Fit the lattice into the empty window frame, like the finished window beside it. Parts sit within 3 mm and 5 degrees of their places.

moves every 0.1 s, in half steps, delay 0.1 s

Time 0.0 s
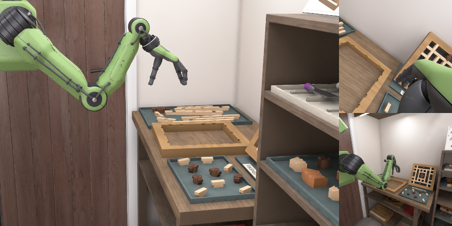C515 R499583663500600500597500522096t515488623i521606624m504606625r487607622e435593645

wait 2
Ri501500500r500489501
Ri502500500m501500500r500458494
Ri502500500m502500500r502437467
Rm502500500r503449447
Rr502478457
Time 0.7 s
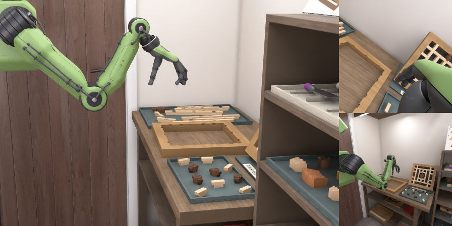C515 R499583663500600500597500522096t515488623i523605624m505606625r488550602e435593645

Rr501496479
Rr500499493
Rt500501500i501498501m500499500r500500495
R508512488498504499500t500509501i500488501m500491500
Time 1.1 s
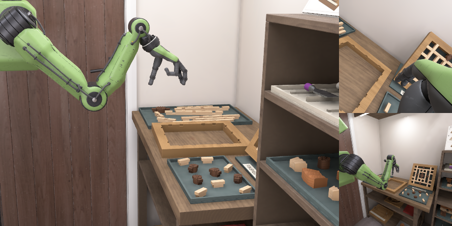C515 R499583663500600500597500522096t515488623i523606624m506606625r490539569e435593645

R520530467499512497500t500511501i500486501m500488500
R531552444496520494500t500514501i500488500m500488500
R539570421495526491500t500512500i500490499m500488500
R541578409494526490500t500513500i500489500m500488500
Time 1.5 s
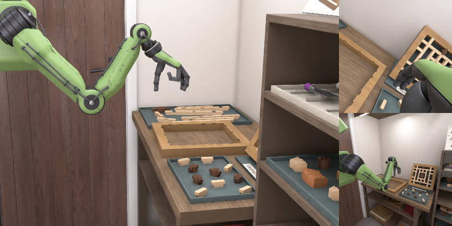C515 R504591655503600498599498512076t515501624i524590626m506593625r490540566e432598635

R534580403494526490500t500513500i500488500m500488500
R527580400493524488500t500513500i500488500m500488500
R520578397493522488500t500510500i500488500m500488500
R514574394491520487500t500509500i500488500m500488500
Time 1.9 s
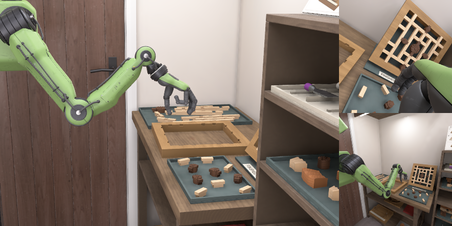C515 R511608634509599492599490494045t515517624i523575625m506578625r490540566e423603618

R510570390491518487500t500509500i500495500m500489500
R502568388491514487500t500508500i500495500m500495500
R496564386491512487500t500503500m500496500
R488558384489510486500i500499500m500499500
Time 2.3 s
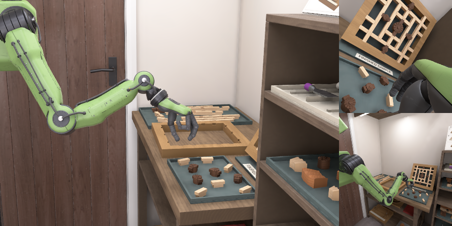C515 R513623610517597484597480483024t515527625i523566626m506566625r490540566e412604601

R483554381489508486500t500506499i500497499m500495499r500500499
R478550382491504487500t500501500i500499500m500499500r500501500
R472544381491500487500t500505499i500497500m500498499
R466538380491496487500t500499500i500501500m500502500r500500501
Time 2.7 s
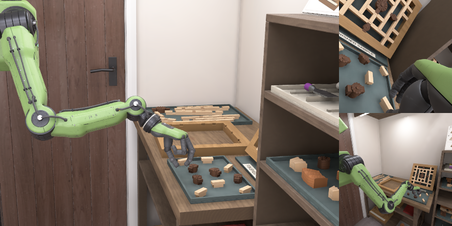C515 R510635585525594476593470480019t515530624i523564625m506563625r490540566e401599583

R460532377492494489500i500501500
R453524379494490490500
R446518380496484494500
R438508387499480497500
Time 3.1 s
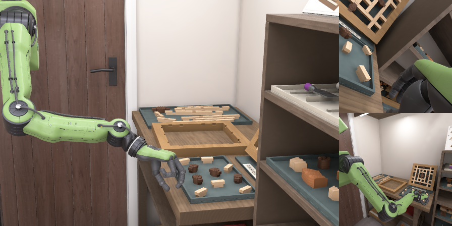C515 R501642559534590473592462488020t515529624i524564625m506565625r490540566e390585566

R435500394501474503500
R432490409505470509500
R431482421508470515500
R430474438514468522500
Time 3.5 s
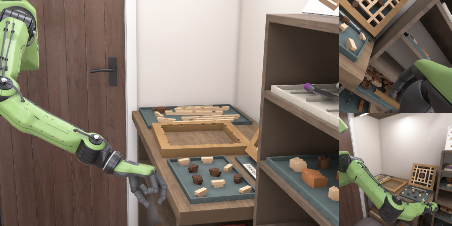C515 R487641537535592482594465505021t515529624i524564625m506565625r490540566e387564553

R432470452518468528500
R433464469519470535500
R433462482520472542500
R445466494517478539500
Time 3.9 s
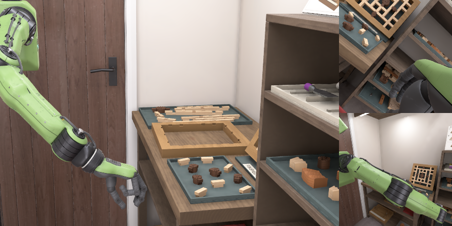C515 R471635528516599500596484524021t515529624i523564625m506565625r490540566e394544549

R462476500512486530500
R479486501507492519500
R490494502
R497498501501500503500
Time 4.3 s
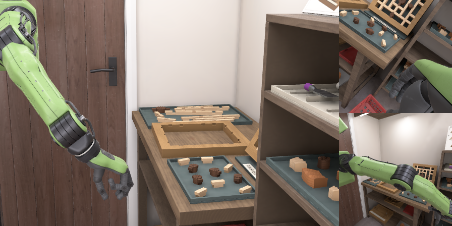C515 R464630528497600508595500533021t515529624i523564625m506565625r490540566e400539550

hold
R500500500500500500500
B501500502
B503500507
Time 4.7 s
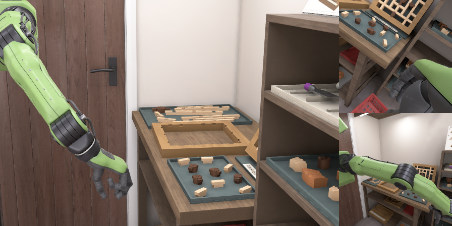C515 R464630528496600508595501532021t515529624i523564625m506565625r490540566e400539550

B505500514
B508500522
R503500504 B511500529
R503500504 B513500536
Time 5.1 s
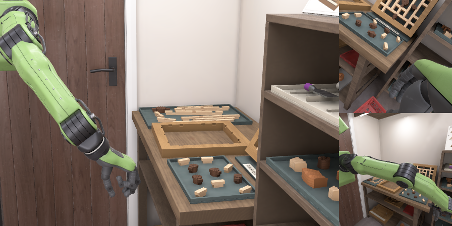C515 R473630534496600508593501537021t515529624i523564625m506565625r490540566e410539554

B515501543
B518501549
R501500503 B520501553
R503500504 B522501558
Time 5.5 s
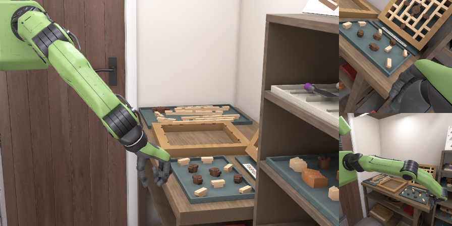C515 R496630554495600508587501549021t515529624i523564625m506565625r490540566e433539566

B524501564
B526502569
B527502573
B528502576
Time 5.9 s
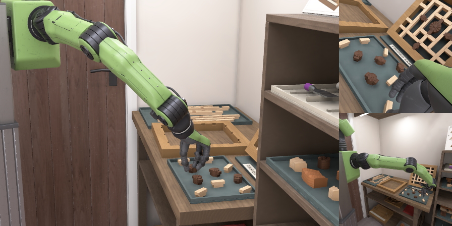C515 R526630589493600507576501565021t515529624i523564625m506565625r490540566e463538589

B530502578
R499498502 B531502582
B531503584
B531503585
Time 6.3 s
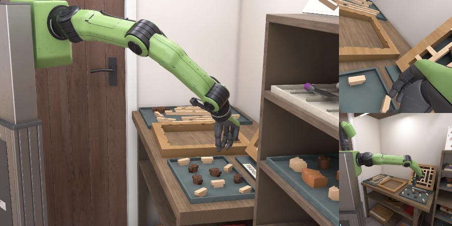C515 R553630637492600505558501581021t515529624i523564625m506565625r490540566e491538623

B532503583
B532503582
B531503583
B531503582
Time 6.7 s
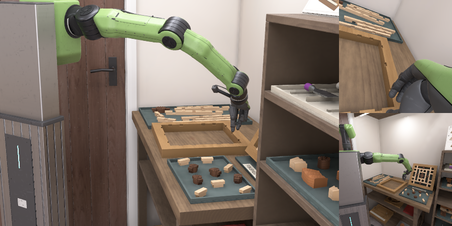C515 R567630695491600503536501593021t515529624i523564625m506565625r490540566e511538665

B530503580
B529503577
B528503574
B527502570
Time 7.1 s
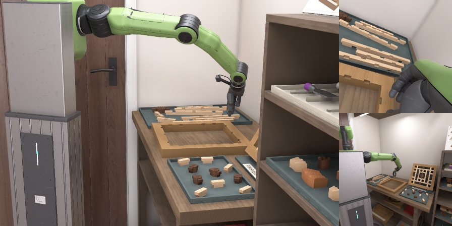C515 R566630751491600500512501599021t515529624i523564625m506565625r490540566e519538708

B525502565
B523502561
B521502557
B519502552
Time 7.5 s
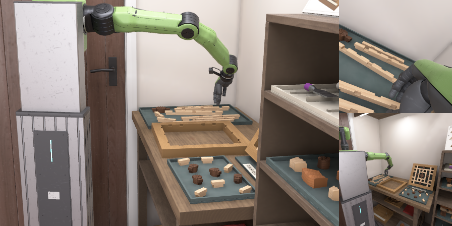C515 R556630795491600498493501600021t515529624i523564625m506565625r490540566e519538742

R499500497 B517502546
B515501539
B512501533
R502498496 B510501527
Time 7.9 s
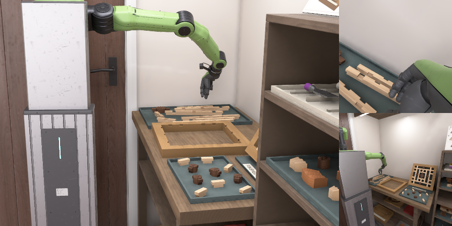C515 R545630823491600497480501598021t515529624i523564625m506565625r490540566e515538764

R502498496 B507501522
B504501513
R501500498 B502501507
hold
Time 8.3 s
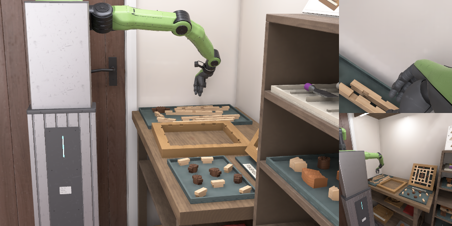C515 R540630833491600497475501597021t515529624i523564625m506565625r490540566e513539771

hold
hold
B500500500
R500508500e500510500
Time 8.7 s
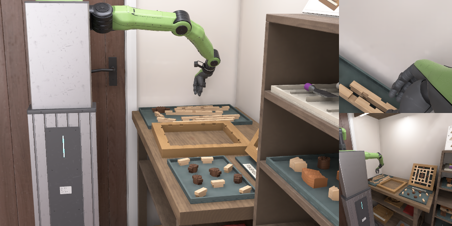C515 R539630833491600497475501597021t515529624i523564625m506565625r490540566e513539771

R500524500e500526500
R500540500e500540500
R500546500e500544500
R500540500e500540500
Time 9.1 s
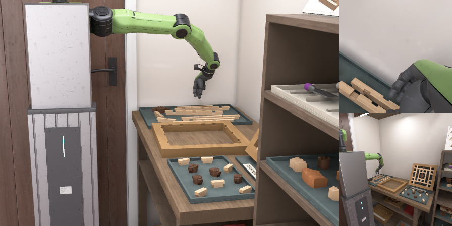C515 R539636833491600497475501597021t515529624i523564625m506565625r490540566e513546771

R500526500e500526500
hold
hold
hold
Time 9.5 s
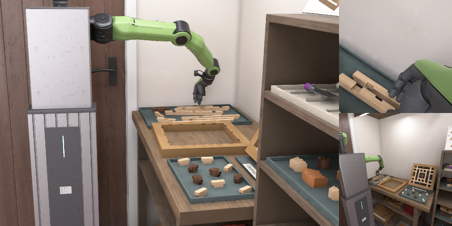C515 R540641833491600497475501597021t515529624i523564625m506565625r490540566e513549771

hold
hold
R499508502501504498500
R498514504503506495500
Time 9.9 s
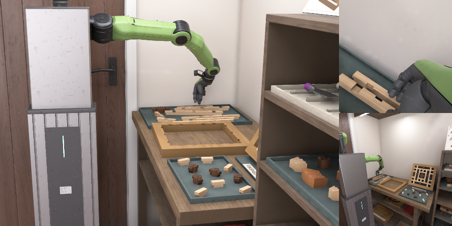C515 R539642833492600497476501597021t515529624i523564625m506565625r490540566e513550771

R498522504502508492500
R497526501502506490500
R498520499503504493500
R499512497503502495500
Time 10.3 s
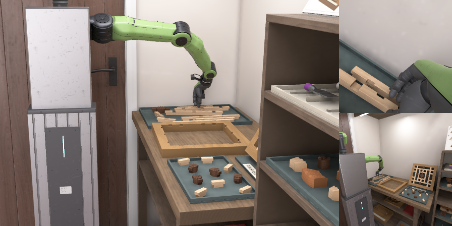C515 R539646834498600499480500598021t515529624i523564625m506565625r490540566e513551769

R503506488500502500500
R507502477499500506500
R507500470498498510500
R506498472498498510500
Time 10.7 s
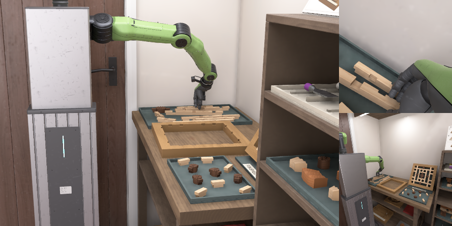C515 R540647830494600499480500598021t515529624i523564625m506565625r490540566e513552767

R504498482
R501500494
R497500507499500497500
R493502514500500496500
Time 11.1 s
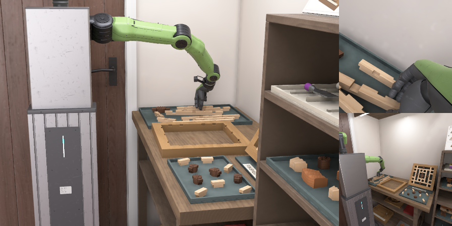C515 R541647828493600498480500598021t515529624i523564625m506565625r490540566e513553767

R495514511502502490500
R496526503504502486500
R498520499504502491500
hold
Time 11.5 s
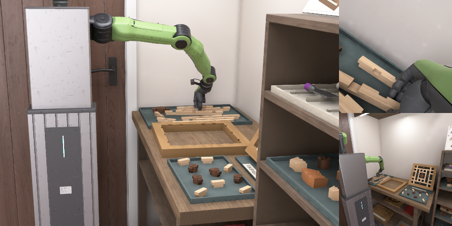C515 R540651829500600500481500598021t515529624i523564625m506565625r490540566e513554766

R499500502501500498500
hold
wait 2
Rt500504500i500495500m500496500
hold
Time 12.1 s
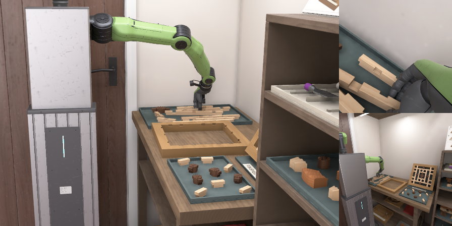C515 R540651829500600501481499598021t515529624i524564625m506565625r490540566e513554766

Rt500504500i500495500m500495500
Rt500501500i500495500m500495500
Rt500502500i500499500m500499500
Rt501509497i499497498m500498498r500500498
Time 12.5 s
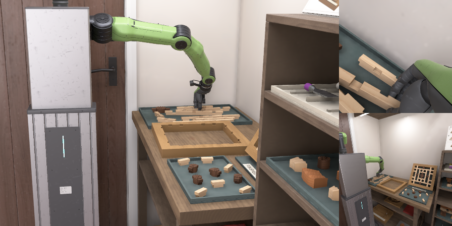C515 R540651829500600501481499598014t515531625i524559626m506560626r490540566e513554766

Rt502516495i499495497m500495497r500500497
Rt502517494i499493497m500493497r500500497
Rt501515495i499491497r500500497
Rr500500497
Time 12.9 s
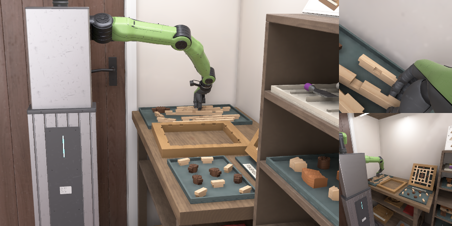C515 R540651829500600501481499598011t516534624i524560625m506561625r490540563e513554766

Rr500500497
Rm499493497r500500497
hold
R500494500r500501497
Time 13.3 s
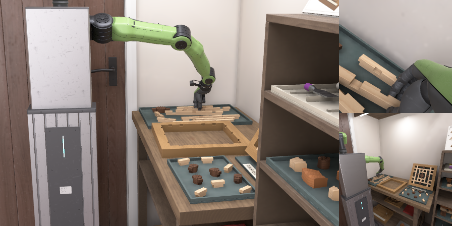C515 R540651829500600501481499598011t515534624i524559625m506561625r490540560e513554766

R500482500e500482500
R498464499e499466502
R498450499r500501499e501454503
R498444499e500450504
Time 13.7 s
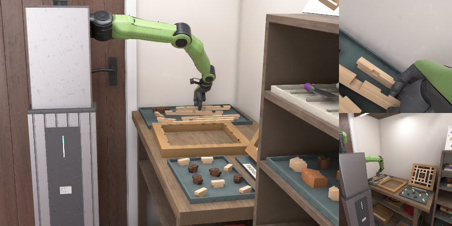C515 R540646830500600501481499598011t515534624i524559625m506561625r490541557e513547766

R498448499e500452504
R499456497r500501499e500456500
R497472496e499468497
R496488498
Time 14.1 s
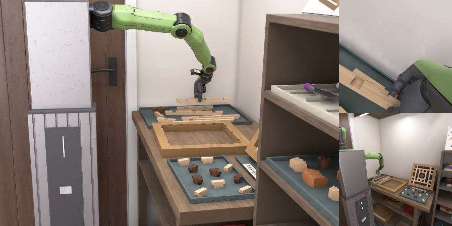C515 R540636829500600501481500598011t515534624i524559625m506561625r490543556e513538766

hold
hold
hold
R500498500
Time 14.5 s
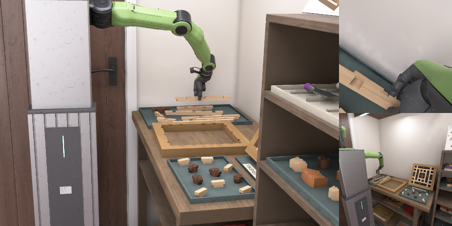C515 R540635829500600501481499598011t515534624i524559625m506561625r490543556e513538765

B499500498
B495500490
B488500477
R503500495 B480501462
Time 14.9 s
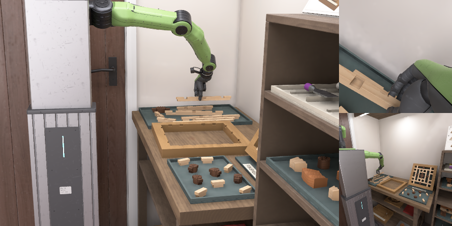C515 R542635826500600500483500599011t515534624i524559625m506561625r490543556e515538759

B474501451
R502498490 B469502442
B465502435
B462502429
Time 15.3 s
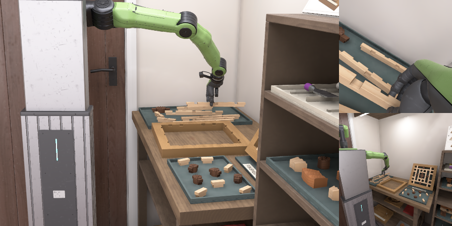C515 R557635788500600500499500600011t515534624i524559625m506561625r490543556e519538724

B461502427
B461503425
B463503427
B466502435
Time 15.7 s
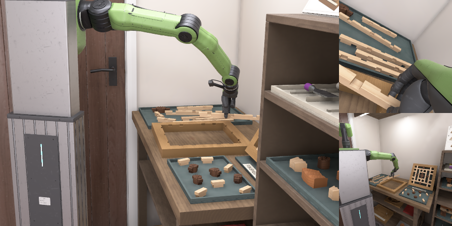C515 R566635732500600501521499598011t515534624i524559625m506561625r490543556e515538679

B470502445
B475501454
B482501465
R500500504 B489501478
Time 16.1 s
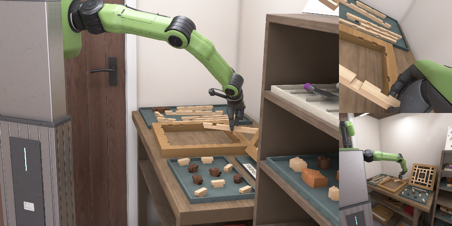C515 R565635692501600501536499593011t515534624i524559625m506561625r490543556e508538651

R501500507
R500500509
hold
hold
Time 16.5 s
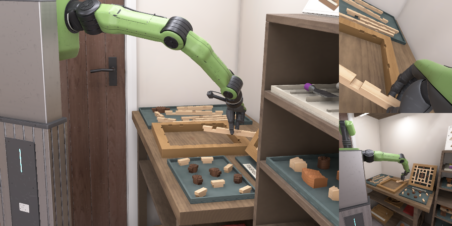C515 R564635688501600501538499592011t515534624i524559625m506561625r490543556e507538649

hold
R512490521503504493500 B500500500
R524482551507508486500
R526480581511514481500
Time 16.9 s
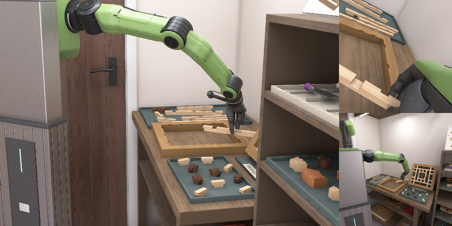C515 R566634690504600502540496592011t515534624i524559625m506561625r490543556e507538649

R520478598513522477500
R504480599516528479500
R487484593517530482500
R467490584518530486500
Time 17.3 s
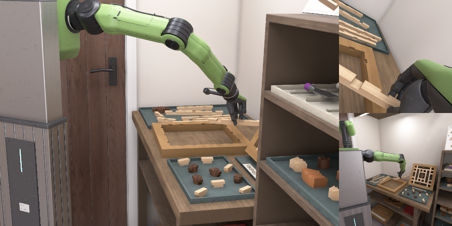C515 R570630711520598510553481583011t515534624i524559625m506561625r490543556e506542648

R453494577517530492500
R438498566516530499500
R428502555514530502500
R417506540511532505500
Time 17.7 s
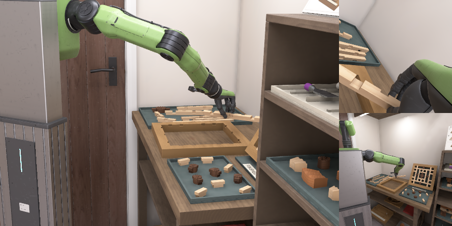C515 R559629726526595516569470566011t515534624i524559625m506561625r490543556e501553645

R409508528509534509500
R403512514505536513500
R401516500501536516500
R398522483497538521500
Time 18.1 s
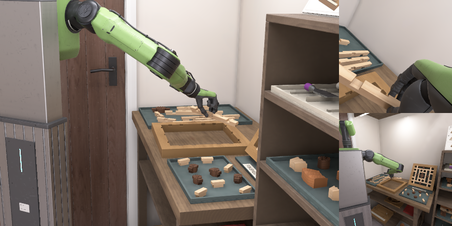C515 R539631732523596514586473544011t515534624i524559625m506561625r490543556e492570644

R395528469493540523500
R394534457488538525500
R402538450486536524500
R426534454486526520500
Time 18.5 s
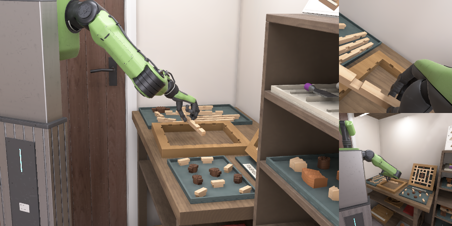C515 R517637724509599505598490519011t515534624i524559625m506561625r490543556e479584643

R454526467489516515500
R479516484492508507500
hold
R498502499
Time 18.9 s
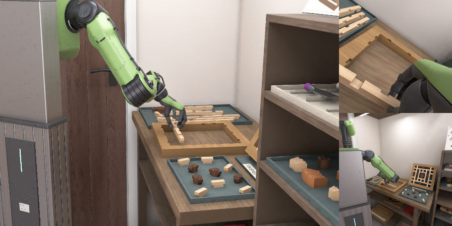C515 R508641718501600498600499508011t515534624i524559625m506561625r490543556e474588643

hold
hold
R501494503
R500490504
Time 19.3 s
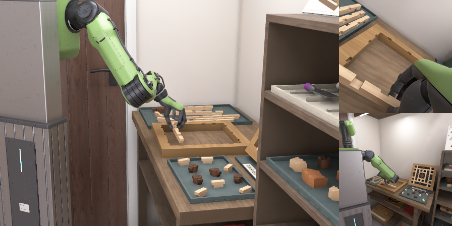C515 R508641718501600497600499508011t515534624i524559625m506561625r490543556e474588643

hold
R500498500500500500500
hold
hold
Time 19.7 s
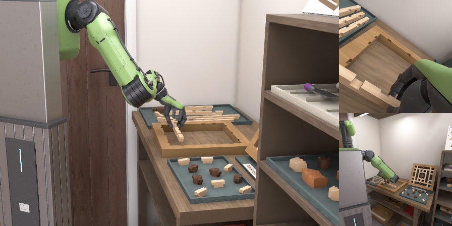C515 R508640718501600497600499508011t515534624i524559625m506561625r490543556e474588643

hold
R500504500t502515495m500492496
R500516500e499518502
R500532500e499534502
R499540502e499544502
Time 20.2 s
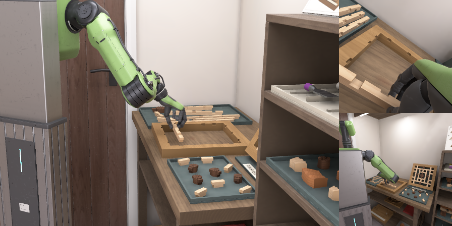C515 R508643718501600497600499508011t516534624i524559625m506560625r490543556e474591643

R499536502e502542501
R497522501e502528501
R500508500
hold
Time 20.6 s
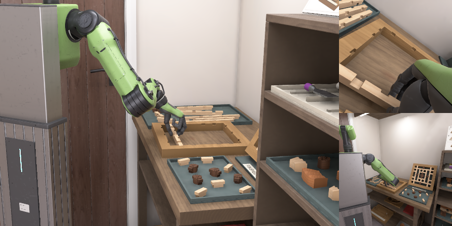C515 R508649718501600497600499508011t515533624i524559625m506560624r490543556e474597643

hold
hold
Rt501512496i498494498m500495498
R500498500t500504499i499498499m500498499
Rt500499500i500501500m500501500
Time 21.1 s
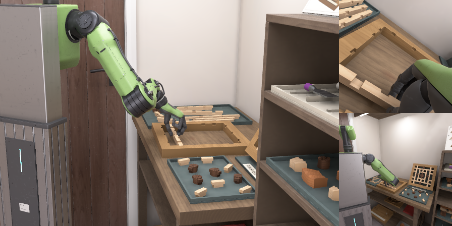C515 R508649718501600497600499508012t515533624i523559625m506560624r490543556e474597643

R500494500500500500500t500498500i501502500m500502500
R498486499499502497500t500497500i501503500m500503500
R498478499
R500472500500500496500i500503500r500500501
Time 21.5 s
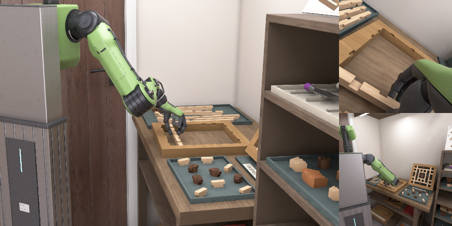C515 R508646718503600497600498507018t515530624i525562625m506563624r490543556e475596643

R499472502500500496500t500499500i499503500m500501500r500499505
R500482500t500499500m500502500r500497506
Rm500502500r500498507
Rm500501501r500499505
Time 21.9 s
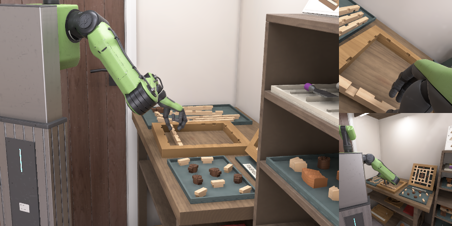C515 R508642718505600497600495507021t515529624i524565625m506565624r490540562e477594643

Rr500500504
Rt500498500i500501500m500501500
R500498500m500501500
R504494502501502498500
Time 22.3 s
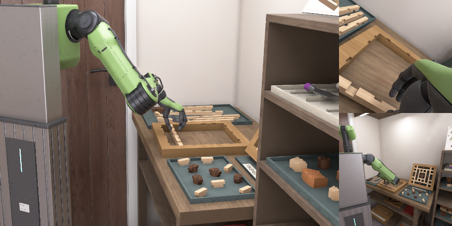C515 R508642718505600497600495507024t515527624i524566625m507566625r490540566e477594643

R530488512504512495500
R562486523509524491500
R594482531512536488500
R614478529515546487500
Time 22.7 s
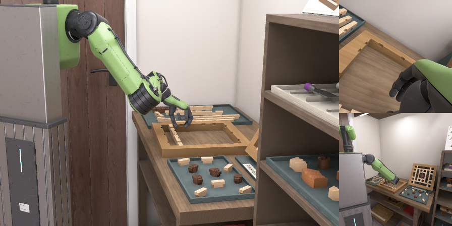C515 R520639723510599501599490491025t515527624i524566625m507567625r490540566e481596650

R619472520518552486500
R616470512517554488500
R607470504516554490500
R599472496518554491500
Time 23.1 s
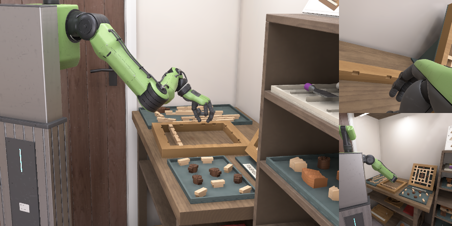C515 R544634727520598507587486452025t515527624i524566625m507567625r490540566e488596665

R592474488517554492500
R582478481516556494500
R570484478515556496500
R559490477513556500500
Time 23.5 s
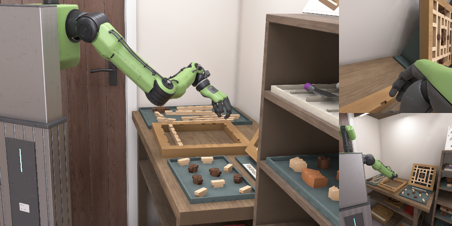C515 R562630724527596509559491420025t515527624i524566625m507567625r490540566e494593677

R548496474513556501500
R535502472512556503500
R521510474508554506500
R509516476507554508500
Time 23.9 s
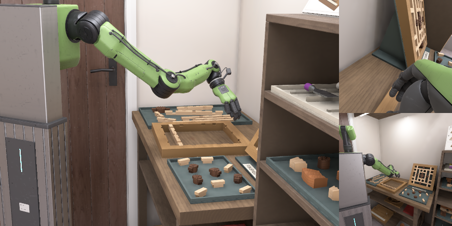C515 R571630719527596506522500402025t515527624i524566625m507567625r490540566e498588690

R494522480506556511500
R481526484503556512500
R464532492499554515500
R452536495498550519500
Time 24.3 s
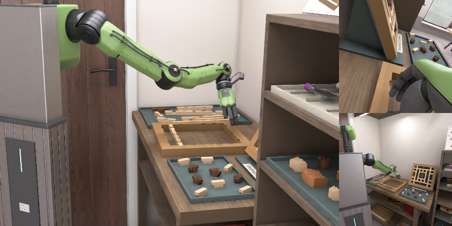C515 R567636715519598499481503402025t515527624i524566625m507567625r490540566e500583702

R452530499496538518500
R459522503496524514500
R478512501497512507500
hold
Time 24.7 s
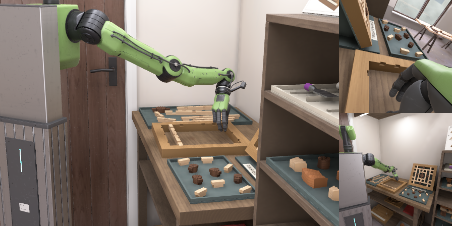C515 R558641715508599493461497408025t515527624i524566625m507567625r490540566e501579710

R500500500
hold
B500500501
B505500509
B513500523
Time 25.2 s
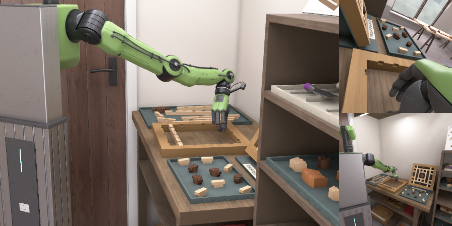C515 R558641717508599494462497408025t515527624i524566625m507567625r490540566e501579711

R500500504 B523501539
B531501553
R498502510 B536502563
B539502569
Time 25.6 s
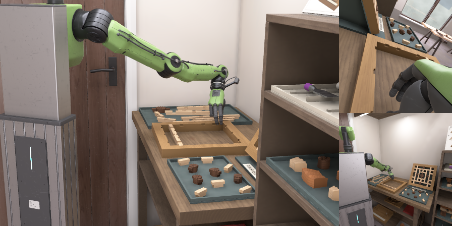C515 R556642754509599495476497403025t515527624i524566625m507567625r490540566e500579739

B540503570
B539502566
B535502560
B528502549
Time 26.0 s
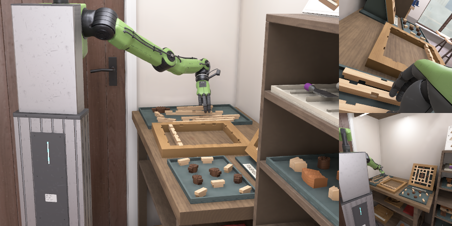C515 R545642802510599496495497400025t515527624i524566625m507567625r490540566e493579777

B520501536
R501496494 B511501518
hold
R505498494
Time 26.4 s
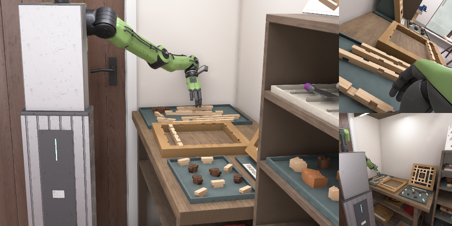C515 R538641818510599497502497400025t515527624i524566625m507567625r490540566e488579789

hold
hold
hold
R500514500501500498500 B500500500
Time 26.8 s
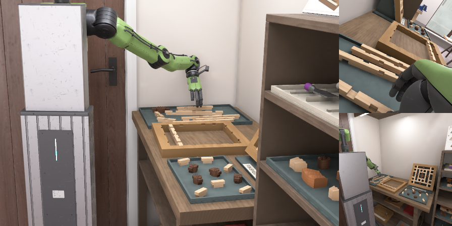C515 R539641818510599497502497400025t515527624i524566625m507567625r490540566e489579789

R502530496503500499500
R502540496504500500500
R500540500507500499500t500503500i500497500m500496500
R500530500t500504500m500495500
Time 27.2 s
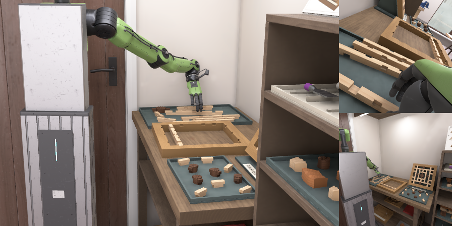C515 R539649817511599500502500400023t515527624i524566625m507566625r490540566e487578790

R500516500i500496500m500495500
Rt500503500i500496500m500495500
Rt500503500i500496500m500495500
Rt500503500i500496500m500495500
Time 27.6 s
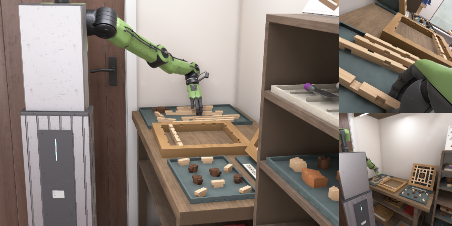C515 R539651817511599501502501400014t515531624i524561625m507560626r490540566e487578791

Rt500499500i500496500m500500499
Ri500498500m500501499
R500494500t501507498m499496498r500500499e500492500
R500482500t501515496i499497498m499492498r500500497e500480500
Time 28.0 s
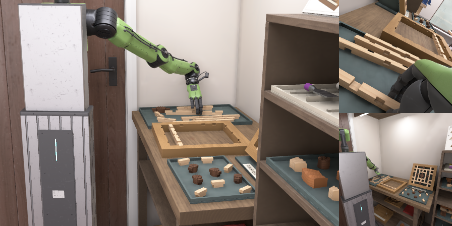C515 R539650817511599501502501400014t515530624i524559625m506559625r490540566e487578791

R500466500t502519494i499494497m499490497e500468500
R498454499i499493497r500500497e501460498
R498446499t501516495m500491496r500500497e501456498
R498448499e501454498
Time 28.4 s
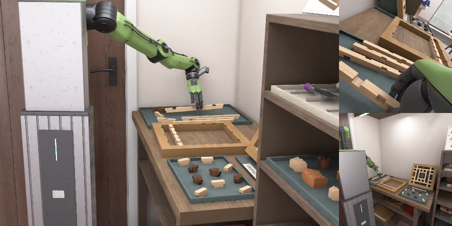C515 R539641817511599501502501400011t516532624i524559625m506558626r490540562e487570790

R499450497r500500497e500454500
R499456497e500454500
R498454499i498493498r500501497e500454500
R498452499e500454500
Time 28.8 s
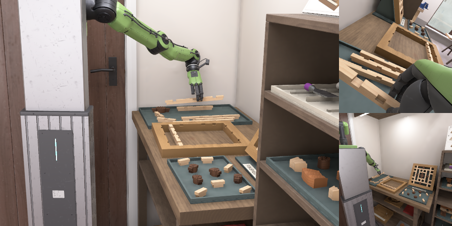C515 R539631817511599501502500400011t515532624i524559625m507558626r490541559e487560790

R498452499e500454500
R498456499r500501498e500454500
R498456499e500454500
R498454499e500454500
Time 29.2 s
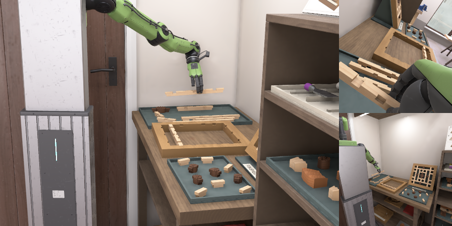C515 R539621817511599501502500400011t515532624i523559625m507558626r490542556e487550790

R500460500e499454502
R500472500e498460504
Re499478502
hold
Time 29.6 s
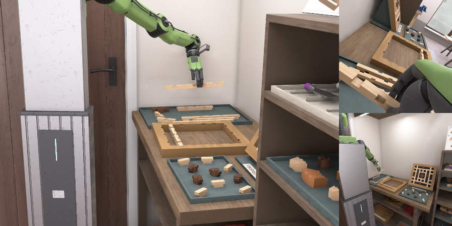C515 R539615817511599501502501400011t515532624i523559625m507558626r490542556e487542791

R500500500
Rt500516495m499490495r500501500
hold
hold
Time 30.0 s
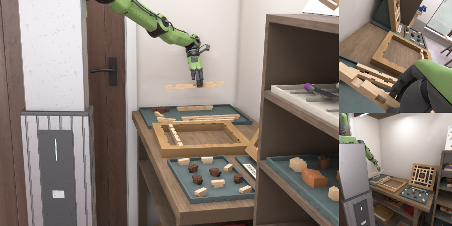C515 R539615817511599501502501400011t515532624i523559625m506558625r490543556e487543791

B494500491
B483500475
R503498495 B472501459
B468501452
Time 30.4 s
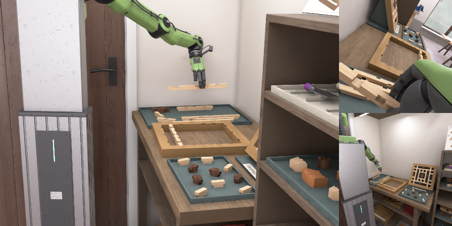C515 R545616802511599500496500400011t515532624i523559625m506558625r490543556e491543778

B470501457
B480501472
R497500512500500500500
R496502518
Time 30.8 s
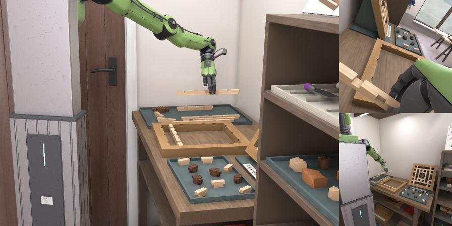C515 R552615776511599500486502401011t515532624i523559625m506558625r490543556e496542760

hold
hold
R501496489
hold
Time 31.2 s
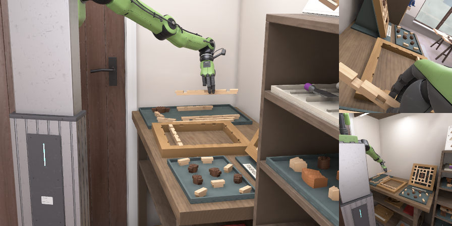C515 R551615779511599500487501401011t515532624i523559625m506558625r490543556e496543761

hold
hold
hold
hold
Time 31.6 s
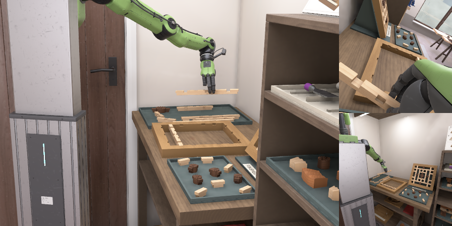C515 R551615779511599500487501401011t515532624i523559625m506558625r490543556e496543761

R516510476498494495500
R533524454494484489500
R552534427491474482500
R565534409490468480500t499516495i500494498m499490495
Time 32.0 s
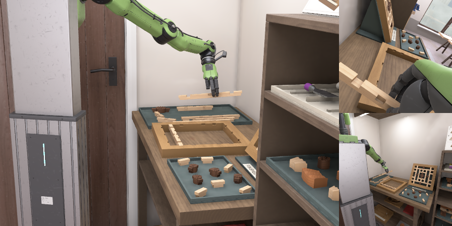C515 R558620770519598497497498400011t515532624i523559625m506558625r490543556e496550751

R569530400489460477500
R568522402487454476500
R558512410485450480500
R550504422485448484500
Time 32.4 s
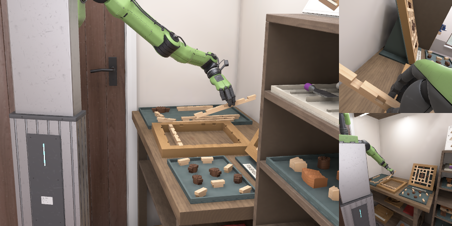C515 R573624749535594497528486405011t515532624i524558625m506558625r490543556e499558727

R540500435484448488500
R530498446485446491500
R519498456485446495500
R509500462485446499500
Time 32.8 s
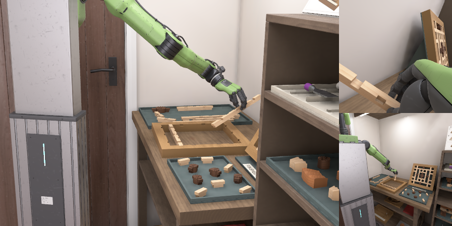C515 R580624737542591502562473426011t515532624i524558625m506558625r490543556e501554705

R497502470483446503500
R487506476484446506500
R478510481484446510500
R468514483485448513500
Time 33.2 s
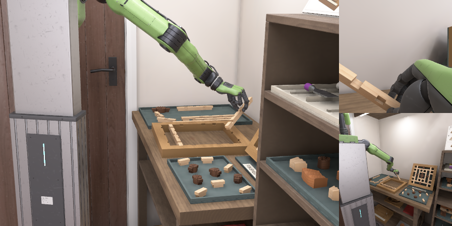C515 R578625732536593507586469460011t515532624i524558625m506558625r490543556e504544690

R457518484485448517500
R447520482485450522500
R438522477486452524500
R434524476485454526500
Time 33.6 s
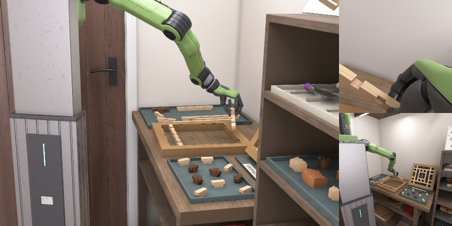C515 R566629728519598507598481498011t515532624i524558625m506558625r490543556e508532683

R444520478487464523500t500515495i498494498m500489494
R461512484492478516500
R480504491496490509500
R493500497
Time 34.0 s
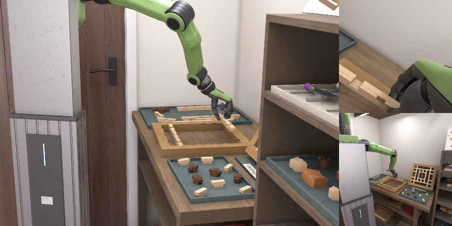C515 R557633725506600503598494518011t515532624i523558625m507557625r490543556e510526682

hold
hold
R504482500505504504500
R505468503506506510500
R502476505503504508500
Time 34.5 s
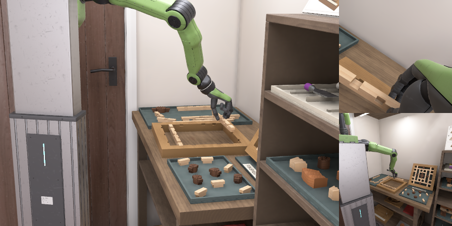C515 R558630725504600505599496516011t515532624i523558625m507557625r490543556e514518687

hold
hold
hold
hold
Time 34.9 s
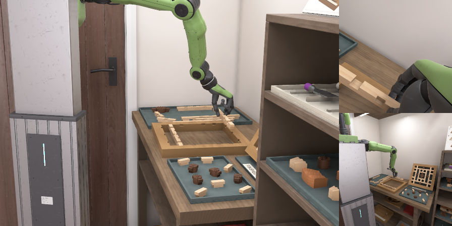C515 R558628725501600506599498515011t515532624i523558625m507557625r490543556e515516690

Rt501516495i500495498
R500502500
R500510500e500510500
R500524500e501524503
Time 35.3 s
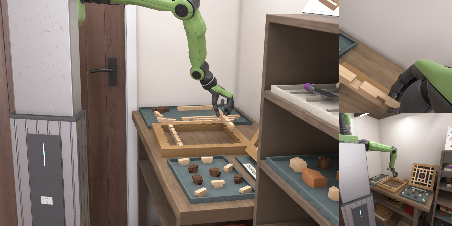C515 R558629725501600506599498515011t515531624i524558625m507557625r490543556e515517689

R500540500e499542497
R500552500e492558485
R501556503e486568478
R501552503e491560487
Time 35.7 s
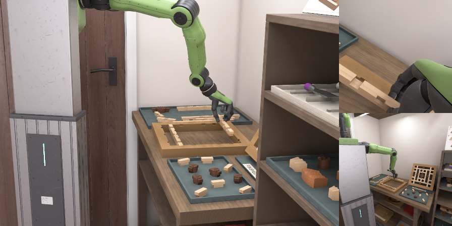C515 R558638725502600506599498515011t515531624i524558625m507557625r490543556e514529687

R499546502e499546497
R499538502e506532510
R499528502e513514524
hold
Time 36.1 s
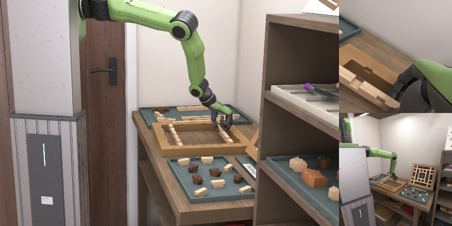C515 R558647725502600506599498515011t515531624i524558625m507557625r490543556e515536689

hold
Ri499496499
hold
hold
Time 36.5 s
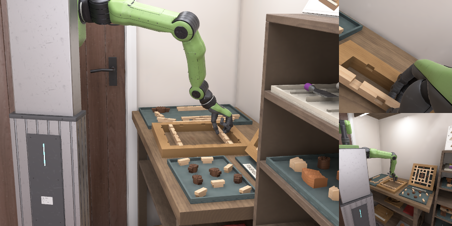C515 R558648725501600506599498515011t515531624i524558625m507557624r490543556e515536690

Rt501512497i499497499m499493497
Rt500503499i500499500m500498499
Rt500499500i500501500m500501500
R500500500t500498500i500502500m500502500
Rt500497500i500504500m500503500
Rt500497500i500504500m500503500
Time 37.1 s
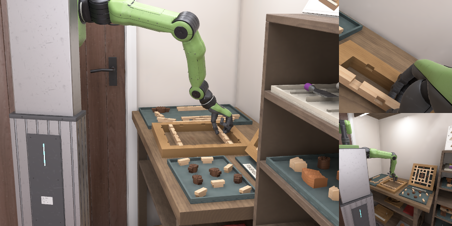C515 R558648725501600506599498515015t515529624i524560625m507559625r490543556e515536689

Ri500504500m500504500r500500501
Rt500500499i500503500m500504500r500498505
Rt500501500m499504500r500499505
Rr500499505
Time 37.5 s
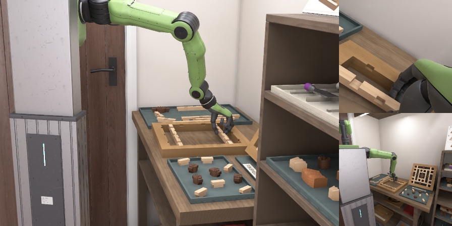C515 R558648725501600506599498515022t515527624i524564625m507564625r490542559e515536689

Ri500501500r500499505
hold
Rm500501501r500499503
R500498500
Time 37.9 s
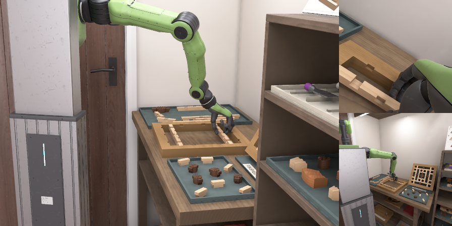C515 R558648725501600506599498515023t515528624i524565625m506565625r490541564e515536689

R500488500e500488500
R500474500e498474499
R498466499e499466497
R498468499e499470497
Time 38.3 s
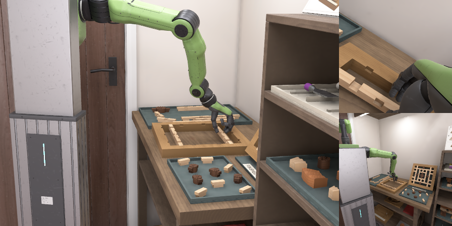C515 R558645725501600506599498515023t515528624i524566625m506566626r490540565e515531690

R498482499e499484497
Rr500500501
hold
hold
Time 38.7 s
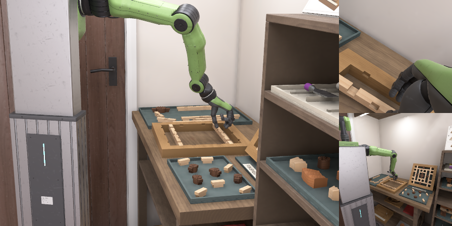C515 R558642725501600506599498515023t515528624i524566625m506566626r490540566e515529689

hold
R505498513498488504500
R511496529497474505500
R514492544494460508500
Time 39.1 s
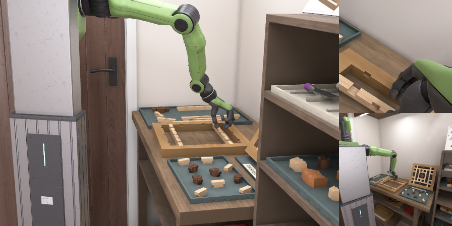C515 R558641727499600505598500521023t515528624i524566625m506566626r490540566e516529690

R515488549494450508500
R511484547496444509500
R506480543498442508500
R504476537499444506500
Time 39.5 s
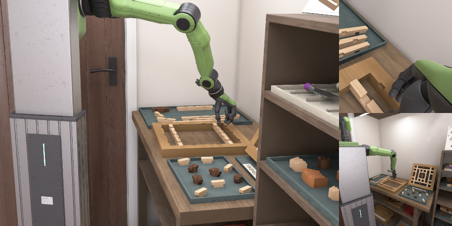C515 R561639737492600499583507555023t515528624i524566625m506566626r490540566e517528695

R501474531500444504500
R498472528503444504500
R496470522505444504500
R494468517505444503500
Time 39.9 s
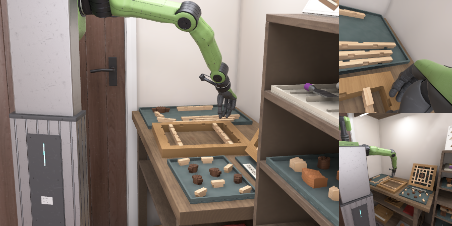C515 R561633743490599496553509584023t515528624i524566625m506566626r490540566e518527697

R492466512506444501500
R490466506509444500500
R488466501511446501500
R488472497511460501500
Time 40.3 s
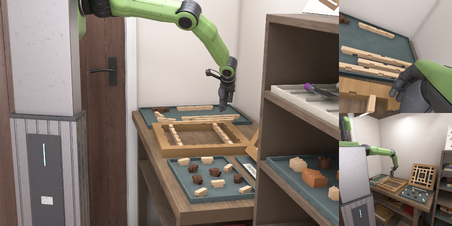C515 R559626745491600497514504599023t515528624i524566625m506566626r490540566e518526699

R492482494506472501500
R495490496
R498496499502496501500
hold
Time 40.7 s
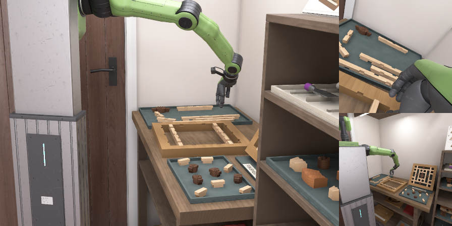C515 R558622745491600500497500600023t515528624i524566625m506566626r490540566e518526699

hold
B501500501
B505500511
B514500528
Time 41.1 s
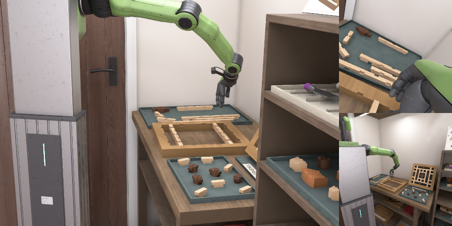C515 R558622745491600501496499600023t515528624i524566625m506566626r490540566e518526701

R498500508 B523501544
B528501549
B527501546
B523500537
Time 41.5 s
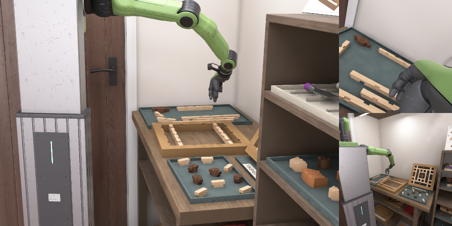C515 R551623781491600499481499598023t515528624i524566625m506566626r490540566e518526732

R500498491500500500500 B514500522
R501498489
R502498490
hold
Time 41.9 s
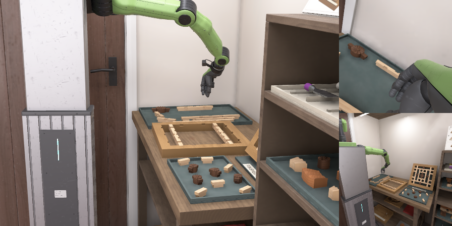C515 R547622794491600498476500597023t515528624i524566625m506566626r490540566e518526740

R500500500
hold
hold
hold
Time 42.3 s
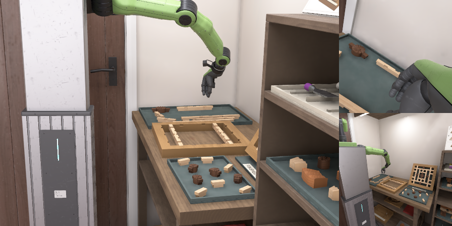C515 R547622794491600498476500597023t515528624i524566625m506566626r490540566e518526740

hold
hold
R499506502e500506500
R499520502e500520500
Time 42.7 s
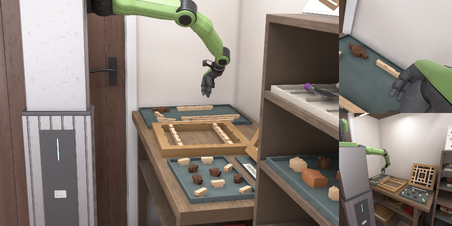C515 R547623793491600498476499597023t515528624i524566625m506566626r490540566e518527741

R500536500e500536500
R501550498e499546497
R502558501e500550496
R501556503e500548496
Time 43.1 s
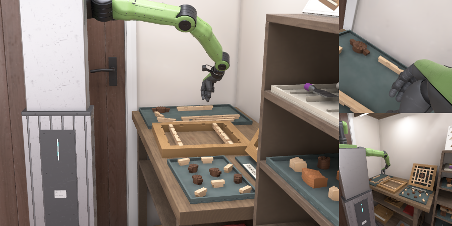C515 R547631793492600498476500597023t515528624i524566625m506566626r490540566e518536740

R501550503e501546498
R502546501e500544500
R502542501e499542502
R502532501e500538504
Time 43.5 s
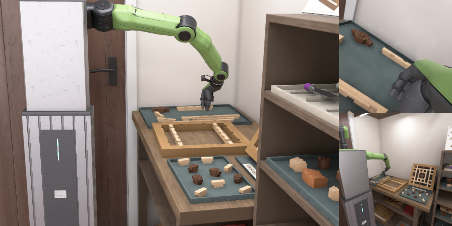C515 R547642793492600499476500597023t515528624i524566625m506566626r490540566e518546740

hold
hold
R497498501
hold
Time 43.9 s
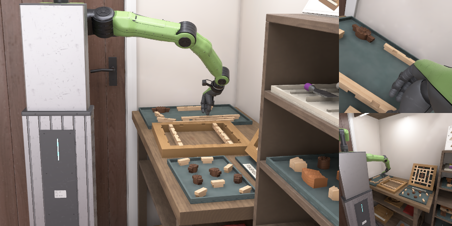C515 R547644794491600498476499597023t515528624i524566625m506566626r490540566e518548741

hold
R501510498501502498500
R499518497501504494500
R496524498502504490500
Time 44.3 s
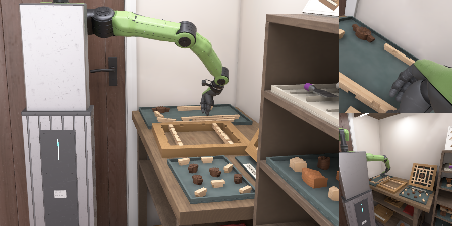C515 R547646793492600499477500597023t515528624i524566625m506566626r490540566e517549740

R496526500503506488500
R498520499502506490500
R498512499503504495500
R498506499
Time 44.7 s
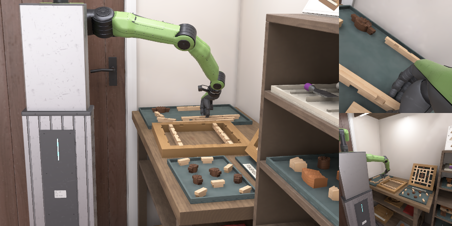C515 R547650793499600500480499598023t515528624i524566625m506566626r490540566e517551737

hold
hold
Rt500504500i500497500m500495499
Rt500505500i500496500m500494499
Rm500495500
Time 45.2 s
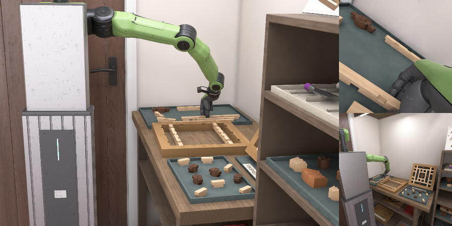C515 R546651793500600501481499598019t515530624i524564625m506564625r490540566e517551737

Rt500504500i500496500m500496500
Rt500499500i500496500m500501500
Rt500499500i500496500m500501500
Rt500504499i499500500m500498499
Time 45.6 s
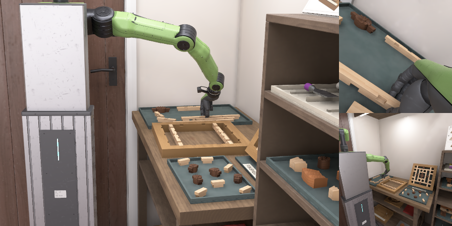C515 R546651793500600501481499598015t515531625i524560625m507561625r490540566e517551737

Rt501512497i499498499m500494498r500500498
Rt502519494i499495498m499491497r500500497
Rt502518494i499492497
Rm499491496r500500497
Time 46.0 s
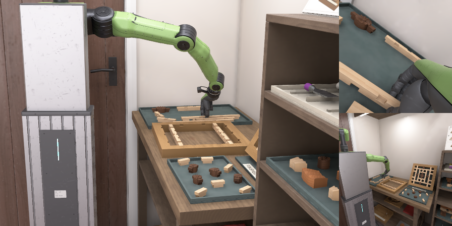C515 R547651793500600501481499598011t515534624i524560625m506560625r490540564e517551737

Rr500500497
hold
Rm500492497r500500497
hold
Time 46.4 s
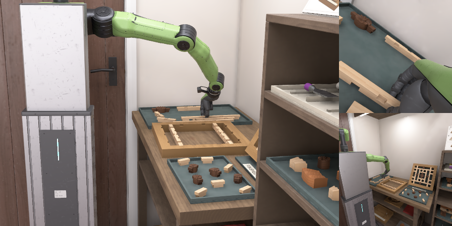C515 R546651793500600501481499598011t515534624i524560625m506560625r490540560e517551737

Rr500501497
R500492500e500492500
R500480500e500478500
R500464500r500501498e501464503
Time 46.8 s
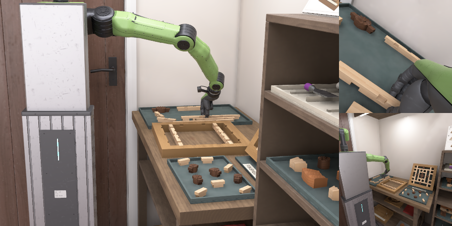C515 R547649793499600501481499598011t515534624i524560625m507560625r490541558e517549737

R498450499e500454504
R498440499e501448507
R498444499e502450505
R496450498e501454503
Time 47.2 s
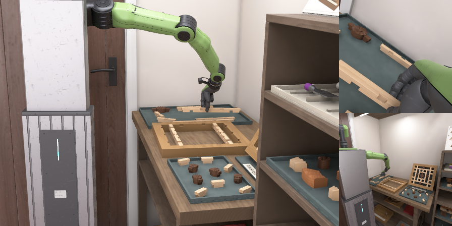C515 R547638794498600501480499598011t515534624i524560625m507560625r490542556e517539738

R496454498e500456500
R497452496e500456500
R496452498e500456500
R496450498e499454502
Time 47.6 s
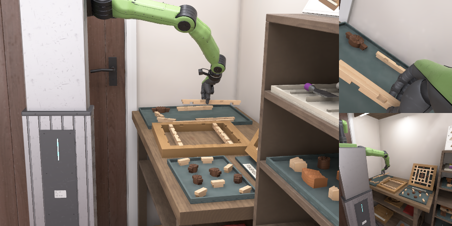C515 R547628794498600501480499598011t515534624i524560625m507560625r490542556e517529738

R496452498e500456500
R498460499t501516495m499491496r500501500e499458497
R498476499e500472496
R498490499e499488497
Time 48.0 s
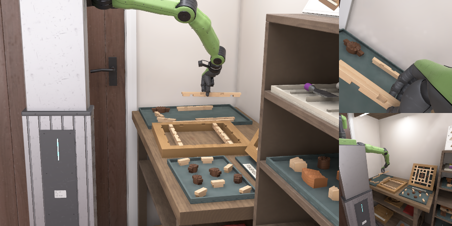C515 R547620793500600501481499598011t515534624i524560625m506560625r490543556e517521737

hold
hold
hold
hold
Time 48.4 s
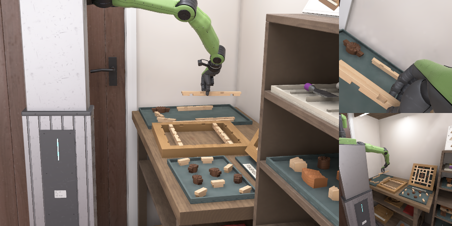C515 R547621793499600501481499598011t515534624i524560625m506560625r490543556e517521737

R513506473501498498500
R525514443502498496500
R532524409
R530530388501500498500
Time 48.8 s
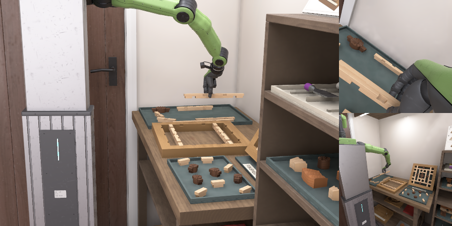C515 R551623783501600502480498598011t515534624i524560625m506560625r490543556e516524732

R524532374501500498500
R514530372501500498500
R502530373
R493528373498502499500
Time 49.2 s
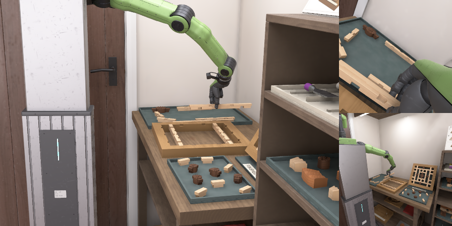C515 R554630755502600503480498598011t515534624i524560625m506560625r490543556e511533720

R487526372498502499500
R480524373
R470524375498502499500
R463522377498502499500
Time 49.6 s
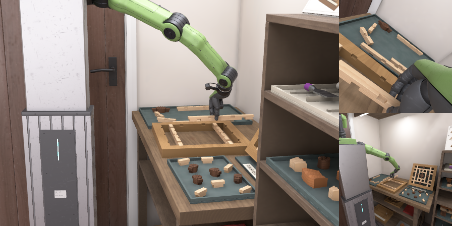C515 R550636728503600502481498598011t515534624i524560625m506560625r490543556e505540709

R455520379500502500500
R447518382500502500500
R439516385500504500500
R436514392
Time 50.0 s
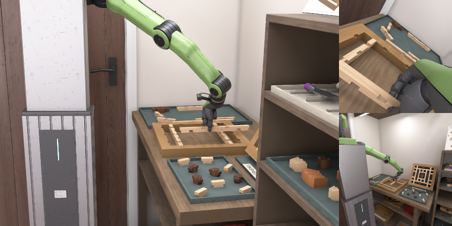C515 R539640702503600503483498599011t515534624i524560625m506560625r490543556e496546699

R444512421500502500500
R461508451
R479504479
hold
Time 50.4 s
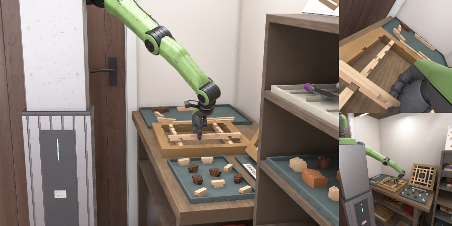C515 R530642690503600503484498599011t515534624i524560625m506560625r490543556e490550695

R500498500
hold
Rt500516495i499493498
R502500501
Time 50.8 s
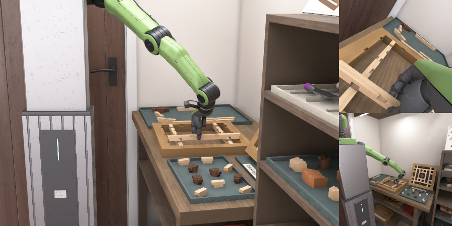C515 R530642690503600503484498599011t515534624i524560625m506560625r490543556e490549695

hold
hold
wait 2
R500500500499504502500
hold
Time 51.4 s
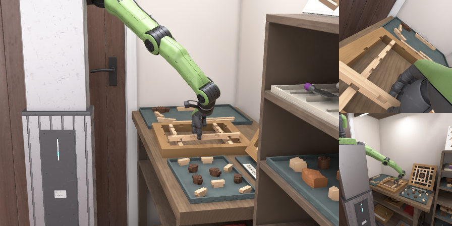C515 R531642690503600502485498599011t515534624i524560625m506560625r490543556e490549695

hold
hold
hold
R499504502
R499516502e499520502
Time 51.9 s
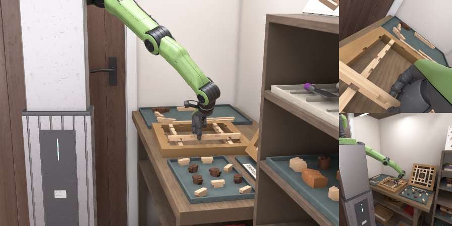C515 R531642690502600502486498599011t515534624i524560625m506560625r490543556e490549695

R500530500e499536502
R501534498e499540502
R501524498e499528502
R500508500
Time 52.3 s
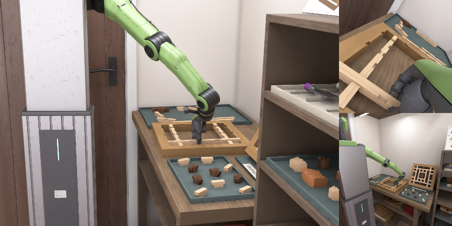C515 R531649690502600502486498599011t515534624i524560625m506560625r490543556e490556695

R500500500500500500500
hold
hold
R500500500
Rt500510497i499496498m500494497
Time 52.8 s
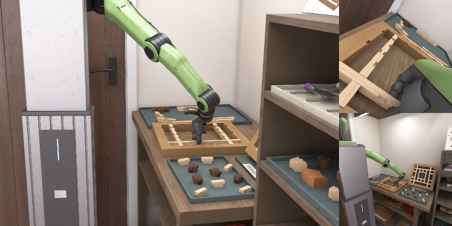C515 R531649690502600502486498599011t515534624i524560625m506560625r490543556e490556695

R500498500t500502500i500499500m500499500
Rt500499500i500501500m500501500
R500496500502500501500t500498500i500503500m500503500
R500492500t500497500i500504500m500504500
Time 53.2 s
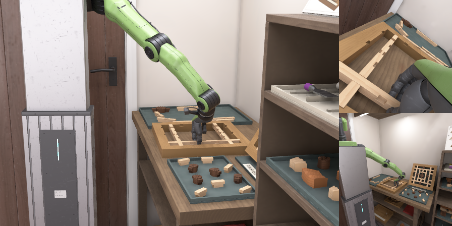C515 R531648690502600503486498599015t515531625i524561625m506561625r490543556e490556695

R500484500503498504500t500496500i500504500m500504500
R500476500504498506500r500499502
R501472498504498506500r500498506
R500474500504498506500m500501500r500497507
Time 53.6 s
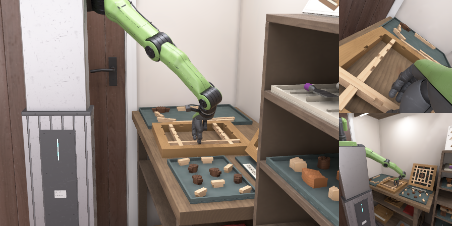C515 R531644690498600505485495599023t515528625i524565625m506565625r490542558e491555695

R500484500503498504500r500498506
Rr500500504
Rr500500503
hold
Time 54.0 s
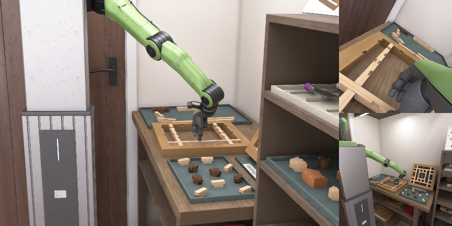C515 R531642690497600506484493599023t515528625i524565625m506566625r490540565e492555695

Rt500501500m500499500
R498498499
R509494509
R532488531496496498500
R552486562495492497500
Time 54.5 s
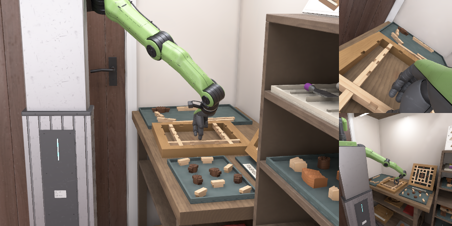C515 R534641693497600506483494598022t515528625i524565625m506565625r490540566e494553697

R559488592494490499500
R553492613496490500500
R541496625497492501500
R526500627498492499500
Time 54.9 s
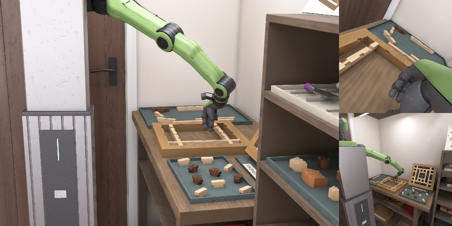C515 R545639715496600502476498597022t515528625i524565625m506565625r490540566e503545705

R514502630500494500500
R500502631502494501500
R487504631501496503500
R475502628501496503500
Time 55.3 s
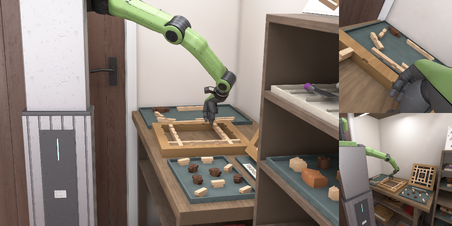C515 R545640743495600501472498596022t515528625i524565625m506565625r490540566e510540714

R464502624501498503500
R448504619498500504500
R428506610496502505500
R422508585493504506500
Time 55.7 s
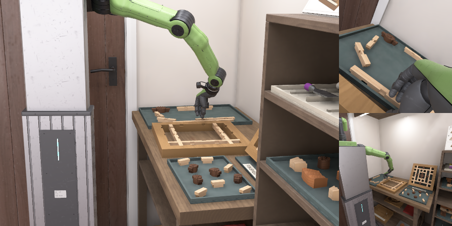C515 R534640769492600499472499596022t515528625i524565625m506565625r490540566e514534723

R434510546492506503500
R456510514493506501500
R479504501
R494500499499502502500
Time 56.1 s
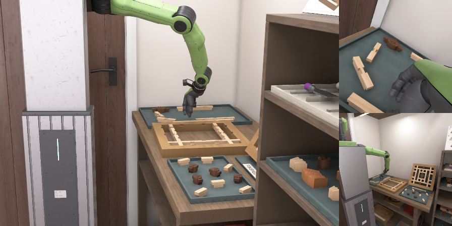C515 R524642775491599494475503597022t515528625i524565625m506565625r490540566e515532725

R500500500
R500500500500500500500
R501502494
R502504481496500498500
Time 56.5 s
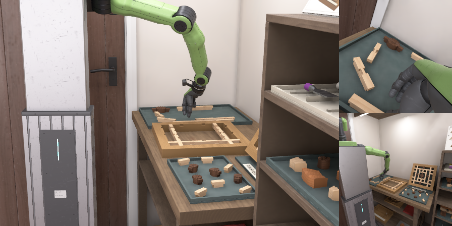C515 R524642774491599494475503597022t515528625i524565625m506565625r490540566e515532725

R503512475495504496500
R499524484502508490500
R497530492509508486500
R496524498507506490500
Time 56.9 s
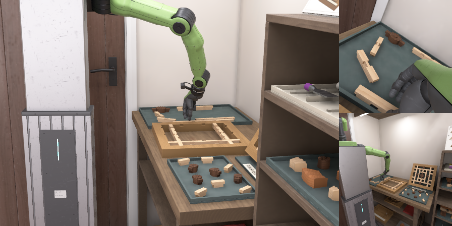C515 R524647771496600496480503598022t515528625i524565625m506565625r490540566e513536720

R498512504503504493500
R498504514504502495500
R496500522504500495500
R493498523
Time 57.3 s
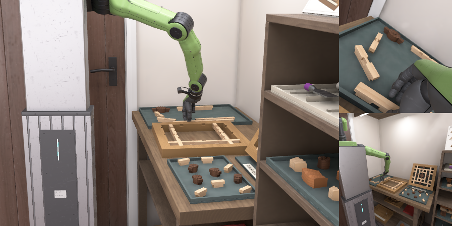C515 R524649773500600499482501598022t515528625i524565625m506565625r490540566e511538719

R495498520504500497500
R497500512
R499500502
R501500494497500501500
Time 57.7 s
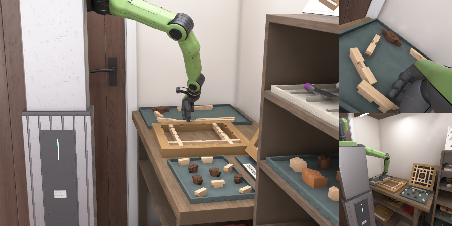C515 R523648776502600500482500598022t515528625i524565625m506565625r490540566e511539719

R502504490500500500500
R502512492504500497500
R500516496506502496500
hold
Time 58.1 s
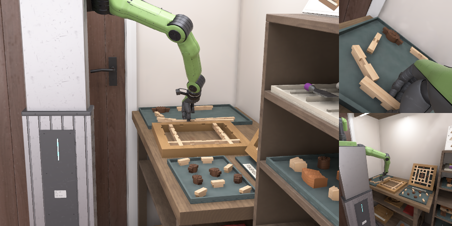C515 R524650775503600502482498598022t515528625i524565625m506565625r490540566e510541717

R498502499501500498500
hold
hold
Rt500506500i500496500m500495500
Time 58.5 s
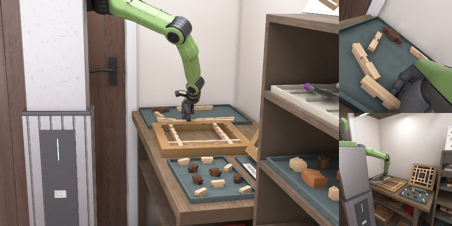C515 R523651775504600502482498598022t515529625i524565625m506565625r490540566e510542717

hold
Rt500506500i500495500m500494500
Rt500501500i500495500
Rt501506498i499498499m500497498
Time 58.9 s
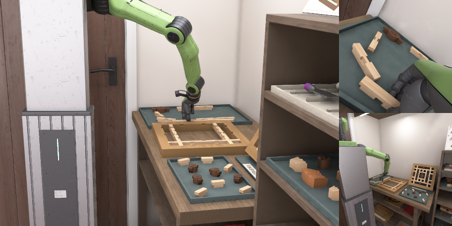C515 R523651775504600502482498598014t515532625i524561626m506560626r490540566e510542717

Rt502514495i499496498m500495497r500501498
Rt502520493i498494497m499493496r500500497
Rr500500497
Rt502517494i499492497m499491496r500500497
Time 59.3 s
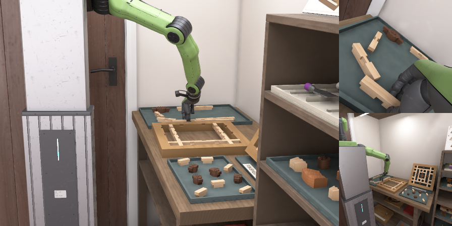C515 R523651775504600502482498598011t515535624i523561625m506560625r490540563e510542717

Rr500500497
Ri499492498r500500497
hold
Rr500501497
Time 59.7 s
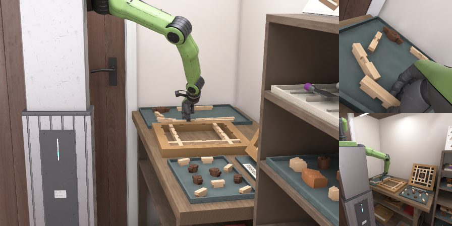C515 R523651775504600502482498598011t515535624i523561625m506560625r490540560e510542717

R499496502
R499486502e500486500
R498470499t501516494r500501498e500470500
R498454499e503454504
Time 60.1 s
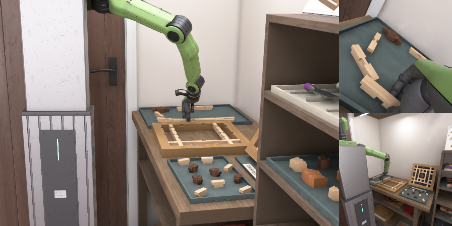C515 R523648775504600503482498598011t515535624i523561625m506560625r490542557e510539717

R498444499e504446506
R498444499e506446507
R499450497e502452501
R499462497e494466493
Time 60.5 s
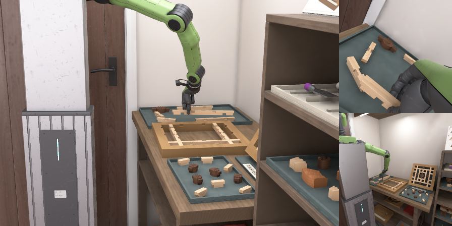C515 R523637775503600502482499598011t514535624i523561625m506560625r490542556e510528717

R498480499
hold
hold
R502500501
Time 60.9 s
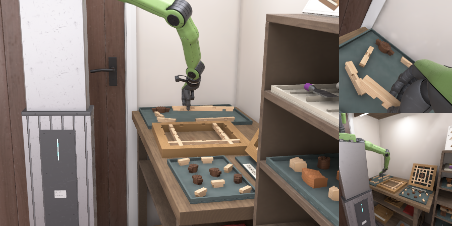C515 R523634775504600503482498598011t514535624i523561625m506560625r490542556e510525717

hold
hold
B498500493
B495500480
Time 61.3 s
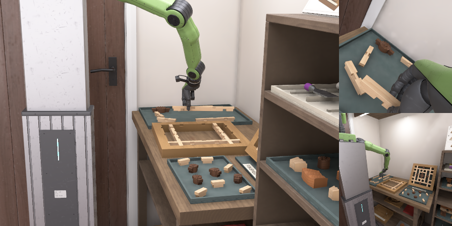C515 R524634774504600502482498598011t514535624i523561625m506560625r490542556e510525716

B491500462
R501500494 B487501447
B484501436
B483501429
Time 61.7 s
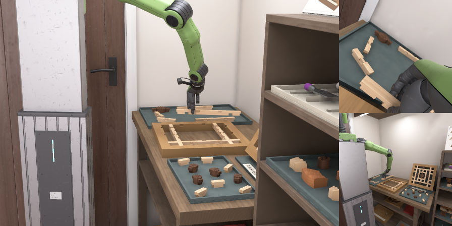C515 R530635750504600502496499600011t514535624i523561625m506560625r490542556e508525695

B483501426
R499498502 B483501428
B484501435
B486501445
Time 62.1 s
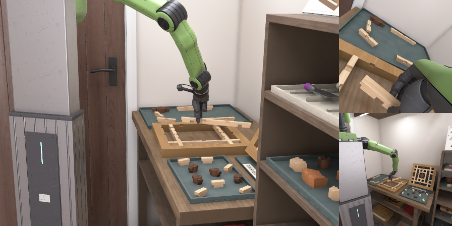C515 R532634715504600501516498599011t514535624i523561625m506560625r490542556e500525666

B490501459
B494501477
R499500506
R500498509
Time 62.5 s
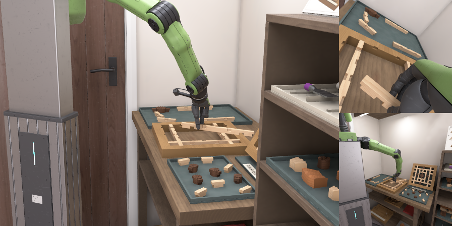C515 R531634700504600501524498597011t514535624i523561625m506560625r490542556e495526654

hold
hold
hold
hold
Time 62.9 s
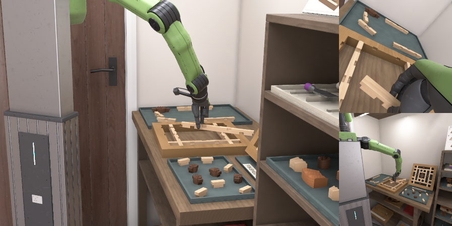C515 R532634701504600501524498597011t514535624i523561625m506560625r490542556e496525654

hold
hold
R518496524504508497500
R538490547507516494500
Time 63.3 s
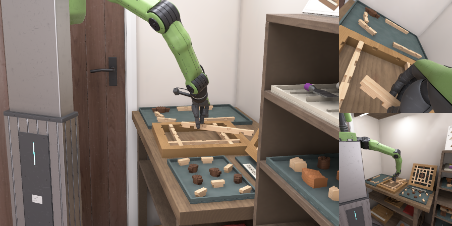C515 R533634703505600502526497597011t514535624i523561625m506560625r490542556e496526655

R562484569509528491500
R582478580511538490500
R591472583514546489500
R592470577516550490500
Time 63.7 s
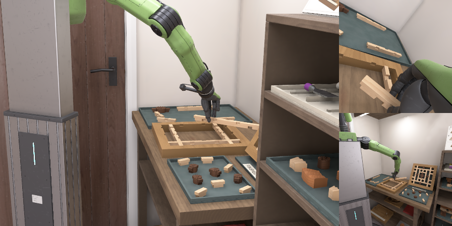C515 R549629719512599507549488586011t514535624i523561625m506560625r490542556e497531660

R591466569518552491500
R586464561519554493500
R581464554520554496500
R576466545520554496500
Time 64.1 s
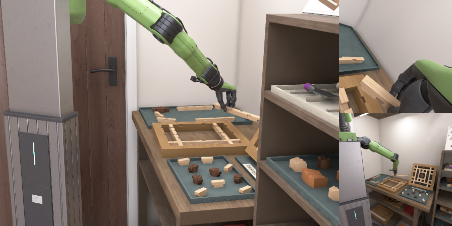C515 R567621732520597514577475559011t514535624i523561625m506560625r490542556e498538668

R569470537519554498500
R562472529518554500500
R554474521519554502500
R547476518518554504500
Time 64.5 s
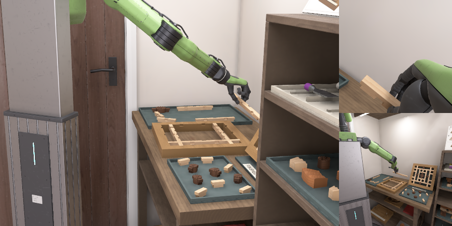C515 R581616739526595518593470520011t514535624i523561625m506560625r490542556e499544677

R537482511517554506500
R528488506516554508500t501515495i499492497r500501500
R519494502514554509500
R510498498513554510500
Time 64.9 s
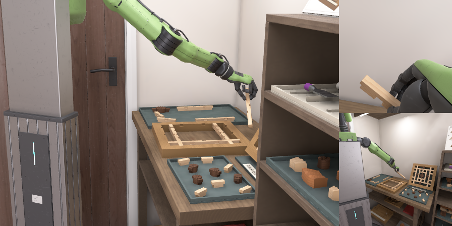C515 R587614740528594519594476478011t514534624i523561625m506560625r490543556e499550689

R499504497512552512500
R487510499511552514500
R477514498508554515500
R465520499506554516500
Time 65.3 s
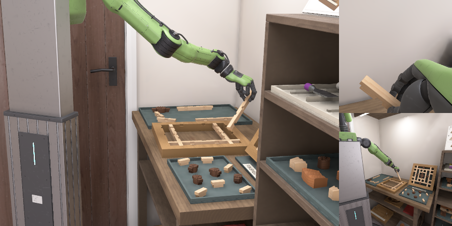C515 R585616740526595516580488441011t514534624i523560625m506560625r490543556e498553700

R453524502502552519500
R442524506501552522500
R430526509498552523500
R419526513493550525500
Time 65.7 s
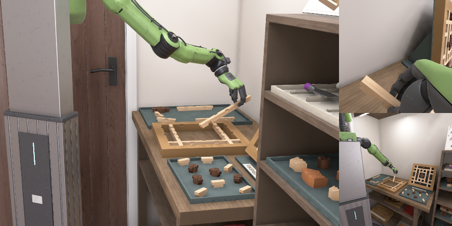C515 R572622741516598509552499414011t514534624i523560625m506560625r490543556e496555712

R407524514489548528500
R400520515485544528500
R416516509487532523500
R441512503488518516500
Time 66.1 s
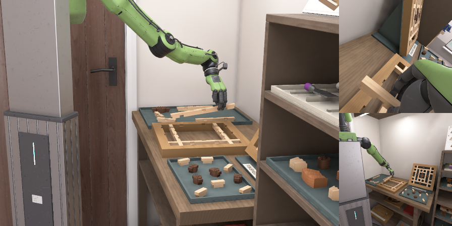C515 R553626743498600498523498403011t514534624i523560625m506560625r490543556e493556724

R470506499493508510500
hold
hold
hold
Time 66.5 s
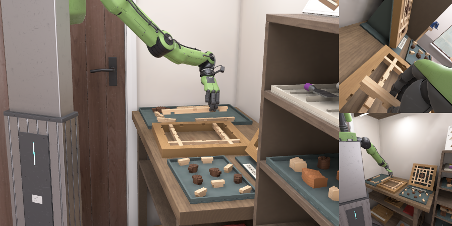C515 R549627743494600495520496402011t514534624i523560625m506560625r490543556e492556726

hold
R500510500e502510501
R500526500e502526501
R500542500e501538503
R501548503e500542504
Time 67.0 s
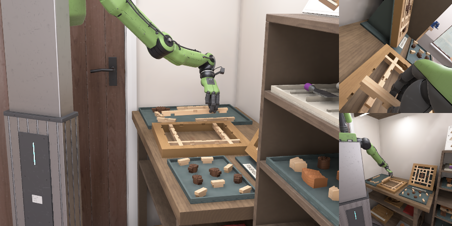C515 R548631743494600495520496402011t514534624i523560625m506560625r490543556e492561726

R501546503e501544503
R499534502e501540498
R500516500e501522498
hold
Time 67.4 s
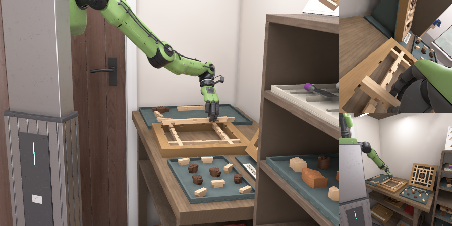C515 R549640743494600495520496402011t514534624i523560625m506560625r490543556e492569726

hold
hold
hold
R500498500499504502500
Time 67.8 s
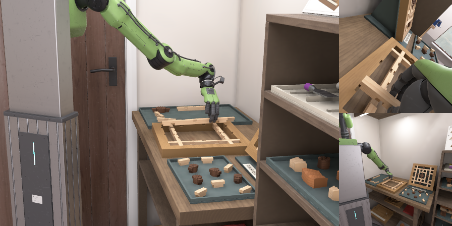C515 R549640743494600495520496402011t514534624i523560625m506560625r490543556e492569726

R500494500498506504500
R500494500498506504500
R498498499499502502500
hold
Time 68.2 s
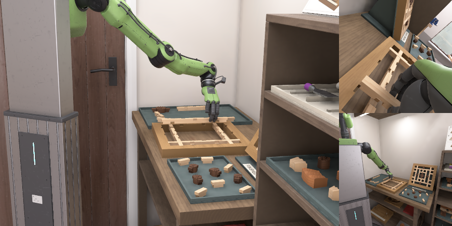C515 R549639743492599494516496401011t514534624i523560625m506560625r490543556e493567728

hold
R500500500
hold
hold
R500510500e500510500
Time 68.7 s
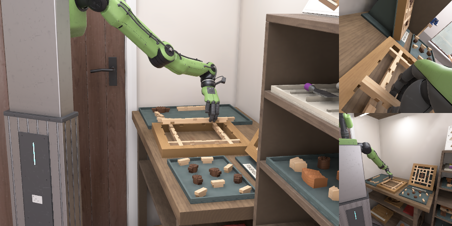C515 R549639743492599494517496401011t514534624i523560625m506560625r490543556e493568728

R500526500e500526500
R500538500e500540500
R499540502e500542500
R500532500e500534500
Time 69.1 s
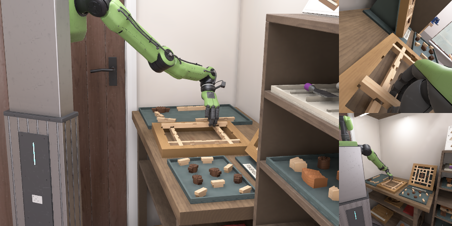C515 R549646743492599494517496401011t514534624i523560625m506560625r490543556e493575728

R500516500e500518500
hold
hold
hold
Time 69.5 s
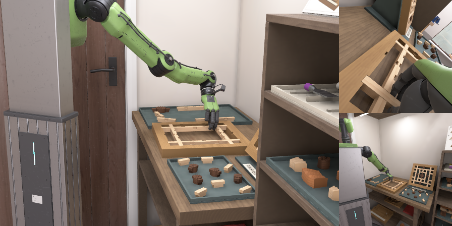C515 R549648743492599494517496401011t514534624i523560625m506560625r490543556e493577728

hold
Rt502509498i499495499m500495498
Rt500502500i500499500m500499500
R500496500t500499500i500501500m500501500
R499494502t500498500i500503500m500503500
R499488502498500499500t500497499i500504499m500504499
R500478500t500497500i500503500
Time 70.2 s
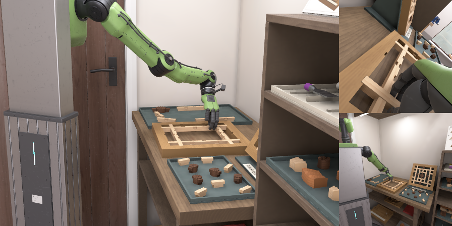C515 R549648743492599494517495401016t514532624i523563625m506563626r490543556e493577727

R500472500496500500500t500497500m500502500r500499502
R498472499t501498500r500499505
R498482499t501498500r500497506
Rr500498506
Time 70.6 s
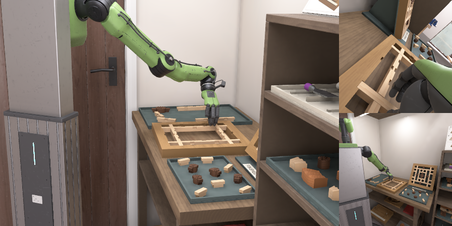C515 R549642743492599492517493402022t514529624i524565625m506565625r490542559e494577725

Rr500499505
R500500500500500500500
Rt500499500i500501500m500501500r500500502
R500496500
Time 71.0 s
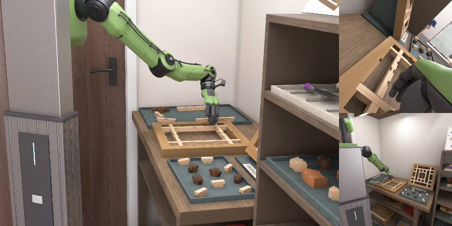C515 R549642743492599492517493402023t515528624i524565625m506565625r490540565e494577725

R502490501501500498500
R521472503502504490500m500501500
R543452503506510478500
R563430503510512469500
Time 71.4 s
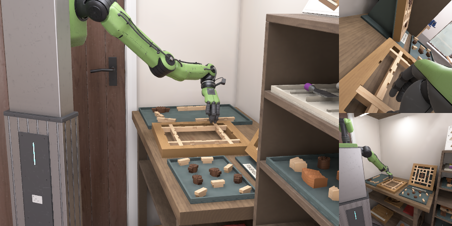C515 R552638744497600493514493401024t514527624i524566625m506567625r490540566e496575724

R569420504511514468500
R556432502509512471500
R535454501507508481500
R515476501502504490500
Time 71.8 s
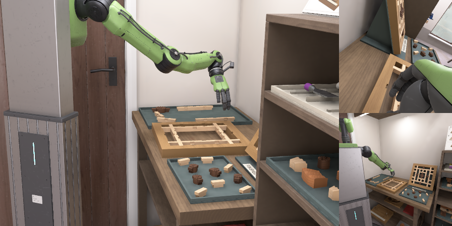C515 R565623745518598499504498400025t514527624i524566625m506567625r490540566e501571722

hold
hold
hold
hold
B501500501
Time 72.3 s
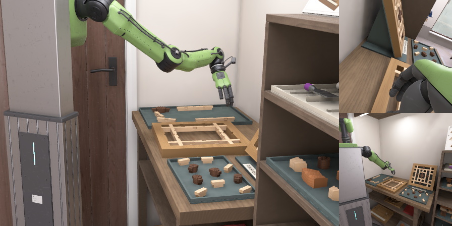C515 R567621745521598500503499400025t514527624i524566625m506567625r490540566e501571721

B507500511
B519500528
R498502508500500500500 B529501541
B533501540
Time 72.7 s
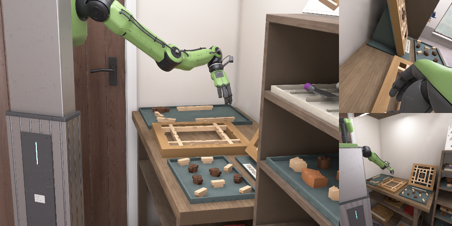C515 R565621761521598502511500401025t514527624i524566625m506567625r490540566e501571738

R498502508 B528500532
B517500516
R501494485
hold
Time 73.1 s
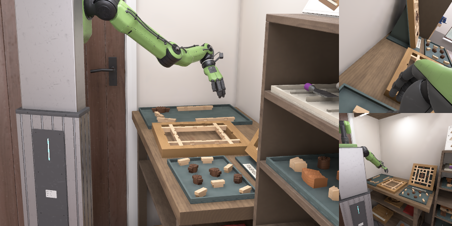C515 R562622789520598503519499402025t514527624i524566625m506567625r490540566e501571753

hold
hold
hold
hold
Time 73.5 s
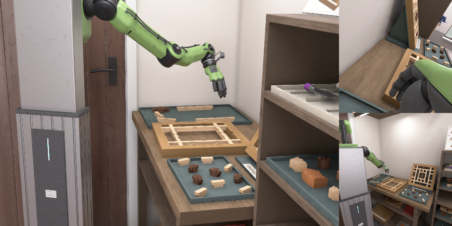C515 R563621786520598503519499402025t514527624i524566625m506567625r490540566e501571753

hold
hold
R500500500
hold
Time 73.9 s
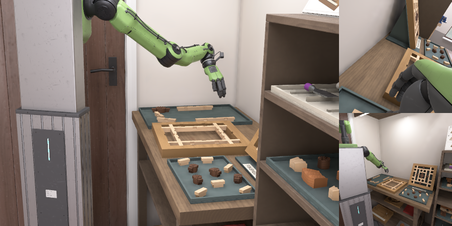C515 R562621786520598503519499402025t514527624i524566625m506567625r490540566e501571753

R499504502
R498514499e500516500
R499530497e500532500
R500546500e500542500
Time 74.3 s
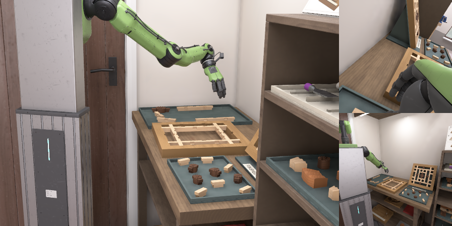C515 R562623786520598503519499402025t514527624i524566625m506567625r490540566e501574753

R501552503e499544502
R499548502e499544502
R500542500e500542500
R500540500e501542498
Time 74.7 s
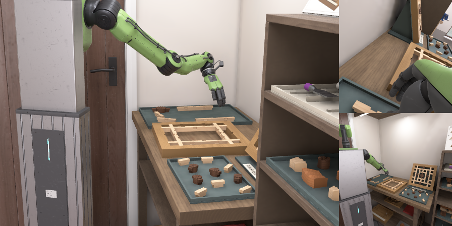C515 R562634787520598503519500402025t514527624i524566625m506567625r490540566e501583753

R500542500e500544500
R500540500e501544498
R500532500e503542499
R500516500e503526499
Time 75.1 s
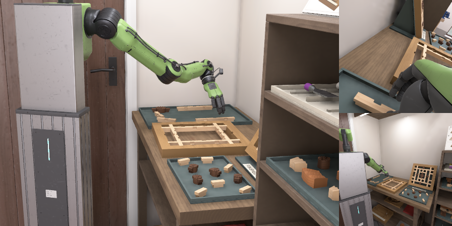C515 R562643786520598503519499402025t514527624i524566625m506567625r490540566e501593753

hold
hold
hold
R498502499
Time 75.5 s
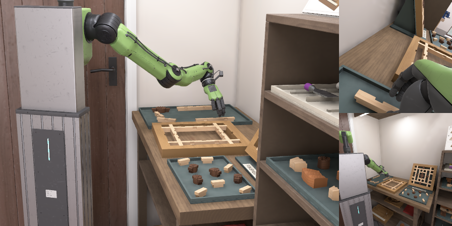C515 R563644786520598503519499402025t514527624i524566625m506567625r490540566e501594753

hold
R500508500
R500518500
R500524500502500501500
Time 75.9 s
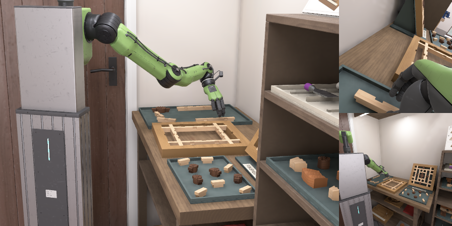C515 R563645786520598503519499402025t514527624i524566625m506567625r490540566e501594753

R500528500t501501500i500499500m500498500
R500524500t501505500i500496500m500495500
R500516500m500495500
R500508500500500500500t500504500i500496500m500495500
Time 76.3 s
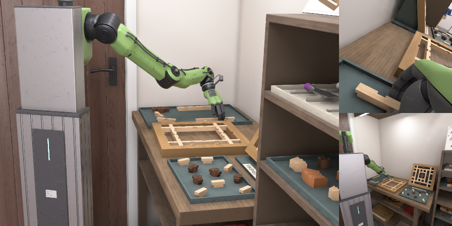C515 R563651786520598504519501402019t515530624i524564625m506564625r490540566e500595754

Rt500504500i500496500m500495500
Ri500496500m500495500
Rt500499500i500495500m500500499
R500500500t500504499i500499500m500498499
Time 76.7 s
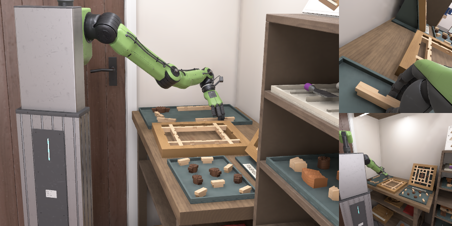C515 R563651786520598505519501402014t515532625i524560626m506560626r490540566e500595754

R500490500t501512497i499497499m500495498r500500498
R500476500498500499500t501518494i499495497m499492497r500500497
R500458500t501518494i499493497m499491496
R499444502496500498500i499491497m499490496r500500497
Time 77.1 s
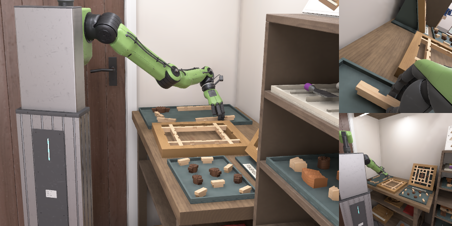C515 R563648786520598504519500402011t516534624i524560625m506560626r490540563e501594753

R497452512498490499500r500500497
R494472526503476499500
R489486541504460500500r500501497
R480488552506450501500
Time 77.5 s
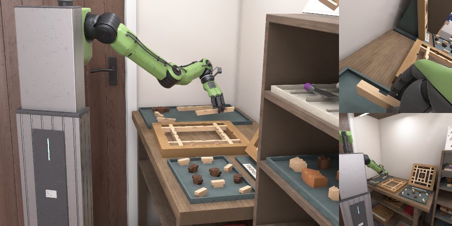C515 R562639790520598507531500405011t515534624i524560625m506559626r490540560e501595751

R470490554504446500500
R463490555504444500500r500501498
R456492552502444501500
R451492548500444500500
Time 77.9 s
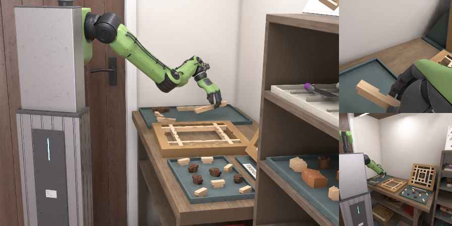C515 R555637802515597517566503425011t515534624i524560625m506559626r490542557e499599746

R444494544501444498500r500501499
R437496541499444497500
R429498533498446499500
R425498529496446498500
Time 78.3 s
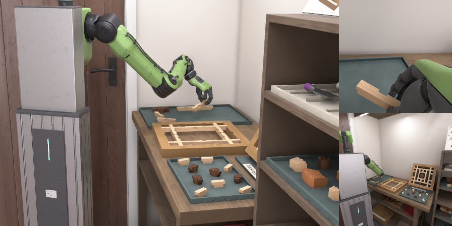C515 R542636811508597521591501458011t515534624i524560625m506559626r490543556e495604740

R421500522497444496500
R417500516497446496500
R428502508497456496500
R447502504496468498500
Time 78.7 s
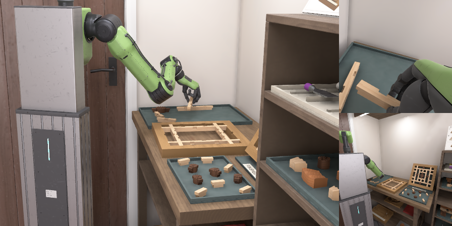C515 R525635815503598520600498497011t515534624i524560625m506559626r490543556e490609733

R471504502498482499500
hold
hold
R499500502
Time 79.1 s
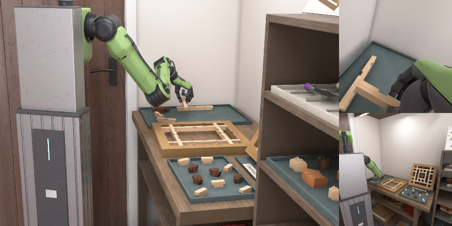C515 R520636815502598520600497508011t515534624i524560625m506559626r490543556e489610731

hold
B495500495
B483500482
R500498496 B468501465
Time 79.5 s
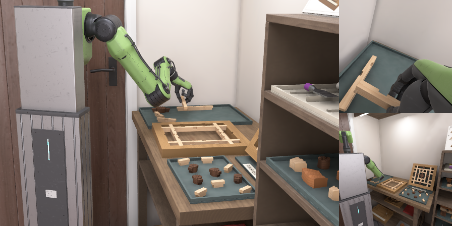C515 R520636813501598519600497507011t515534624i524560625m506559626r490543556e489610727

B455502449
R499494488 B446503440
B441504438
R498498499500500500500 B443503439
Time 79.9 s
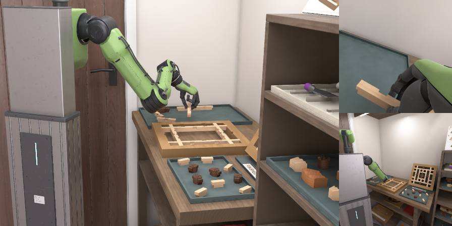C515 R528636773504598519600497492011t515534624i524560625m506559626r490543556e483610690

B449503446
Ri498491497m500490495 B459502456
R500502504 B472501471
R501502507 B488501488
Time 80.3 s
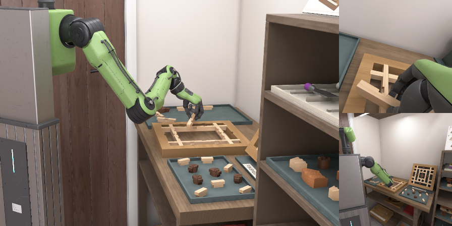C515 R528636732507598518597497477011t515534624i524560625m506559625r490543556e473610661

R502502510
hold
hold
hold
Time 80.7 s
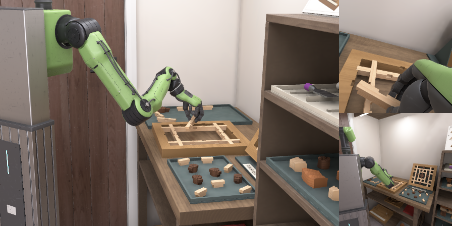C515 R528636731507598518597497476011t515533624i524559625m507559625r490543556e472610661

hold
hold
hold
R523502489498494490500
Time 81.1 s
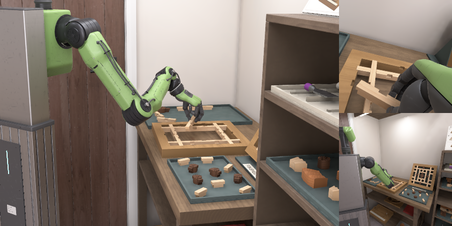C515 R528636731507598518597497476011t515533624i524559625m507559625r490543556e472610661

R549504472498486481500
R568508459495476473500
R579506453492468470500
R577500454492462470500
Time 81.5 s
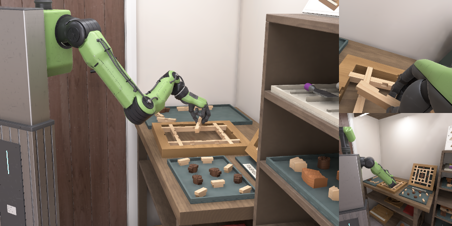C515 R539637724519597517598482489011t515533624i524559625m507559625r490543556e477602648

R566496458491460472500
R555492464491456476500
R545488470490452480500
R533488476488450483500
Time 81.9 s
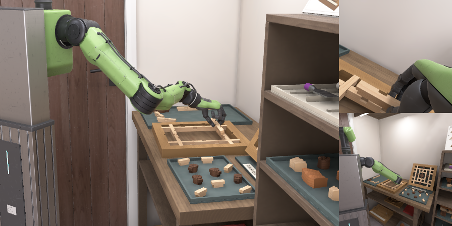C515 R554636716533593519591464521011t515533624i524559625m507559625r490543556e485585634

R522490482488448488500
R509492486488448492500
R498494490486448496500
R488496492487448500500
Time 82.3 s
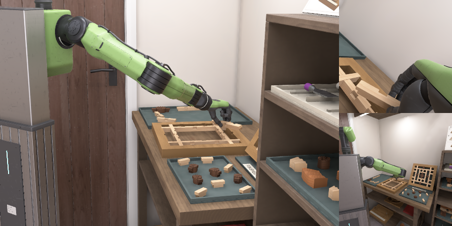C515 R557634712532592523572461557011t515533624i524559625m507559625r490543556e491567629

R479498492485448504500
R471498491485448508500
R467498491483448512500
R460500490484450515500
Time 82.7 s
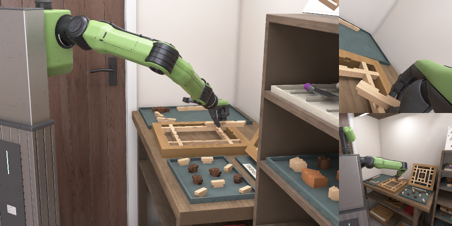C515 R552634710520595522546471584011t515533624i524559625m507559625r490543556e497551633

R454500489483452518500
R449498487482452520500
R444496487483452523500
R443496484482454525500
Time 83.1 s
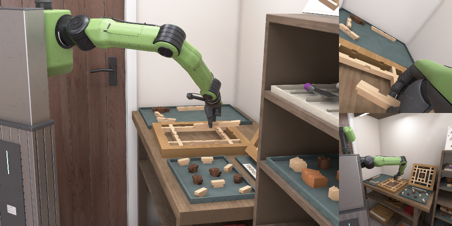C515 R542635707500599514515487598011t515533624i524559625m507559625r490543556e503540642

R444496483481458526500
R456494486484468524500
R469496490490480517500
R485498495496490509500
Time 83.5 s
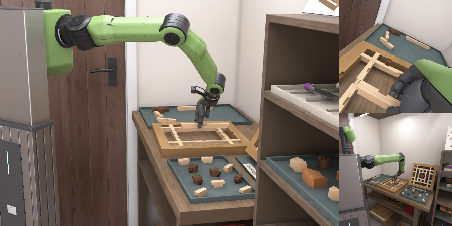C515 R531634703482598499489499599011t515533624i524559625m507559625r490543556e506535651

hold
R500498500
hold
R500500500499500497500
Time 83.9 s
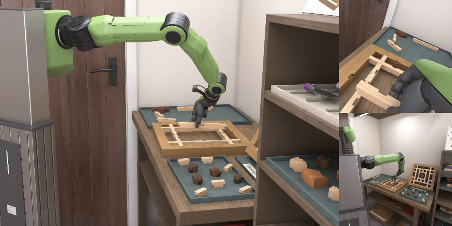C515 R529633703479598498486499599011t515533624i524559625m507559625r490543556e506535652

R500506500501498494500
R498512499502496490500
R498510499503496493500
hold
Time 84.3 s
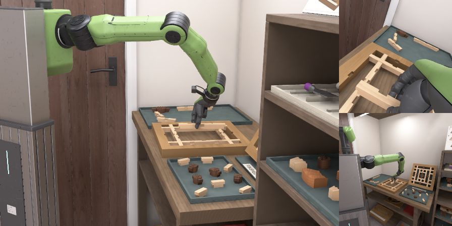C515 R529635703484599498485499599011t515533624i524559625m507559625r490543556e506535651

hold
R500502500
R500510500e500512500
R500526500e500526500
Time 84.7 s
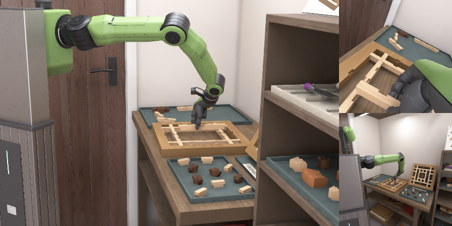C515 R529636703485599499484499599011t515533624i524559625m507559625r490543556e505536651

R500542500e500538500
R501550503e500546500
R501548503e500546500
R501540503e500544500
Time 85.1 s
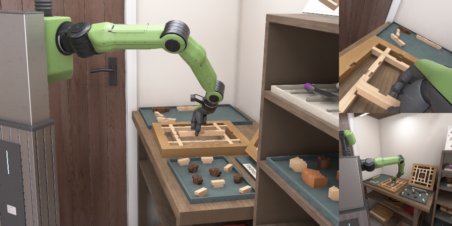C515 R529645703485599499484499599011t515533624i524559625m507559625r490543556e505545651

R502524501t501516495i499492498m499489495e500528500
hold
hold
hold
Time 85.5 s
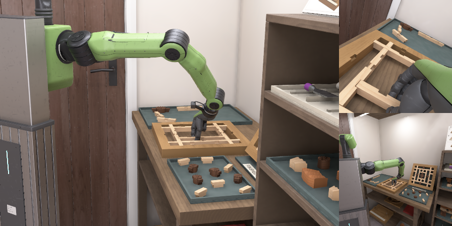C515 R530649703484599499484499599011t516533624i524559626m507559625r490543556e506549651

hold
Rt500514496i499494498m499492496
Rt500505499i499498500m500497499
R500500500499500502500t500499500i500501500m500501500
R500496500501500503500t500498500i500502500m500502500
R501488498502498505500t500497500i500503500m500503500
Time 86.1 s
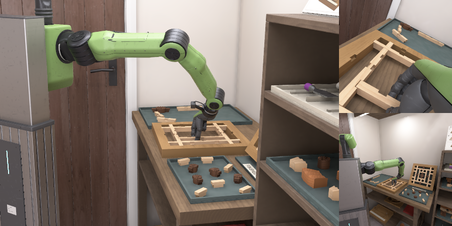C515 R530648703484599499484499599014t516531625i524560626m507560625r490543556e506549651

R501478498503496508500t500496500i500504500m500504500
R502472501502496510500i500505500m500505500r500499504
R502472501502496510500t500499500r500498506
R500482500r500498507
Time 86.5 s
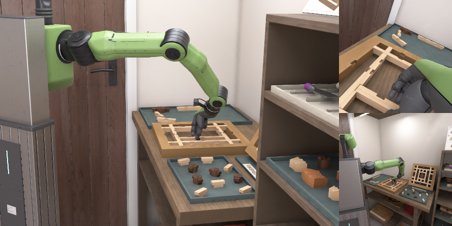C515 R530644703478598500482496598023t515527625i524565626m507565625r490542558e506548652

R500494500501498503500r500499505
Rr500499504
Rr500500502
R500498500t500499500m500501500
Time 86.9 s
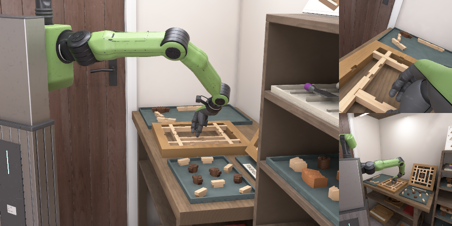C515 R530642703476597500481495598023t516528625i524566626m507566625r490540565e506548652

R500494500501500503500
R504488500
R529488500499512497500
R558488499495526491500
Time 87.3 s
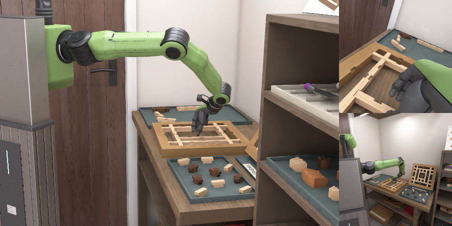C515 R532640703476597501484495599025t515527625i524566626m507567625r490540566e506548652

R583488493495538487500
R595488485494546484500
R598492475496550485500
R590496467496548485500
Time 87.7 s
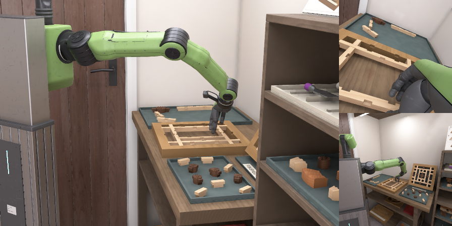C515 R552638700486599503516499599025t515527625i524566626m507567625r490540566e505548650

R568498468498538490500
R542500476498526495500
R520502490499514497500
R506502496
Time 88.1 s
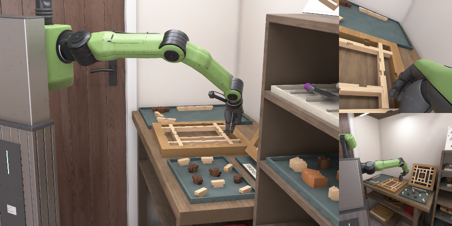C515 R562638695492600504536499593025t515527625i524566626m507567625r490540566e505549648

R500500500
hold
B500500501
B503500507
B509500518
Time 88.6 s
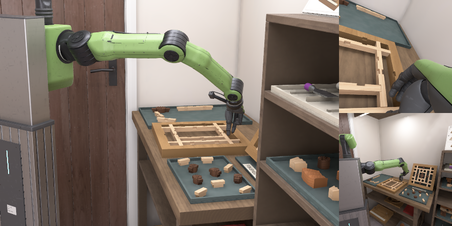C515 R563638695492600504536499593025t515527625i524566626m507567625r490540566e505549650

B516500531
R500502509 B523501540
B528501547
R499500506 B532501553
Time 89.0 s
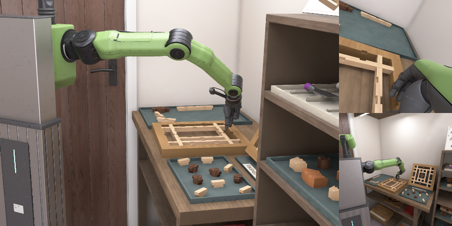C515 R562638726492600504524499597025t515527625i524566626m507567625r490540566e512549676

B535501560
B536501566
B537501569
R497498501500498500500 B536501569
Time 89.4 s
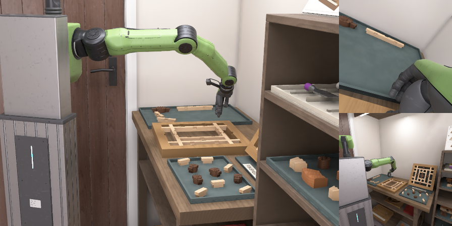C515 R556638776491600502504499600025t515527625i524566626m507567625r490540566e516549719

B534501566
B530501560
B526500551
R502500496 B521500541
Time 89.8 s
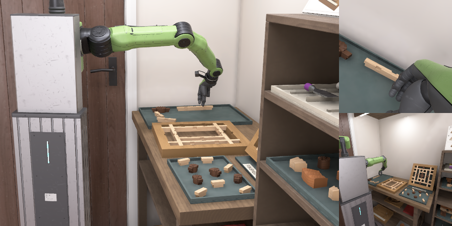C515 R539638823491600500483499599025t515527625i524566626m507567625r490540566e512549756

B515500530
B508500518
R502496496
R503498493
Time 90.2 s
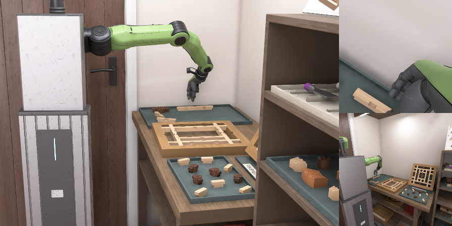C515 R531638839491600499476499597025t515527625i524566626m507567625r490540566e510550767

hold
hold
R498500504
hold
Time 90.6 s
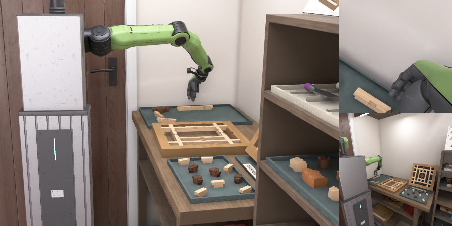C515 R531638838491600499476499597025t515527625i524566626m507567625r490540566e510550767

R498498499
hold
hold
hold
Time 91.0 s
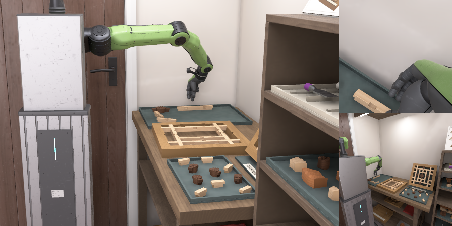C515 R531638838491600499476499597025t515527625i524566626m507567625r490540566e510550767

R500508500e500510500
R500524500e500524500
R500536500e500536500
R500536500e500536500
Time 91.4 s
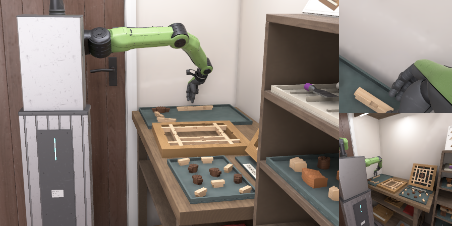C515 R531643838491600499476499597025t515527625i524566626m507567625r490540566e510554767

R500524500e500526500
hold
hold
hold
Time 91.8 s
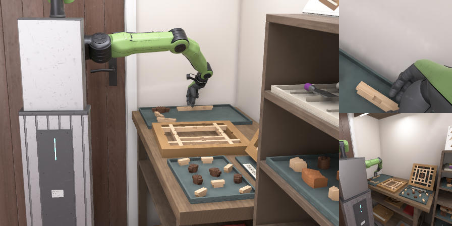C515 R531646838491600499476499597025t515527625i524566626m507567625r490540566e510557767

hold
hold
R496504505501500498500
R493508510501502494500
R494516508502504490500
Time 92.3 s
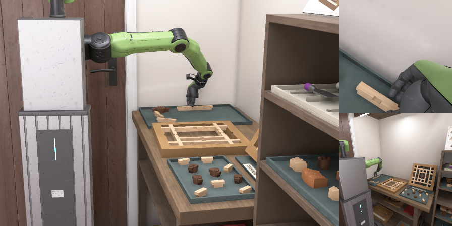C515 R531646839492600500476499597025t515527625i524566626m507567625r490540566e510557768

R496524505502504490500t500506500i500494500m500496500
R498522499502504492500m500495500
R498514499501504494500t500506500i500493500m500495500
R498506499t500506500i500493500m500495500
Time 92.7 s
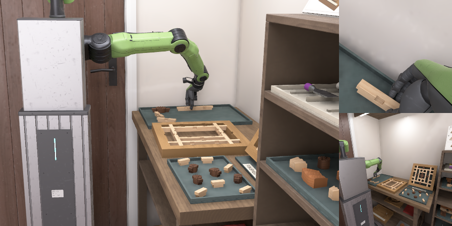C515 R530650840499600501479499598016t515532625i524561626m507563625r490540566e510558767

Rt500501499i500498499m500495500
Rm500497500
Rt500509497i499494498m499497498
Rt501517495i498491498m499496497r500500497
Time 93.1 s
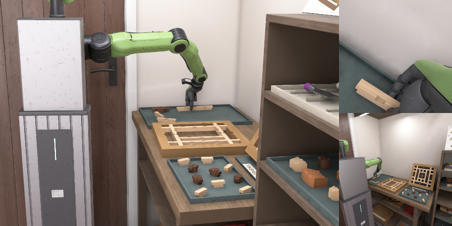C515 R530651840500600501480499598014t515531625i524559625m507560626r490540566e510558767

R500496500t502522493i498489497m499493496
R500488500t502520494r500500497e500488500
R500476500i498489496r500500497e500476500
R498468499e500466500
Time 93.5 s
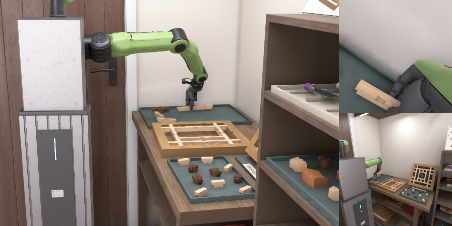C515 R530649840500600501480499598011t514534624i524559626m506560625r490540562e510555767

R498460499r500500497e500462500
R498454499e500458500
R500446500r500501497e500454500
R498442499e499454502
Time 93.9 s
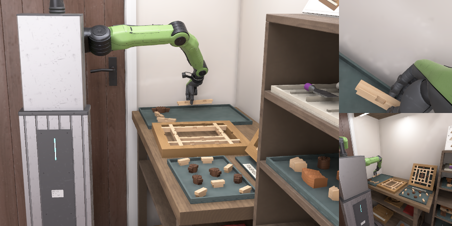C515 R530640840499600501479499598011t514533625i524559626m506560625r490541559e510546767

R498446499e499454502
R497452496r500501498e500456500
R497452496e500456500
R497452496e500456500
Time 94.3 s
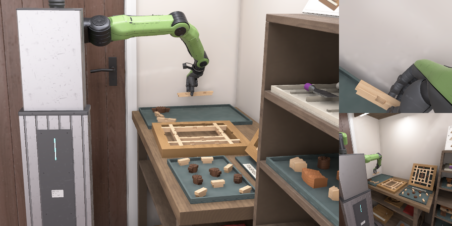C515 R530630840499600501479499598011t514533625i524559626m506560625r490542556e510536768

R497450496e500456500
R497452496e500456500
R497452496e500456500
R496452498e500456500
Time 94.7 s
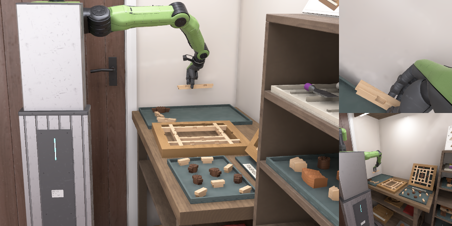C515 R530620840499600501479499598011t514533625i524559626m506560625r490542556e510526768

R496450498e500456500
R499450497e500456500
R499452497t504519494r500501500e500456500
R497450496e500456500
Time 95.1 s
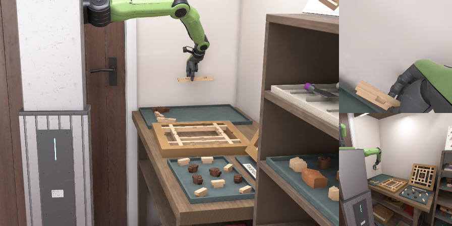C515 R530609840499600501479499598011t514533625i524559626m506560625r490542556e510516768

R497450496e500456500
R499450497e500456500
R497450496e500456500
R496452498e500456500
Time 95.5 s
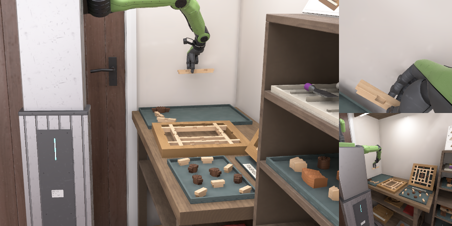C515 R530599840499600501479499598011t515533625i524559626m506560625r490543556e510506768

R496452498e500456500
R497452496e500456500
R497452496e500456500
R499454497e500456500
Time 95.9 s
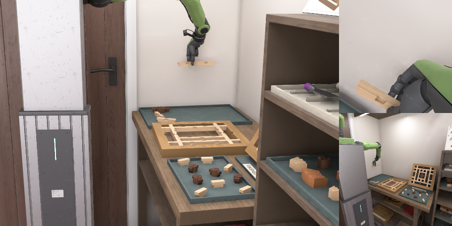C515 R530590840499600501479499598011t515533625i524559626m506560625r490543556e510496768

R499462497e501458498
R497472496e501468498
R498482499e500480500
hold
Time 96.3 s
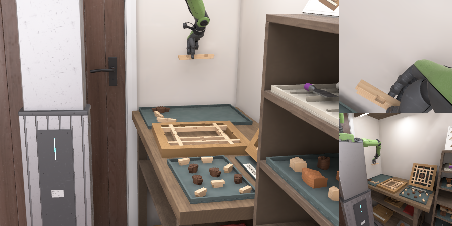C515 R530582839500600501480499598011t515533625i524559626m506560625r490543556e510489767

hold
hold
hold
hold
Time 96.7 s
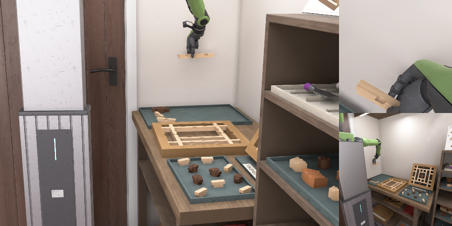C515 R530582840500600501480499598011t515533625i524559626m506560625r490543556e510489767

B502500497
B508500488
B514500478
B515500477
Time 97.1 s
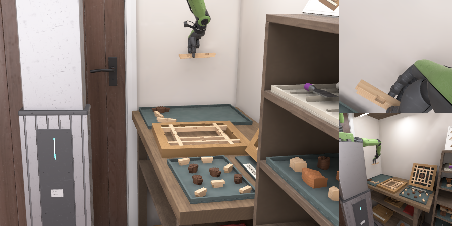C515 R533582838500600501483499598011t515533625i524559626m506560625r490543556e511489766

hold
hold
Ri497488496
hold
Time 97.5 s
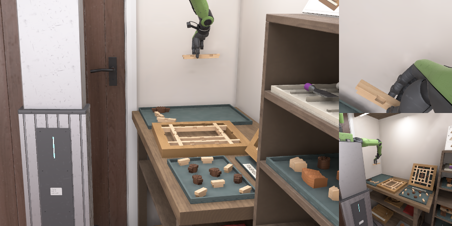C515 R536582837500600501485499599011t515533625i524559626m506560625r490543556e512489766

hold
hold
hold
hold
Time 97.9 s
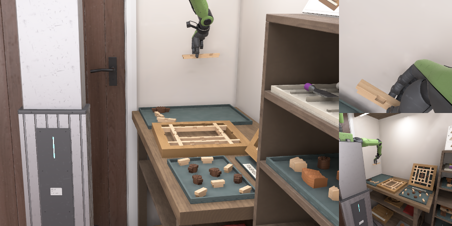C515 R536582837500600501485499599011t515534625i523559626m506560625r490543556e512489766

hold
R509512476
R522528453
R533544429
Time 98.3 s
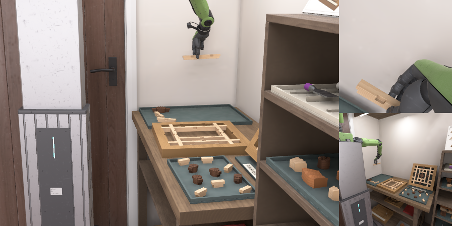C515 R538585832500600501485499599011t515534625i523559626m506560625r490543556e513491763

R536554409501502503500
R533558396
R526558397
R519558398500500500500
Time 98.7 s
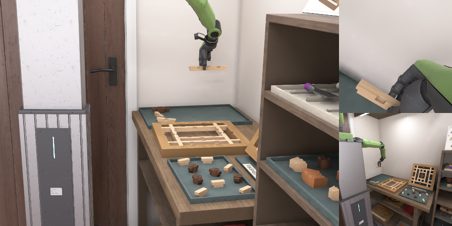C515 R545597812498600502486498599011t515534625i523559626m506560625r490543556e514502750

R514558396
R507558395501502503500
R502558393
R495556394
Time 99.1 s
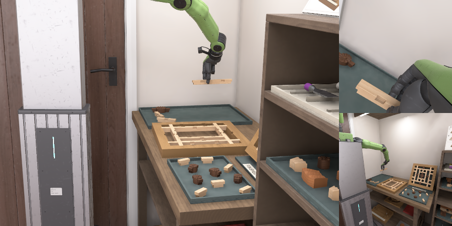C515 R547610789497600503487497599011t515534625i523559626m506560625r490543556e512512736

R488554393500502500500
R483552395
R477552394
R472552394500502500500
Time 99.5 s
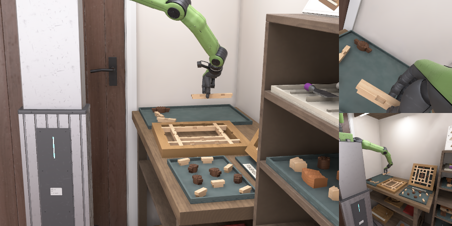C515 R544621766497600503488497599011t515534625i523559626m506560625r490543556e507521724

R465550395
R460546397
R454544396500502500500
R448544398
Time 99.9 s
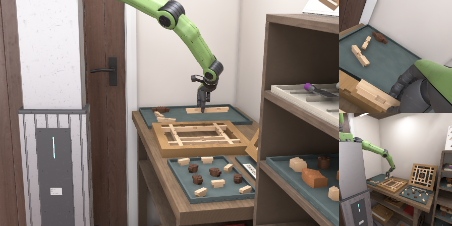C515 R536632744497600504489496599011t515534625i523559626m506560625r490543556e500528712

R446540404500502500500
R456528429
R468518454
R483508479500500500500
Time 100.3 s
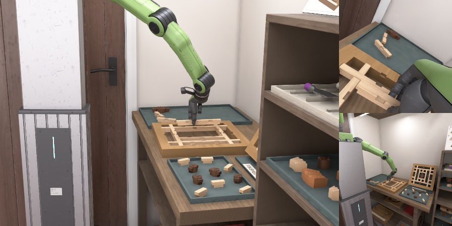C515 R526639728497600504490495599011t515534625i523559626m506560625r490543556e493534704

hold
hold
hold
hold
R502494501496498500500t502518494
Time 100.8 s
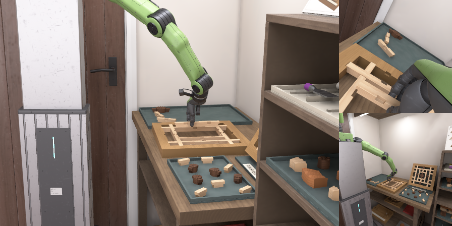C515 R526639727497600504490495599011t515534625i523559626m506560625r490543556e492534704

R501490503493496501500
R500492504
hold
hold
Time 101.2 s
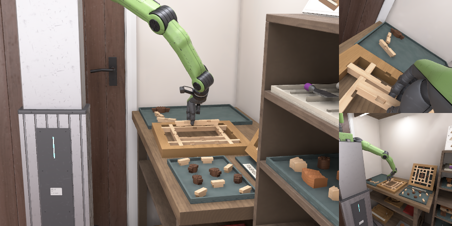C515 R526638727496600501488498599011t514534625i523559626m506560625r490543556e494531704

hold
R498502499500502500500
R498506499498506499500
hold
R499502502
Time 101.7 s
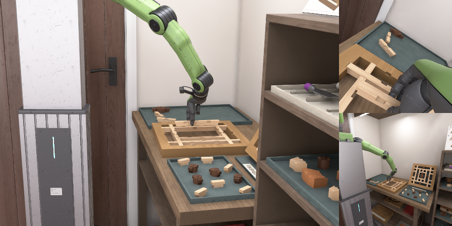C515 R526639727496600500490499600011t514534625i523559626m506560625r490543556e494531704

hold
hold
hold
R500504500
R500516500e500518500
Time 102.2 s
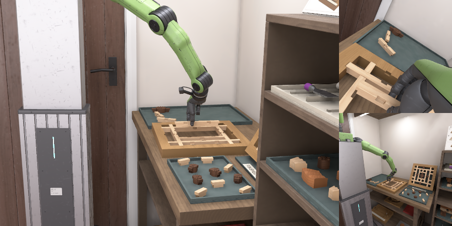C515 R526639727497600500491499600011t514534625i523559626m506560625r490543556e494532704

R500534500e500534500
R500544500e500544500
R503540499e502542501
R500526500e502528501
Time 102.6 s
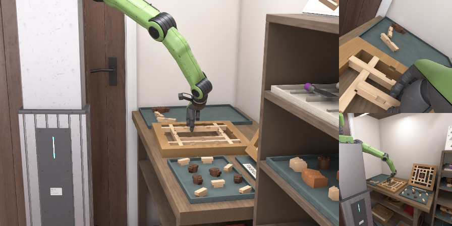C515 R526647727496600500491499600011t514534625i523559626m506560625r490543556e494540704

Re502510501
hold
hold
R500500500
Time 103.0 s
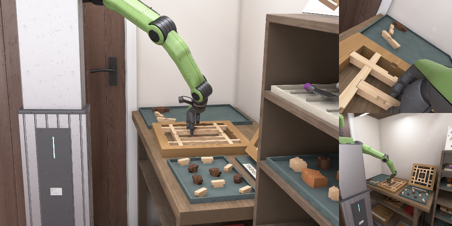C515 R525648727496600500490499600011t514533625i523559626m506560625r490543556e494541704

hold
Rt502511497i499492497m500495498
Rt500502500i500499500m500499500
R500498500t500499500i500501500m500501500
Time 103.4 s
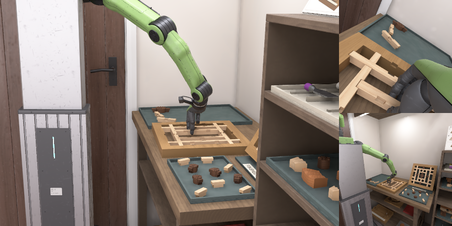C515 R526648727496600500491499600012t514533625i524559626m506560625r490543556e494541704

R500496500501498503500t500498500i499503500m500503500
R500492500500498504500t500497500i499504500m500504500
R500484500499498506500t500495500i500508500m500506500r500499502
R500476500499496506500t501497499i500505499m500503500r500499505
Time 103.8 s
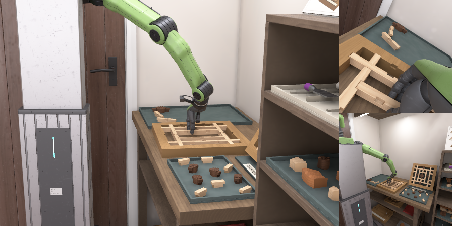C515 R526647727493600500489499599020t514529625i523564626m506565625r490543556e495540704

R500470500498494508500i501503499r500497506
R500472500498494508500i501500499r500498507
R500484500r500499505
Ri500499500
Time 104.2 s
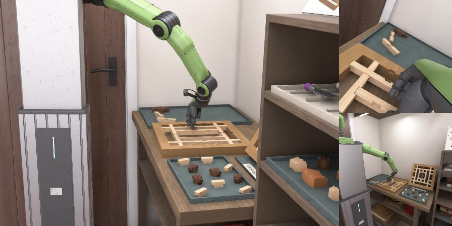C515 R526642727488599499485499599024t515528624i524566625m506566625r490540564e498536705

Rr500500502
hold
Rt500499500i500501500m500501500
R500496500
R504492511499500502500
R511488538499498502500
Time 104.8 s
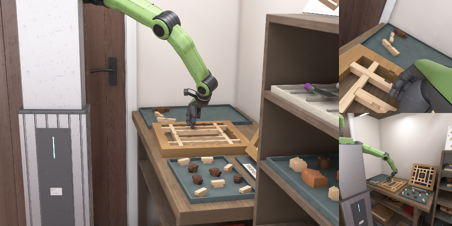C515 R526641727488599499486499599025t515527624i524567625m506567625r490540566e498535706

R513488570496496503500
R507490598496498503500
R494494612498502504500
R479494616502506505500
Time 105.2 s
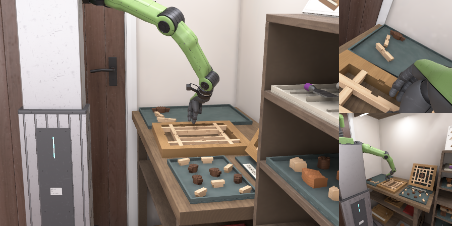C515 R527639744486599497484501599025t515527624i524567625m506567625r490540566e504531714

R467496613504508506500
R460496609504512506500
R452498608504516506500
R442500601503522508500
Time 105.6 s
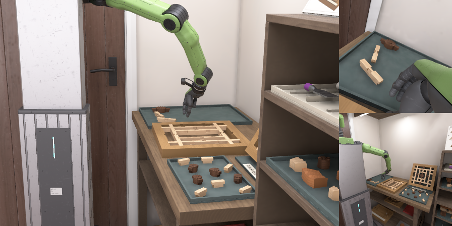C515 R520638768481598500491499600025t515527624i524567625m506567625r490540566e506530720

R438504584500530509500
R441512550495540506500
R452520517491540505500
R472520489490532502500
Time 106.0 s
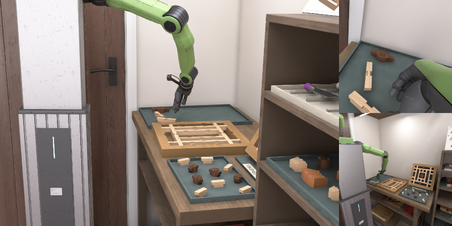C515 R507640783476597503516501599025t515527624i524567625m506567625r490540566e505533719

R491518478491520500500
hold
R500502496
R500498500500500500500
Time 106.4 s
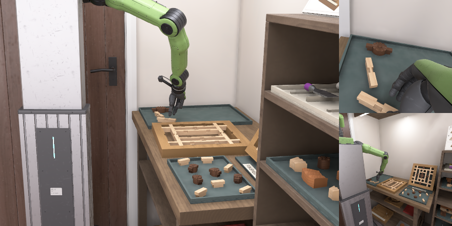C515 R505643780476597501528506596025t515527624i524567625m506567625r490540566e504534717

hold
hold
hold
R499512497504502497500
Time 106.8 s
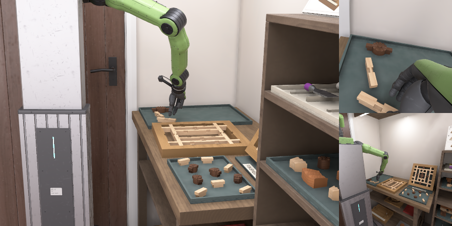C515 R505643780476597501528506596025t515527624i524567625m506567625r490540566e504534717

R499526497508504493500
R499532497509504491500
R498532499508504493500t500503500i500496500m500496500
R498524499506502496500t500504500i500495500m500495500
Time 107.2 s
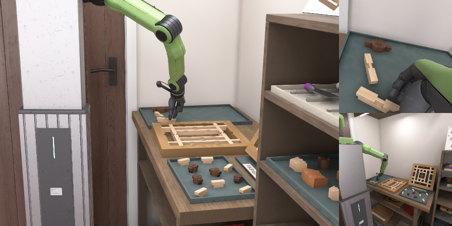C515 R505649780481598506531500595024t515527624i524566625m506566625r490540566e498543713

R498516499504502497500t500504500i500495500m500495500
Rt500504500i500495500m500495500
Rt500503500i500495500m500495500
Rt500503500i500494500m500495500
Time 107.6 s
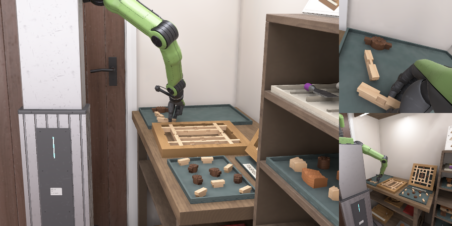C515 R505651780482598508531498595014t515531624i524560626m506560626r490540566e496546712

Ri499498499m500499499
R500498500t501510497i499496498m500497498r500500498
R500486500496498503500t502516494i498494497m500494496r500500497
R502470501493496506500t502517494i499493497
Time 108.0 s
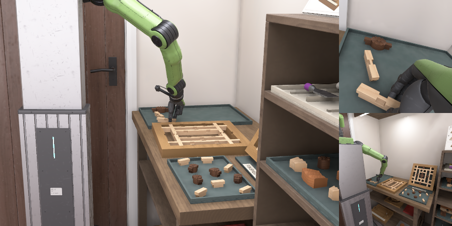C515 R505650780481598507531499595012t515533624i524559625m506559625r490540564e497544712

R504452502488494507500t502516495i499491497m500492497r500500497
R505446509484496510500r500500497
R519458531489510506500m499492497
R542474553497526501500r500500497
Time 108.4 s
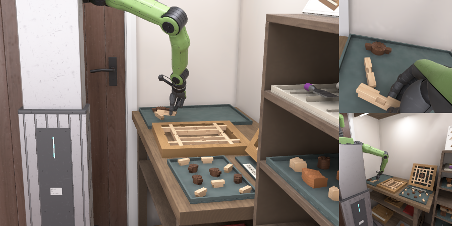C515 R507640782476597498531510595011t515533624i524559625m507559625r490540561e506530721

R567480560503542495500
R584482551503554493500
R589486531503558493500r500501498
R587492512504560491500
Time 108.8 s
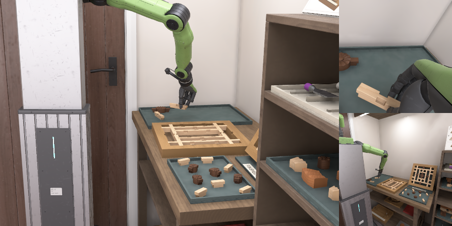C515 R523636793481598508563506577011t515533624i524559625m506559625r490541558e508530726

R581500492504560491500
R569504475505556494500r500501499
R549506470504544497500
R527508475503530499500
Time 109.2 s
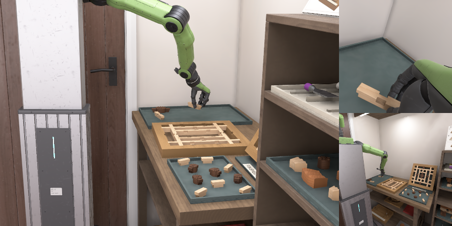C515 R538637789490598517588501547011t515533624i524559625m506559625r490542557e507532725

R511506485501516498500r500501499
hold
hold
hold
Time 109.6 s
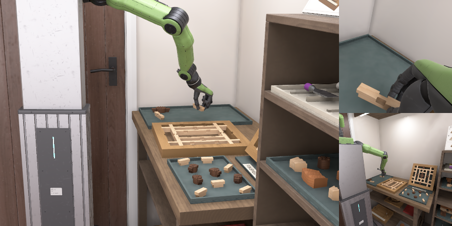C515 R540637787492598518591500540011t515533624i524559625m506559625r490543556e506533724

hold
B496500496
B485500484
B469501468
R502498490 B455502456
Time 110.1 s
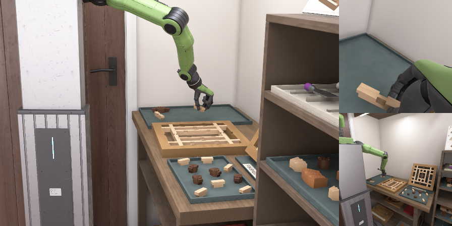C515 R542638778493598518593500537011t515533624i524559625m506559625r490543556e506533711

R502496486 B447502449
B446502448
B452502451
B462501460
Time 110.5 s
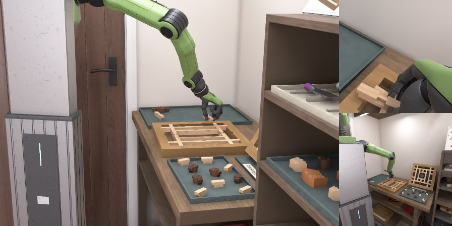C515 R547637729495598520598500522011t515533624i524559625m506559625r490543556e501533670

B478500477
R500502509
R499502511
hold
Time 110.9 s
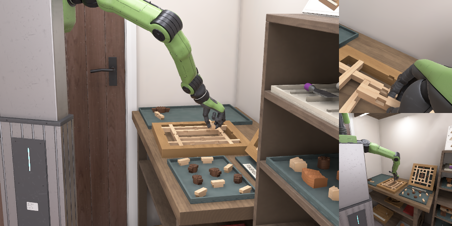C515 R547637712497598520599500516011t515533624i524559625m506559625r490543556e498534661

hold
hold
hold
hold
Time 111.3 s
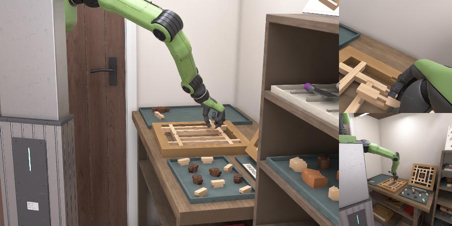C515 R547637713497598520599500516011t515533624i524559625m506559625r490543556e498533660

hold
hold
hold
R499504493498502499500
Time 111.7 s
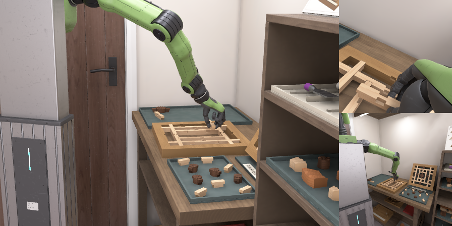C515 R547637713497598520599500516011t515533624i524559625m506559625r490543556e498534660

R500510491499504497500
R500508496
hold
R500500500500500500500
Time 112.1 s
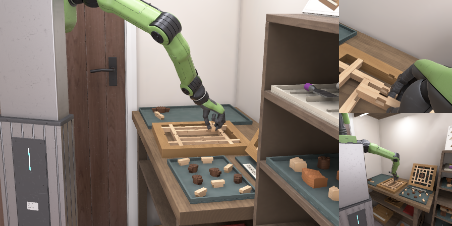C515 R547639711498598519599499514011t515533624i524559625m506559625r490543556e497536660

hold
hold
hold
R500504500
R500516500e500518500
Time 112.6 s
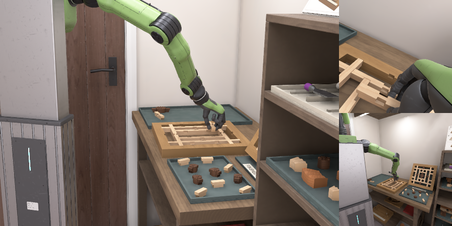C515 R547639711498598519599499514011t515533624i524559625m506559625r490543556e497536660

R500532500e500532500
R500542500e500542500
R500538500e504538502
R499526502e505524503
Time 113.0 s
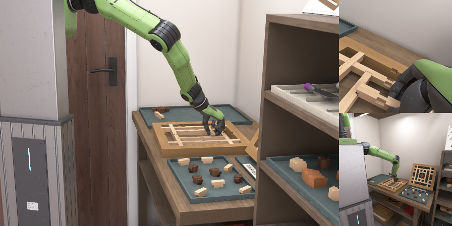C515 R547647711498598519599500514011t515533624i524559625m506559625r490543556e497544659

hold
hold
hold
hold
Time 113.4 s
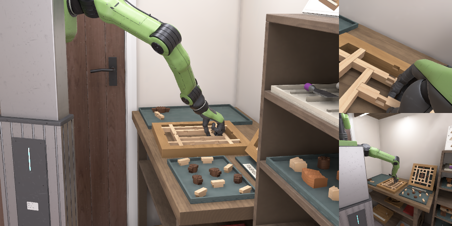C515 R547648712498598519599499514011t515533624i524559625m506559625r490543556e497545660

R500500500t502514496i498493498m500493497
R500498500t501506498i499497499m500497499
R500496500t500499500i500501500m500501500
R500494500t500498500i501502500m500502500
R500486500499500502500t500497500i500503500m500503500
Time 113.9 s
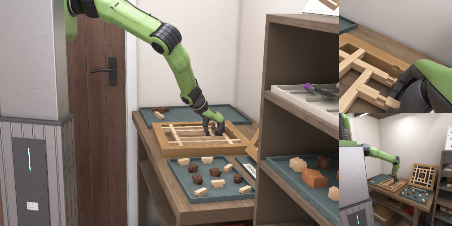C515 R547648712498598519599500514015t515531624i524560625m506560625r490543556e498544660

R500478500497500501500t500497500i500504500m500504500
R500472500496502503500i500504500m500504500
R500472500496502503500t500499500i500503500m500504500r500498505
R498482499497502501500m500502500r500497506
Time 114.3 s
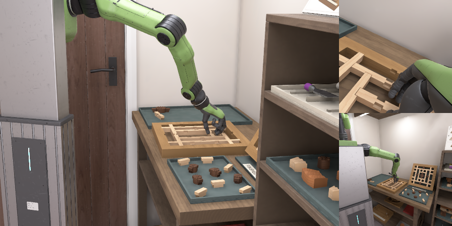C515 R547642711496598517599501513022t515528624i524565625m506565625r490542557e503535664

R497492501r500498508
R498498499500500500500
Rr500500504
Rt500499500i499502500m500501500
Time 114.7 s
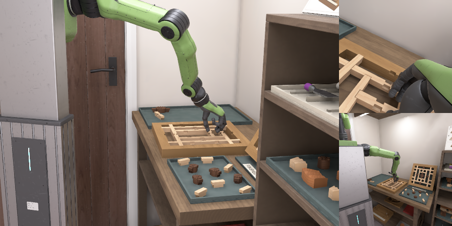C515 R547642711496599516599502513023t515528624i524565625m506566625r490540565e504533665

R500496500
R498492504498500499500i500501500
R496488518497502492500
R488488534496502485500
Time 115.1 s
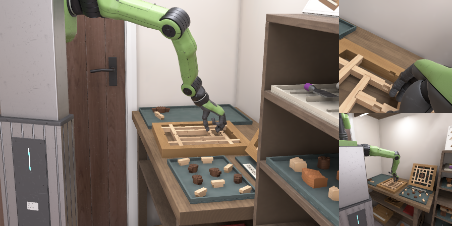C515 R547640713498599515599500512025t515527624i524567625m506567625r490540566e505532666

R469490543493504481500
R450492541491508482500
R431496534486510487500
R416500524483512494500
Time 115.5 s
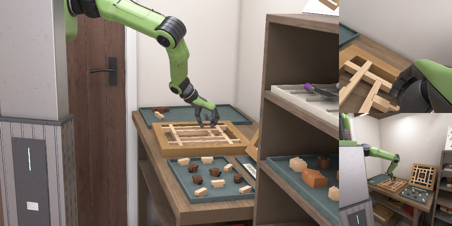C515 R537639721511599508599488508025t515527624i524567625m506567625r490540566e499543662

R401506513479514501500
R400508502479514508500
R417510494482512509500
R444510491488508507500
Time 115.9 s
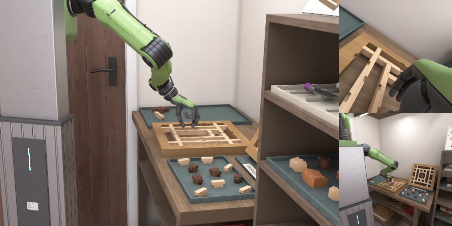C515 R518640721508599493600492499025t515527624i524567625m506567625r490540566e487560658

R471508495493504506500
R490504498
hold
hold
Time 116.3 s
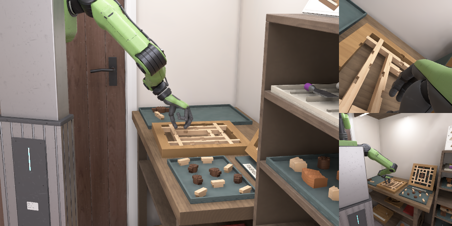C515 R514641720506599489600494498025t515527624i524567625m506567625r490540566e485563658

B502500504
B507500515
B514500532
R501500507 B520501549
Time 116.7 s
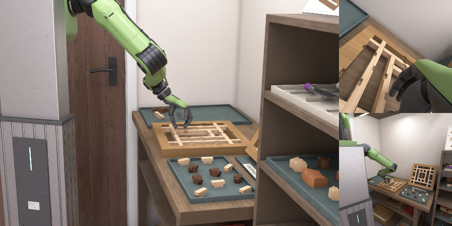C515 R513641727506599490600494501025t515527624i524567625m506567625r490540566e486563665

B526502563
B530502572
B531503575
R497500501 B531503575
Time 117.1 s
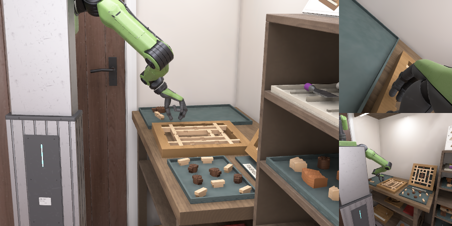C515 R506641764508599491598494521025t515527624i524567625m506567625r490540566e492563697

B529503569
B526502559
B520502547
R500498496 B513501530
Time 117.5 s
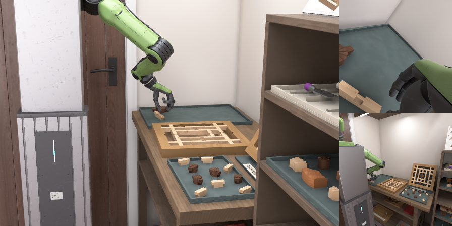C515 R493641796509599492592494538025t515527624i524567625m506567625r490540566e491563727

B506501513
R503498493
hold
hold
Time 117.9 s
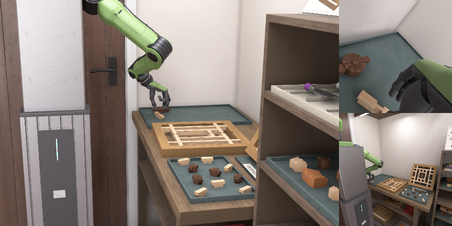C515 R491641799510599493592494540025t515527624i524567625m506567625r490540566e491563731

R499500502
hold
hold
hold
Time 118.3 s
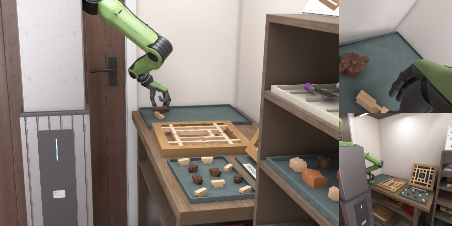C515 R491641799510599493592494540025t515527624i524567625m506567625r490540566e491563731

R502504490 B500500500
R505510485499502502500
R504524486498502504500
R503536495497502505500
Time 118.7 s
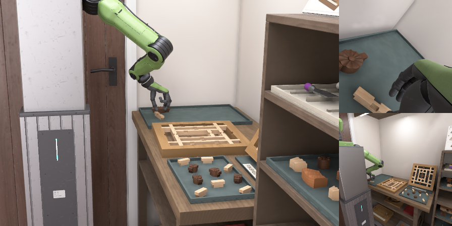C515 R492644797508599492592495539025t515527624i524567625m506567625r490540566e490563729

R500536500497502505500
R499530502498500504500t500503500i500496500m500496500
R499520502498500504500t500504500i500495500m500495500
R500512500t500504500i500495500m500495500
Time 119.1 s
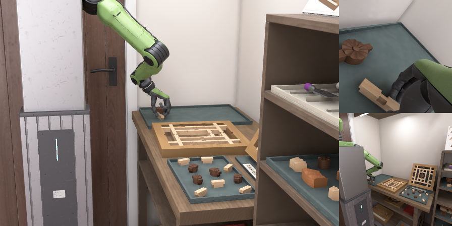C515 R492650797505599490592499538019t515529624i524564626m506564625r490540566e486567729

Rt500504500i500494500m500495500
Ri500495500m500495500
R500500500t500499500i500498500m500494500
Rt501504499i499498499m500498499
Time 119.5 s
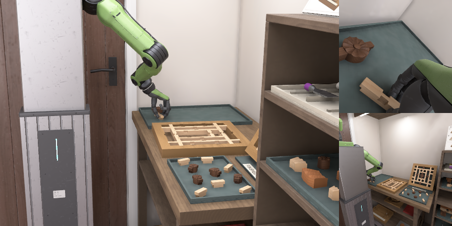C515 R492651797504599490592500538014t515530624i524559626m506559626r490540566e486568729

Rt501511497i499495498m500497498r500500498
R500490500t502518494i498493497m499495496r500500497e500490500
R500474500t502518494i499492497m499493496e500474500
R500458500i498491497m499492496r500500497e503458499
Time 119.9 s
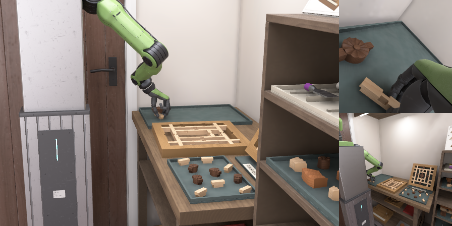C515 R492648797504599490592500538011t515533624i524559625m506559625r490540563e486565729

R500448500r500500497e504450500
R500442500m500492497e506446501
R502446501t501516495r500501497e504450500
R502454501e502454501
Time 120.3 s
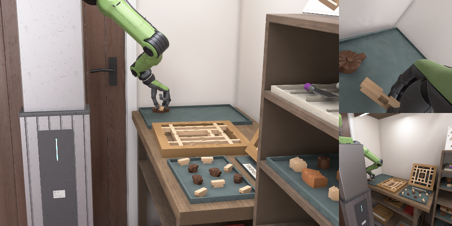C515 R492637797505599491592499538011t515533624i523559625m506559625r490540560e487554729

R501460498e498458499
R500470500r500501498e494466499
R500486500
hold
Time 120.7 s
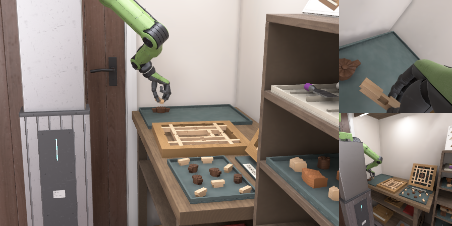C515 R492631797504599490592500538011t515533624i523559625m506559625r490542557e486547729

Rr500501499
hold
hold
B499500499
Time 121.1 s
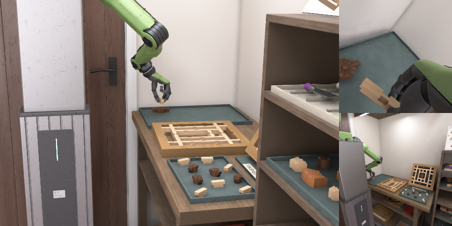C515 R492631797504599490592500538011t515533624i523559625m506559625r490543556e486548729

B492500493
B479500481
B464501468
B451502457
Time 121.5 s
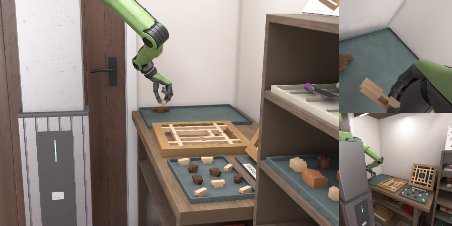C515 R497631785504599489594500533011t515533624i523559625m506559625r490543556e488548715

R502496486 B444502451
B442502450
B445502451
B452502456
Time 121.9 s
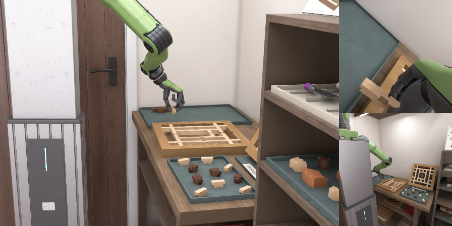C515 R509631741502599490598500519011t515533624i523559625m506559625r490543556e489547676

B463501466
R500500504 B477501480
R498500508
hold
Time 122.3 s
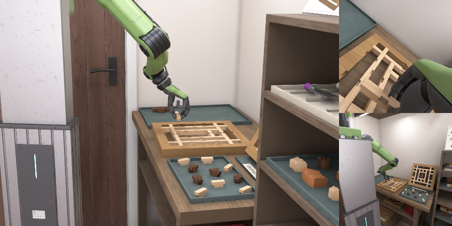C515 R512630721502600490599499512011t515533624i523559625m506559625r490543556e488547658

R499502511
hold
hold
hold
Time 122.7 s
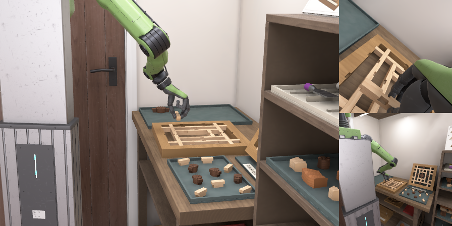C515 R511631723502599489599500512011t515533624i523559625m506559625r490543556e488548659

hold
hold
R510504487
R524508467501498498500
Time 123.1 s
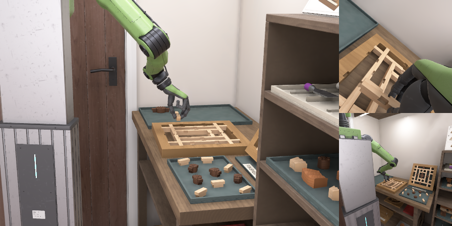C515 R512631722502599490599499512011t515533624i523559625m506559625r490543556e488547658

R537512449
R543512441503498499500
R536508451503498499500
R524504467
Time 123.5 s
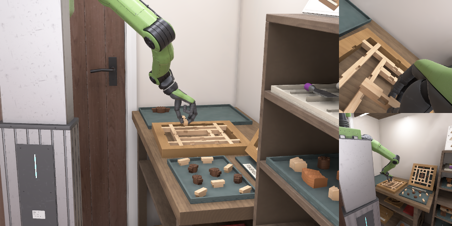C515 R520633711503600491599498514011t515533624i523559625m506559625r490543556e493538654

R512502484500498500500
hold
hold
hold
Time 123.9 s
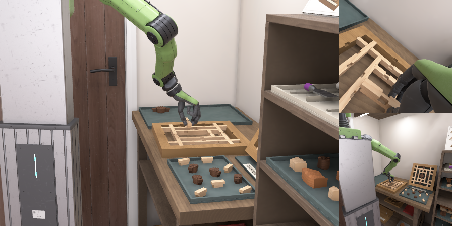C515 R522634709503600491599498515011t515533624i523559625m506559625r490543556e494536654

R500498500
R499496497
Ri499492497
R500498500
hold
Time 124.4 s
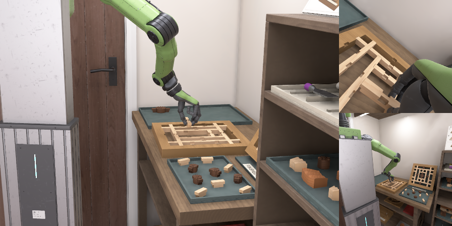C515 R522633708503600491599498515011t515533624i524559625m506559625r490543556e494536654

hold
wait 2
R499498502500502500500
hold
hold
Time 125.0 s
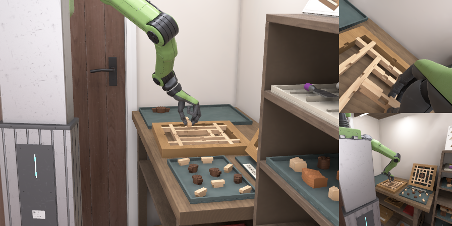C515 R522633709504600491599498514011t515533624i524558625m506559625r490543556e494536654

hold
R500504500
R500518500e500516500
R500534500e500534500
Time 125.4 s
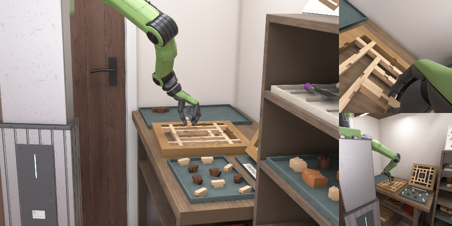C515 R522635709503600491599498514011t515533624i524558625m506559625r490543556e494537654

R498548499e496546498
R498552499e496550500
R498550499e498548499
R498540499e504538500
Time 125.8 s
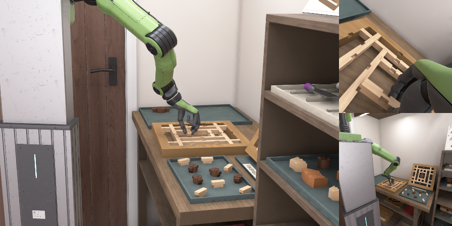C515 R522645709503600491599498514011t515533624i524558625m506559625r490543556e493548654

R500524500e509524500
R500508500e506508501
hold
hold
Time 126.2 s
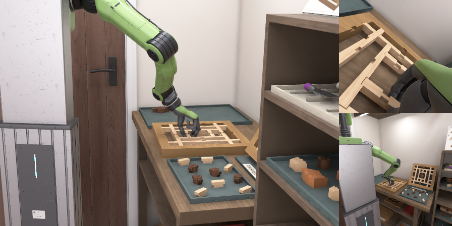C515 R522648708504600491599498514011t514533624i524558625m506559625r490543556e494551654

hold
Rt502513496i499494498m499493497
R500498500t501505499i500498500m500497499
R500496500t500499500i500501500m500501500
R500494500500500500500t500498500i500502500m500502500
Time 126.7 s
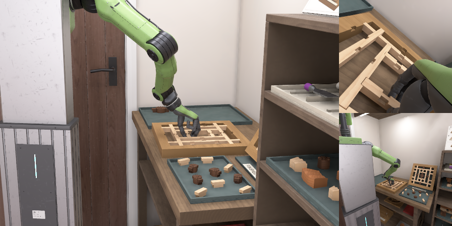C515 R522648708504600491599498514012t515532624i524559626m506559626r490543556e494551654

R500486500501500498500t500497500i500503500m500503500
R498478499t500497500i500504500m500504500
R498474499502498496500
R497474501t500499500i500503500m500504500r500498504
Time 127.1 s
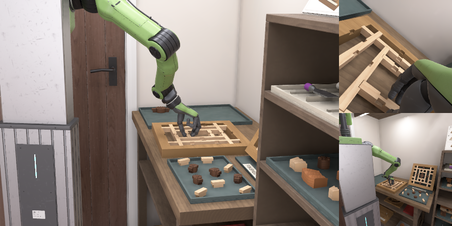C515 R522645708505600492599496514020t514528624i524563626m506563626r490543556e498546654

R498482499i500502500r500499505
Rr500499505
Rr500499505
Rr500499505
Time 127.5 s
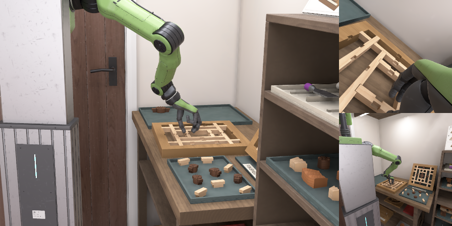C515 R522642708506600493599495515023t514528624i524565626m506566626r490541562e499543655

B501500501
B507500511
B518500528
R498500508500500500500 B530501543
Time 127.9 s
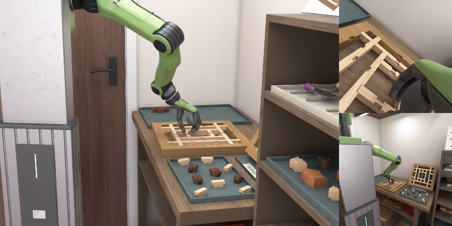C515 R521642714506600494598495518023t514528624i524565626m506566626r490540566e501543664

R499502513 B536501548
R498502510 B536501547
B530500540
B520500526
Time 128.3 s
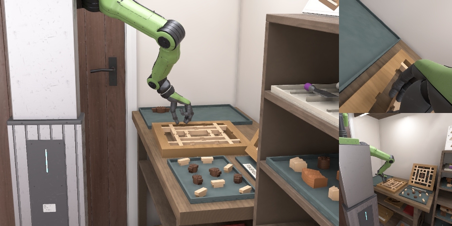C515 R513642751507600494594495533023t514528624i524565626m506566626r490540566e501544696

hold
R502498490
R503498493
hold
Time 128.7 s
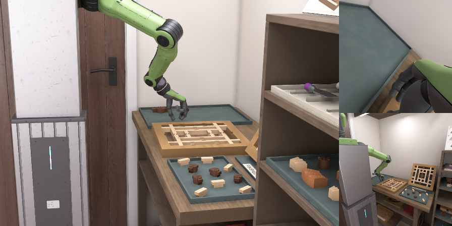C515 R512642756507600494593495535023t514528624i524565626m506566626r490540566e501543699

hold
hold
hold
hold
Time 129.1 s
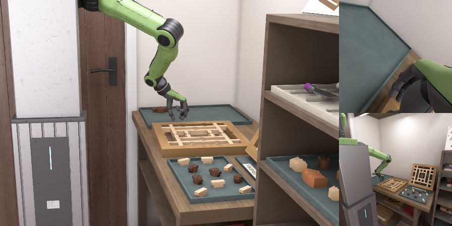C515 R511642757507600494593495536023t514528624i524565626m506566626r490540566e501543699

hold
hold
R503494530501494498500t501494500i500506500m500506500
R506488562503490495500t501486500i500515500m500514500
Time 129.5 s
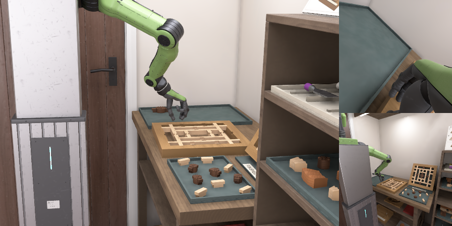C515 R511642757508600495593495536023t514528624i524565626m506566626r490540566e501544700

R508482596505484494500t500483500i500518500m500517500
R508478619506480492500
R506474629506480492500
R500474631505480494500i500501500
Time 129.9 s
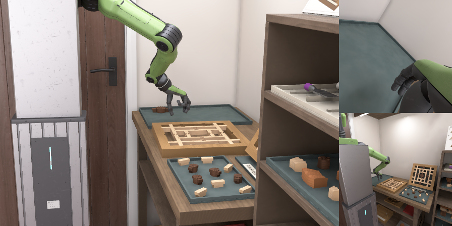C515 R513638779513599499587489547058t515511624i524584626m506583626r490540566e498553708

R492474631504478495500
R482480628502476496500
R467492626498474499500
R452506621495474502500
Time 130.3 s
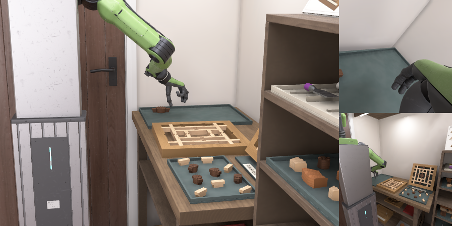C515 R510634807516599503578486561060t515510624i524584626m506584626r490540566e488567722

R435524606491472505500
R423536588487470505500
R432538554487476505500
R453532524489486504500
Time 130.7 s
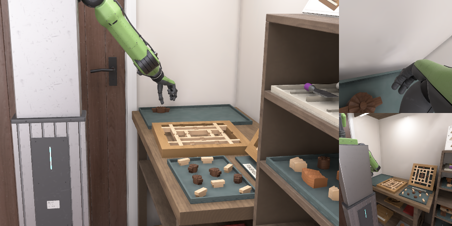C515 R496640828512599498564494576060t515510624i524584626m506584626r490540566e472578738

R477518507495494502500
R493506501497498501500
hold
hold
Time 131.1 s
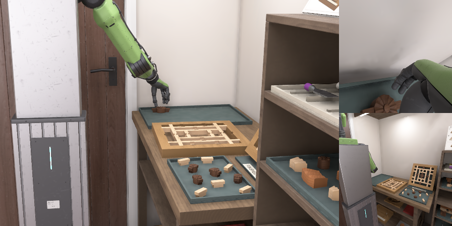C515 R491643830511599494561498579060t515510624i524584626m506584626r490540566e469579740

R499512497
R499524497499498502500
R501530498499498502500
R502528501501498503500t500505500i500496500m500496500
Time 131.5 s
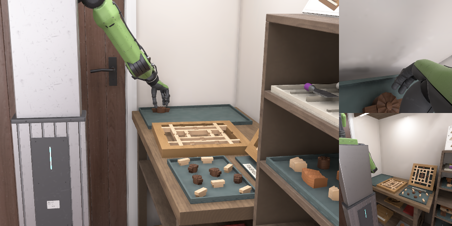C515 R491647829510599494561499580060t515510624i524584626m506584626r490540566e468580741

R500522500t500506500i500495500m500495500
R500512500499500502500i500495500m500495500
R500504500t500504500i500495500m500495500
Rt500504500i500495500m500494500
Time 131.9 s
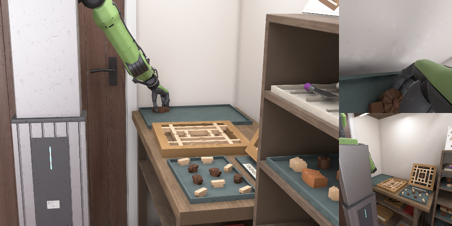C515 R491651829509599494560500580049t515515624i524579626m506579626r490540566e466580742

Rt500499500i500499500m500494500
Rt501504500i500498499m500499499
Rt501511499i499495499m500497498r500500498
R500490500t501519498i499492499m500494498r500500497e500490500
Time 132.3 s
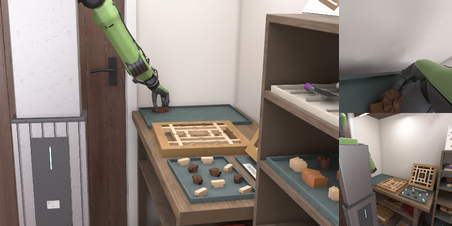C515 R491651829509599494560500580048t515514624i524577625m506576625r490540566e466580742

R500476500t501518497m500493498e500474500
R500464500t501518497i499490499m500491498r500500497e500464500
R500464500r500500497e500464500
R500476500i499489498e500476500
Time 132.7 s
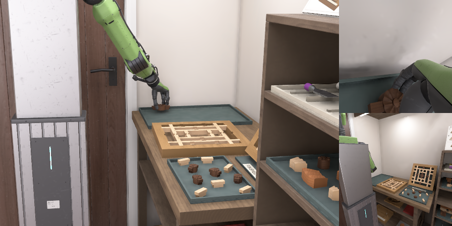C515 R491645829509599494560500580045t515517624i524577626m506577625r490541562e466574742

Rr500500497
hold
hold
Rr500501498
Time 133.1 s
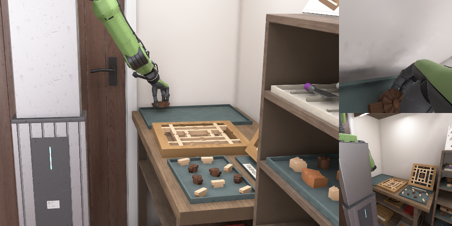C515 R492644829509599494560500580045t515516624i524576625m506576625r490541559e466573742

hold
R498492499
R498480499501500498500i499491499r500501499
R516474494503500495500
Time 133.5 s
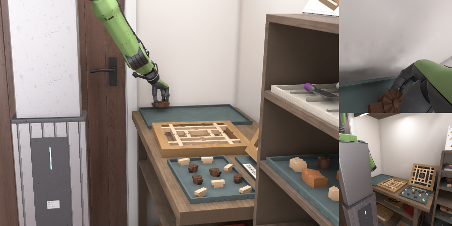C515 R491642829509599494560499580045t515516624i524576625m506576625r490542557e467572741

R544474481509500491500
R572474463512498488500
R589470447514492484500
R592468431514486484500
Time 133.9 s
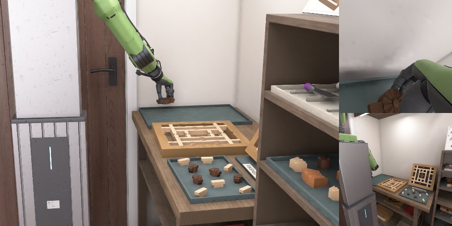C515 R503637824516599500559490580045t515516624i524577626m506576625r490542556e478567731

R584468416510480487500
R562476401503474495500
R534488390495470502500
R504504383486470511500
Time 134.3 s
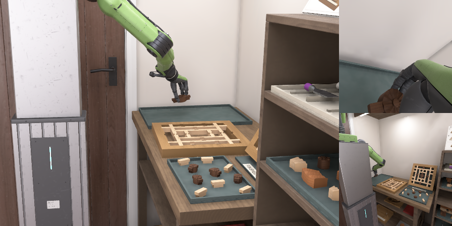C515 R519631806522597509544482588045t515516624i524576626m506576625r490542556e497547715

R483516381481474517500
R476520396481482517500
R480514424485490513500
R488508455490494506500
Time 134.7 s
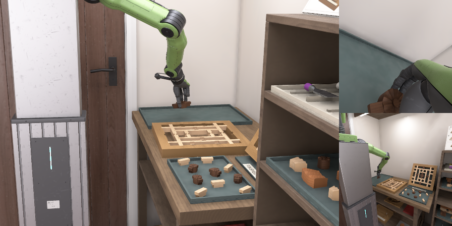C515 R516634783511599500529497596045t515516624i524576626m506576625r490542556e504532710

R494502480
R498500495497500501500
hold
hold
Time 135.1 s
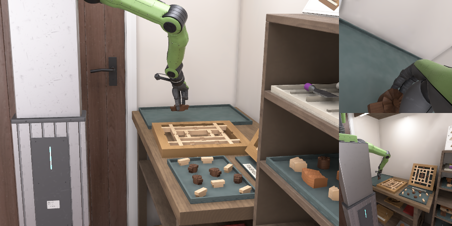C515 R514635779508600497527501596045t515516624i524576626m506576625r490542556e505531709

B498500496
B492500483
R501500498 B484501464
B477501445
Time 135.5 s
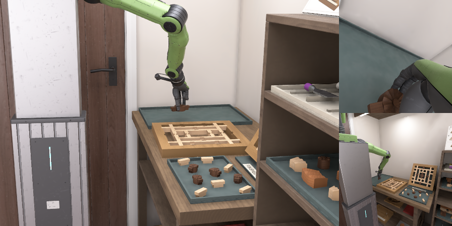C515 R516635775509600496530501595045t515516624i524577626m506576625r490542556e506530701

R502498490 B472502434
R501498494 B470502430
R501500498 B471502432
R498500504 B475502441
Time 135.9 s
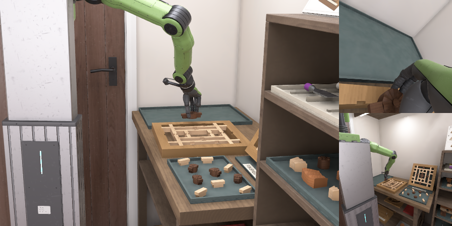C515 R529635737507600495546501589045t515516624i524576626m506576625r490542556e505530667

B482502455
B490501474
R499500506
R499500511
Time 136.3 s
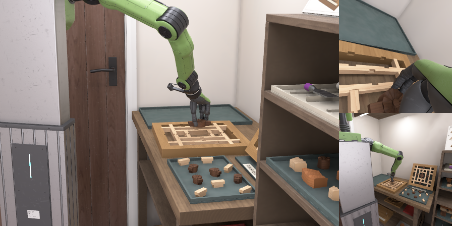C515 R534635713507600495556500583045t515516624i524576626m506576625r490542556e503531651

R498498508
hold
hold
Rt500518497m500492499r500501499
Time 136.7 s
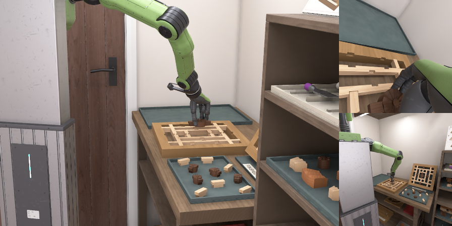C515 R533635715507600494556501583045t515516624i524576626m506576625r490542556e503530652

hold
hold
R500502504502500501500
R500504504504500502500
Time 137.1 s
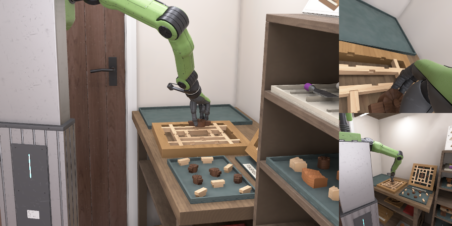C515 R533635715507600494556501583045t514517624i524577626m507576626r490543555e503531652

hold
hold
hold
Rt502518497
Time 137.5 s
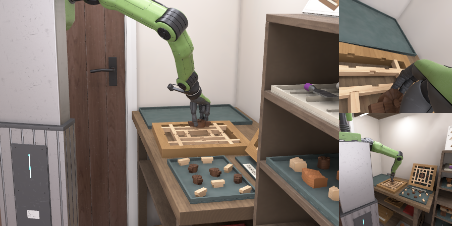C515 R533635716506600496556500583045t514517624i524577626m507576626r490543555e502532652

R500500500500502500500
R498502499499504497500
R496504498498504495500
R496504500
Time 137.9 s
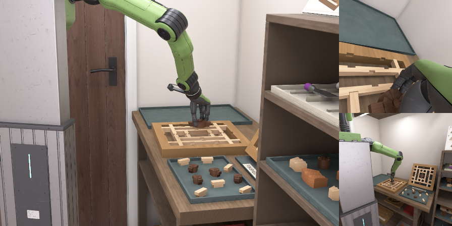C515 R533636716507600495557499582045t514516624i524577626m507576626r490543555e502533651

hold
R500500500
hold
R500498500500500500500
hold
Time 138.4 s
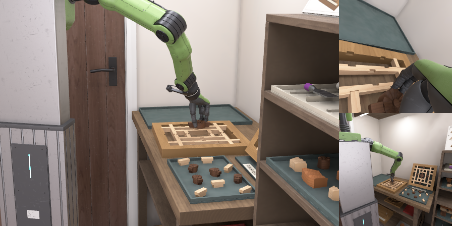C515 R533636716508600495558499582045t514516624i524577626m507576626r490543555e501533651

R500500500t503518497m499492498
R498510499e500512500
R498526499e500526500
R499540502e498544499
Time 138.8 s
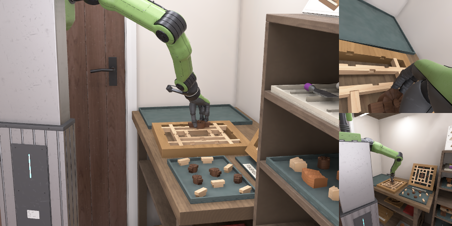C515 R533638715508600495558499582045t515516624i524577626m506576626r490543555e501536651

R501548503e496550498
R501544503e500546500
R500532500e505530503
R500516500e504514502
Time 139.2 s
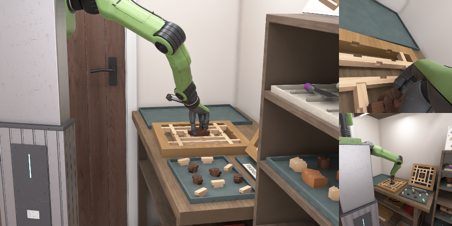C515 R533647716509600495558499582045t515516624i524577626m506576626r490543555e501545651

hold
hold
hold
hold
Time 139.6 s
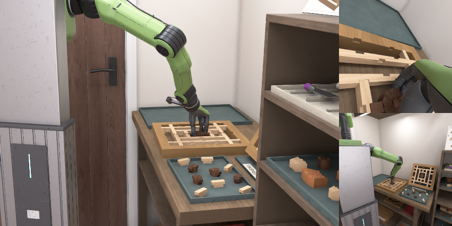C515 R533648716509600495558499582045t515516624i524577626m506576626r490543555e501546651

Rt501510498i499494499m500496499
R500498500t500501500i500499500m500499500
R500496500t500499500i500501500m500501500
R500494500t500498500i500503500m500503500
R500486500497500501500t500497500i500504500m500504500
R500478500495500502500t500496500i500505500m500505500r500499502
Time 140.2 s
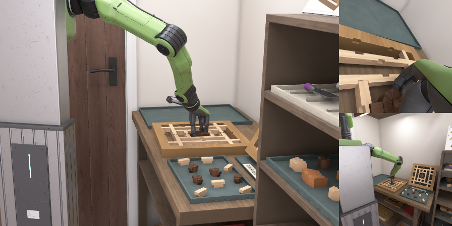C515 R533647716508600494558500582050t515514624i524579626m506578626r490543555e503543652

R500472500495502502500t500497500i500503500m500503500r500498506
R499472502492502503500t500499500r500497506
R499482502r500498506
Rr500499505
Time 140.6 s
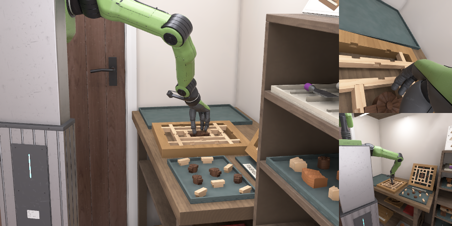C515 R533642716507599490558504581056t515511624i524583626m506582626r490541561e508534657

R498498499
hold
Rr500500501
hold
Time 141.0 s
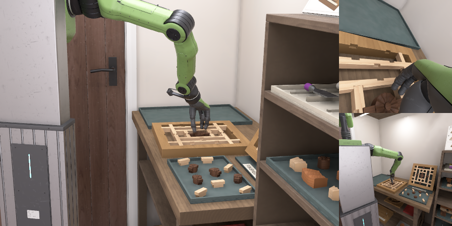C515 R533641716506599489558505581056t515511624i524583626m506582626r490540565e509533658

Rt500498500i498503500m500495498
Rt500491501i496511501m499478488
Rt500483500i494517500m499466470
Rt501480498i494516498m500471460
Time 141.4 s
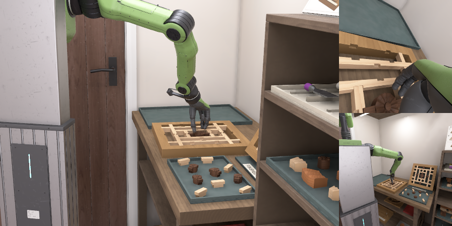C515 R533642716506599489558505581058t514505625i521590627m505567618r490540566e509533658

Ri495512497m501484463
Ri498506498m500495480
Ri499503499m501499492
Rm501500497
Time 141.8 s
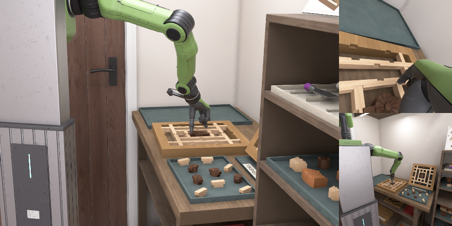C515 R533642716506599489558505581071t515489623i516605624m505544577r490540566e509533658

hold
Rm500500499
Rt499511502i499489502
R500498500t499518502i499482502
R505494504500498500500t500516501
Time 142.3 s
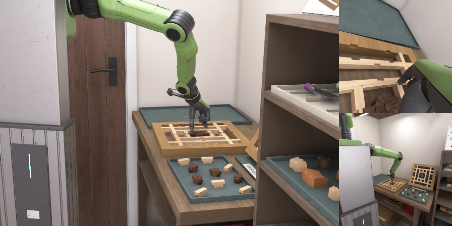C515 R533641716506599489558505581057t515498625i515595626m506544574r490540566e509533658

R521484525502488496500t500511500i500489500
R542474542504474495500t500511500i500490500
R563472536503462493500t500514500i500489500
R573476514502452492500t500512500i500489500
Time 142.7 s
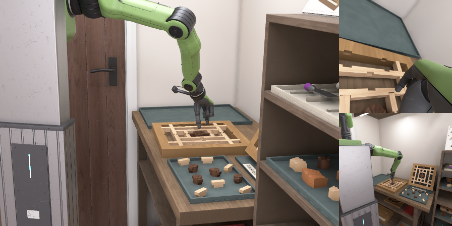C515 R542637722511599492544502590033t515514625i515580626m506544574r490540566e511530662

R570484478498452495500t500509500i500488500
R557494440495456497500t500509500
R543502408492460498500t500507500i500493500
R529508387493464501500t500504500i500496500
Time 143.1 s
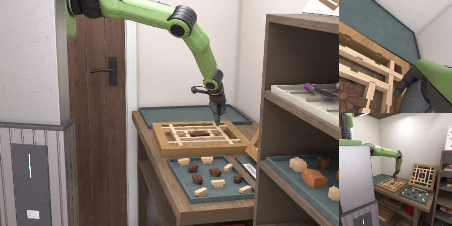C515 R555635712516599494512504599016t515525625i515569626m506544574r490540566e511530662

R511510377494470504500t500501499i500496499
R498510373495476506500t501507498i501491498m500500498r500500499
R486510374498480508500t500501500i500499500m500500499r500500501
R474510377501484507500m500500501
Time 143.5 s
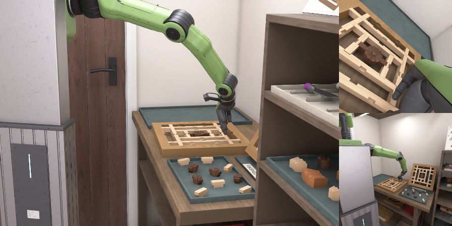C515 R555637685513599494492507599008t515530624i516562625m506544573r490540566e507534654

R462510378503488508500m500500501r500500501
R452512382506490507500
R441516390508492506500
R435518403510496507500
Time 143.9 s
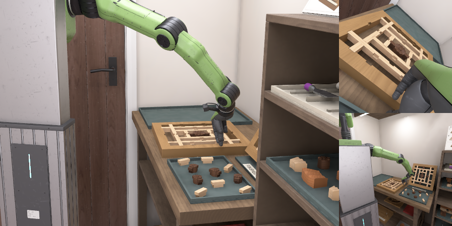C515 R546640660509600499484502599012t515528625i515565626m506544574r490540567e500540644

R442516431508500506500
R459514461505500504500
R478508485
R493502497502500501500
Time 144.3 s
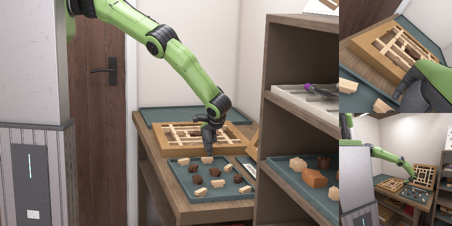C515 R536643649506600504483497599012t515528625i515565626m506544574r490540567e494544639

hold
hold
hold
hold
hold
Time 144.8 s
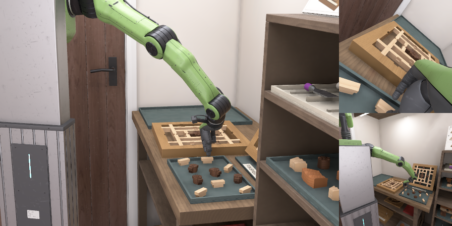C515 R536643649506600505483496599012t515528625i515565626m506544574r490540567e494545639

hold
R502510501497502496500
R501522503496506494500
R498530504497508492500
R497530501498506490500
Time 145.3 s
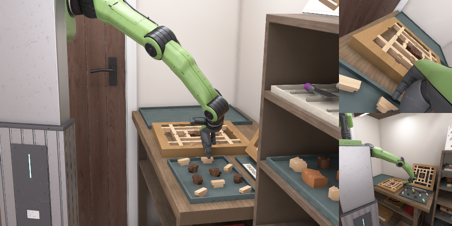C515 R536647650510599502487499599012t515528625i515565626m506544574r490540567e493546638

R498524499499504493500
R500514500498502495500
R500506500
hold
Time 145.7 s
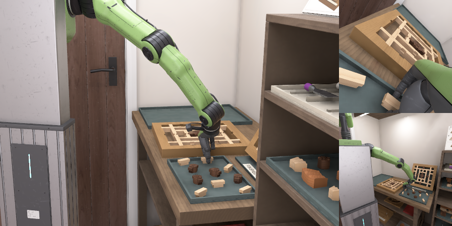C515 R536651650514599501489501599012t515528625i515565626m506544574r490540567e491548638

hold
R500500500t500505500i500495500
Rt500506500i500494500
Rt500506500i500494500
Rt500505500i501494500
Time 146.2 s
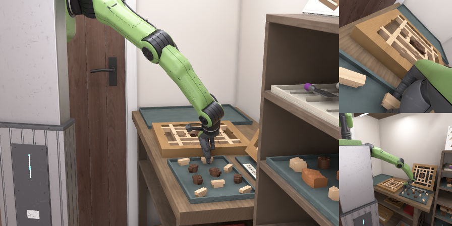C515 R536651650514599501489501599006t515532625i515561626m506544574r490540567e491548638

Rt500504499i501495499r500500499
Rt501510497i502489496m500500498r500500497
Rt502517494i503483493m500500497
Rt502518493m500500497r500500497
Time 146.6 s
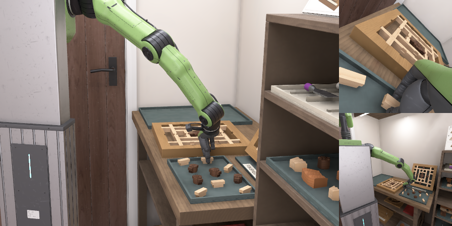C515 R536651650514599501489501599004t515533625i516559626m506544573r490540565e491548638

Rt502519493i503482493m500500497r500500497
Rt502518494m500500497r500500497
Rm500500497r500500497
Rm500500497r500500497
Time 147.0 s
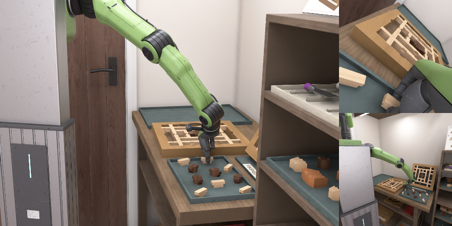C515 R536651650514599501489501599003t515534624i517559626m506544569r490540561e491548638

hold
R500498500m500500497r500501497
R500484500502498505500
R503468499502494510500m500500497
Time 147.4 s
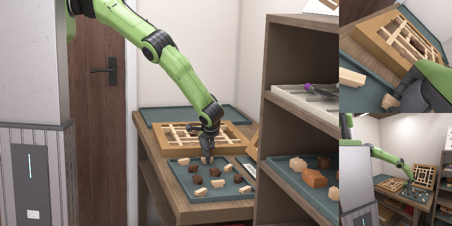C515 R536650650514599501488500599003t515534624i517559626m506544566r490541557e492548638

R503452499504492515500r500501499
R505444503506490516500
R521458525m500501499r500502499
R537478553500498500500
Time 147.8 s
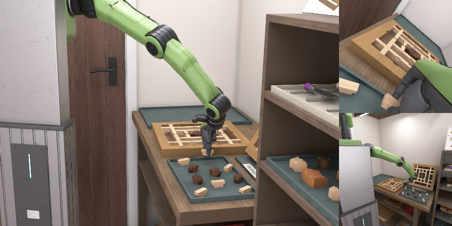C515 R537640650504600505483496598003t515534624i517559626m506544564r490542556e496543640

R548490580498500495500
R553494598497504492500
R550496610498506490500
R543496611500510491500
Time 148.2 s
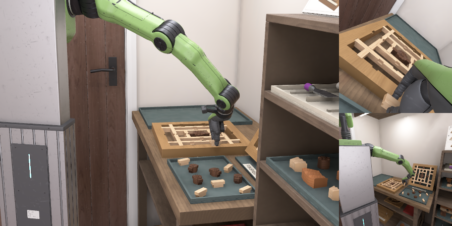C515 R548638668507600503484498599003t515534624i517559626m506545563r490543556e502540648

R535498614502514492500
R523502610502518492500
R509506584500518496500
R500508551501516498500
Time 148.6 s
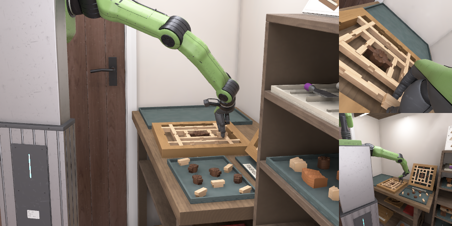C515 R554638692513599502495499600003t515534624i517559626m506545563r490543556e506537654

R499506522
R497502505t503518494
hold
hold
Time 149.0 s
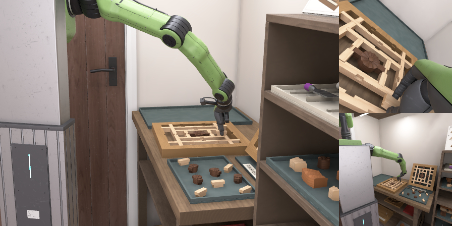C515 R554639696514599502500498600003t515534624i517559626m506545563r490543556e506538654

R500500500 B500500501
B504500511
B509500526
R499500506 B512500536
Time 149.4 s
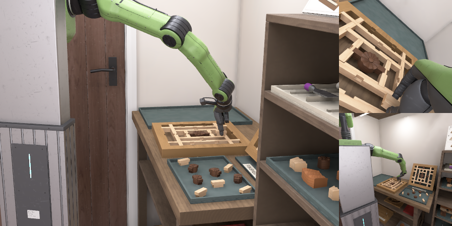C515 R554639701514599503497498600003t516533624i517559626m506545563r490543556e507538661

B512500531
B507500517
R501498494
hold
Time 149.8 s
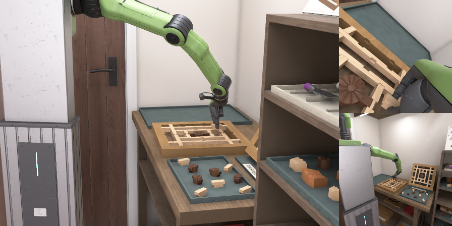C515 R552640719514599503490499599003t516533624i517559626m506545563r490543556e508538672

hold
hold
hold
hold
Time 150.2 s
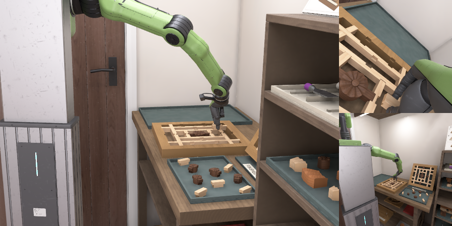C515 R552639717513599503490498599003t516533624i517559626m506545563r490543556e508538671

R499500497
hold
hold
R500498504498498499500
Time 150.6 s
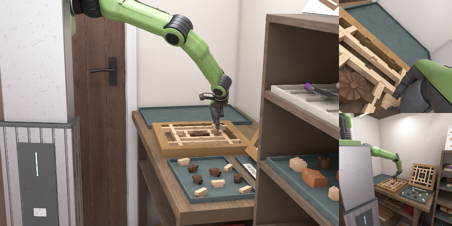C515 R552639718513599503490498599003t516533624i517559626m506545563r490543556e508538671

R499498506499496497500
Rt504518494
hold
hold
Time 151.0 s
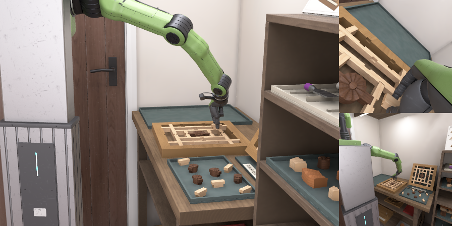C515 R552639718515599503488499599004t516533624i517559626m506545563r490543556e508538672

R500498500
hold
hold
R500494500499492497500
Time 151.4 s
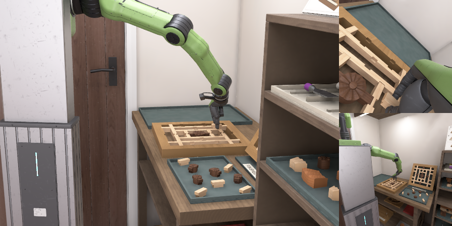C515 R552639718514599503488499599004t517533624i517559626m506545563r490543556e508537672

R500488500498484495500
R499490502497486496500
hold
R500498500500500500500
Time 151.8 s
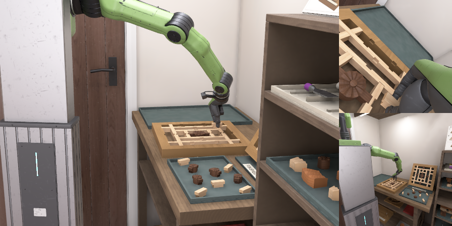C515 R552637719516599503480500598004t517533624i517559626m506545563r490543556e509536673

Rt501518494
hold
hold
R499504502
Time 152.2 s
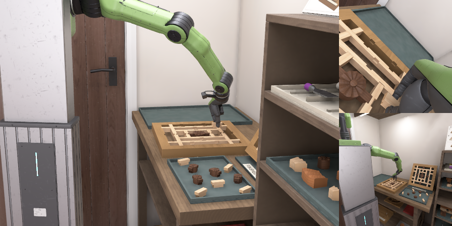C515 R552637718516599503480500598004t517533624i517559626m506545563r490543556e509536673

R499518502e500518500
R500534500e500534500
R500546500e498544499
R500546500e500546500
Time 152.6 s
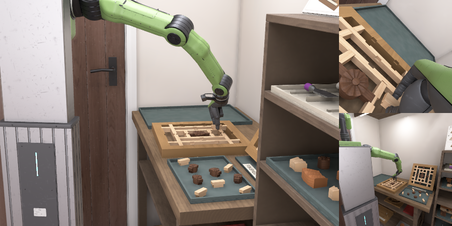C515 R552642718516599503480500598004t517533624i517559626m506545563r490543556e509542673

R500534500e500536500
R500516500e502518501
hold
hold
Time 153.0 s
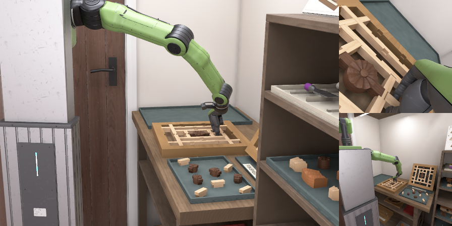C515 R552648719516599503480500598004t517533624i517559626m506545563r490543556e509547673

hold
hold
Rt501515495i502485494
R500498500t500506498i500494498
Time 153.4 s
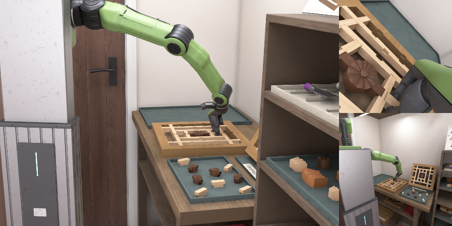C515 R552648718516599503480500598004t517533624i517559626m506545563r490543556e509547673

R500496500499498502500t500499500i500501500
R500494500t500498500i500502500
R502486501499498506500t500497500i500503500
R502478501498496510500t500496500i500503500
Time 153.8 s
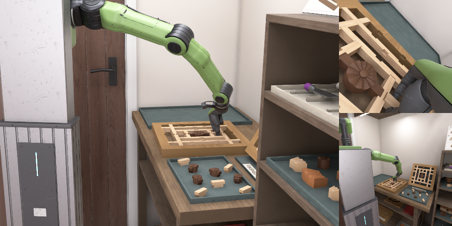C515 R552647719514599503479500598007t517531624i516561626m506545563r490543556e510546674

R502472501498494510500t499496500i499505500m500498503r500498504
R502472501499494511500t499498500m500498505r500499505
R500482500498496508500i499502500m500499508r500499505
Rt499500500r500499506
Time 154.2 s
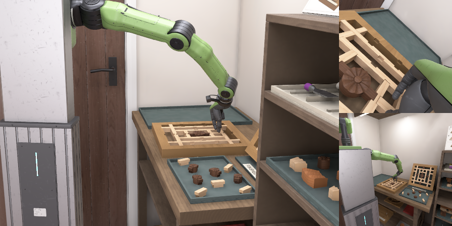C515 R552642719507600502475500597012t516528624i515566626m507543568r490542560e511543677

Rm500500504
Rm500500502r500499504
Rm500500502 B500500499
R500500500 B502500492
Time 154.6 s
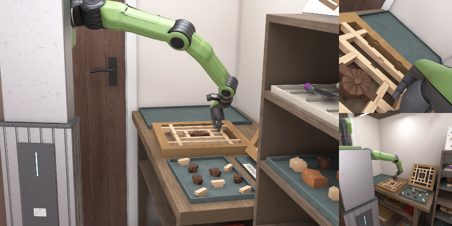C515 R552642719507600502475500597012t515527624i515566626m507543572r490540565e511542677

Rm500501502 B506500480
R501500498 B510500464
B513499450
R502500496 B516499439
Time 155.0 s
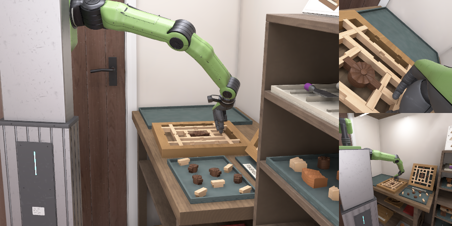C515 R555642707507600501484500599013t515527624i515566626m507544574r490540566e511542669

R500500496502500501500 B518499431
B519499427
R500500500 B520498424
B520499426
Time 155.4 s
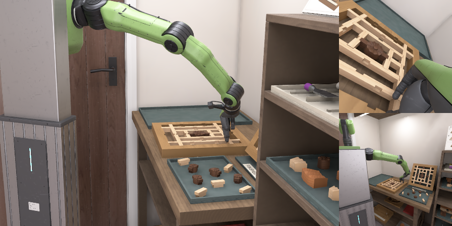C515 R558642678507600500506499600013t515527624i515566626m507544574r490540566e506543651

B519499431
B516499439
B513499448
R499500502 B510499462
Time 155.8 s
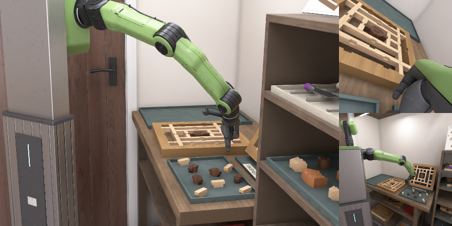C515 R556642653507600499524499597013t515527624i515566626m507544574r490540566e499543636

B507499477
hold
R502498505
hold
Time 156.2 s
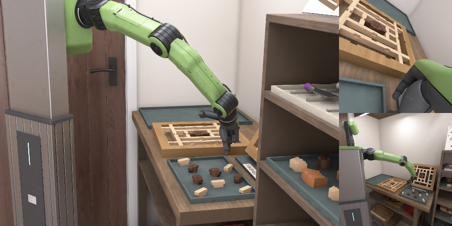C515 R555642648507600499528499596013t515527624i515566626m507544574r490540566e498543633

R500500500
hold
hold
R502498496500502500500
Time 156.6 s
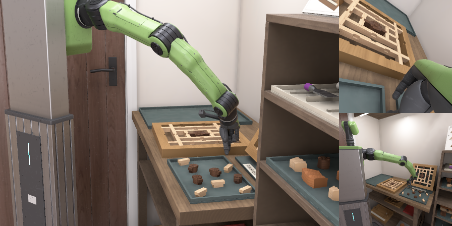C515 R555642649507600499528499596013t515527624i515566626m507544574r490540566e498543633

R506492478502508501500t500493500i500507500
R509484453505514504500
R499482422507522508500
R482486401508530511500
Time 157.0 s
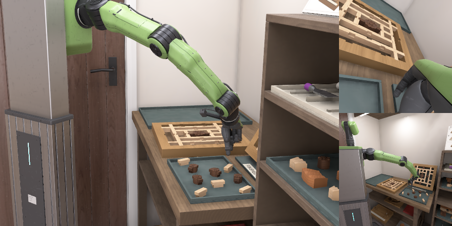C515 R556639639504600501537498593022t515521624i515573626m507544574r490540566e496545632

R463496396507532512500
R447502402507530512500
R436506410507530512500
R426510417507530514500
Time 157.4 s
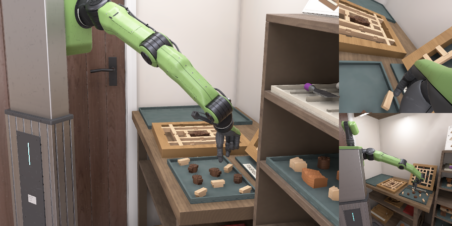C515 R545639618496600507558497581023t515521624i515573626m507544574r490540566e488552628

R420516427508528515500
R415520436509528513500
R432518457508522511500
R452512475506514507500
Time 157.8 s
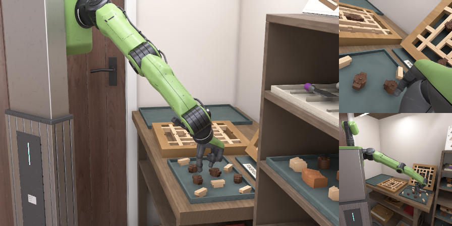C515 R528642605489598515573498568023t515521624i515573626m507544574r490540566e479559625

R477506492503506504500
hold
hold
R500500500
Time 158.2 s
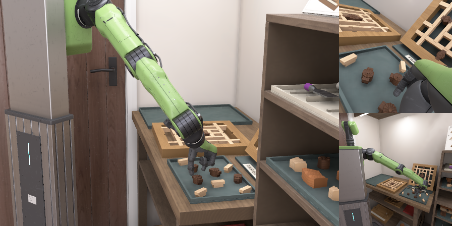C515 R525643604488598517575498566023t515521624i515573626m507544574r490540566e478560625

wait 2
R498512499496502498500
R498524499495502497500
R500530500493504497500
R500530500493504497500t500505500i500494500
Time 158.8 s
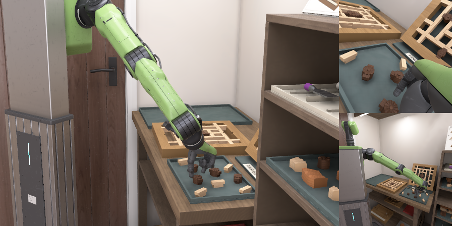C515 R525647604489598514576499565023t515521624i515573626m507544574r490540566e477561625

R500522500495502497500t500506500
R500514500496502498500i500493500
Rt500505500i500493500
Ri500493500
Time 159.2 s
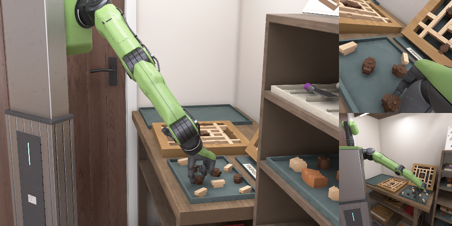C515 R525651604491599511577500563015t515526624i515567626m507544574r490540566e476562625

R500500500t500503499i500495498
Rt501510497i502489496m500500498r500500498
Rt501517495i503484494m500500497r500500497
Rt501518495i502484495m500500497
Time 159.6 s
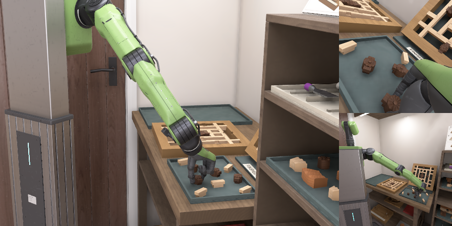C515 R525651604491599511577500563013t515526624i515564625m507544573r490540565e476562625

Rt501518495i502484495m500500497r500500497
Rm500500497r500500497
Rm500500497
Ri503483495m500500497r500500497
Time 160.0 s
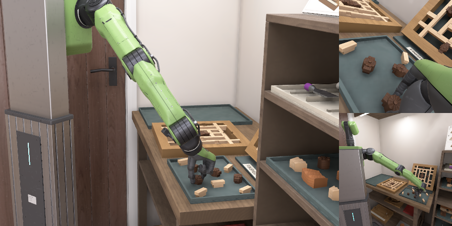C515 R525651604491599511577500563012t515527624i515564625m507544569r490540561e476562625

hold
Rm500500497r500501497
R500496500
R500484500m500500497e500486500
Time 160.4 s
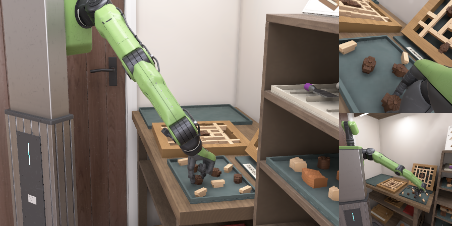C515 R525651604491599511577500563012t515527624i516564626m507544566r490541558e476562625

R500468500m500500497r500501499e500470500
R499452502e500458500
R496446503e502454501
R496448503498500499500e500454500
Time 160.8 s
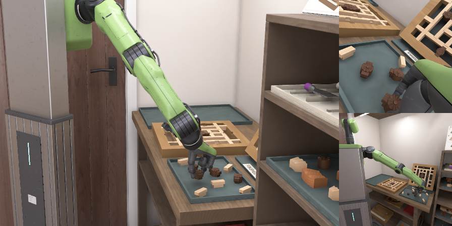C515 R525643603491599511577500563012t515527624i516564626m507544563r490542556e476554625

R499452502e500456500
R499454502e500456500
R498458504e500458500
R496468503e497462501
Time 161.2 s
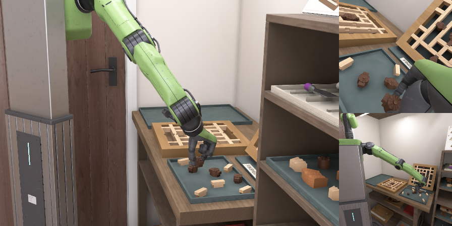C515 R525633603491599511577500564012t515527624i516564626m507544563r490542556e476544625

R497484501
hold
hold
hold
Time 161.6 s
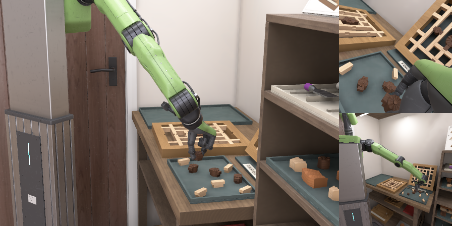C515 R525630604491599510577500563012t515527624i516564626m507544563r490542556e476541625

hold
R499498502 B500500501
B500500509
Rt503518495m500501500r500501499 B500500525
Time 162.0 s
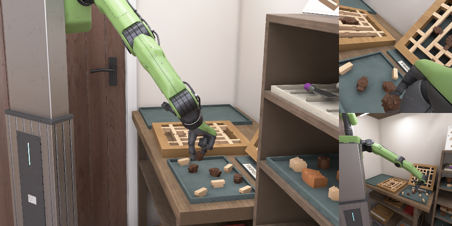C515 R526630604491599511577500564012t515527624i516564626m507544563r490542556e477541625

R501498503 B500500538
R503498504 B500500538
B500500524
hold
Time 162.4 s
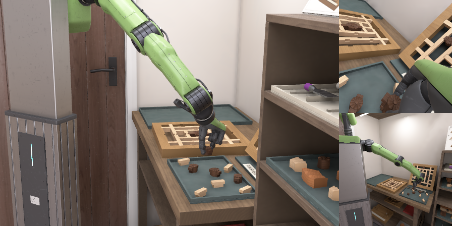C515 R535630619490599509570500571013t516527624i516564626m507545563r490543555e484541634

R495500496
hold
hold
hold
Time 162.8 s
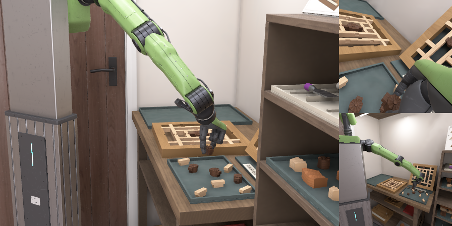C515 R534630617490599510570500571013t516527624i516564626m507545563r490543555e483541634

hold
hold
hold
R524498514496500498500
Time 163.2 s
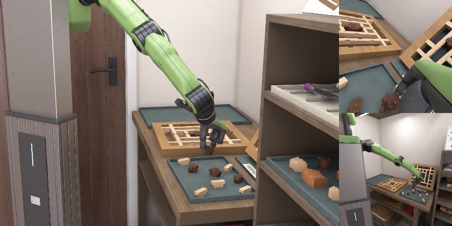C515 R534630618490599510570500571013t516527624i516564626m507545563r490543555e483541634

R551496533495500497500
R569502561494502495500
R575510584494504493500
R570514599496504494500
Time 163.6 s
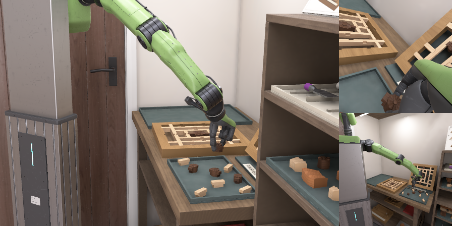C515 R548631630493600506571501570013t516527624i516564626m507545563r490543555e489537636

R558514607501506494500
R544516613503508495500
R532516619504510495500
R519514619504510495500
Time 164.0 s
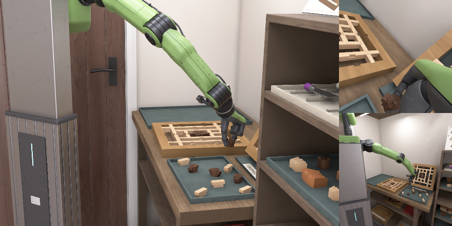C515 R558635654497600507575498566013t516527624i516564626m507545563r490543555e494535639

R507514621506512496500
R492512620507514499500
R478510618508518502500
R462510613505522503500
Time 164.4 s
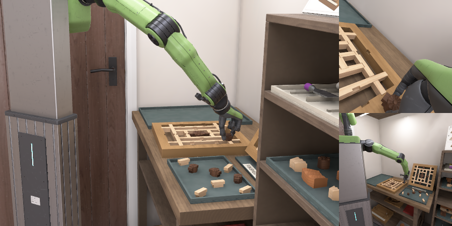C515 R557637680499599512582494558013t516527624i516564626m507545563r490543555e495536641

R448510601505524504500
R431510580501528507500
R423512552498532508500
R431514520496526509500
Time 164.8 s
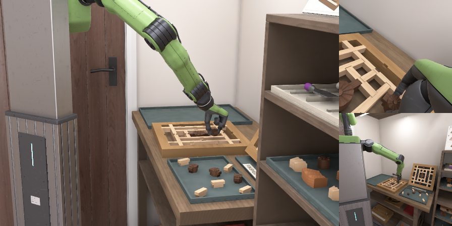C515 R543640697497599514592497539013t516527624i516564626m507545563r490543555e491540640

R450514499495518506500
R476510491t501517495
R492504494499502502500
hold
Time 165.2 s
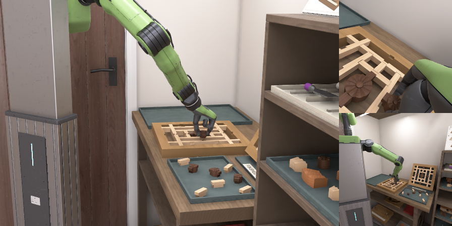C515 R536642697495599512595501531013t516527624i516564626m507545563r490543555e488542638

hold
R500500500498496499500
R500500500498494499500
hold
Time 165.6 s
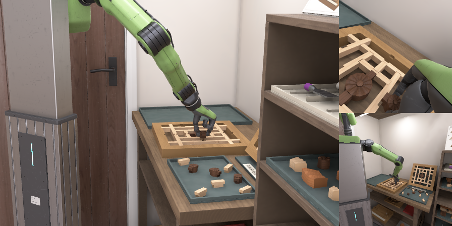C515 R536642697495599511594501534012t516527624i516564626m507545563r490543555e488542638

hold
hold
R500504500
R500518500e500518500
R500530500e502530501
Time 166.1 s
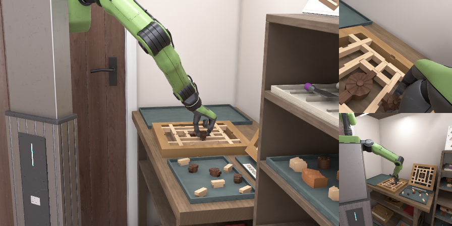C515 R536643697495599511594501534012t516527624i516564626m507545563r490543555e488544638

R502534501500500500500e503534499
R502526501e500526500
hold
hold
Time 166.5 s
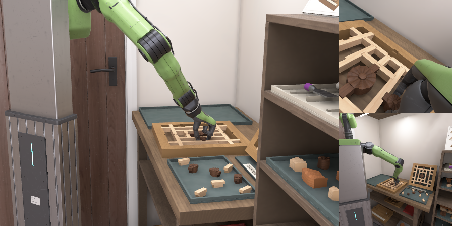C515 R536649697495599511594501534012t516527624i516564626m507545563r490543555e488549638

hold
hold
Rt501516496i502485495
R498498499t500507498i501493498
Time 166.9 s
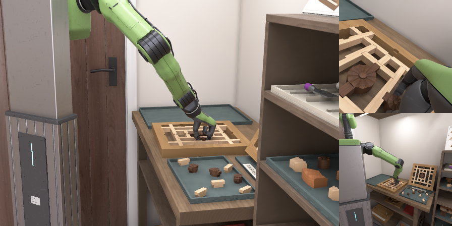C515 R536649697495599511594501534013t516527624i516564626m507545563r490543555e488549638

R498496499t500499500i500501500
R500494500t500498500i500502500
R500486500499500502500t500497500i500503500
R500478500t500496500i500503500
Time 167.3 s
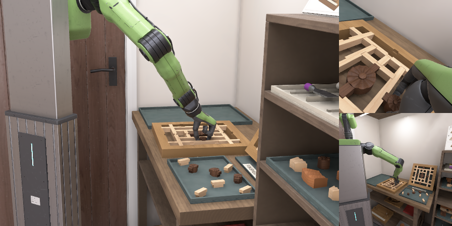C515 R536647697495599511594501534016t516525624i515567626m507545563r490543555e490547638

R500472500496500503500t500495500i500506500m500499504r500499503
R499472502496500503500t500498500i500504500m500498507r500497506
R499482502m499498507r500497507
Rm499500506r500498506
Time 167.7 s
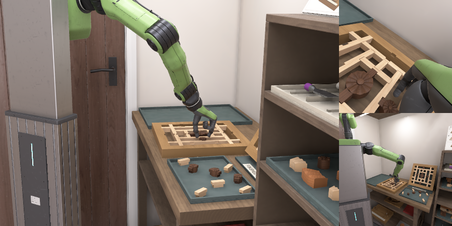C515 R536642697493599509594504534021t516521624i515572626m507543569r490540561e496539639

Rm500500505r500500505
Rt499500500m500500502
Rt499504500i499495499m500500502
R500496500499500502500
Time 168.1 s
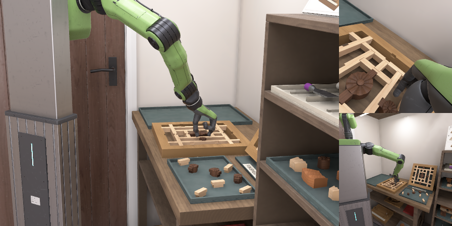C515 R536642697493599509594504534020t515522624i515571626m506543573r490540566e496539639

R500492500499502502500t500504500i500496500
R506490505503516499500i500498500
R511488510505532498500t501507499i501492499m500501499r500500498
R511488505510544498500t500501500i500498500m500501500r500500501
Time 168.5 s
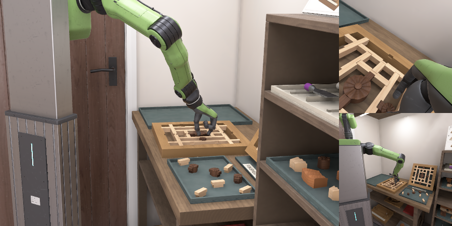C515 R538640698494599511597503523013t515527624i515566625m506543574r490540565e497538640

R508488497511552496500t501507498i501493498m500500499r500500499
R504492486509556495500t499498501i499503501m500500501r500500501
R499496478509556495500
R493498468509558495500t499496501
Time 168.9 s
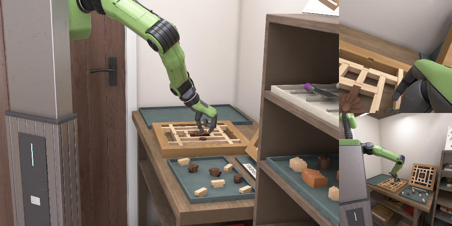C515 R539638695503598519599500483011t515528624i515565625m506544574r490540566e494541639

R485500462509558495500
R479502455507556494500
R475506451505556494500
R466508446503558493500
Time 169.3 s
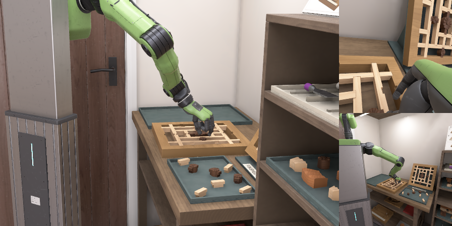C515 R536639686516596521583498444013t515527624i515566626m506544574r490540566e489546637

R461508446503556493500
R465508457503542495500
R472508469502528496500
R485504484501514498500
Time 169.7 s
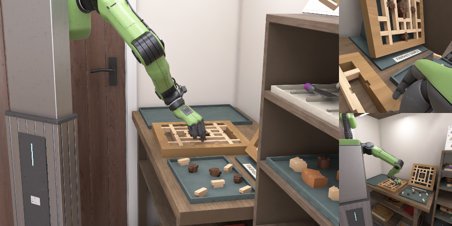C515 R529640676527595516560497420013t515527624i515566626m506544574r490540566e482551635

hold
R500500500
hold
B499500499
B490500492
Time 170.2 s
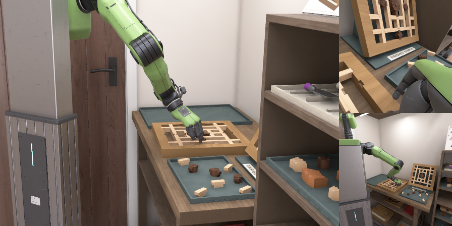C515 R528640676527595516559497419013t515527624i515566626m506544574r490540566e481551634

B475500480
R496500494 B462501468
B457502462
B463501468
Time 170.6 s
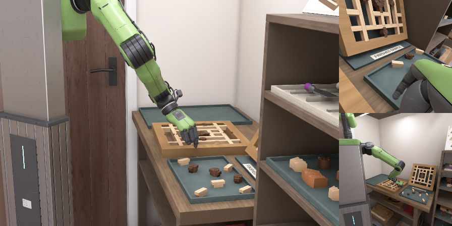C515 R519641653528595514552497415013t515527624i515566626m506544574r490540566e469551616

B477501481
R507500514
hold
hold
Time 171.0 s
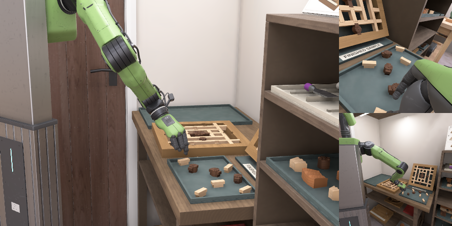C515 R515640644529595513549497413013t515527624i515566626m506544574r490540566e463551608

hold
R494498493
hold
hold
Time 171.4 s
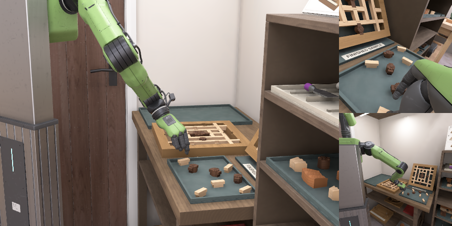C515 R514640644529595513550497413013t515527624i515566626m506544574r490540566e464551608

hold
hold
hold
R498516499501500503500
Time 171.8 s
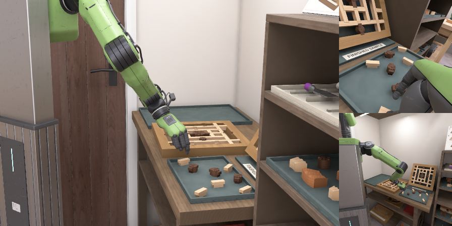C515 R515640645529595513550497413013t515527624i515566626m506544574r490540566e464551608

R501532503499500506500
R501542503501500507500
R502544501501500507500t500504500i500494500
R501532498502502505500t500505500i501493500
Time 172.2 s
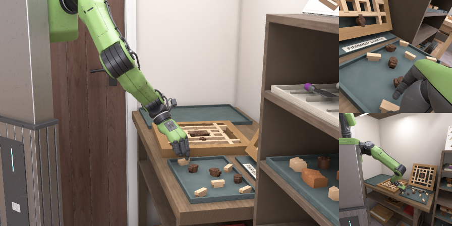C515 R515649645524596513550500413012t515528624i515565626m506544574r490540566e459558611

R498516499t500505500i501493499
R500506500t500504500i501493499
Rt501500500i500498500
Rt501506498i501493498m500500499r500500499
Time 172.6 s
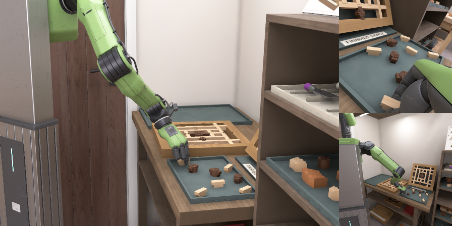C515 R515651645523596514549501413006t515531625i516559626m506544574r490540566e458560612

Rt501513496i502487495m500500497r500500497
R498498499t501517494i503483493
R498486499498498499500m500500497r500500497
R499470502497498496500t502517494m500500497r500500497
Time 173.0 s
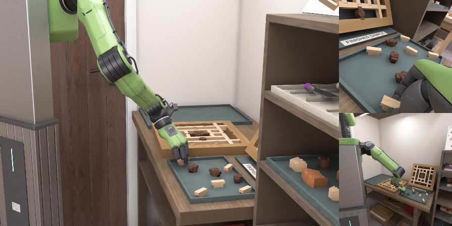C515 R515650645523596513549500413004t515532624i516557625m506544571r490540563e459559612

R499454502499498493500m500500497
R501446503500496491500t502517495m500500497r500500497
R517460517500484496500
R532480535502470501500m500500497r500501497
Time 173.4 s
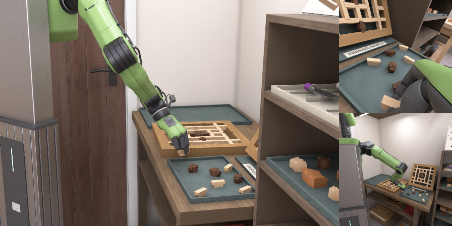C515 R516640646527595514554497416004t515532624i516558625m507544568r490540559e465550609

R545488550503456504500
R550488559502448505500
R546486562502444505500i503484494m500500497r500501498
R540484561501444503500
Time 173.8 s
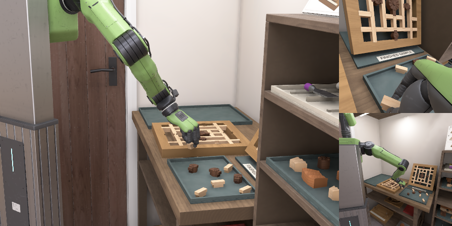C515 R525638658517596524581501441004t515532624i516558625m507544565r490542557e473545611

R532484559501444503500
R526482557499442502500
R519484553499442502500
R514486546497446501500
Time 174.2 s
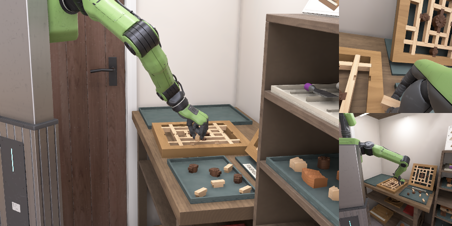C515 R530635670504596527598502480004t515532624i517558625m507544563r490542556e481538613

R508490535497458501500
R503492521500472500500
R499496511500486500500
hold
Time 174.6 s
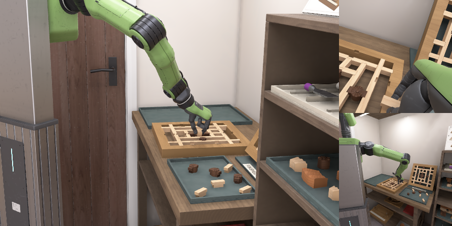C515 R531633676497596526600502502004t515532624i517558625m507544563r490542556e484534615

R500500500
hold
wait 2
B497500505
B488500518
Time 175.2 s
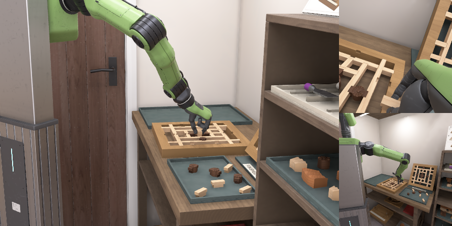C515 R531633676497596526600502502004t515532624i517558625m507544563r490542556e484535615

B478499535
R496496498 B475499546
B480499540
B491499522
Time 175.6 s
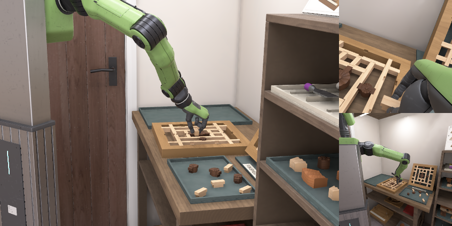C515 R526633680495596526599502510004t515532624i517558625m507544563r490542556e485535617

hold
R505504504
Rt503517495m500501500r500501500
hold
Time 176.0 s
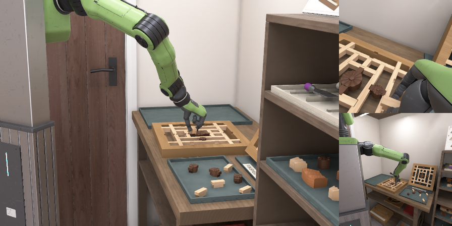C515 R526633684494596526599502513004t515533624i517558625m507544563r490542556e486535618

hold
hold
hold
hold
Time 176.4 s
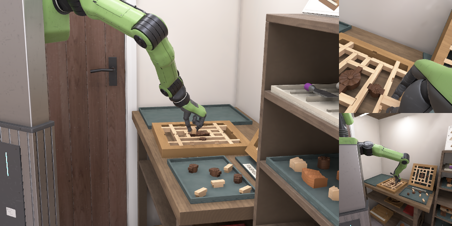C515 R526633683495596526599502513004t516533624i517558625m507545563r490543556e486535618

hold
R498506495499502497500
R498512495
R499510497
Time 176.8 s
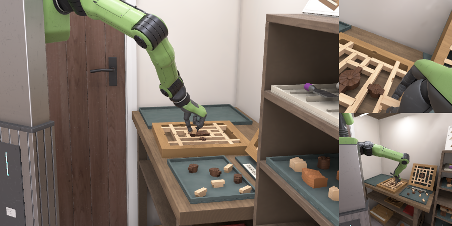C515 R526634682496597526599501512004t516533624i517558625m507545563r490543556e484537617

hold
hold
hold
R498502499498500499500
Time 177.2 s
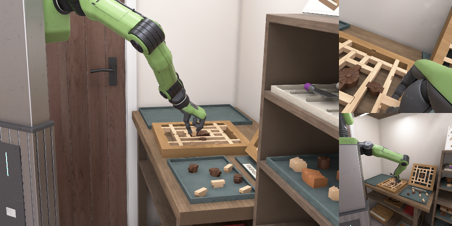C515 R526635682496597526599501512004t516533624i517558625m507545563r490543556e483538617

R498504499
R500504500499500497500
hold
R500500500500500500500
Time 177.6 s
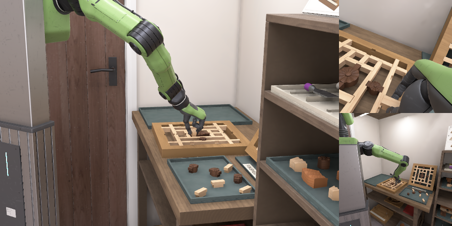C515 R526636682497597525599500512004t516533624i517558625m507545563r490543556e482540616

hold
hold
R500500500498500499500
hold
hold
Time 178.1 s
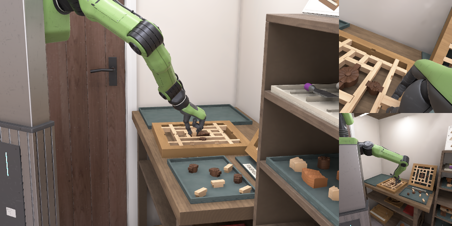C515 R526636682497597524599500512004t516533624i517558625m507545563r490543556e482540616

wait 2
R498504499
R498518499e498520499
R499534502e498538499
R501546503e496550500
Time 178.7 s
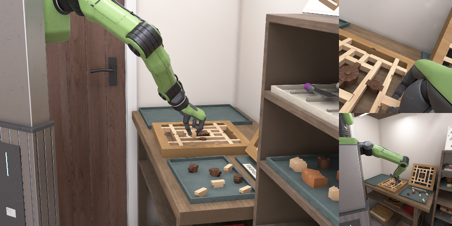C515 R525638682497597524599500512004t516533624i517558625m507545563r490543556e481544616

R502548501e496552500
R500542500e502540501
R500526500e510522502
Re510506502
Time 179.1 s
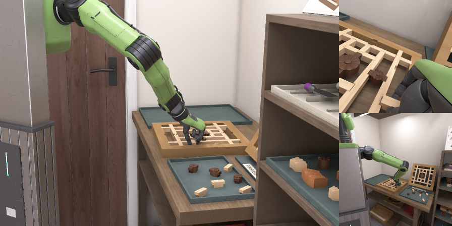C515 R526648682497597524599500512004t516533624i517558625m507545563r490543556e481553616

hold
R498502499
hold
hold
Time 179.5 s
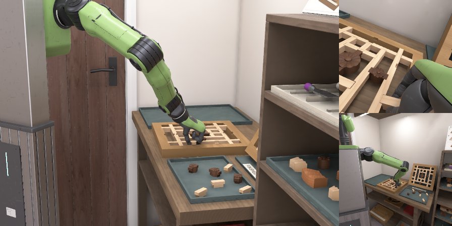C515 R526648682497597524599500512004t516533624i517558625m507545563r490543556e482553616

R500500500
R500490500e498490499
R498474499e496476498
R498464499e496468498
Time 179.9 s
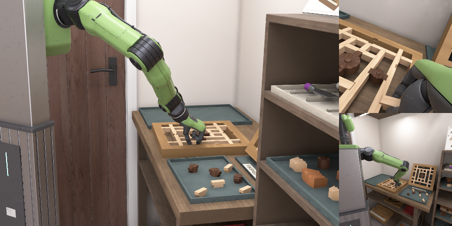C515 R526646682497597524599500512004t516533624i517558625m507545563r490543556e482550616

R498470499e498474499
hold
hold
R502500501
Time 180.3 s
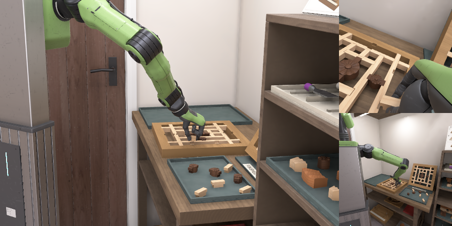C515 R526642682497597524599500512004t516533624i517558625m507545563r490543556e481546616

hold
hold
hold
R499490502e498494499
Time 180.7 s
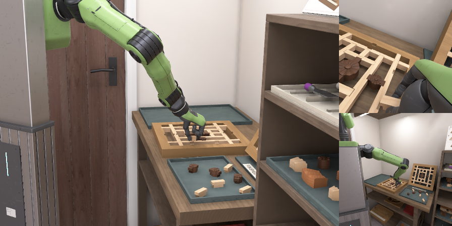C515 R526642682497597524599500512004t516533624i517558625m507545563r490543556e482546616

R500476500e498478499
R500460500e502460501
R498448499e510442502
R498444499e514438504
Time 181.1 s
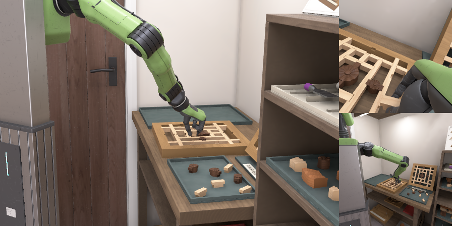C515 R526634682497597524599500512004t516533624i517558625m507545563r490543556e483538616

R498448499e507446503
R500454500e502454501
R500458500e496462498
R498468499e485478495
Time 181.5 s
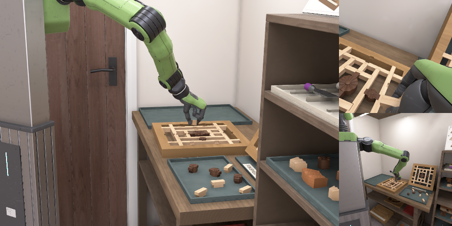C515 R526624682497597524599500512004t516533624i517558625m507545563r490543556e483527617

R498482499e486494496
Re494502499
hold
hold
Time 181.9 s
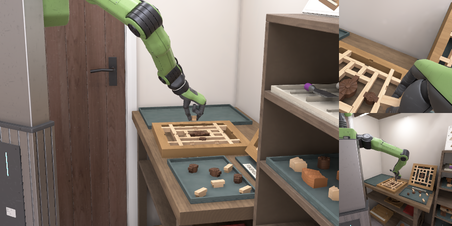C515 R526621682497597524599500512004t516533624i517558625m507545563r490543556e481526616

hold
R511524496508502502500
R520552490518502504500
R516566490522502504500
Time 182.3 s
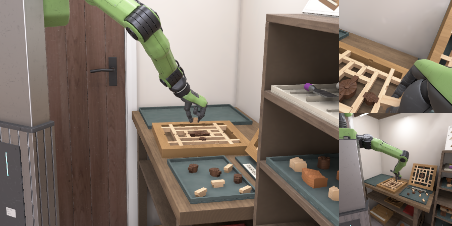C515 R528627681496595530599500511004t516533624i517558625m507545563r490543556e477533615

R506568496524502505500
R491572505525500503500
R482570509523500502500
R485542508514500502500
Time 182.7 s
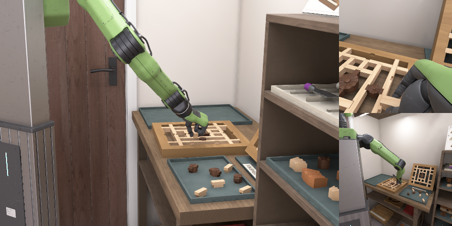C515 R526641682494588547599501511004t516533624i517558625m507545563r490543556e465550620

R494514504504500500500
hold
hold
hold
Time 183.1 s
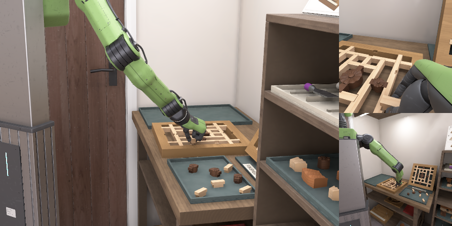C515 R526643682494587548599501511004t516533624i517558625m507545563r490543556e464552621

hold
hold
R500508500e501510498
R500522500t501517493i502485494e501522498
R500528500e501530498
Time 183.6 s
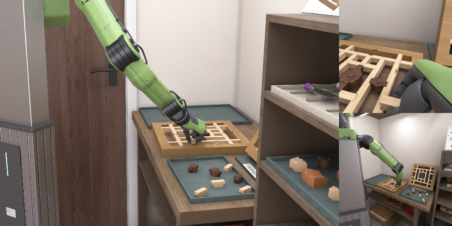C515 R525645682494587548599501511004t516533624i517558625m507545563r490543556e464554621

R500522500e501522498
hold
hold
hold
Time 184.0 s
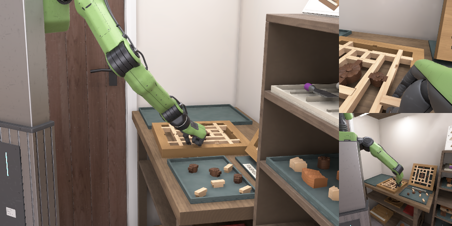C515 R526648682494587548599501511004t516533623i516558625m507545563r490543556e464557621

hold
hold
R500504500
R500508500e500510500
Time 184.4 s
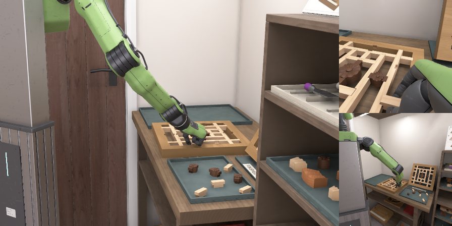C515 R526649682494587548599501511004t516533623i516558625m507545563r490543556e464557621

R500510500e501510498
hold
R500500500
hold
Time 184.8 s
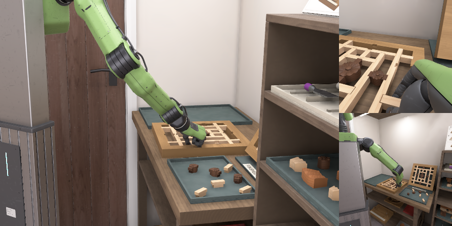C515 R526650682494587548599501511004t516533623i516558625m507545563r490543556e464558621

hold
Rt500510497i501490497
R500498500t500502500i500498500
R500496500t500499500i500501500
R500494500t500498500i500502500
R500486500499500502500t500497499i500503499
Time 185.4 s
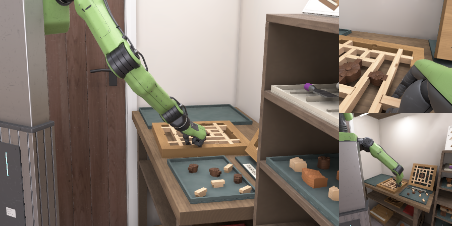C515 R526649682493587548599501511007t516531624i516560626m507545563r490543556e464558620

R499478502i500503500
R497472501499498502500t500498500i500503500m500500501
R497472501501498503500t500500501i499504500m500501503r500498505
R500482500t500500501m500499507r500497506
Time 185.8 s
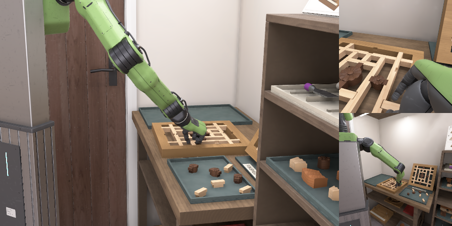C515 R526644682491587548599503512011t516528624i516564625m507545564r490543557e467552617

R500494500m500499504r500497507
R500498500500500500500m500499506r500499505
Rm500499504r500500504
R500498500t500495500i500504500
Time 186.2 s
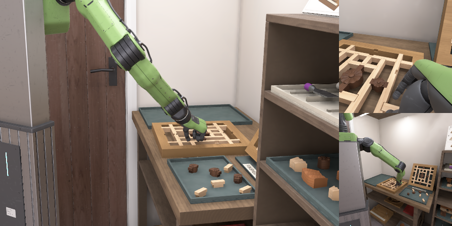C515 R526643682491587548599504512012t516528624i515566625m507544571r490540564e468551617

R500488500499500502500t500492500i500507500m499500502
R504480502497500501500m499500502r500500501
R522482510491508496500
R543488520485516489500m500500501
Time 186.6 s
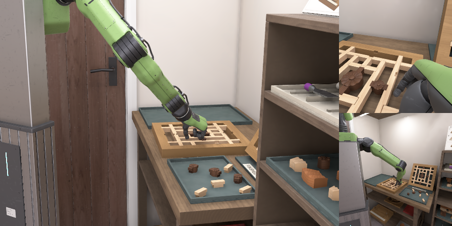C515 R528640683493589545599503510022t515521624i515573625m506543574r490540566e470549617

R553492523478526485500
R554494517471532486500
R541498506468534492500
R523500498466536497500
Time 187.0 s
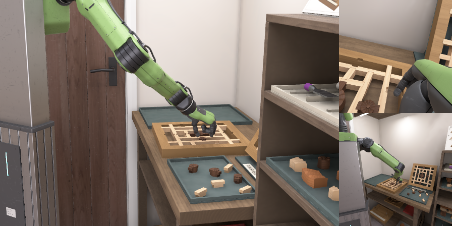C515 R539639685509596527599494489023t515521624i515573625m506543574r490540566e471556625

R502506492464538505500
R487508490466536511500
R479508488474528512500
R477506492482518509500
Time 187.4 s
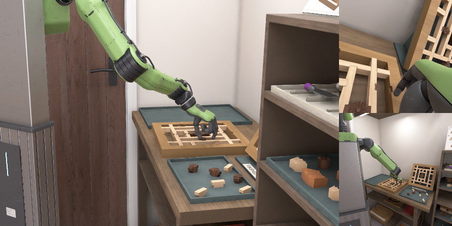C515 R537641683507600503594495466023t515521624i515573625m506543574r490540566e469565635

R486504493490508506500
R495502497
hold
hold
B500500499
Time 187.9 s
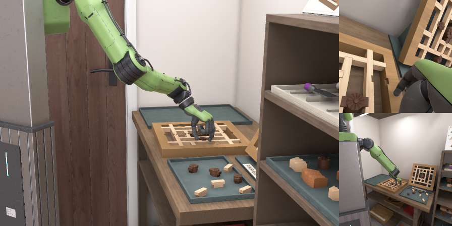C515 R535642682504600498593496462023t515521624i515573625m506543574r490540566e468566636

B496500490
B489500473
B482501451
R497498492 B477502434
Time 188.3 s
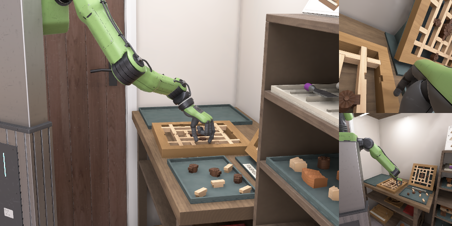C515 R533642671504600498591496458023t515521624i515573625m506543574r490540566e464566628

B475502428
R498500495 B476502430
R499500502 B480502440
B487502458
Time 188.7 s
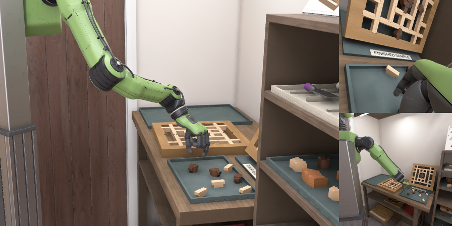C515 R524642634504600497582496443023t515521624i515573625m506543574r490540566e449566605

R502498505 B494501480
R504498506
R506500507
hold
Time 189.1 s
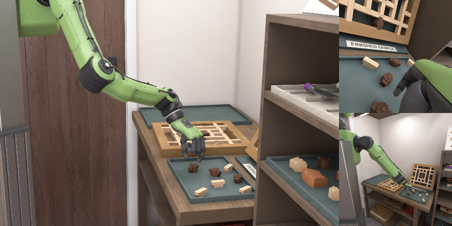C515 R523642628503600497579496439023t515521624i515573625m506543574r490540566e446566601

hold
hold
hold
hold
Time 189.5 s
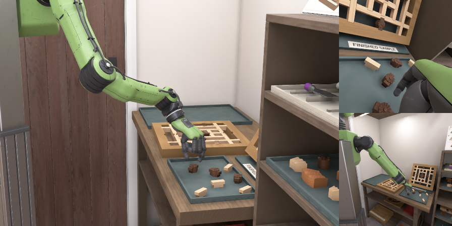C515 R522642628503600497580496440023t515521624i515573625m506543574r490540566e446566602

R501502503
R501514503502500501500
R501528503503500504500
R502536501505500504500
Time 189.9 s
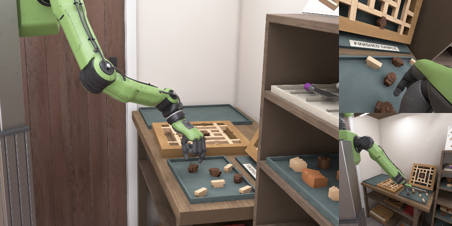C515 R523645628502600498580497440023t515521624i515573625m506543574r490540566e446568604

R502538501505500504500t500504500i500496500
R500528500
R500514500t500504500i500496500
R498506499t499504500i499495500
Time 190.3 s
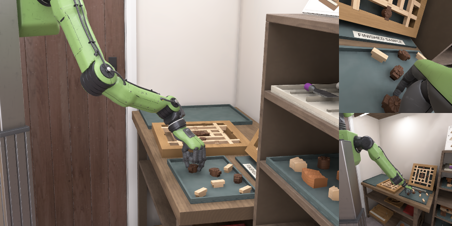C515 R523651629500600501580500440017t516524624i515570625m506543574r490540566e446570607

R498502499500500500500
Rt500503500i500495500
Rt501500500i500498500
R500498500t500505499i501493498m500500499r500500499
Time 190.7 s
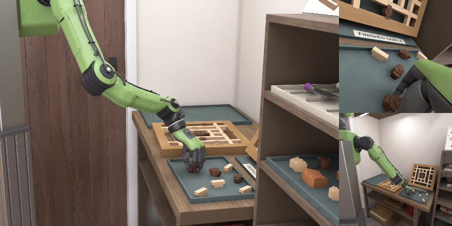C515 R523651629500600501580501440014t515526624i515567626m506543574r490540566e446570607

R500486500498500499500t501510498i502489497m500500497r500500497
R500470500497500496500t501512497i502488497
R499454502496500494500t501514497i502488497m500500497r500500497
R497446505495498496500m500500497r500500497
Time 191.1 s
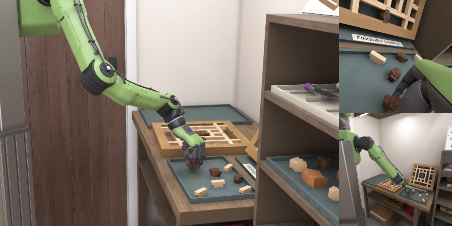C515 R523645629502600499580498440012t515527624i516565625m506544571r490540563e446568604

R501458527496490498500i501487496m500500497r500500497
R501476554501480503500t501514496m500500497r500500497
R498486579503470504500t501515496i502486496m500500497r500501497
R492486593504462506500m500500497
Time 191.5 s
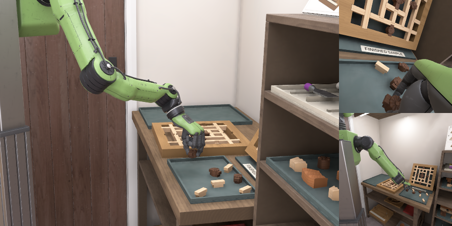C515 R523639639502600499587498451012t515528624i515565625m506544567r490540559e446568604

R483488598502458505500i502485496m500500497r500501498
R476490593502458505500i502485495m500500497r500501498
R478496571502468505500t502516495i502484495m500501498
R481500549500480504500r500501499
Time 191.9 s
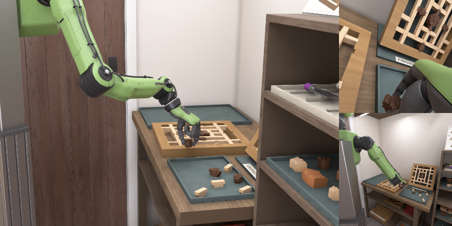C515 R518636657498600500597502478012t515528624i515565625m506544564r490542557e444573610

R489502524501490503500t502517495m500501499r500501499
hold
hold
hold
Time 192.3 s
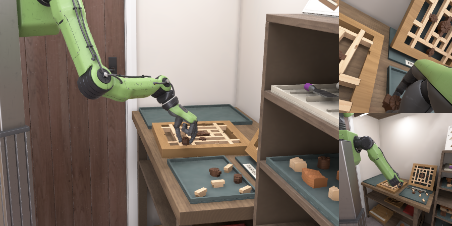C515 R517637660497600500598503482012t515528624i515565625m506545563r490543556e443574612

R499500502 B503500504
B513500517
B527501534
R505502509 B540501546
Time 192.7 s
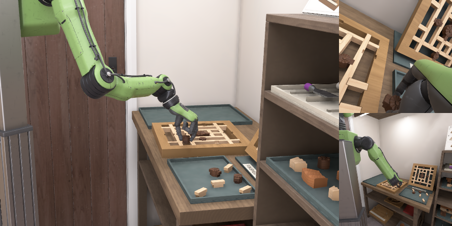C515 R520636672498600500599502488012t515528624i515565625m506545563r490543556e449574621

R506504511497498501500 B548502553
B550502559
B548502559
B541501551
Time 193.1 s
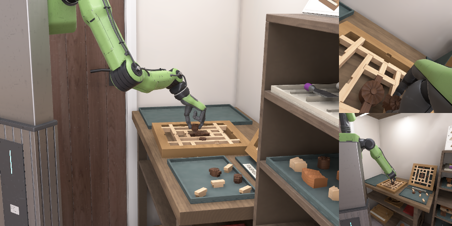C515 R530637717497600499600503506012t515528624i515565625m506545563r490543556e468574652

B530501539
B517500522
R499498493
hold
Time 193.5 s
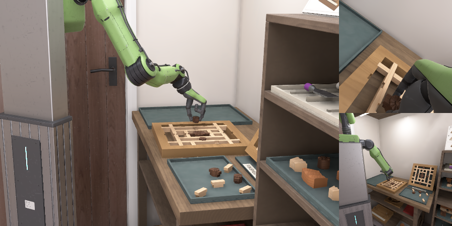C515 R531637735497600498599503513012t516528624i515565625m506545563r490543556e475574666

hold
hold
hold
hold
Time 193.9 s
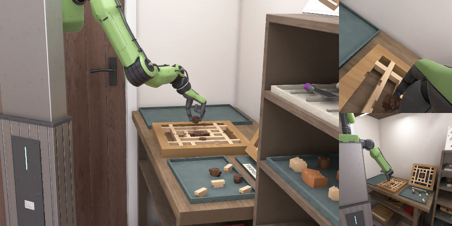C515 R531637734497600498599503513012t515528624i515565625m506545563r490543556e474574665

hold
hold
hold
hold
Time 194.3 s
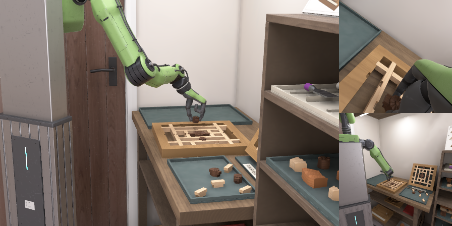C515 R531637734498600499599503514012t515528624i515565625m506545563r490543556e475574665

R499500502501498498500
R499498502503496499500
hold
R499498502
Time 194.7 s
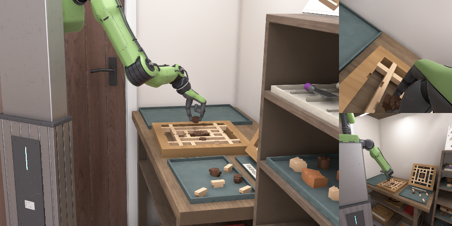C515 R531637734498600499599502515012t515528624i515565625m506545563r490543556e475574665

hold
hold
hold
hold
R500496500501500498500
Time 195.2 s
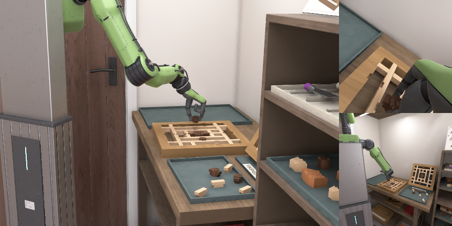C515 R531637735498600499599502515012t515528624i515565625m506545563r490543556e475574665

hold
hold
R500498500
hold
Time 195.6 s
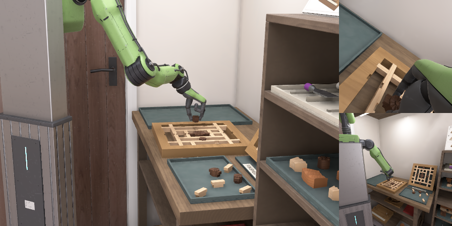C515 R531636735499600500599501516012t515528624i515565625m506545563r490543556e475573664

R500500500
hold
hold
hold
R499510502t501517495i503484495e501510498
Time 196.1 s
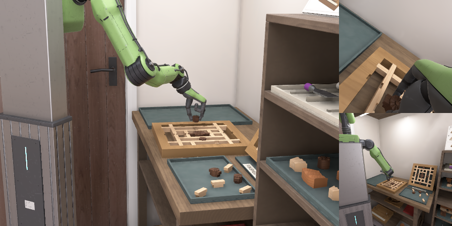C515 R531636735499600500599501516012t515528624i515565625m506545563r490543556e475573664

R499526502e501526498
R500542500500500500500e498540499
R500548500e498544499
R499546502e498544499
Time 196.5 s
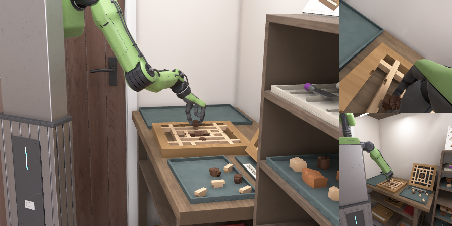C515 R531644735499600500599501516012t515528624i516565625m506545563r490543556e475581665

R499536502e501540498
R499518502e501522498
R499508497500500500500
hold
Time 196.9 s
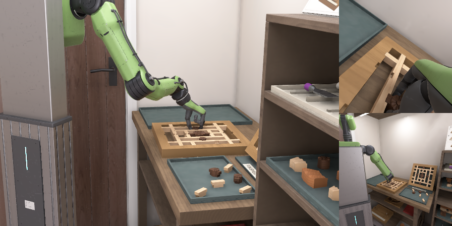C515 R531649735499600500599501516011t515528624i516564625m506545563r490543556e475586664

hold
hold
R500498500
R500488500e500488500
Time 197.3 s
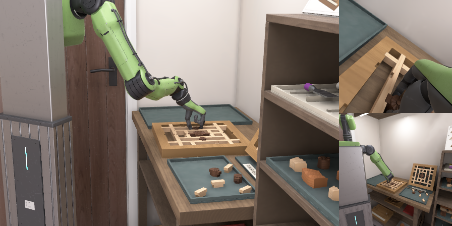C515 R531649735499600500599501516011t515528624i516564625m506545563r490543556e475586664

R500474500e500472500
R500464500e500464500
R500470500e500470500
hold
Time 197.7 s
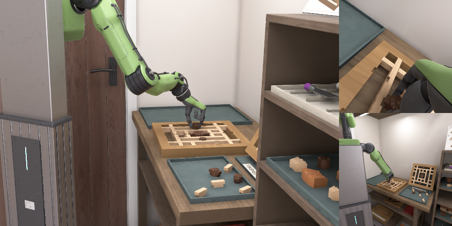C515 R531643735499600500599501516011t515528624i516564625m506545563r490543556e475580664

R500498500
hold
hold
hold
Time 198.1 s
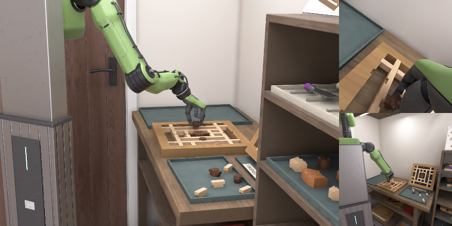C515 R531642735499600500599501516011t515528624i516564625m506545563r490543556e475580664

R500500500514502498500
R501500498526504497500
R499500497521504499500
R498500499t503516495
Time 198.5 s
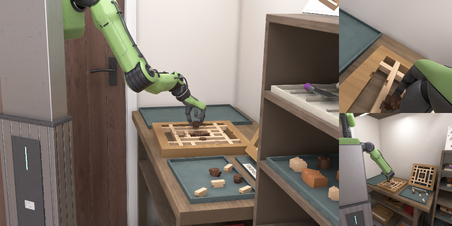C515 R531643735500599512599498513011t515528624i516564625m506545563r490543556e475578660

hold
hold
hold
R500502500
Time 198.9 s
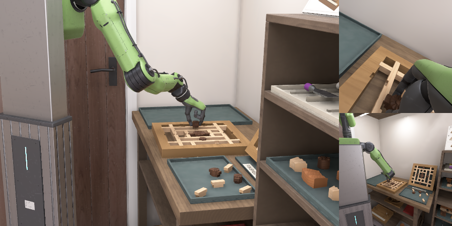C515 R531643735500599513599498513011t516528624i516564625m506545563r490543556e475578660

hold
hold
hold
R498500499501496498500
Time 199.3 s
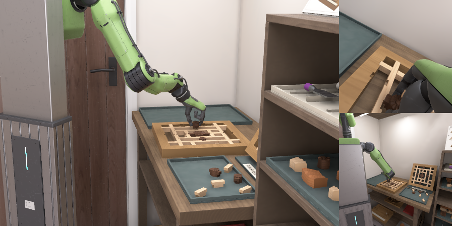C515 R531643735500599513599498513011t516528624i516564625m506545563r490543556e475578660

R498502499499492497500
hold
hold
R500500500
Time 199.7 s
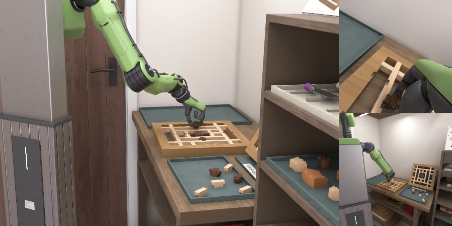C515 R531643735501599513599497517011t516528624i516564625m506545563r490543556e474578659

hold
hold
hold
R499500497
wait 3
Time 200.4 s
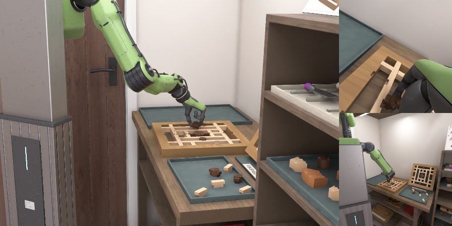C515 R531643735501599513599497517011t516528624i516564625m506545563r490543556e475578659

R500504500
R500514500e500514500
R499524502e500526500
R499524502e501528498
R500514500
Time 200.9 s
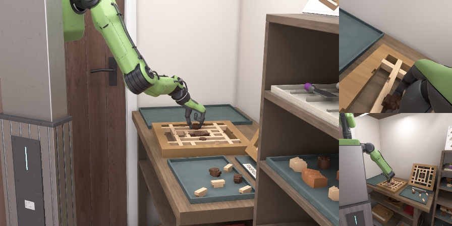C515 R531647735501599513599497517011t516528624i516564625m506545563r490543556e475582659

hold
hold
hold
hold
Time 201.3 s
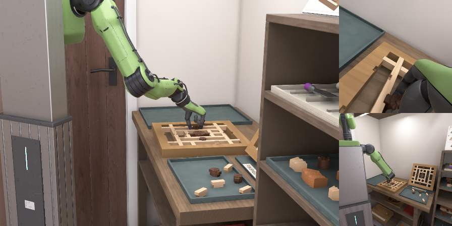C515 R531648735501599513599497517011t516528624i516564625m506545563r490543556e475582659

hold
R499502502
R499508502e500508500
R500508500e501510498
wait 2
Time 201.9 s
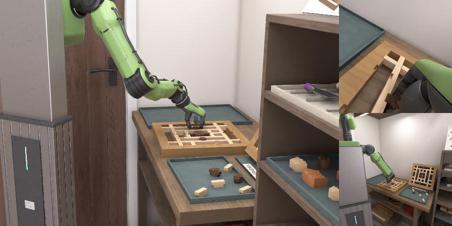C515 R531649735501599513599497517011t516528624i516564625m506545563r490543556e475584659

hold
Rt501509498i501491498
R500498500t500501500i500499500
Rt500499500i500501500
R500494500t500497500i500502500
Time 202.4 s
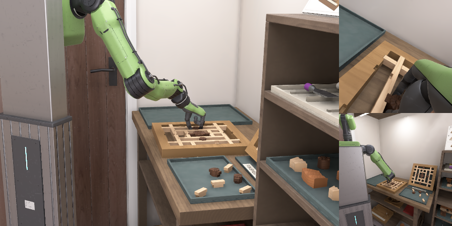C515 R531649735501599513599497517013t516527624i516566626m506545563r490543556e475584659

R500486500501500498500t500497500i500503500
R497478501t500496500i500504500
R497474501499500497500i500504500m500499503r500499503
R499472502499502497500m500499506r500498506
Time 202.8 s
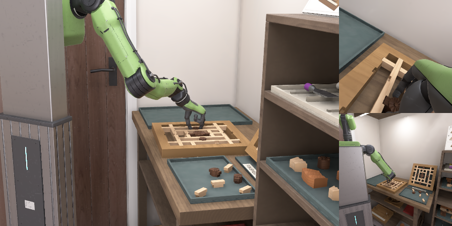C515 R530646735502599513599496517019t516524624i516570626m506545563r490543556e476582657

R500482500t499499500m500500507r500497507
R500494500m500500506r500499506
Rm500500505r500500504
Ri499500499m500499504r500500503
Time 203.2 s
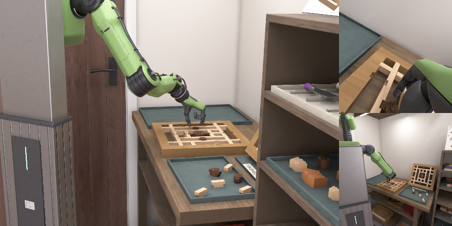C515 R531642735503599512599495516020t515522624i516571626m506544571r490540564e477582657

R500498500t500503501i499495500m500500503r500500502
R500494500t500504500
R498490499501500498500t500505500
R498492499t500505499i501496499
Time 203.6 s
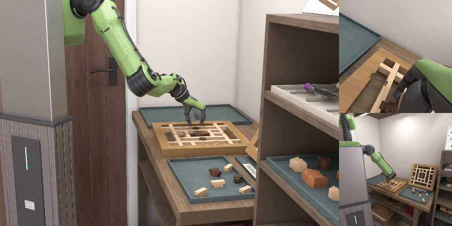C515 R531642735504599513599494516016t515525624i515568626m507544574r490540566e477581656

R500496500t500509498i501492498m500500498r500500498
Rt500501500i500499500m499500500r499500500
Rt500498501i499502501m500500501r500500501
Ri499504501m500500501r500500501 B500500499
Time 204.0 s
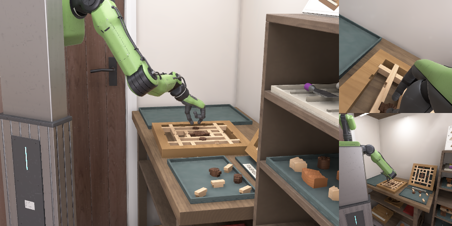C515 R531641735504599513599494516008t515531624i516563625m506544573r490540565e477581656

B499500491
B498500477
R499500497 B497500460
B496500446
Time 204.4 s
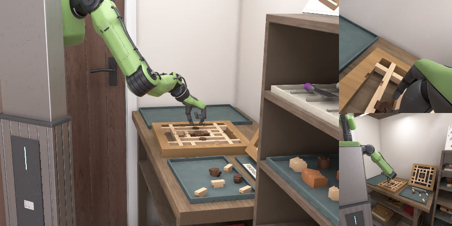C515 R532641729505599513599494511012t515528625i515566626m506544574r490540566e475581650

R500500496 B495500436
B494500430
B494500428
B494500431
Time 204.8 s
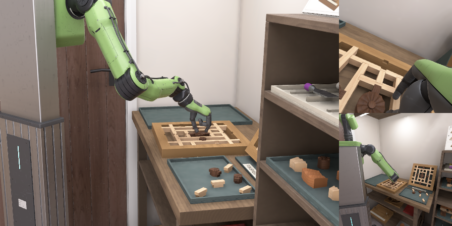C515 R535641698507599512600494493012t515528625i515566626m506544574r490540566e464581632

B495500438
B496500448
B497500462
B497500479
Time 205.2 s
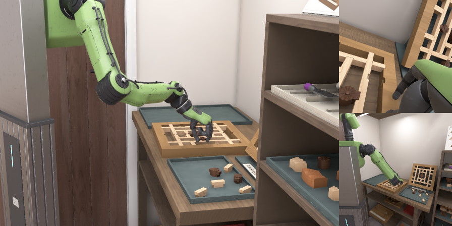C515 R533641671509599510597494475012t515528625i515566626m506544574r490540566e452581619

R501498503
R500498504
hold
hold
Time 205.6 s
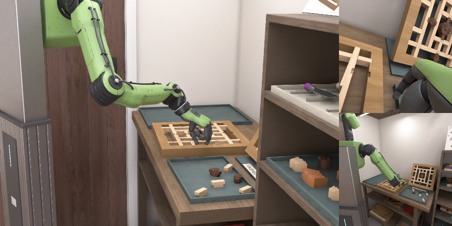C515 R532641668509599510596494473012t515528625i515566626m506544574r490540566e451581618

hold
hold
R521496488494502499500
R544494472489506499500
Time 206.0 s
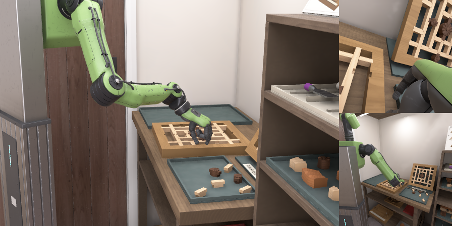C515 R533641668509599510596494473012t515528625i515566626m506544574r490540566e452581619

R564494453482512500500
R573494435477516502500
R571494420475518506500
R560498409473522510500
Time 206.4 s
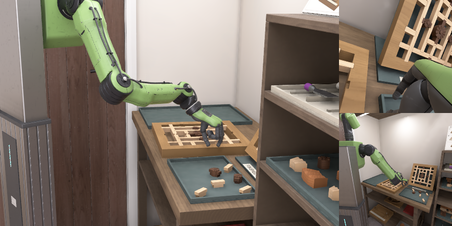C515 R547640656508600495593491466012t515528625i515566626m506544574r490540566e462579623

R544504401473526516500
R527510400475526521500
R511512421481522517500
R496510447487514514500
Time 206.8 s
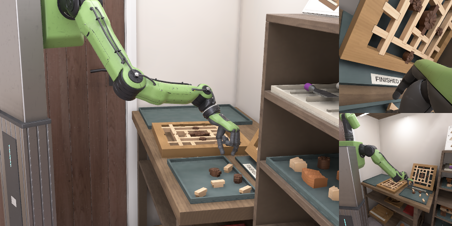C515 R554642636493597476587494451012t515528625i515566626m506544574r490540566e471577629

R492504474494508508500
hold
hold
R500500500
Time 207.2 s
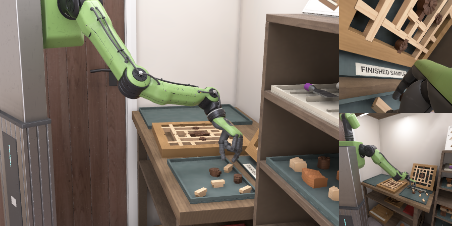C515 R553643631487595473584497446012t515528625i515566626m506544574r490540566e472577630

hold
R500502500
R501512498502498501500
R501524498
R500530500504500502500
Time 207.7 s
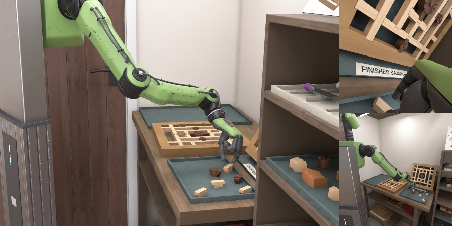C515 R554645630487596474585497447012t515528625i515566626m506544574r490540566e472577631

R500532500504500500500t500506500i501495500
R500526500504498500500i501494500
R498514499t500506500i501494500
Rt500505500i500494500
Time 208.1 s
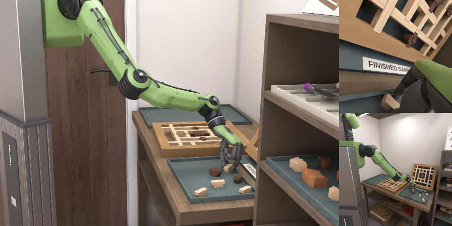C515 R554651630486596476585499448005t515532625i516562626m506544574r490540566e472579633

R500502500t500504499i500495499
Rt501510496i502489496m500500498r500500498
Rt502517493i503484493m500500497r500500497
R500500500t502518493i503484493m500500497r500500497
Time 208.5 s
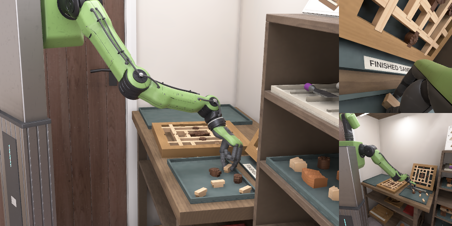C515 R554651630486596477585500448003t515533624i516560626m506544573r490540565e472579633

R500490500t502518494i502484494m500500497r500500497e500490500
R500472500m500500497r500500497e500472500
R500456500m500500497r500500497e500460500
R498454499i503483494m500500497r500500497e500456500
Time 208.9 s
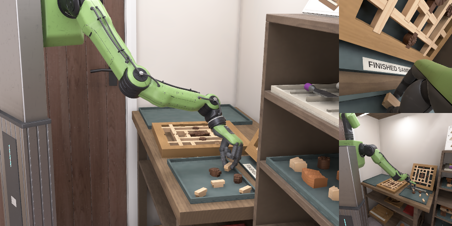C515 R554647630486596477585500448003t515535624i516560625m507544569r490540561e472574633

R498460499e501458503
R498474499t502516495m500500497r500501497e501472503
hold
Rm500500497
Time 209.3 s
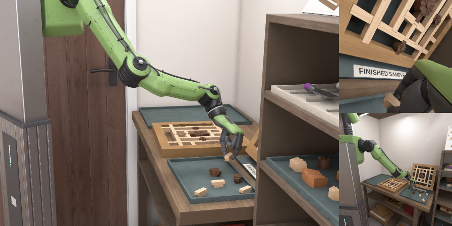C515 R553640630486596477585500448003t515534624i516560625m507544566r490541558e472567633

Rt502517494m500500497r500501499
hold
hold
R498496519500488500500
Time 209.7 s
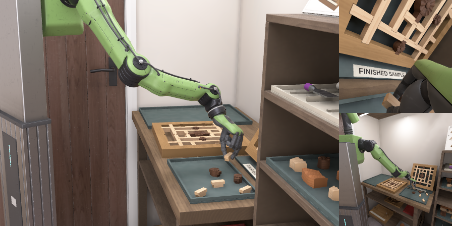C515 R553640630486596477585500448003t515534624i516560625m507544563r490542556e472568633

R493494539500472500500
R481490560498458499500
R476486570499450497500
R476488561499456497500
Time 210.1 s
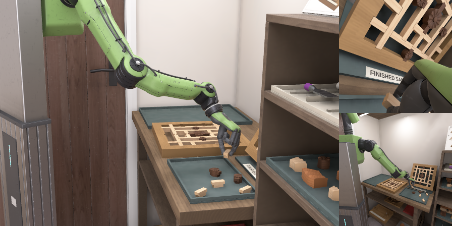C515 R551638639492596473595499469003t515534624i516560625m507544563r490542556e466569629

R481494544500470500500
R491498524500486500500
R496502509
R499502502
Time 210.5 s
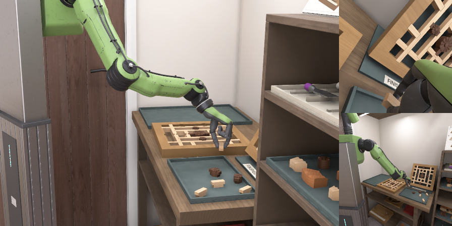C515 R548637647498596472599498487003t515534624i516560625m507544563r490542556e463570627

hold
hold
B499500510
B496500527
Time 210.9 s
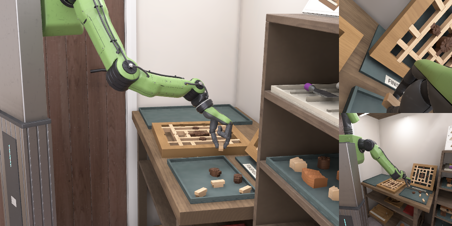C515 R548637647498596472599498487003t515534624i516560625m507544563r490542556e463570627

R501500503 B494500546
R500498504 B492500557
B491500561
B492500557
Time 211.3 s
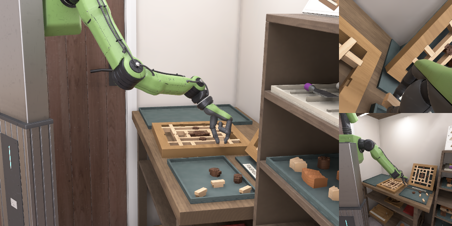C515 R551637669502596473600498501003t515534624i516560625m507544563r490542556e470570639

B494500547
B496500531
hold
R499500497
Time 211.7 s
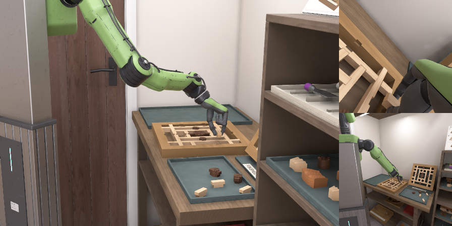C515 R550637687505596473599498513003t515534624i516560625m507544563r490542556e473570646

hold
hold
hold
hold
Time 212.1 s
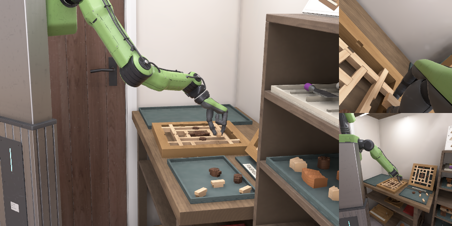C515 R550637686505596473599498513003t515534624i516560625m507544563r490542556e473570645

R499500502500498500500
R499500502
R499500502
hold
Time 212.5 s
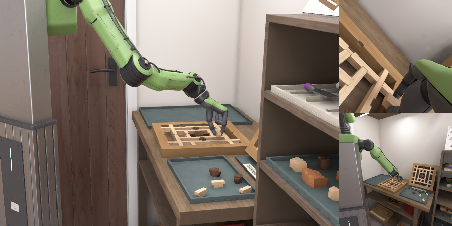C515 R550637687506596473599498514003t515534624i516560625m507544563r490542556e472570645

hold
hold
R500504500
R500518500e501518498
R499534502e499536497
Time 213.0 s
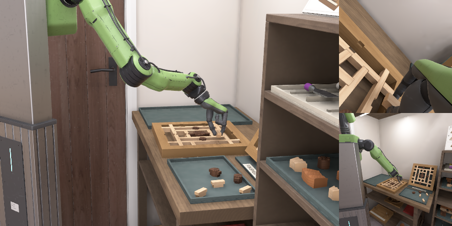C515 R550639687505596473599498514003t515534624i516560625m507544563r490542556e472571645

R499544502e499546497
R500544500e501544498
R500536500e501538498
R499520502e501522498
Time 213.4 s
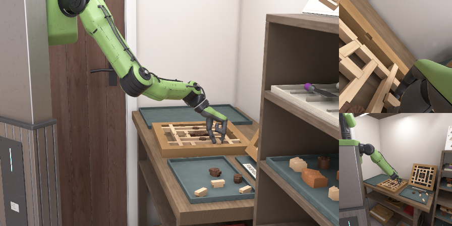C515 R550648687505596473599498514003t515535624i516560625m507544563r490542556e472581645

hold
hold
hold
R500500500
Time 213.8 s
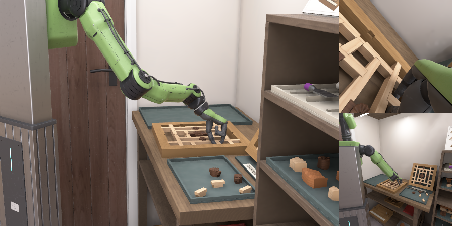C515 R550648687506596473599498514003t515535624i516560625m507544563r490542556e473582645

Rt502515495i502484494m500501500r500501499
Rt501507498i501493498
R500498500t500499500i500501500m500499500r500499500
R500496500t500498500i500502500m500499500r500499501
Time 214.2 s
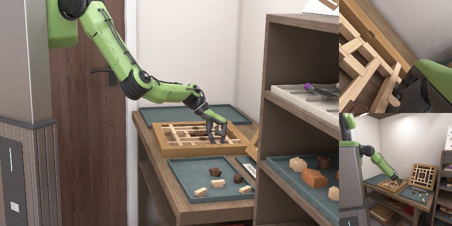C515 R550648687506596473599498514004t515534624i516561626m507545563r490543556e473582645

R500494500t500497500i500503500
R498490499501500498500t500497500i500503500
R498482499499500497500t500497500i500503500
R499474502499500497500t500497500m500498503r500499504
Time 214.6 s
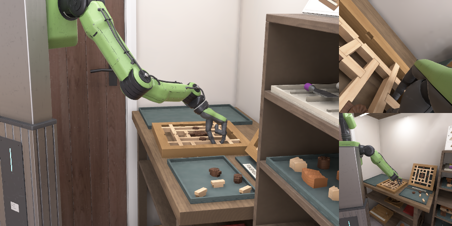C515 R550646687507596473599497514009t515530624i516564626m507544563r490542556e473581644

R499470502497500496500m500500507r500499505
R500478500m499501508r500499506
Rm499501507r500499505
Rm500500505r500499504
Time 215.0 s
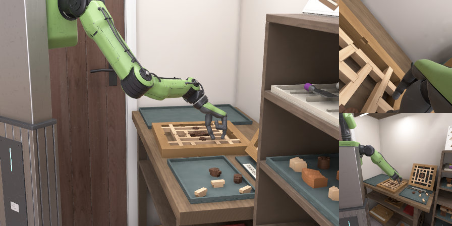C515 R550642687508595471599495514012t515528624i516566626m506544571r490540563e474580642

Rm500500502r500500503
Rm500500502
R499492502e500492500
R500478500e500478500
R500466500e500466500
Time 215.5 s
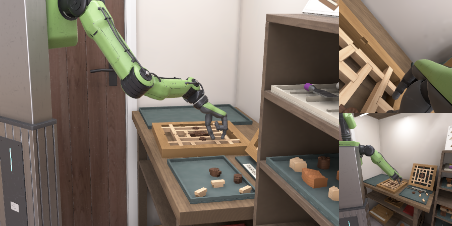C515 R550640687508595471599496514011t515528624i516566626m506543574r490540566e474577642

R498462499e500462500
R498470499e500470500
R500486500
R500498500
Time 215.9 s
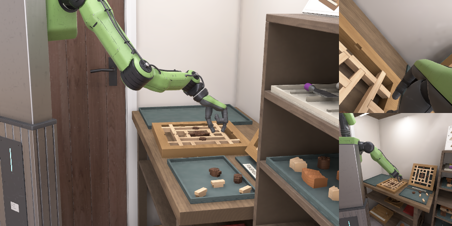C515 R550634687508595471599495514011t515528624i516566626m506543574r490540566e474571642

hold
hold
hold
R506502472498506499500t500499500i499501500
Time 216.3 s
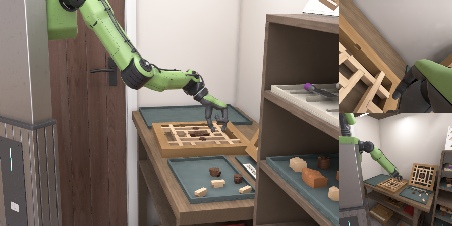C515 R550634687508595471599496514011t515528624i516566626m506543574r490540566e474572642

R516508439495512496500
R520512406496520494500
R521514384495524491500
R521512371496524489500
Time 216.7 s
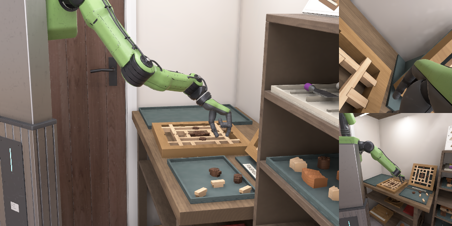C515 R554636669508594467600492501013t514527624i515567626m506543574r490540566e475566635

R519508370496524489500
R517502371499524488500
R513498369501522485500
R509494367503522484500
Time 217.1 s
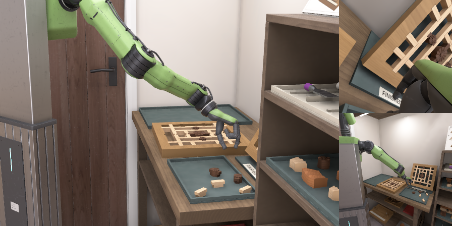C515 R557637641511593465597482484013t514527624i515567626m506543574r490540566e476557625

R505492367507522486500
R496492368511522485500
R485492372516520485500
R471498378523520489500
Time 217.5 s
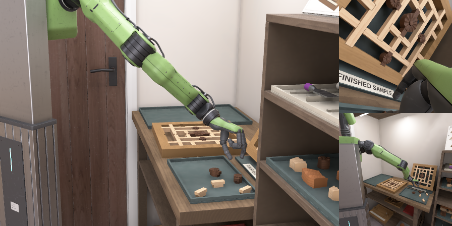C515 R557636612516594471591474467013t514527624i515567626m506543574r490540566e476546616

R458504387528522493500
R438512396532524497500
R422516403534526503500
R404518413536528508500
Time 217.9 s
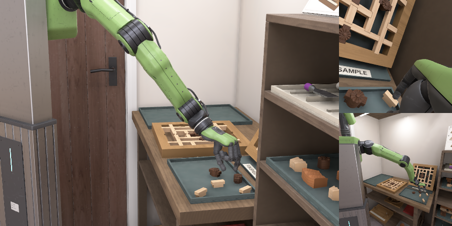C515 R545639590515598490583482447013t514527624i515567626m506543574r490540566e473537608

R396518425535530510500
R415514447526524510500
R441510470516516508500
R469504490509508504500
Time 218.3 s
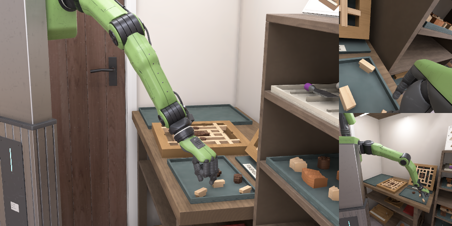C515 R527642579508599508573499432013t514527624i515567626m506543574r490540566e468533603

R487500499
hold
hold
hold
hold
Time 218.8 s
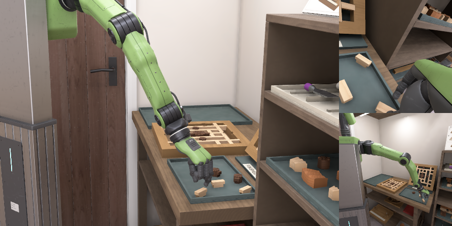C515 R526642579507599510572501431013t514527624i515567626m506543574r490540566e468532603

R500514500501498498500
R500528500
R500534500502498496500
R500534500t501504500i501495500
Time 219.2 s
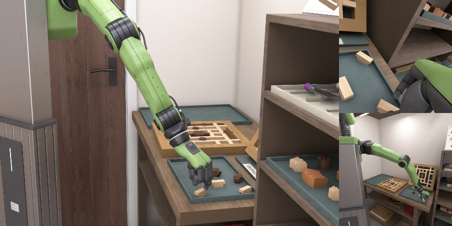C515 R526647579509599510573501432013t514527624i515567626m506543574r490540566e464539604

R499528502499500497500t501505500i501494500
R499516502i500494500
R500506500t500504500i500494500
Rt500504500i501494500
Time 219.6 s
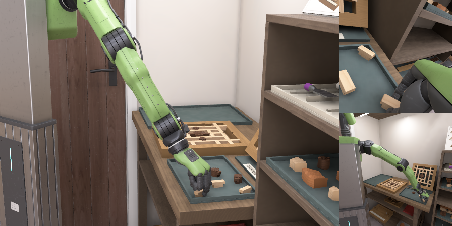C515 R526651579510599510573500432005t515532624i515561626m506543574r490540566e462545605

Rt500502499i501496498
Rt501508497i502490496m500500498r500500498
Rt501515495i502485494m500500497r500500497
R502490501t502517494i503484494m500500497e500490500
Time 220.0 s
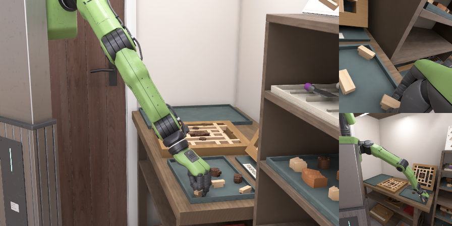C515 R526651579510599510573500432004t515532624i516558625m506543573r490540564e462545606

R500472500m500500497r500500497e500474500
R500456500i502484494m500500497r500500497e501456498
R497448501m500500497e504446497
R499448502m500500497r500500497e504446497
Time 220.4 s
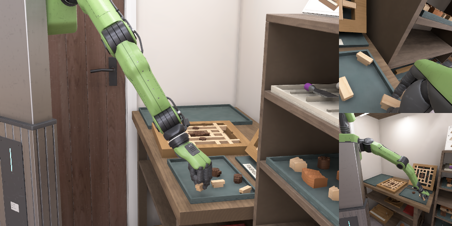C515 R526643579510599510573500432003t515533624i516558625m506544569r490540561e462536605

R499456502e500456500
R498470499m500500497r500501497e495474506
R498486499e495490506
Rm500500497r500501498
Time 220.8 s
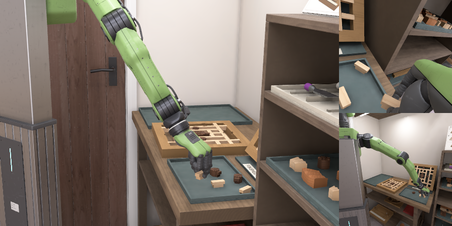C515 R526636579510599510573500432003t515533624i516559625m506544566r490541558e462530606

hold
hold
Rm500501498r500501499
B500500501
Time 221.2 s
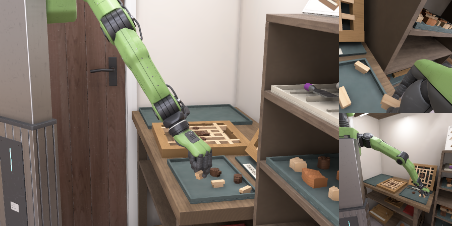C515 R526636579510599510573500432003t515533624i516559625m506544564r490542556e462530606

B497500509
B492500523
R501498503 B487500540
B483499555
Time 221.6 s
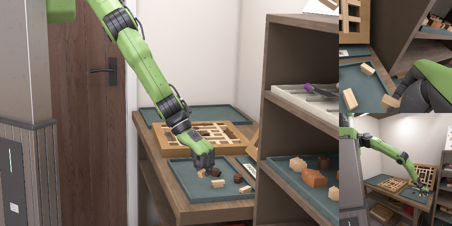C515 R530636585509599511577500436004t515533624i516559625m506545562r490543556e465530608

R501500503500498500500 B480499565
B478498570
B478498571
B478498568
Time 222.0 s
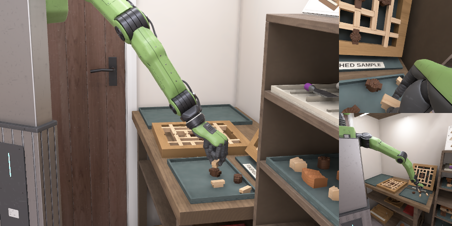C515 R543636610507599512589500454004t515533624i516559625m506545562r490543556e474530618

B481499559
B485499547
B489499533
R500498500 B494500516
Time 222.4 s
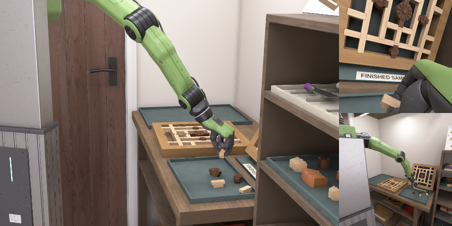C515 R548636628505599513595500468004t515533624i516559625m506545562r490543556e479530627

R500498496500502500500
hold
R500500500
hold
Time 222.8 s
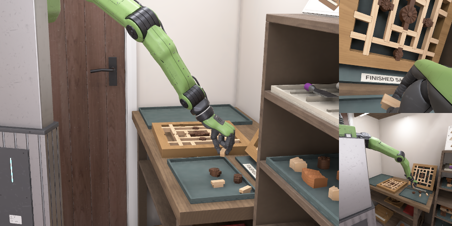C515 R548636628505599513595500467004t515533624i516559625m506545562r490543556e479530627

hold
R509500528497496496500
R518502561496490494500
R518506599495486491500
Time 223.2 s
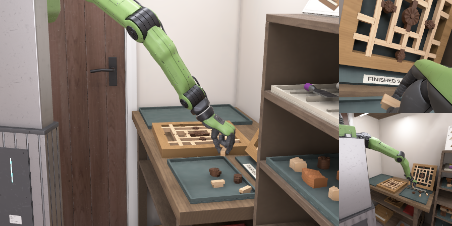C515 R550636634507599512595497470004t515533624i516559625m506545562r490543556e480531629

R511510622497486492500
R502510631499486493500
R493508632500486496500
R487504631502486496500
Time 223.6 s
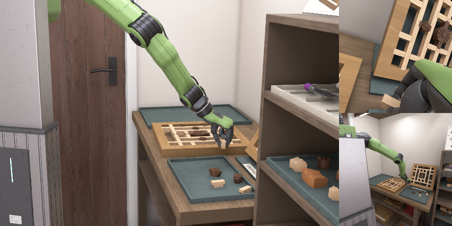C515 R551638661511599511598492481004t515533624i516559625m506545562r490543556e481537635

R483500631504488497500
R479498629504488497500
R473494629504488500500
R467490626504488500500
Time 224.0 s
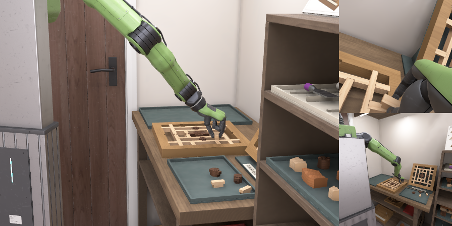C515 R547638689511598515599490489004t515533624i516559625m506545562r490543556e480544643

R464486624504488500500
R459482624504488502500
R452480621504488502500
R447476617501488503500
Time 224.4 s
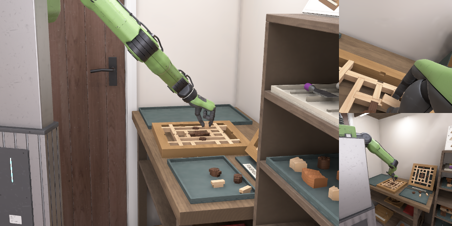C515 R538634716509598518600492498004t515533624i516559625m506545562r490543556e477551652

R442474614500488504500
R433476610497488505500
R428478601496488509500
R435486573494490508500
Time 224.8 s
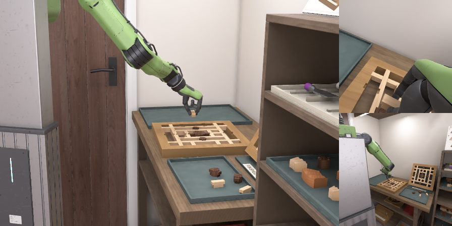C515 R524629739503599517600496507004t515533624i516559625m506545562r490543556e472559663

R451496543494492508500
R472502518496494505500t503516495
hold
hold
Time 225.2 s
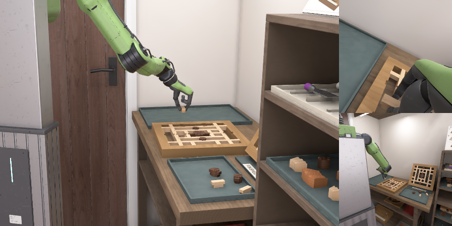C515 R517628744499599513599499511004t516533624i516559625m506545562r490543556e469562667

hold
hold
hold
R500504500
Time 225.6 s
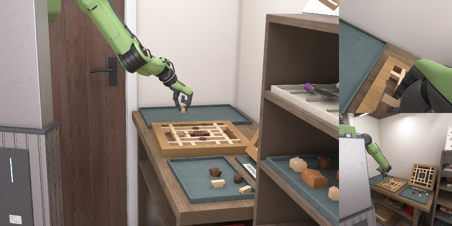C515 R517628744499599513599499511004t516533624i516559625m506545562r490543556e469562667

R500518500e499518502
R500534500e499534502
R500546500e499544502
R500546500e499544502
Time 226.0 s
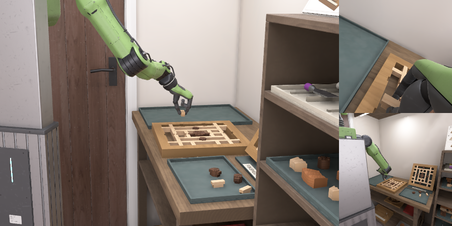C515 R517635744499599513599500511004t516533624i516559625m506545562r490543556e468568667

R499540502e500542500
R499524502e503534499
hold
hold
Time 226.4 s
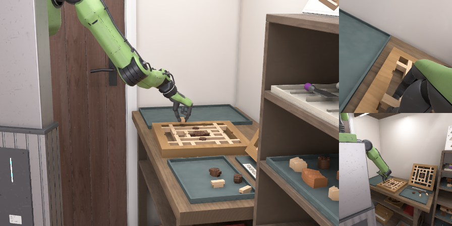C515 R517641745499599514599499511004t516533624i516559625m506545562r490543556e469574667

hold
hold
hold
R499506497503494499500
R499508497504488497500
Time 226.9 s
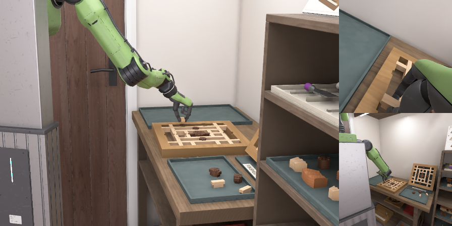C515 R517641745499599514599499511004t516533624i516559625m506545562r490543556e469574666

R499506497
hold
hold
hold
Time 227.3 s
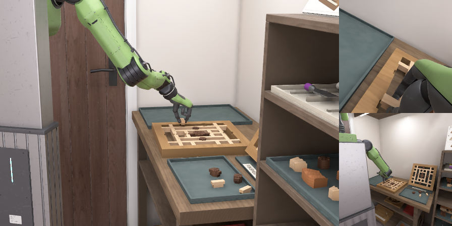C515 R517642744500599515599498516004t516533624i516559625m506545562r490543556e469574665

hold
hold
R498510499e502510496
R500524500e502526496
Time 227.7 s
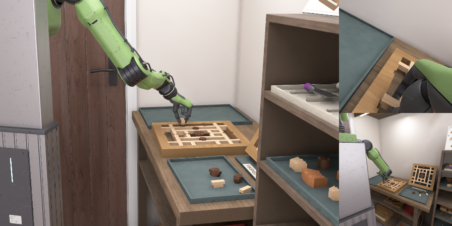C515 R517643744500599515599498516004t516533624i516559625m506545562r490543556e469575665

R500534500e501534498
R500530500e501530498
R500518500e501518498
R500506500
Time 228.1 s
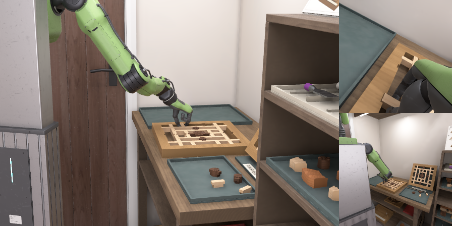C515 R517649744500599515599498516004t516533624i516558625m506545562r490543556e469581665

hold
hold
Rt501516495
Rt501514496i503485495
Rt500507498i501493498
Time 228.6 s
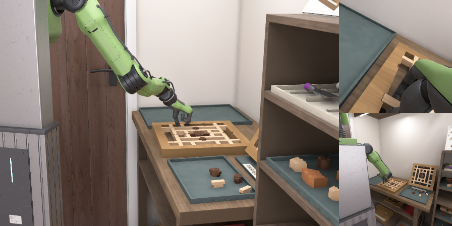C515 R517649744500599515599498516004t516533624i516559625m506545562r490543556e469581665

R500498500t500499500i500501500
Rt500498500i499502500
R500496500t500497500i499503500
R500488500501500498500t500497500i499503500
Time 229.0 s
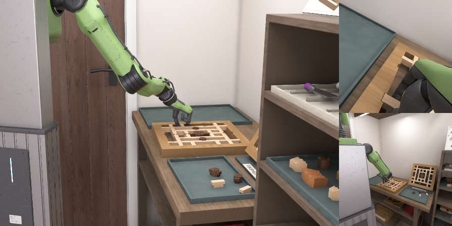C515 R517648744500599515599498516008t516531624i515561626m506545562r490543556e469581665

R498480499
R498474499501500498500i500503500m500499505r500498504
R500472500500500496500m500499504r500497506
R500478500m500499507r500497507
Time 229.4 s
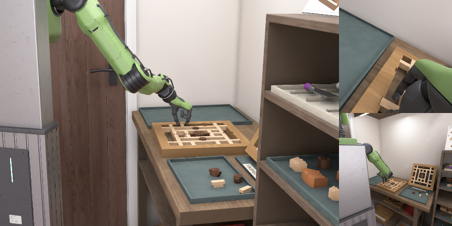C515 R517643744502599515599495516011t516529624i515565626m506544566r490541559e471579663

Ri500501500m500500504r500499506
Rr500501504
Rm500500502
Rt500498501i500501500m500500502
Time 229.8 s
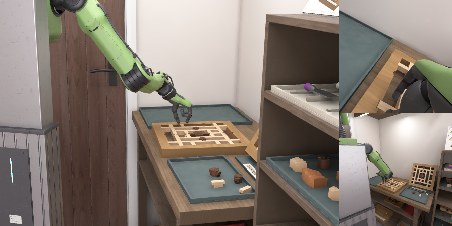C515 R517642744503599515599495516011t516528624i515566626m507543570r490540565e471579662

R500496500t500494501i500505500m500500502r500500501
R500492500m500500502
R500492500m500500502
Rm500500502
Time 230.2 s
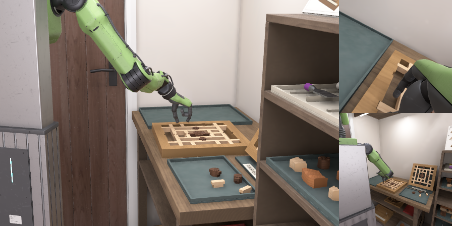C515 R517641744503599515599494516019t516523625i515571626m507543573r490540566e471578662

R500500500500500500500
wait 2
B500500494
B500500481
B500500464
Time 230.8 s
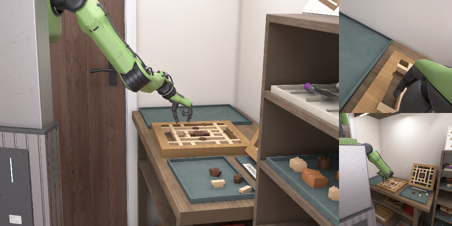C515 R518641743503599515599494515020t516523625i515571626m507543574r490540566e471578660

R500500496 B500500448
B500500437
B500500432
B500500432
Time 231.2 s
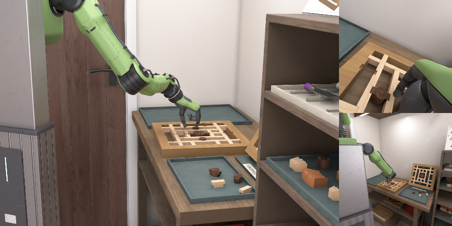C515 R528641719506599515600494499020t516523625i515571626m507543574r490540566e469578643

R500500500500502500500 B500500436
B500500445
R500498500500500500500 B500500458
R499498502 B500500474
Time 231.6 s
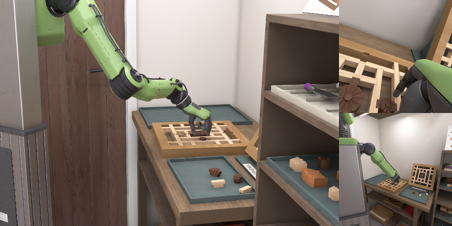C515 R535641690508599513598495480020t516523625i515571626m507543574r490540566e463578628

R500498504
hold
hold
hold
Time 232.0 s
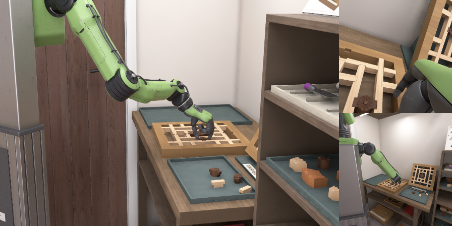C515 R535641686509599513597495478020t516523625i515571626m507543574r490540566e463578626

hold
R520492481503502495500
R541484460506502487500
R555482431508502484500
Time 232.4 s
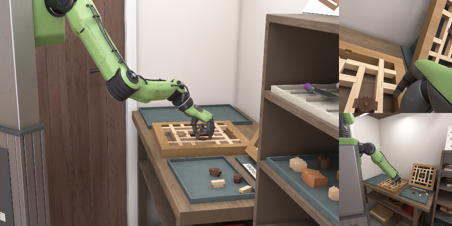C515 R538640683512598514597492477020t516523625i515571626m507543574r490540566e465575623

R563482408508504484500
R565480394507504486500
R560478391506502487500
R553478388506500492500
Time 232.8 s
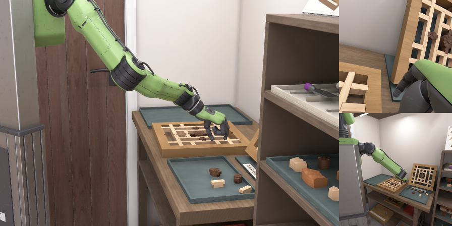C515 R552636664523595519595482474020t516523625i515571626m507543574r490540566e471561611

R547476385504500495500
R540474382504500500500
R535472379505500504500
R524472379504500511500
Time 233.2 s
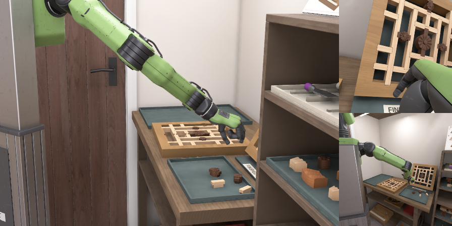C515 R562631639525594523595482474020t516523625i515571626m507543574r490540566e478542603

R511472382504500520500
R491476392506502529500
R472484405508504539500
R463494434505504536500
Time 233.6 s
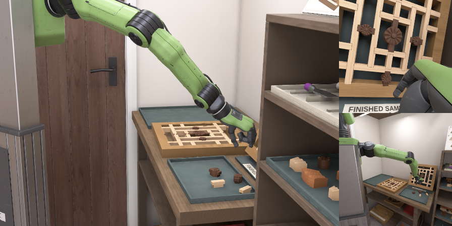C515 R562626614509596527596499473020t516523625i515571626m507543574r490540566e485526604

R467502462503504526500
R478502485
R491500496500502504500
hold
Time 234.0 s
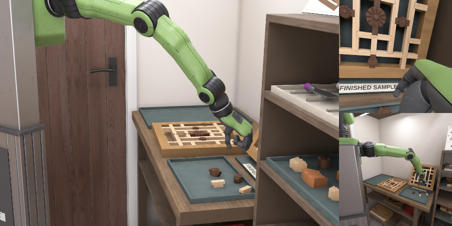C515 R556625607494595530595515471020t516523625i515571626m507543574r490540566e486523606

hold
R501502503
R502510501e502512501
R500524500e500526500
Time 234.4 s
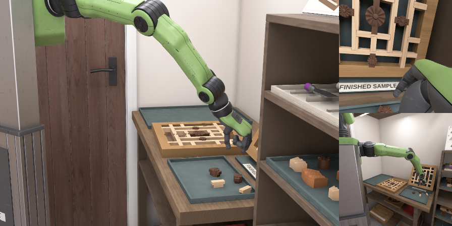C515 R556626607494595529594515471020t516523625i515571626m507543574r490540566e486524606

R500540500e497538496
R500552500e495548496
R502556501e495550496
R502554501e497548496
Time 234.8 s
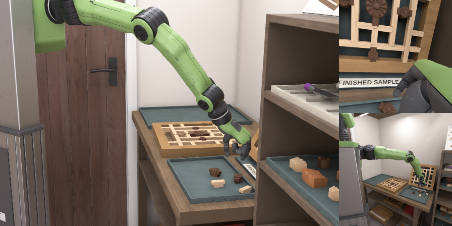C515 R555635607495595529594514470020t516523625i515571626m507543574r490540566e486533605

R504550500e498546499
R504540500e503542504
R504526500e506530507
hold
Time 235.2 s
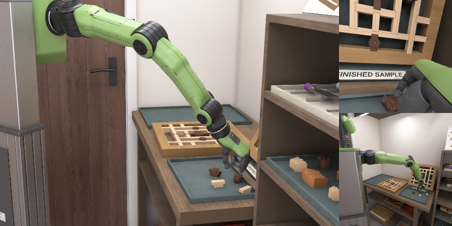C515 R556644607494595529594515471020t516523625i515571626m507543574r490540566e486542606

hold
hold
hold
hold
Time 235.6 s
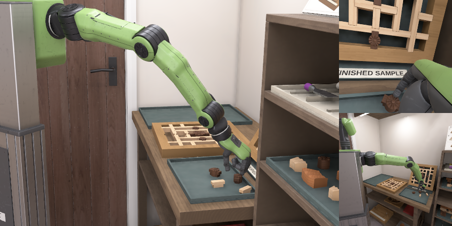C515 R556645607494595529594515471020t516523625i515571626m507543574r490540566e486542606

R507502499496502494500
R512502497493506486500
R508512497495506482500
R500520500498504481500
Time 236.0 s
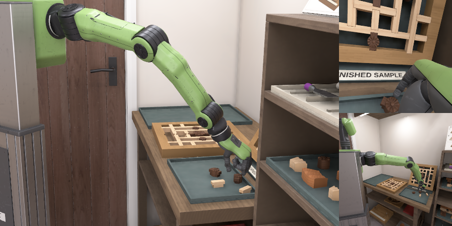C515 R558645607501596527594508468020t516523625i515571626m507543574r490540566e485544604

R496522500500502487500
R497514501499500493500
R496506503498500499500
R491500505498500504500
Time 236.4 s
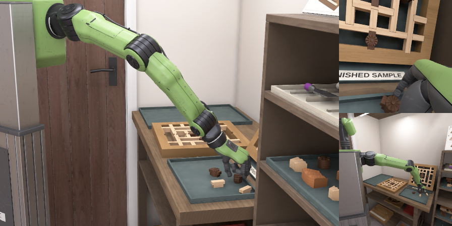C515 R558649607509596526594500467020t516523625i515571626m507543574r490540566e481549601

R487500505498500508500
R487500505498500508500
hold
hold
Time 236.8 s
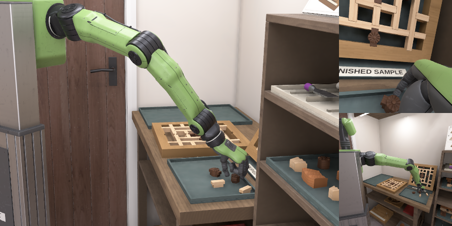C515 R555649607505597525594504467020t516523625i515571626m507543574r490540566e483546602

R500506500502500496500
R503516499502500490500
R501514498
R500506500
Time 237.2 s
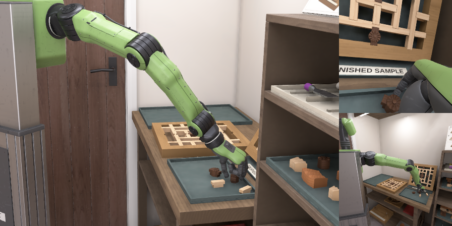C515 R555651607509596526594500467020t516523625i515571626m507543574r490540566e479551600

hold
hold
hold
hold
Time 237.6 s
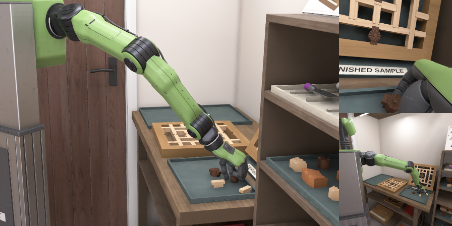C515 R555651608509596526594500467020t516523625i515571626m507543574r490540566e479551600

Rt500507500i500494500
hold
Rt500507499i500493499
Rt500503499i500497499
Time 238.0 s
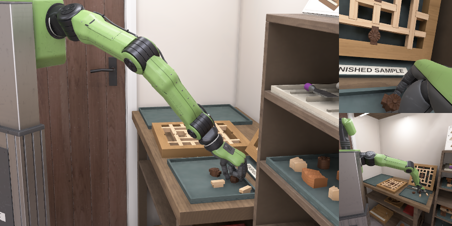C515 R555651608509596526594500467013t516527625i515567626m507543574r490540566e479551600

Rt500509498i501491498m500500499r500500499
Rt501515496i502485496m500500497r500500497
Rt501519494i502481494
Ri503482494m500500497r500500497
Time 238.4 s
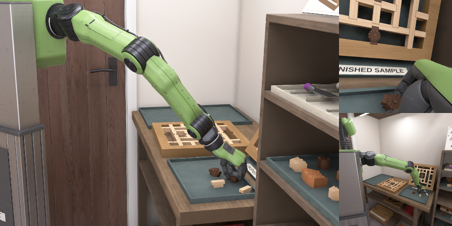C515 R555651607509596526594500467011t515529625i515566625m507543571r490540564e479551600

Rm500500497r500500497
Rm500500497
Rt502518495m500500497r500500497
hold
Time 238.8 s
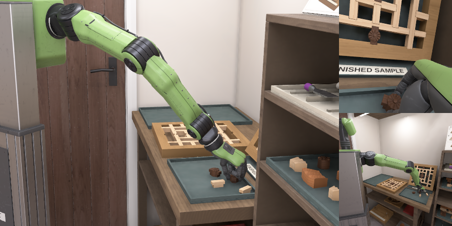C515 R555651607509596526594500467011t515529624i516566625m507544568r490540560e479551600

Rm500500497r500501497
R500490500500500504500
R503474499499500513500t503518495m500500497r500501498
R506466501503496521500
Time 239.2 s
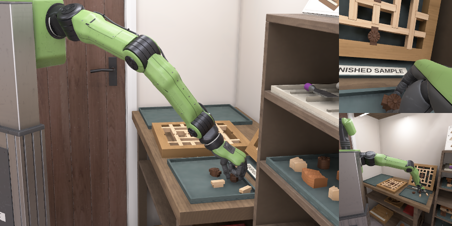C515 R556649607505597525594504467011t515529624i516566625m507544565r490541557e482546602

R505476503507494519500m500501498r500501499
hold
R501496498
hold
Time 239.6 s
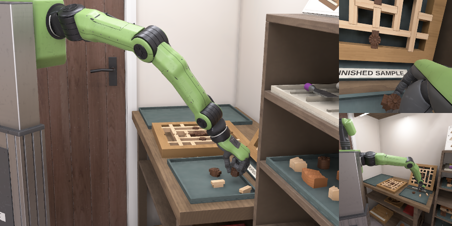C515 R556646607497596528594512469012t515528624i516566625m507544563r490542557e486543605

hold
hold
R497496501
R498484499e500482500
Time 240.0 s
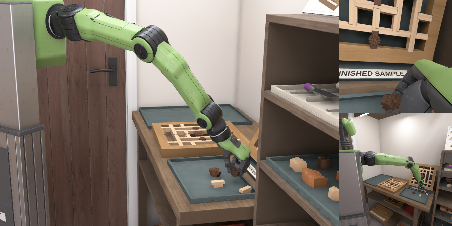C515 R556645608497596528594512469012t515528624i516566625m507545563r490542557e486542605

R498466499e502466501
R499452502e503454504
R497446501e505450504
R497450501e503452504
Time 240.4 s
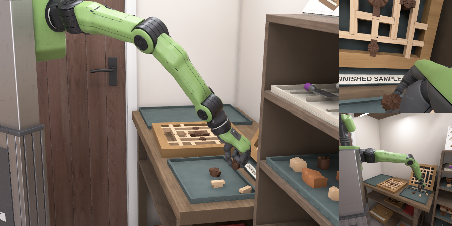C515 R556636608496596528594513469012t515528624i516566625m507545563r490542557e486533606

R497458501e498458499
R497474501t504518495m500501500r500501499e499472497
R498490499
hold
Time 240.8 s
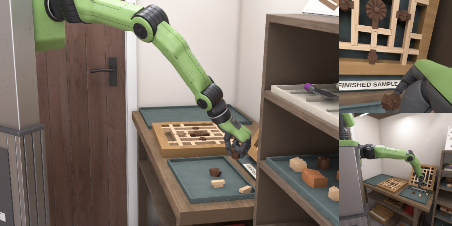C515 R556631607497596528594512469012t516528625i516565625m507545563r490543556e486527605

hold
hold
hold
R494500517497488501500
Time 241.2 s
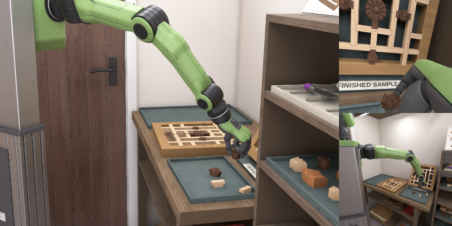C515 R556631607497596528594512469012t517528625i516565625m507545563r490543556e486528605

R487504538496472505500
R475510557495456506500
R464514567495448506500
R455516572497442505500
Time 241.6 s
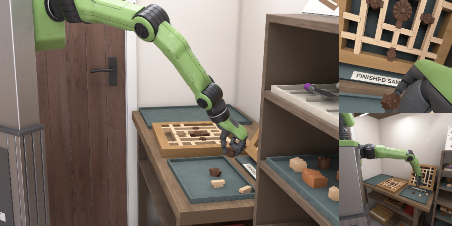C515 R551633618486596522599515497012t517528625i516565625m507545563r490543556e487527606

R448516568500440504500
R443516566503440504500t501519495
R439514564504442502500
R434512560504442500500
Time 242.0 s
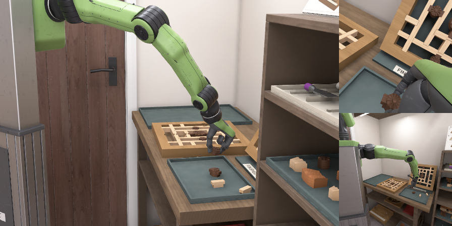C515 R538636632475596514590517539012t517528625i516566625m507545563r490543556e486528606

R429510557507442499500
R425508551511442496500
R423508546511442494500
R423508541513442491500
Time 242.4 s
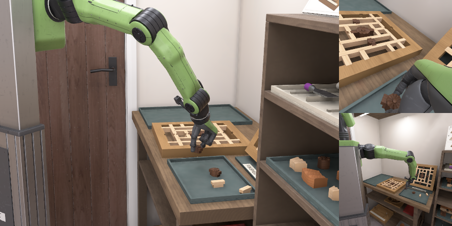C515 R523639643473596509566511575012t516528625i516566625m507545563r490543556e484530604

R426506536513446491500
R439506522511458492500
R458504509508472493500
R479502503504486495500
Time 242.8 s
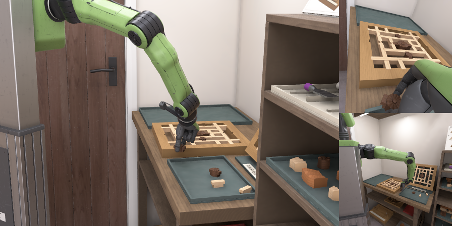C515 R510640648478597508539501592012t516528625i516566625m507545563r490543556e482532602

hold
hold
hold
B500500503
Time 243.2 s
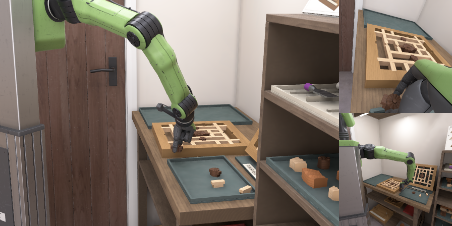C515 R509640648478597509537500593012t516528625i516566625m507545563r490543556e481532601

B500500514
B500500530
B500500545
R500498504 B500500557
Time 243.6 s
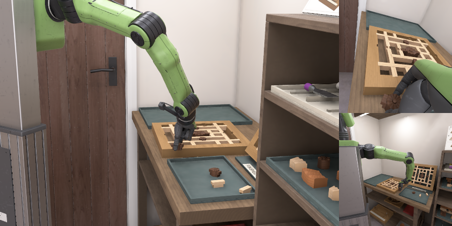C515 R510640658477597507530500595012t516528625i516566625m507545563r490543556e486532610

B500500566
R498498504 B500500572
B500500573
B500500571
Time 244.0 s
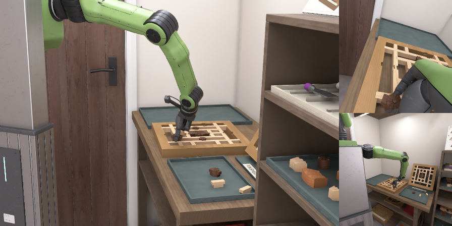C515 R509640687476597502510500599012t516528625i516566625m507545563r490543556e496532634

B500500565
B500500557
R499500497500500500500 B500500545
B500500530
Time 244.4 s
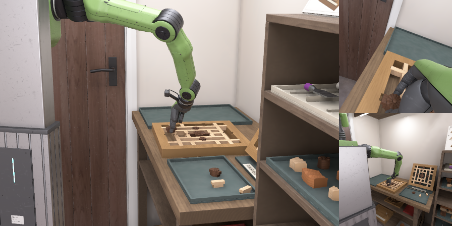C515 R503640710476597498493501600012t516528625i516566625m507545563r490543556e499532656

B500500514
R502500496
hold
hold
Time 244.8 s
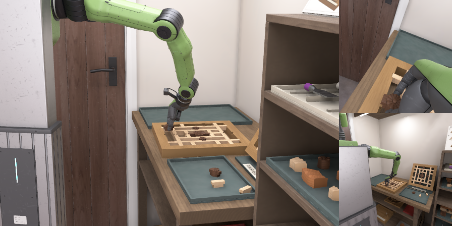C515 R502640713476597497490501600012t516528625i516566625m507545563r490543556e500532659

hold
hold
R503498495499500502500
R505498489496500503500
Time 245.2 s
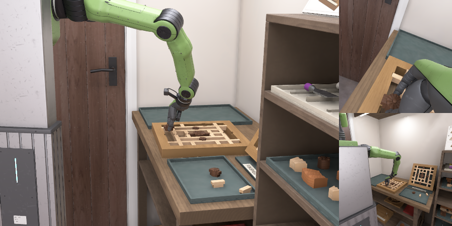C515 R502640712476597497490501600012t516528625i516566625m507545563r490543556e500532658

R504498491496502503500
hold
hold
hold
hold
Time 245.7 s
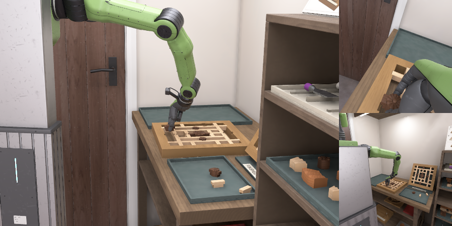C515 R503640711474597496491502600012t516528625i516566625m507545563r490543556e500532659

R500504500
R500518500e500518500
R499532502e500534500
R499542502e500542500
R500538500e500540500
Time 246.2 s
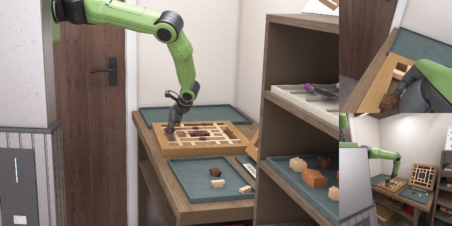C515 R503644711474597496491502600012t516528625i516566625m507545563r490543556e500538659

R500526500e500526500
hold
hold
hold
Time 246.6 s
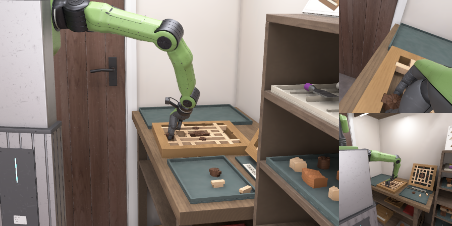C515 R503649711474597496491502600012t516528625i516565625m507545563r490543556e500541659

hold
R500498500t501515495i501487496
R500498500499498502500t500506499i500495499
R500496500t500499500i500501500
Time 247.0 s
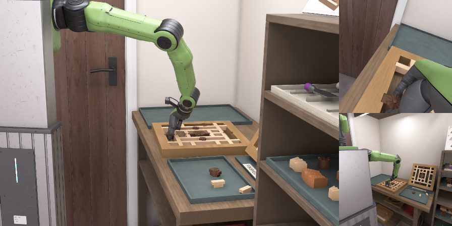C515 R503649711474596496491502600012t516528625i515566625m507545563r490543556e500541659

R500494500499498502500t500498500i501502500
R500486500499496506500t500497500i501503500
R502480501499494513500t500496500i500503500
R502474501498492514500t500495500i500505500m500499505r500498504
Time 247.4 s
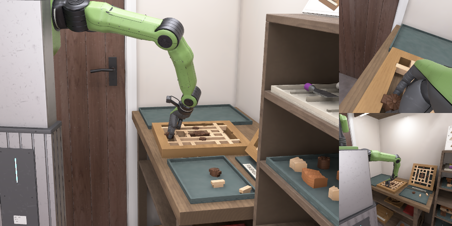C515 R503647711471595494488502599017t516525625i516569625m507545563r490543556e501539661

R502472501498492514500t499496500i499502500m500499506r500499505
R502480501t499498500m500500506r500499505
Rm499500506r500499506
Rm499499505
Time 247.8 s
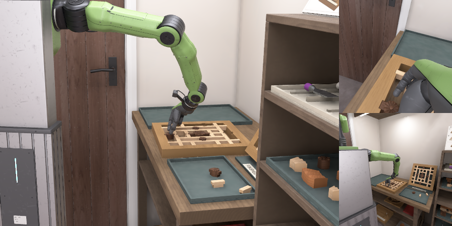C515 R503642711463593492484502599022t516521625i515572625m507545569r490542561e501537664

R498500499t500501499r500499504
R498500499501500503500t500500499i500501500m500500502
R500494500500498504500
R506488501500498504500m500500501
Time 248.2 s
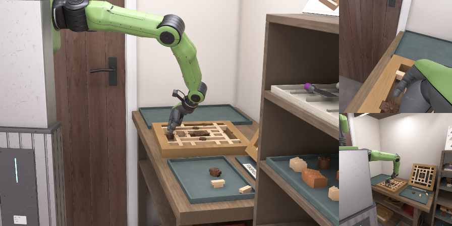C515 R503642711462592492484502599022t516522624i515572625m506544573r490540566e501538664

R531486499503502499500
R561488493506506492500
R587488479507510486500
R601488464508514484500
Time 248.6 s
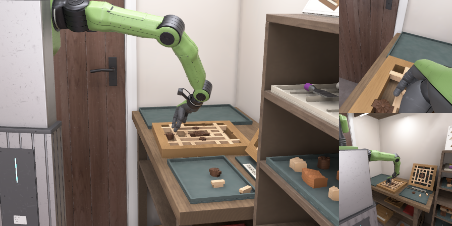C515 R512639710465593495486500599022t515521624i515573625m506543574r490540566e501539663

R602488448506516483500
R597488435504516482500
R587488424501518483500
R578490415499518484500
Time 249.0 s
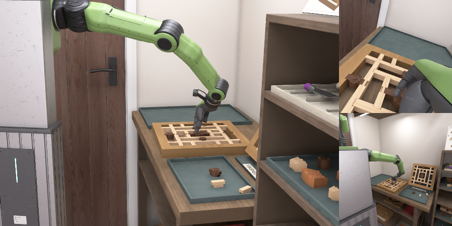C515 R534637699476597502497497600022t515521624i515573625m506543574r490540566e499544658

R567494405499518484500
R557494398498520486500
R544496392497520488500
R530500388495520487500
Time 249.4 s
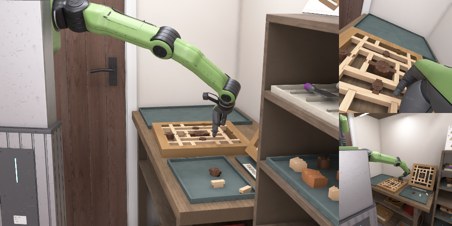C515 R549635678487599504511497599022t515521624i515573625m506543574r490540566e496549652

R517504384496522489500
R504506387497522492500
R494508413496516494500
R491510445497510496500
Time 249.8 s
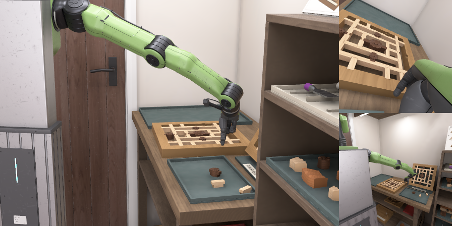C515 R552636654495600503526498596022t515521624i515573625m506543574r490540566e491556646

R494506475
R497502492
hold
hold
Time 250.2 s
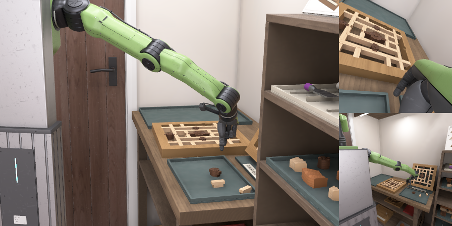C515 R551637649496600502529499596022t515521624i515573625m506543574r490540566e490557645

hold
hold
hold
R502500501
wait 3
B503500497
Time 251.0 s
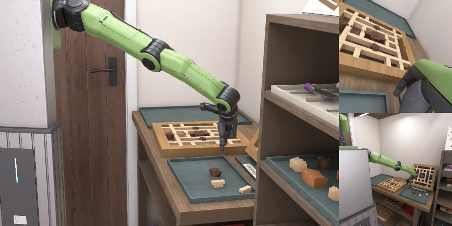C515 R551637649496600502529499596022t515521624i515573625m506543574r490540566e490557645

B511500486
B522499470
R499500502 B533499455
R500500500 B543498444
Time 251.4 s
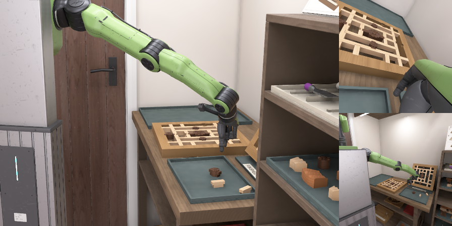C515 R550637643496600503536499593022t515521624i515573625m506543574r490540566e489557645

B549497435
R500500500 B553496428
R501498498500502500500 B554496429
R499500497 B553497432
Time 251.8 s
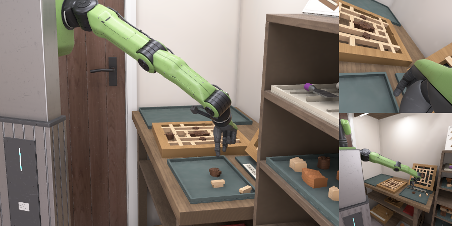C515 R546637629496600504555499583022t515521624i515573625m506543574r490540566e486558644

B548497438
B541498446
R500500500 B532498459
B521499474
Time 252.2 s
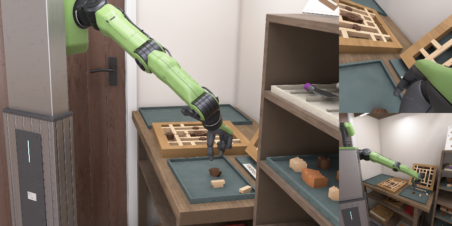C515 R541637620497600504568499573022t515521624i515573625m506543574r490540566e484558643

B509499489
R499498502
hold
hold
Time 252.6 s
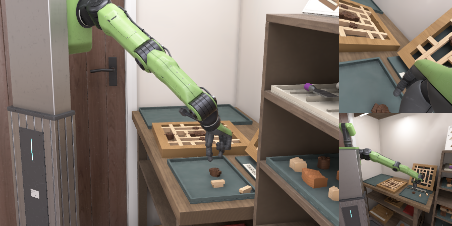C515 R541637619497600504570499572022t515521624i515573625m506543574r490540566e484557644

R499502502500498500500
hold
hold
hold
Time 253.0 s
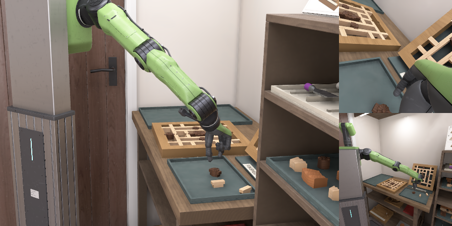C515 R541637619497600504569499572022t515521624i515573625m506543574r490540566e484557644

hold
R500508500e500510500
R500524500e500524500
R500536500e500536500
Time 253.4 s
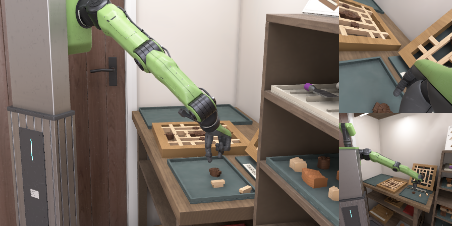C515 R540640619497600504569499572022t515521624i515573625m506543574r490540566e484559643

R500534500e500534500
R500522500e500522500
hold
hold
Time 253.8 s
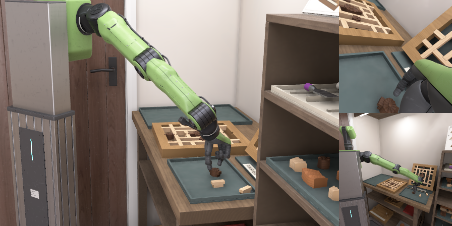C515 R540645619497600504569499572022t515521624i515573625m506543574r490540566e484564643

hold
hold
hold
R502510505498500499500
R503518508496502498500
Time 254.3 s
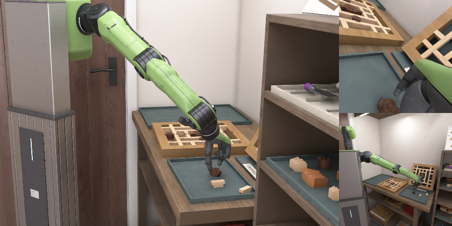C515 R540645619497600504569499572022t515521624i515573625m506543574r490540566e484564643

R502524505495504497500
R501526503495504496500t500503500i500496500
R499522502495502496500t500504500i500495500
R499514502i500495500
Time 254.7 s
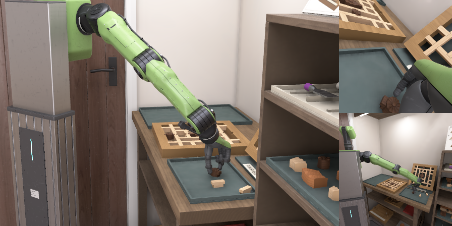C515 R541650620500600501571500571020t516522624i515571626m506543574r490540566e483566643

Rt500503501i500495500
Rt500503501i500495500
Rt500504500i500495500
Rt500502499i500498499
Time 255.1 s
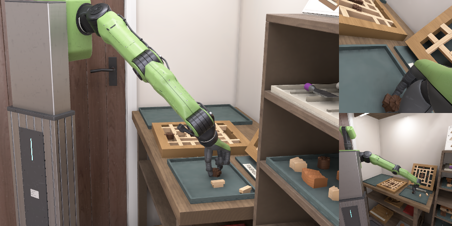C515 R541651620500600500571500571014t516526625i516566626m506543574r490540566e483566643

R500498500t500508498i501492498m500500499r500500499
R500486500502500501500t501514496i502486496m500500497r500500497
R501470498505498504500t501518495i502483495
R501454498508494506500m500500497r500500497
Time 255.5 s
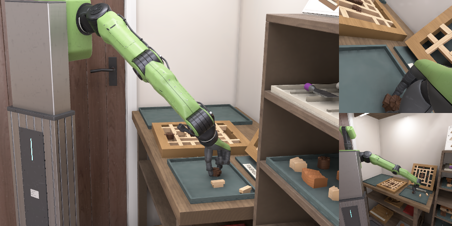C515 R541649620500600501571500571012t516527624i516564625m506544572r490541564e483564643

R503448504511492505500i502483494m500500497r500500497
R521454525509490504500m500500497
R539464554508486502500m500500497r500500497
R555466581509480500500
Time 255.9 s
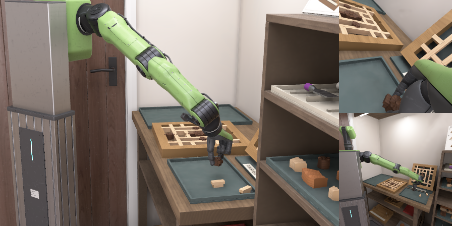C515 R544640624496600508566497575012t515527624i515564625m506544569r490541561e488561645

R560462597509476500500i503484495m500500497r500501497
R561458606507474499500
R555458608506472501500t501518495m500500497r500501498
R547458613506472501500
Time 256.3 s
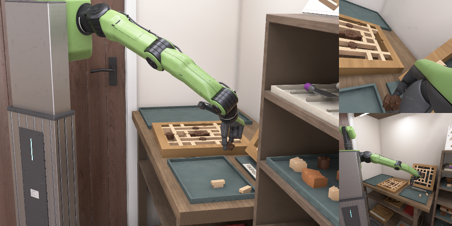C515 R557631645494599512551492586012t515527624i516564625m506544565r490541557e497553650

R540460616504472500500
R535460618504472500500t502518495m500501498r500501499
R527462621502470501500
R517464623500470500500
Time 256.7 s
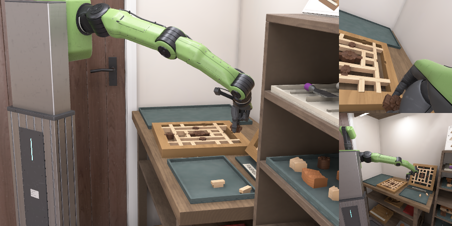C515 R565623670490599514532490594012t515527624i516564625m506544563r490542556e506544658

R510468624500468500500
R502472627499468497500
R493478627495468496500
R486488628494468490500
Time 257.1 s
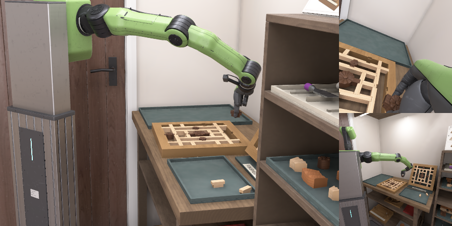C515 R567617697488599509508492599012t515527624i516564625m506545562r490543556e513534669

R480498623492468485500
R484510590492476483500
R493514552494486484500
R499510522498494490500
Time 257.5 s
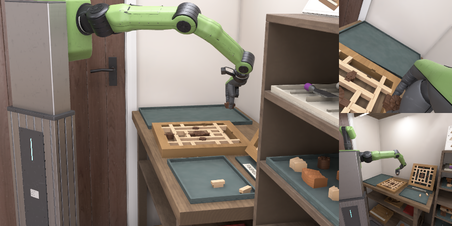C515 R564617719497600501487498599012t515527624i516564625m506545562r490543556e517526679

hold
hold
Rt503518495
R500500500
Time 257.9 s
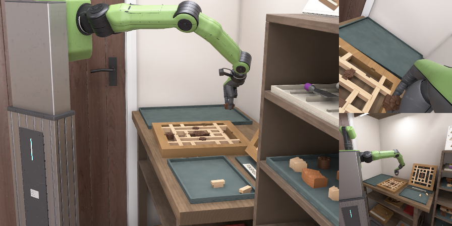C515 R564618720500600501486499599012t515527624i516564625m506545562r490543556e517526679

R500508500e500508500
R500524500e500522500
R500540500e500538500
R500552500e500546500
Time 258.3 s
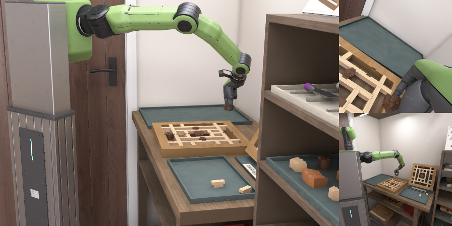C515 R563622720500600501486499599012t516527624i516564625m506545562r490543556e517531679

R502558501e500548500
R502554501500500500500e500546500
R502550501e500544500
R502546501e500544500
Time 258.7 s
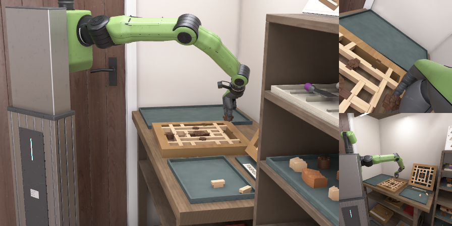C515 R563633720501600500486500599012t516527624i516564625m506545562r490543556e517541678

R502542501e500544500
R504530502e501538503
R502514501
hold
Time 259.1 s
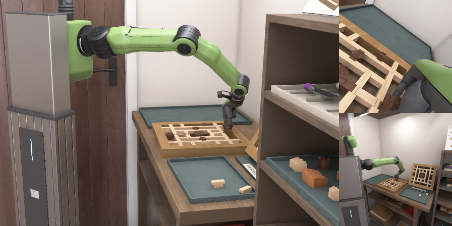C515 R564641720500600501486499599012t516527624i516564625m506545562r490543556e517549679

hold
hold
hold
hold
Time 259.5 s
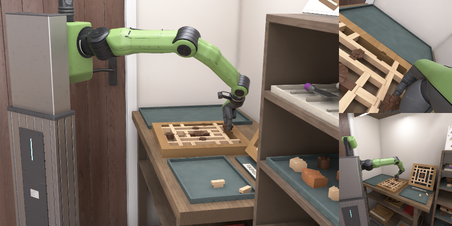C515 R564641720500600501486499599012t516527624i516564625m506545562r490543556e517549679

R500510500e499510502
R500524500e499526502
R500536500e499538502
R502538501e499538502
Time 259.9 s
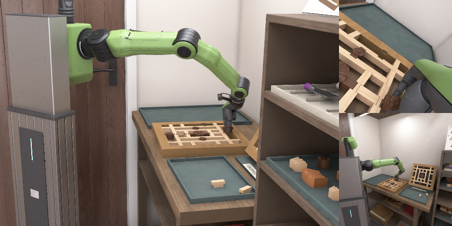C515 R563645720500600501486499599012t516527624i516564625m506545562r490543556e517554679

R502530501e499530502
hold
hold
hold
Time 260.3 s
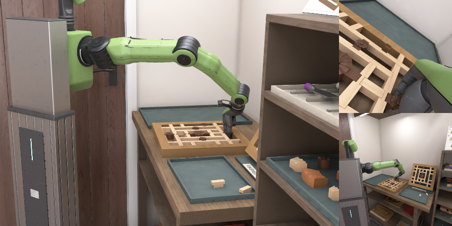C515 R564649720500600501486499599012t517528624i516564625m506545562r490543556e517557679

hold
Rt501516495i502485495
Rt500508498i500493498
R500502500t500499500i500501500
R500500500499500502500t500498500i500502500
R500496500t500497500i500503500
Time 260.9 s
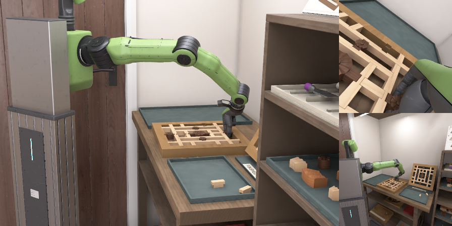C515 R564649720500600500486500599014t517526624i516566625m506545562r490543556e517557679

R500488500502498505500t500497500i500503500
R500478500504498506500t500496500i500504500m500499503r500499503
R500472500503496508500t499497500i500504500m500499506r500498506
R500472500501496507500r500498507
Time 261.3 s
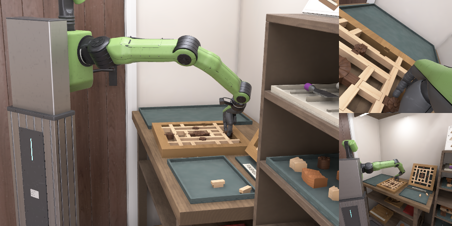C515 R564645720496600502484497599020t516522624i516570625m506544565r490541559e517557679

R500482500m500500506r500499506
R500492500t499500500i499501500m500500506r500500504
R500498500502500501500m500500505r500500503
Rm500500502
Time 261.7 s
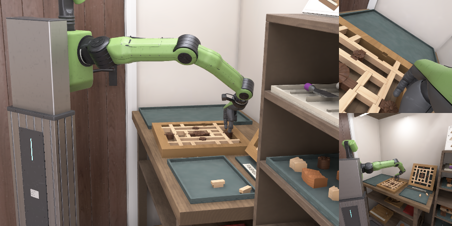C515 R564643720494600503483496599021t515522624i515572625m506543573r490541565e517556680

R498500499500500500500m500500502
R500494500m500500501
R499488502e500488500
R497488501e500486500
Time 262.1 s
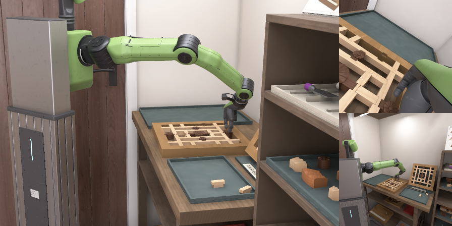C515 R564642720494600503483496599021t515522624i515572625m506543574r490540566e517555680

hold
hold
hold
hold
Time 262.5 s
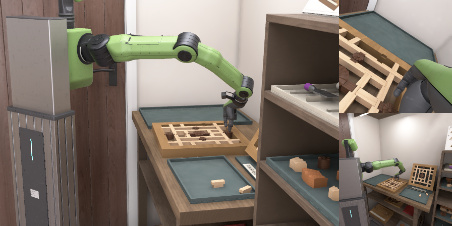C515 R564641720494600503483496599021t515522624i515572625m506543574r490540566e517554680

R500498500
B498500499
B489500493
B474500481
R497498496 B459502464
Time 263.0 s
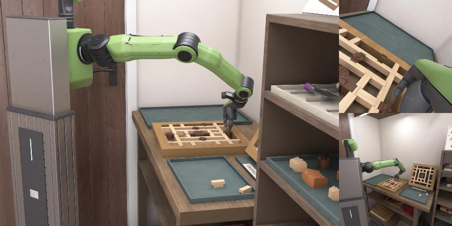C515 R563641720493600502482497598021t515522624i515572625m506543574r490540566e515554676

R494496489 B449503449
B443504447
R499498497 B441505449
B444505453
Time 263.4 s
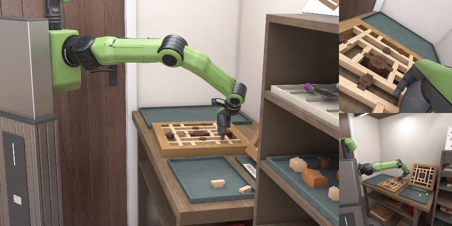C515 R549641680494600503494496600021t515522624i515572625m506543574r490540566e496554641

B452504461
R500500504 B463504471
B478503482
R505502509
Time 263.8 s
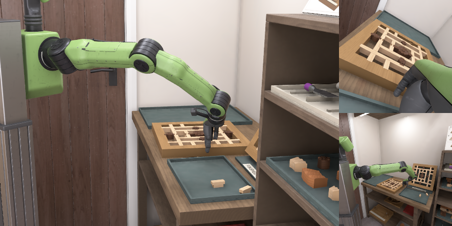C515 R534641648495600504505496600021t515522624i515572625m506543574r490540566e479554618

R505502509
hold
hold
hold
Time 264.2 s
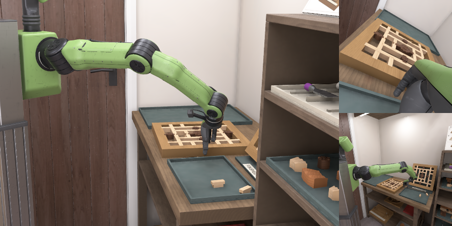C515 R534641649494600504505497600021t515522624i515572625m506543574r490540566e480554619

hold
hold
R520478509506502492500t500502500i500498500 B500500500
R540454514513506482500t500505500i500495500
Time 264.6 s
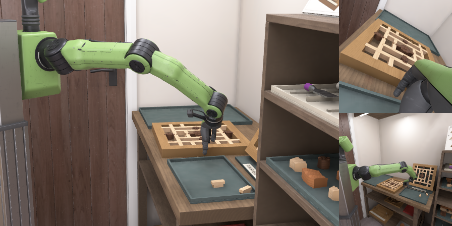C515 R534641649495600504505496600021t515522624i515572625m506543574r490540566e479554618

R559432515519510474500
R571418514522512468500t500504500i500495500
R576408512523514465500t500501500i500498500
R574404506523516465500t500506499i501493499m500500499r500500499
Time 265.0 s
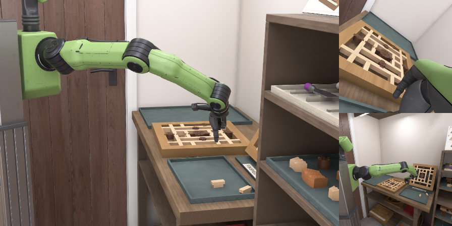C515 R549625652516597518510480598013t515527624i515567625m506543574r490540566e477553614

R572400498526518464500t500501500i500497500m500501500r500499500
R568400492526520464500t500507498i501492498m500500499r500500499
R567400485525522465500t500501500i500499500m500500501r500500501
R562398481527524466500t499499501i499502501
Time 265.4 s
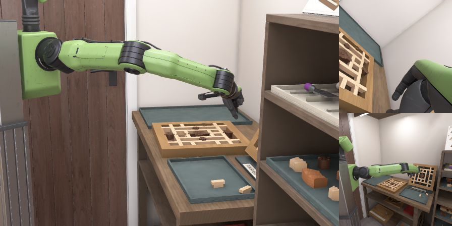C515 R565603652543585531515460590006t515532623i516561624m506543573r490540565e474555610

R557396472527524466500
R554396466529526467500
R550398459531528468500t500499500i500501500
R547400451530530470500
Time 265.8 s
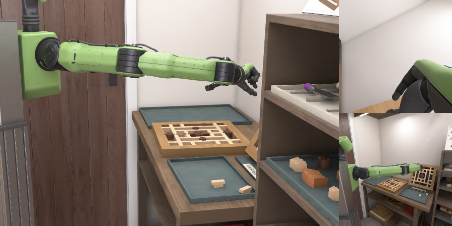C515 R578580646568564536518438577010t515529625i515564626m506543574r490540566e472559607

R544402443532532471500
R541406437535534472500
R539414430535536477500
R536420424538538480500
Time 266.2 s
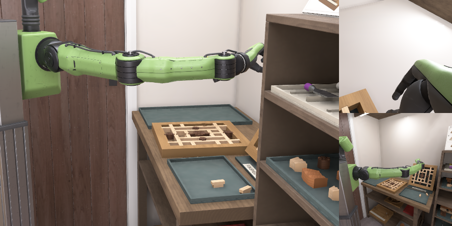C515 R588558633586541530519418555011t515529624i515565626m506543574r490540566e472564608

R533432420539538483500
R531448420539538487500
R531464420541540493500
R530480421542540500500
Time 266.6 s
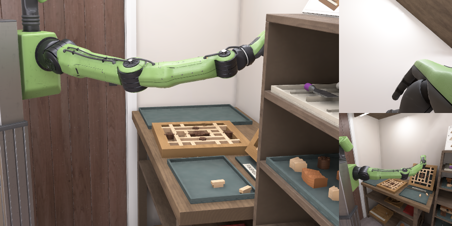C515 R595544615596525514521405523011t515529624i515565626m506543574r490540566e475569612

R530502428541538506500
R528520436540536514500
R526542446538534522500
R523562456536532528500
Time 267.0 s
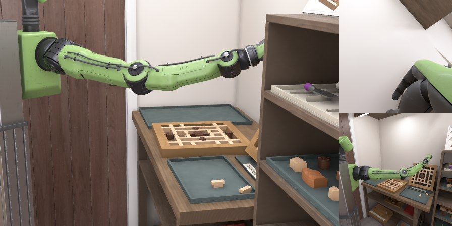C515 R601546599595531495530405487011t515529624i515565626m506543574r490540566e480571619

R518580471532530535500
R510594483529526542500
R501606489525524545500
R490612493520522547500
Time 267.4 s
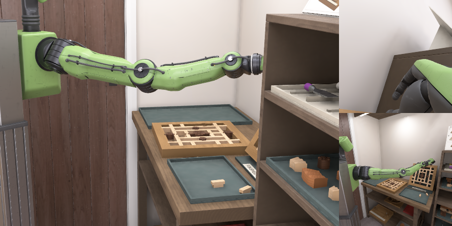C515 R604566593581557487548423458011t515529624i515565626m506543574r490540566e483571627

R481614498516518550500
R471614502514516551500
R459614503509516551500
R449612500507514552500
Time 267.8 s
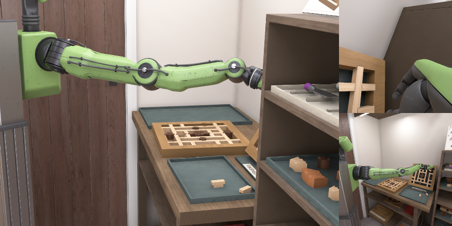C515 R598592593553584486565450443011t515529624i515565626m506543574r490540566e485572631

R442606497506514549500
R435602496504514548500
R428598493501514549500
R419592489499514548500
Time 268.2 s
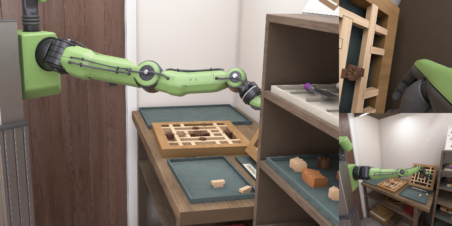C515 R584615592518597485572477434011t515529624i515565626m506543574r490540566e485574633

R414582481498514547500
R414572477497514545500
R430552476495512533500
R450532479494508522500
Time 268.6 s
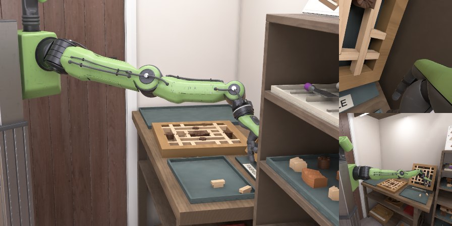C515 R565632588484597484568499427011t515529624i515565626m506543574r490540566e485578632

R474514485497504512500
R491504496
hold
hold
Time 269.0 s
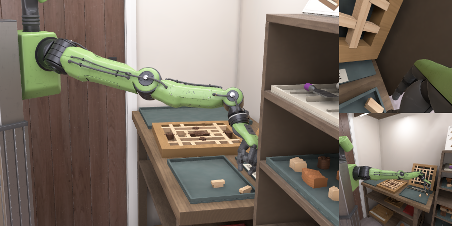C515 R560635585476596482566503425011t515529624i515565626m506543574r490540566e484579632

R502520496500498496500
R503542493500498491500
R503548495500498491500
R501542498
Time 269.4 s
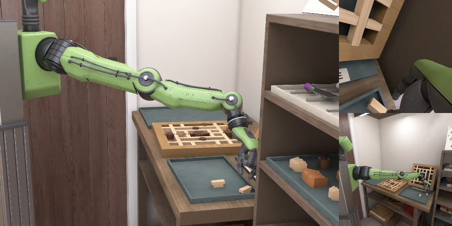C515 R561641584480596482567500426011t515529624i515565626m506543574r490540566e484580633

R499536502500498496500
R499528502500498496500
R498518499498498495500
R497512501
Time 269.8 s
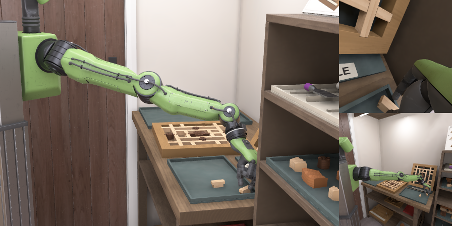C515 R561648584483597482568498427011t515529624i515565626m506543574r490540566e484582634

R496506505501500503500
R497502507502500505500
R494498508501500507500
R493496510501500507500
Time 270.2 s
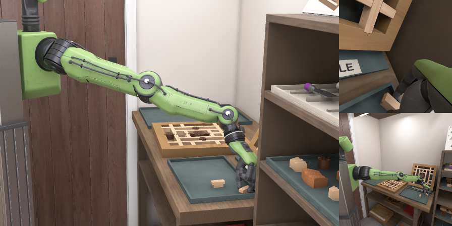C515 R560650585482597482568499427011t515529624i515565626m506543574r490540566e484582634

R495498506
hold
R502500496499500497500
R505500494498500495500
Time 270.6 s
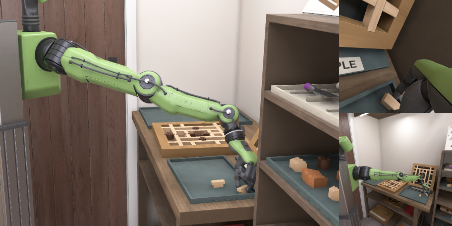C515 R559649586479596482568501427011t515529624i515565626m506543574r490540566e484582635

R503506495498500495500
R501512498500500496500
R500510500
hold
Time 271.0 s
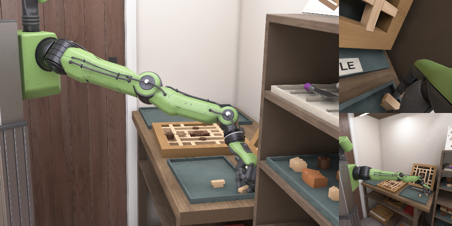C515 R560651585483597482568498427011t515529624i515565626m506543574r490540566e484583635

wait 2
Rt500506500i500494500
hold
Ri501493500
Rt500501499i500497499
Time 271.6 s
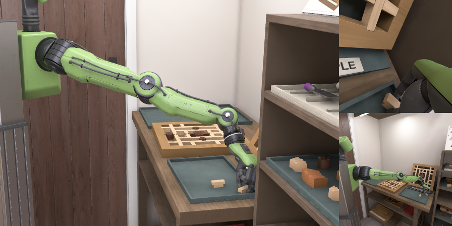C515 R560651585483597482568498427005t515532625i515561626m506543574r490540566e484583635

Rt501508498i502491497m500500499r500500498
Rt502515495i503486494m500500497r500500497
Rt502519494i503483494r500500497
R499500502i502484494m500500497r500500497
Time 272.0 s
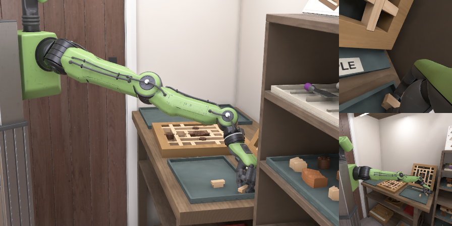C515 R560651585483597482568498427003t515533624i517559625m506544572r490540564e484583635

Rm500500497r500500497
Rm500500497r500500497
Rm500500497r500500497
hold
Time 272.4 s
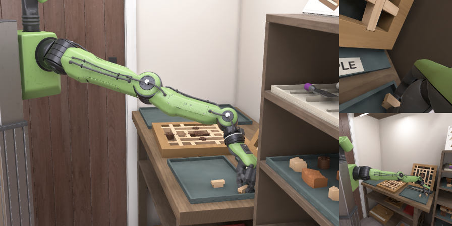C515 R560651585483597482568498427003t515533624i516559625m507544568r490540560e484583635

Rm500500497r500501497
R500492500
R500478500501500503500t503517494m500500497r500501498
R500460500500502504500
R500446500501504507500m500501498r500501499
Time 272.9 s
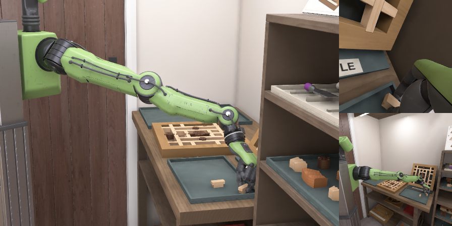C515 R560648585481597482568500427003t515534624i516559625m507544565r490541557e484582634

R505446504497496507500
R513456510489482510500
R523456513481468509500
R535438505471460506500e488516483
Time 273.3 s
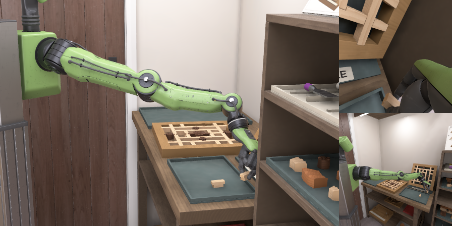C515 R562638586477594475573500432003t515534624i516559625m507545564r490542556e484581632

R540420499464458501500
R539412496461460497500
R540400499460460492500
R540398510459460488500
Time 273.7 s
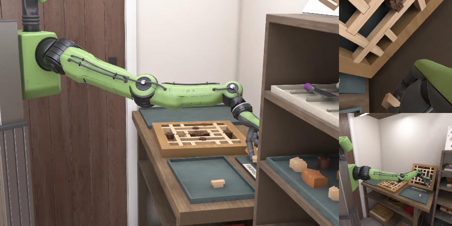C515 R571620585489583446590485459003t515534624i516559625m507545564r490542556e480584625

R536396521460462486500
R533394533461460484500
R532396546463460480500
R529400560467458480500
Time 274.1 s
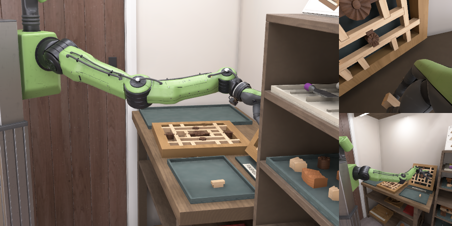C515 R580596590517563424595468494003t515534624i516559625m507545564r490542556e475580616

R526406576469458481500
R520414589474456481500
R515426600477454483500
R511440609482454487500
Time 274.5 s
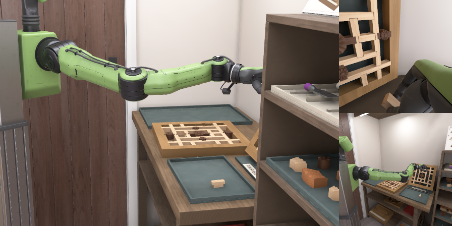C515 R586576607549542424585458532003t515534624i516559625m507545564r490542556e472570608

R504454614485454491500
R498468621487454494500e497448492
R490482624490454498500e499448497
R482494624492454503500e502448505
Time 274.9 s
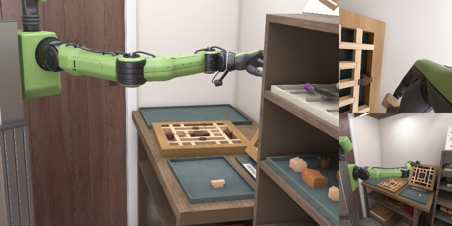C515 R587567633575530441566458563003t515534624i516559625m507545564r490542556e472560607

R476504621492456507500e504444511
R471514619495456511500
R463528617496458514500
R456534612496460518500
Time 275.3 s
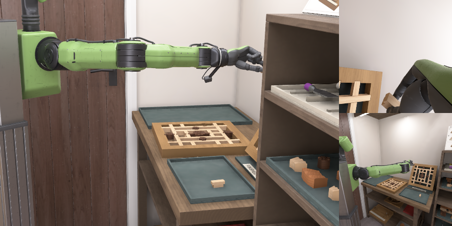C515 R582569660588532466544465583003t515534624i516559625m507545564r490542556e472548609

R452540606497460521500
R446546601496462522500
R438554595496464527500
R433558586495468529500
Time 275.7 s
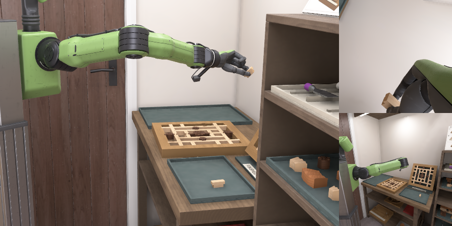C515 R570579683589545491524473593003t515534624i516559625m507545564r490542556e474539615

R428560579494470532500
R422564572493472534500
R418566565494472537500
R414570557493474539500
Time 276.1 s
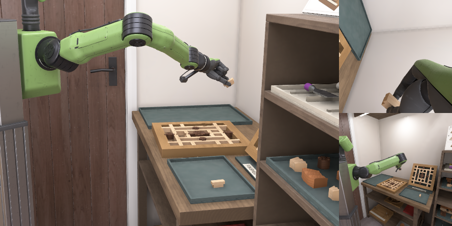C515 R554593700576565506508482598003t515534624i516559625m507545564r490542556e476531623

R411568549490478540500
R406566540488480541500
R401566533487482542500
R398564525485486546500
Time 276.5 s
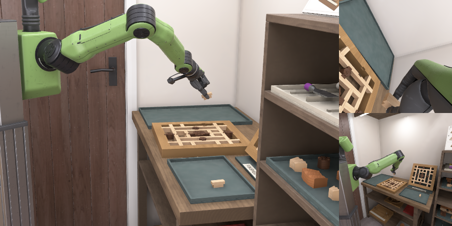C515 R533609710552585511496490599003t515534624i516559625m507545564r490542556e479526634

R411554516485490542500
R434536509488492530500
R459520503493496519500
hold
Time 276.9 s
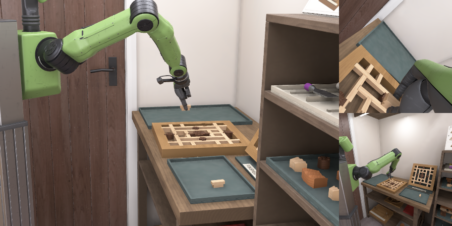C515 R515619713527596505491498600003t515534624i516559625m507545564r490542556e480523642

R498500499499500502500
hold
hold
R500504500
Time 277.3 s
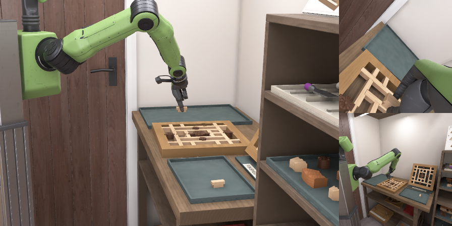C515 R514620713525597504491498600003t515534624i516559625m507545564r490542556e480523642

R500516500e500516500
R500532500e500534500
R499546502e501544503
R501554503e503546504
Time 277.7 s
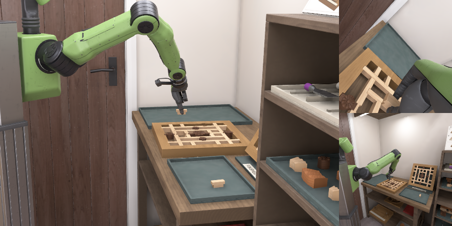C515 R514625713525597504491498600003t515534624i516559625m507545564r490542556e480529642

R499554502e501546503
R501548503e502546501
R501546503e500544500
R501542503e500544500
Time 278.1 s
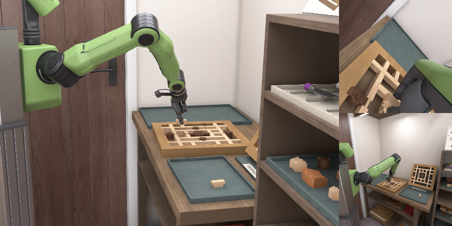C515 R514636713525597503491499600003t515534624i516559625m507545564r490542556e480539642

R501532503e497538496
Re498520499
hold
hold
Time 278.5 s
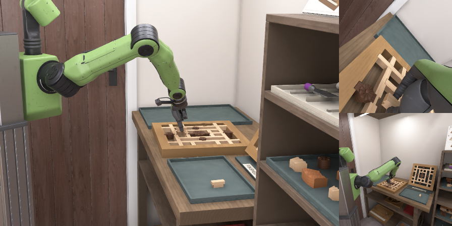C515 R514641713525597504491498600003t515534624i516559625m507545564r490542556e480544642

hold
hold
R500498500499494502500
R500494500497490501500
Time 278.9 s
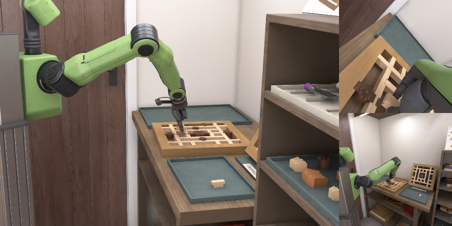C515 R514641713524597504489499599003t515534624i516559625m507545564r490542556e480544642

hold
R500496500
R500498500500500500500
hold
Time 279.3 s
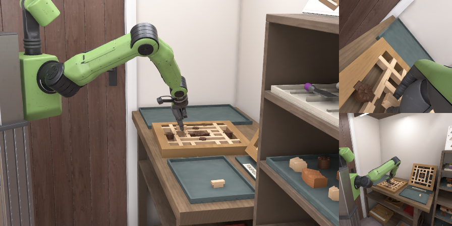C515 R514640713525597504486500599003t515534624i516559625m507545564r490542556e480543643

hold
R500500500
R500502500
R500510500e499512497
R499526502e499528497
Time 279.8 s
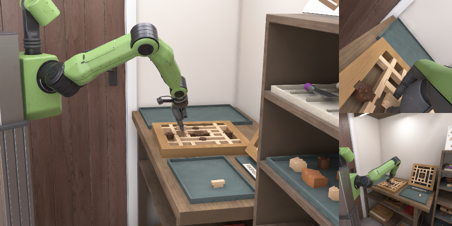C515 R514641713525597504486499599003t515534624i516559625m507545564r490542556e480544642

R499538502e498540499
R502540501e500540500
R500532500e500532500
Re502518501
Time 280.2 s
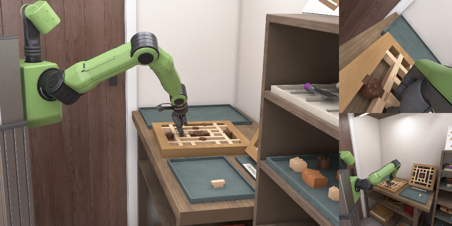C515 R514649713524597504486499599003t515534624i516559625m507545564r490542556e480552642

hold
R500502500
hold
hold
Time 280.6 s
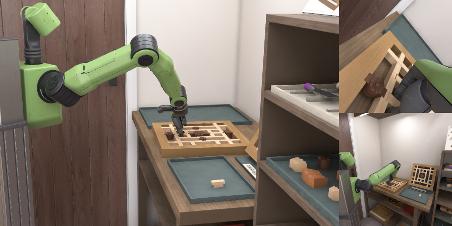C515 R514649713525597504486499599003t515534624i516559625m507545564r490542556e480553643

Rt500510497i501491497
R500500500t500501500i500499500
R500498500502498501500t500499500i500501500
R500496500t501497500i500502500
R503488499503498504500t500497500i499503500
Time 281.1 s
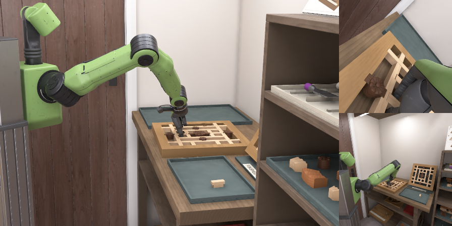C515 R514649713524597505486499599006t515532625i515561626m507545564r490542556e480553642

R503478499506496507500t500496500i499505500m500500502r500499502
R500472500505494509500m500501504r500499505
R500472500503494508500m500499506r500499505
R502482501502496505500m499500504r500499506
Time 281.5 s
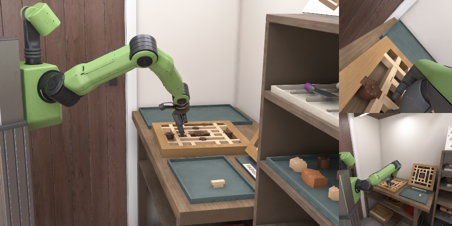C515 R514644713519598508483495598013t515528624i515566626m507545566r490541559e479552640

R500494500m500498505r500499505
Rm500499504
Rm500499504r500500502
R500498500t500499500i500500499
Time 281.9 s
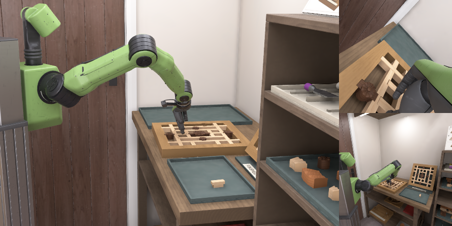C515 R514642713517598509482494598012t515527624i515566626m507543572r490540565e479552639

R500492500502498501500
R504484497
R527482484503494499500i500501500
R555482468503490495500
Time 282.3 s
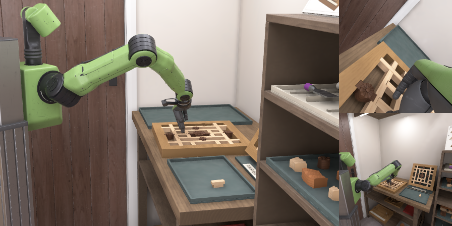C515 R515640712517598510480493598013t515527624i515566625m506543574r490540566e478552638

R577486448502486492500
R586486430500484491500
R582490415497484492500
R574492404497484492500
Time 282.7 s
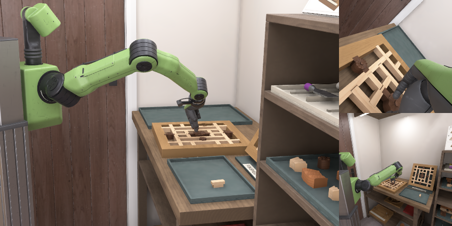C515 R532637700521597513469494595013t515527624i515567625m506543574r490540566e480558635

R562498397497482492500
R550502389496482494500
R536506386497484496500
R524508383496484498500
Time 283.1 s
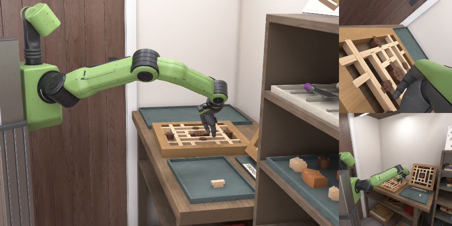C515 R544636677524596515457496590013t515527624i515567625m506543574r490540566e482567631

R511510379496486500500
R500510378497486501500
R488512380497488501500
R481510385497490501500
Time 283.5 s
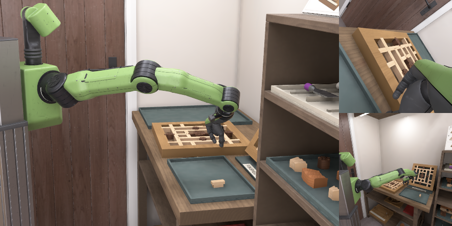C515 R546638651522596517448497585013t515527624i515567625m506543574r490540566e482576627

R480508411498492504500
R483506443
R490504473
R497502492497498501500
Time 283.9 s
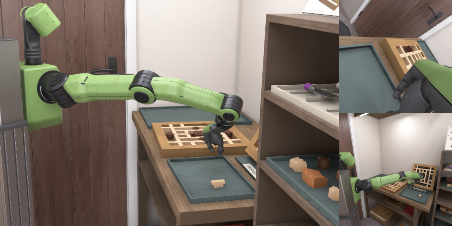C515 R542640634520596518444497583013t515527624i515567625m506543574r490540566e482581624

hold
hold
R499500502 B501500499
B506500490
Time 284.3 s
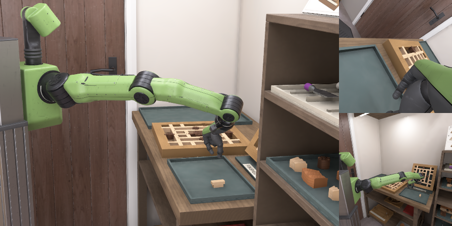C515 R542640634520597517443497582013t515527624i515567625m506543574r490540566e482581624

B515500474
R501500498 B525499456
B533498443
R501502498 B538498436
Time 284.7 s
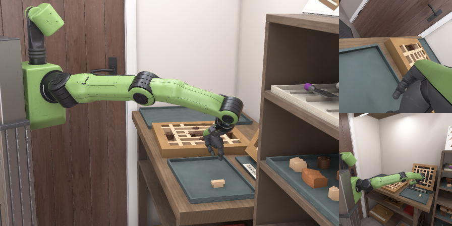C515 R542640623521597515451497587013t515527624i515567625m506543574r490540566e482581617

B538498436
R500500500 B535498441
B529499451
B519499468
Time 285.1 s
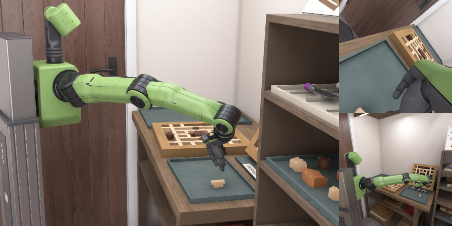C515 R541640601524597511468497595013t515527624i515567625m506543574r490540566e481581607

R501498503 B508500485
R500498504
hold
hold
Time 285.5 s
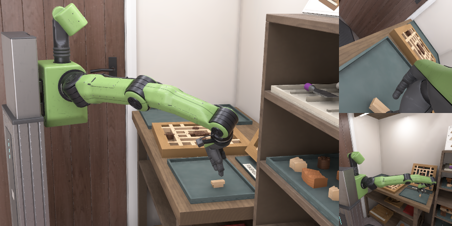C515 R540640596524597510472497596013t515527624i515567625m506543574r490540566e480581606

hold
hold
hold
R499516502
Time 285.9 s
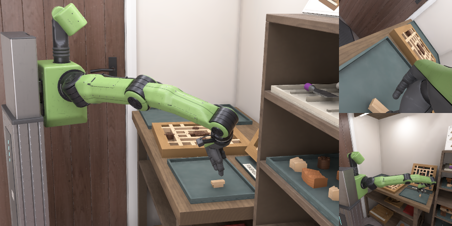C515 R540640597524597510472497596013t515527624i515567625m506543574r490540566e480581606

R499532502498500499500
R499534502499500497500
R499528502499500497500
R499524502498502499500
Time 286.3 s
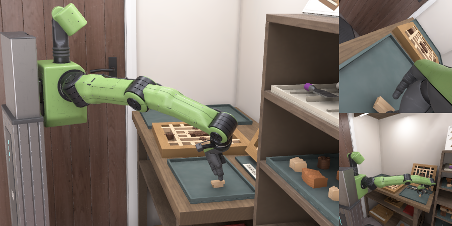C515 R540646597525596509472498596013t515527624i515567625m506543574r490540566e480582605

R500524500498502499500t500505500i500497500
R500520500
R500514500498500499500t500505500i500496500
Rt500505500i500496500
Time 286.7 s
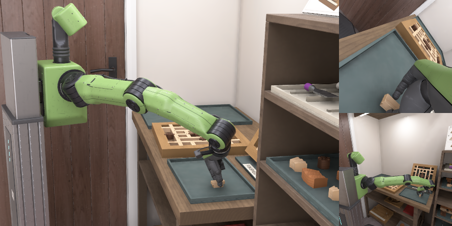C515 R540651597526596508473500596008t515531624i515564625m506543574r490540566e479583604

Rt500504500i500496500
Rt500505500i501496500
Rt500503499
R500498500t501509497i502491497m500500498r500500498
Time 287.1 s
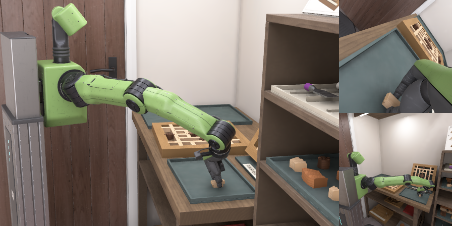C515 R540651597526596507473500596004t515534625i516562626m506543574r490540566e479583604

R500490500t501515494i502485494m500500497r500500497e498492499
R500478500t501516494i502484494m500500497e498478499
R499474502t501517494i502484494m500500497r500500497e498472499
R499482502t502517494m500500497r500500497e498480499
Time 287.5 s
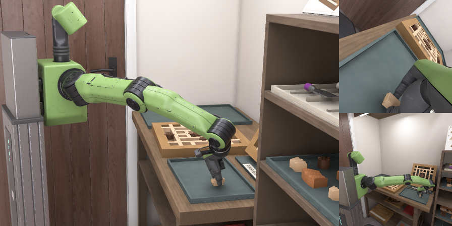C515 R541648597526596507473500596002t515535624i516560625m506543571r490540563e479579604

Rm500500497
Rm500500497r500500497
hold
R500498500m500500497r500501497
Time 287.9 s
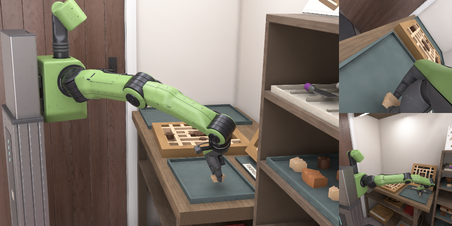C515 R540647597526596507473500596002t515535624i516560625m507543567r490540559e479578604

hold
R500494500m500500497
R500488500502500501500m500501498r500501499
R500478500
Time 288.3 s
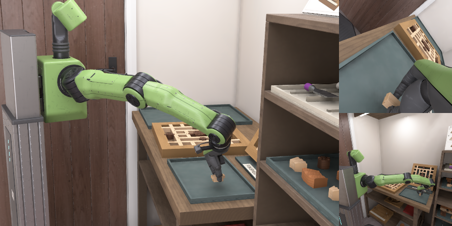C515 R540646597526596507473500596002t515535624i516560625m507544564r490541557e479578604

R500470500502498501500
R505470518502492501500
R514478546500482500500
R521482578499470497500
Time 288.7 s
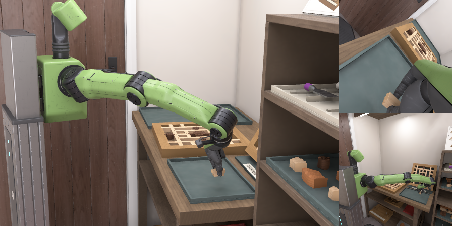C515 R541640599525596510469498595003t515535624i516560625m507544563r490542556e481576607

R521482601499460497500
R517482614499454497500
R510484620498452499500
R501486620500452500500
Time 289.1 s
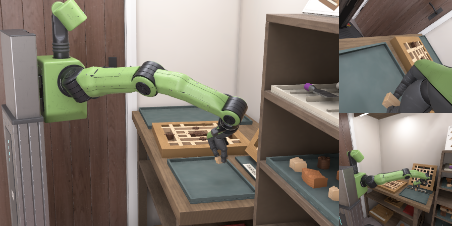C515 R545637621523596516442500581003t515535624i516560625m507544563r490542556e488568618

R490488619500452500500
R480490617499452502500
R472492615501450503500
R468494600501456503500
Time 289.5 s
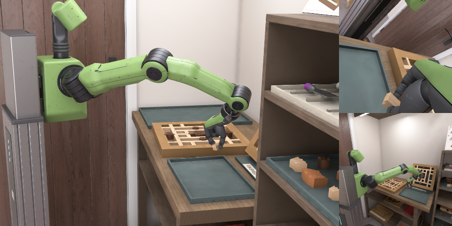C515 R543635647515596522417500555003t515535624i516560625m507544563r490542556e494559632

R472496569500470504500
R480498537501482503500
R491500514
hold
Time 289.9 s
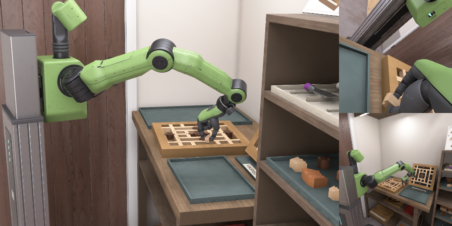C515 R538634661508597524407499537003t515535624i516560625m507544563r490542556e495556639

hold
hold
B500500501
B501500508
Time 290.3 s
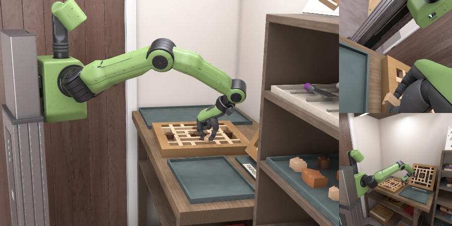C515 R538634661508597525407499537003t515535624i516560625m507544563r490542556e495556639

B503500521
R501500503 B505500536
B506500549
R500500504 B508500560
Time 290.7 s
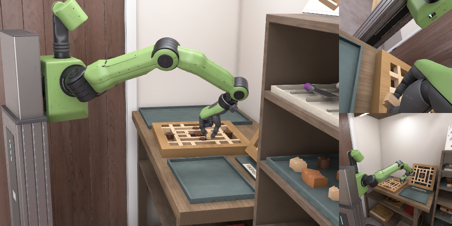C515 R542634676506597525404499528003t515535624i516560625m507544563r490542556e501556650

R498500504498498499500 B509501568
R500500504 B510501573
Rt503517495m500501499r500501499 B510501574
B510501571
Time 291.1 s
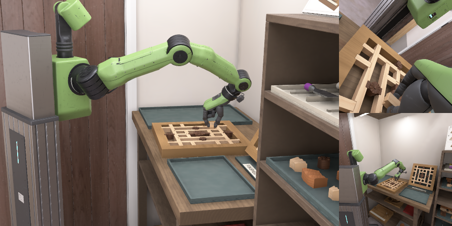C515 R546634712501597526400499506003t515535624i516560625m507545563r490542556e512555679

B509501567
B508501559
B506500548
R499498497 B505500536
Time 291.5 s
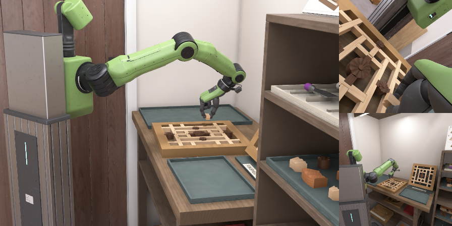C515 R543634743496597525401499488003t516535625i516560625m507545562r490543555e515555704

R500498496500502500500 B503500522
hold
R502500496
hold
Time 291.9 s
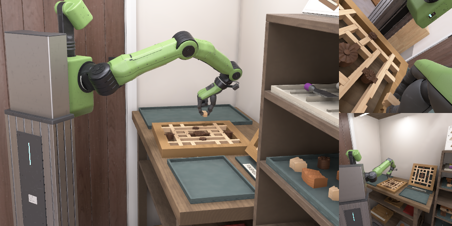C515 R542634749495597525401499485003t516535625i516560625m507545562r490543555e516556709

hold
hold
R498502499504500500500
R498502495506500501500
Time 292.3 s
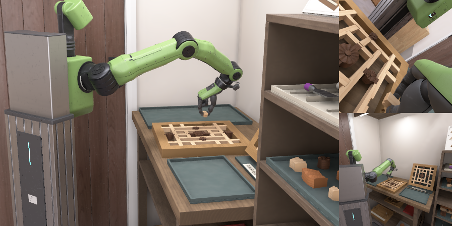C515 R542634748495596526401499485003t516535625i516560625m507545562r490543555e516556708

hold
hold
hold
hold
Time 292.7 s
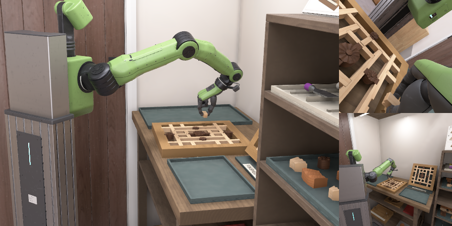C515 R542634748495596528401499485003t516535625i516560625m507545562r490543555e516556707

R500500500503498499500
hold
R499500502500500500500
hold
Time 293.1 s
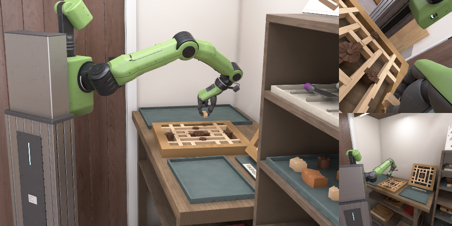C515 R542635748495596528401499485003t516535625i516560625m507545562r490543555e516556707

hold
hold
R500504500
R500518500e500518500
R500534500e500536500
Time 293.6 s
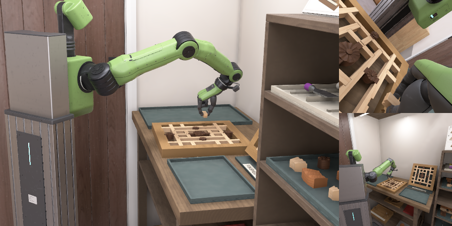C515 R542635748495596528401499485003t516535625i516560625m507545562r490543555e516557707

R500546500e500546500
R500550500e500546500
R500546500e500546500
R500534500e500540500
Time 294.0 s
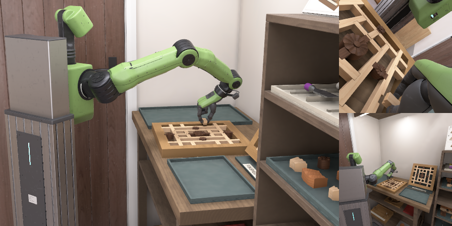C515 R542646748495596528401499485003t516535625i516560625m507545562r490543555e516567707

R500516500e498522499
hold
hold
hold
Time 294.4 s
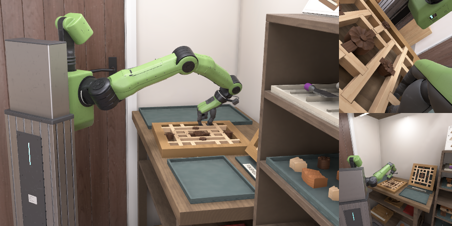C515 R542648748495596528401499485003t516535625i516560625m507545562r490543555e516570707

hold
R500500500t501510497i502490497
Rt500502500i500498500
R500498500t500499500i500501500
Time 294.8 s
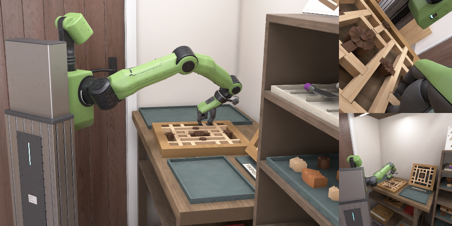C515 R542649748495596528401499485003t516535625i516561625m507545562r490543555e516570707

R500494500t500498500i500502500
R500486500t500497499i500503499
R500478500499500502500t500496500i500503500
R498472499
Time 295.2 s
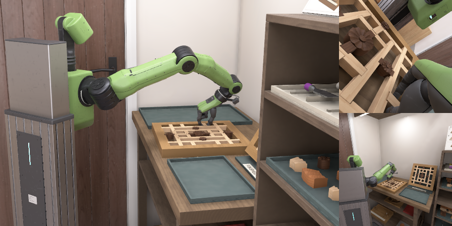C515 R542647748494596528401499485008t516532624i516564625m507545562r490543555e516569706

R497472501501500503500t500496500i500501500m500499504r500499503
R500482500m500499506r500497506
R500494500r500497507
Rm500498505r500498506
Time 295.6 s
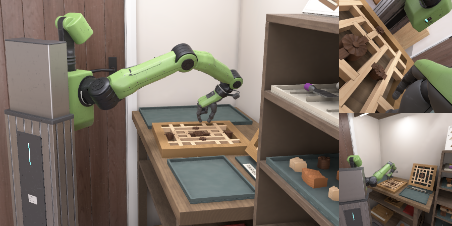C515 R542642748493596529401497485012t515528624i516566625m507544567r490541560e515567706

Rm500499504r500500505
Rm500499504
hold
R491490500499500502500t500491500i500509500m499500502
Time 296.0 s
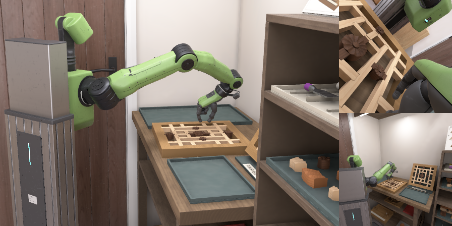C515 R542642748493596529401497485012t515528624i516566625m507543572r490540566e515567706

R473472501498502508500t500482500i500518500m499501502
R451452497499502513500
R433434493499502517500
R420424487498500519500
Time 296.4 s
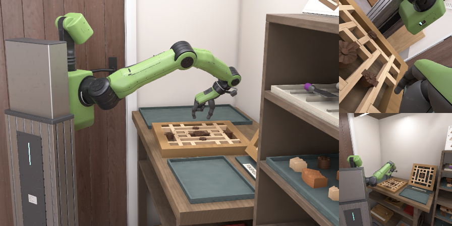C515 R534635748487595528401491486036t515512624i515582625m506543574r490540566e513561700

R415422482498498519500
R416426476496496518500
R417430470494494517500
R415434464493492514500
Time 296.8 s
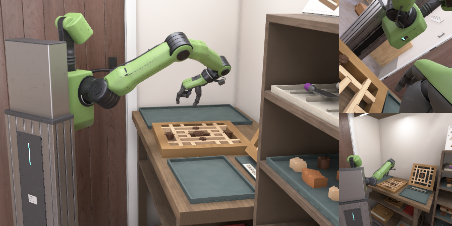C515 R516618744474593525404478485039t515510624i515584625m506544574r490540566e508552688

R415438460491490514500
R426448461493492510500
R446466468495494506500
R470482479496496505500
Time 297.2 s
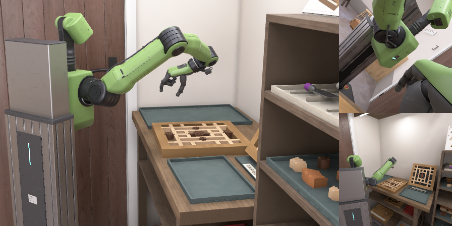C515 R499606736466592519407470481039t515509624i515584625m506544574r490540566e503548677

R489494490
hold
hold
R500500500
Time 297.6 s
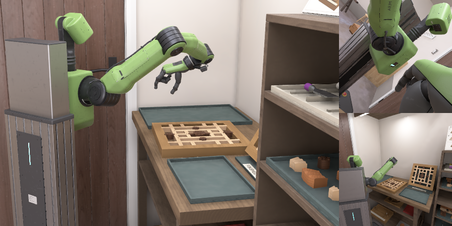C515 R497604734465592517407468480039t515509624i515584625m506544574r490540566e502548676

hold
hold
hold
hold
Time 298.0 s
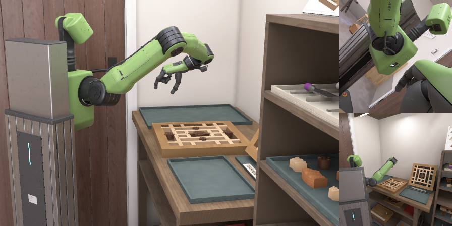C515 R497604734465592517407468480039t515509624i515584625m506544574r490540566e502548676

hold
hold
hold
hold
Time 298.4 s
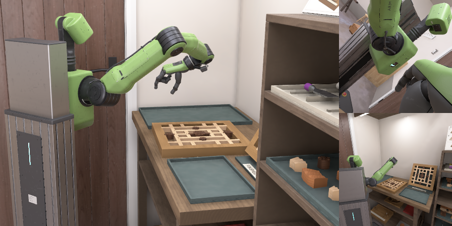C515 R497604734465592517407468480039t515509624i515584625m506544574r490540566e502548676

done
